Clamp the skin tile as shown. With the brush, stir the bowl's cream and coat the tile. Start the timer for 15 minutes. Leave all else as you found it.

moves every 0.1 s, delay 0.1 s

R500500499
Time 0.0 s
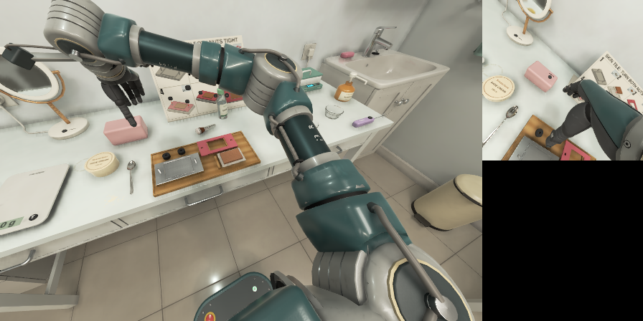C549 R423563351500600500454500589096t515488623i521606624m504606625r487607622l472604602e515536331

hold
Ri501500500r500489501l500498501
R499499498i502500500m501500500r500458494l502476507
Ri502500500m502500500r502437467l506446496
Rm502500500r503450448l507439468
Rl505462455
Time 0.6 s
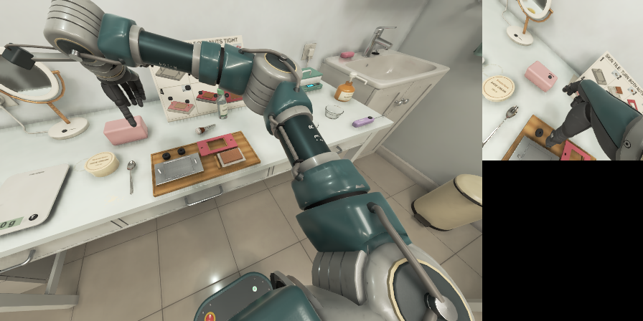C549 R423563350500600500454500589096t515488623i523605624m505606625r488562613l474576609e515536331

Rl501489465
Rl500500486
Rr500500495l501500495
Rl501501496
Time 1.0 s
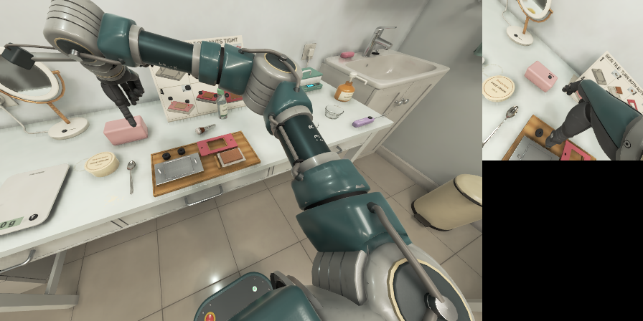C549 R423563350500600500454500589096t515488623i523606624m506606625r490540571l478538563e515536331

R499500497499500501500r500501497l500501497
R497500494497501503500e502499500
R495500491495501505500e504497500
R494500487493501508500e505497501
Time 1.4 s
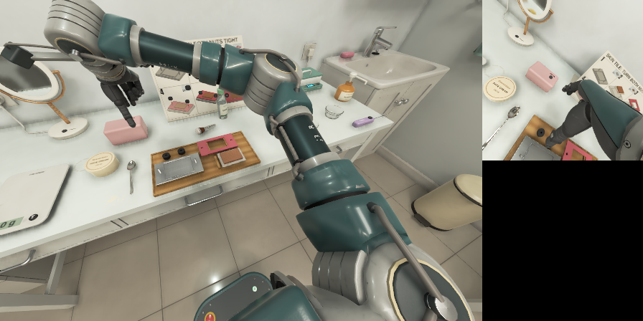C549 R423563350498600498455501589096t515488623i523606624m506606625r490540566l479539560e516536331

R492500484490502510500e507496501
R491499480487504511500e508494500
R491498477484505512500e509493500
R490497473480506514500e511492500
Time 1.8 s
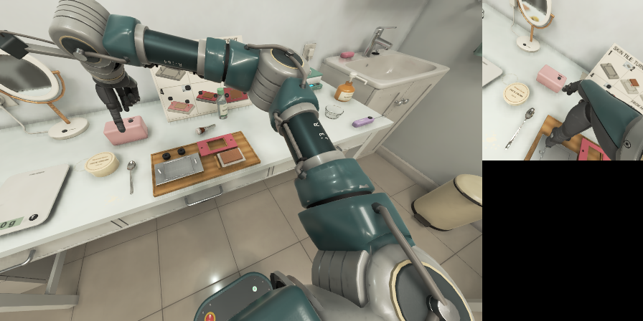C549 R419563343484598485457507590096t515488623i523606624m506606625r490540566l479539560e518534331

R491495471477508515500e513494501
R491491469474510515500e514492500
R492488467470512515500e516492500
R493484467466514516500e517490499
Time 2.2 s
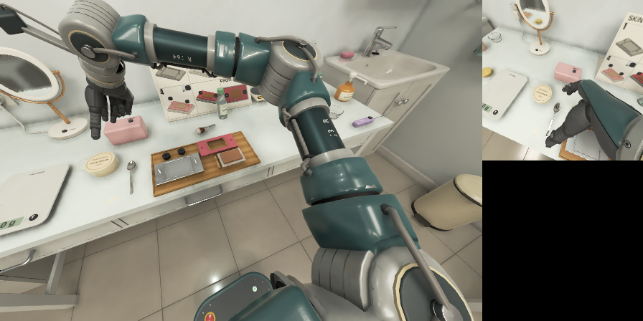C549 R414561330462583458464528589096t515488623i523606624m506606625r490540566l479539560e524530331

R495480469462516515500e519491499
R496475473458519514500e519490498
R498472478454521512500e520491498
R499469485451523511500e521491497
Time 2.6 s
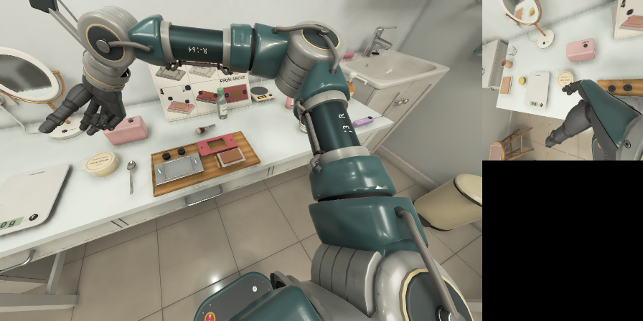C549 R411551317435542437473565571096t515488623i523606624m506606625r490540566l479539560e531526330

R501468493448525510500e522491496
R504468502445527508500e523492496
R507470511442528507500e524493496
R510473520440529507500e524494495
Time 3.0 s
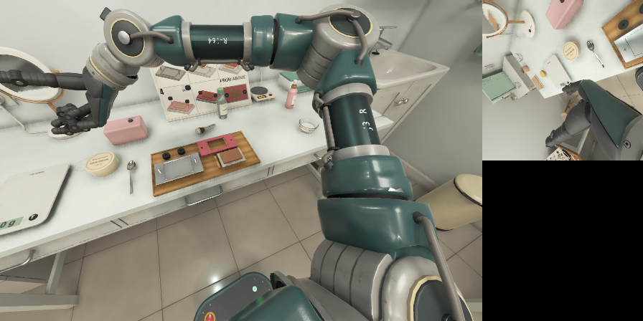C549 R410536315412487455477596517096t515488623i523606624m506606625r490541566l479539560e540521329

R514480529439529507500e524495494
R518487536438530507500
R523495541437531507500
R528504543437532508500
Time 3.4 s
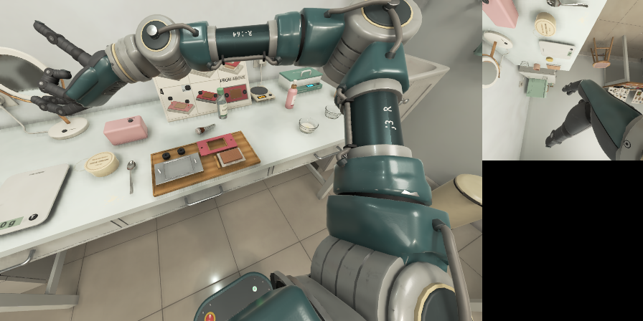C549 R416526329409465521460576449096t515488623i523606624m506606625r490541566l479539560e550517326

R534513543438532509500
R538522540440533510500
R542529535442533510500e522499492
R545534529445534510500e521497490
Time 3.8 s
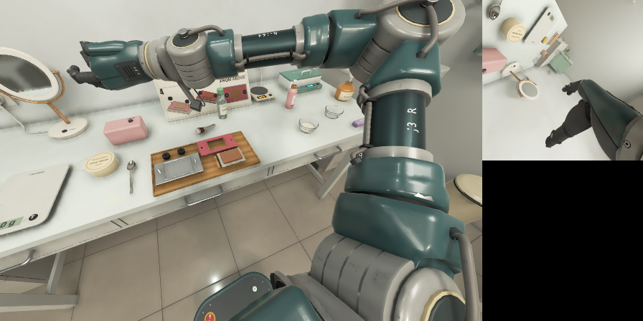C549 R431532350436502576424510436096t515488623i523606624m506606625r490541566l479539560e560517323

R547538522448535511500e520497490
R548541515451535510500e519500491
R548541507455535509500e518501492
R547541500459534508500e516501492
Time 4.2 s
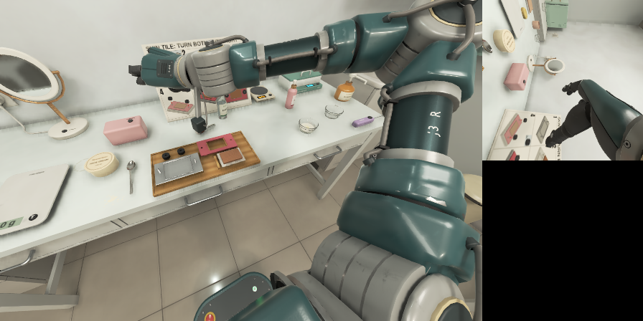C549 R451550360471557577407465491096t515488623i523606624m506606625r490541566l479539560e569516319

R544539494464533507500e515501493
R541536490468531506500e513501493
R538533486471529504500e512501493
R534528484475527503500e510502494
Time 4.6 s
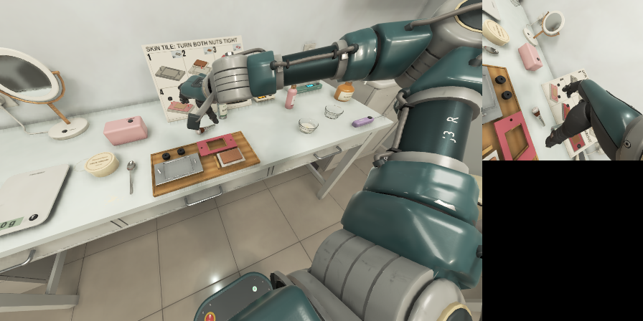C549 R471569358492590544422467553096t515488623i523606624m506606625r490541566l479539560e576517316

R530524483478524501500e509502495
R526520484482521500500e508502496
R521516485485517500500e506502497
R516512487489513500500e505501497
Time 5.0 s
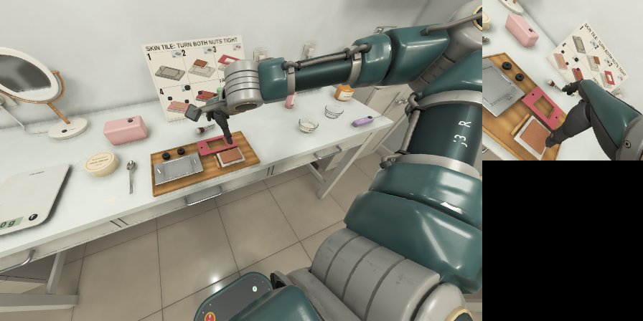C549 R485580350499599514448488585096t515488623i523606624m506606625r490541566l479539560e580518313

R512508489492510500500
R508505492495507499500
R503502496497503499500
hold
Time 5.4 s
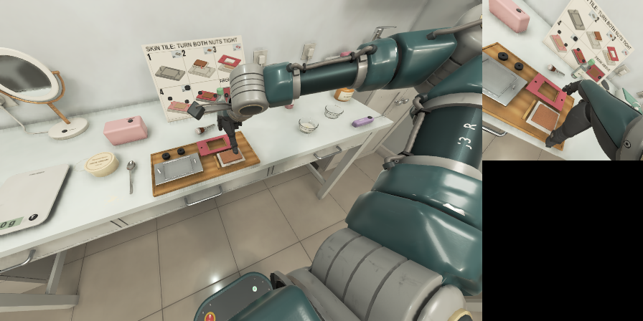C549 R491584346499600501462499593096t515488623i523606624m506606625r490541566l479539560e581518312

hold
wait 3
R500499498
hold
hold
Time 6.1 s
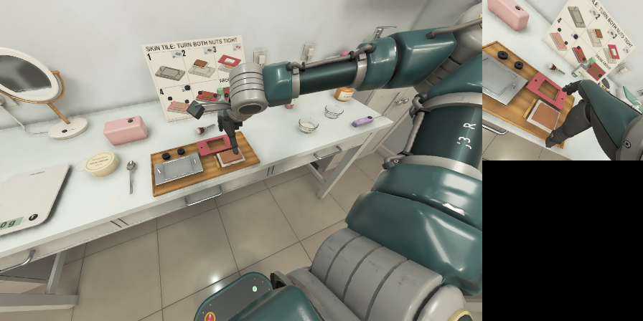C549 R491584345500600500462500593096t515488623i523606624m506606625r490541566l479539560e581518313

hold
R499504498t500505501i500491501m500494500
R499509498501500500500t500511501i500486501m500489500e500510505
R499513498t500511501i501487500m500488500e501513506
R500513499t500506500i501496500m500490500e500514506
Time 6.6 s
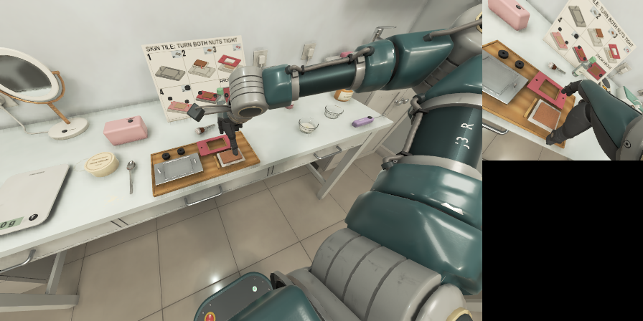C549 R491586345500600500462500593090t515493624i523596626m506600625r490541566l479539560e581520313

R499511499t500505500i500498500m500495500e501511505
R500508498i500498500m500499500e502509503
R500504498t500509501i500495500m500498500r500500498l500500499e501508502
Rt500503500i500499500m500499500r500500499l501500500e502503500
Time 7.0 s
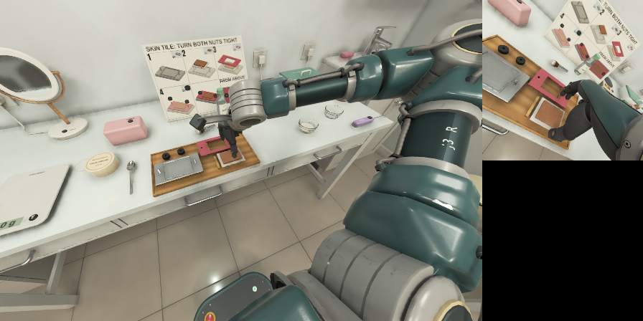C549 R491591345500600500462500593075t515501624i524590625m506591625r490541566l479539560e581524315

Rt499500500i500501500
R499499499t500498500r500500501l500500501
R499501499t500502500i500497500m500497500
R500509499t500504500i500495500m500495500e500512504
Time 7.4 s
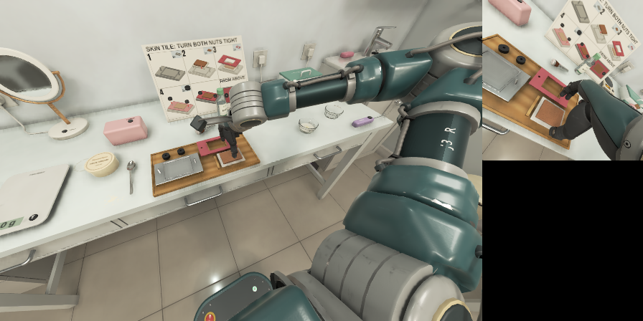C549 R491591345500600500462500593071t515504625i524589625m506591625r490540566l479539559e581524316

R500518499i500495500m500495500e501520507
R500521499t500504500i500495500m500495500e502522507
R500519499t500504500i500495500m500495500e501518505
R500515499i500495500m500495500e500515504
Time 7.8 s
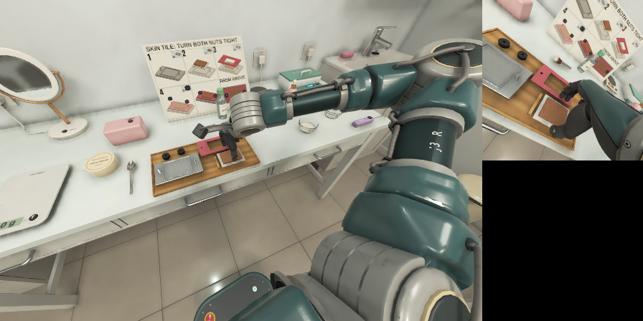C549 R491597345500600500462500593061t515508625i524584625m506585625r490540566l478539560e581530318

R499510499t500504500i500495500m500495500e502507502
Rt500504500i500495500m500495500e501503501
R500501498t500504500i500495500m500495500
R500500498t500504500i500495500m500495500
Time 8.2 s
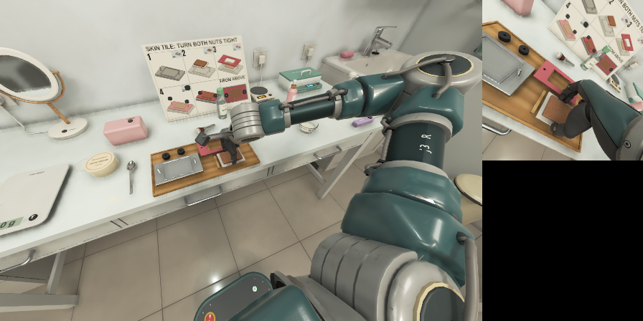C549 R491602345500600500462500593050t515513625i524578625m506579625r490540566l478539560e581534319

Rt500499500i499500500m500495500
Rt500504500i500499500m500499500l501500499
Rt501509499i500497499m500498499r500500497l501501498
Rt501514498i500495499m500497498l501500497
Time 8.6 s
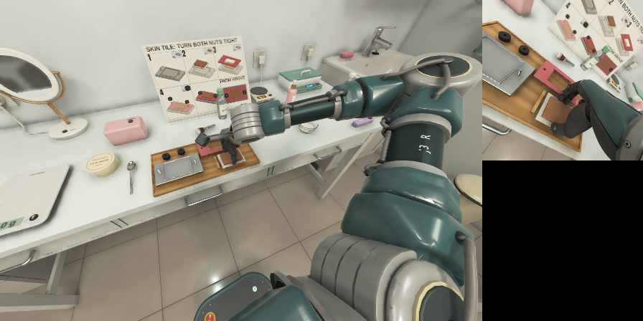C549 R491602345500600501462499593048t515512625i523576625m506575626r490540566l479539560e581534319

Rt501512498m500496498r500500497
Rt500512498i499493499m500493498r500500497l500500497
Rm500493499r500500497
R499497499r500500497l501500498
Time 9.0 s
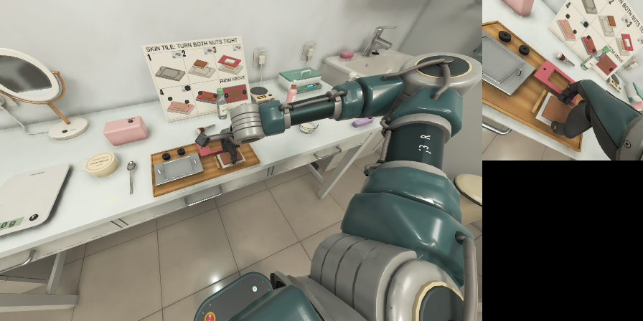C549 R491602345500600500462500593046t515515624i524576625m506576625r490540563l479539556e581534319

R499486499t501512499r500500497l500501498
R496474498
R481472494r500501497l500500498
R463478489l500501498e464475512
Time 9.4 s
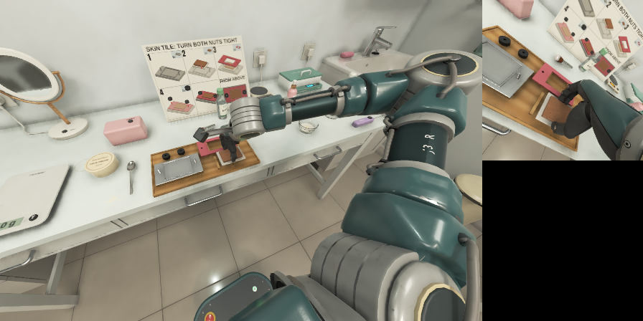C549 R490597345500600500462500593046t515515624i524575625m506575625r491540559l479540554e581532319

R450487486
R446494484r499501499
R445499483e441487515
R446500483e440488510
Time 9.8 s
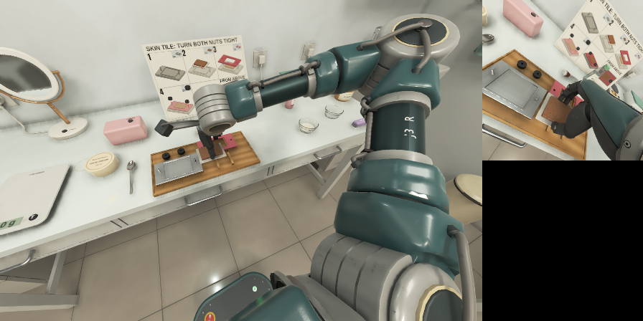C549 R472591340500600500463500593046t515515624i524575625m506575625r490541557l478541552e562523325

R449501484r500501499l500501499e444492506
R455503486e451497503
R470511490
R486517494
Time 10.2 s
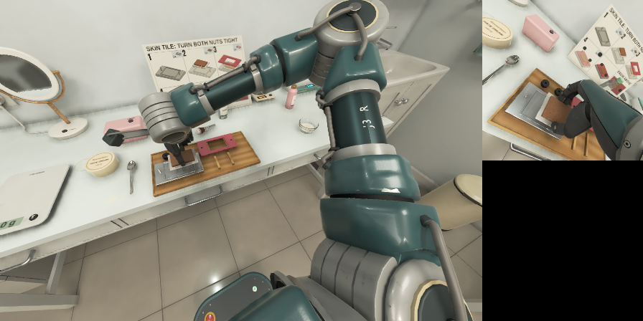C549 R452591334501600500463500593046t515515624i524575625m506575625r490542556l478542551e539519328

R497514498
R499505499
hold
hold
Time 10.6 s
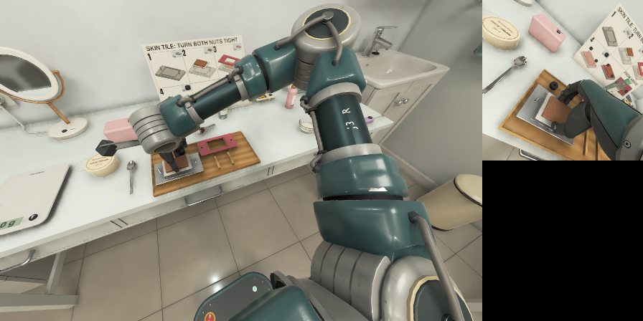C549 R448597333500600500463500593046t515515624i524575625m506575625r490542556l478542551e534521329

R499501501
R499504503500501500500
R500507503
R500507500
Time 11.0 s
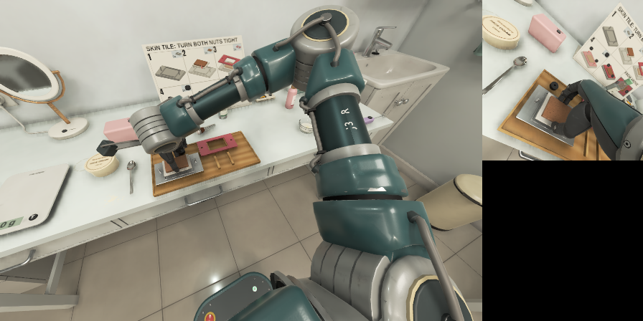C549 R448597334500600500463500593046t515515624i524575625m506575625r490542556l478542551e533522329

R500507499
R500506498
R500505499
hold
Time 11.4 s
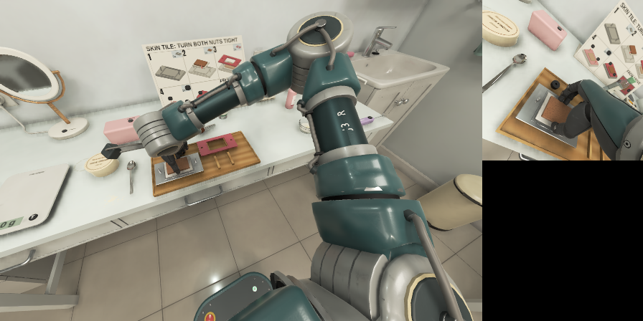C549 R448600334500600500463500593046t515514625i523574625m506575625r490542556l478542551e533524330

R500503499
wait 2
R500501499t500507500i500497500m500498500
R500500499t500501500i500499500m500499500
Rt500499500i500501500m500501500
R500498500t500499500i500502500m500502500
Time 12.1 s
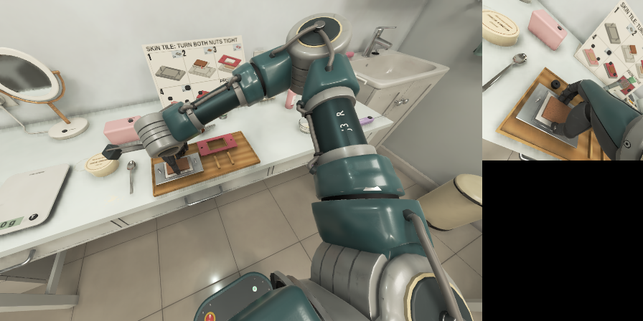C549 R447600334500600500463500593047t515513625i524574625m506575625r490542556l478542551e533524330

R503486502t500498500i500503500m500503500e506491497
R508474506t500498500i500503500m500503500
R520476517t500493500i500510500m500510500r500500503l500498503
R532488529t500489499i500514500m500514500r500499504l500499503
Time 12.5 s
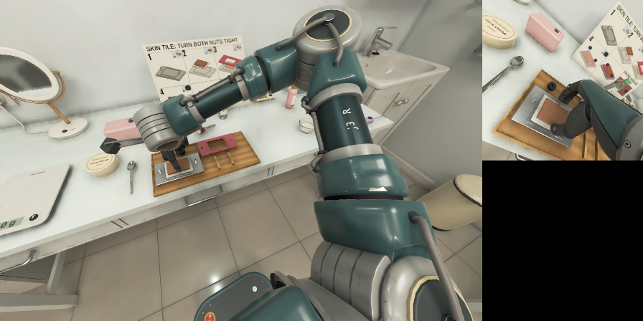C549 R449596336500600500463500593052t515511625i524577625m506578625r490542556l478542551e536521329

R539497536t500485499i500516500m500518500r500498507l501498505e547507497
R540500536t500484499i500516500m500518500l500499503e545509495
R537500533t500487499i500515499m500515500r500500504l500500503e541510494
R534500531r500500502l500500503e536511494
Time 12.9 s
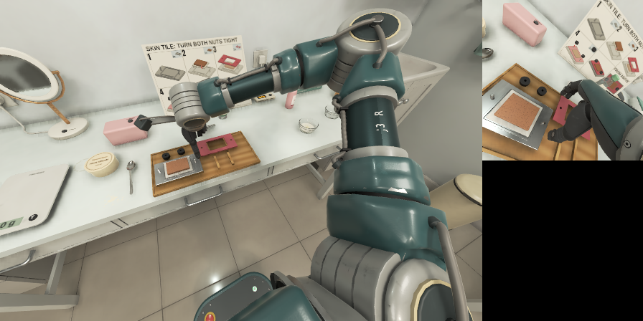C549 R464592349500600500463500593087t515495624i524596625m506598626r490540562l478540556e554523327

R528500526r500500502l501500502e529509494
R522500520
R512499510r500500502l500500501
hold
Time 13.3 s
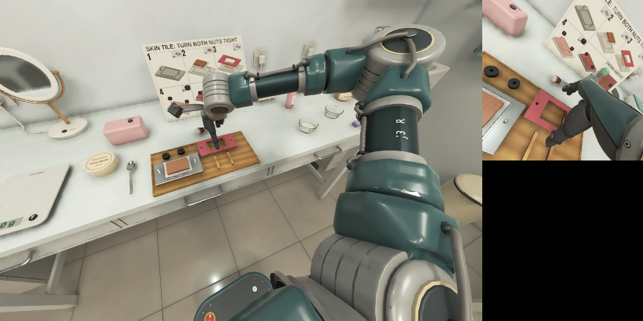C549 R476593361500600500463500593096t515488623i524606624m506606625r490541565l479540558e566527325

Rl500499501
R499500499
R500502499t500503501i500497501m500497500
R500510499500499500500t500505501i500495501m500495500
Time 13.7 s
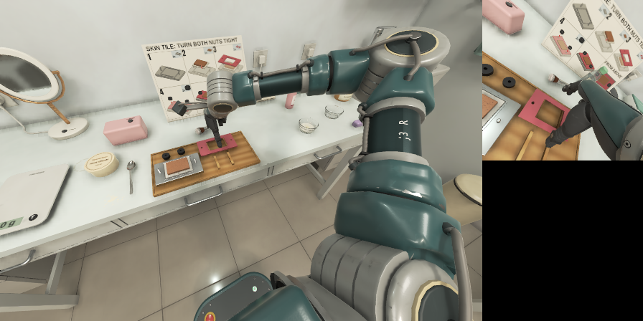C549 R477593362500600500463500593096t515488623i524606624m506606625r490541566l478539559e567527325

R499518498
R499522499t500505501i500495500m500495500
R500521499t500506500i500495500m500495500
R500516499t500506500i500495500m500495500
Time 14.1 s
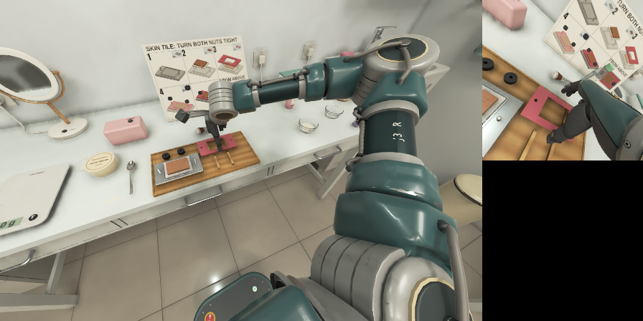C549 R477599362500600500462500593092t515493624i524600625m506601625r490541566l478539559e566530326

R500510498i500495500m500495500
R500505498t500505500i500495500m500495500
Rt500506500i500495500m500495500
Rt500503500i501500500m500495500
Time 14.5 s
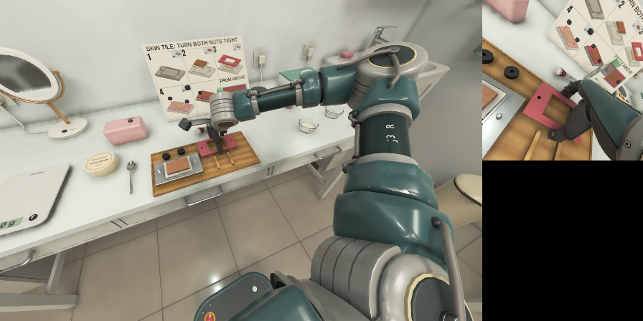C549 R477604362500600500462500593080t515499624i524593625m506595625r490541566l478539559e566533327

Rt500501500m500495500
Rt500502500i500499500m500499500
Rt500508500i499495500m500497500r500500499
Rt500514501i499493501m500495500r500500497l501500497
Rt501517501i499491501m500492500
R499498499r500500497
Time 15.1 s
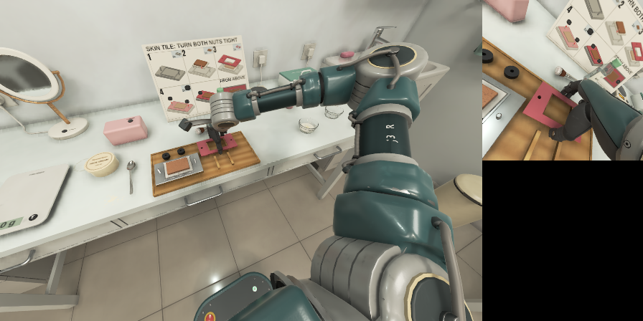C549 R477604362500600501462499593076t515503624i524593625m506594625r490540565l479539558e566533327

R499489499i499490500m500491500r500500497l501501497e500493498
R497479497t501516500r500500497e500487496
R488474488r500500497
R479477478m500493500r500500497l500500498
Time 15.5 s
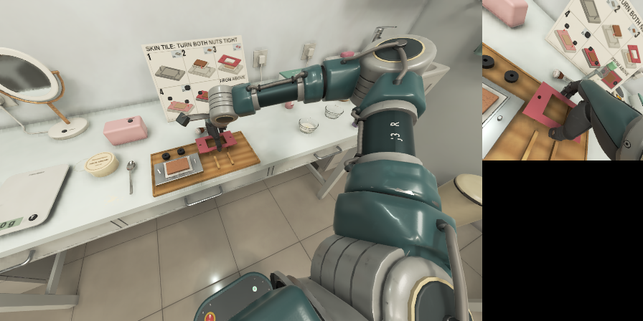C549 R476599361500600500463500593075t515502625i523592625m506592625r490540561l479540555e566530326

R470486470
R466496467r500501497l500500498
R464501465e461490506
R465501465e460490504
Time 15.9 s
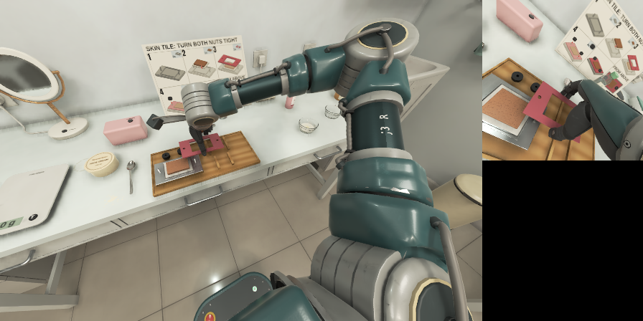C549 R464594349500600500462500593075t515502625i523592625m506593625r490541558l479540552e556525328

R468501467i500491501r499501499l500501499e462494503
R472503471e466497502
R477503477e471497500
R483504482r500501499l500501500
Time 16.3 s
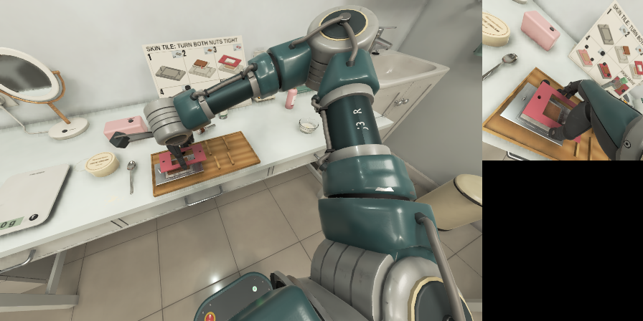C549 R451595336500600500462500593075t515502625i524592625m506593625r490542557l479541551e540522329

R491503490
R497501496
hold
hold
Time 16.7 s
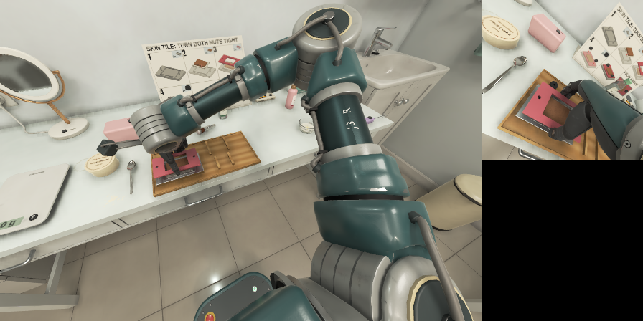C549 R448596333500600500463500593075t515502625i524592625m506593625r490543556l478542551e534521329

R499500500500501500500
R498501500501501499500
R498503500501501499500
R499504499
R500505499
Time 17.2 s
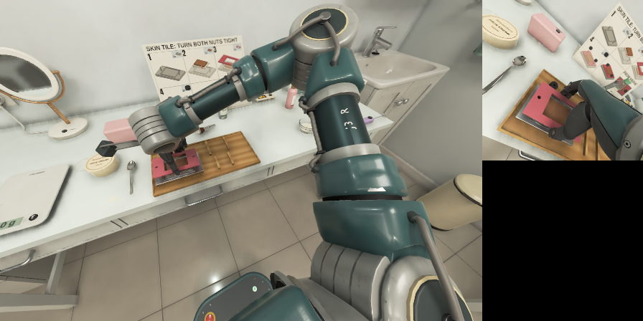C549 R448597333501600501464500593075t515502625i524592625m506593625r490543556l478542551e533522329

R501506499
R501508499
R501510499
R500509498
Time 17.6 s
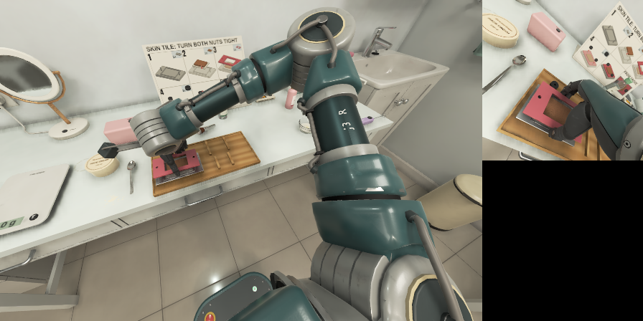C549 R448599334501600501464499593075t515503625i524592625m506593625r490543556l478542551e532523330

R500505498
R500504498
R500505499
hold
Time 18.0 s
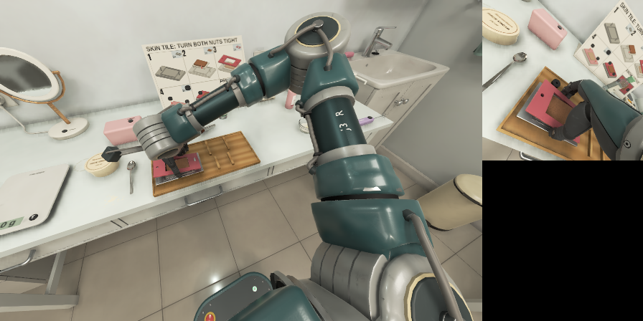C549 R448601334501600501464499593074t515503624i524592625m506593625r490543556l478542551e532524330

hold
hold
R500500499
R500498498500499500500
hold
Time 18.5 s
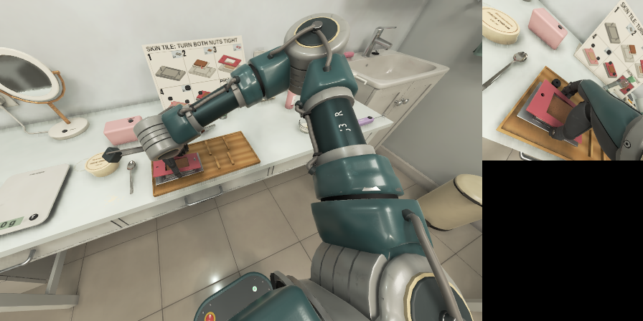C549 R448601334501600501464499593073t515504624i524592625m506592625r490543556l478542551e532524330

R499499498501499499500
R499500498501499498500
R499500498502499496500
R499501498502500495500
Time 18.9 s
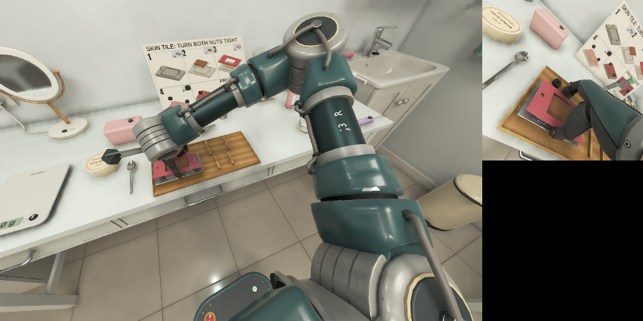C549 R448601333503600502462499593073t515504624i524592625m506592625r490543556l478542551e531524330

R498501498503500495500
R499502499503500495500
R499502499503499495500
hold
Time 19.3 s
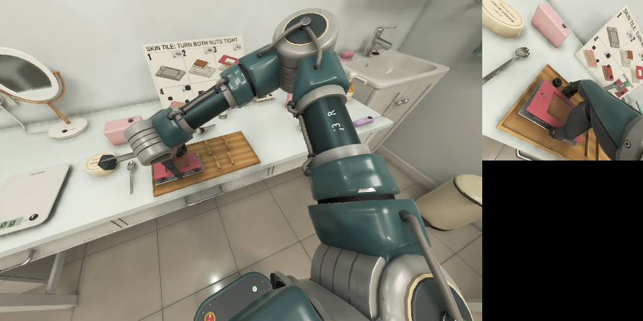C549 R448602333510599506462498592073t515504624i524592625m506592625r490543556l478542551e527523329

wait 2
R500501499t500507500i500496500m500496500
R500500499t499500500i499500500m500500501
Rt500499500i500501500m500501500
Rt500499500i500502500m500502500
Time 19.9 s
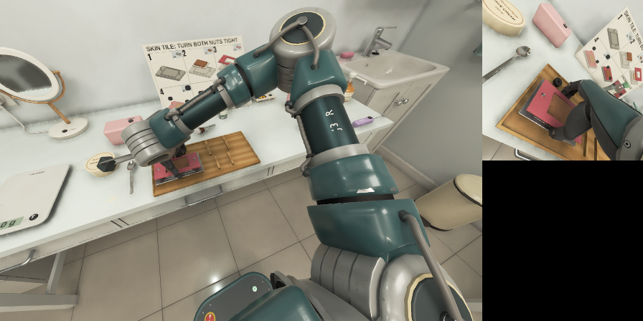C549 R448602333511599507461498592075t515503624i524592625m506593626r490543556l478542551e526522329

Rt500498500i500502500m500502499
R500498499t500497500i500503500m500503500
R500491499499500503500t500490500i500509500m500508500r500500503l500498502e507495499
R500482499497500506500t501489499i500509499m500508500r500499504l501497503
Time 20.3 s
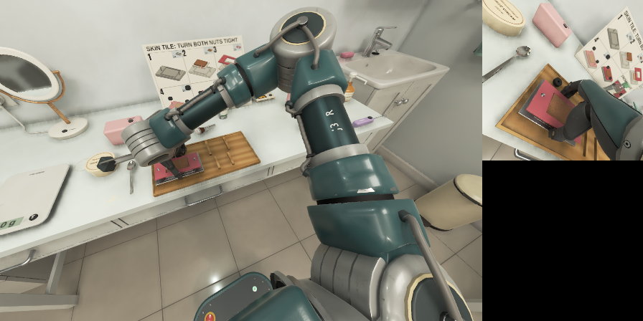C549 R448602333512599507461498592080t515501624i524595625m506595625r490543556l478542551e526522329

R501476499495500508500t500492499i500505499r500497504l501498505
R501475500495500508500t500498500r500498505l500500504
R501484500r500499505l500500503
R500494499r500500504
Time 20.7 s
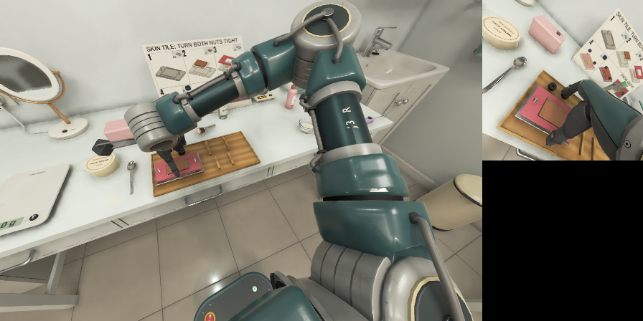C549 R448593333501600501462500592096t515490624i524600626m506603625r490540561l479539556e534520328

R499499499500500500500i500504499l500500502
Rr500500502
R499500500500499500500t500504500i500502499m500497500l501500502
R492501506499490499500t500509501i500494500m500492500l501500501
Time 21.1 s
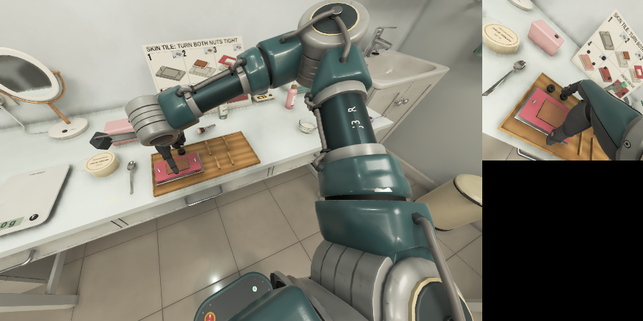C549 R448592333500600500461500592096t515491624i523602626m506603625r490540565l478539558e535520328

R485502514497478499500t500513500i500489500m500488500e507511504
R481503519497468498500t500511500i500489500m500488500e510514505
R481502519498461498500t500510500i500490500m500488500e508517506
R481501518499459499500t500510500i500489500m500488500e505520507
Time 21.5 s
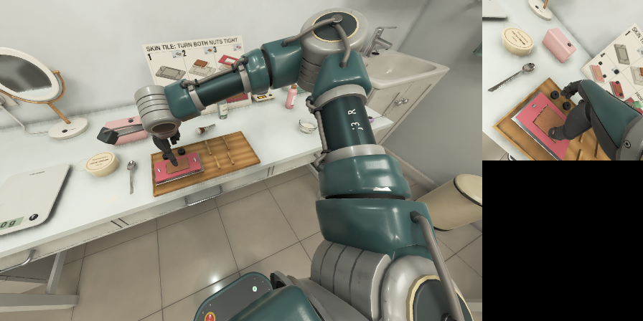C549 R443593338503600497438504578073t515504625i523592626m506591625r490540566l479539559e537523330

R482501517499460500500t500505500i500490500m500495500
R484502515499461501500t500503500i500497500m500495500
R485502513500461501500t500498500m500499500
R489501509501469501500t500504500i500498500m500497500r500500499
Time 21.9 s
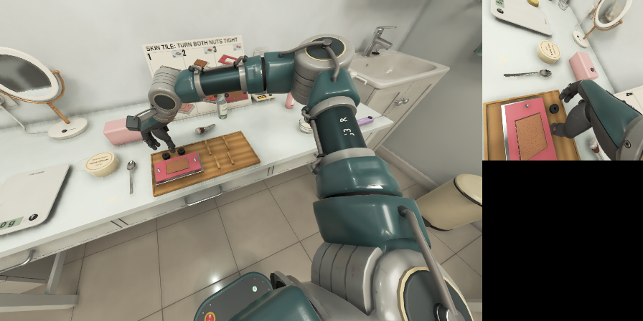C549 R436593346506600498405506532054t515512625i523580626m506581625r490540566l479539559e537532333

R495500503501484501500t500503500i500498500m500499500
Rt500505499i500497499m500497499
Rt500501500i500499500m501500500
R500500499500500500500m500501500
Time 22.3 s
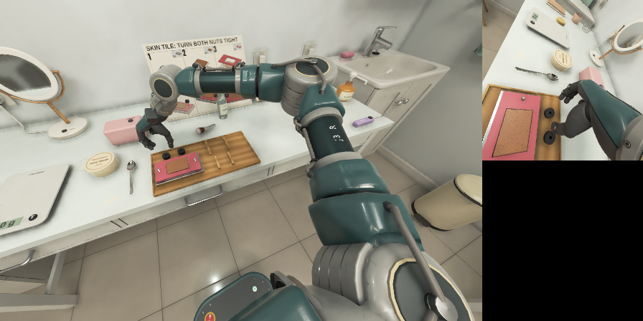C549 R433593348505600500400505505049t515515625i523579626m506579625r490540566l479539559e535539334

Ri500501500
R499500499
R500504497t500505500i500495500m500495500
R502514494m500495500
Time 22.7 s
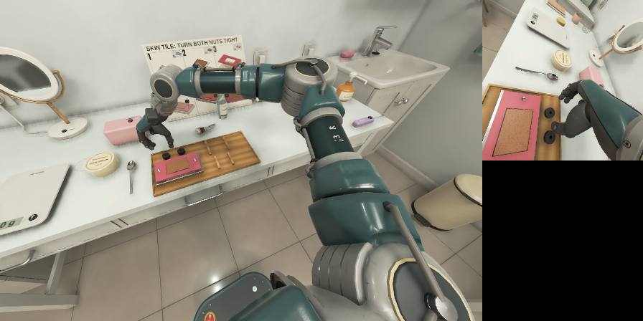C549 R433593348505600500400505504050t515515625i523579625m506580625r490540566l479539559e535539334

R502521494t500505500i500495500m500495500e501506501
R501521496t500505500i500495500m500495500
R500517498t500504500i500495500m500495500
R500513499t500505500i500495500m500495500
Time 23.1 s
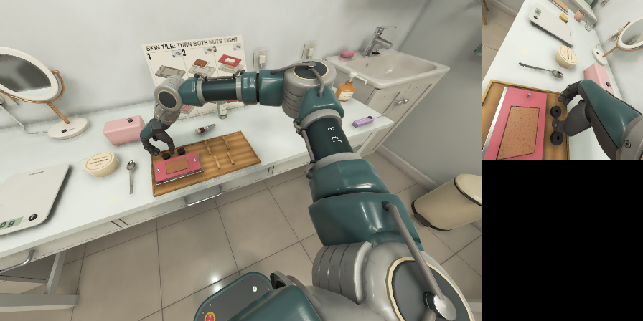C549 R434600347505600500400505505038t515520625i523573625m506573625r490540566l479539559e535541334

R500507499t500505500i500495500m500495500
Rt500505500i500495500m500495500
Rt500505500i500495500m500495500
R499500499t500505500i500494500m500495500
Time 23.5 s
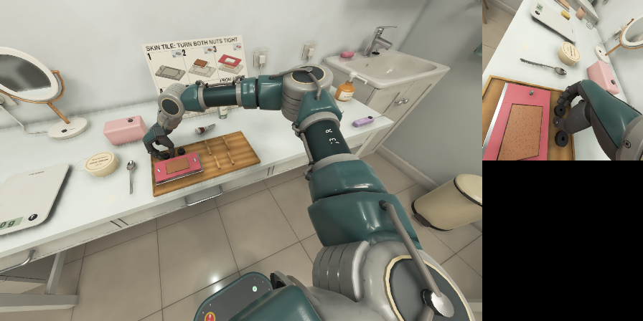C549 R434604347505600500400505505026t515526625i523566626m506567625r490540566l479539559e535543335

Rt500501500i500497500m500495500
Rt500504498i500498499m500499499
Rt500511496i499496498m500497498r500501499l500500499
Rt501518495i499493498m500495498r500500497l500500497
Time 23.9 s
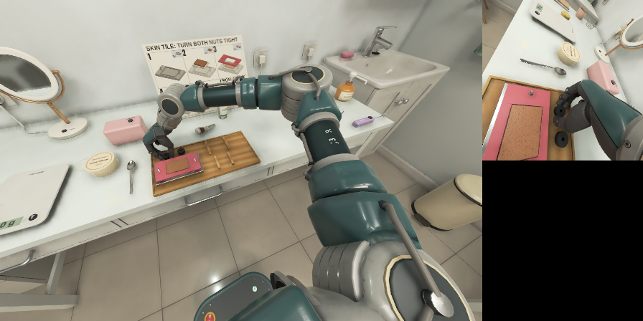C549 R433604347505600500400505505021t515527625i524563626m506563625r490540566l479539559e535543335

Rt501518495i499491497m500492497
R500492498r500500497l501500497
R500480498r500500497l501501498
R500473496500493500500l501501498
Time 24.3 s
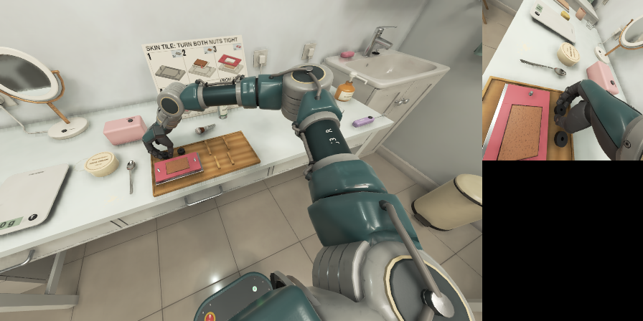C549 R434602347505600500400505505018t515530624i524563625m506564625r490540562l479539556e535543335

R500476491500481500500r500500497l500500498
R500481487500468500500e491508501
R500482485500456500500r500501497l500500498e480511501
R499485483500449500500e469513500
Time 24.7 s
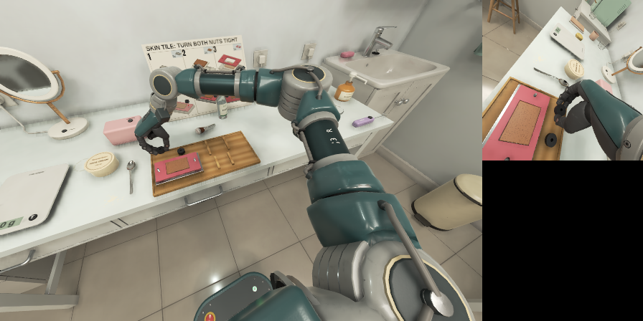C549 R434593343505600502404505472018t515530624i524563625m507563625r490540559l479540554e534543335

R499492481500447500500e462513498
R500497480500447500500t502516495r499501499l500501499e458509495
R501498479500447500500e456504492
R501497481500447500500e454502489
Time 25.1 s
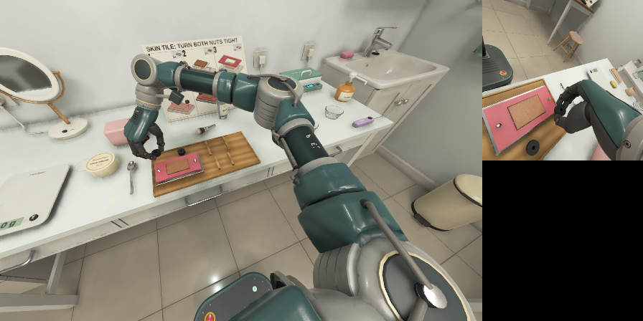C549 R434590336502600504450505414018t516530624i524563625m507563625r490541557l479541552e521547334

R500498484500447500500r500501499l500501499e453500486
R500500486500448499500e456499483
R500500487500450499500e461490482
R501499490501462499500e472489486
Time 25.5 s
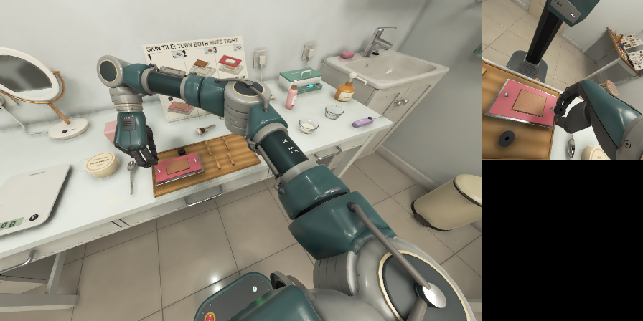C549 R434590330498600504522504403018t516530624i524563625m507563625r490542556l478542551e504548329

R501498495501481500500e487493493
Re495499498
hold
hold
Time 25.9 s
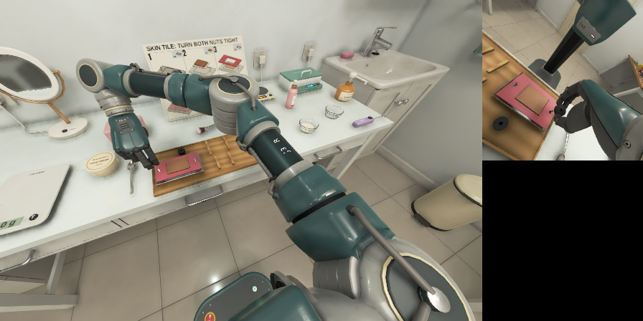C549 R434589329497600504546505412018t516530624i524563625m507563625r490542556l478542551e497544326

hold
hold
R500501498
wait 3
R501506498
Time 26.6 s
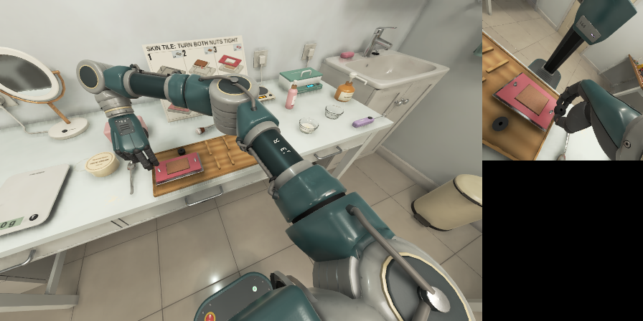C549 R434590328497600504546505411018t516530624i524563625m507563625r490542556l478542551e497544326

R502512497
R502514497
R501512498
R501510499
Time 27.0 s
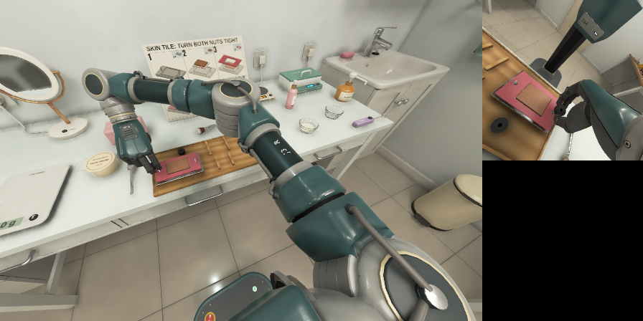C549 R435594328497600504546505411018t516530624i524563625m507563625r490542556l478542551e498547326

R500508499
R500506499
R500505499
R500505499
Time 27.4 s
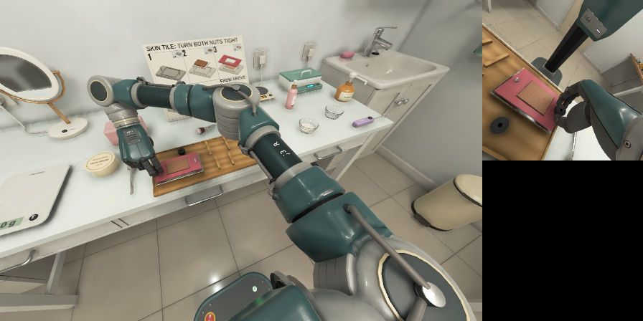C549 R435597328497600504546505411018t516530624i524563625m507563625r490542556l478542551e498549327

R500504498
hold
hold
R500501499500511500500t502518494i498490497m499492496r500501500e505500503
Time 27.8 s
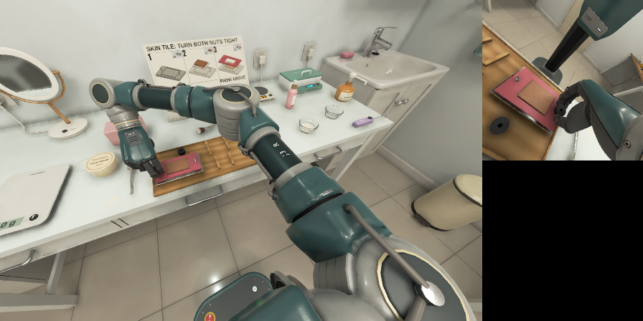C549 R435599328497600504546505411018t516530624i524563625m506563625r490542556l478542551e499550327

R500501499500524500500t502520494m499491496
R500501499501538500500i498489497e527501512
R500501499500548500500
R500501499500554500500e545499515
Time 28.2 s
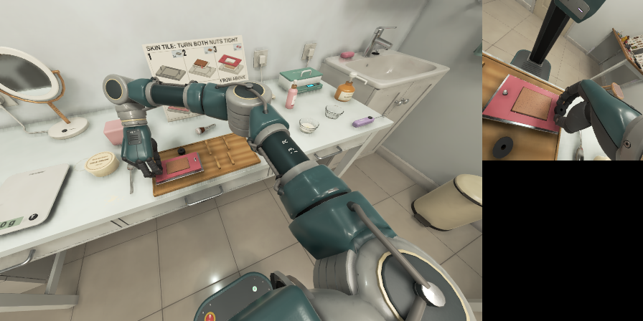C549 R435598328499600505509506401018t516530624i524563625m506562624r490543556l478542551e505549330

R500501500500555500500
R500501499500555500500e547493509
R501501499500555500500
R501501499500554500500e539479501
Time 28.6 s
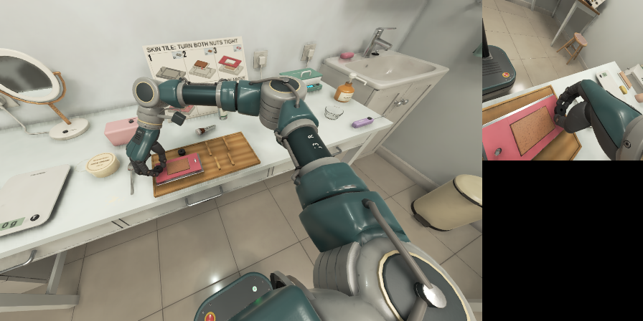C549 R435599328503600504436505423018t516530624i524562625m506563624r490543556l478542551e524548335

R500501499501552500500e529466496
R500501499501547500500e518461493
R501501499500542501500e508459490
R501501499500539501500
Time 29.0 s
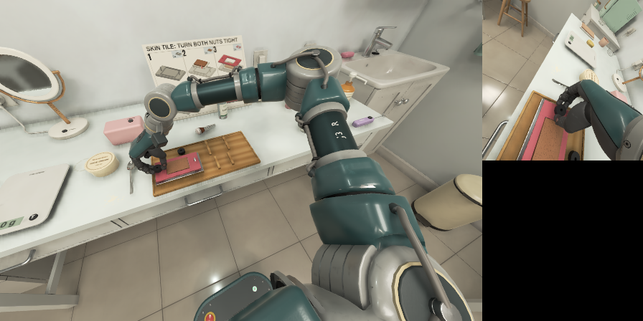C549 R435599328505600501402505483018t516530624i524563625m506563624r490543556l478542551e535535334

R501501499500538500500
R500501499500537499500e488473489
R500501498501537499500e489494497
R500501498501543499500e486508503
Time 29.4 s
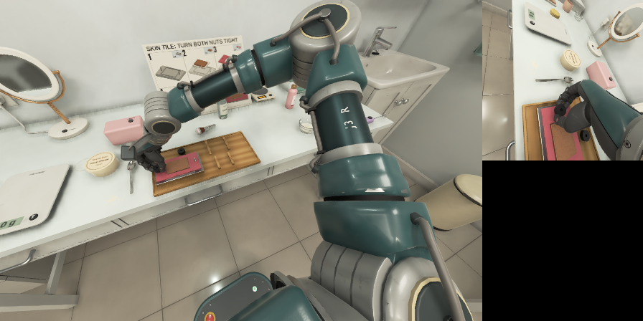C549 R435598328505600498407505535018t516530624i524563625m506563624r490543556l478542551e533520329

R500501498500549500500
R500501498501553500500
R500501498501554499500e458491489
R500501498500555499500
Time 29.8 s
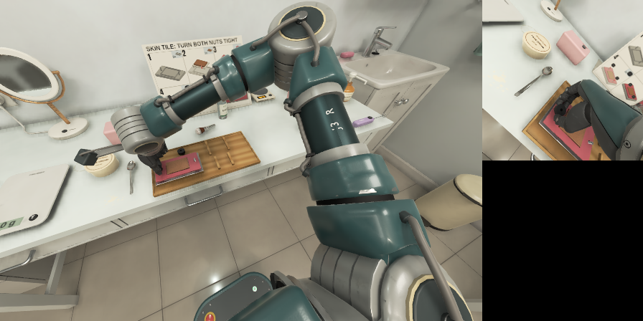C549 R435599328502600496451505587018t516530624i524563625m506563624r490543556l478542551e524521328

R500501498500555499500t501520494i498488496e454497485
R500501498500555499500
R499501497501555499500
R499501497500555499500e462511487
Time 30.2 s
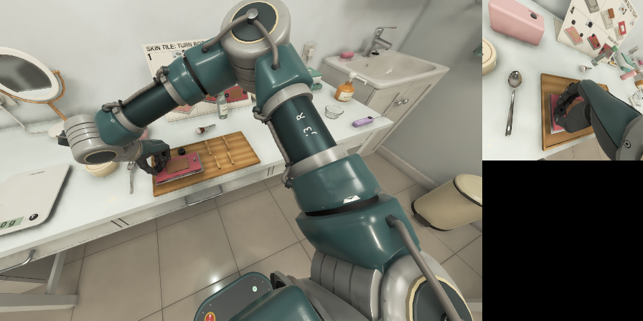C549 R435599328498600495527505596018t515530624i524562625m506563624r490543556l478542551e507519323

R499501497500554499500
R499501497500554499500e474526496
R499501497500552499500e482539504
R500501497499535500500
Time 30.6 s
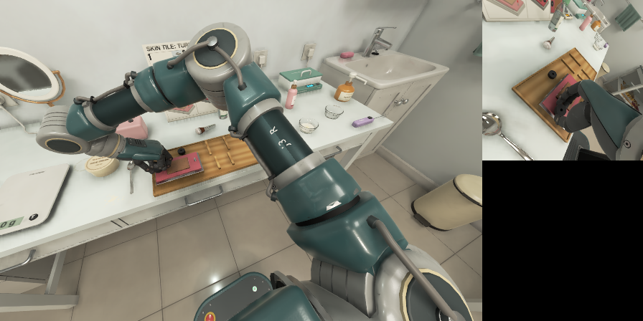C549 R435599328496600498586505550018t515530624i524563625m506563624r490543556l478542551e494526319

R500501498499515500500
hold
R499501497
Rt502516495i498491497m500493498
R499500498t501506498i499496499m500497499
Rt500499500i500501500m500501500
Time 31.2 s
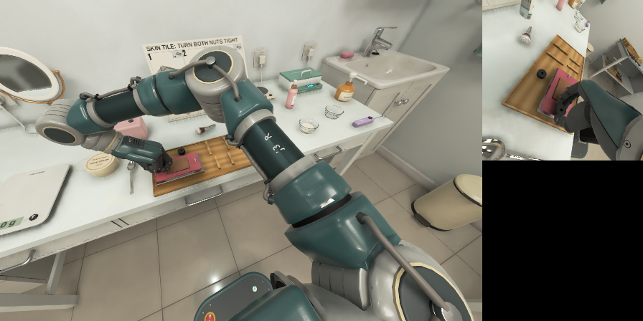C549 R435599328495600498595505530018t515530624i524563625m506563625r490543556l478542551e492533320

Rt500499500i500501500
R499500498500499500500t500499500i500501500m500502500
R499499498500488500500t500498500i500502500m500502500
R500499498500474500500t500495500i500505500m500505500r500500501l500500501e506484498
R501499498500459500500t500495500i499506499m500506500r500499502l500498504
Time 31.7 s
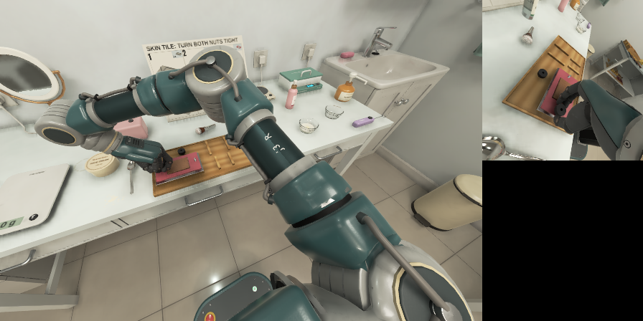C549 R435599328496600498593505536023t515528624i524566626m506566625r490543556l478542551e492532320

R501498499501450500500r500498506l500499503
R501499500501445500500i500501500m500501500r500499504l501498505
R500499500500444500500l500500503
R500499500500443500500m501499501r500498503l500500503
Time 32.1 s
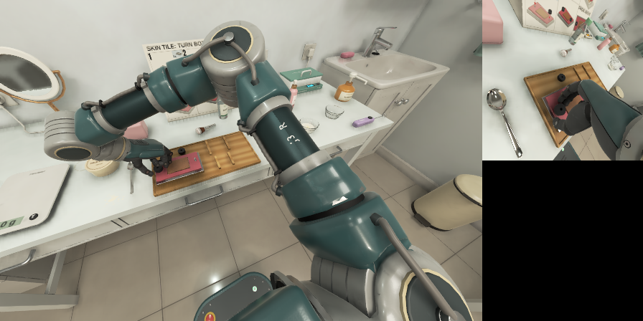C549 R435598328498600496550504586033t515523624i524571625m506571625r490541561l478540555e501525322

R500499500500444500500r500498504l500500502e544498515
R500499500501444501500
R500499500501444501500r500500502l501500501e548506513
R500500499500445501500r500501501l501500501
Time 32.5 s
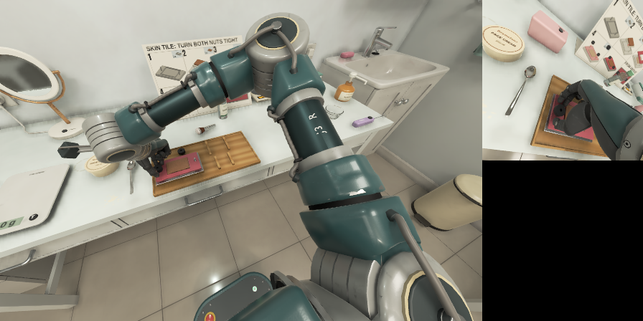C549 R435598328502600496471504596032t515523624i524570625m507570626r490539565l478540558e518524328

R500500500500448500500e540511508
R500500500500452501500l500499501
R499500500500457501500
R499500500499461501500
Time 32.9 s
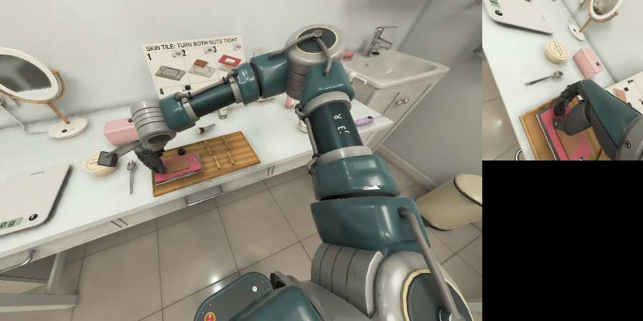C549 R435598328503600499413503550032t515523624i524570625m507570626r490540566l479540559e534528331

R499500500499462500500
R499500500500461501500e504536508
R499500499500460501500
R500501500500458500500
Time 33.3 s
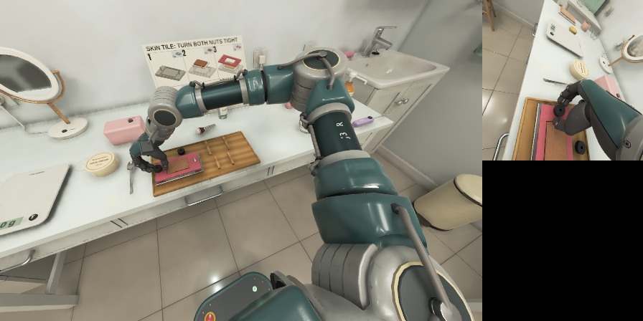C549 R435598328503600500400503496032t515523624i524570625m507570626r490540566l478539560e538538334

R499500498500454500500
R499501498500450501500
R500501498499447501500e459519497
R500501499499444500500
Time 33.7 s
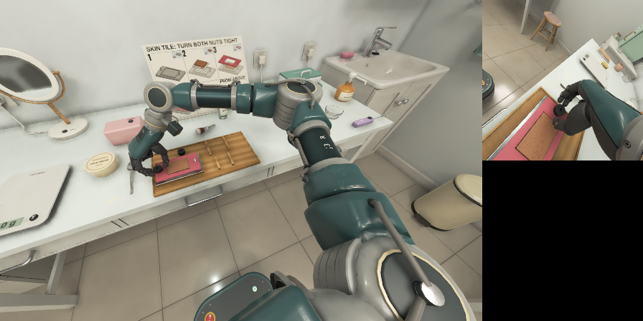C549 R435599328502600502423502436032t515523624i524570625m507570626r490540566l478539560e531551335

R499501499500443500500e444504489
R499501498500455501500
R500501498500477500500
hold
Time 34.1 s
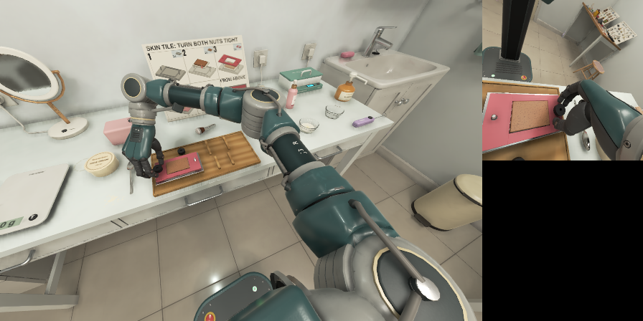C549 R435599328499600501487501401032t515523624i524570625m507570626r490540566l478539560e512554332

hold
R499500499501500500500
hold
hold
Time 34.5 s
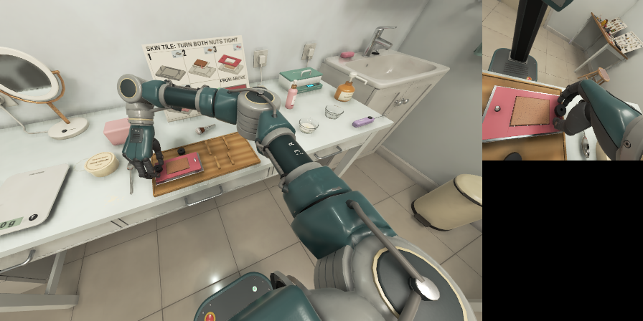C549 R435599328500600501493501400032t515523624i524570625m507570626r490540566l478539560e510554332

R499500499501501500500t500505500i500495500m500494500
R499500499501502500500
R499500499500503500500t500505500i500495500m500494500
R500500499500503500500t500505500i500495500m500494500
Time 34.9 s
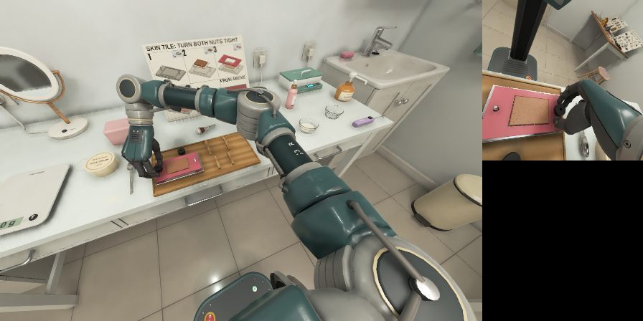C549 R434599328499600502492502400025t515526624i524567625m507566626r490540566l478539560e510554332

R500500499500503500500i500495500m500494500
R500500499500506500500t500501500i499499500m500498500
R500500500500515499500t501508497i499496498m499496497r500500499l500500499
R500500500500525499500t501517495i498492497m499493496r500500497l501500497e524499507
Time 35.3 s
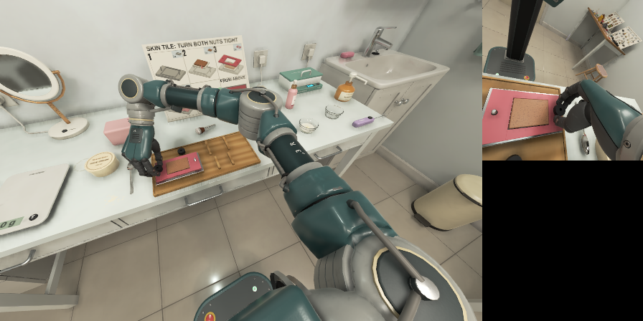C549 R434599328500600501486501401020t515528625i524564626m507562626r490540566l478539560e512554332

R500500500501540500500t502522493i498489497m499489495
R500499499501551500500i498489497r500500497l501501497e547493508
R501499499500555500500r500500497l501501497
R500499499500554500500t504521493r500500497e539475501
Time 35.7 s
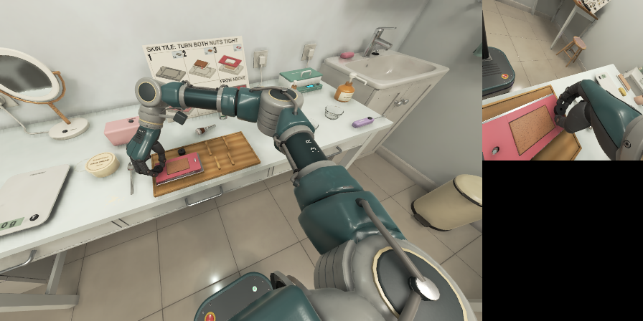C549 R434600328501600502438502422018t514530624i524564625m506561625r490540563l479539557e526554335

R500499499501549501500r500500497l500500498
R500499498501543501500e518467496
R500499498500540500500i498489496r500501497l500500498
R500499498500538500500
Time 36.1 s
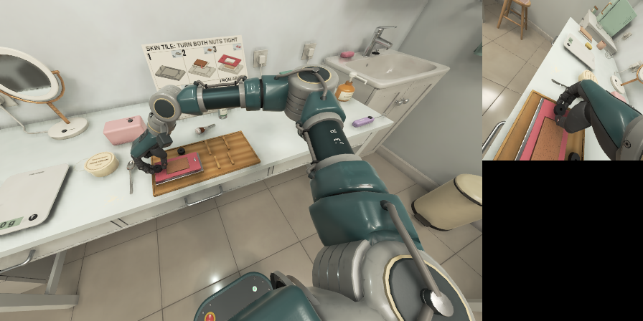C549 R435599328501600501402501481017t514530624i524564625m506560625r491540559l479540554e538542335

R499499497501538500500e491465491
R499499497501538500500t505521493r499501499l500501499
R499499498500541499500
R499499498500544499500e474485494
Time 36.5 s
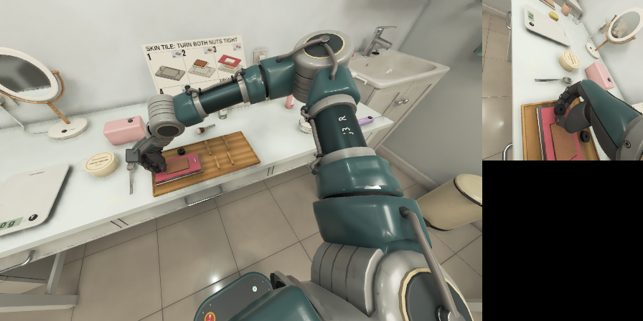C549 R435599328501600500406501535017t513530624i524563625m506561625r490541557l479540552e536528331

R499499497501548499500t507521493r500501499l500501499
R498499497501552499500e456488490
R498499497501557499500
R498499497501559499500e447495485
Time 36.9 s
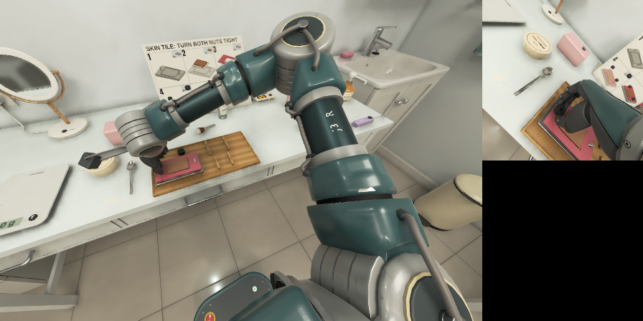C549 R435599328501600498449502586017t513530624i524563625m506560625r490542556l478542551e523523329

R498499497501559499500
R498499498501559499500e452507484
R498499498500552499500
R498499497500531499500
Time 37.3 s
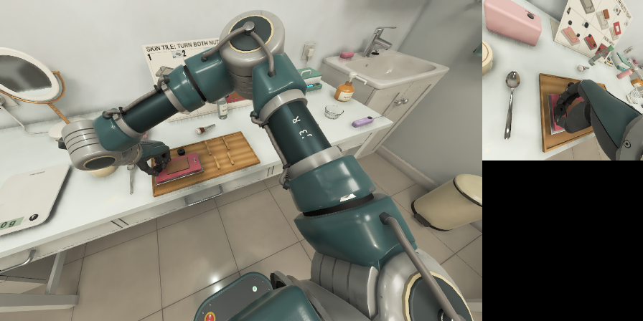C549 R435599328499600498530502595017t513530624i524563625m506560625r490542556l478542551e503523323

R498499498
hold
hold
Rt505514496i499493498m500494498r500501500
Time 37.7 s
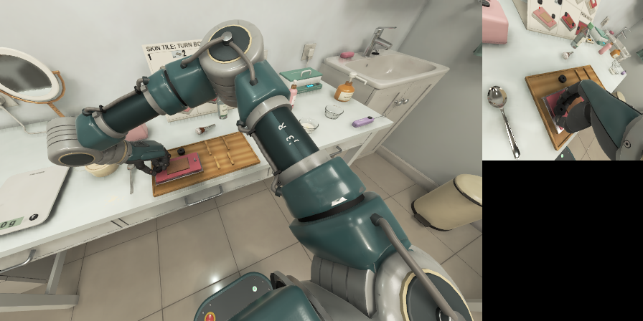C549 R435599328499600499554502584017t513530624i524563625m506561625r490542556l478542551e498525321

R497498499t501503499i500498499m500498499r500501500
Rt500499500i500501500m500501500r500499500
R498498499500498499500t500498500i500501500m500501500r500499500
R498498498500486500500t501498500i500502500m500502500
R499497499500471500500t501498500i500502500m500503500e518491505
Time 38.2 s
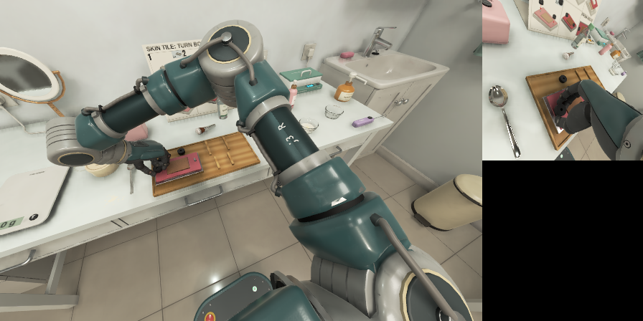C549 R435599328499600499552501585021t513528624i524565625m506563625r490542556l478542551e498525321

R499498499500456500500t501495500i500506500m500508499r500499502l500499501
R500498499500446499500i500505500m501508499r500499506l501497503
R500498499500442500500t501497500i500502500m501506500l501498505e548498515
R501499500500441500500m501501500
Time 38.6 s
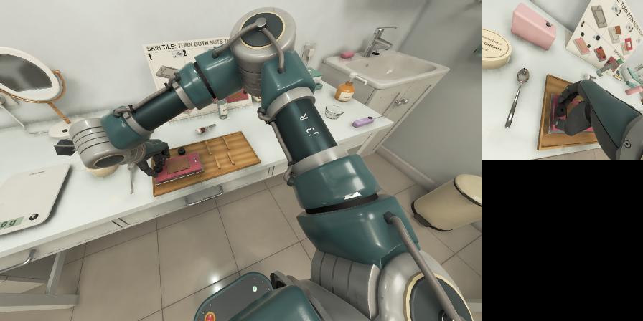C549 R435598328501600498489502599032t514523624i524571625m506571625r490541560l479539553e510522325

R501499500500443500500r500500502l500500502e550509513
R500500500500445500500m500499500r500500502l500500502e544511510
R499499500500451501500r500500502e533506505
R499499500500458501500i500501500r500500502l500500502
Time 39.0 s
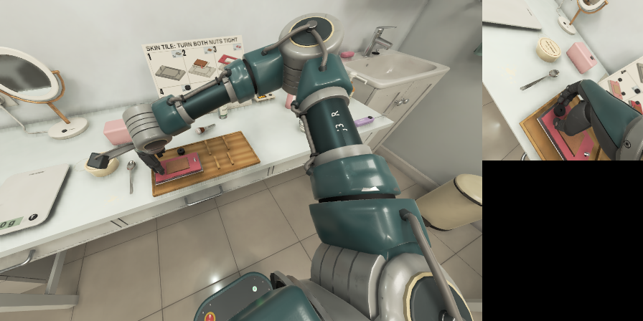C549 R435598328502600499421502561032t514523624i524570625m507571625r490541563l479539557e529524330

R499499500500462501500r500500502l500500502
R499500500499463500500
R499500500500463500500l500500502e509535510
R499500499500463500500e505548511
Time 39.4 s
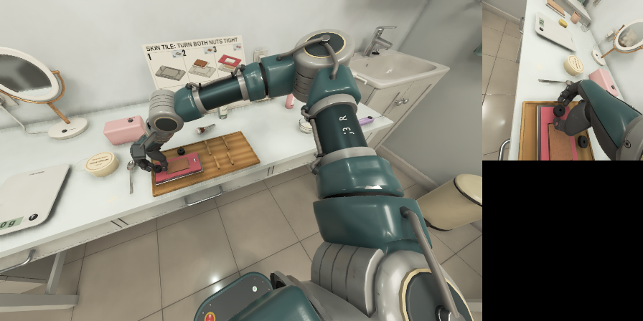C549 R434598328502600500401502510033t514523624i524571625m506571625r490541565l478539559e537529332

R500501499500461500500
R501501499500457500500
R500500498500453501500
R499500498500448500500
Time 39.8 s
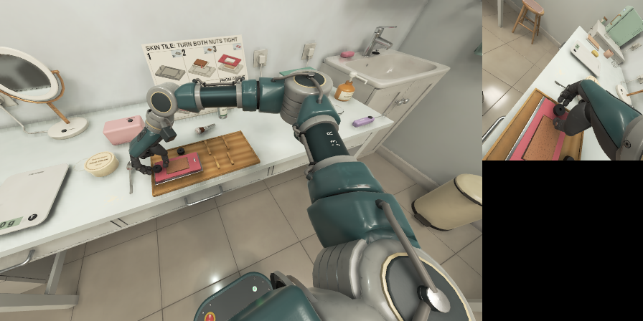C549 R435598328502600501411502454033t514523624i524571625m506571625r490541566l478539560e536546335

R499501499500444500500
R498501498500441500500e444509492
R499502498500443500500
R499501498500461500500
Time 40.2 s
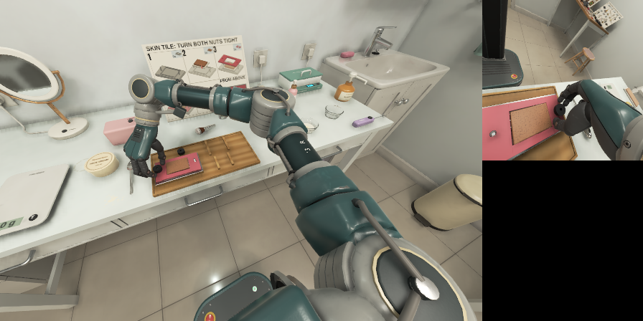C549 R434599328500600501472501404033t515523624i524571625m506571625r490541566l478539560e518555334

hold
hold
hold
R500500499t500502500i500499500m500498500
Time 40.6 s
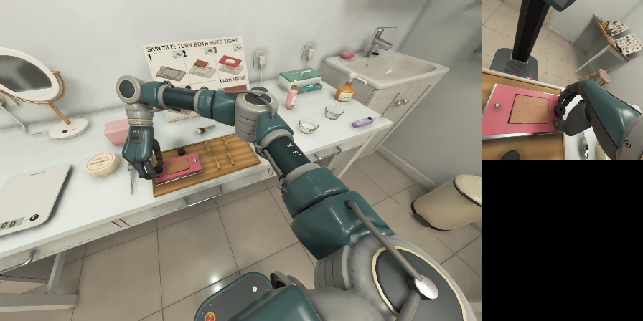C549 R434599328500600501495501400033t515523624i524571625m506571625r490541566l478539560e509555331

R500500499501502500500t500504500i500496500m500496500
Rt500504500m500496500
R500500499500503500500t500504500i500496500m500496500
R499500499500504500500t500504500i500496500m500496500
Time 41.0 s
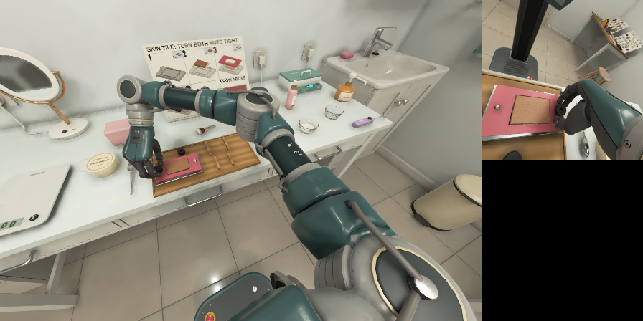C549 R435599328500600501493501400025t515527624i524567625m506567625r490541566l478539560e510555331

R500500499500506500500i500496500m500496500e505498502
R500499499500513500500t500501500i499500500m500495500
R500500499500523500500t500503500i499499500m500499500
R500500499501536500500t501511497i499495499m500496498r500500499l501500498
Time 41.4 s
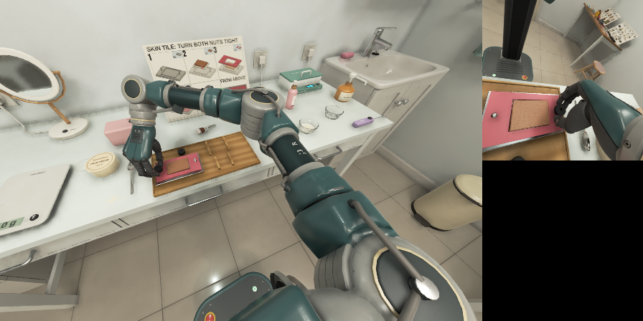C549 R434599328500600501478501402021t515528624i524565625m507563626r490541566l478539560e513554332

R501500500501547499500t503519494i499490497m499493496r500500497
R501500500500552500500t504521493i499489497m499491496l501500497
R500500499500552500500i498488496m499490496r500500497e540480503
R500499498500549500500r500500497l501500497e533466499
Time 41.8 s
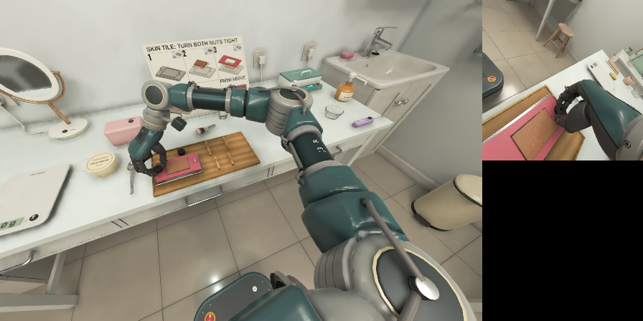C549 R435600328501600501423502437017t514531624i524564625m506563625r490541563l479539557e529554335

R500499498501545500500
R500499499501542501500t503517495i498491498m500493498r500500497l500500498e513467495
R500499499501539501500t504519494i498490497m500492497l500500498
R500499499500538500500t503517494i498491497m500493497r499501497l500500498e495464492
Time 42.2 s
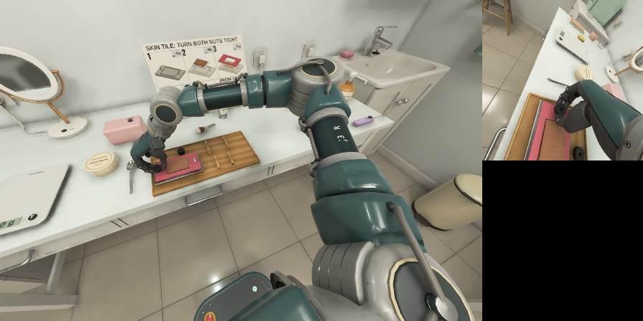C549 R435599328501600500400501495018t514531624i524564625m506562625r491541560l479539554e538540334

R499499498500539500500t503514496i499492498m500494498l500501498
R499499498500540500500r500501498
R499499499500541500500r500501498l500501499e478484494
R499500499500545499500t503516495i498491497m500493497l500501499
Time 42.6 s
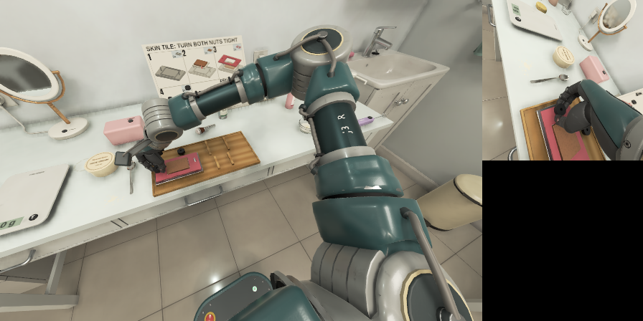C549 R435599328501600499412501548018t514530624i524564625m506562625r490541557l479540552e535528331

R499500498500550499500t503519494i498490497m500492497r500501499
R499499498500553500500t503521493i498489496m500491496l500501499e456491490
R500499499501554500500t506520494
R499500498501554499500t507521493i498491497r499501500e452498486
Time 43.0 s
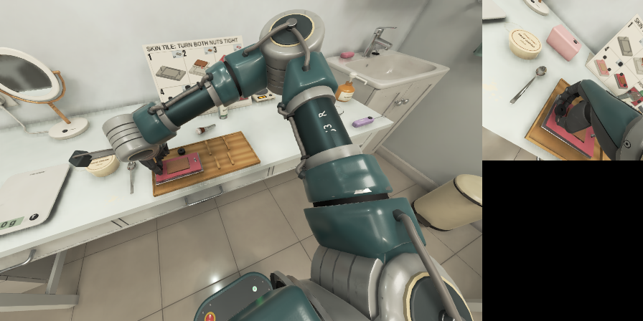C549 R435599328500600498465502594017t513531624i524563625m506563625r490542556l478541551e521523328

R499499498500554499500
R499499498500553499500e458507486
R499499498500550499500
R499499498500532500500
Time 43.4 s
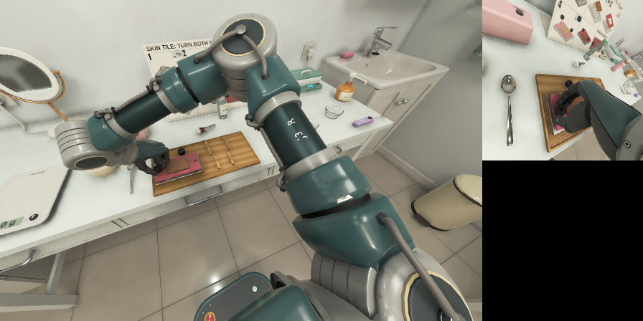C549 R435599328500600499539501592017t515530624i524563625m506562625r490543556l478542551e503524323

R499499498499513500500
hold
hold
hold
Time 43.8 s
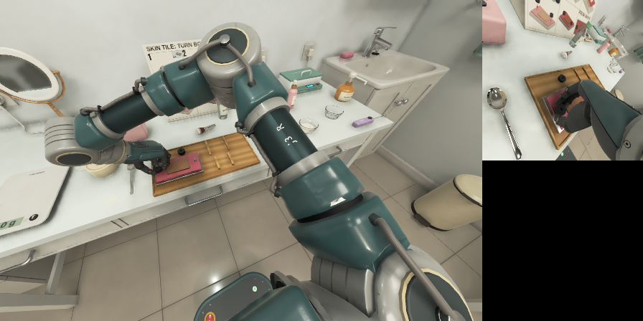C549 R435599328499600499557501582017t515531624i524563625m506562625r489543556l478542551e498526321

hold
R500499499t502510497i499495498m500495498
Rt500499500i500499500m500499500
R499498499i500501500m500501500
R499498499500498500500t500499500i500502500m500502500
R499499499500487500500t500499500i500502500m500502500e507494501
R500499500500473500500t500497500i500502500m500502500
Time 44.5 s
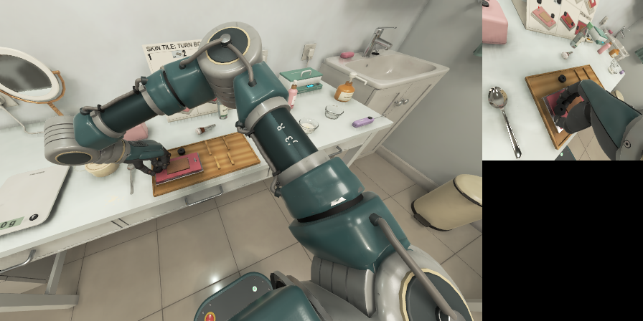C549 R435599328500600498554502584022t515529624i525566625m506565626r489543556l478542551e498526321

R501499500500460500500t500495500i499505500m500506499r500498503l500499503
R500499500500451501500i499504500r501497504e538494513
R500499500500447501500r500498507l501498506
R501499499500446500500m500501500e547501514
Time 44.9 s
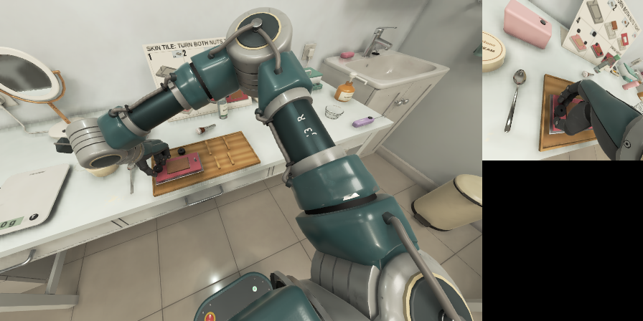C549 R435599328500600498497502600031t515524624i524570625m506571625r490541559l478540554e508522324

R501499499500445500500r500500504l500500503
R500499499500446500500m500499501l500500502e547511512
R500500500500450501500r500500502e540513509
R499501500499455501500r500500502e529506504
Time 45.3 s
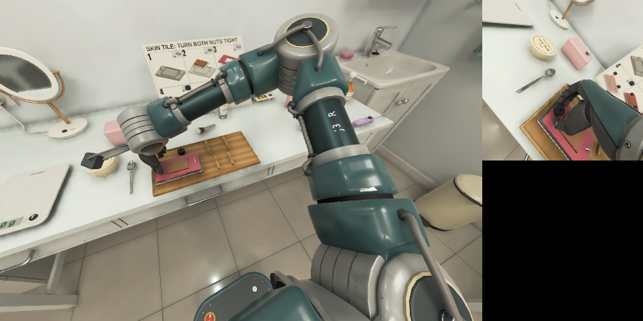C549 R435598328502600500427502569032t515524624i524570625m506571625r490540564l478540558e527524330

R499500500499459501500l501500501
R499499499500462500500
R500500500500463500500
R499500500499463500500e507538510
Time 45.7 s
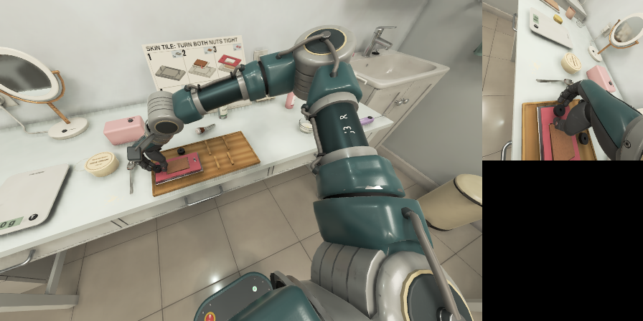C549 R435598328502600500401502517032t515524624i524570625m506570626r490540566l479539559e537528331

R499501500499460500500
R500501499500458500500
R500500498500453501500
R499500498500449501500
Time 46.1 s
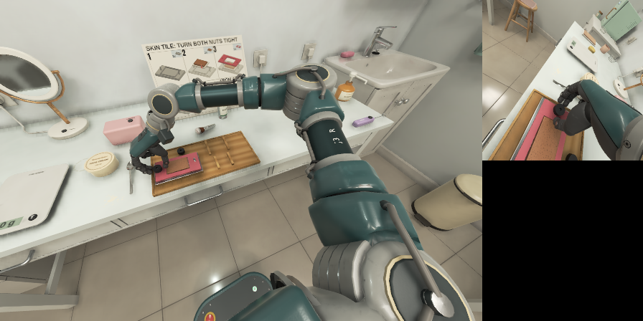C549 R435598328502600501408502461032t515524624i524571625m506570626r490540566l479539559e536543335

R499501498500446501500e459518498
R499501498500445500500t500499500
R499501499500444500500
R499502499500446500500e447504486
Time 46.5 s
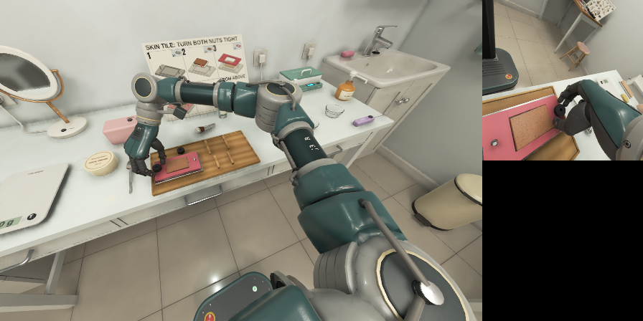C549 R434597328500600501462501408032t515524624i524571625m506570626r490540566l479539559e521551334

R500501498501463500500
R500500498501484499500
R501500500501496499500
hold
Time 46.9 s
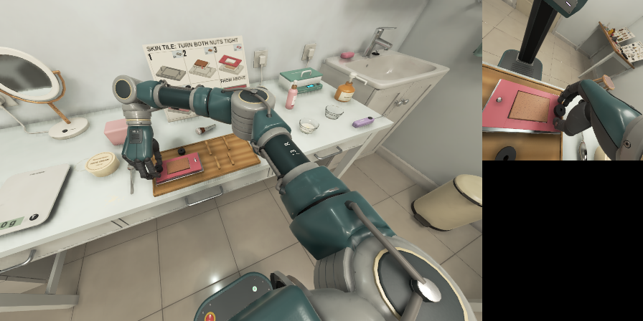C549 R435599328500600500504500400032t515523624i524571625m506570626r490540566l479539559e507553331

hold
R499500498501501500500t500501500i500498500m500498500
R498500498501502500500t500504500i500495500m500494500
R499500498501503500500
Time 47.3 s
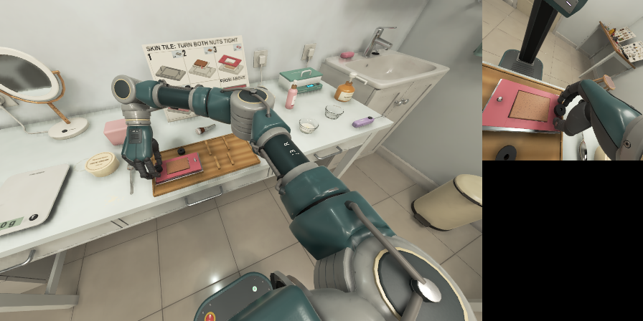C549 R434599328500600501504501400031t515524624i524570625m506569626r490540566l479539559e507553330

R499500499500503500500t500504500i500495500m500494500
R500500499500504500500t500504500i500495500m500494500
R500500499500506500500i500495500m500494500
R500500499500514500500t500499500i500500499m500494499
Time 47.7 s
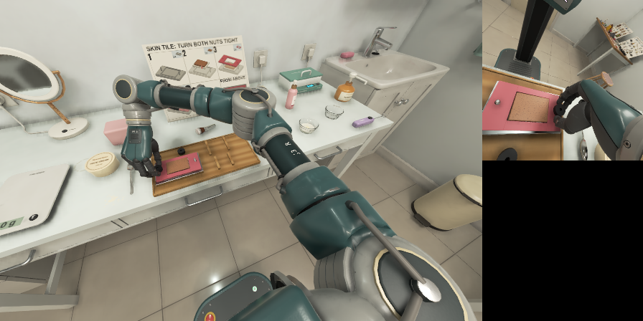C549 R434599328500600501499501400021t515527624i524564626m506562626r490540566l479539559e507553331

R500500500500524500500t501507498i499496499m500496498r500500499
R500500500501538500500t502516496i498493498m500494497r500500497l500500498
R501500500501549500500t503522493i498489497m500491495e546493510
R501500500500555500500r500500497l501500497
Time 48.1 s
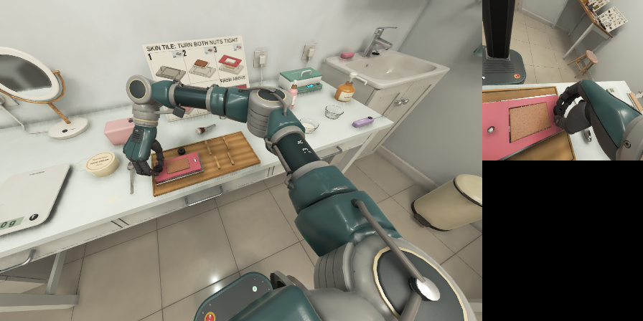C549 R434599328501600502458502409018t515529624i524563625m506560626r490540564l479539558e517554333

R501500499500555500500t503521493i498489496m499489495r500500497e546480503
R500500498500551500500r500500497l501501498
R500499498500546500500r500500497l500500498e524464496
R500499498500542500500
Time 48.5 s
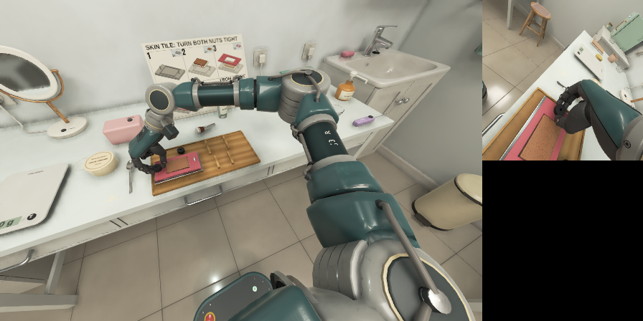C549 R434598328502600501407502462017t514529624i523563625m506560625r490540561l479540555e534545335

R500499498501539500500i499490497r500501497l500500498
R500500499501537500500
R500500500500537500500t508522493i499492498r500501498l500501498e493475493
R501501500500539499500e489487496
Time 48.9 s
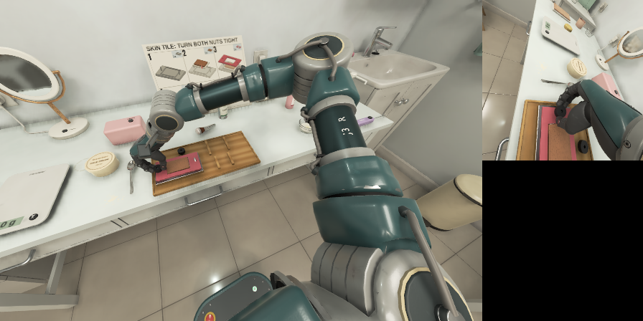C549 R434599328501600500401501515019t510528624i524560624m507565627r490541558l479540553e537530332

R501501501500541499500t510523493i499496499m498483493r500501498
R501502501500546499500
R501502502500552498500t500519494i499494498m499485494r499501499l500501499
R501501499500555498500e454490490
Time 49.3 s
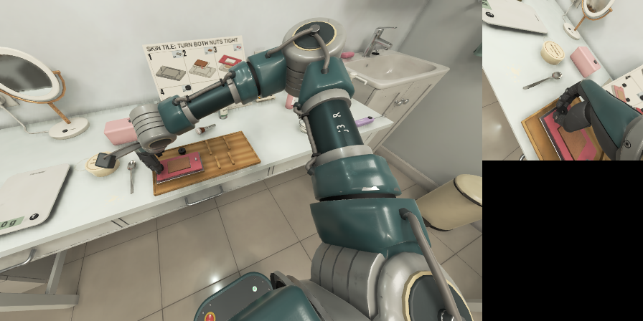C549 R434599328500600499428501569012t521534623i523558624m506564626r490542556l478541552e531526331

R501501498500556498500t494516494i499492497r499501499
R501501497500557499500e450497486
R501501497500557499500i499495498
R501501496500556499500e454507485
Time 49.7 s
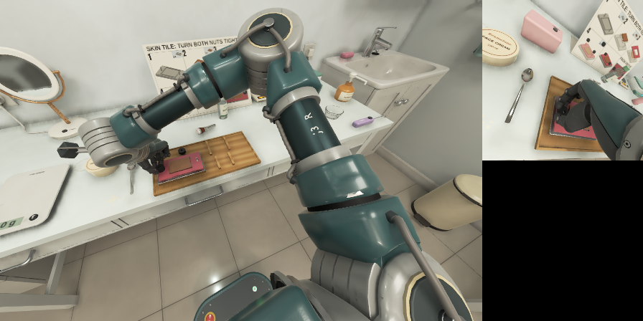C549 R434599329499600499499501600012t515533624i523554623m508565627r489543556l478542551e513522326

R501501496499556499500t501518494i499498499m498484494e459512486
R500501495499544499500
R500501495499523499500
hold
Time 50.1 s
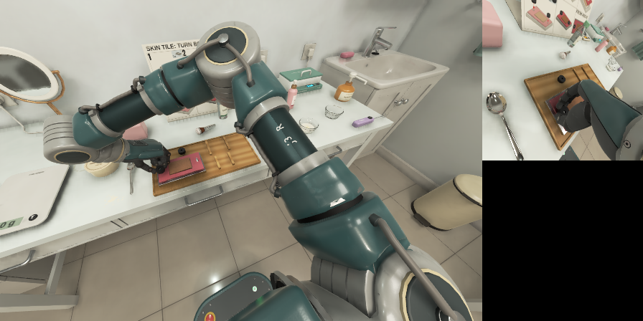C549 R435599329499600500562501578011t514534623i522554623m507565627r489543556l478542551e497526321

hold
hold
hold
R499501497
hold
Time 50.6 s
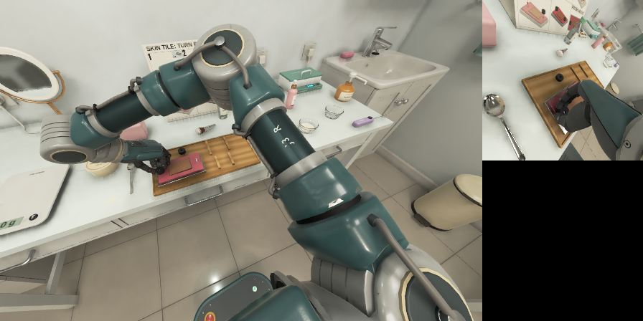C549 R435599328499600500564501577011t515533623i522554623m507565627r489543556l478542551e496526320

Rt501510497i500499500m499491497
R499500498t500501500i500499500m500499500
Rt500499500i500501500m500501500
R499499499t500499500i500502500m500501500
Rt500498500i500503500m500502500
R500498499t500498500i500503500m500502500
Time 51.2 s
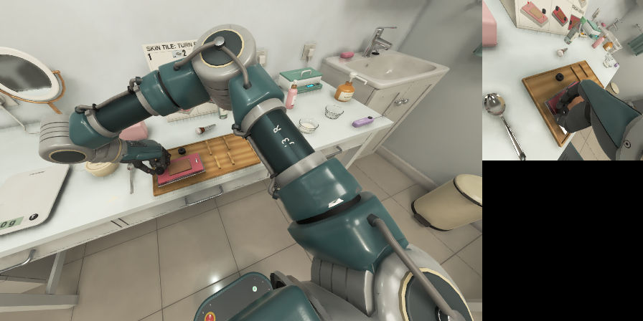C549 R434599328499600499564501577015t514531624i522555623m506567627r489543556l478542551e496526320

R501495500499494500500t500492500i500510501m500507499r500498502l500499501
R502490504499482500500t501487500i501517502m500511498r500498506l500499503
R504488508499469501500t501486501i501518502m500510499r500499505l501497504
R506488511498457501500i501513501m500506499r500500503l501499505e541487513
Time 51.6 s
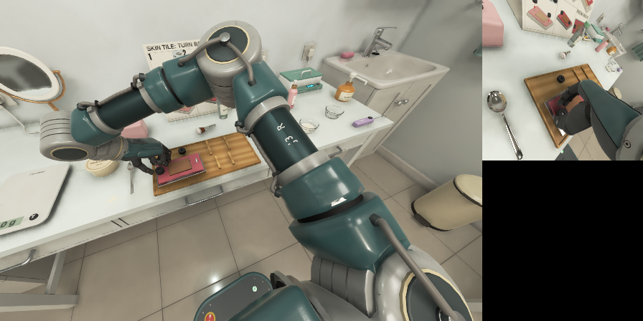C549 R435597329500600498555502584031t514524624i523566624m506574626r490541558l478541552e499525321

R508491515498450501500t500495500r500500505e551491515
R510495521498448501500l500500503e558500517
R511499524499448500500r500499503l501499502e561510517
R511500524500447500500r500500502l500500502e559516514
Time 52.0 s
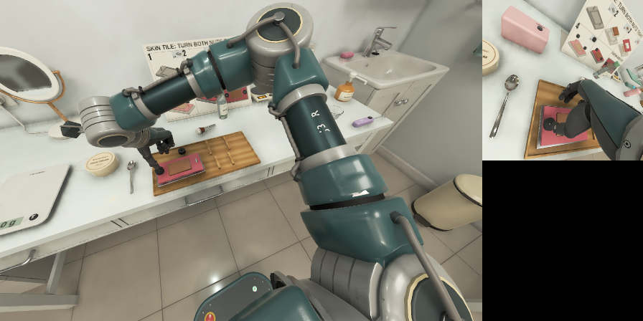C549 R438593335501600495491505599050t515515624i524579625m506580625r490540564l478539557e519521327

R510501522500449500500e552517509
R509500519500454501500l500500501e541514505
R508501517500458501500e531516504
R506500515500460500500
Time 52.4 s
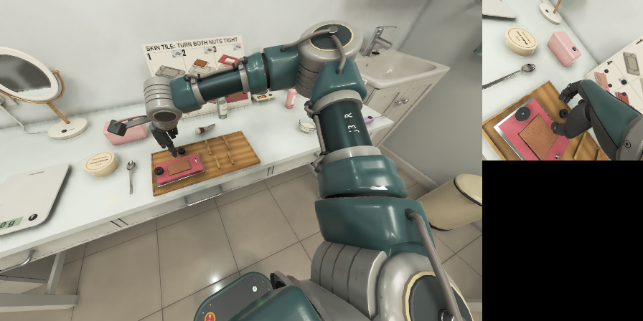C549 R442593345504600497427505568050t515514624i524579625m506580625r490540566l478539559e539527331

R505501513500461500500
R505500511500460501500e509540508
R506500510500458500500e500551509
R506501510500459500500e491545507
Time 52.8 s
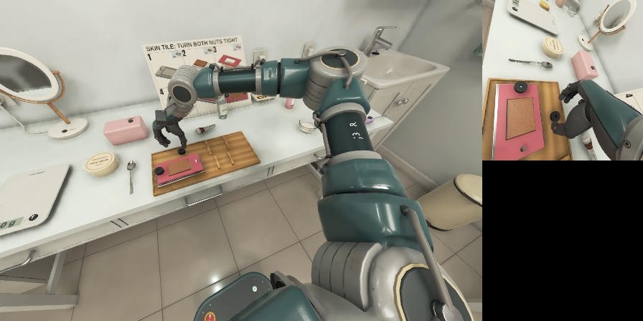C549 R444593351505600499402505518050t515514624i524579625m506580625r490540566l478539560e546538333

R503501505500472501500e491522503
R501500501500488501500e495506501
hold
hold
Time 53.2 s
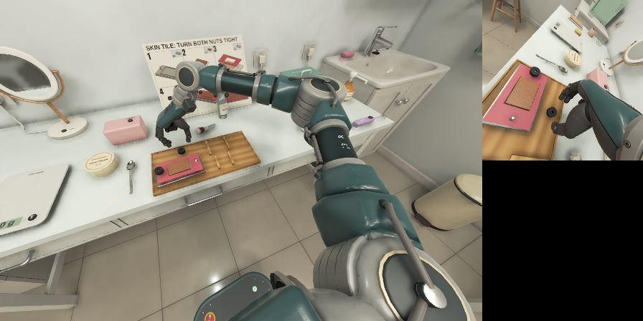C549 R446593354504600501402504479050t515514624i524579625m506580625r490540566l478539560e544549335

R499509498t500502500i500498500m500498500
R499517497t500505500i500495500m500495500
R500520497500500499500
R500518498t500504500i500495500m500495500
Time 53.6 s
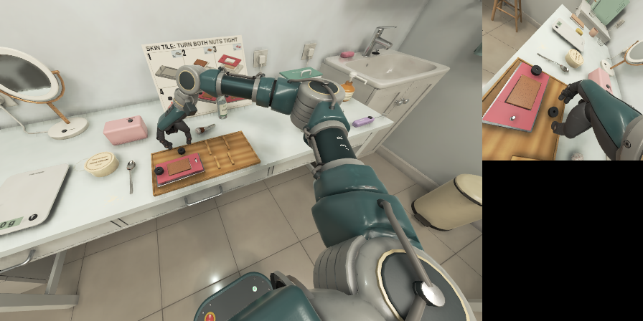C549 R446597353504600501402504478046t515516624i524577625m506578625r490540566l478539560e544551335

R500514498t500504500i500495500m500495500
R500510498t500504500i500495500m500495500
R500504499t500504500i500495500m500495500
Rt500504500i500495500m500495500
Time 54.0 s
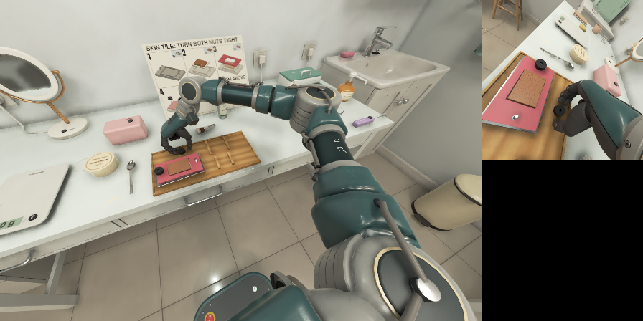C549 R446603353505600501403505478035t515521624i524570625m506571625r490540566l478539560e544554335

Rt500504500i500495500m500495500
Rt500504500i500495500m500495500
Rt500504500i500495500m500495500
Rt500504500i500495500m500495500
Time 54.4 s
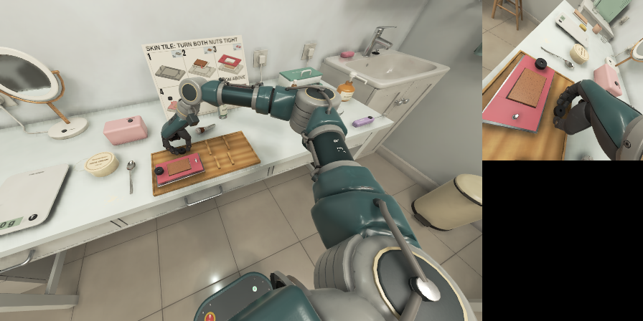C549 R446603353505600501402505478024t515526624i524564625m506565625r490540566l478539560e544554335

Rt499500500i500497500m500499500
Rt500507498i499498499m500498499r500500499l501500499
R499497498t501514496i499496498m500495497r500500497l501500497
R500486498t502519494i499493497m499492496
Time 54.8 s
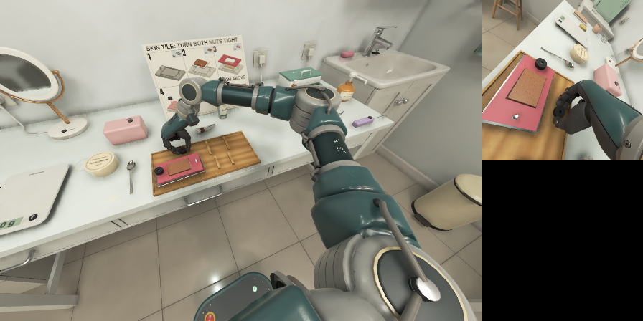C549 R446603353505600501402505478021t515526625i524561626m506563626r490540566l478539559e544554335

R501473497501498500500t502517495r500500497l501500497
R506472494501489500500i499492498m499491497r500500497l501501497
R511479490500477500500e498497500
R513484488499464500500r500500497l500500498e491499500
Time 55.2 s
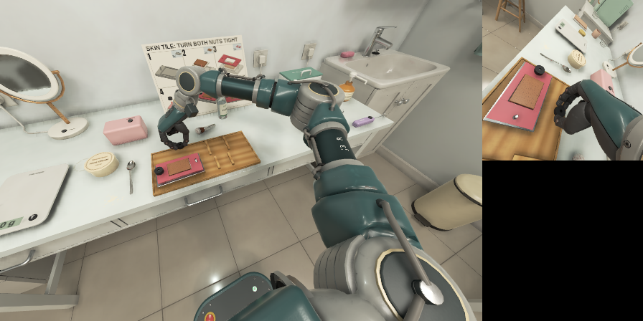C549 R447595352505600502404505472018t515529624i524561625m506563625r490540562l479539556e544551335

R513485487500456500500r500501497l500500498e482500501
R513490486500452500500e476501501
R515495485499451500500i498492497r500501497l500501498
R516499484499451500500
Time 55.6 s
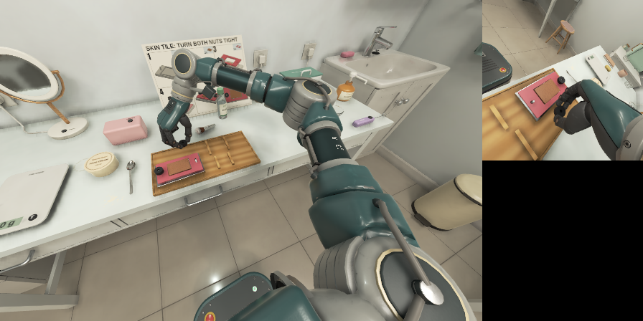C549 R453589347503600504435505424018t516529624i524561625m506563625r490541559l479540553e538550335

R516499485500452500500e477499500
R513499487500452499500t501516496r500501499l500501499e477493498
R511499489500452499500e476481497
R509500490500453499500e479472495
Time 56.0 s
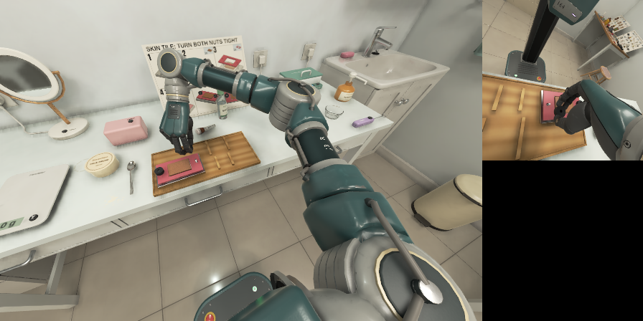C549 R459590342499600505499505400018t515529624i523560625m505562625r490541557l478541551e530551335

R509499491500458499500e483468494
R506499494500474499500e491478495
R502500497500490500500e496492498
R500500499
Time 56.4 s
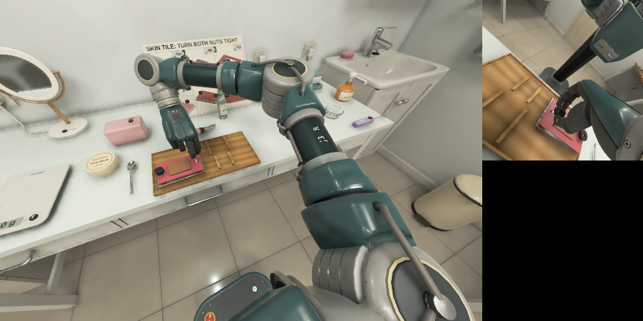C549 R463589339497600504552505415018t515529624i523560625m505562625r490542556l478541551e524539333

hold
hold
hold
R501506497e501496499
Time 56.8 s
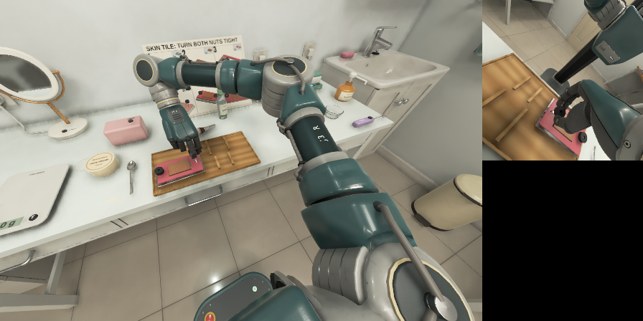C549 R463589339497600504554505416018t515529624i523560625m505562625r490542556l478541551e524539333

R502511495e502495499
R502512496e501499500
R501511498t500516495i499493498r500501499e500504501
R500509499
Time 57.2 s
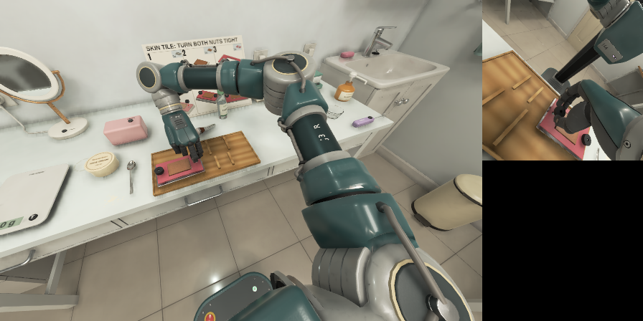C549 R464593338497600504554505416018t515529624i523560625m505562625r490542556l478541551e524537333

R499507499
R499506499
R500506499
R500505498
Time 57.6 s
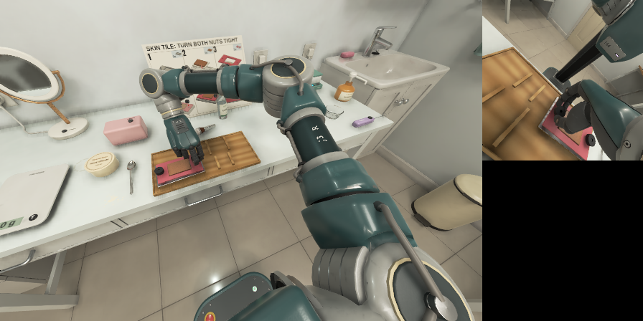C549 R463597338497600504553505416018t515529624i524561625m505563625r490543556l478541551e524539333

R500504498
hold
hold
R499501498500511500500
R499502498500524500500e512502502
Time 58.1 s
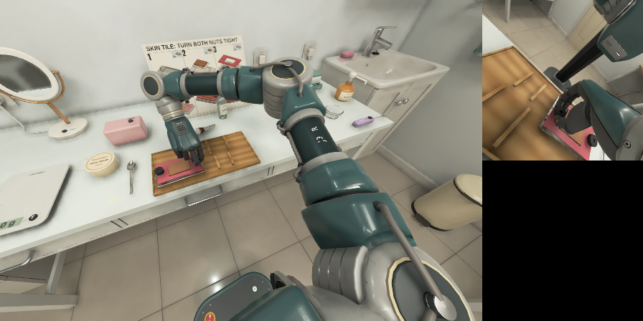C549 R463598338497600504553505416018t515528624i524560625m505562625r490543556l478541551e524540333

R499502498501538500500
R499501498501549500500e533499502
R498502498500555500500
R498502498500556500500e543497498
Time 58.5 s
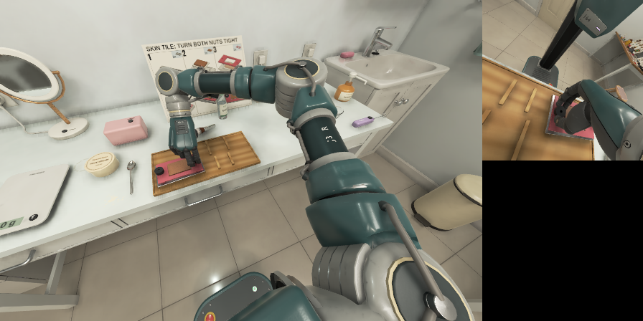C549 R463598338499600506507506400018t514528624i524560625m505562625r490543556l478541551e533540334

R498501498500556500500
R498501499500556500500e543490492
R498502500500556500500
R498502500500555500500e533479487
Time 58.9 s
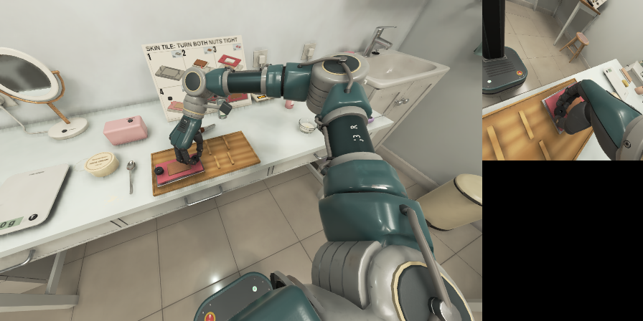C549 R463598337504600504434505425018t514528624i524560625m505562625r490543556l478541551e550537332

R498501500501551501500
R499501500501547500500
R499501500500542500500e501463486
R499501500500536500500
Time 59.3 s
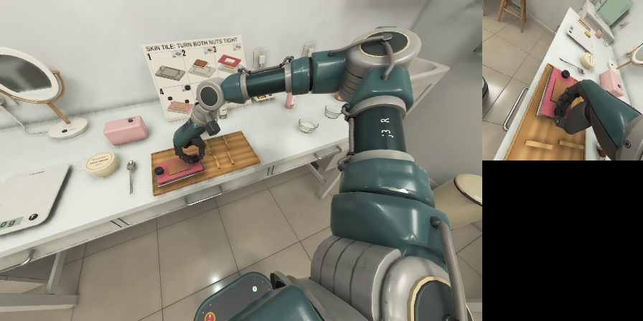C549 R462598338505600501401505488018t514528624i524560625m505562625r490543556l478541551e560526327

R499501501501532500500
R500501500501531500500e484470487
R500501500501533500500e489487495
R500502501500534500500e495505504
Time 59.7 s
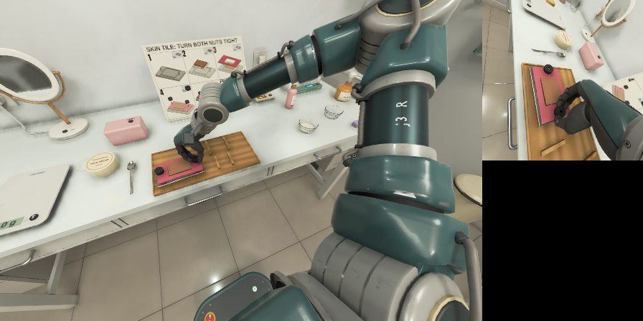C549 R462598338505600498407505536018t514528624i524560625m505562625r490543556l478541551e555511322

R500501501500535500500t503517495e495515510
R500501501500541499500e489521514
R500502501501549499500
R500501501501554499500
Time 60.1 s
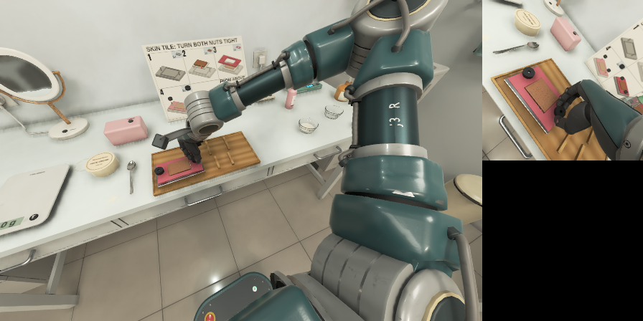C549 R462598338503600495437506577018t514528624i524560625m505562625r490543556l478541551e552515325

R500501500501555499500
R501501500500556500500e452495499
R501501500500556500500
R501501499501556499500e456502497
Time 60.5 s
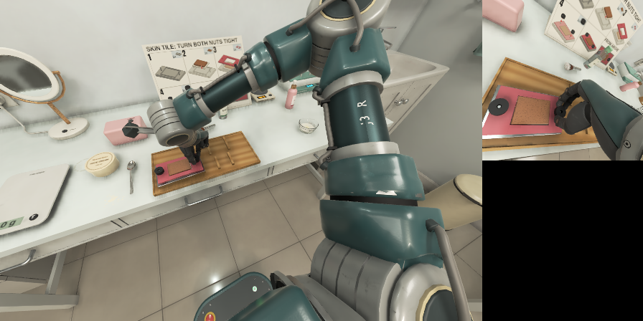C549 R462598339499600494509506599018t514528624i524560625m505562625r490543556l478541551e535514326

R501501499500556499500
R501501498500556499500e466508498
R502501498500556499500e470506497
R501501498500542499500
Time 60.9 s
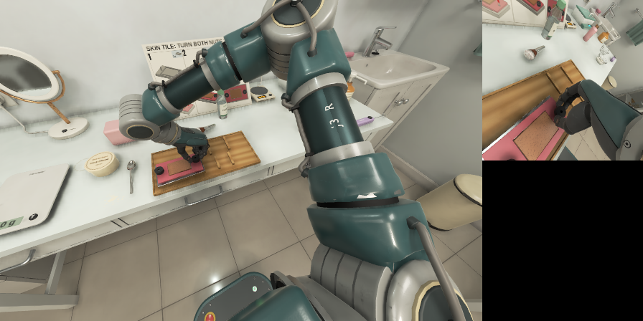C549 R463598339495600497577506563018t514528624i524560625m505562625r490543556l478541551e520515325

R500501498500521499500
hold
hold
R499500498t502512497i499495498m500494497
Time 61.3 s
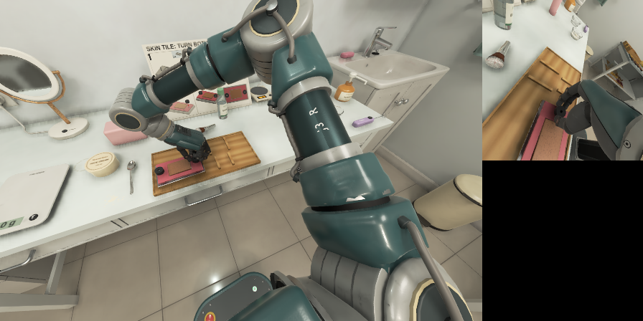C549 R463598339496600499595505530018t514528624i524560625m505562625r490543556l478541551e515517324

R498500497t501503499i500499499m500498499
Rt500499500i500501500m500501500
R498500497500498500500t500498500i500501500m500501500
R499500497500486500500t500498500i499501500m500501500
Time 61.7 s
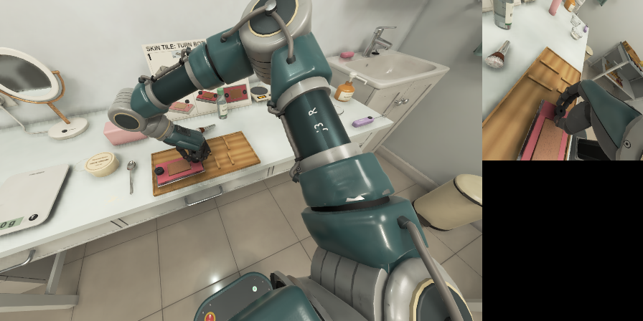C549 R463598339496600498595504530021t514527624i524562625m505564625r490543556l478541551e514517324

R500500496500472500500t500497500i499501500m500502500e510492498
R500500496500458501500t500495500i500507500m500506500r500499502l500499501e518489498
R500500498500449500500t500497501i500508500r500498504l500499503e526490500
R500500499500444500500i500507500m501504500l501497504
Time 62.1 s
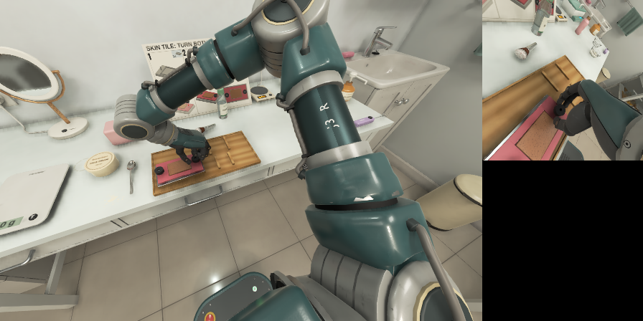C549 R463598338497600497572505569030t514523624i524567625m505568625r490542557l478541551e518513323

R500500500500444500500t501500500i500502500r500499506l501499505e540496504
R500499500500444500500i500499500
R500499499501444500500r500500504l500500503e550505503
R500500499501444501500e556519506
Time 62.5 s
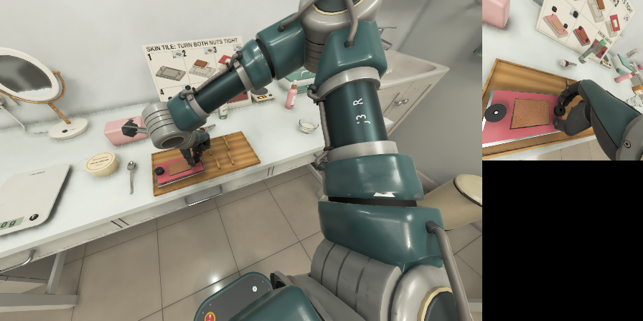C549 R463598338501600495500505600033t515523624i524571625m506571625r490541563l479539557e534512324

R500500499500444501500r500500502l500500502
R500500500500449501500
R500499500500454501500
R499499500500458501500r500500501
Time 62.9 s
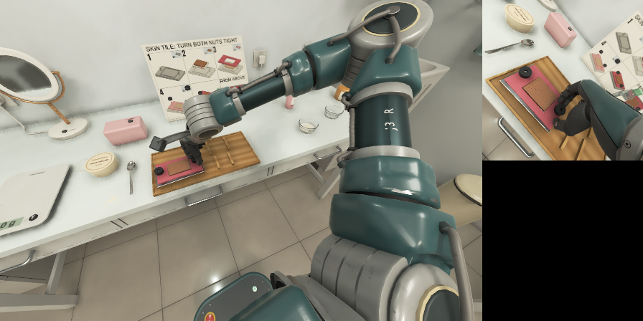C549 R463598338503600497430504571033t515523624i524570625m506571625r490541565l478539559e555520326

R499500500500461501500
R499500500500463501500e516525504
R500500499500463500500e511541509
R500500499500461500500e507549511
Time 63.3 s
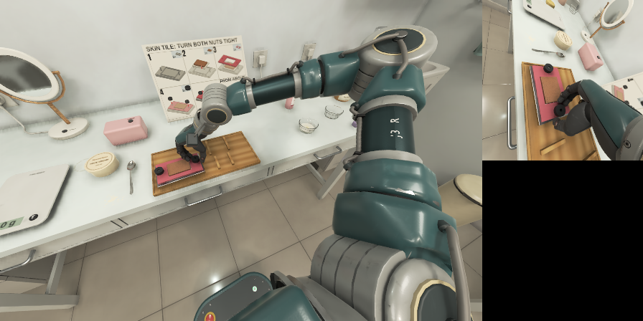C549 R463598338503600499403503523033t515523624i524570625m506571625r490541566l478539559e563527326

R500500499500459501500e499549511
R500500499500455501500e488544511
R500500499500450500500
R499500499500445501500
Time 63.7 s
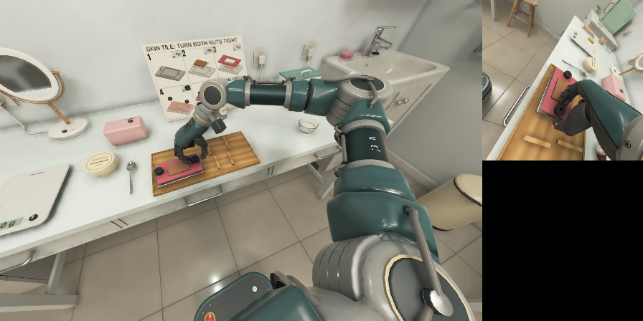C549 R463598338503600501407503463033t515523624i524570625m506571625r490541566l478539559e563546331

R498499498500443501500
R498500498500443501500e450507509
R499500498500443500500e447497506
R499500498500443500500
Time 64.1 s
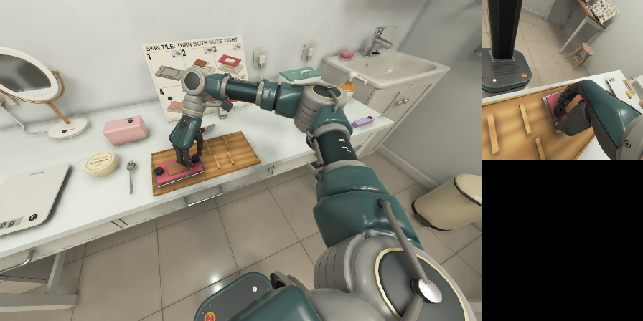C549 R462598338500600502462501407033t515523624i524570625m506571625r490541566l478539559e546552335

R500500499500443500500e449494500
R499501499501443499500e452480496
R499501499502443499500e457465492
R500500499501455499500e469467491
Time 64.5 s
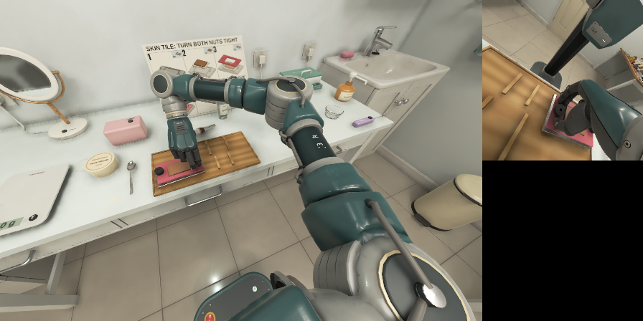C549 R462599338498600500542501409033t515523624i524570625m506571625r490541566l478539559e527549335

R501499499501477499500
hold
hold
R499499500500500500500
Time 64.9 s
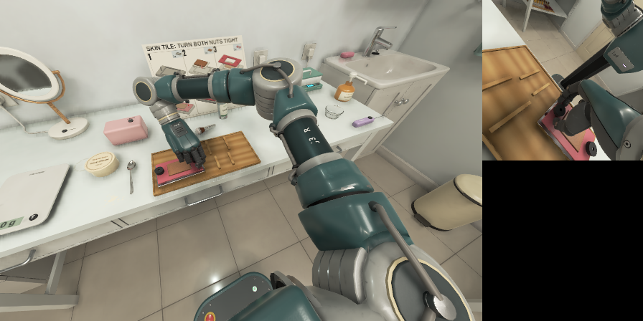C549 R463599338499600501567501426033t515523624i524570625m506571625r490541566l478539559e519540333

R499499499
hold
Rt500504500i500495500m500495500
R500500499500502500500
Rt500504500i500495500m500495500
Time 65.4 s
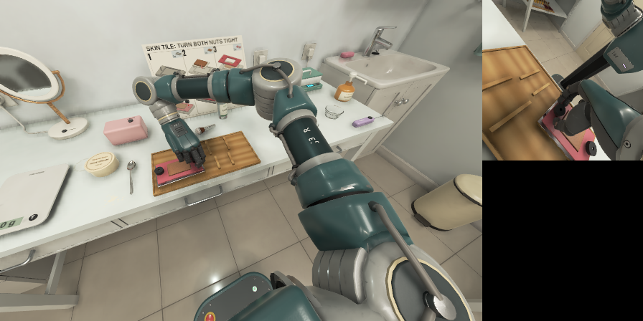C549 R463599338499600501568501426031t515524624i524569625m506570625r490541566l478539559e519540333

R499500499500503500500t500503500i500495500m500495500
R499500499501503500500t500503500i500495500m500495500
R500500499501504500500t500503500i500499500m500495500
R500500499500510500500t499500500i499497499m500499499e503500501
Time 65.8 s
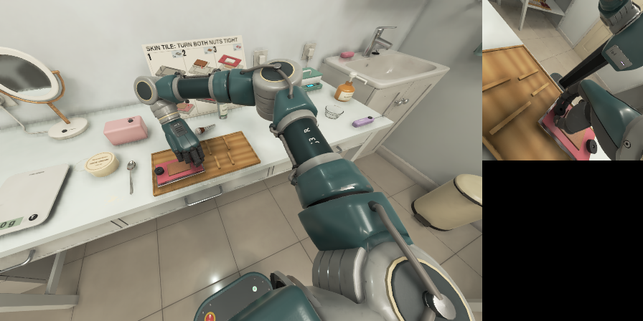C549 R462599338499600501565501424021t515528624i524564626m506563626r490541566l478539559e520540333

R499500499500519500500t501508498i499494498m500496498r500500499
R499500500500532500500t502514496i499491498m499494497r500500497l501500497e517502503
R500500500501545500500t502515496m499493497
R500499500501554500500i498490497m499492497r500500497e541499503
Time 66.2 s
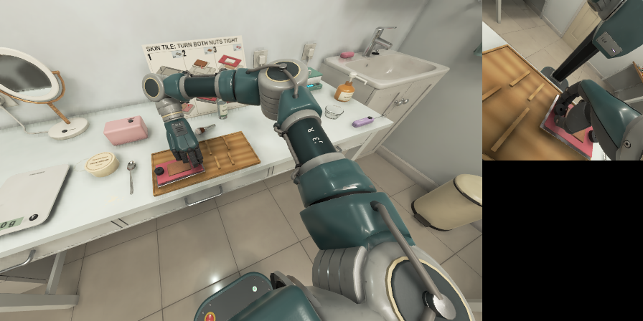C549 R462599338499600501542501409019t515529624i524563626m506562625r490541565l479539558e524541334

R500500499500557500500t502516496i498490497m500491497r500500497l501501498
R500500499500557500500t503518494i498489496m500491496l501501498e549495498
R500500500500557500500t504521493i498489496m500491496r500500497l500500498
R501500500501558500500l500500498e551488490
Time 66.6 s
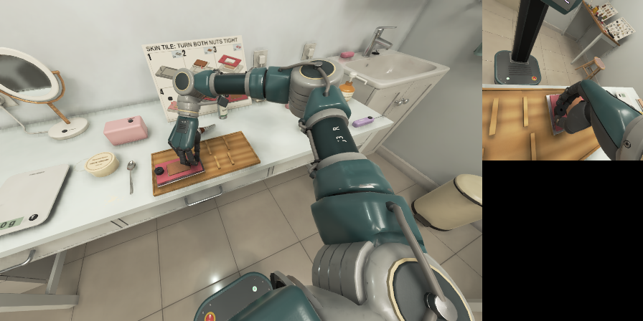C549 R462599338501600501464502407018t514529624i524562625m506561625r491541561l479540555e541540334

R501500499501558500500r499500497l500500498
R501499499501554501500l500501498e535476485
R501500499501547501500
R501500498501542500500r500501498l500501499e510462484
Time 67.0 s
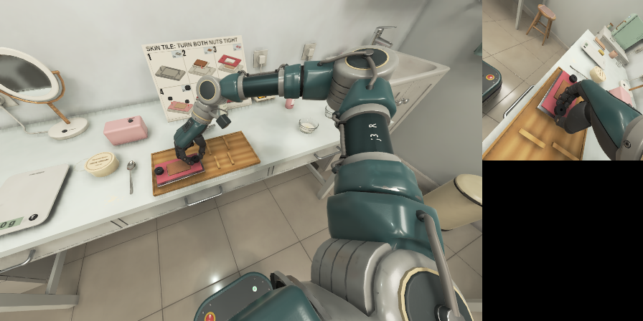C549 R462599338502600500408502462017t514530624i525562625m506562625r490540558l479540552e559533329

R500499498501536500500
R500500498501530499500
R500500498501526499500t504520493r500502499l500501499
R500499498501525499500e476459482
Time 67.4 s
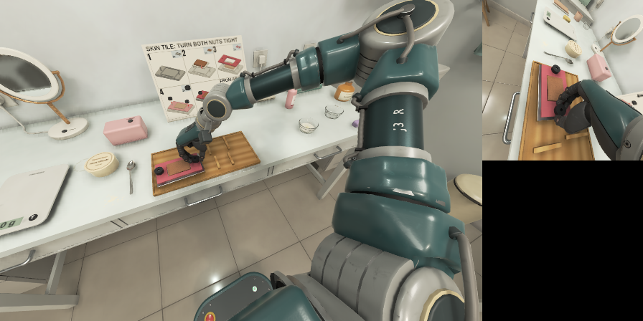C549 R462599338501600499401501514017t514530624i525562625m506561625r490541557l478541551e559517323

R501500498500526499500t504515495i498491497m500493497e481473487
R500500498500528500500t504516495e492493497
R500500498500529500500t505518495i497490497m500491497e500510507
R500499499501530500500t505521493i497489496m499490496e501518512
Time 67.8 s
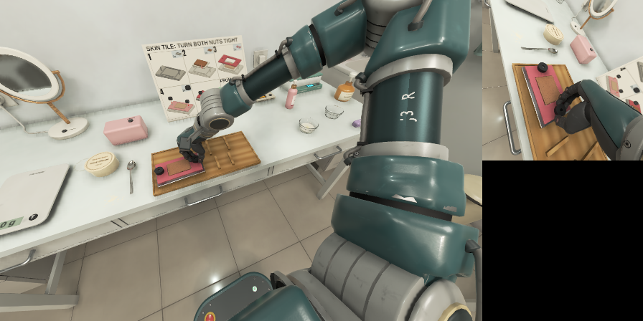C549 R463599338502600499413502549018t514529624i525562625m506562625r490543556l478542551e552505318

R499499499501535500500e496523516
R499500498501545499500e484529520
R499499498500554500500t503521493m500492496e468522517
R499499498500558500500
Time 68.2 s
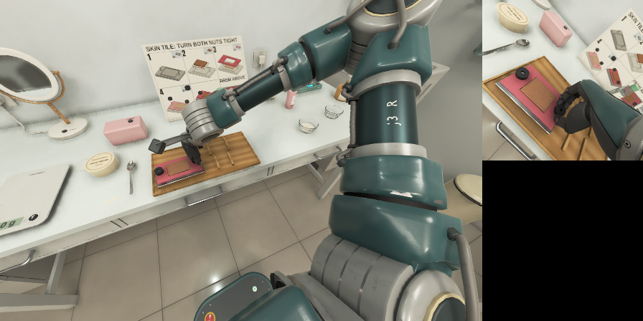C549 R463599338501600499448501585017t516529624i523562625m505560625r490543556l478542551e550514324

R499499498500558499500e446497502
R498499498500558499500
R499499498500558499500e452503497
R499499498500558499500e457504495
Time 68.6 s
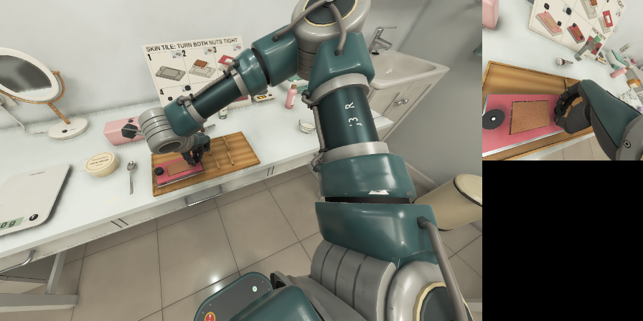C549 R463600338499600499528502596017t515529624i523562625m506561625r490543556l478542551e530516326

R499499498500558499500e463505495
R499499498499558500500
R499499498499549500500e479511500
R499499499499528499500
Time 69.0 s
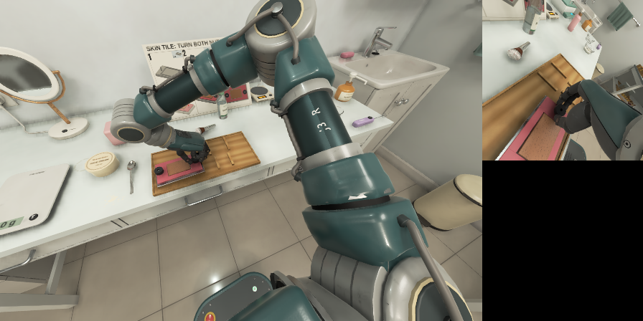C549 R463599338498600500589502545017t515529624i523563625m506561625r490543556l478542551e515519325

hold
hold
R498498499t502518494i499490497m500493497
Rt501507498i500496499m500497499
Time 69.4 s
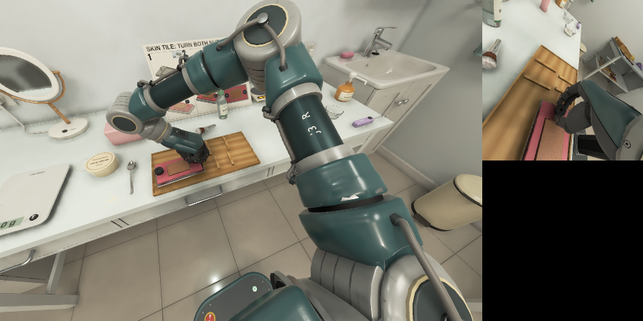C549 R463599338499600499598501522017t515529624i523563625m506561625r490543556l478542551e512520325

R498498498t500499500i499500500m500500499
R498498498500498501500t500498500i499501500m500501500
R499498499500486501500t500498500i499501500m500501500
R499498499500472500500t500497500i500501499m500501499
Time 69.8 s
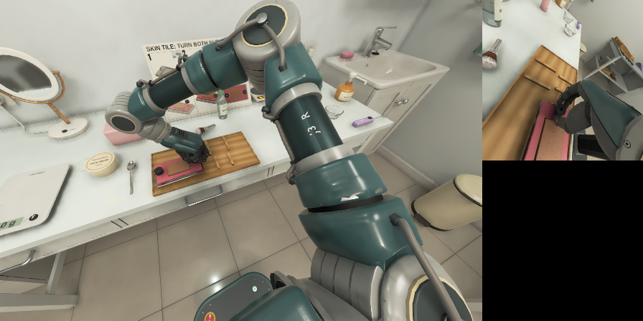C549 R462599338499600499597501523021t515529624i523565626m505563625r490543556l478542551e512520325

R500498499500458500500t500495500i500503499m500504499
R500499499500448500500t500493501i500505500m500507500r500499502l500499501e525488500
R500499499500444500500i500505500m501507500r500498506l501498505
R500498499500443500500t500499500i500502500m501503500r500499505l500498504e540492502
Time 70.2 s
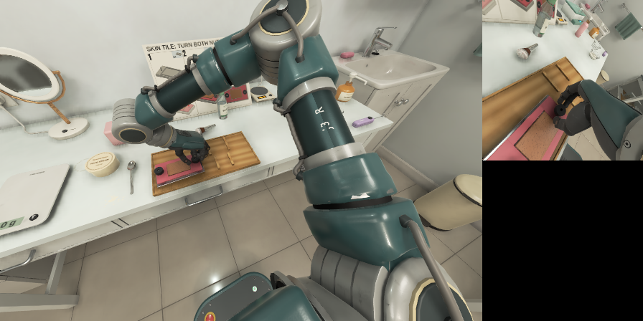C549 R462599338499600498571502571029t515524624i523568625m505568625r490543556l478542551e519516325

R501499499500443500500r500499503l501498506
R501499499500443501500r500498503e553503503
R500500499500443501500r500498503l501499504
R500499500500443500500r500499503e555513500
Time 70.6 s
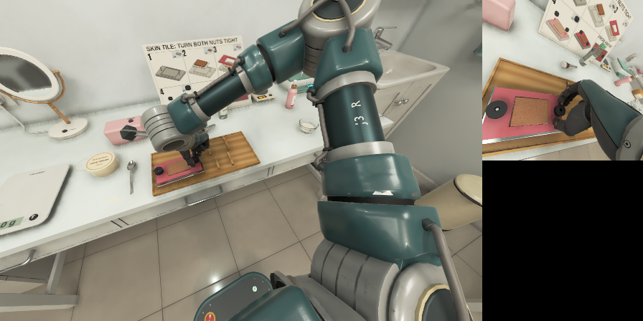C549 R462598338501600498496502600033t515523624i523571625m506571625r490540562l479539557e538515326

R501500500500448500500
R500500500500453501500r500501501e538513497
R500501500499457501500r500501501
R500500501500462500500
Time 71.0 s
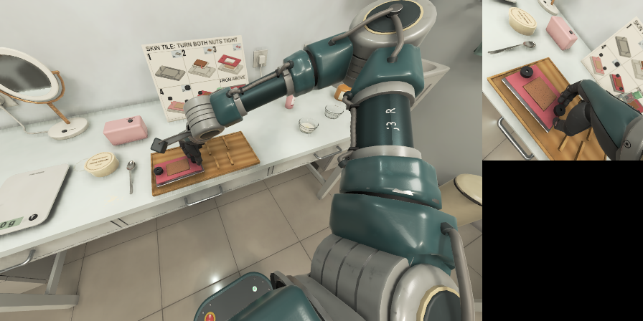C549 R462598338502600499428502569033t515523624i523571625m506571625r490539565l479539559e557520325

R499500500500465500500e516522504
R499499500500465501500e515535508
R500500500499463501500e513545510
R500500500500462500500e503546511
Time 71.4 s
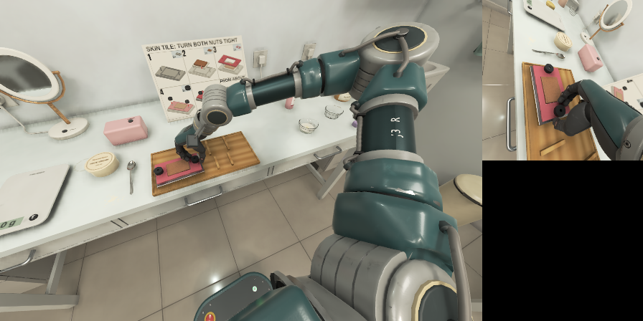C549 R462598338502600500403502523033t515523624i523571625m506571625r490540565l479539560e564528327

R500500499500460500500
R499500499500456500500
R499500498500452500500
R499500498500447500500e464514511
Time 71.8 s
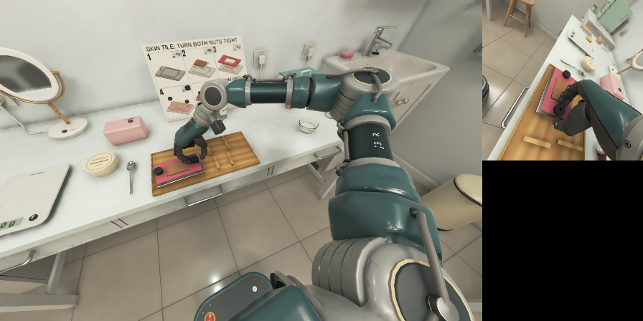C549 R462598338502600501406502466033t515523624i523571625m506571625r490540565l479539560e562543331

R499500498500444501500
R498500498500443501500
R499500499500442500500e447503505
R499500499500442499500
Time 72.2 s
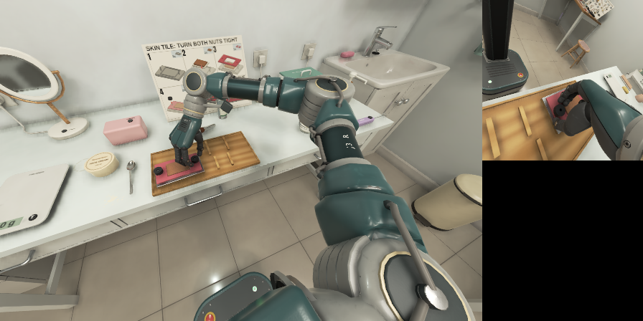C549 R462598338500600501457501410033t515523624i523571625m506571625r490540565l479539560e545549335

R499500498501442499500e450497498
R499502498501442500500e455489495
R500501499501443500500e460471491
R500499500501461499500
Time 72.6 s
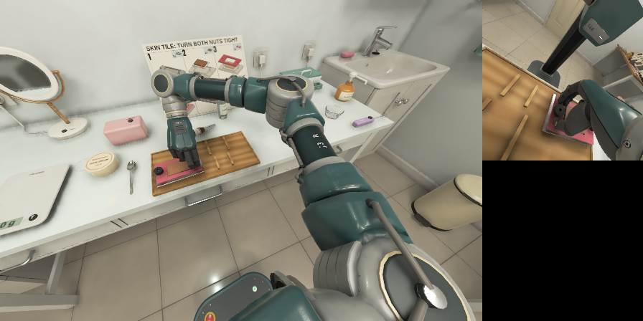C549 R462599338498600500538501407033t515523624i523571625m506571625r490540566l479539560e525547334

R500499500502483499500e488488496
R501500500
hold
hold
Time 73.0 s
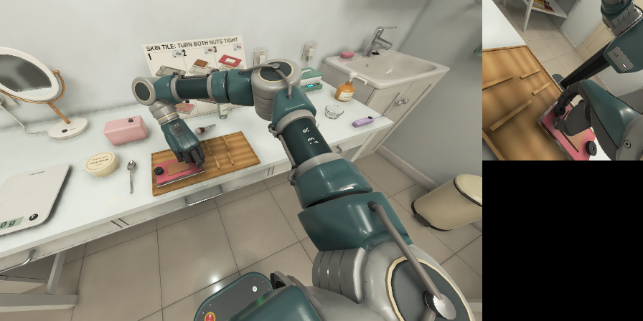C549 R462599338499600501568501426033t515523624i523571625m506571625r490540566l479539560e519540333

R500500499500501500500t500504500i500496500m500496500
R500500499500502500500
R500500499500503500500i500496500m500496500
R500500499t499503500i500496500m500496500
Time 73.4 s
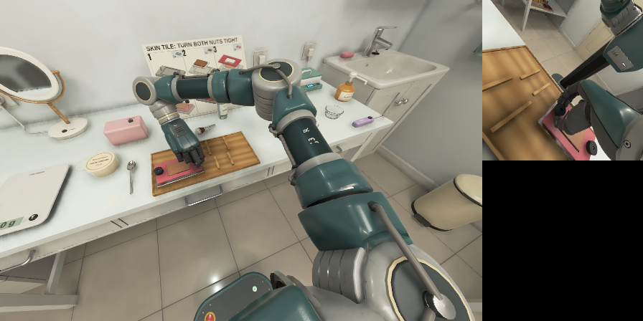C549 R462599338499600501566501425026t516526624i523567625m506567625r490540566l479539560e519540333

R500500499500503500500t499503500i500496500m500496500
R500499499500505500500t500503500i500496500m500496500
R500499499500513500500t500501500i500501500m500496500
R500500499501523500500t501505499i500497499m500498499e512500502
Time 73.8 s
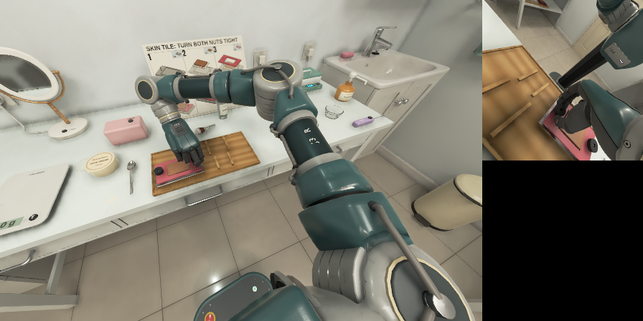C549 R462599338499600501561501421021t515528624i524565626m506564625r490540566l479539560e520541333

R500500500501537500500t502513497i499493498m499495498r500500498l500501498
R500500500500549500500t502519494i499490497m499493496r500500497l501500497e533501504
R500500500500556500500t503519494i498490497m499491496l501500497
R500499500500559500500i498490497r500500497l501500497e549497500
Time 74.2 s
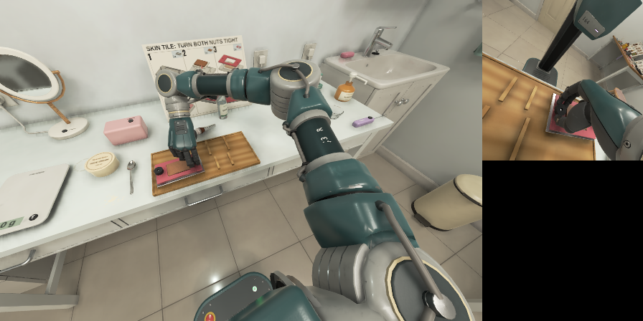C549 R462599338500600501508502400018t514531624i524564625m506563625r490540563l479539557e529541334

R500499499500559500500r500500497
R500499499501559500500l500500498e551491493
R501499499501559500500r500500497l500500498e549485489
R501500499501558501500
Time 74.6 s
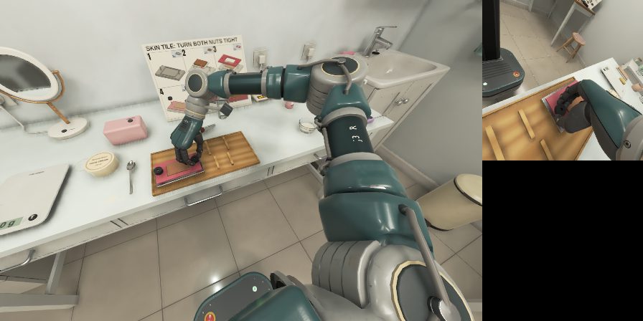C549 R462599338502600501431502428018t515531624i523564625m505563624r491540560l479539555e549539333

R500499499501552501500t502518494r499501497l500501498e530474485
R500499499501545501500
R500499499501540500500
R500499499500535500500t501513496i499492498m501494498r500501499l500501499e494458484
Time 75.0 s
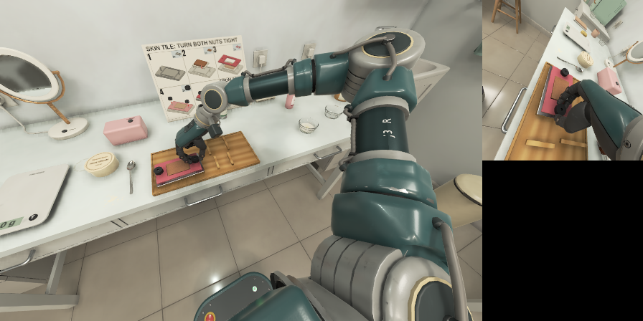C549 R462599338502600500400502491018t515531624i523564625m505563624r490541557l479540552e561528327

R500499499500530500500t501511497m501495498
R500499499501528500500i499493498r500502499l500501499e483463485
R500499498501527500500l500501499e488479492
R500500498500529500500e495498501
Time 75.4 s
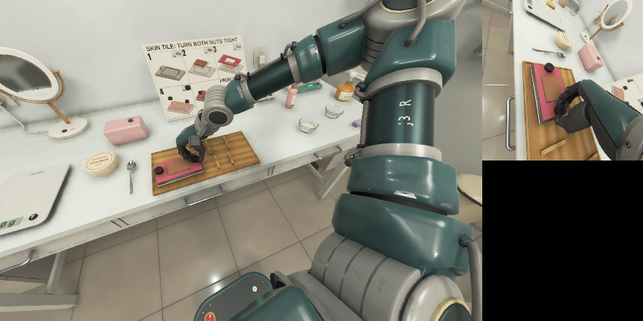C549 R463599338501600500406501533019t515530624i524564625m507564625r490542556l478541551e557511321

R500500499500533500500t502513496i499492498m499493498e500515509
R499500499500537500500t502515495i498491497m499492497e499526515
R499499499500542500500t503518494i498490497m499491496e490528517
R499499499500549500500t503516495i498491497m500492497
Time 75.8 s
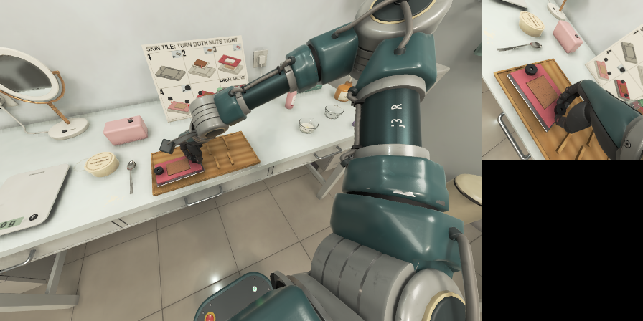C549 R463599338501600499432502573018t514531624i524564625m506563625r490543556l478542551e555515323

R499499498501546499500t503518494i498490497m500492497
R499499498501528499500
hold
Ri499490497
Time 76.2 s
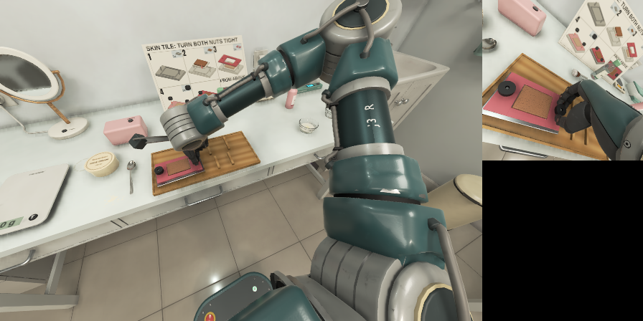C549 R463599338501600499477501597018t514531624i523564625m506563625r490543556l478542551e544517327

R500499499t502513496i499492498m500494497
Rt502512497i499493498m500495498
hold
hold
R499498499
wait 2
R499499498500510500500
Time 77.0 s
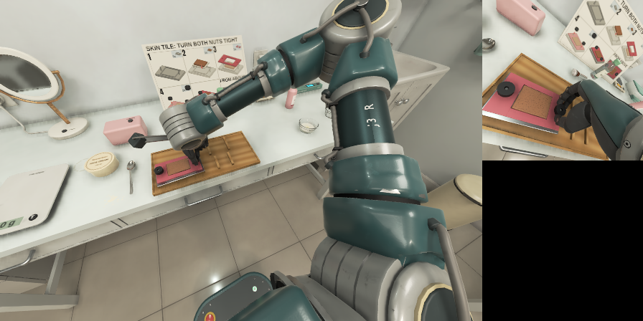C549 R463599338501600498477502597019t515530624i523564625m506563625r490543556l478542551e543517327

R499499497500521500500
R499499497500534500500e468496499
R499499498500543500500t502514495i499491497m500493497
R499499498500548499500t503516495i499490497m500492497
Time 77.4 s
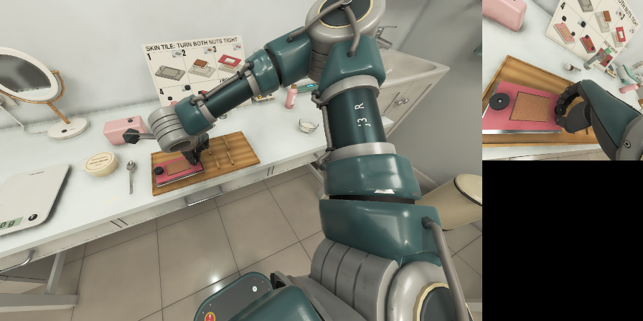C549 R462599338500600498504502600019t514531624i523564625m506564625r490543556l478542551e536516326

R499499497500548499500t503518494i498489497m500490496e462504498
R499498498501549499500
R500499498501549500500
R500499498500549500500e476511499
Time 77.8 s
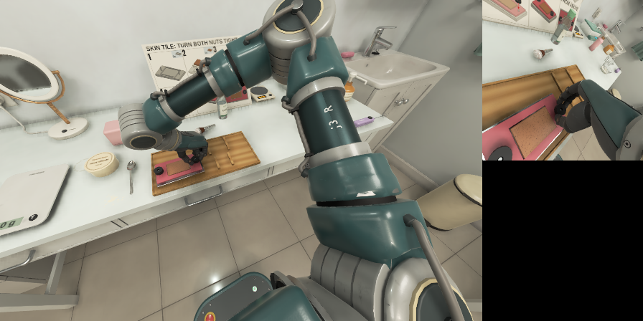C549 R462599338499600499566502575018t514531624i524564625m506564625r490543556l478542551e521518326

R499499498499545500500
R499498498500529499500t502511497i499492498m500494498
Rt502513496i499491497m499493497
Rt502515495i498489497m499492497
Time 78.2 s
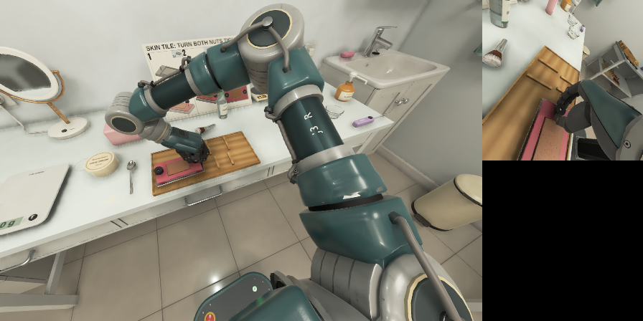C549 R462599338499600499597501525018t515531624i524565626m507563625r490543556l478542551e513522325

Rt501518494i498488496m499491496
Rt501513496i498491497m500493497
R500498499t500504499i500497499m500498499
Rt500499500i500501500m500501500
R499498500t500499500i500501500m500502500
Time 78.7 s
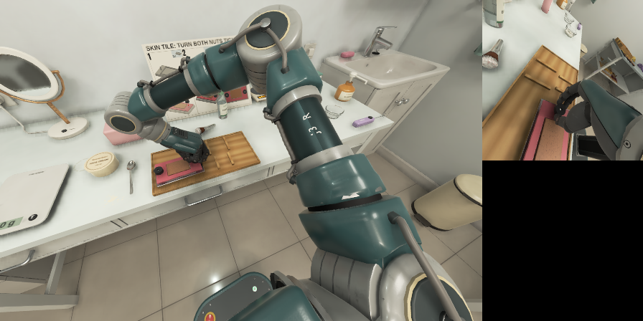C549 R462599338499600500597501523019t516530624i524565625m506563625r490543556l478542551e513522326

R499498500500498500500t500498500i500502500m500502500
R500498499500487500500t500498500i500502500m500502500
R500499499500472500500t500495500i500505500m500505500r500499501l500499501
R500499499500457500500i500503500r500497503e517489500
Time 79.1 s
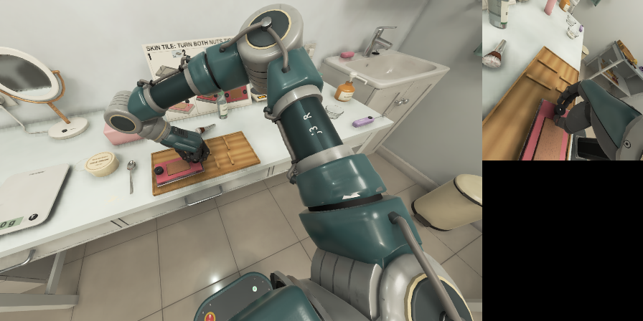C549 R462598338499600499595501530024t516528624i524567626m506566625r490543556l478542551e514521326

R500498499500448500500t499496500r500498506l501498505
R501497499500444500500l501499503e534489501
R501499499500443500500r500500503l501499506
R501499499500443500500r500500502e548498503
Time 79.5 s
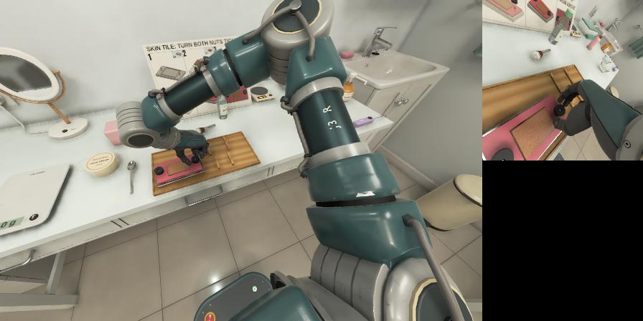C549 R462598338500600499553501584032t515524624i524570626m506571625r490540561l478540555e524517326

R500499499500443500500r500500502l500499504
R500499499500443500500r500500502l500500502e556509501
R500500500500444501500r500500502
R500500500500449501500r500500502e549514497
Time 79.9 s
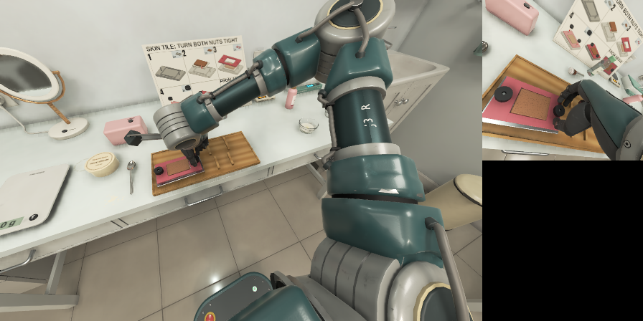C549 R462598338501600499474502596032t515523624i524570626m506571625r490540564l478539559e544518327

R501501500500453501500
R500500500500457500500
R500500501499462500500e519510498
R499500500499465501500
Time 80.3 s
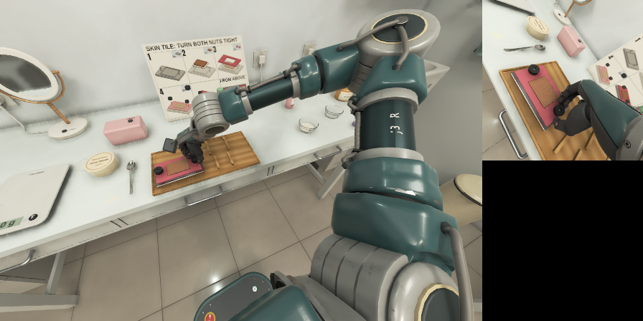C549 R462598338501600500418501557032t515523624i524570626m506571625r490540566l478539560e561523326

R499499500500465501500e512525505
R500499500500464501500e509538509
R500500500500463500500e503544511
R500501499500462500500
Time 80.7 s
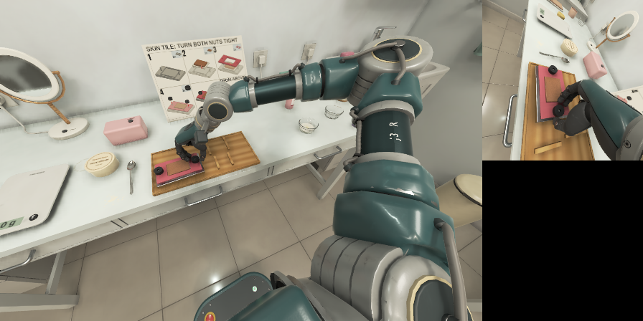C549 R462598338501600500400501509032t515523624i524570626m506571625r490540566l478539560e565532327

R500500499500456500500
R499499498500451501500
R498500498499446501500e462516512
R499500499500444501500
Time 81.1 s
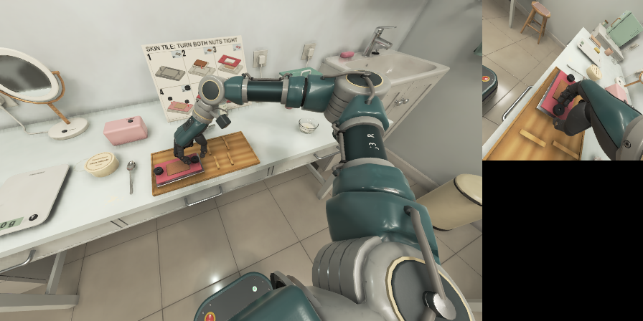C549 R462598338501600500413501450032t515523624i524570626m506571625r490540566l478539560e559545332

R498500499500442500500e449507508
R499500498500442500500
R499500498500442500500e444500502
R499501499501442500500
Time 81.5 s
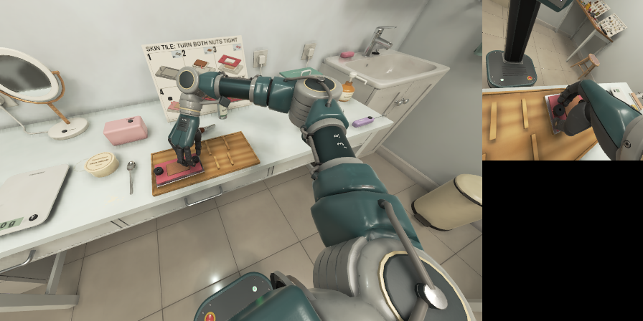C549 R462598338499600500477499403032t515523624i524570626m506571625r490540566l478539560e539549335

R499501499501442499500e453488494
R499501498501444499500e458473491
R500499499501461499500e472474492
hold
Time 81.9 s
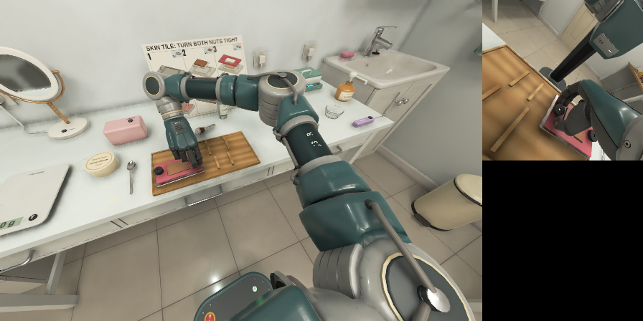C549 R462599338499600498556499417032t515523624i524570626m506571625r490540566l478539560e521544333

hold
R500500500501500500500
Rt500501500i500497500m500498500
Rt500504500i500494500m500495500
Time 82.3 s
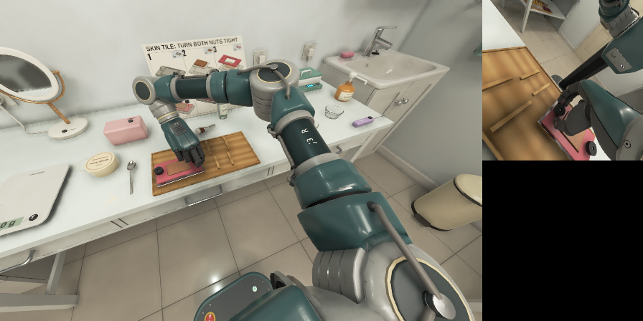C549 R462599338500600499567499426032t515523624i524570626m506571625r490540566l478539560e518541332

R500501499501502500500i500494500
Rt500504500i500494500m500495500
R501501499500503500500t500504500i500499499m500495500
R500500499500504500500m500495500
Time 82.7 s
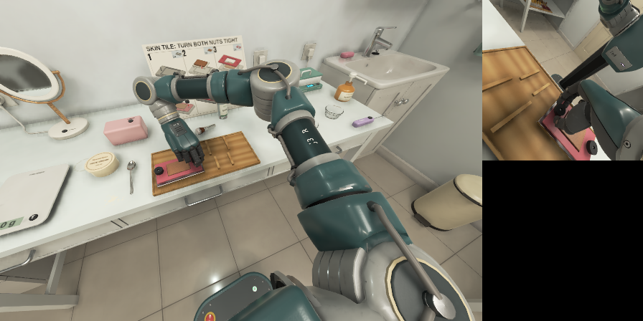C549 R462599338500600500566500425023t515527624i524565626m506565625r490540566l478539560e518541333

R499500499500505500500t500501501m501500500
R499500499500512500500t501508498i499493499m500496498r500500499l500500499
R500500500500521500500t502519493i498487497m500490495r500500497l501500497e509500502
R501500500500534500500t503529488i497482495m499484493
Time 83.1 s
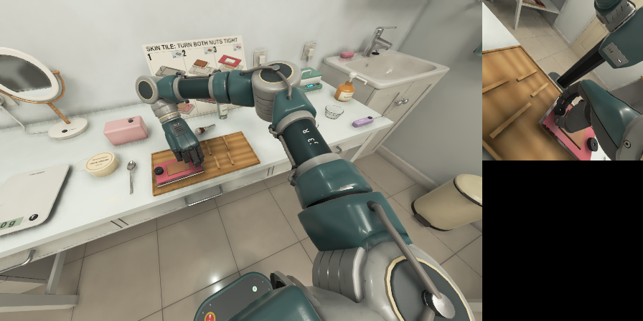C549 R462599338500600499559500419021t515529625i524565625m506564626r490540566l478539559e520542333

R500500500501546500500t503525490i497485495m499487494r500500497e532500504
R501500500501553500500t504527489i497484494m499486493r500500497l501500498
R501499500500555500500l501500498e548497501
R500499500500555500500m500486494r500500497l500500498
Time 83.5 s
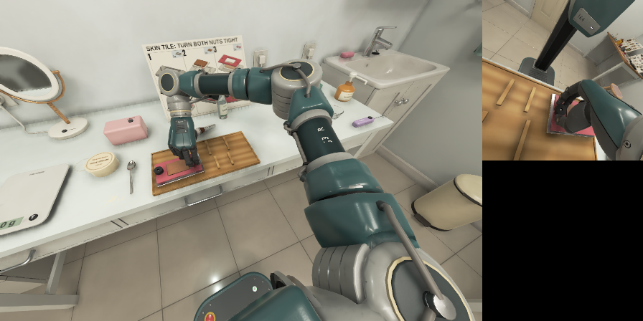C549 R462599339500600500503500400017t514531624i524563625m506563625r490540562l479539556e532541334

R500499499500555500500l500500498e551492494
R501500499501555500500r500501497l500500498
R501500499501555500500e544485488
R501499499501552500500l500501498
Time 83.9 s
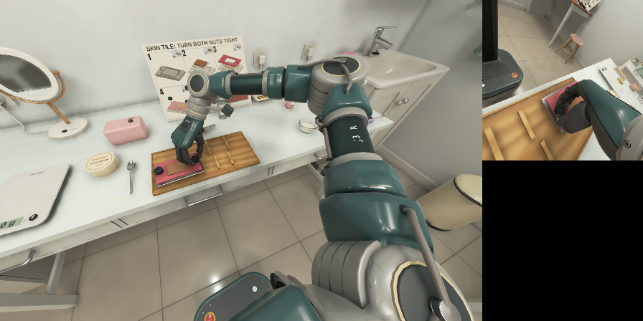C549 R462599338500600500431500428017t515531624i524563625m506563625r490540559l479539554e551538332

R501499499501549501500e525472485
R500500499501543501500r499501499
R500499499501535501500e501462485
R500499499501529500500t504525490i498485495m500488494l500501499
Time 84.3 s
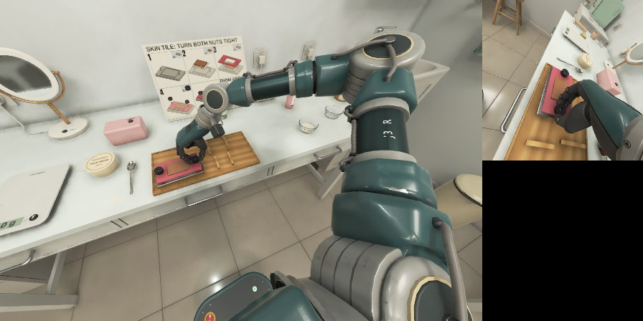C549 R462599339500600500401500489017t515531624i524563625m506562625r490541557l479540552e562527327

R500500499501527499500t503519493i498489496m500491496r500501499
R500499499500526499500i498489497l500501499e475455482
R500499498500525500500r500502499e480470487
R500500498500524500500e492491496
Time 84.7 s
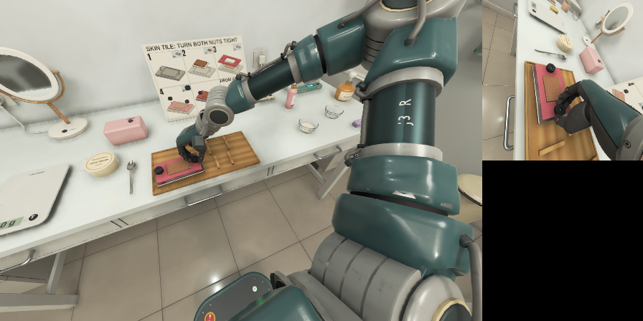C549 R462599339500600500404500529018t515530624i525563625m506562625r490542556l478541551e555509320

R500500498500524500500e501507504
R500500499500524500500t503522492i497488496m499489496e503515509
R500500499500530500500t504525491i497486495m499488495e500523514
R499500498500542499500t504528489i497484494m499486494e491531520
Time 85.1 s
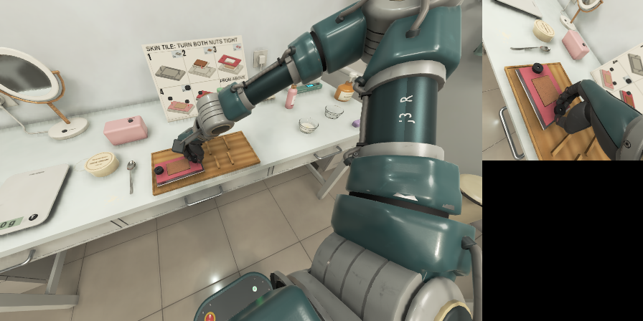C549 R463599338500600500419500559017t515530624i525563625m506563625r490543556l478542551e554509320

R499499499500540500500e486528518
R500499499501522500500t505528489m500487494
Rt507528489i497486495
hold
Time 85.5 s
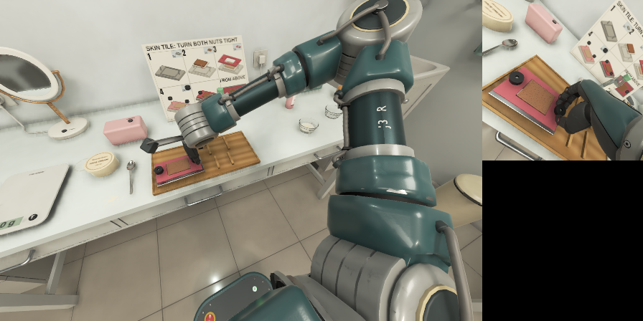C549 R463599338499600500455499589016t513531624i525562625m506562625r490543556l478542551e550518326

hold
R499499498500507500500
R499499498500516500500
R499499498500525499500
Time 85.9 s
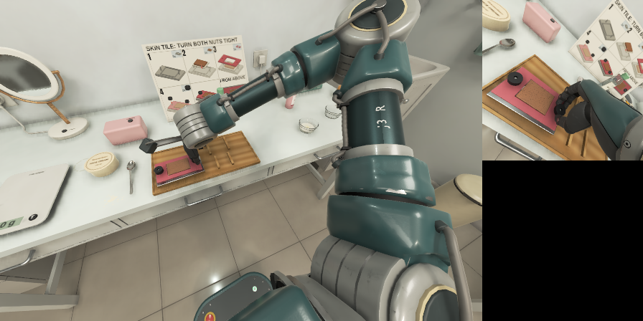C549 R463599338500600501458499591017t514531624i525562625m506562625r490543556l478542551e549518326

R499499498500529499500
R499499498500521500500t508528489i496485495
hold
hold
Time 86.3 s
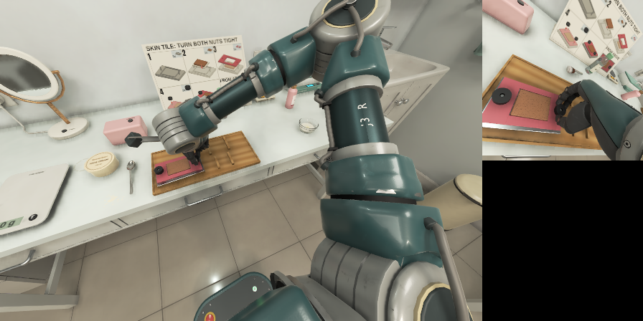C549 R463599338500600501491499600017t512531623i525562625m506563625r490543556l478542551e539517327

hold
R499499499500512499500
R499499498500521500500e479497499
R499499498500517500500t509528489i496484494
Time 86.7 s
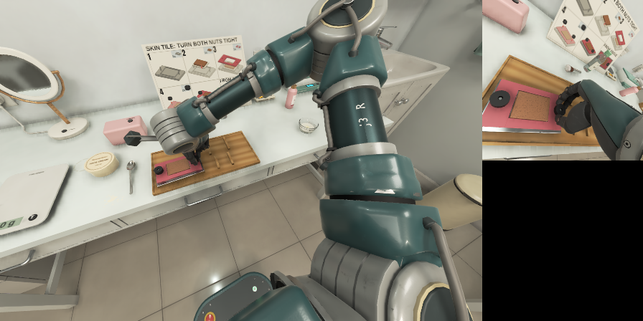C549 R462599338500600500498500600017t513531624i525563626m506562625r490543556l478542551e537517327

hold
Rt511528489
hold
R499499499500502499500
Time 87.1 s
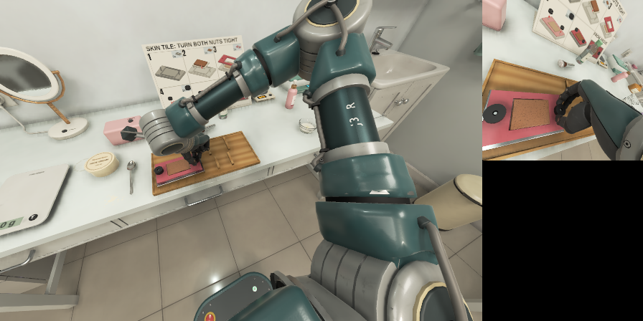C549 R463599338500600500512500599017t513531624i524563626m506562625r490543556l478542551e533516326

R499499499500512500500
R499499498500521500500
R499499498500517500500
hold
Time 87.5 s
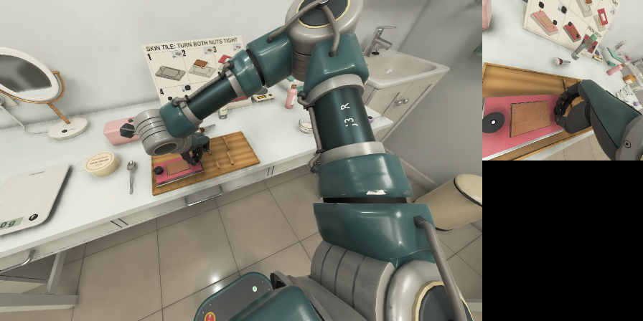C549 R463599338500600500527500596017t514531624i524563626m506562625r490543556l478542551e529516326

Rt511528488
hold
R499499499500502500500
R499499499500512500500e489499498
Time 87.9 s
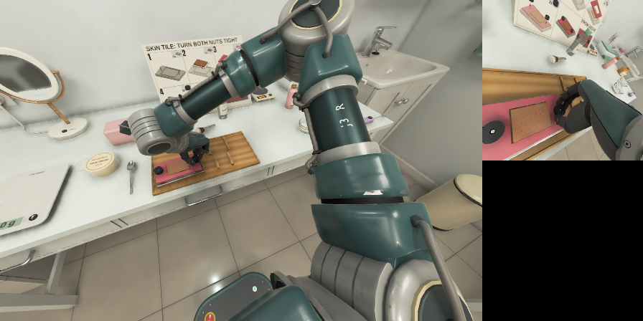C549 R463599338500600500533500594017t515531624i524563626m506562625r490543556l478542551e528517326

R499500499500521500500
R499499499500517499500
hold
hold
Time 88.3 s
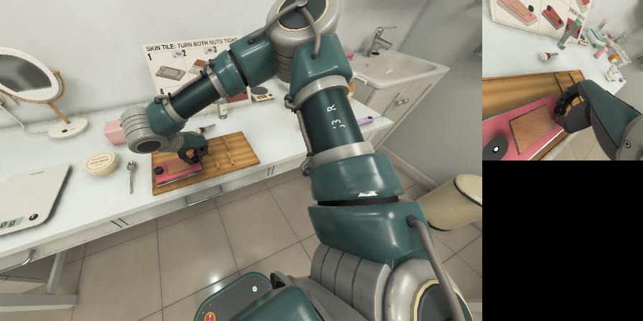C549 R462599338500600500551500586017t518531624i524563625m506563625r490543556l478542551e523517326

hold
hold
R500500499500510500500t505527489
R500500499500518500500
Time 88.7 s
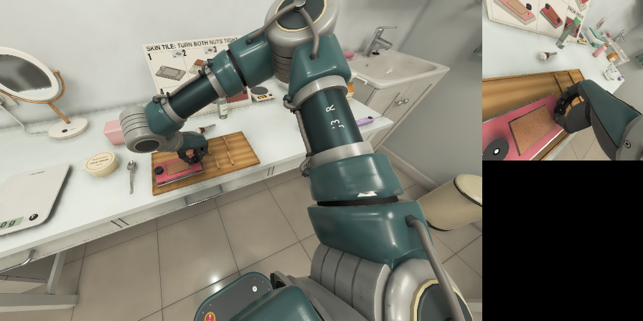C549 R463599338501600500552500585017t518531624i524563625m506563625r490543556l478542551e523517326

R500500499500515500500
R500500498500507500500
hold
hold
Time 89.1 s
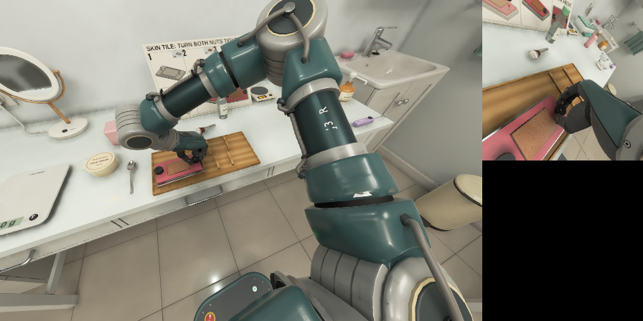C549 R462599338500600500566500575017t516531624i524562625m506563625r490543556l478542551e520518326

R500500498500510500500
R500500498500518500500
R500500498500515500500
hold
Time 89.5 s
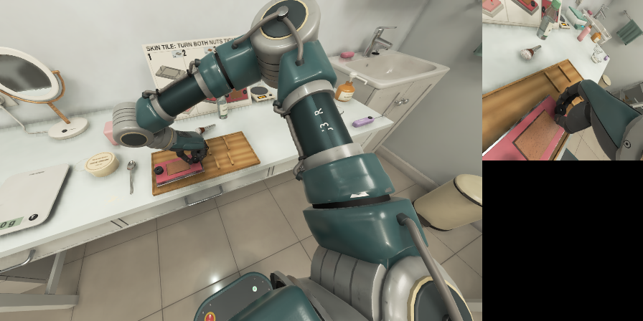C549 R462599338500600500576500565017t515531624i524562625m507564625r490543556l478542551e518519326

R501500498
hold
R501500498500502499500e497499499
R501500498500512499500e492502499
R500500498500521500500
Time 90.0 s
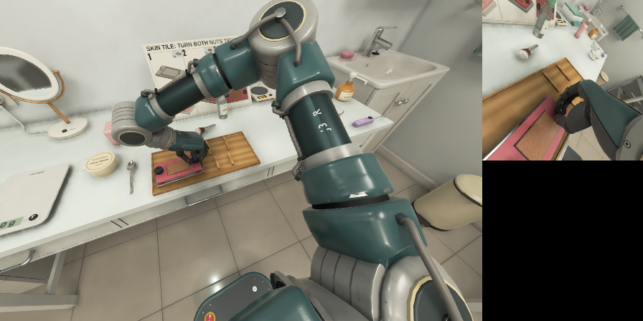C549 R462599338500600500578500562017t514531624i524562625m507563625r490543556l478542551e517519326

R500500499500517500500t510528488m499485493
R500500499500508500500
hold
hold
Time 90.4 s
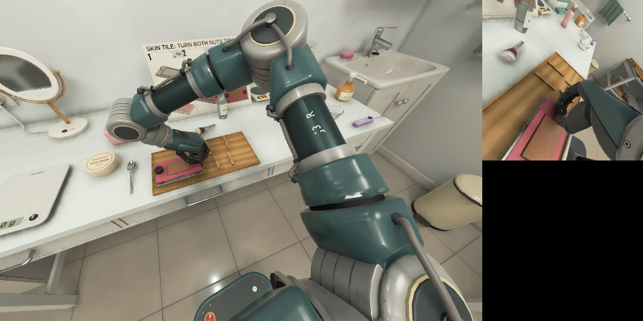C549 R463599338501600500589499546017t512531623i524561625m507564625r490543556l478542551e515521326

hold
Rt513528488i497487495m498484493
R499500500500507500500
R499500500500518500500
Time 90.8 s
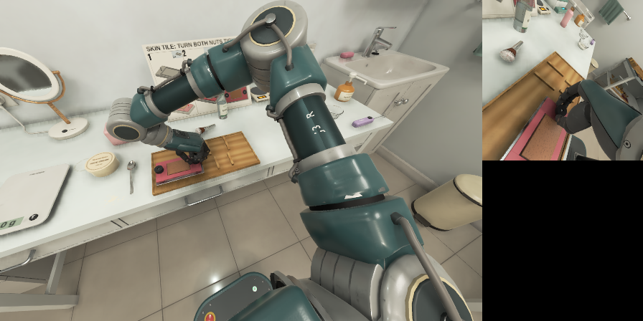C549 R462599338500600500589499545017t512531623i524561625m506564625r490543556l478542551e514521326

R499500499500520500500
R499499498500512500500t506526489
Rt493514494i499490496m501485494
Rt492509497
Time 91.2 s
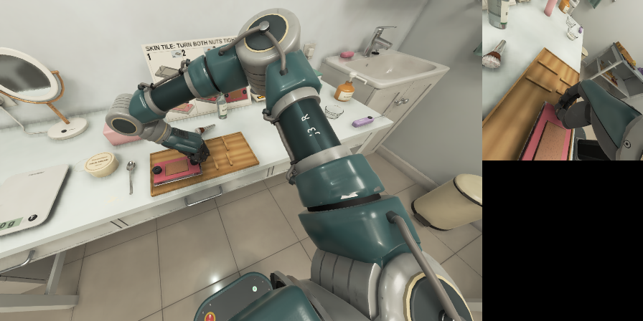C549 R463600338501600500597499526000t527549617i522554623m504558623r490543556l478542551e513523326

R498499497i499490497
Rt493510496i498488496m500489495
Rt493510495i498486495m500489495
Rt494511495i498485494
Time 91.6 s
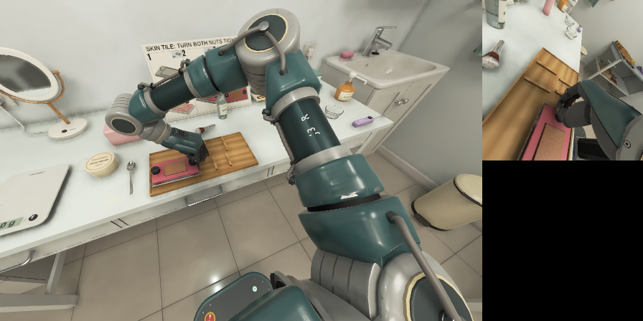C549 R463599338501600500597499525000t525550618i523557625m506554623r490543556l478542551e512523326

Rm499490495
Rt494512495i497484494
Rm499491496
Rm500491496
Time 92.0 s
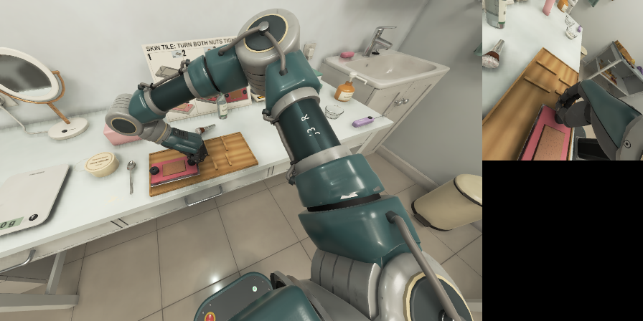C549 R463600338501600500597499525000t524550618i524557625m505551622r490543556l478542551e513523326

Rt495513494i496483493m500491496
Rt495514493i496482493m500491495
Rm499491495
Ri497481492
Rt496514492
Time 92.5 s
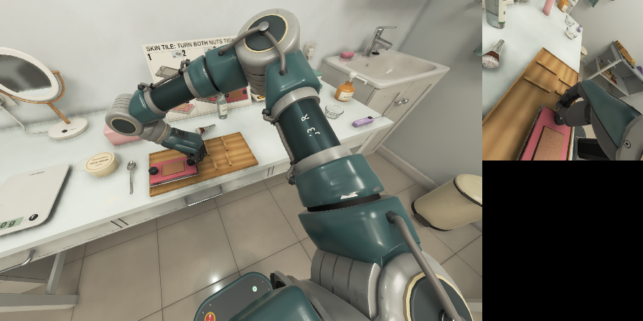C549 R463600338501600500597499525000t523551619i524557626m507549622r490543556l478542551e512523326

R498496498
R498493498t496515493i494482493m500492496
hold
Rt498511495i494484494m501494497r500500499l500501499
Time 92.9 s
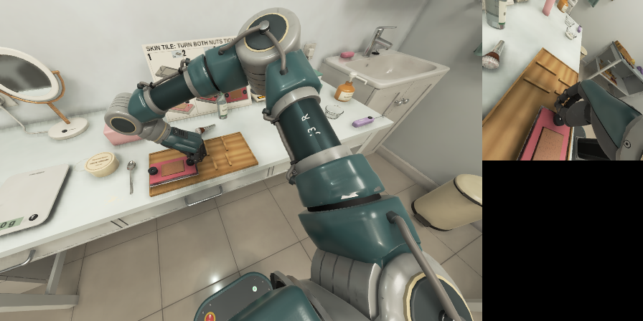C549 R463599338501600500597499525000t520552619i527555626m505547622r490543556l478542551e513522326

Rt501502500i496491497m502497499r500501498l500501498
R500500499500500500500t499493502i497496499m501500500
R500500499t497488504i498498500m500503502
Rr500499502l501499502
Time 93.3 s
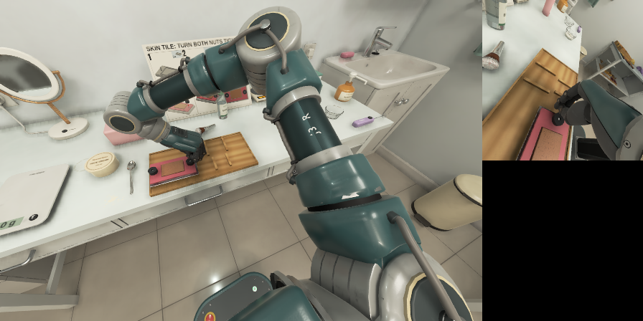C549 R463598338501600500597499525000t517553619i526553626m506548623r490544554l478543549e513522326

Rt497490503r500498504l501498504
Rm500504502r500498505l501498504
R499496499t497488503i500499500m500506502l501499503
R499490499t497478504i502510502m500517504r500499504l501499503
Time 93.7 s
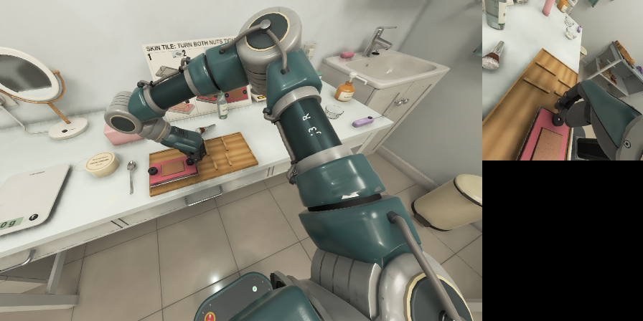C549 R463598338501600500597499525000t517550619i525553626m506547623r490542558l478541552e513522326

R498487498500493500500t497468504i501523501m500528503r500499505l500499503
R495491496500480501500t498470502i501524500m500520501l501498503e502484493
R492495496500466501500t500482501i499516500m500516500r500501503l500498503e503479490
R491495496501455500500t500493501i498507499m500508500r500500502l500499502e511481493
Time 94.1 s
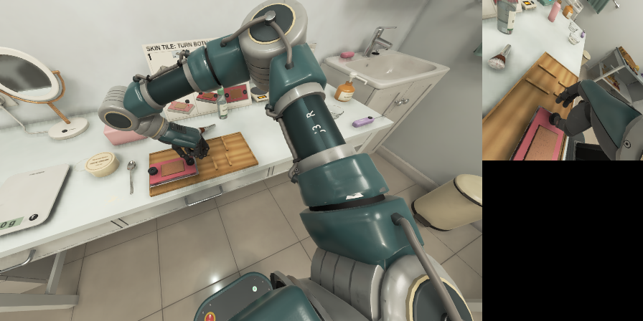C549 R462595338500600500593500537035t514521623i527572628m506571626r490541563l479539556e514519324

R492495496501448500500i498502499r500500502e523492502
R492495496500446500500t501500500m500501499l500501501e532497506
R491497496500446500500t501501500i499500499r500499501e535499506
R488498495500446500500t501501501i499499499e536501505
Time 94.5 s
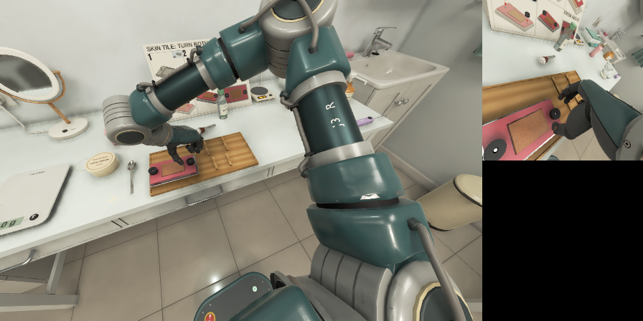C549 R458593337500600500546500589050t514514624i525579627m506579626r490541565l478538558e522514324

R485499494500445501500m501500500l500501501e536505505
R484499493500445501500e538510506
R485500493500446500500e537514507
R484501493499446500500e532518507
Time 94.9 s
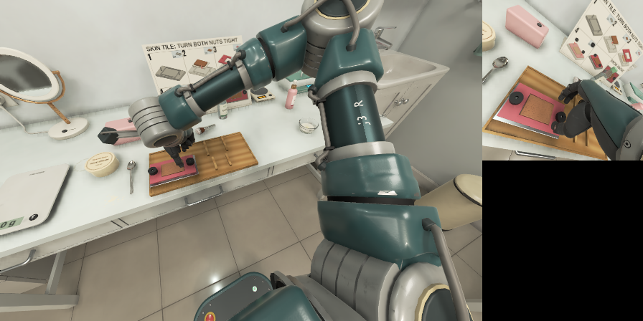C549 R452592335500600500469500595048t515515625i524578626m506579625r490540566l478539559e537515326

R485501494499449500500e526517506
R487500496499455501500e518516505
R488500496499460501500e510516505
R489500496499462501500
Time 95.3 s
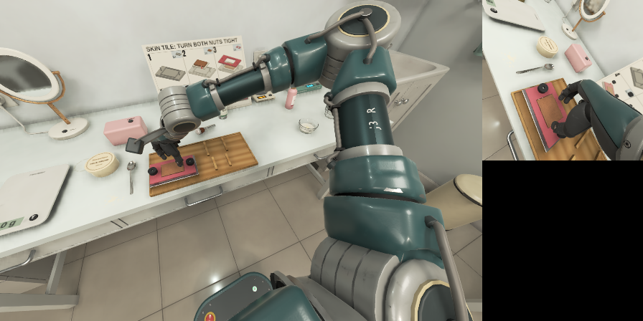C549 R447593332501600500414501550048t515515625i524578626m507579625r490540566l478539560e547521328

R489501496500462501500e501535512
R489500496500462501500e498549515
R489501495500458500500e488560515
R489501495500453500500e475554511
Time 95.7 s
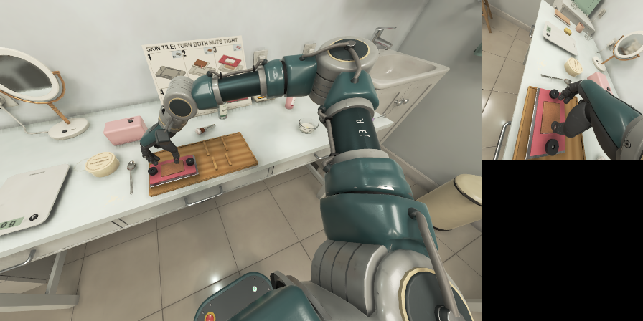C549 R442593331500600500400500498048t515515625i524578626m507579625r490540566l478539560e547534332

R488501494499449500500
R487500494500447501500
R487500494500445501500
R489501495500445500500
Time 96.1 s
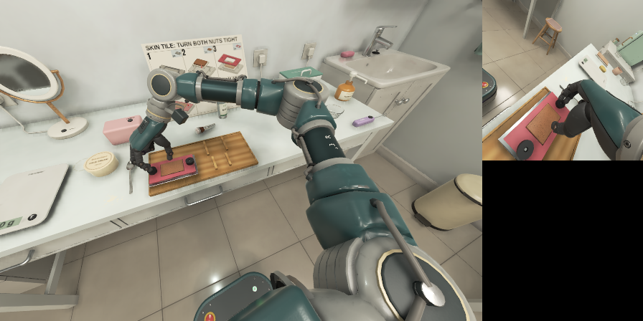C549 R437592329500600499425500434048t515515625i524578626m507579625r490540566l478539560e533551335

R491500495500445500500
R492500495501445500500
R492500495501446500500e440484476
R492500495501448500500e444476474
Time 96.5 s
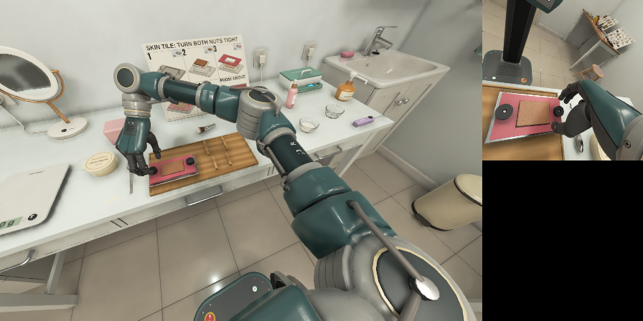C549 R433593327500600499495499400048t515515625i524578626m507579625r490540566l478539560e507554331

R494498497501462500500e460481478
R497500499501482499500e479492487
hold
R501499500
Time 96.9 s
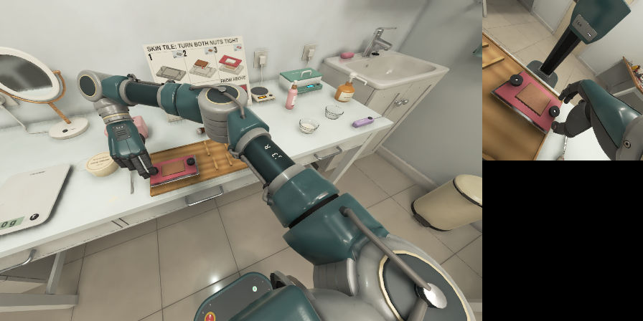C549 R431594327500600499546499411048t515515625i524578626m507579625r490540566l478539560e492548323

Rt500501500i500499500m500499500
R501503499t500505500i500494500m500495500
R502509499m500495500
R502512499t500505500i500494500m500495500
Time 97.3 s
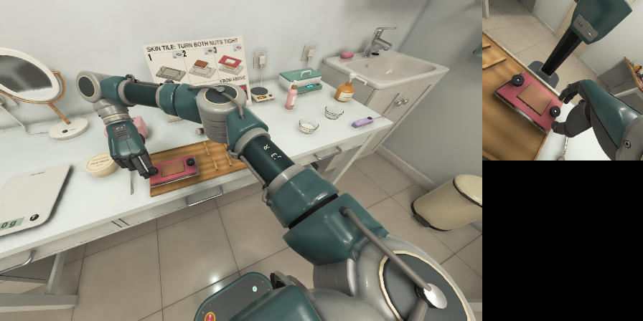C549 R431594327501600500546499411045t515517625i524576626m507577625r490540566l478539560e492548323

R501511499t500505500i500494500m500495500
R500508498t500505500i500494500m500495500
R500505498t500505500i500494500m500495500
R500503499500501501500t500506500i500494500m500495500
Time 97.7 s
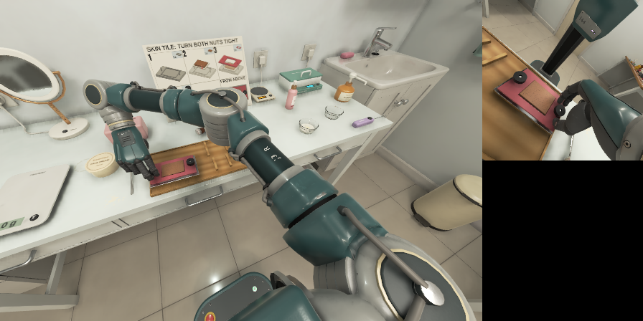C549 R432599327501600500546499411031t515523625i524568626m506570625r490540566l478539560e492550323

R500502499500503501500t500506500i500494500m500495500
R500501499500505500500t500506500i500499500m500495500
R500501499500505499500t500506499m500500499
R500501500500511500500t501508498i499493498m500496498
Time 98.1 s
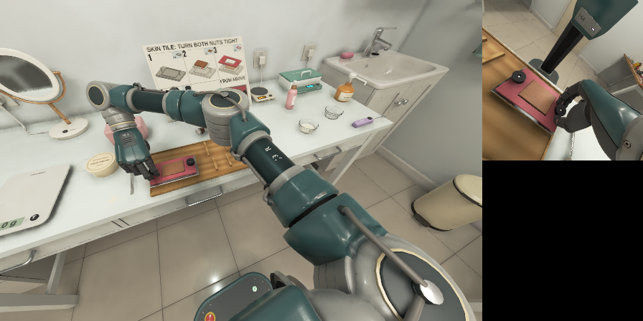C549 R431599327500600500543500410021t515528625i524564626m507565626r490540566l478539560e493551324

R500501499500520500500t502518494i498487496m499490496r500501498l501500498
R501501499501533500500t504528489i497481494m499485494r500500497e529500514
R501501500501546500500t505530487i497481493m499485493l501500497
R500500500500554500500t506530488m499485494r500500497
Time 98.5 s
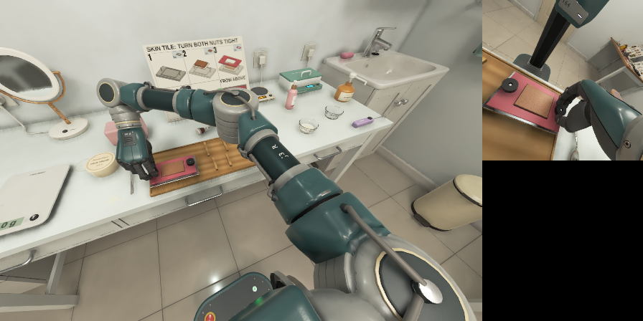C549 R432599327500600500517500401017t513531624i524562626m506564625r490540564l479540558e500551328

R500500500500557500500t508529488i496484494r500500497l500500498e555498517
R500500500500558500500t509529488r500500497l500500498e557488512
R500500501501558501500
R500500501501554501500t509529488r500500497l500501498
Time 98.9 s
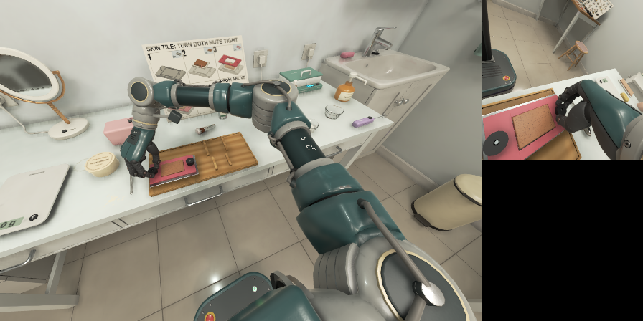C549 R432599326501600500442501419016t512532624i525561626m505564625r491540561l479540555e522549334

R500500501500548501500e528466497
R500500501500542501500i496482493r500501497l500501498
R500500501501527500500
R500500501501512500500
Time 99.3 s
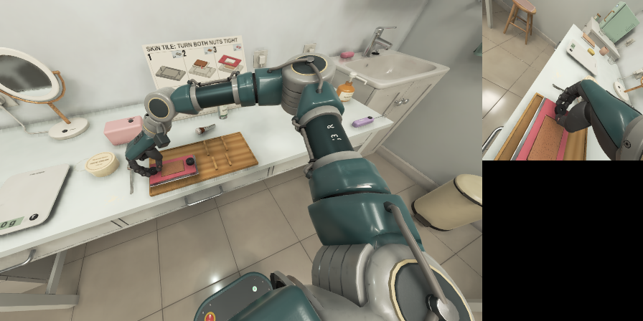C549 R432599326500600499403500475016t513532624i525562626m505563625r491540558l479541553e534536334

Rm500486494r499501499l500501498
hold
R500500501501501500500
R500500500501511499500m500487494r500502499e498483495
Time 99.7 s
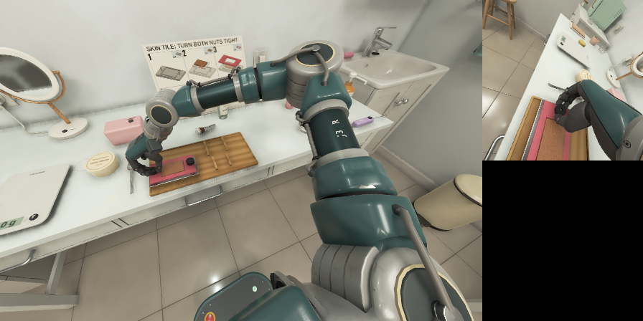C549 R432599326499600499401499485016t515531624i525562626m505563625r490541556l478542551e535533333

R501500499501522499500
R501500498501529499500
R501500499501531500500e488469487
R501500499501531499500e490487494
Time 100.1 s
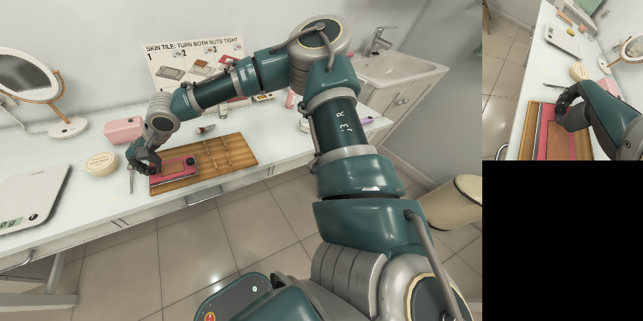C549 R432599326500600499401500511016t514532624i525562626m505563625r490543556l478542551e533522329

R500500499500534499500e491507503
R500500499500543499500e484514505
R500500499501550500500
R500500499501555499500e457494490
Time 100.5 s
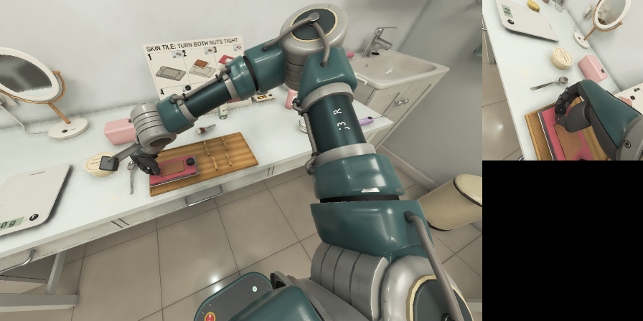C549 R432599326500600499418501557016t513532624i525562626m506564625r490543556l478542551e528522329

R500500499501554499500t510529488i496481493m500485494
R501500499501536499500
Rt513529488i496483493m499484493
R502500499500503500500
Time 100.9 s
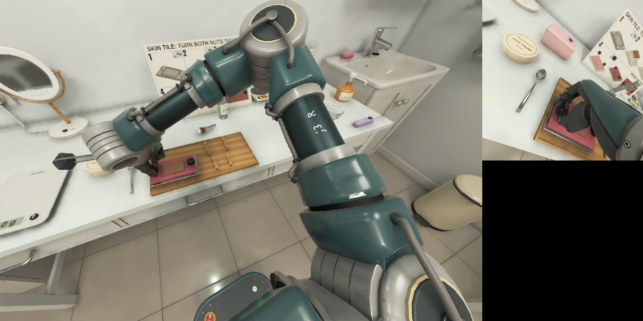C549 R432599326499600500472500596016t509532624i525560626m507565626r490543556l478542551e514520325

Rt515529488i495483493
hold
R501500499500502499500t516529487
R501500499499509499500
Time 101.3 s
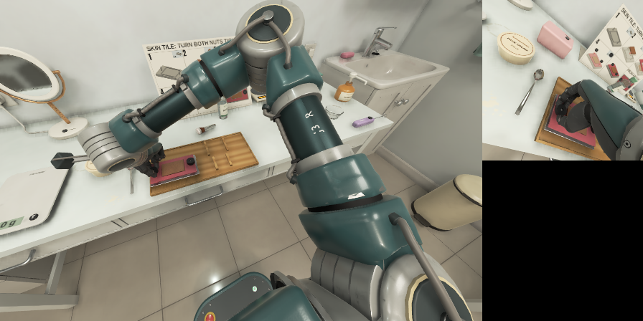C549 R432599326499600501474499597016t510532624i524561626m505564625r490543556l478542551e513520325

R502501499499514500500
R502501499500511500500
hold
hold
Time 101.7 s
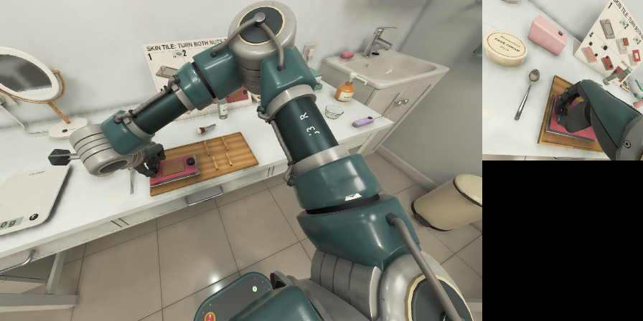C549 R432599326499600501487499599016t511532624i524561626m505564625r490543556l478542551e509521324

R502500499499501499500t512523492i497486495m500488495
Rt504508498i499495498m500496498
Rt500499500i500501500m500501500
R501500499500498500500t500499500m500501500e501498499
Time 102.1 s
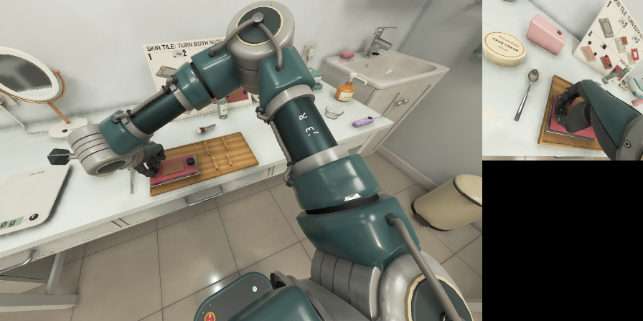C549 R432599326499600500488499599017t511531624i525562626m505564625r490543556l478542551e509521324

R502498500500486500500t501498500i499502500m500501500e513497503
R503497501499470500500t501498500i499502500m500502500
R502497501499454500500t501494500i499506500m500505500r500499501l500499501e543505514
R501499500500445500500t502494500i499507499m501506500r500499502
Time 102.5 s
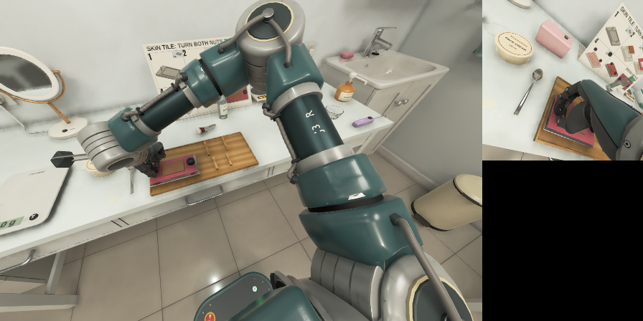C549 R432599326500600500469500595022t511529624i525565626m505567625r490543556l478542551e515520325

R500500499500447500500t503495500m501503500r500498506l500499504e541508510
R500501499500454501500i500502500m501500500r500499504l501499504e529505505
R499501500500460501500t502499500i500499500r500497504l501499506
R499501500500473501500r500498503
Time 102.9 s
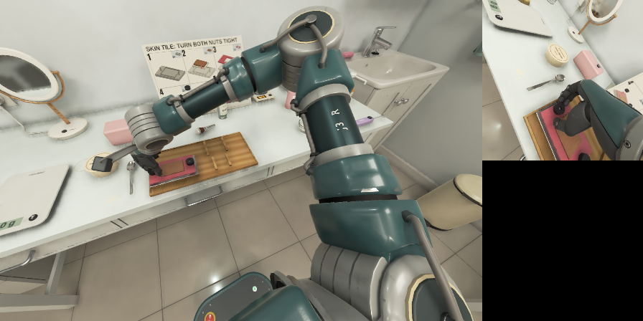C549 R432599326501600500414501551034t514523624i524572625m506571625r490541560l478540554e530522329

Rt500500501r500499503l500499504
Rr500500502l500500502
Rt498500501r500500502l500500501
Rt498502500i500498500m500497500r500501502
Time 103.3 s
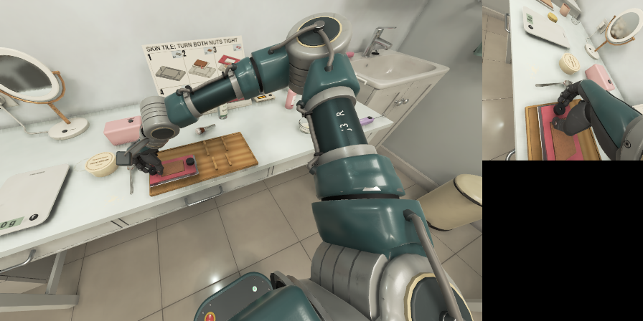C549 R432599327501600499405501531033t517523625i524571625m506571625r490539564l478539559e533524330

R499503500t498505500i500495500m500495500
R498504501500501501500t499506500m500495500
R497505501501502501500i500495500m500495500
R498505501501502501500t499508499i500501500m500494500
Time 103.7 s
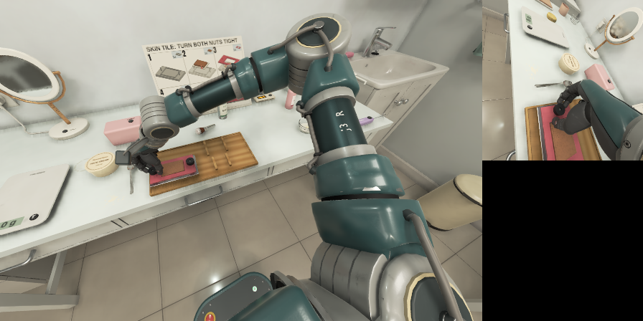C549 R432599327500600499405501532028t516523625i524567625m506566626r490540566l478539559e532524330

R499505500501502501500t499508499i500501500m500495500
R500505500500504501500t500508499m500499500
R500505500500508501500
R499505499501513501500t500507499m500500499
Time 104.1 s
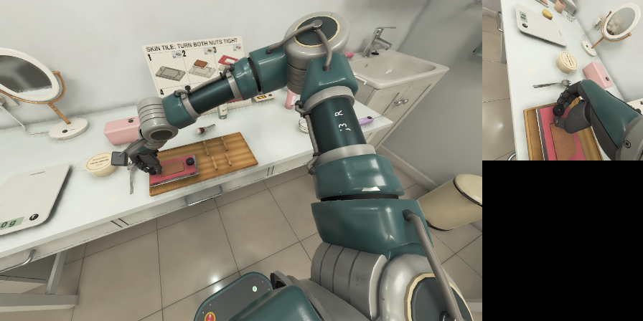C549 R431599327500600499407501538023t515527625i524567625m506563626r490540566l478539559e531524330

R499505499501521501500t500507500e488495497
R499505498501526501500t501504500e483492495
R499502498501519501500t503511497i499494499m500495498r500500499e487496497
R498503498500508500500t505522492i499489497m500489496r500500497l500500497
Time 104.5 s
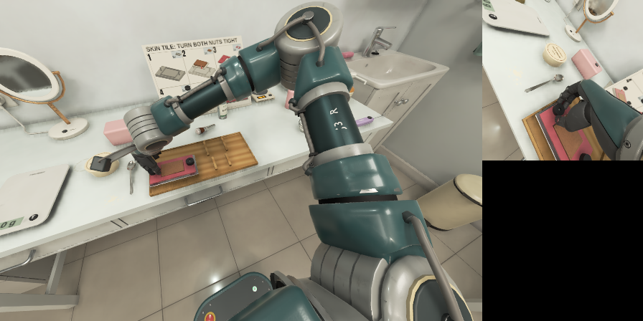C549 R432599327500600500423500564020t512530625i524567625m506562625r490540566l478539559e527521329

Rt507531486i498485495m499485493l501500497
R498502498m499488494r500500497
R498502498501500501500t507531487i498486495m499489495r500500497l501501498
R498502497500508501500m500491496l501501498
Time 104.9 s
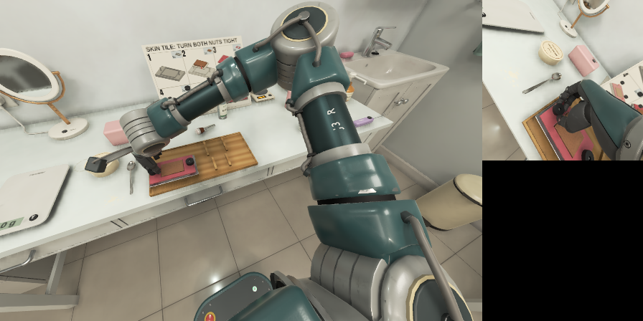C549 R432600327500600500425500567013t510533623i524564625m506557623r490540562l479539556e525521328

R497502496500516500500t509529488r500500497l500500498
R497502497500513500500i497486495r500500497l500500498
R497502497500506500500
Rt512528489i497487496r500501498l500501498
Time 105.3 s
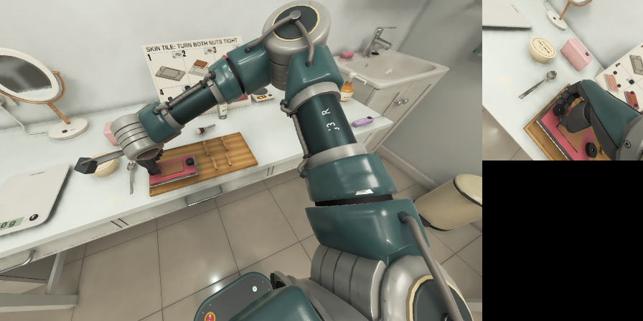C549 R432600327500600500438500578011t508534623i524563624m506557623r491540559l479540554e522521328

hold
Rt511523492i498490497m500492497
Rt504509498i499496499m500497499
R498501497t500499500i500501500m500501500r500499501l500499501
Ri500502500
R498499497t500499500i500502500m500502500
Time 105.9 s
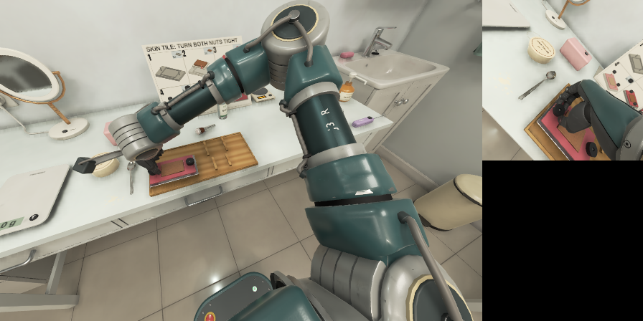C549 R432600327500600500438500579014t507532623i524563625m506559624r491540558l479540553e522521327

R499487499501499501500t501498500i500503500m500502500
R502474503502499502500t501494500i500506500m500507500r500500501l500500501e511486495
R510473518503500502500t506488501i500512501m500513501r500500503l500500502
R519485534503500502500t506486501i500514501m500516501
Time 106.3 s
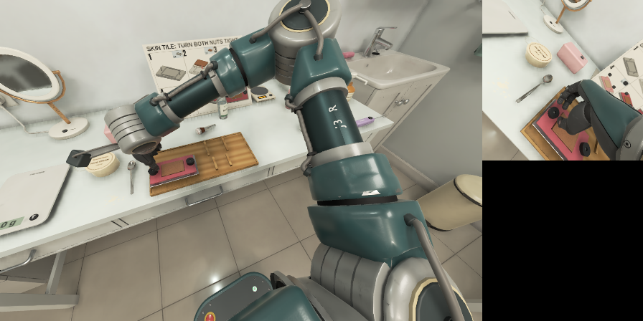C549 R432593328498600502438497578024t508527623i524568625m506564624r491540559l478540554e524518326

R523496546503501503500t505490501r500499503l500500502
R524502548503501503500t503496500i500503500r500500502e533512506
R524504547t502499500i500499500m500502500r500500502l500500502e529510504
R524504547501501500500r499501504l501499504e525510503
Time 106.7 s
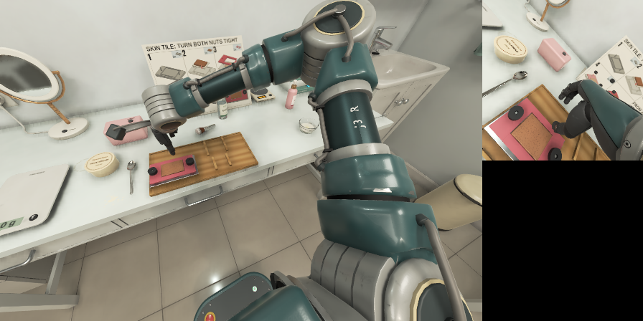C549 R442592347495600506439492579048t514516624i524580625m506577625r491539563l478540556e537519328

R524504547e522512503
R524504547500501499500r500500502l500500502e519512502
R524504547e515511502
R524504547499501499500e512512503
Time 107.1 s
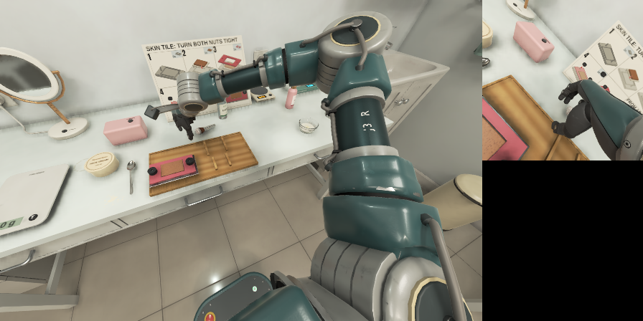C549 R452593368495600506440493580048t515516624i524578625m506578625r490540566l479539559e547523329

R523504545r500501500e509512503
R521503542500501500500
R517502534500501500500
R513501526
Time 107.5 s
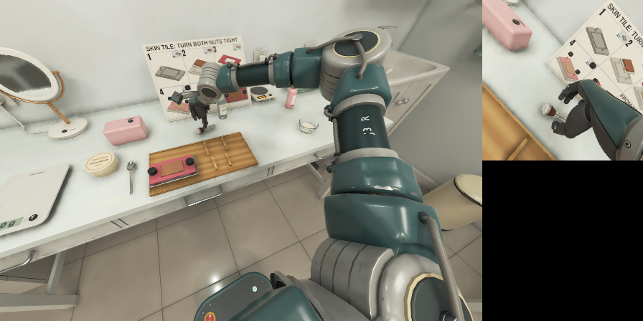C549 R461595386496600504441494580048t515516624i524578625m506578625r490540566l478539559e551528330

R508501515
hold
hold
hold
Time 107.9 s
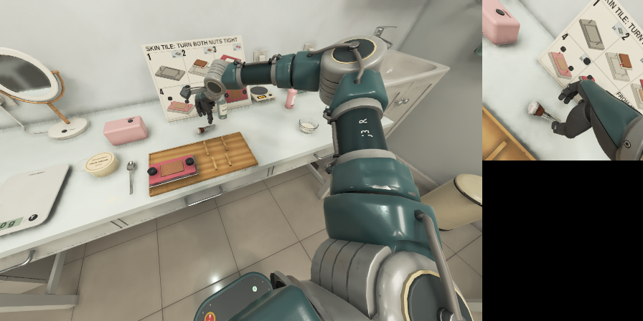C549 R464596392496600504441494581048t515516624i524578625m506578625r490541566l478540559e551531331

R499509496500497499500t500502500i500497500m500498500
R499519495500494499500t500505500i500495500m500496500
R499524496i500495500e498510503
R500521498t500504500i500494500m500496500e498508502
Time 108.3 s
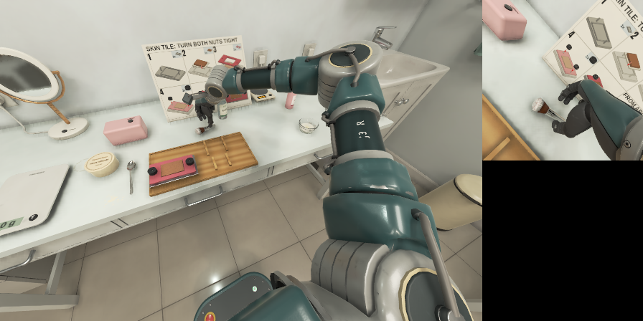C549 R464601391497600504437495578042t515518624i524575626m506575625r490541566l478540559e552533331

R499515497t500504500i500495500m500496500e498507502
R500511498t500504500i500494500m500496500e498506502
Rt500504500i500494500m500496500
R500502499t500504500i500494500m500496500
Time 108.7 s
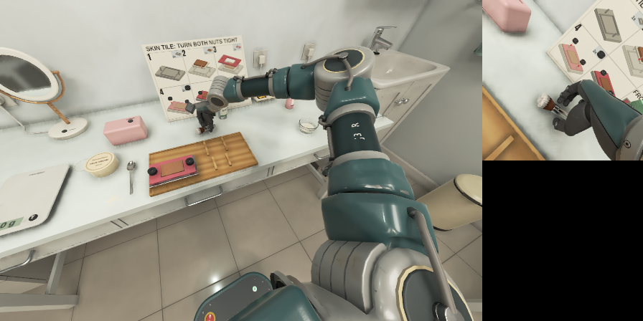C549 R464606391497600504437495577032t515522624i524568626m506570625r490541566l478540559e551535332

Rt500504500i500494500m500496501
Rt500505500i500494500m500496501
Rt500505500i500494500m500495500
Rt500506500i500494500m500494500
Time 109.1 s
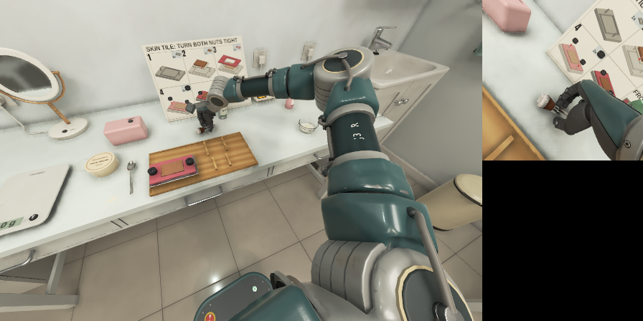C549 R464606391497600504437495577023t515525625i524560626m506565626r490541566l478540559e550536332

Rt500506500i500494500m500494500
Rt500507500i500494500m500495500
Rt500502499i499499499m500494499
Rm500494500
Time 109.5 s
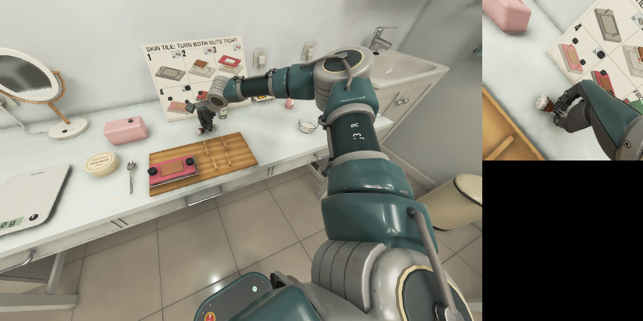C549 R464606391497600504437495577015t515527625i525556627m506558626r490541566l478540559e550536332

Rm500495500
R500500498t501507499i499496499m500500499
R500499498t501514497i499493498m500498497r500500498l501500498
R500498499t502519495i499491497m500495496r500500497
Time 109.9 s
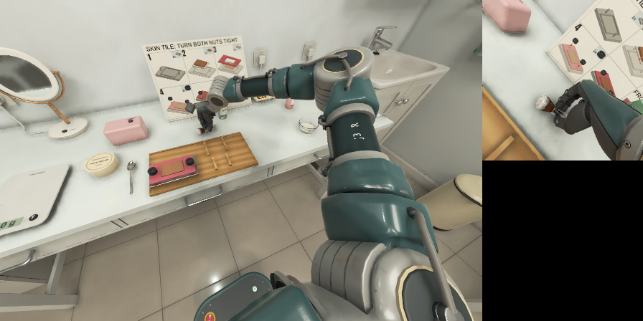C549 R464606391497600504437495577014t515527625i524556626m506556626r490541566l478540559e551535332

Rt502519495i498490497m499493496l501500497
Rr500500497
Rt502517495r500500497l500500498
Rl500500498
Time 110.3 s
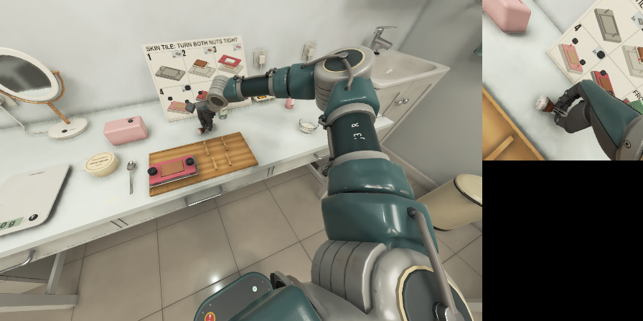C549 R464606391497600504437495577012t514529624i524556626m506556625r491540562l479540556e551535332

Rr500500497l500500498
R500498499
R500491498m500492497r499500497l500501498
R500482498
R499468499
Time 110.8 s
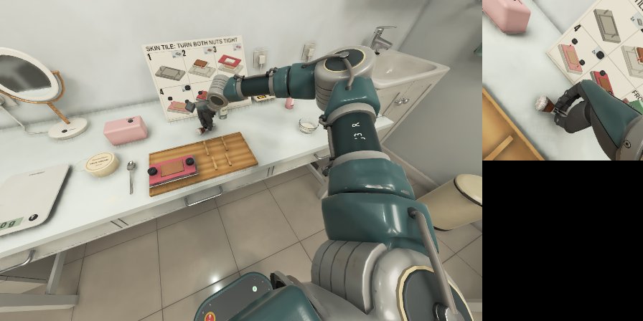C549 R464605391497600504437495577012t514529624i524556626m506556625r490540559l479540554e551535332

R501459499r500501499l500501498e503485495
R510455498500503497500e505479493
R521459497500506493500e507478491
R535472497500511488500m500492496r500501499e509481491
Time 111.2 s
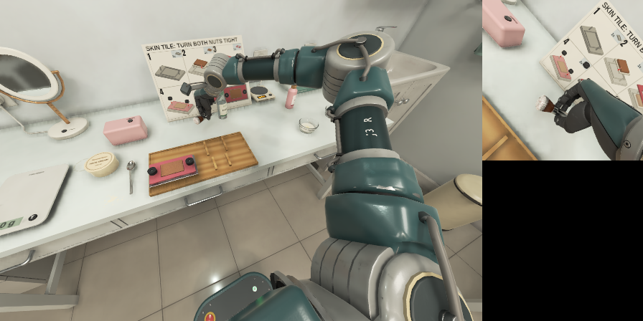C549 R466590391498600504438496578012t514529624i524556626m506556625r490541557l478541551e553528329

R545488496500514485500e512490493
R550497496500516483500e513496495
R551501496500516482500i498490496r500502499e512502497
R551501497500516482500e511504498
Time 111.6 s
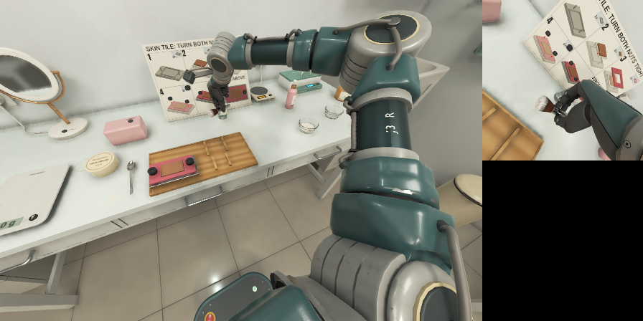C549 R484583390518598503454506588012t514529624i524556626m507556625r490542556l478541551e558523326

R551501497501516482500e510503498
R551500497501516482500e509506499
R551501497500516482500
R552502497500516483500e509509500
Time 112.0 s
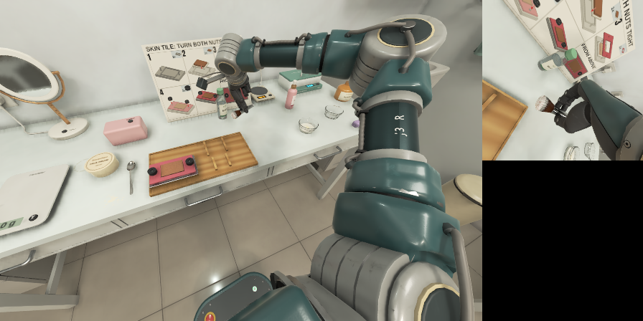C549 R506583389541591497478514596012t514529624i524555626m507556625r490543556l478541551e563524325

R552501497500516482500e508510501
R552502497500516482500
R551502498500516482500
R552502498501516482500
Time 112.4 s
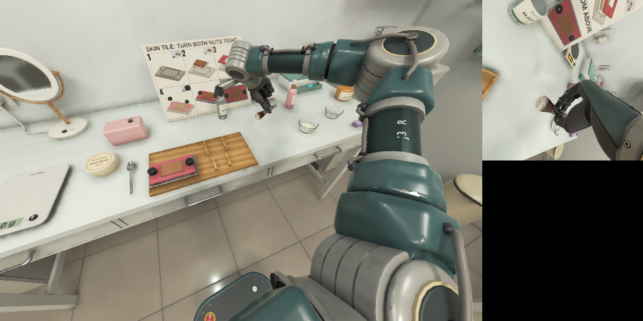C549 R528583387560578484504516599012t514529624i524555626m507556625r490543556l478541551e567527325

R552501497501515482500
R552501497500515483500e503503500
R552501498500516483500e502503500
R550501498501515483500e501506501
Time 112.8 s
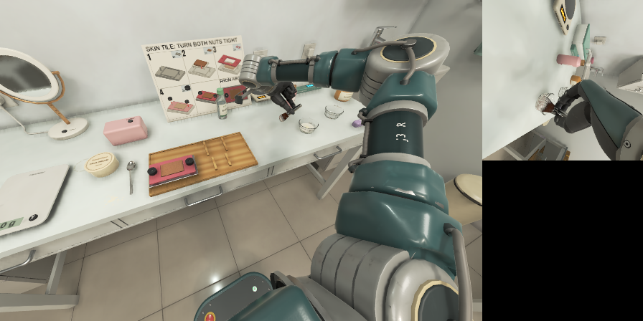C549 R551584386572562469530512595012t514529624i524555626m507556625r490543556l478541551e569529324

R546502498500513485500
R538501498500511488500
R529500498500509490500t504517495e504513502
R515500498500505494500
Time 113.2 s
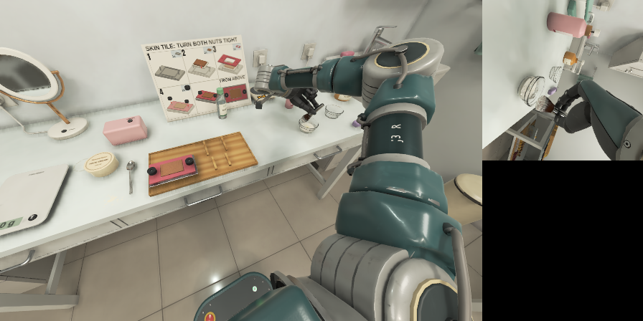C549 R571583385576546454550503587012t514529624i524555626m507556625r490543556l478541551e570531324

R505499498
hold
hold
R501502507
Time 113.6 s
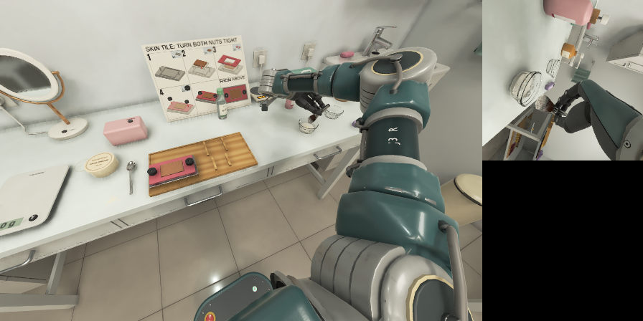C549 R575584385576542451554501584012t515529625i524556626m507556625r490543556l478541551e571534325

R503505514
R502509511
R500513503
R500519499
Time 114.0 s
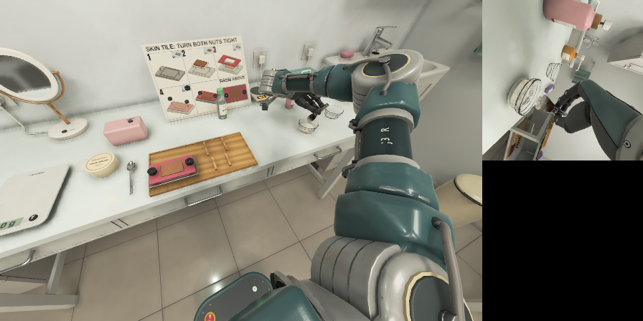C549 R576586389576542451554501584012t515529625i524556626m507556625r490543556l478541551e568536326

R500521497
R499516489e508514499
R497508484
R491502497t502517495m499492495
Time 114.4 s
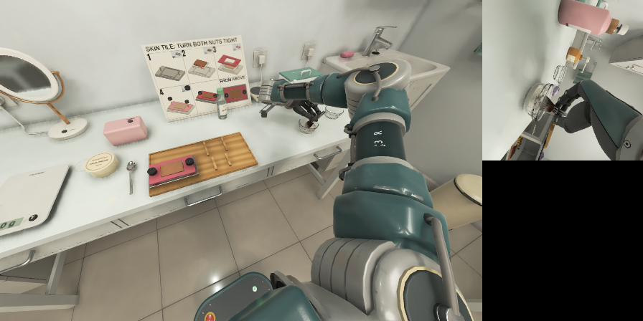C549 R575594387576542451554501584012t515529625i524556626m507556625r490543556l478541551e569540327

R487500515
R500500521
R519499512
R522498491
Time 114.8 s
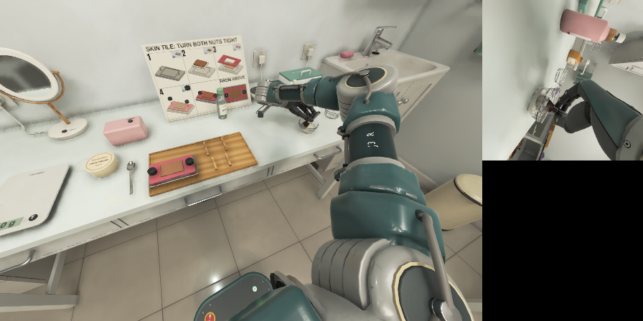C549 R573595391576542451554501584012t515529625i524556626m507555624r490543556l478541551e565542329

R509498476
R487498481e504495497
R475499497
R484499515
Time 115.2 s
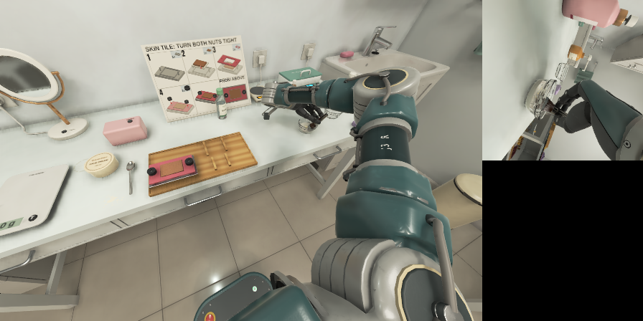C549 R577594386576543451554501584012t515529625i524556626m507555624r490543556l478541551e571541326

R504500522
R520500508
R522499488
R505498477
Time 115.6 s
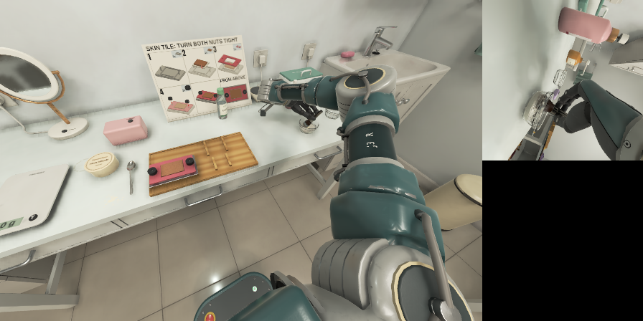C549 R576595392576542451554501584012t515529625i524556626m507555624r490543556l478541551e566542328

R484498481
R476499501
R485500519e472502512
R506500519t501517495i499491497m499493497
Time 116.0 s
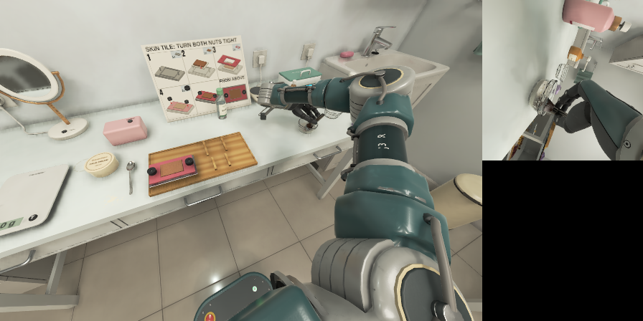C549 R573594387576543451553501584012t515529625i524556626m507555624r490543556l478541551e569542328

R523499506
R520498486
R502498474
R483498484
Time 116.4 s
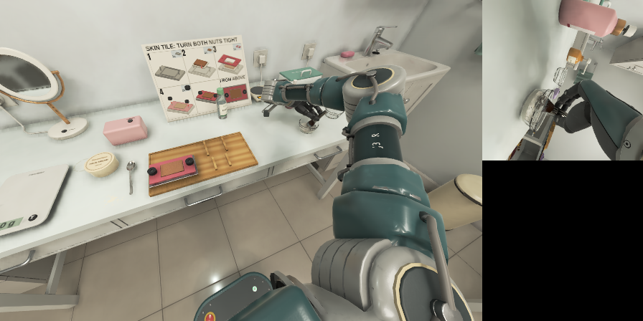C549 R579595390576543451554501584012t514529624i525555626m506556625r490543556l478541551e569542327

R475499503
R489500519
R509500521
R522499502e508500497
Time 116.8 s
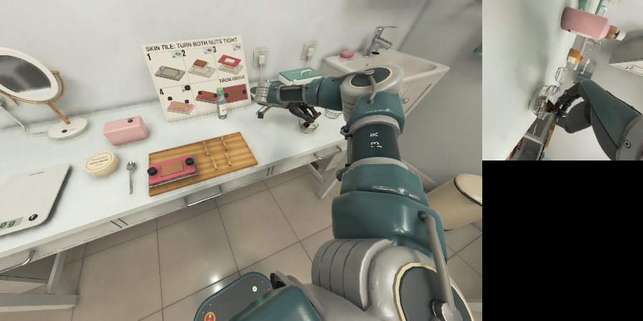C549 R573594390576542451554501584012t514529624i525555626m506556625r490543556l478541551e566542329

R519498482e522495490
R499498477
R480499486
R477499506
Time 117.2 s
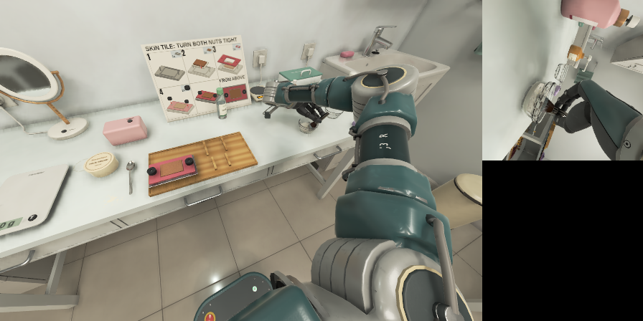C549 R578594387576543451554501584012t514529624i525555626m506556625r490543556l478541551e571541326

R490500521
R511500516
R524499500
R516498482
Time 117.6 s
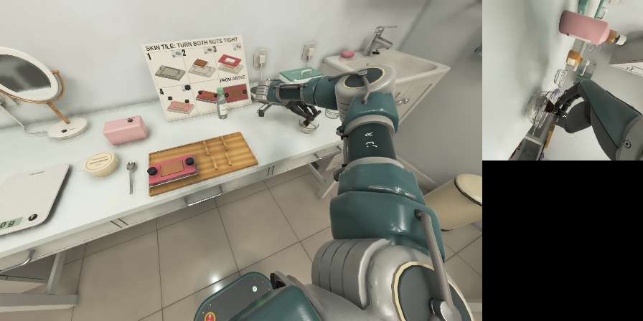C549 R574594392576542451554501584012t514529624i525555626m506556625r490543556l478541551e565542329

R496498475e514495493
R480499490e493496502
R477499510t503517495
R494500520
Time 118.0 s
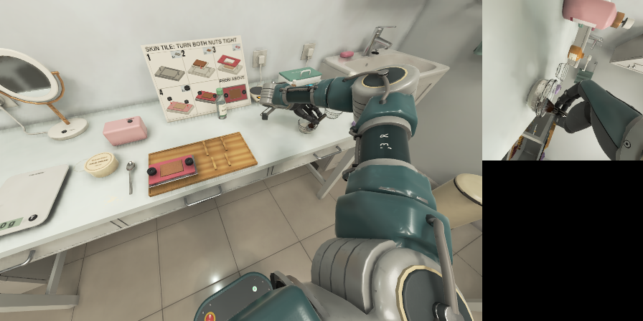C549 R575594386576543452553501585012t514529624i525555626m506556625r490543556l478541551e570541327

R515500517
R520499498
R511498482
R503498482501499500500
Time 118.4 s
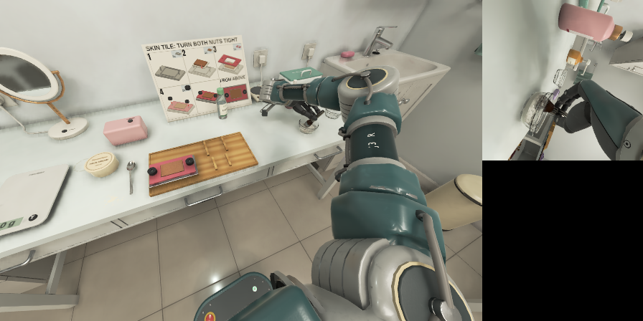C549 R577595391576542451554501584012t515529624i525555626m506556625r490543556l478541551e567542328

hold
R499499498
hold
hold
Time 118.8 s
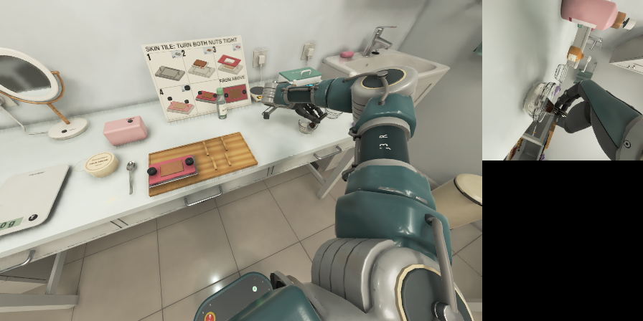C549 R578594387577543452553500585012t515529624i525555626m506556625r490543556l478541551e571542326

Ri497490496
hold
hold
hold
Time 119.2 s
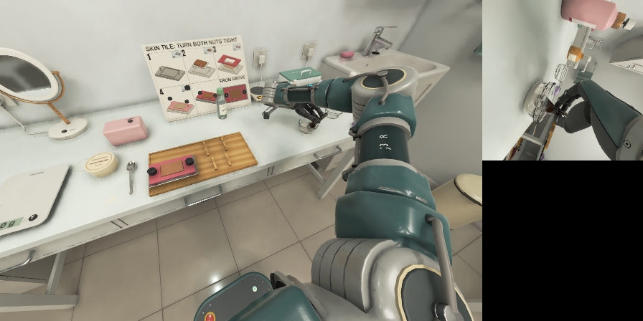C549 R578594387576543452553500585012t515529625i525555626m506556625r490543556l478541551e571542326

R488499496
R479499496
R484499509e480501509
R500499521e479504510
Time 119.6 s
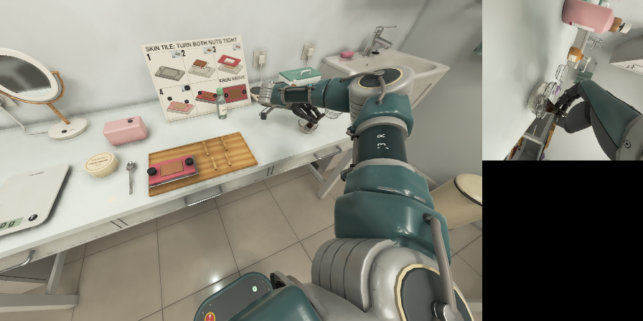C549 R574594387576543452553500585012t515529625i525555626m506556625r490543556l478541551e569542327

R516500512e496503503
R523500494
R511498479
R490498476
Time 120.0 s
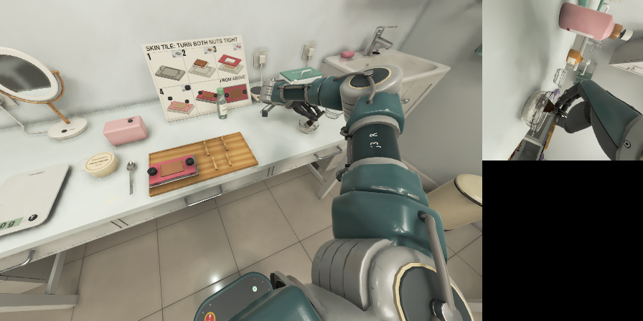C549 R578595391576543451553501585012t515529625i525555626m506556625r490543556l478541551e569542327

R477498495
R481499515
R500500521
R520500512
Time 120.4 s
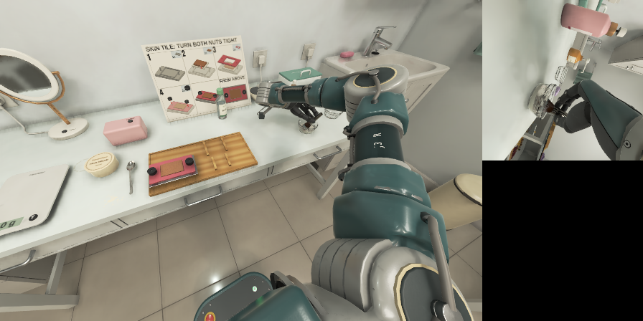C549 R572594389577543452553500585012t515529625i525555626m506556625r490543556l478541551e567542329

R522499491e516497493
R509498475
R487498480
R475499497
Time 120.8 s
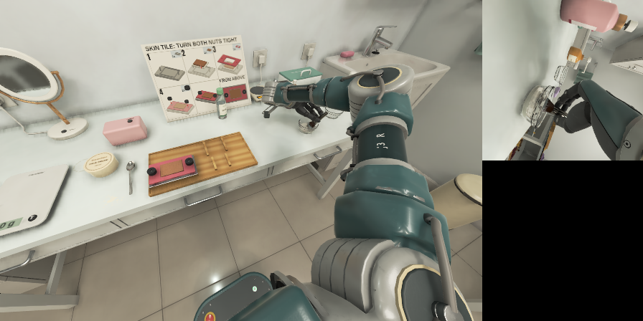C549 R578594387576543452553500585012t515529625i525555626m506556625r490543556l478541551e571541326

R483500516
R503500523
R520499508
R522498488
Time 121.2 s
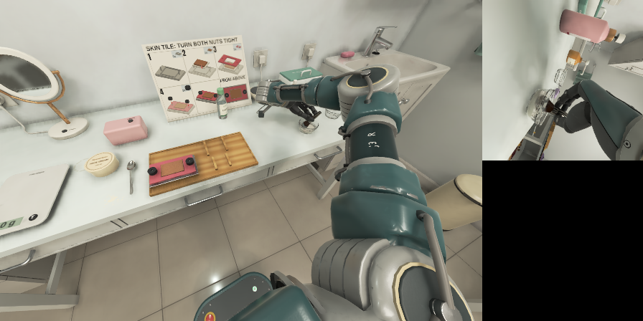C549 R574595392576542451553500585012t515529625i525555626m506556625r490543556l478541551e565542329

R505498477
R484499480e500496500
R477499500
R485499519
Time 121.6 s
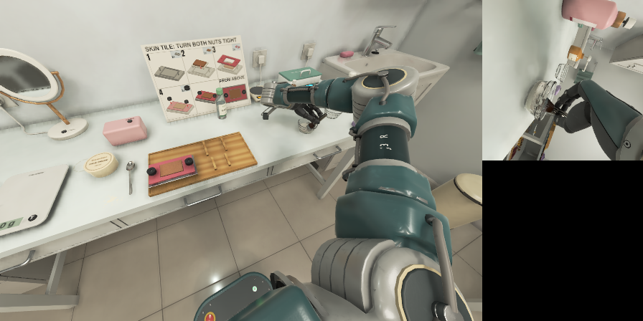C549 R576595386576543452553500585012t515529625i525555626m506556625r490543556l478541551e571541327

R506500519t504517495
R523499506
R520498486
R503498474
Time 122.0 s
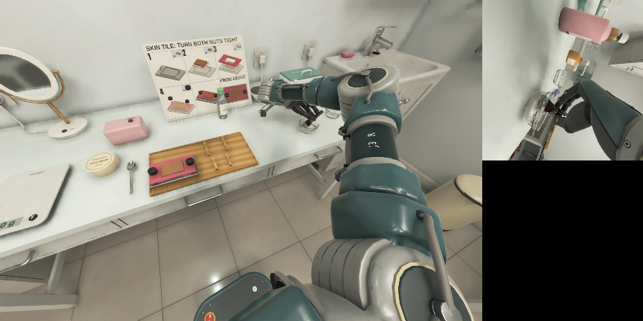C549 R577595392576542451553501585012t515529625i525555626m506556625r490543556l478541551e567542328

R483499485
R475499504
R488500518e475501511
R510499520
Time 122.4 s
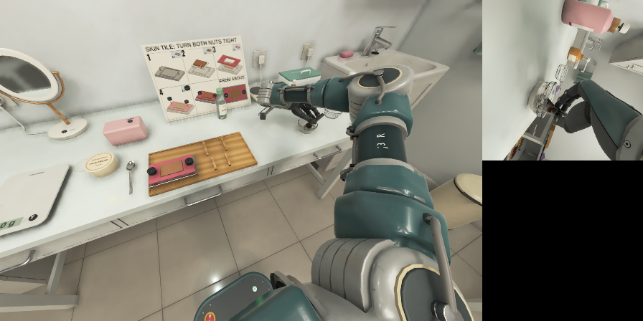C549 R573594388577543452553500585012t516529625i525555626m506556625r490543556l478541551e568542328

R522499502
R519499483
R499498477t502517495
R480498485
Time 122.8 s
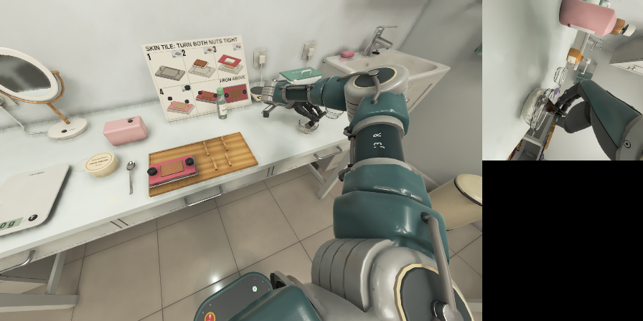C549 R579595389576543451553501585012t516529625i525555626m506556625r490543556l478541551e570541327

R478499506
R491500522
R511500517500501500500
R524499500
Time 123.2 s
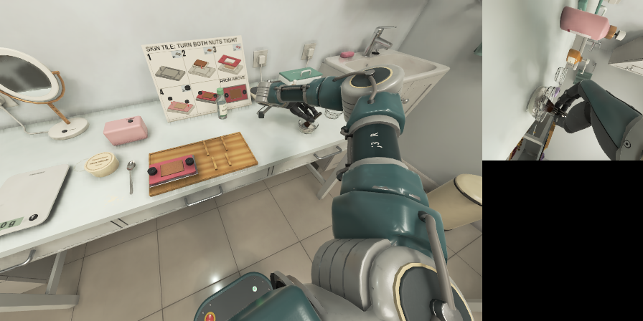C549 R573594391577543452553500585012t515529625i525555626m506556625r490543556l478541551e566542329

R516498482e520496491
R496498474e514495493
R479499489e493499503
R477500510e475502511
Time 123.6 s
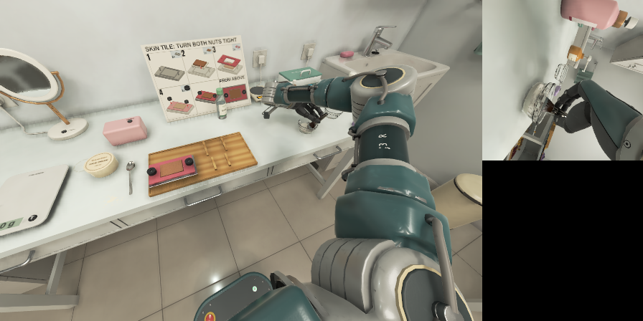C549 R577594386576543451554500584012t515529625i525555626m506556625r490543556l478541551e571541326

R494500520
R515499517
R520499498
R512499482
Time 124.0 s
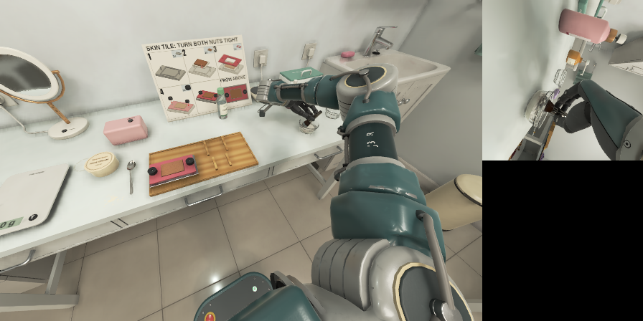C549 R575594392576542451554500584012t515529625i525555626m506556625r490543556l478541551e566542329

R503498482
R500498492
hold
hold
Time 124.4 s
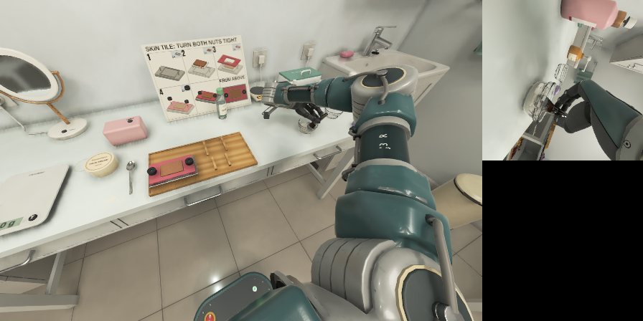C549 R578594387576543452554500584012t515529625i525555626m506556625r490543556l478541551e571541326

hold
hold
hold
hold
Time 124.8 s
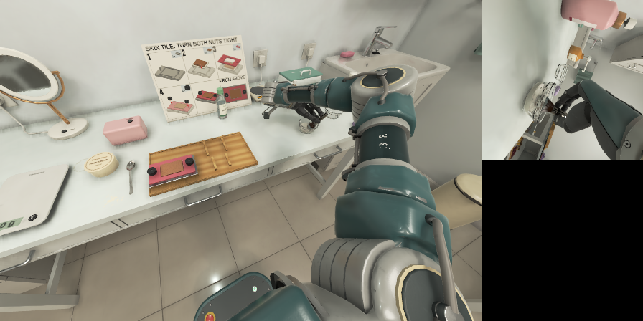C549 R578594387576543451554500584012t515529625i525555626m506556625r490543556l478541551e571541326

hold
hold
hold
hold
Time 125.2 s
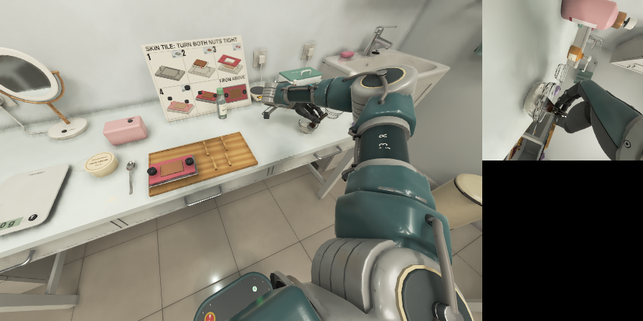C549 R578594387576543451554500584012t515529625i525555626m506556625r490543556l478541551e571541326

R497491501
R494482502
R493473503
R494472502
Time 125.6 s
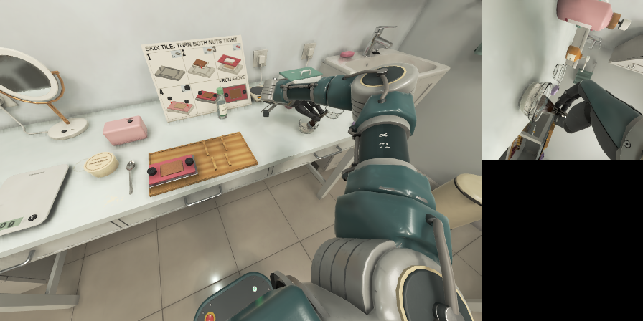C549 R577591388576543451554500584012t515529625i525555626m506556625r490543556l478541551e570540326

R496481500
R498492499
Rt501516496i497489496
hold
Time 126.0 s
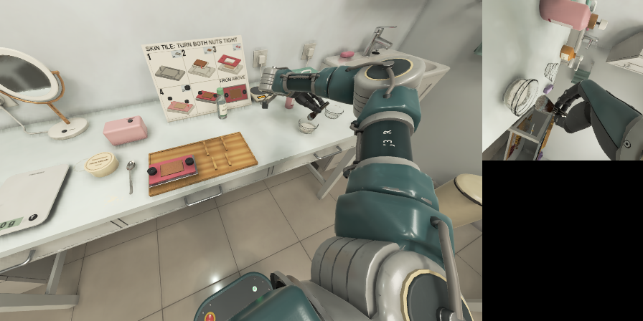C549 R575583389576543451554500584012t515529625i525555626m506556625r490543556l478541551e570537326

hold
hold
Rt503518495
R497493497500499500500e498495500
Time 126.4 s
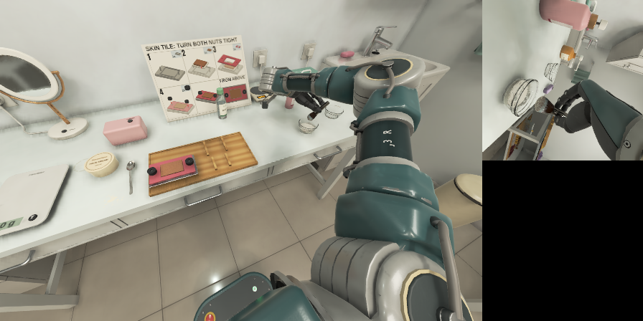C549 R575583389576543451554500584012t514528625i525554626m506556625r490543556l478541551e570537326

R491481495500498500500
R479476489500496500500
R464485482500492500500e496486498
R452495477500489500500e487480500
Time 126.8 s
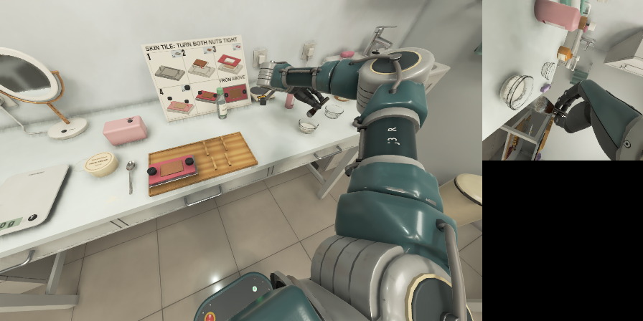C549 R571578387578543454551500586012t514528625i525554626m506556625r490543556l478541551e570534325

R447499475500488500500e479476501
R448499474500489500500e475477501
R449499474500489500500e473481502
R448499474500489500500e470482502
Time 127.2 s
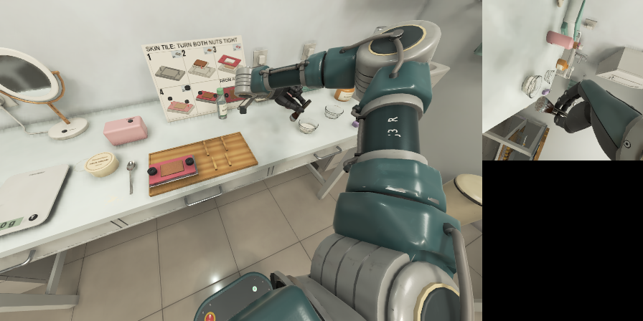C549 R551577378585542467536500593012t514528625i525554626m506556625r490543556l478541551e563525325

R448500474500489500500e467484502
R448500474500489501500e466486501
R448500475500489501500e465489501
R449499475500489500500e463490500
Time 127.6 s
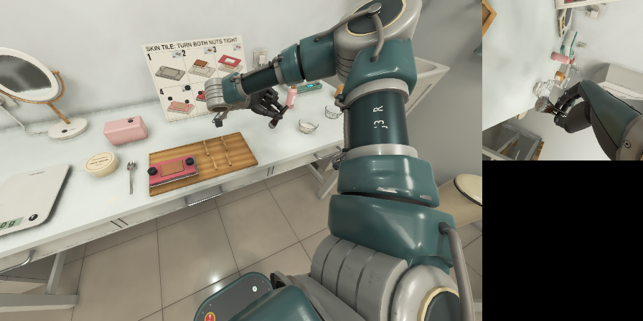C549 R530577368589542482520500598012t514528625i525554626m506556625r490543556l478541551e550517326

R449499474500489500500e462492499
R449500474499489500500e462493497
R448500474499489501500e458490493
R448499474500488501500e455487488
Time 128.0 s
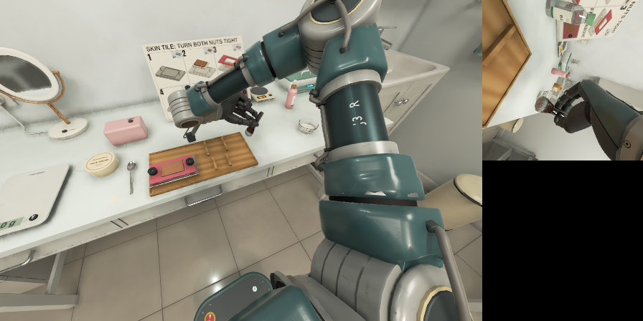C549 R509577359591542497503500600012t514528625i525554626m506556625r490543556l478541551e534513325

R449498474500488500500e454487484
R449500474500489500500t504518495e454489481
R449500475500489500500e457494482
R449499475500488501500e461499484
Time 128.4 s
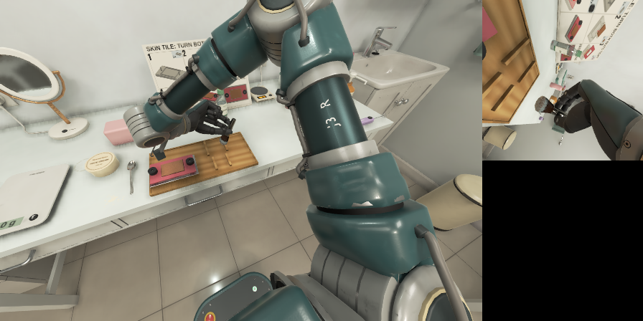C549 R487577349590542512486500599012t514528625i525554626m506555625r490543556l478541551e515508319

R450499475500488501500e465503486
R450500474500489500500e467510490
R450500474500489500500e471521498
R451500475500489500500e474525500
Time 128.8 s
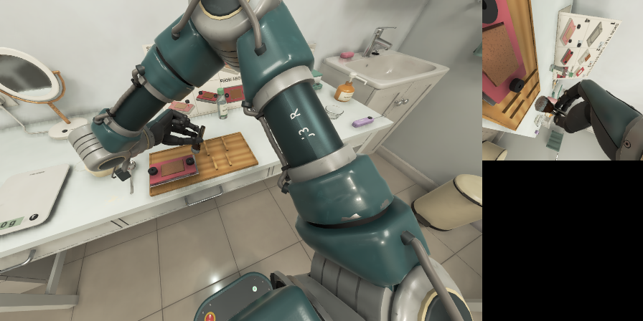C549 R466577340586542527470500595012t515528625i525555626m506555625r490543556l478541551e499509313

R454500477500489500500e473521495
R463505480500491500500e475517492
R477514487500494500500e482517496
R490517494
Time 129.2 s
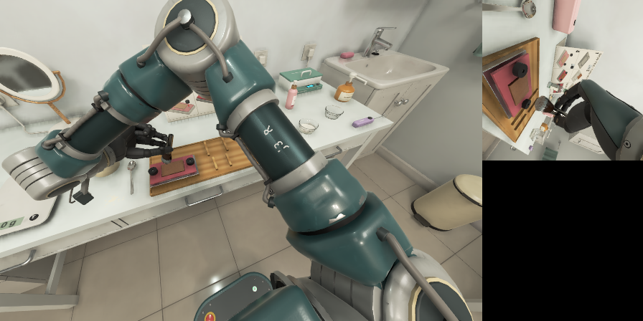C549 R447578331581542540456500590012t515528625i525555626m506555625r490543556l478541551e488518311

R497510499
R500503499
R501500499
hold
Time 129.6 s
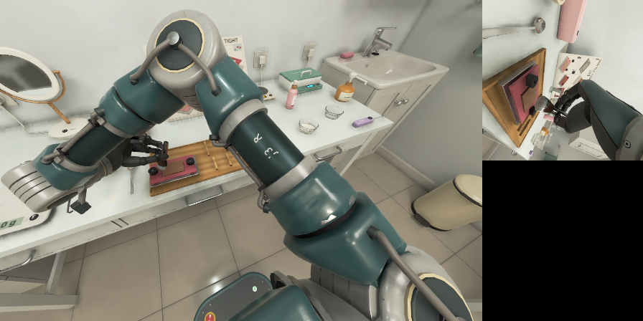C549 R444582330581542542454501589012t515528625i525555626m506555625r490543556l478541551e485522311

hold
hold
R501500500
hold
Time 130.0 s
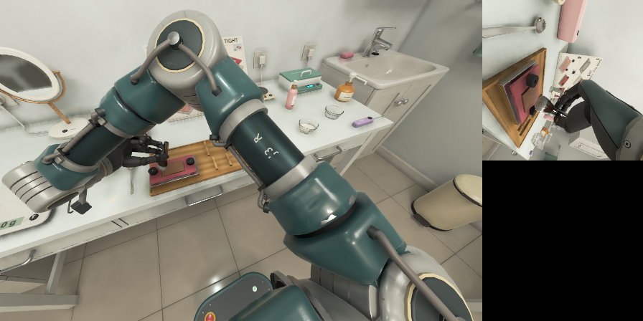C549 R444582330580542542454501589012t515528625i525555626m506555625r490543556l478541551e485522311

hold
hold
R497509497
R494517495
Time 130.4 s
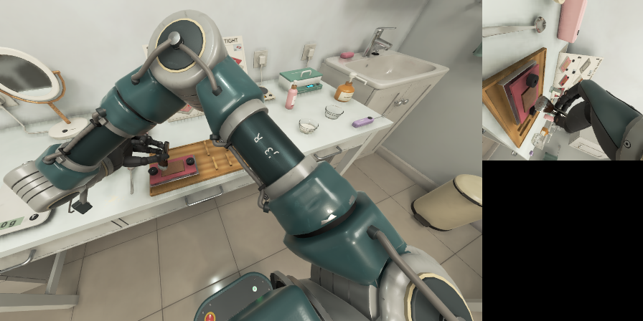C549 R444583330580542542454501589012t515528625i525555626m506555625r490543556l478541551e486522311

R495517496
R498510499
R498504507e502510506
R495502514e503515509
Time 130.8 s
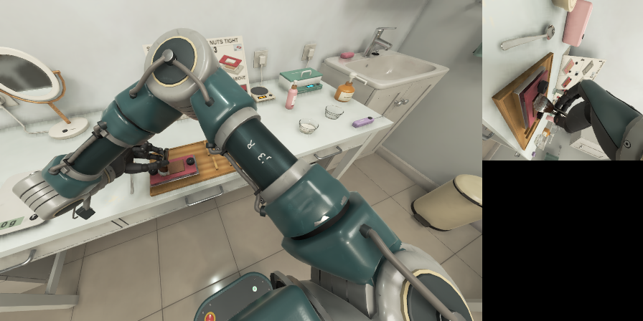C549 R443589329581542542454501589012t515528625i525554626m506555625r490543556l478541551e483526311

R494501518e504514509
R495500516e503511507
R501500504e503502503
R508500490e501493498
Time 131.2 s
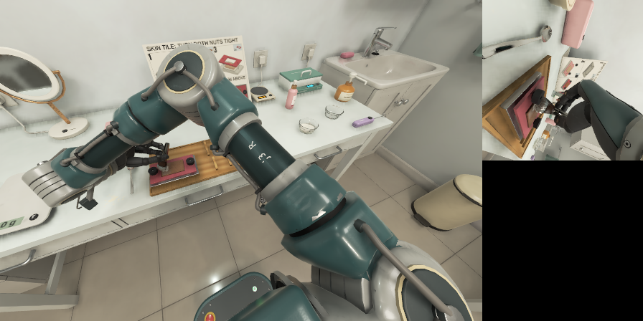C549 R440589336581543541454501589012t514528625i524554626m506556625r490543556l478541551e484531314

R511499482e500487495
R511500483e500489495
R504500496e501498500
R497500510500500500500e503507505
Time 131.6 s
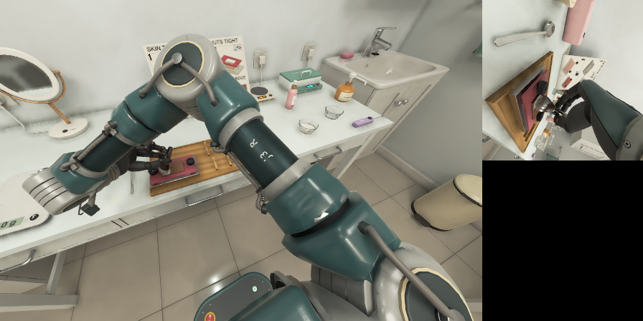C549 R444589331580542542454500589012t515528625i524554626m506555625r490543556l478541551e484527313

R493500518m500495498e504512508
R495500517e503512507
R502500504e502503503
R508500490e501493498
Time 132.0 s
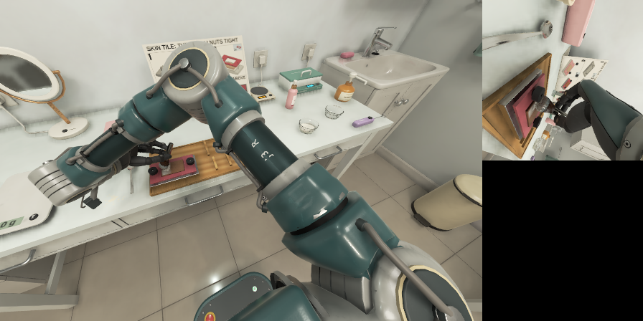C549 R442589336580543542454501589012t515528625i525554626m507555625r490543556l478541551e486530315

R511499482t504518495m499494497e500488495
R511499483e500488495
R504500496e501498500
R497500510e502508505
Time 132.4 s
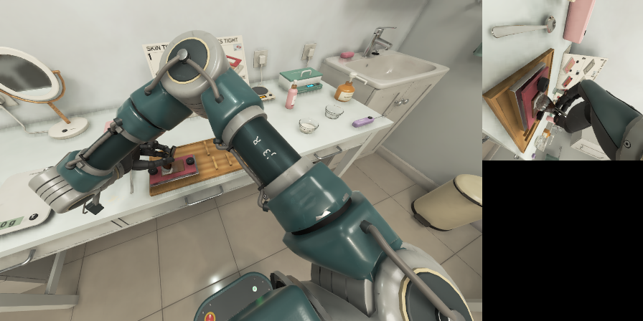C549 R446589332580543542453500589012t515528625i525555626m506555625r490543556l478541551e486526314

R493501518e503513508
R494500517e503512507
R501500504e503503503
R509500490e501493498
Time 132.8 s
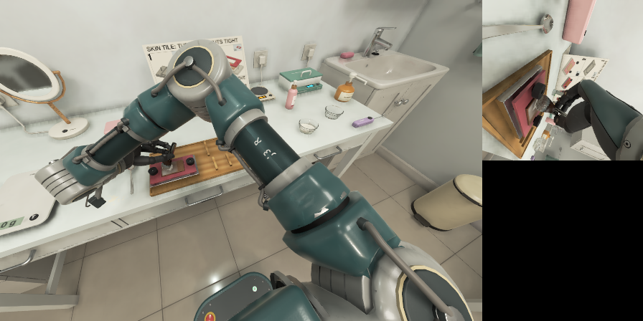C549 R444589337580543542454501589012t515528625i525554626m506555625r490543556l478541551e487530316

R512499482e500487495
R511499482e500488495
R507500489e499494497
hold
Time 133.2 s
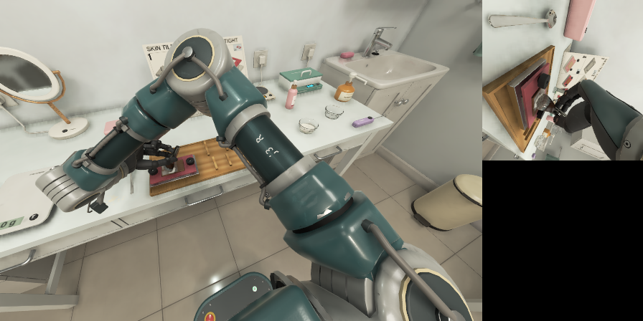C549 R448589332580543542453500588012t515528625i525555626m506555625r490543556l478541551e488526315

hold
R500500499
hold
hold
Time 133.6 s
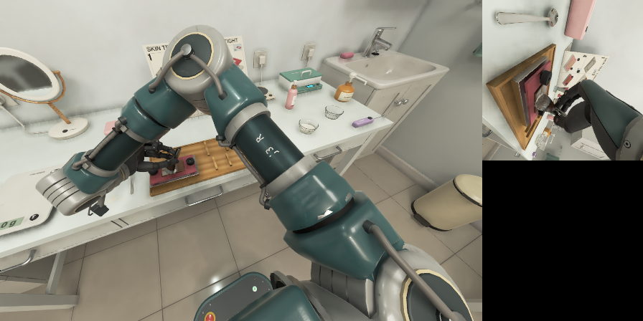C549 R449589331580543542454500589012t515528625i525555626m506555625r490543556l478541551e488526314

hold
R500500498
hold
hold
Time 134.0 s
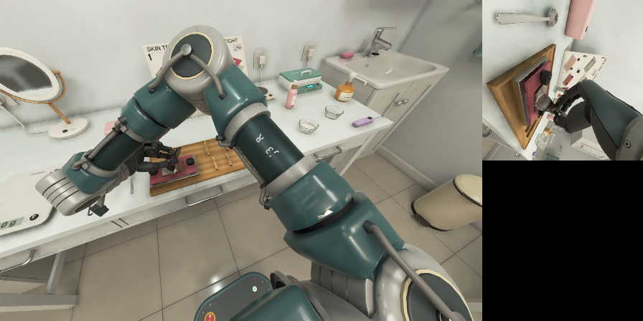C549 R449589331580543542454500589012t515528625i525555626m506555625r490543556l478541551e487526314

hold
R497500507
R494500514e503510506
R493500518e504515509
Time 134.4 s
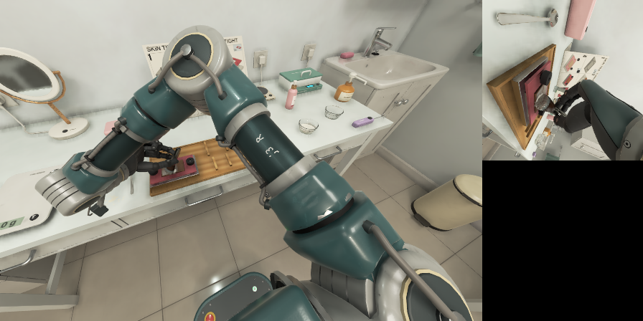C549 R448589332580543542454501589012t515528625i525555626m506555625r490543556l478541551e487526315

R495500516e504513508
R501499504e503502503
R508499490e501493498
R511499482e500488495
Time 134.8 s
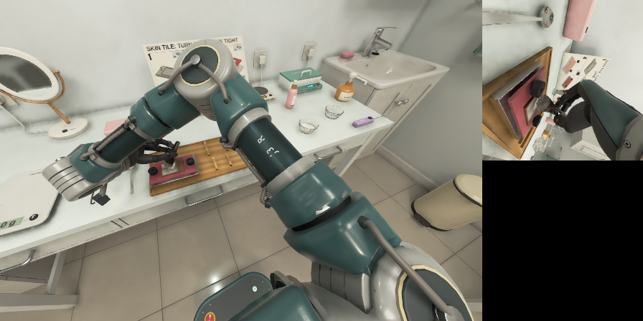C549 R446589338580543541454501589012t515528625i525555626m506555625r490543556l478541551e489530317

R510500484e499489495
R504500496e501498500
R497500510t502518495m500495498e503507505
R494501518e504513508
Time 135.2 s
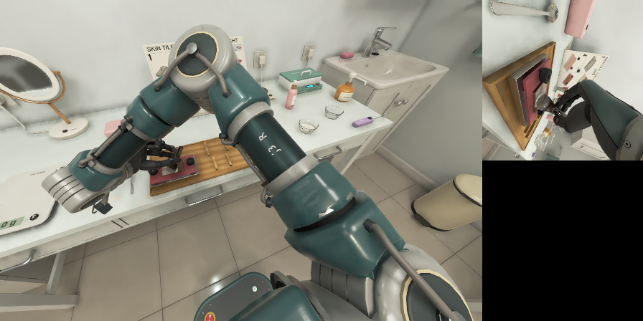C549 R450589333580543542453500588012t515528625i525555626m506555625r490543556l478541551e489526316

R494500517e504512507
R501500503e503503503
R508499489e501492498
R512499482e500487495
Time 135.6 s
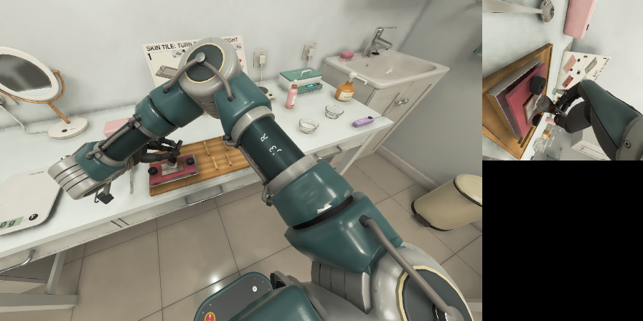C549 R448589338580543541454501589012t514529625i525555626m506555625r490543556l478541551e491529318

R510499484e499489495
R504500496e501499500
R497500510e503507505
R493501518e503513507
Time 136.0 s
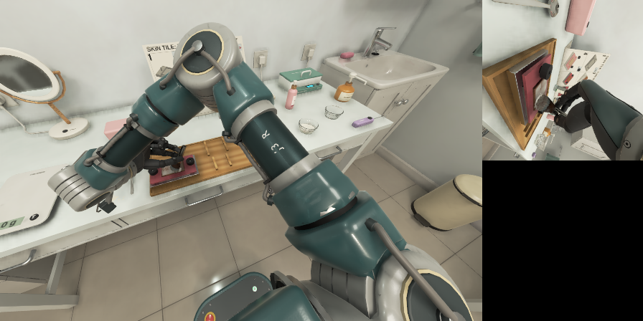C549 R452589334580543542453500588012t514529625i525555626m506555625r490543556l478541551e491526317

R494500517e504511507
R501500503e503503503
R508499490e501493498
R511499482e500488495
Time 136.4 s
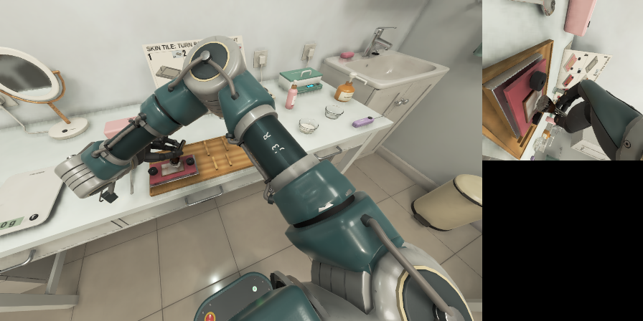C549 R450590339580543541454501589012t514529625i525555626m506555625r490543556l478541551e492529319

R511499483e499489495
R504500496e501498500
R497500510e503507505
R493500518
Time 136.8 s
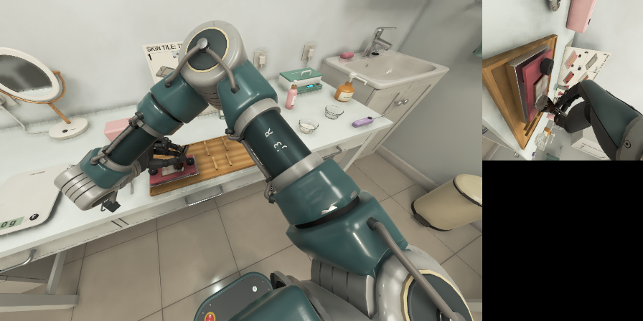C549 R454589335580542542453500588012t514529625i525555626m506555625r490543556l478541551e492525318

R493499517
R496493510
R499487503t504518495m499494497e502488496
R500482499e502484494
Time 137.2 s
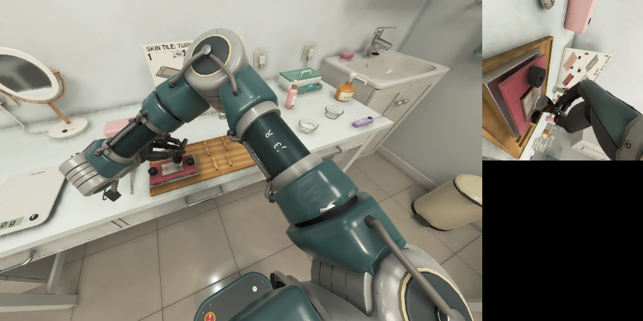C549 R452589341580542541454501589012t514529625i525555626m506555625r490543556l478541551e493527319

R500482498e502487495
R500488499
hold
hold
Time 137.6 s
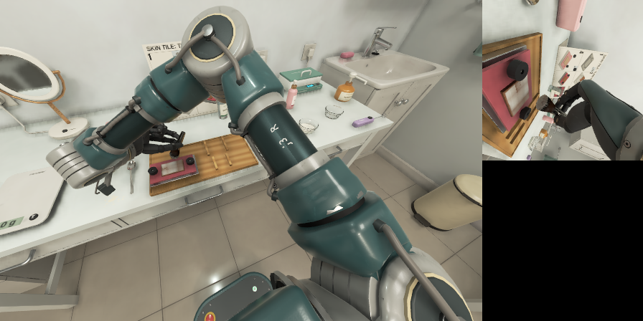C549 R452582341580543542454500589012t515528625i525555626m506555625r490543556l478541551e494521317

hold
R501503491
R503506482
R504508478
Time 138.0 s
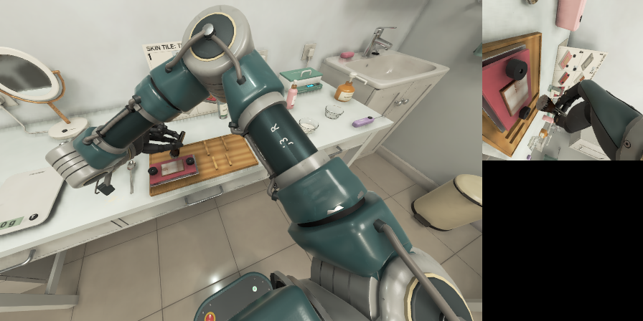C549 R452583340580543542454500589012t515528625i525555626m506555625r490543556l478541551e494521317

R503508481e493502497
R502509488e493503497
R501510495
R500510499
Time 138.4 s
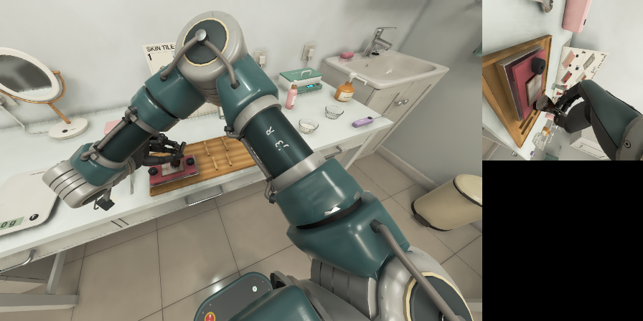C549 R453586333580542542453500589012t515528625i525555626m506555625r490543556l478541551e492523316

R499508501
R496504507e500509504
R494501514e503512507
R493501518e504514508
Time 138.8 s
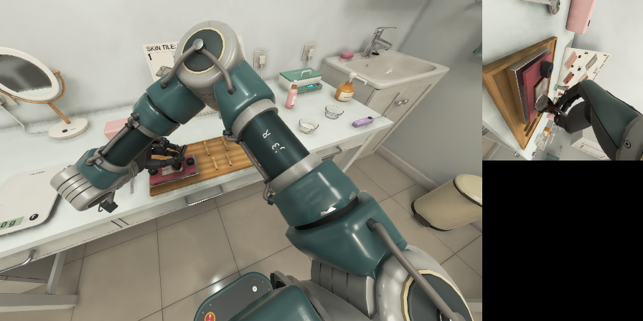C549 R453589334580542542454500589011t514529625i525554626m506555625r490543556l478541551e491526317

R494500517e504512507
R500500504e502504503
R507499489e500493498
R511499481e499488495
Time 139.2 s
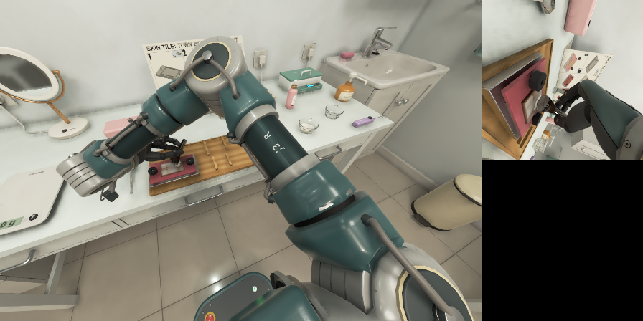C549 R451590340580543541454501589011t514529625i525555626m506555625r490543556l478541551e493529319

R511500482e498489494
R504500495e500498499
R496500510e502507504
R492500519
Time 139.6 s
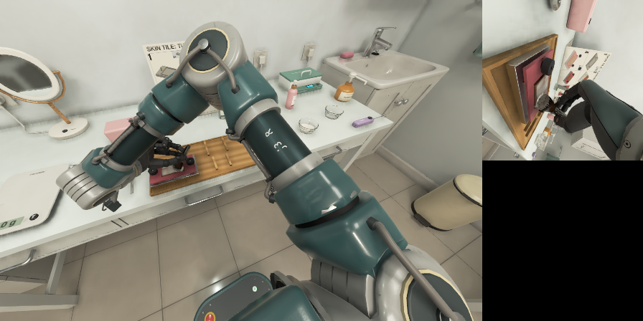C549 R454590335580542542453500588011t515529625i525555626m506555625r490543556l478541551e493526318

R493500517
R500500503
R507500489e501494498
R512500481i497489495e501492497
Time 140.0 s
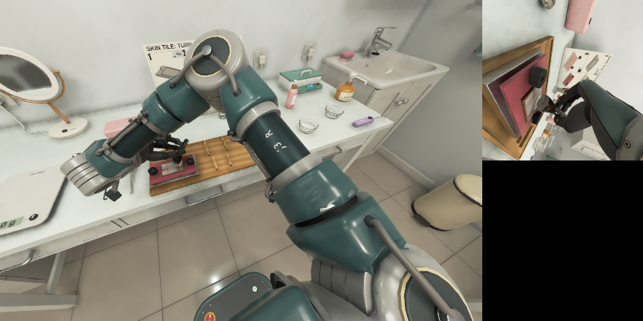C549 R452590340580543541454501589011t515529625i525555626m506555625r490543556l478541551e493528319

R511499482e501493498
R504500496e500497499
R496500511
R492500518
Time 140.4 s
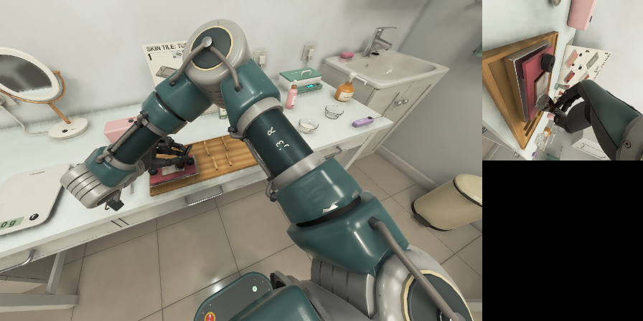C549 R456590336580543542453500588011t515529625i525554626m506555625r490543556l478541551e494525318

R492499518
R495494511
R498487503
R500482499
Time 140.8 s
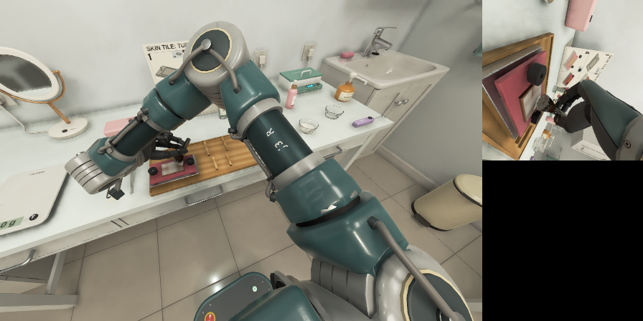C549 R453589342581542541454501589011t515529625i525555626m506555625r490543556l478541551e494525318

R500482499
R500488499
hold
hold
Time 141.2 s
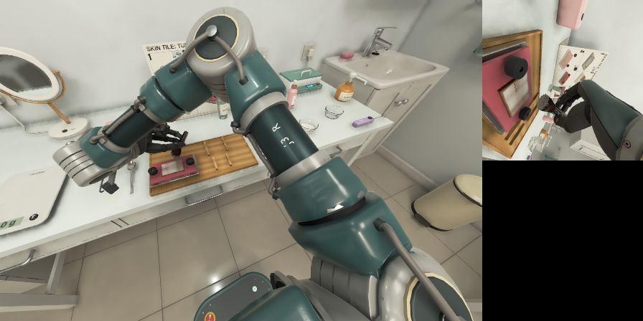C549 R453583342580543542454500589011t515529625i525555626m506555625r490543556l478541551e496522318

hold
R508488502500502500500
R518478507500504500500e516484501
R534481513501508500500e523476499
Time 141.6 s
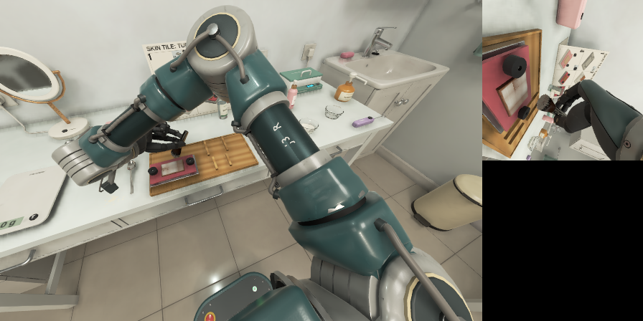C549 R454581343581542541454501589011t515529625i525555626m506555625r490543556l478541551e497521318

R546493517501511500500e528482504
R552499520500513500500e534492510
R553500521500513500500e537497513
R553500521500513500500e540504515
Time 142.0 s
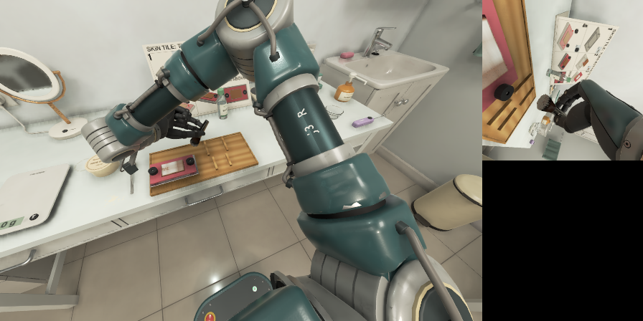C549 R471577349586543529467500595011t515529625i525555626m506555625r490543556l478541551e509513320

R553499520500513500500
R553500520500513499500
R552499520500513499500
R552499520500513500500
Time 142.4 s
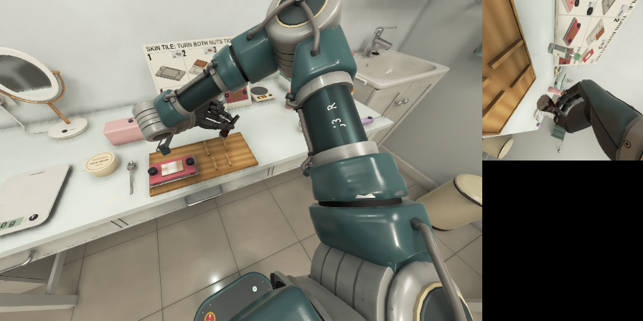C549 R494577357589543513486500599011t515529625i525555626m506555625r490543556l478541551e526515325

R553499520501513500500e537502501
R553499520501512499500e535501499
R553499520500512499500e534504499
R553499520500513500500e534506499
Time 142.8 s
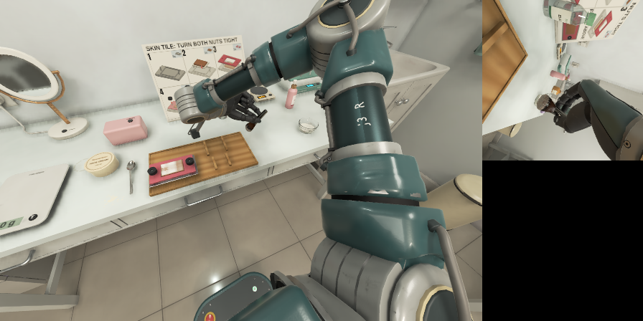C549 R516577366590543496504500600011t515529625i525555626m506555625r490543556l478541551e541515326

R553499520500513500500e532507498
R553499520501512500500e529507497
R553499519501512500500e527508497
R553499519500512499500
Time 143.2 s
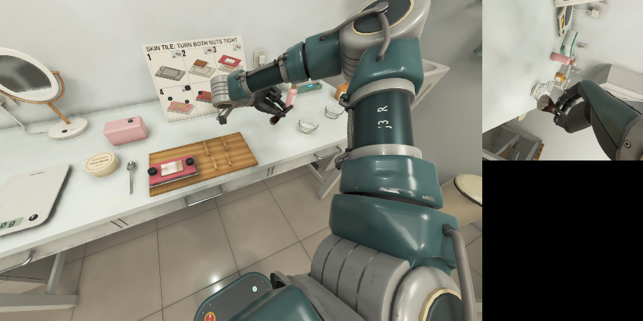C549 R539577374588543479523501597011t515529625i525555626m506555625r490543556l478541551e555518325

R553499520500513499500t502518495m500496498e524516499
R553500520500513500500e526524500
R553501519501512500500e525529501
R550503518501511499500e520529501
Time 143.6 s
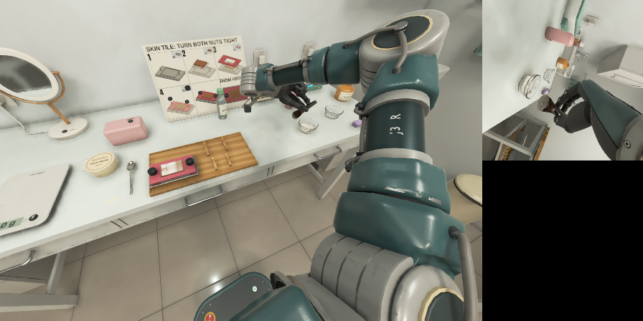C549 R561577382582543462541501591011t514529625i525555626m506555625r490543556l478541551e566524324

R544508515500510499500e511525503
R527517509500506500500
R510522503
R501516499
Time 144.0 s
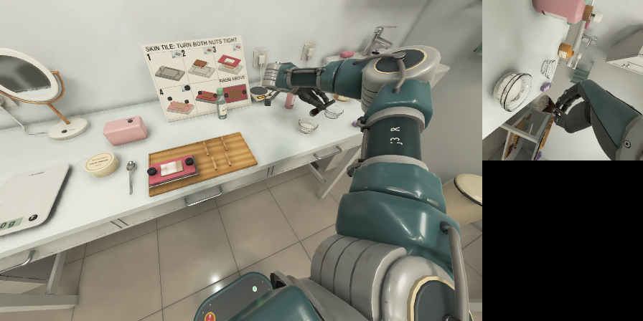C549 R578581388576543451554501584011t514529625i525555626m506556625r490543556l478541551e571534325

hold
hold
hold
R499499499
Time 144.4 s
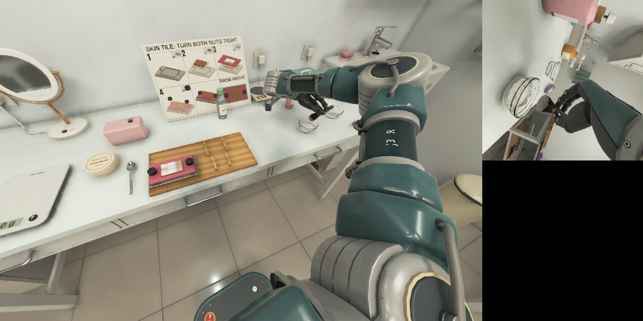C549 R579586388576543451553501585011t514529625i525555626m506556625r490543556l478541551e571536325

hold
R498498499
hold
hold
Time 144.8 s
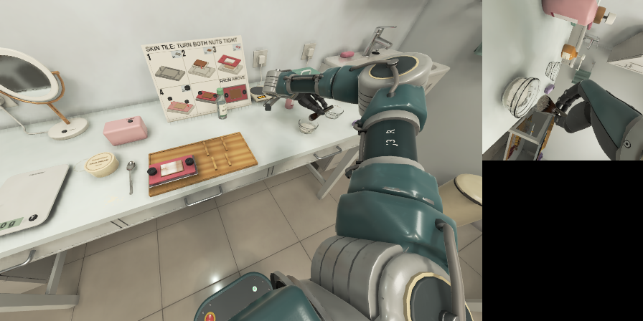C549 R579585388576543452553501585011t514529625i525555626m506556625r490543556l478541551e571536325

R500499499
hold
R499501499
R497508499
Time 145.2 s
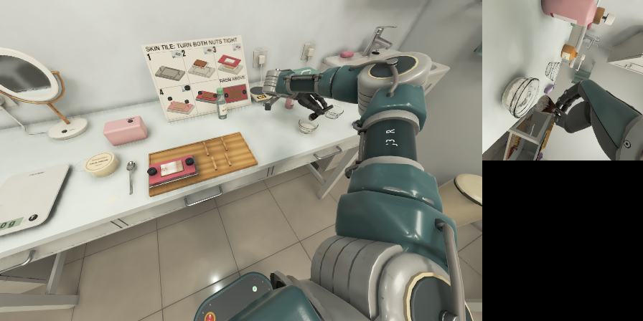C549 R579585389576543452553501585011t514529625i525555626m506556625r490543556l478541551e571536325

R495516500
R496522500
R499523500e497518505
R504516504t504518495m500495498
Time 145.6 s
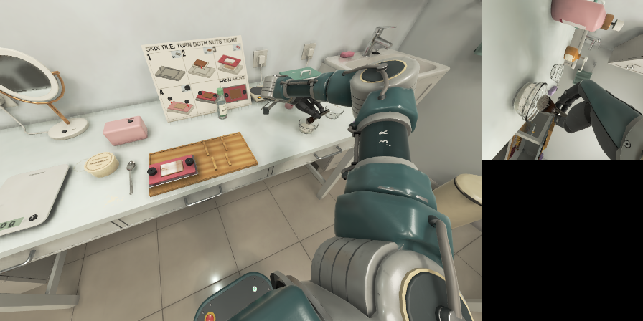C549 R577591389576543451553501585011t514529625i525555626m506556625r490543556l478541551e569539327

R507508506
R506502497
R503500485
R495499484
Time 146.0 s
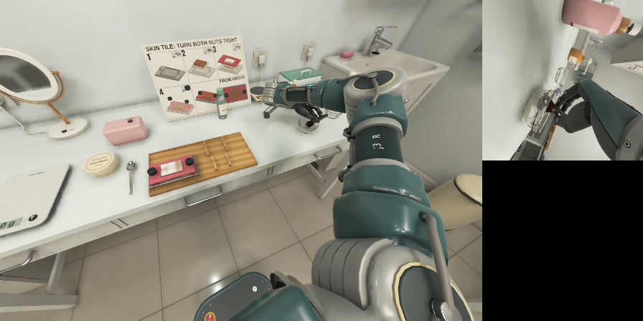C549 R579596390576543451553501585011t515529625i525555626m506555625r490543556l478541551e570543327

R485499491
R483499505
R491499514
R505499514
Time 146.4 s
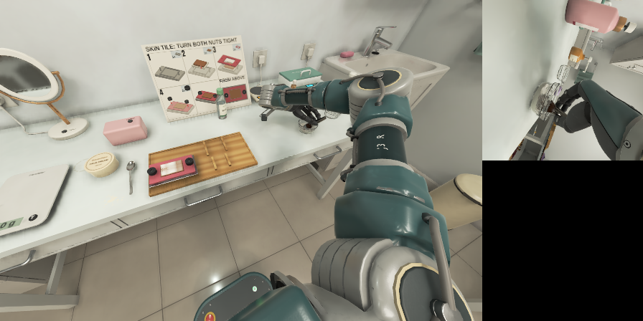C549 R575596388576543452553500585011t515529625i525555626m506555625r490543556l478541551e569543327

R516499506
R516499492
R508499482
R494498483e505497498
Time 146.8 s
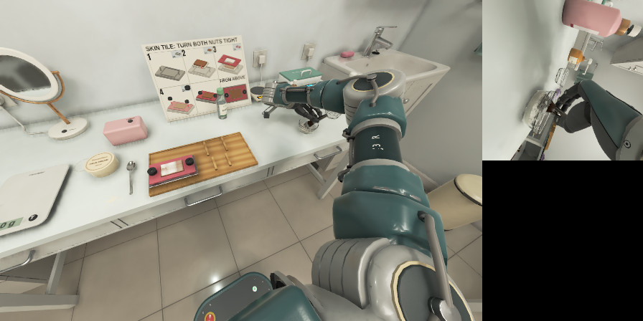C549 R579596390576543451553501585011t515529625i525555626m506555625r490543556l478541551e570543327

R484499492e493498503
R483499505e483500508
R492499515
R505499514
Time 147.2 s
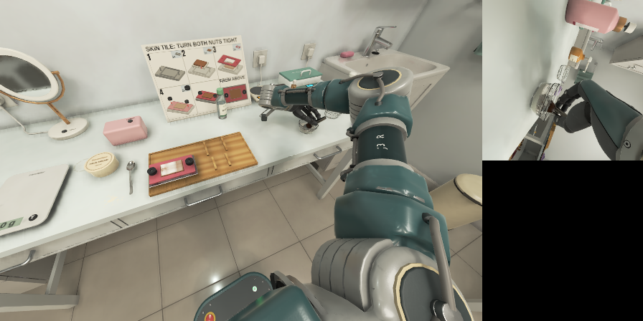C549 R575596387576543452553501585011t515529625i525555626m506555625r490543556l478541551e569542327

R515499506
R515499493
R508499484
R502499486
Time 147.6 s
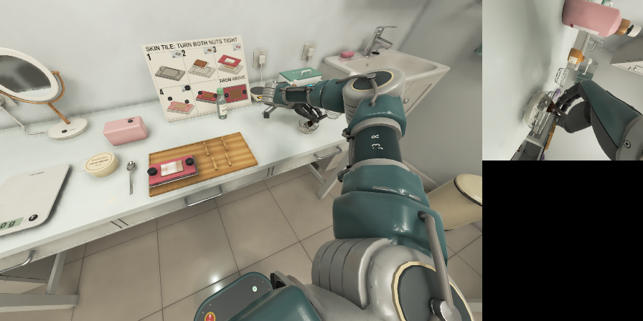C549 R579596390576543451553501585011t515529625i525555626m506555625r490543556l478541551e569543327

hold
hold
hold
hold
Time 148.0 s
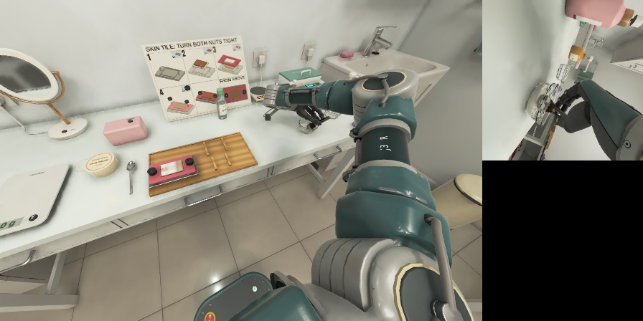C549 R580596387576543452553501585011t515529625i525555626m506555625r490543556l478541551e572543326

R497489500
R494479502
R494468501
R494463498e499484497
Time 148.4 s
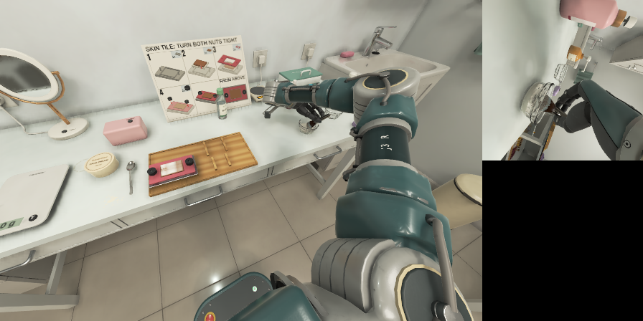C549 R579593388576543452553501585011t515529625i525555626m506555625r490543556l478541551e572541326

R483464491500496499500
R467469484500492499500e499480495
R455481479500490500500e492479498
R450492476500489500500e484476500
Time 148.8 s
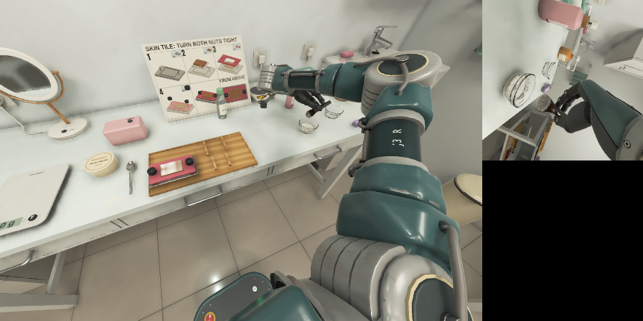C549 R571579385579542456548500588011t515529625i525555626m506555625r490543556l478541551e572534324

R448499475500488500500e478476501
R448500475500488500500e475478502
R448500475500488500500e472481503
R448500475500489500500e470483503
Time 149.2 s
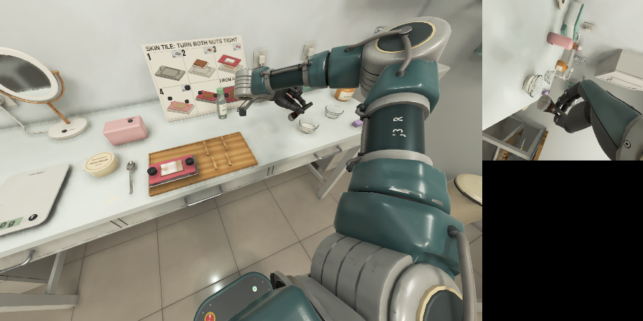C549 R551577376586542471532500595011t515529625i525555626m506555625r490543556l478541551e564524324

R448500475500489501500e468486503
R448499475499488501500e467487502
R449499475499488500500e465489501
R449499475500488500500e463491500
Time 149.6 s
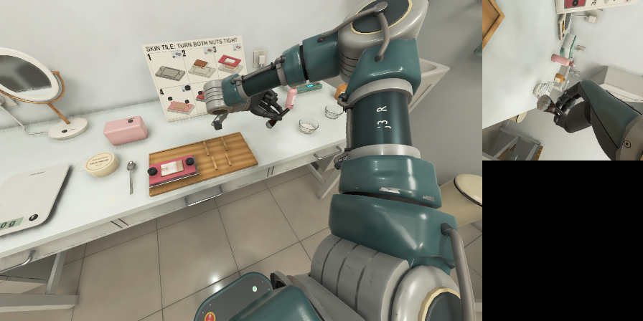C549 R529577367589542486515500599011t515529625i525555626m506555625r490543556l478541551e551517325

R448500475500488500500e462493500
R448499475500488501500e461493498
R449500475500488501500e456487491
R449500475500488500500e451482484
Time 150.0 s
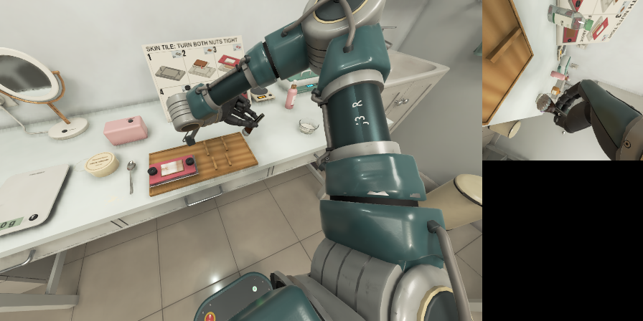C549 R508577358591542502497500600011t515529625i525555626m506555625r490543556l478541551e535513325

R449499475500488500500e451483482
R449499475500488500500e457492485
R450500476500488501500e462499488
R450500476499488501500e464503488
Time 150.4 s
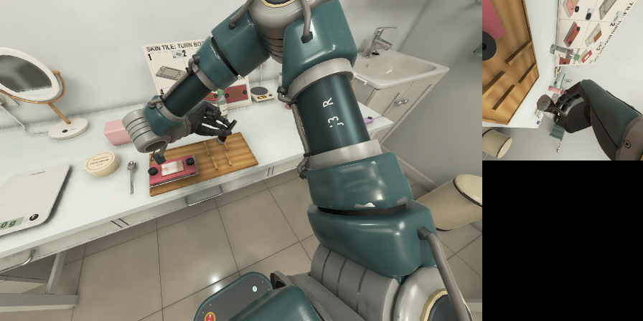C549 R487577348589542518480500598011t515529625i525555626m506555625r490543556l478541551e515507318

R450499475499488500500e465504487
R450500475500488500500e465505486
R453502476500489500500e469513491
R459506479500490500500e476524502
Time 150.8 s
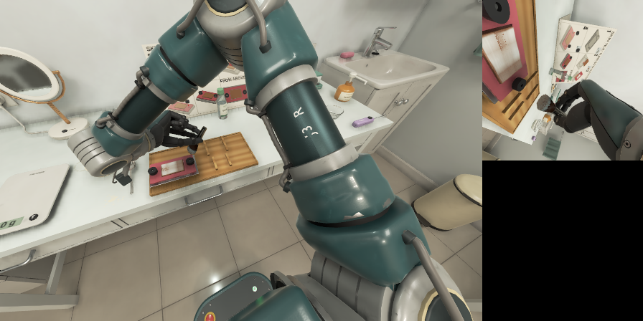C549 R465577339584542533463501593011t515529625i525555626m506555625r490543556l478541551e500508313

R474516487500493500500e485532511
R489521494e492531513
R498516498
hold
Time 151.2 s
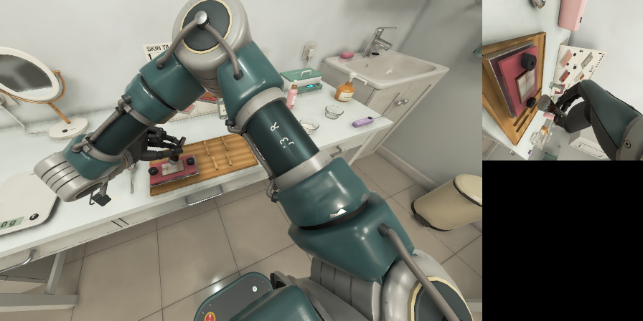C549 R453582334580542542454501589011t515529625i525555626m506555625r490543556l478541551e493519315

R501500499
hold
hold
hold
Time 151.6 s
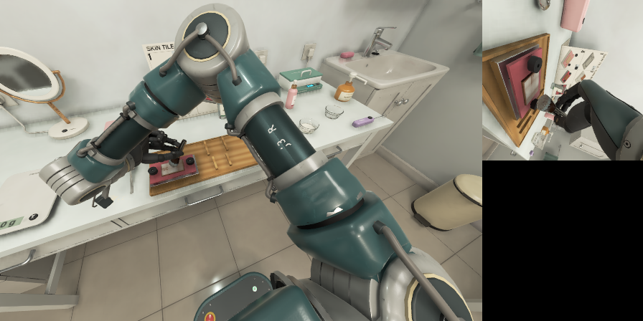C549 R453584334580542542454501589011t515529625i525555626m506555625r490543556l478541551e493521316

hold
R501500499
hold
hold
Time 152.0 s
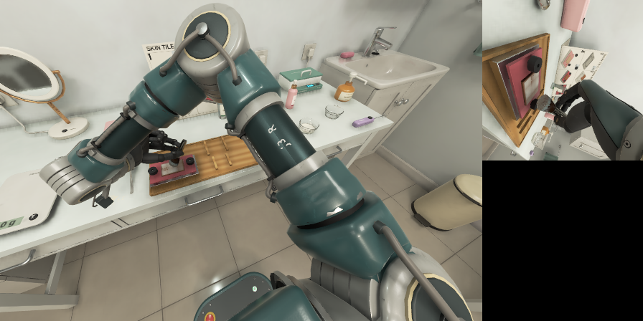C549 R454584334580542542454501589011t515529625i525555626m506555625r490543556l478541551e493521316

hold
R500508497
R501516496
R501516496
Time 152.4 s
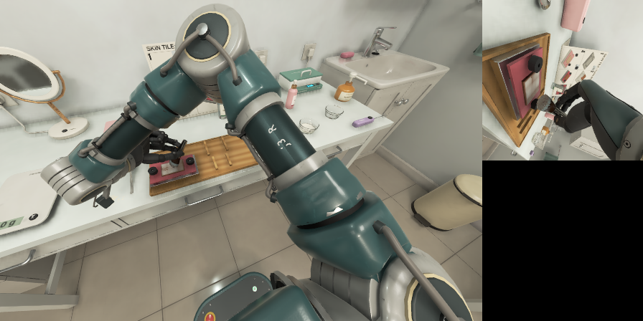C549 R454585334580542542454501589011t515529625i525555626m506555625r490543556l478541551e493522316

R500509499
R496503506e501510505
R493501514500500501500e504512508
R492501518e504513508
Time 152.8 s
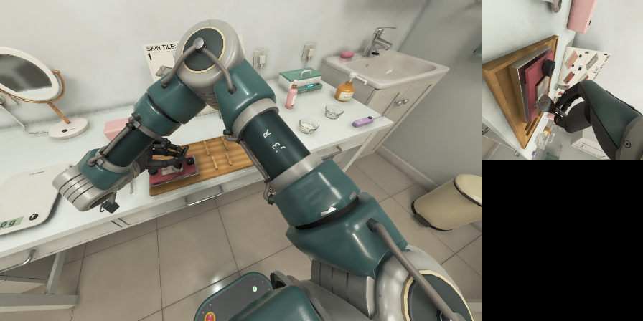C549 R453590334580542542454500589011t515529625i525555626m506556625r490543556l478541551e491525317

R494500517e502509505
R500500503e501503502
R507499489e501495499
R511499481e500490496
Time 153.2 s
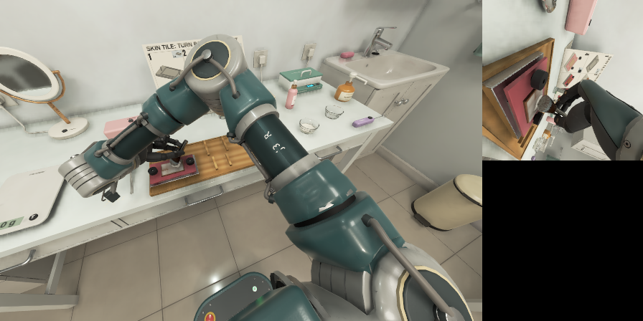C549 R451590340580543541454501589011t514529625i525554625m506556625r490543556l478541551e493529319

R511500483e499490495
R503500496e500498499
R495500510
R492501518
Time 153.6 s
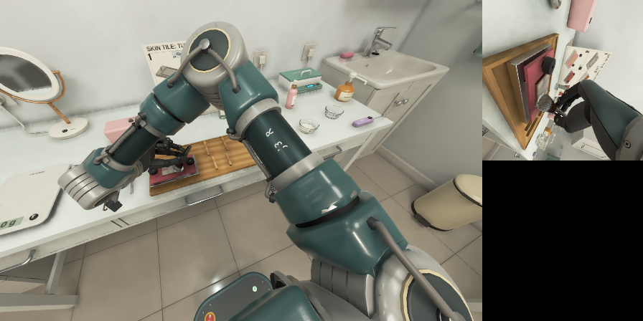C549 R455590335580543542454500589011t514529625i525554625m506556625r490543556l478541551e493526318

R493500517
R500499504t505519494i497490496m500494497
R507499489
R511499481
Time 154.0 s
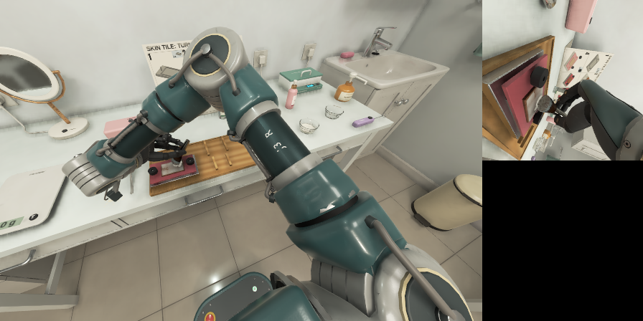C549 R453590341580543541454501589011t514529625i525555625m506556625r490543556l478541551e493527319

R510500483e499492496
R504500496e498491495
R496500510e498498498
R492500518t502518495
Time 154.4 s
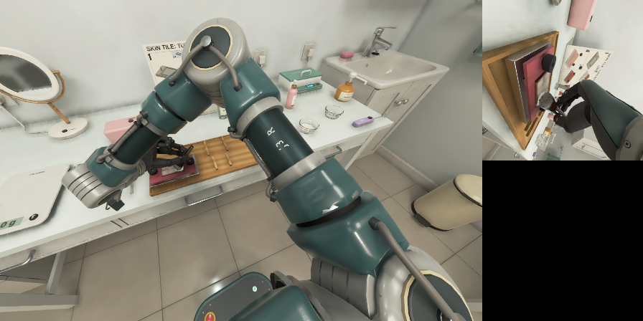C549 R456590336580543542454500589011t516530625i524556626m507556625r490543556l478541551e494524318

R492499518
R495494510
R498488503
R500483499
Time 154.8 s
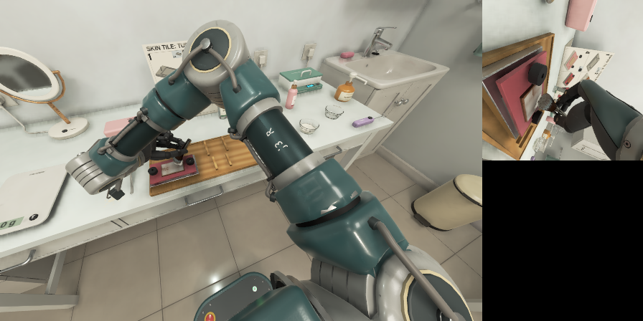C549 R453590342580543541454501589011t515529625i524556626m507556625r490543556l478541551e494525318

R500482499
R500488499
hold
hold
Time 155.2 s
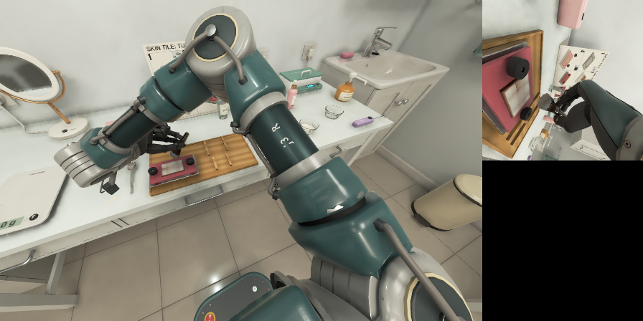C549 R453583342580543542454500589011t515529625i524556626m507556625r490543556l478541551e495521318

hold
R501488504499499502500
R503478512497498505500
R508480527493497512500e538486512
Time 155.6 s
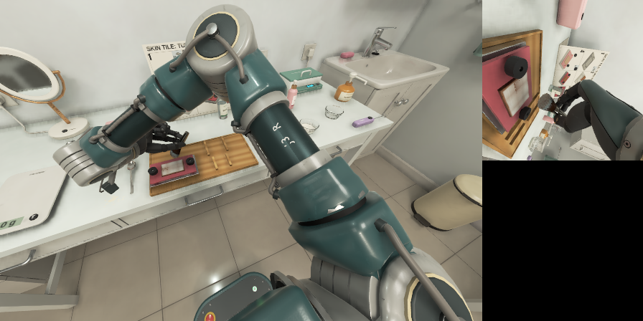C549 R453582343580544542453501588011t515529625i524556626m507556625r490543556l478541551e497520318

R512492541490495518500e552494519
R514498549488494521500e560502522
R514499550488494522500e561509520
R513499550488494522500e559515517
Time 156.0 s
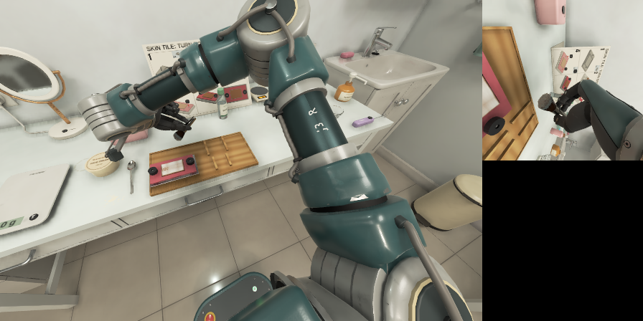C549 R456578358565565539448501585011t515529625i524556626m507556625r490543556l478541551e516517324

R513500550488493522500e555519513
R514502549488493522500
R513506547488494521500
R511519539490495517500
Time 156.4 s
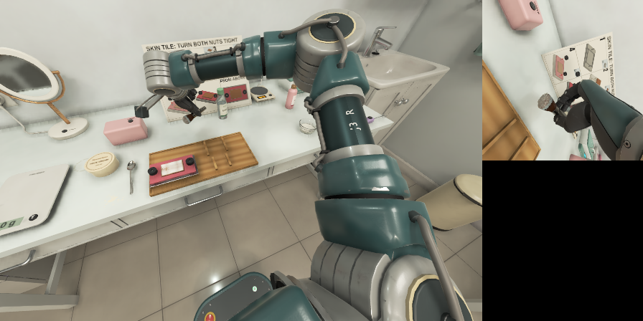C549 R461579379537588530440498580011t515529625i524556626m507556625r490543556l478541551e539524330

R507533529493496513500
R504542514497498507500e510525505
R501542504e502519504
R499536498e497516504
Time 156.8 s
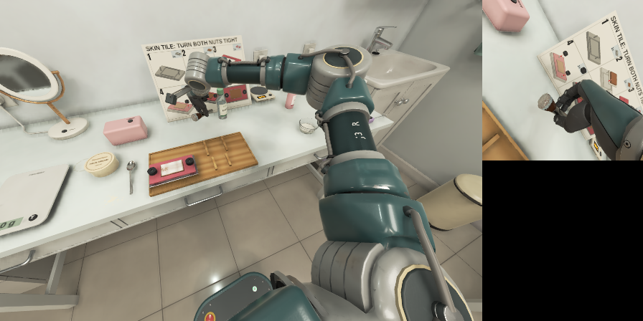C549 R464591391518596521437495577011t515529625i524556626m507556625r490543556l478541551e547535332

R499530498e497514503
R500520498
R500511498
R500505499
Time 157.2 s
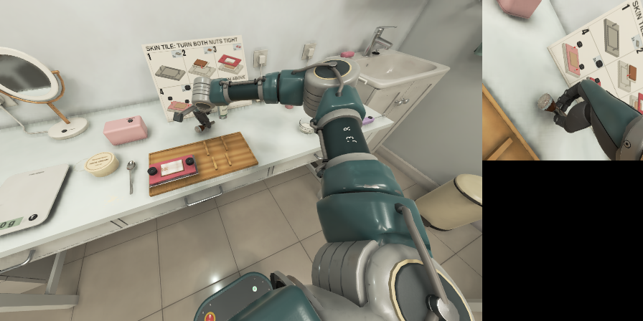C549 R464604391518596521436495577011t515529625i524556626m507556625r490543556l478541551e547540333

R500503499
hold
hold
hold
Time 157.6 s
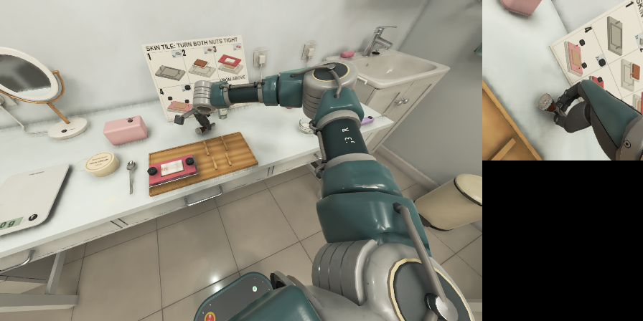C549 R464605391518596521437495577011t515529625i524556626m507556625r490543556l478541551e547541334

hold
hold
R499499498
hold
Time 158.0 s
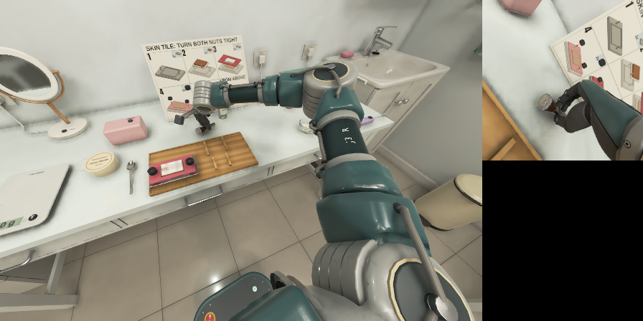C549 R464605391518596521437495577011t515529625i524556626m507556625r490543556l478541551e547541334

Rt501518494i497490496m499494497
hold
hold
R500498499t501509498i499495499m500497499
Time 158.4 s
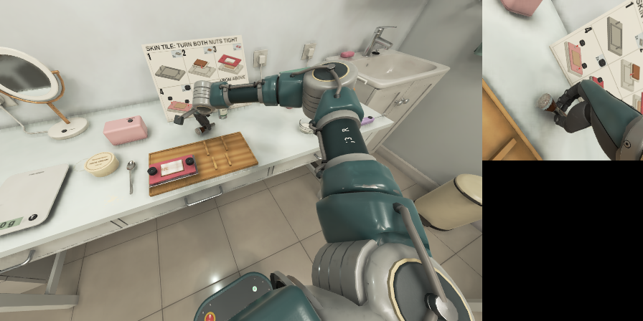C549 R463605391518596521437495577011t515530625i524556626m507556625r490543556l478541551e547541334

Rt501500500i501500500m501500500
Rt500499500i500501500m500501500
R500497499t500498500m500501500
R500487499500501500500t500498500i500502500m500502500
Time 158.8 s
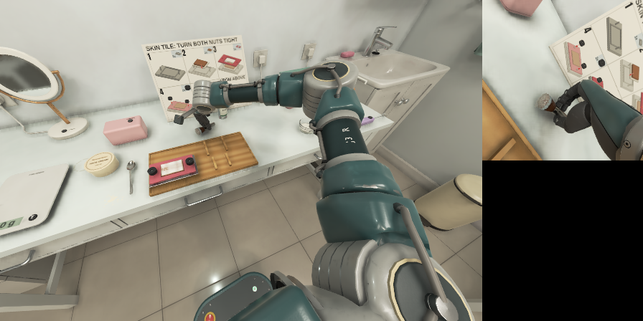C549 R464605391518596521437495577014t515528625i524557626m507557625r490543556l478541551e547541334

R502475498499503501500t500498500i500503500m500503500
R510468494496510501500t500493500i500511500m500510500r500498504l500499503
R519466490494518501500t500492500i500513499m500513500r500499503e507482495
R526473488492525502500t500495500r500498507l501498506e507483495
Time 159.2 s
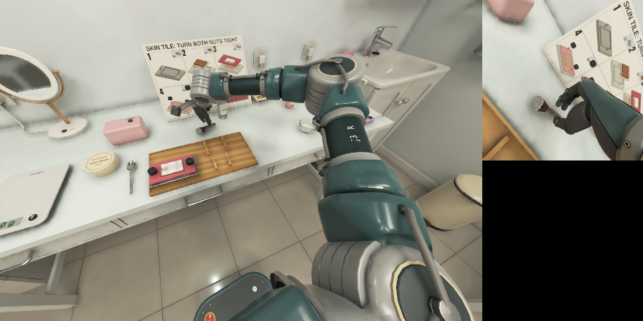C549 R465597390518597518442496581022t515525625i524562626m507561625r490543557l478541551e548538333

R529480487490528502500t500500499m499506500r500499504e507488496
R531485486489529502500t500502500r500500504l500500503e509491496
R531485486490530502500r500500502l500500502e509492496
R532485486490530502500r500500502e509493496
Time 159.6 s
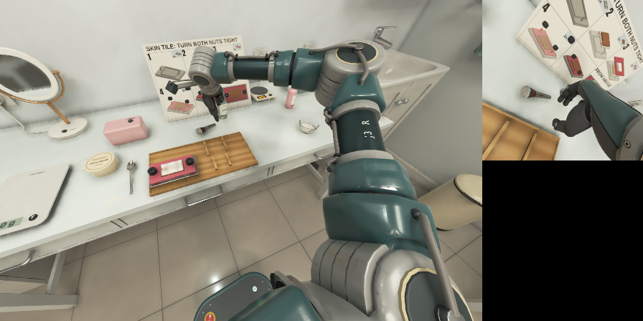C549 R477588385518598498476507597036t515521624i524572625m506572625r490541563l479539557e552532331

R531485486490529501500e509494496
R530486486490528501500r500499501l501500501e510495496
R527488488491525501500r500499501
R516492492494515501500r500499501
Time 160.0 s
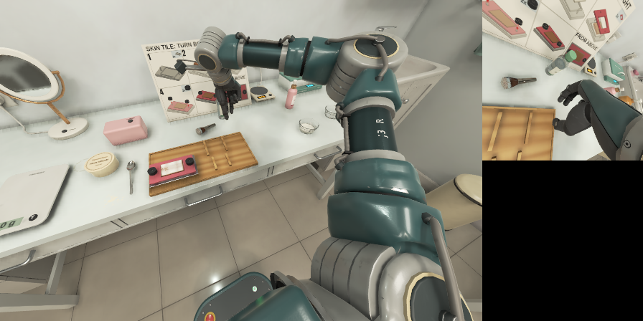C549 R490582378510597478517520596036t515522625i524572625m506572625r490541565l479539559e557529329

hold
R500499498
hold
R500499499
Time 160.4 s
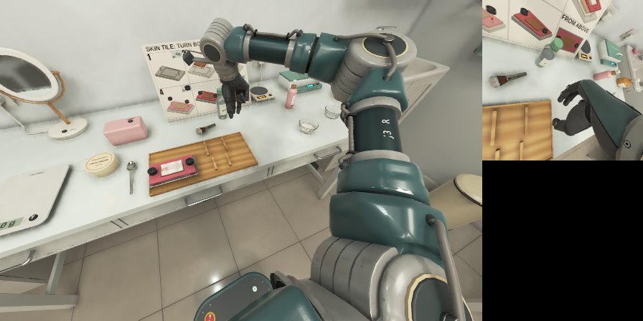C549 R494580376505596472529526592036t515522625i524572625m506572625r490540566l479539559e558529328

R500496499
R500491499e499492500
R499484499e499485500
R499478499e499481501
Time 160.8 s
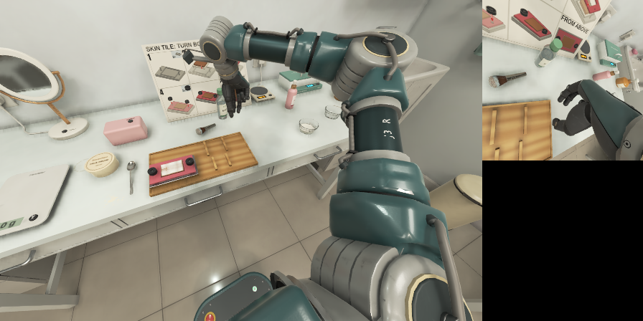C549 R494579376505596471529526592036t515522625i524572625m506572625r490540566l479539559e558528328

R499474499e499479500
R500477499e500480500
R500480498e500481500
R500480499e500482501
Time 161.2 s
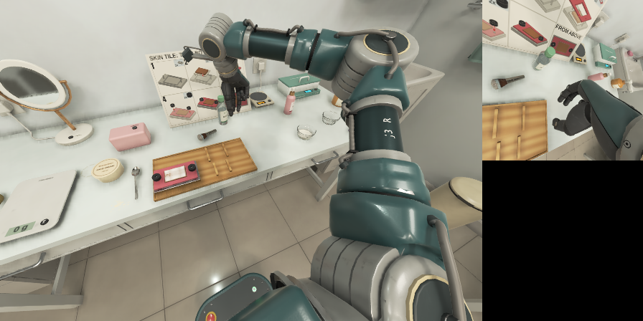C549 R494578377505596472529526592036t515522625i524572625m506572625r490540566l479539559e558528328

R500479499e500480501
R500478499e500479501
R499477498e499478500
R499478498e499480500
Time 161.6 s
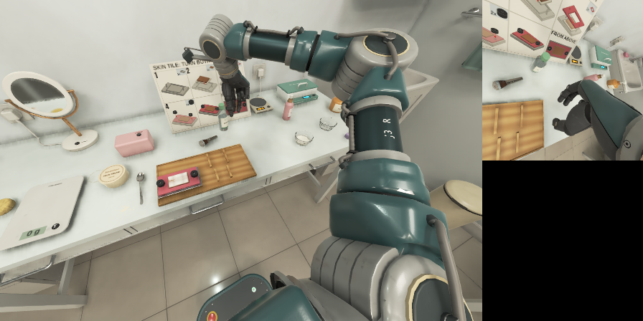C549 R494578377505596472529526592036t515522625i524572625m506572625r490540566l479539559e558528328

R499480498e500482500
R500480499e500482501
R500479499e500480501
R500477499e500478500
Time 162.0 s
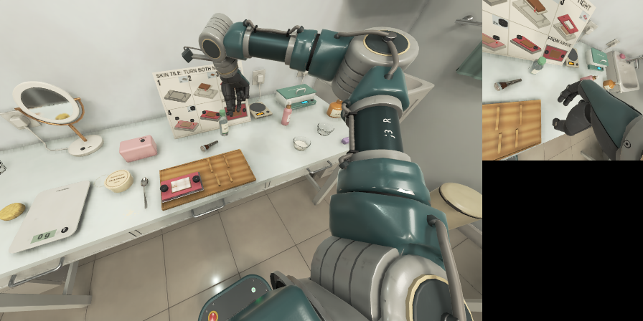C549 R494578376505596472529526592036t515522625i524572625m506572625r490540566l479539559e558528328

R500478498e500479500
R499479498e499481501
R499481499e500481501
R500486499e500482501
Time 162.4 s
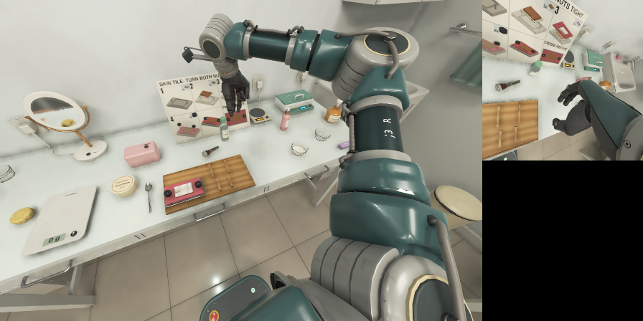C549 R494578376505596472529526592036t515522625i524572625m506572625r490540566l479539559e558528328

R500492498
hold
hold
hold
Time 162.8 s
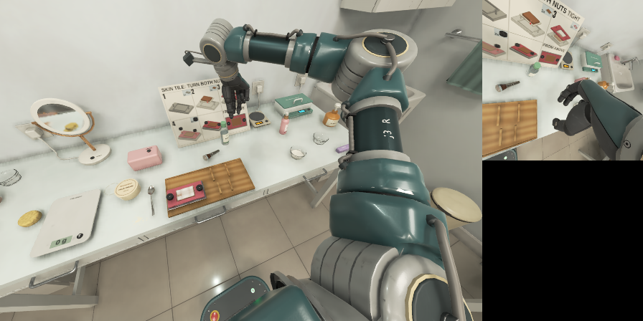C549 R494580376505596472529526592036t515522625i524572625m506572625r490540566l479539559e558528328

hold
hold
B502501503
B507503511
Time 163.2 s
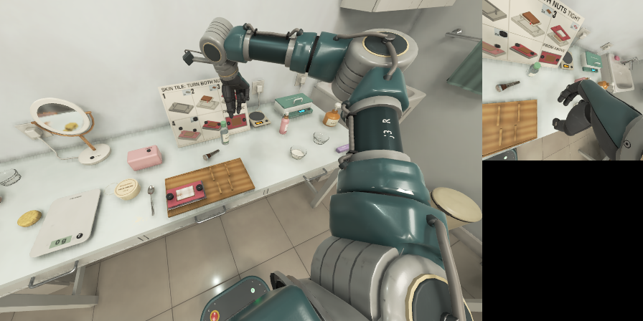C549 R494580376505596472529526592036t515522625i524572625m506572625r490540566l479539559e558528328

B516506523
B525509536
B533512548
B539515558
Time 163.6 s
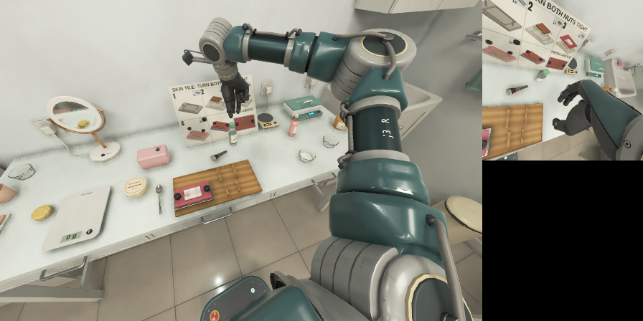C549 R493579377505596472529526592036t515522625i524572625m506572625r490540566l479539559e556528329

B543518565
B547520571
B550521575
B551522577
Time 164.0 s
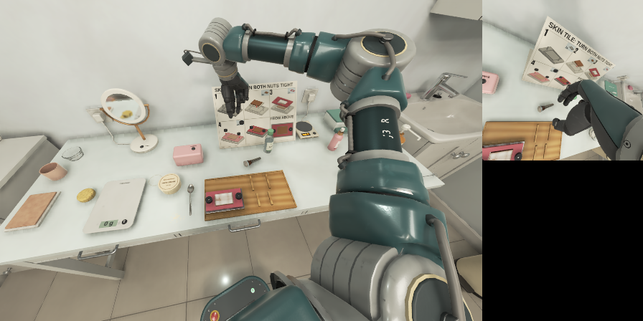C549 R493580376505596471529526592036t515522625i524572625m506572625r490540566l479539559e557528328

B550522576
B549521574
B546519570
B542517564
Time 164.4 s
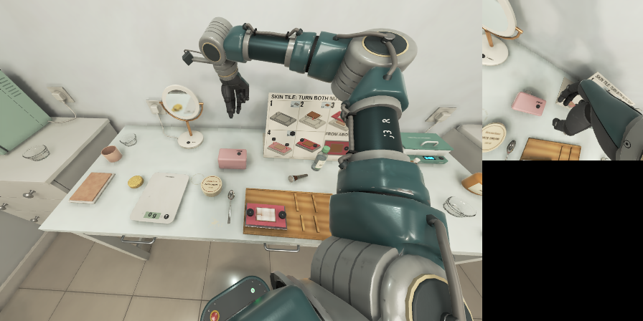C549 R494580376506596471529526592036t515522625i524572625m506572625r490540566l479539559e558528328

B537515555
B530512545
B523509534
B514505522
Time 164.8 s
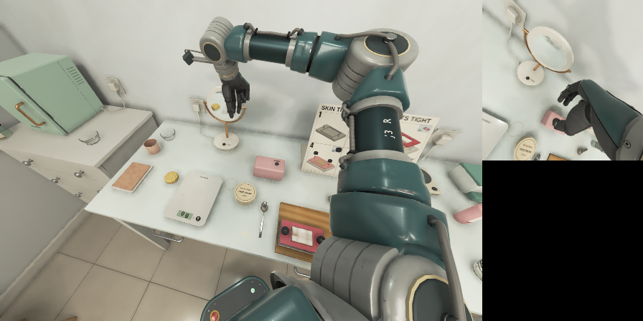C549 R494580376506596471529526592036t515522625i524572625m506572625r490540566l479539559e559528327

B506502510
hold
hold
hold
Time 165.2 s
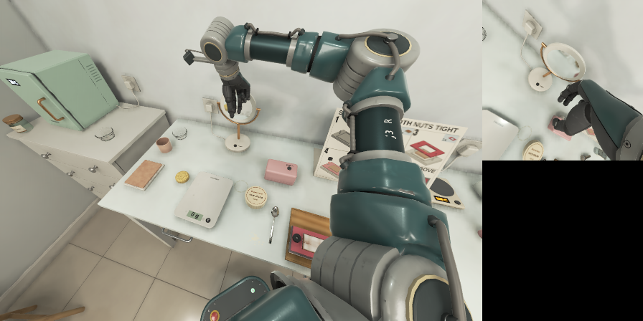C549 R495579376506596472529526592036t515522625i524572625m506572625r490540566l479539559e559528327

hold
hold
hold
hold
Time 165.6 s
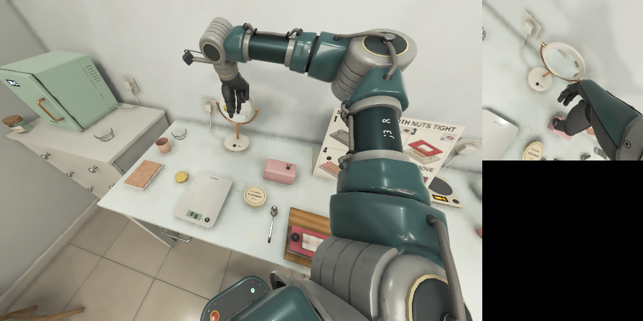C549 R494580376506596472529526592036t515522625i524572625m506572625r490540566l479539559e558528328

hold
Rt500499500i500501501m500499500
Rt500493501i499509502m500491495
Rt499481501i496521501m499481481
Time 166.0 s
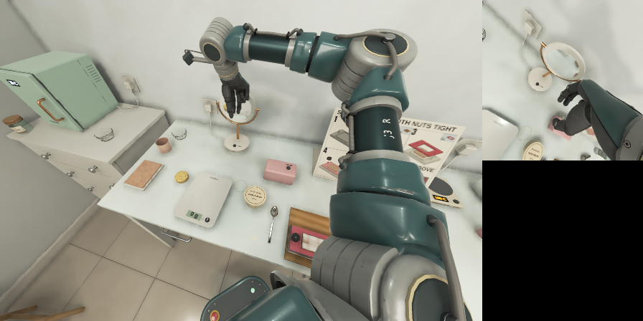C549 R494580376505596472529526592036t515522625i524572625m506572625r490540566l479539559e558528328

Rt500474500i493524500m499474463
Rt500475497i493521497m500482457
Rt501483497i495513497m501493472
Rm501499491
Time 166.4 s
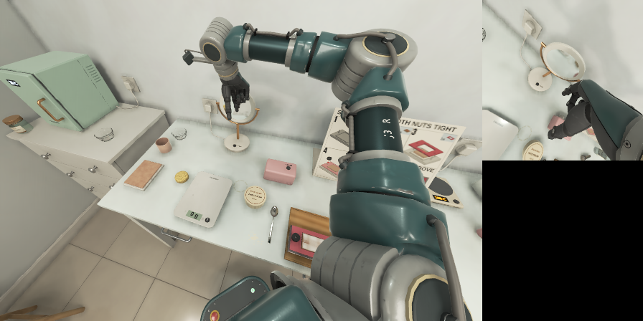C549 R494580376505596472529526592061t515496625i518599626m505545588r490540566l479539559e558528328

Ri499506498m501500496
hold
R505503497499504500500t500505501i500494501
R518511495496512501500t500510501i500488501
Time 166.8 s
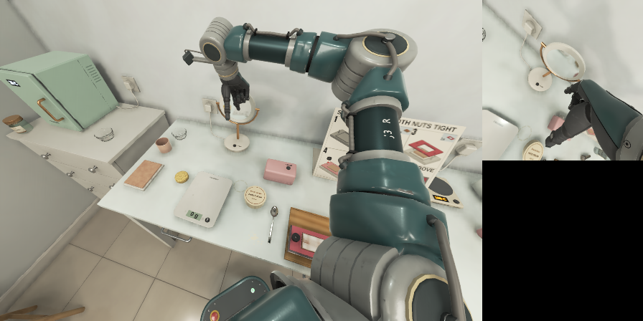C549 R494580376505596472529526592072t515487623i515605624m506544575r490540566l479539559e558528328

R531519494493521502500t500515501i500489501
R541525492491527502500t499514500i499489500
R545527491489530502500t499513500i499494500
R546528490489531502500t500506500i500495500e528517492
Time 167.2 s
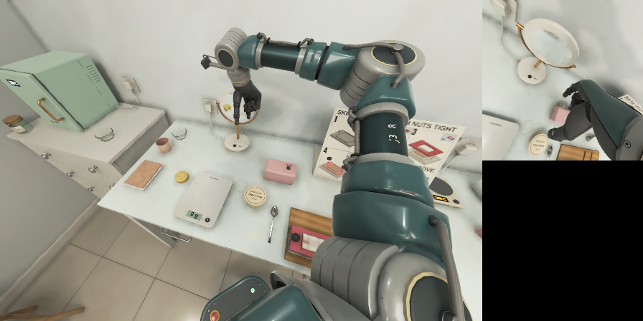C549 R505587374494593463551534579050t515503624i515591625m507544574r490540566l479539559e565533327

R546528490489531502500t500504500i500495500e528515490
R546528489489531502500t500504500
R546528489489531502500t500501500i500499500
R547529489490530502500t500503500i500497500
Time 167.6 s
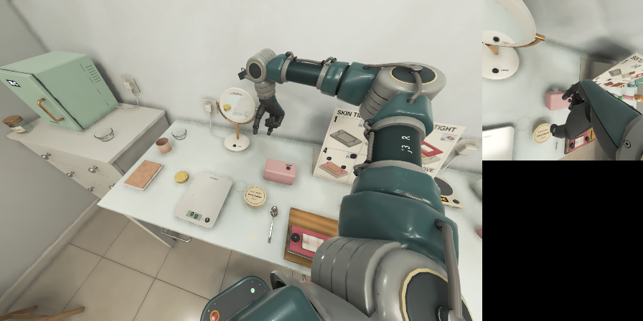C549 R523599370472585456577547542039t515510624i515584625m507544574r490540566l479539559e577540323

R544531490490529502500t500499500i500499500
R539535495490529502500
R529539502491525501500i500501500
R517541509494518501500e492511507
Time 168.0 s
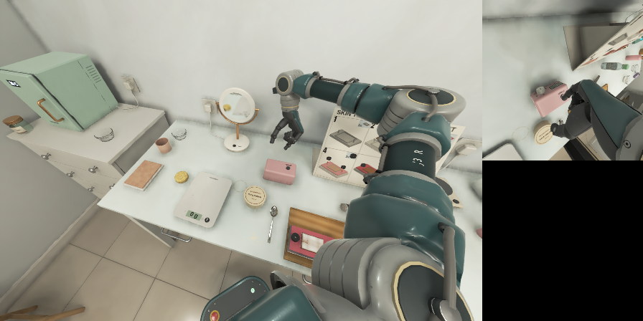C549 R541612367451578460585553499038t515511624i515583625m507544574r490540566l479539559e587548317

R506538513496512500500
R501531513498508500500
R500521508499505500500
R500509503
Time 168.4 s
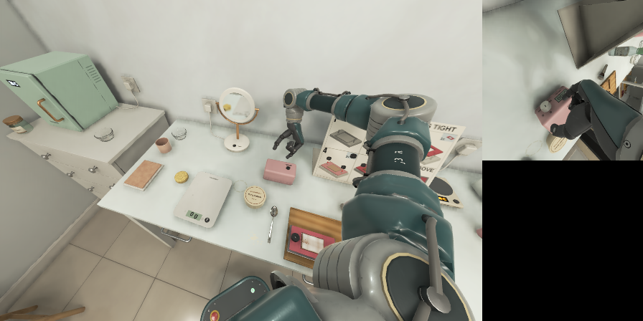C549 R545628372442574466582553477039t515510624i515583625m507544574r490540566l479539559e582552321

hold
hold
R499510498500497510500t500502500i500498500
R498521497500494521500t500505500i500495500
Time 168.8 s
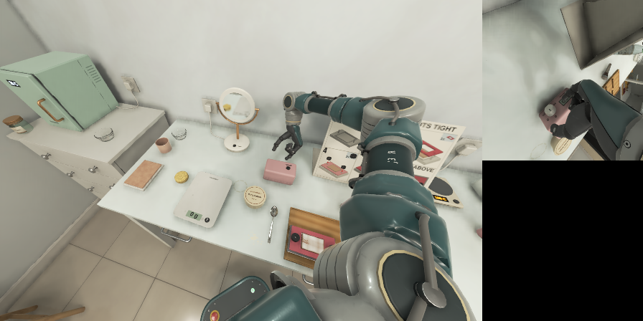C549 R545630374442574467581553475039t515510624i515583625m507544574r490540566l479539559e581554322

R498525496501493526500
R495522495502493526500t500504500i500495500
R492517494502494524500t500504500i500495500
R491513494502494522500
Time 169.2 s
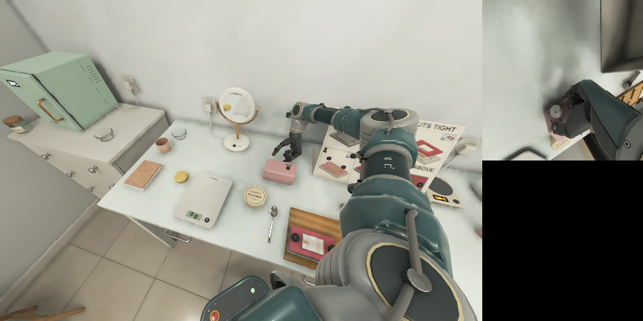C549 R543639372424552461561577483032t515515624i515578625m507544574r490540566l479539559e583561320

R493507496501496514500t500499500i500499500
R497502497t501504499i501494499m500500499
Rt500501500i500499500m500499500
Rt500502500i500497500
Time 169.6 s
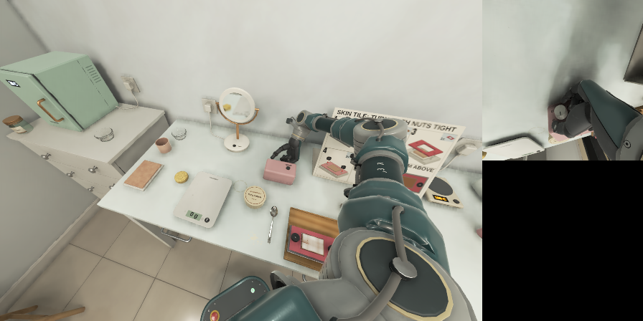C549 R540642371417536457545588487027t515517624i515574625m507544574r490540566l479539559e582566320

Ri500503500m500500501
Ri500502500
R500499499t500504500i500496500
R501499499t500505500i500496500
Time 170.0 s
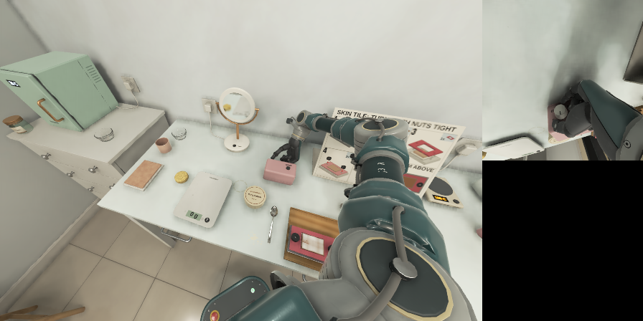C549 R540642371417536457545588487025t515519624i515574625m507543575r490540566l479539559e582566320

Ri500496500
R499500498t500504500i500496500
Rt500503500i500496500
Rt500503500i500496500
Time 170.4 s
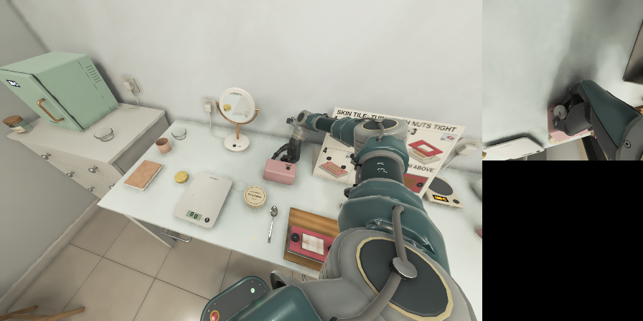C549 R541642371417536457545588487018t515524624i515569625m507544575r490540566l479539559e582566320

Rt500504500i500496500
Ri500496500
Rt500502500i500498500
Rt500508498i501492498m500500498r500500499l500500499
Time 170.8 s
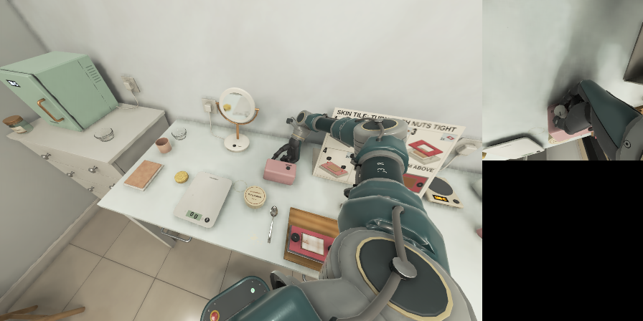C549 R540642371417536457545588487014t515526624i515566626m507544575r490540566l479539559e582566320

R499498498500501495500t501515496i502486495m500500497r500500497l500500497
R498497498499504487500t501517495i502484494m500500497
R498496498499506478500t501518495i502483494m500500497r500500497l501500497e497486504
R497495498499507472500m500500497r500500497l501501498e492482507
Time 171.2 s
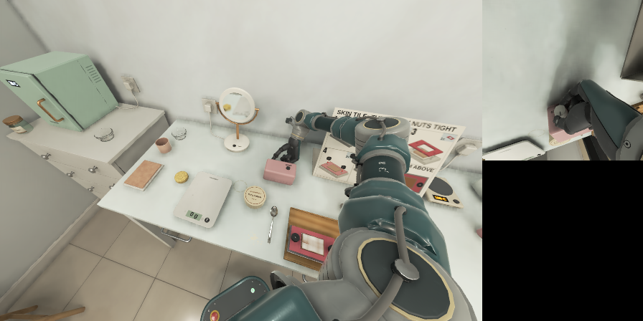C549 R540642371419542458552584485012t515528624i515564625m507544572r490540563l479539557e582564320

R496495498499507469500t502517495i503483495m500500497l501501498
R495495498500507468500m500500497r500500497l500500498
R495496498501506467500
R495496498502505467500m500500497r500501497l500500498
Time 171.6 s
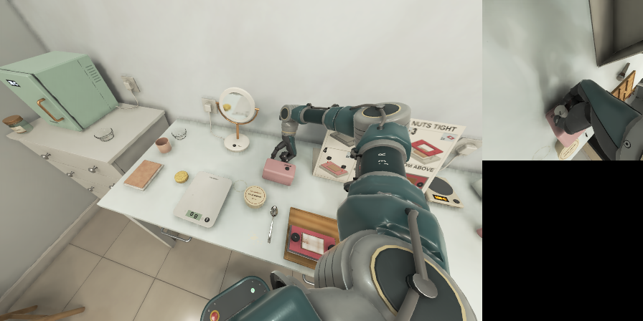C549 R540641371440572465580556477011t516528624i515565625m507544568r491540560l479540554e578557323

R494497499502503467500
R493498499502502468500m500500497l500501498
R494499499502502475500t501516496m500500497r499501499e463499514
R497499498501501487500
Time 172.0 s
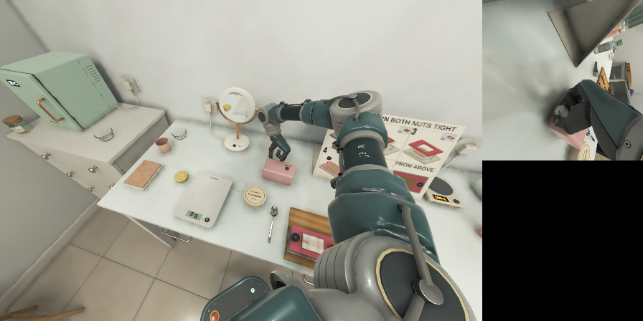C549 R539641371477592469595514473011t516528624i515565625m507544565r491541557l479540552e565555330

hold
Rm500501499r500501499l500501499
hold
hold
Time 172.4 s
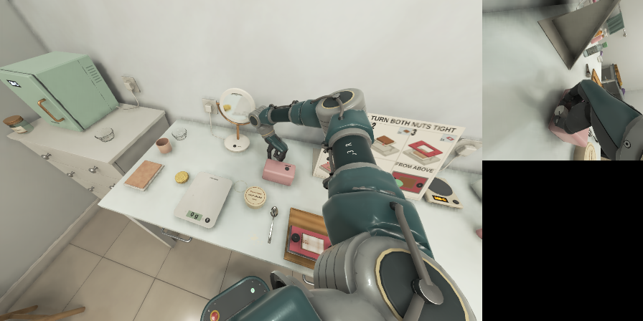C549 R540642371488595470596504472012t515528624i516564625m507544563r490542557l478541551e560555332

hold
R500500498
R500501498
hold
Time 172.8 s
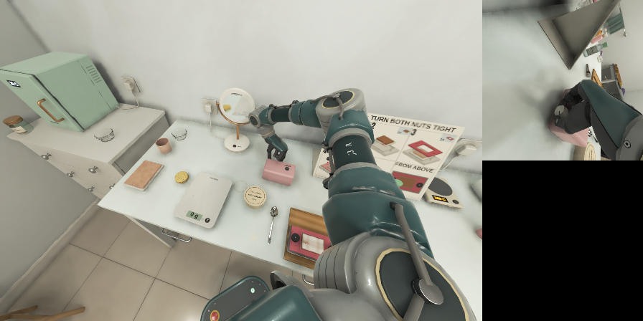C549 R539642371488594470596504472012t515528624i516564625m507545562r490542556l478542550e560555332

hold
R500500498t500508498i501491498
R500499498t500499500i500499500
Ri500501500
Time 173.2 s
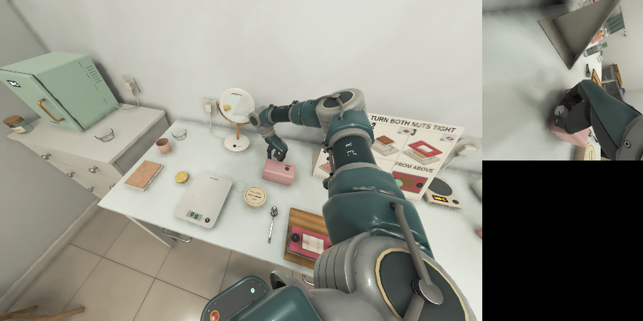C549 R540642371488594470596504472012t515528624i515564625m507545562r490542556l478542550e560555332

R500500498500500501500t500499500i500502500
R501500498500500509500t500499500i500502500
R503501498499499518500t500498500i500503500
R505501499499498526500t500493500i500508500m500499504r500500503l500499503
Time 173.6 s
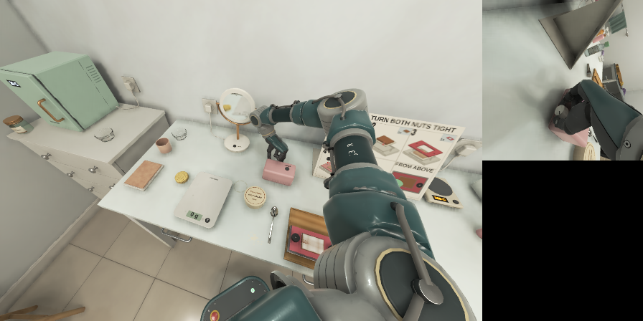C549 R540642371483594469596508472016t515526624i515567626m507545562r490542556l478542550e563555331

R505502499499497530500m500499506r500499504
R506504499499496532500i500505500m499500507r500499509l501498506
R505505499499495533500m499500506r500499508l500499503
R503502500500494533500m500500505r500500504
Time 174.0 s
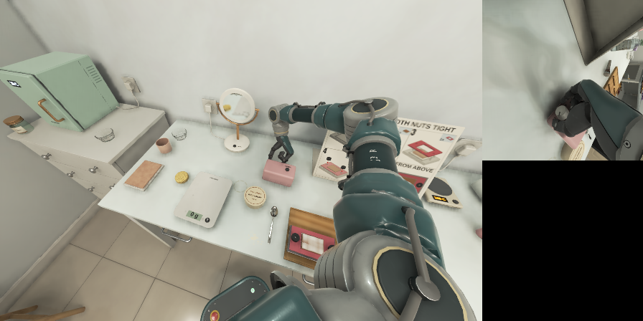C549 R540643371449579466586545476025t515519624i515575626m507544568r490541560l478540554e576557325

R502502499501493532500m500499504r500500502l500500502
R502503499502493531500m500500502
R502503500502492529500m500500501
R502501500502495519500m500500501l500500502
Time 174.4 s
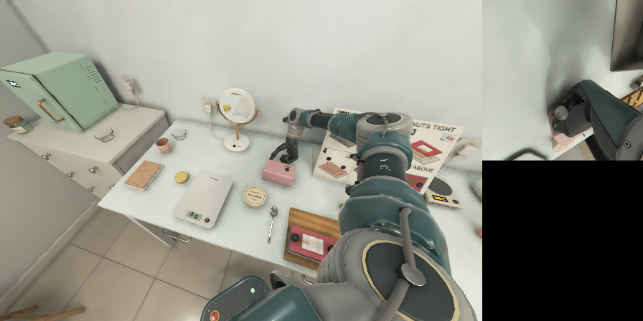C549 R540643371423549460559579483026t515519624i515575626m506543573r490540565l478540557e582563320

hold
hold
Rl501499501
R499499498500500500500t500503500i500496500
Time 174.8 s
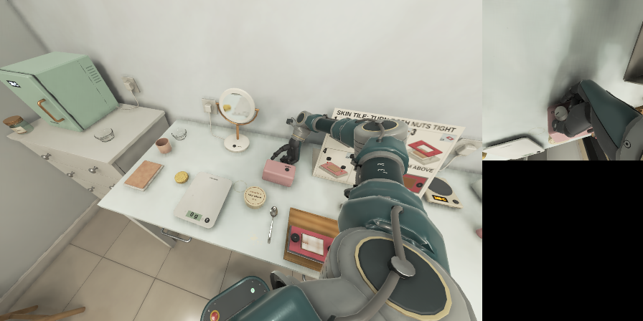C549 R540643371417536457545588487026t515519624i515575626m506543574r490540566l478540559e582566320

R499498496500502500500t500505500i500494500
R499497495500504500500t500505500i500494500
R499497496t500504500i500494500
R499499497t500504500i500494500
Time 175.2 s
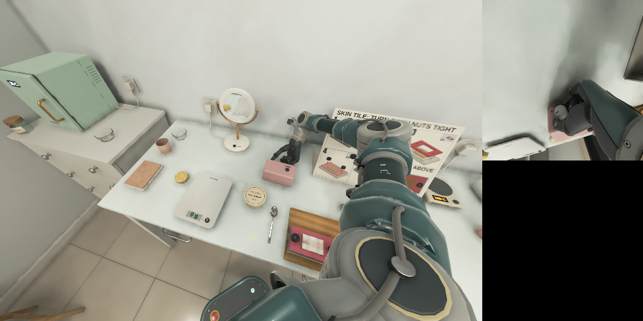C549 R540642370416536459545588486019t515523624i515570626m506543574r490540566l479539560e584566319

Rt500504500i500496500
Rt500504500i500499499
Rt500505500
Rt500504499i501492498
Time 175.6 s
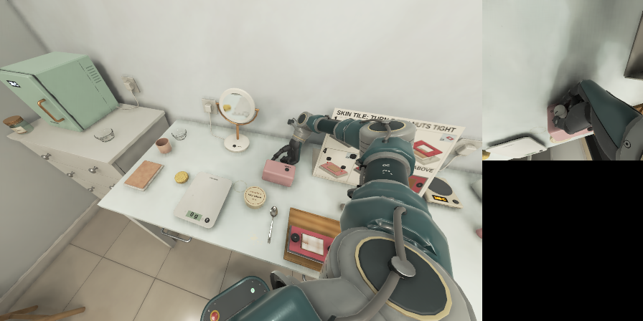C549 R540642370416536460545588485014t515526625i515567626m506543574r490540566l479539560e585566318

Rt500509497i501485497m500500497r500500498l500501498
R499499498500501498500t501515495i503480494r500500497l501500497
R499497498499503491500t501517495i503481494m500500497l501500497e498491503
R498496498498505483500m500500497r500500497l501500497
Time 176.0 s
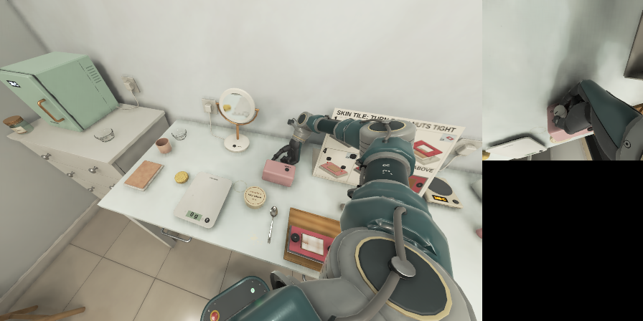C549 R540642370416537460545588485012t515527624i515564625m506543572r490540564l479539558e585565318

R497495499498506475500m500500497r500500497
R496495498498507470500m500500497l500500498
R496495498498507468500m500500497r500500497l500500498
R495496498499507467500
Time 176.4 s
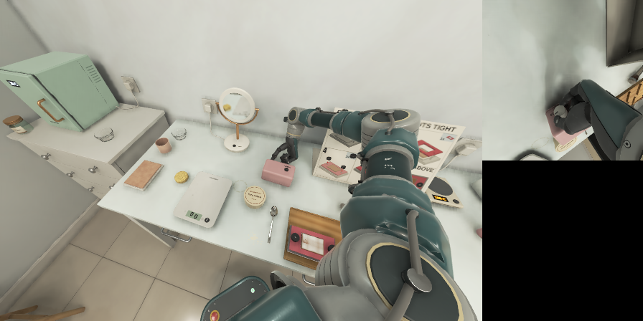C549 R540641370428561465569569478011t515528624i516564625m506544569r491540561l480539555e583559320

R495496499500506467500m500500497r499501497l500501498
R494496499500504467500
R494498498501503467500t502517495m500500497l500501498
R494499498501502469500e456497518
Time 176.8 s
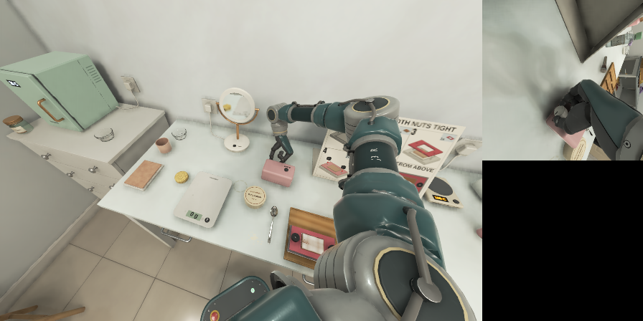C549 R539641370461587469591530470011t515528624i516564625m507544565r490541558l479540553e572556327

R496499498501501480500m500501498r500501499l500501499e468498512
R498499499e486500505
R501499499500500499500e496502501
Rm500501500r500502499e499502500
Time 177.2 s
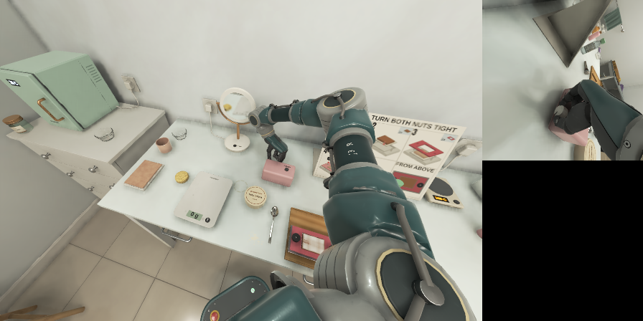C549 R539641370488595471595502468012t516528624i516564625m507544563r490541557l478541551e561554331

hold
Rt501513497i502487496r500501500
R498499498t500504499i500495499r500499500
R498498498501500500500t500499500i500501500m500499500
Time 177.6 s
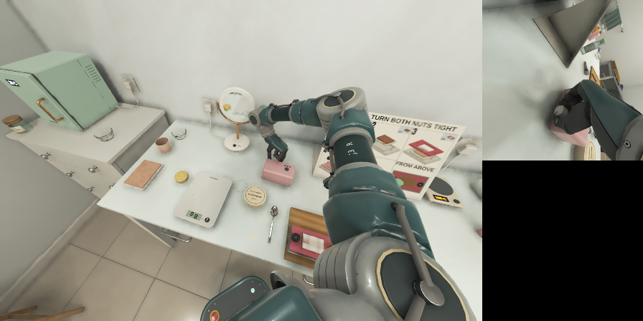C549 R539641370488595470595502468012t516528624i516564625m507545563r490543556l478541551e560554331

Rt500499500i500501500r500499500
R499499499501500501500t500499500i500502500
R501500499500500509500t500498500i500502500
R503501499500499519500t500495500i500506500m500500502r500499502l500499501
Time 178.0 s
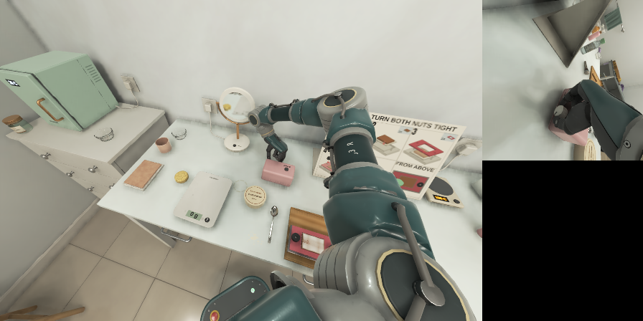C549 R539640370487595471595503469015t516526624i515567626m507544563r490542556l478541551e561554331

R505501498500498527500t500494500i500508500m500499506l501498503
R506501498500497531500i500506500m500498507r500499505l501498505
R505502499500496533500m500499507r500499505
R505505499500495533500m500500506r500500505
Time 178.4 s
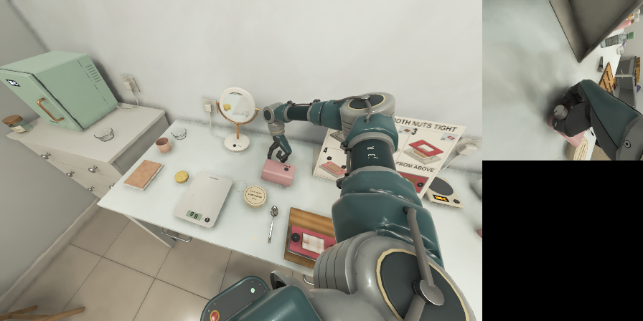C549 R539640370457585470589535471024t516520624i515574626m507543568r490540558l479539554e574555326

R504504499501494533500l500500502
R503503499502493533500r500500502
R503503499503492533500r500500502l500500502e509515492
R502503500504492530500r500500502l500500502
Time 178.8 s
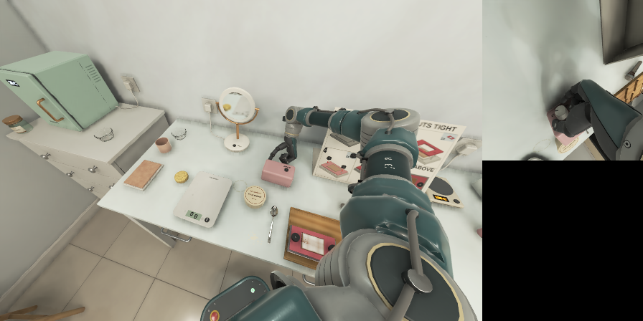C549 R539641370425556465565573478025t516519624i515575626m507543574r491540563l479539557e584560320

R501501500504495519500
Rr500500501
hold
hold
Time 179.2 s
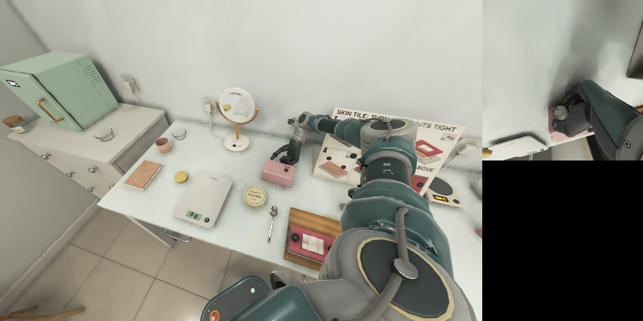C549 R539642370415535461543589486025t516519624i515575626m507543574r491540565l478539559e585565318

R501499498500499500500t500503500i500496500
Rt500505500i500494500
Ri500494500
Rt499504500i499494500
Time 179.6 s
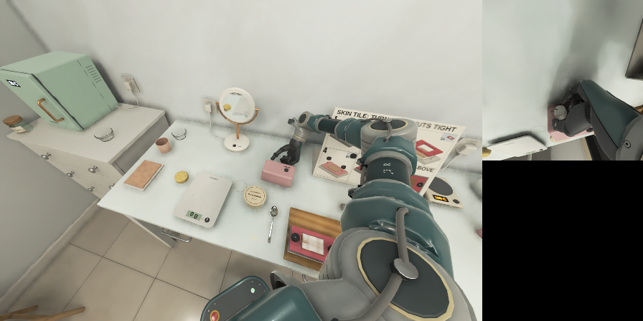C549 R540642370415535460543589486021t516522624i515571626m507543574r491540565l478539559e585565318

Rt500504500i500494500
Rt499504500i500494500
Rt500504500i500498499
Rt500504500
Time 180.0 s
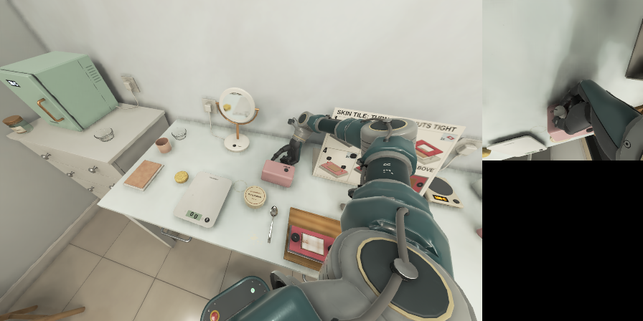C549 R540642370415535460543589486013t515527624i515566626m507543574r491540565l478539559e585565318

Rt500503499i501492498
R499499498499501498500t501509497i502485496m500500498r499501498l500501498
R499498498499503491500t501515495i503479494m500500497r500500497l501500497
R498496498498505482500t501517495m500500497r500500497l501501497
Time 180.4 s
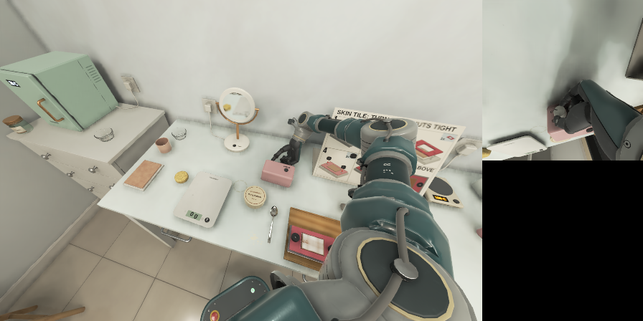C549 R540642370415535460544589485011t515527624i515564625m507543573r490540565l478539559e585565318

R497495498498507475500m500500497r500500497l501501498
R496495498497507470500t502517495m500500497r500500497l501500498e487486510
R496495498498507468500m500500497r500500497l500500498e481484514
R495495498499506467500m500500497r500500497l500500498
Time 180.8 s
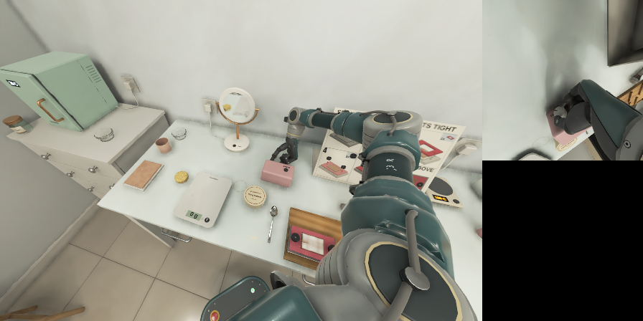C549 R539641370428560466568570478011t515528624i515563626m507543569r490540561l479540555e583560320

R495496498500505467500
R494497499500505467500m500500497r500501498l500501498
R494498498500504467500
R494499498501502469500
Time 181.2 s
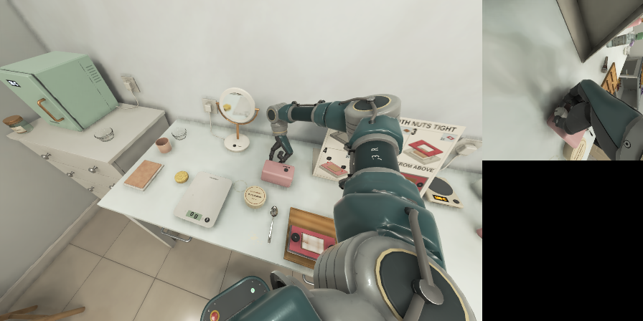C549 R539641370460587470590531471010t514528624i515563626m507543566r490540558l479540553e572555327

R496499498501501480500t503516495m500501498r499501499l500501499
R498500498500500492500
Rt503514497i502486496l500501499
Rt500502500i500498500m500501499r500501499
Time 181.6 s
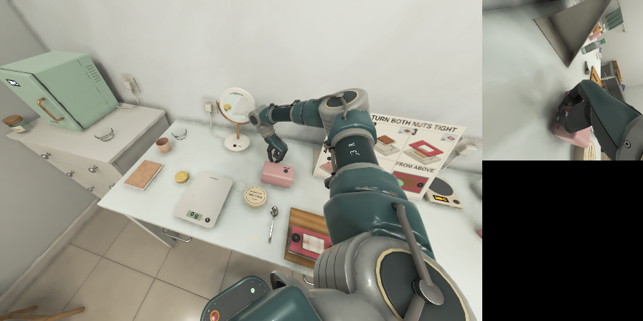C549 R539641370487595471595503469000t516539621i517550622m507544563r490542557l478542552e562555331

Rt500504500i501496499
Rt499495503i499504503m499499511r500498510l501497508
Rt499498503r500498510
Rt499500502i499502502
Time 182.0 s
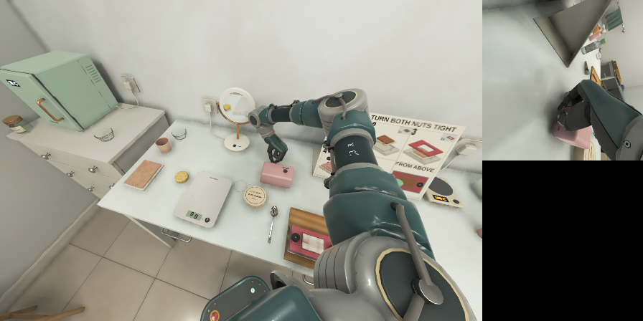C549 R539641370487595471595503469000t516538622i517551623m507544565r490541558l478541553e561555331

Rt500504500i500497500
Rt500500499i500499501m500500501l500500501
R497500499500498505500t500493500i499510500
R494501500500495511500t500486500i499515499
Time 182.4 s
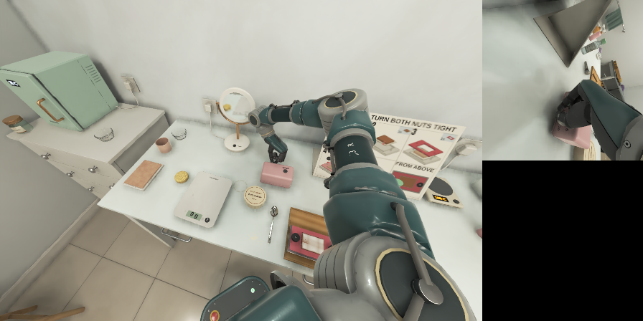C549 R539641370487595471595503469000t515538624i516553626m506543574r490540566l479539559e561555331

R496501500499495518500t500483500i499519499
R501501499499496523500t500487500i499515500
R505501499499497526500e528502489
R505501499498497527500
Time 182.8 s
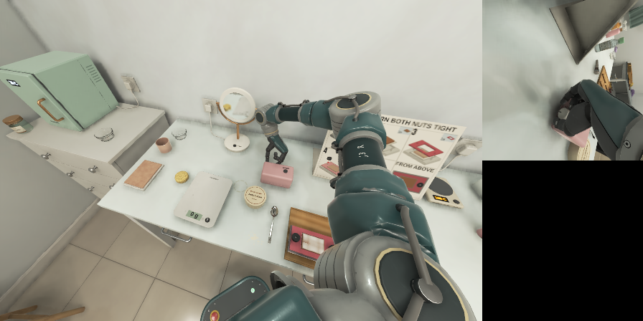C549 R537641370467589468593525475021t515521624i515572625m506543574r490540566l479539560e569555328

R503501500499497526500
R502502499500496524500
R502501499500496519500
R501500499500497513500
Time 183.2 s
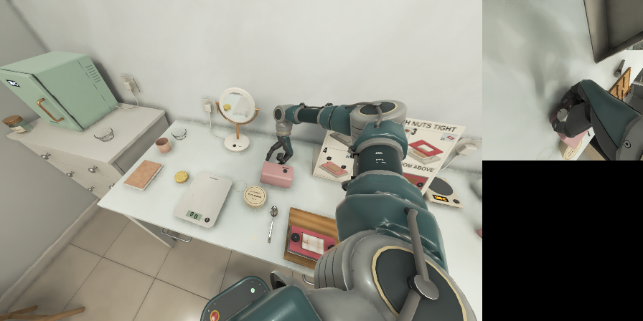C549 R537642370439571464579557479026t515518624i515575625m506543574r490540566l479539560e578558323

R500500499500499507500
hold
R500499499
hold
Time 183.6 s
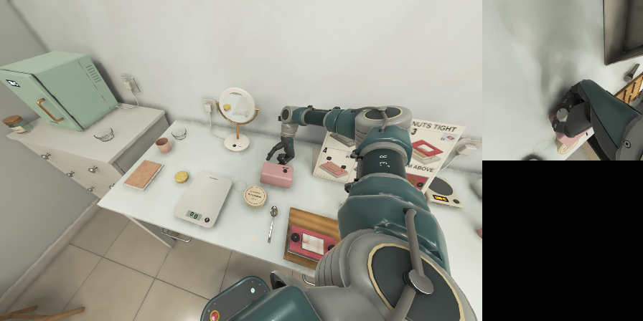C549 R537642370432563463572567481026t515518624i515575625m506543574r490540566l479539560e580559322

hold
hold
R500484500500501490500t500498500i500502500
R500468499501502481500
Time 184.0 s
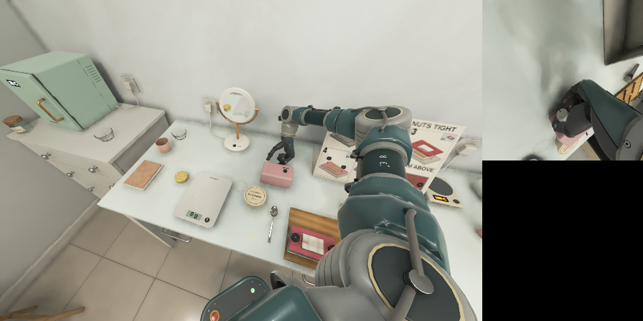C549 R537642370432563463572567480026t515518624i515575625m506543574r490540566l479539560e580559322

R501458488501503479500
R505459475500503482500e512479492
R507467467500502486500e517484488
R505477465500501490500e517489487
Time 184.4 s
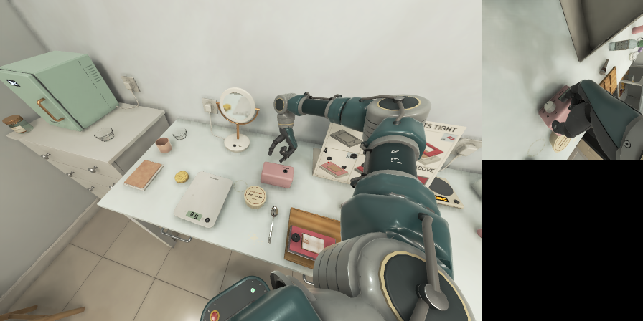C549 R539628366449579466586546478029t515517624i515577625m506543574r490540566l479539560e583551320

R501493469499500494500e514499489
R497504476e508503494
R497507486
hold
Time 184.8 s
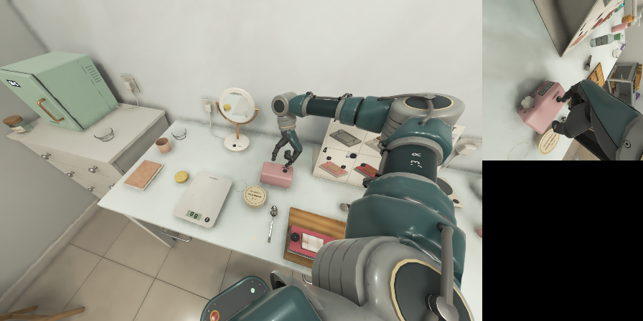C549 R540624354457583466590537477029t515517624i515577625m506543574r490540566l479539560e589549316

hold
hold
hold
R499504498500501500500
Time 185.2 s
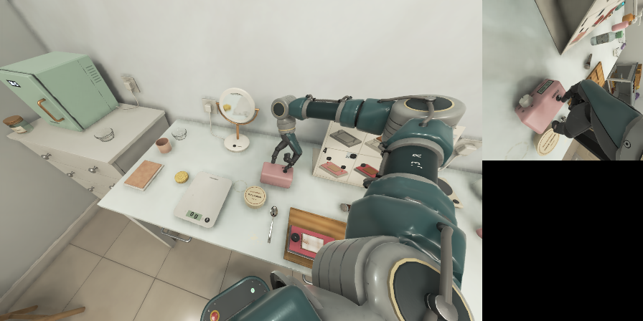C549 R540625353457583465590537477029t515517624i515577625m506543574r490540566l479539560e589550316

R499509497500503500500
R499510498
R500507499
R499504499501500500500
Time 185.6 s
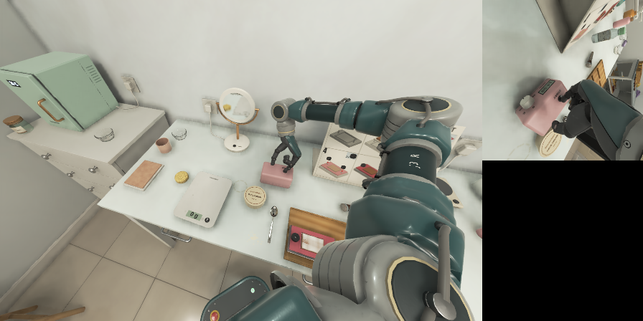C549 R540627353456583466589537474028t515517624i515576625m506543574r490540566l479539560e589551316

hold
hold
R499487500t500498500i501505501
R500470504t500492500i502512500
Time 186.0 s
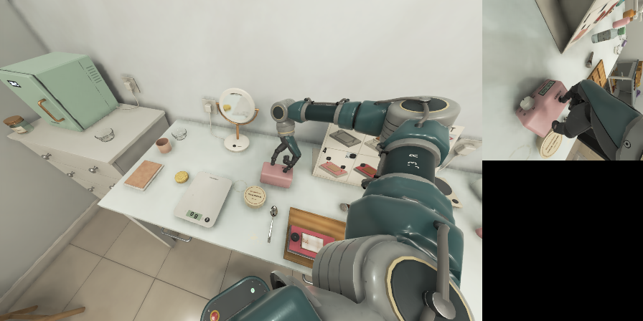C549 R540628353456584467590537475028t515517624i514576625m506543574r490540566l479539560e589551317

R503457512t500487500i501516500
R506454520i500510500
R506458522e491487506
R504467519e490487506
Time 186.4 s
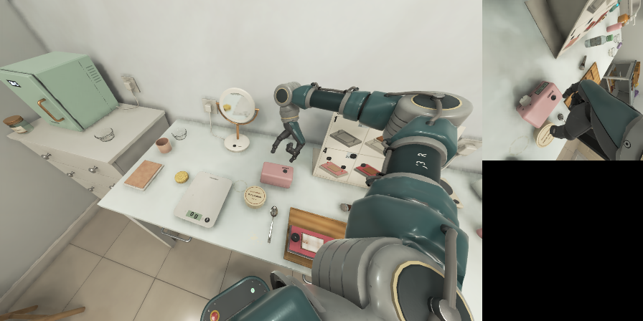C549 R541613358456583467589537475047t515506624i515591626m506543574r490540566l479539560e589548316

R502481510t500499500
R501493502
hold
hold
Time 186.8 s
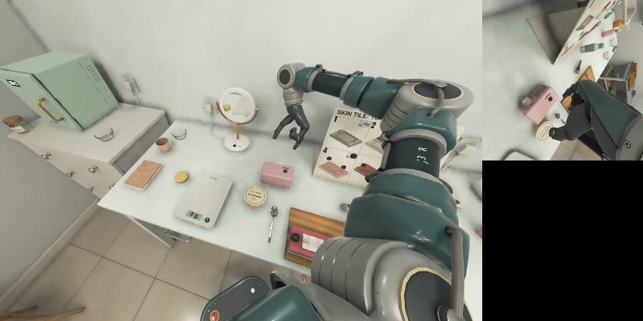C549 R543604364456583467589537475049t515503624i515591626m506543574r490540566l479539560e587544317

hold
hold
hold
hold
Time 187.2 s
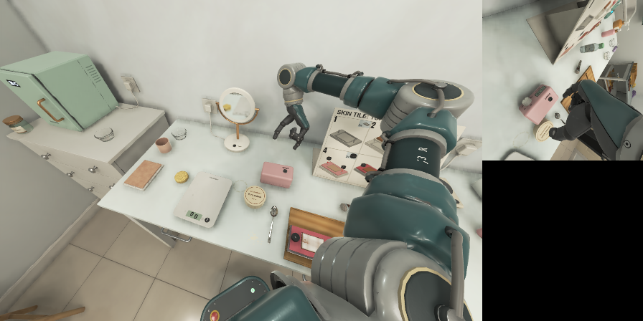C549 R543604364456583467589537475049t515503624i515591626m506543574r490540566l479539560e587544317

hold
hold
hold
hold
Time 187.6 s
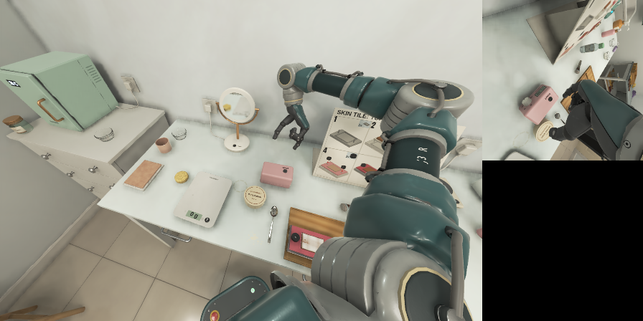C549 R543604364456583467589537475049t515503624i515591626m506543574r490540566l479539560e586544317

hold
hold
hold
hold
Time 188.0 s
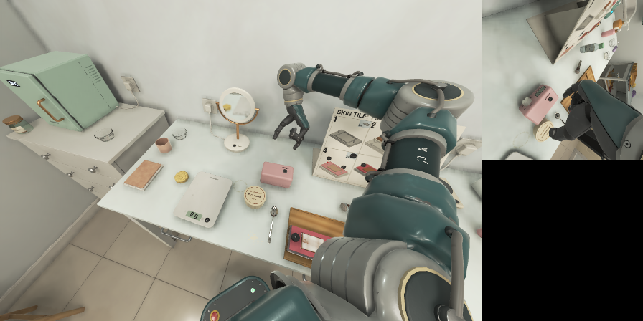C549 R543604364456583467589537475049t515503624i515591626m506543574r490540566l479539560e586544317

hold
hold
hold
hold
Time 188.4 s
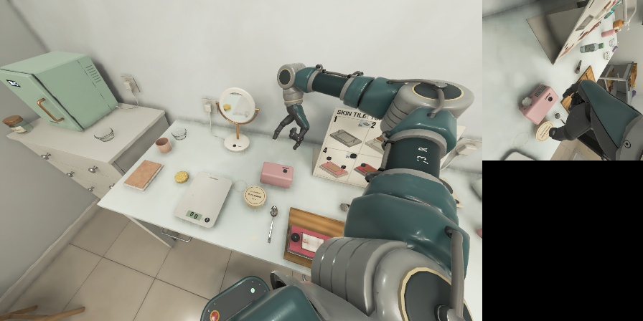C549 R543604364456583467589537475049t515503624i515591626m506543574r490540566l479539560e586544317

done
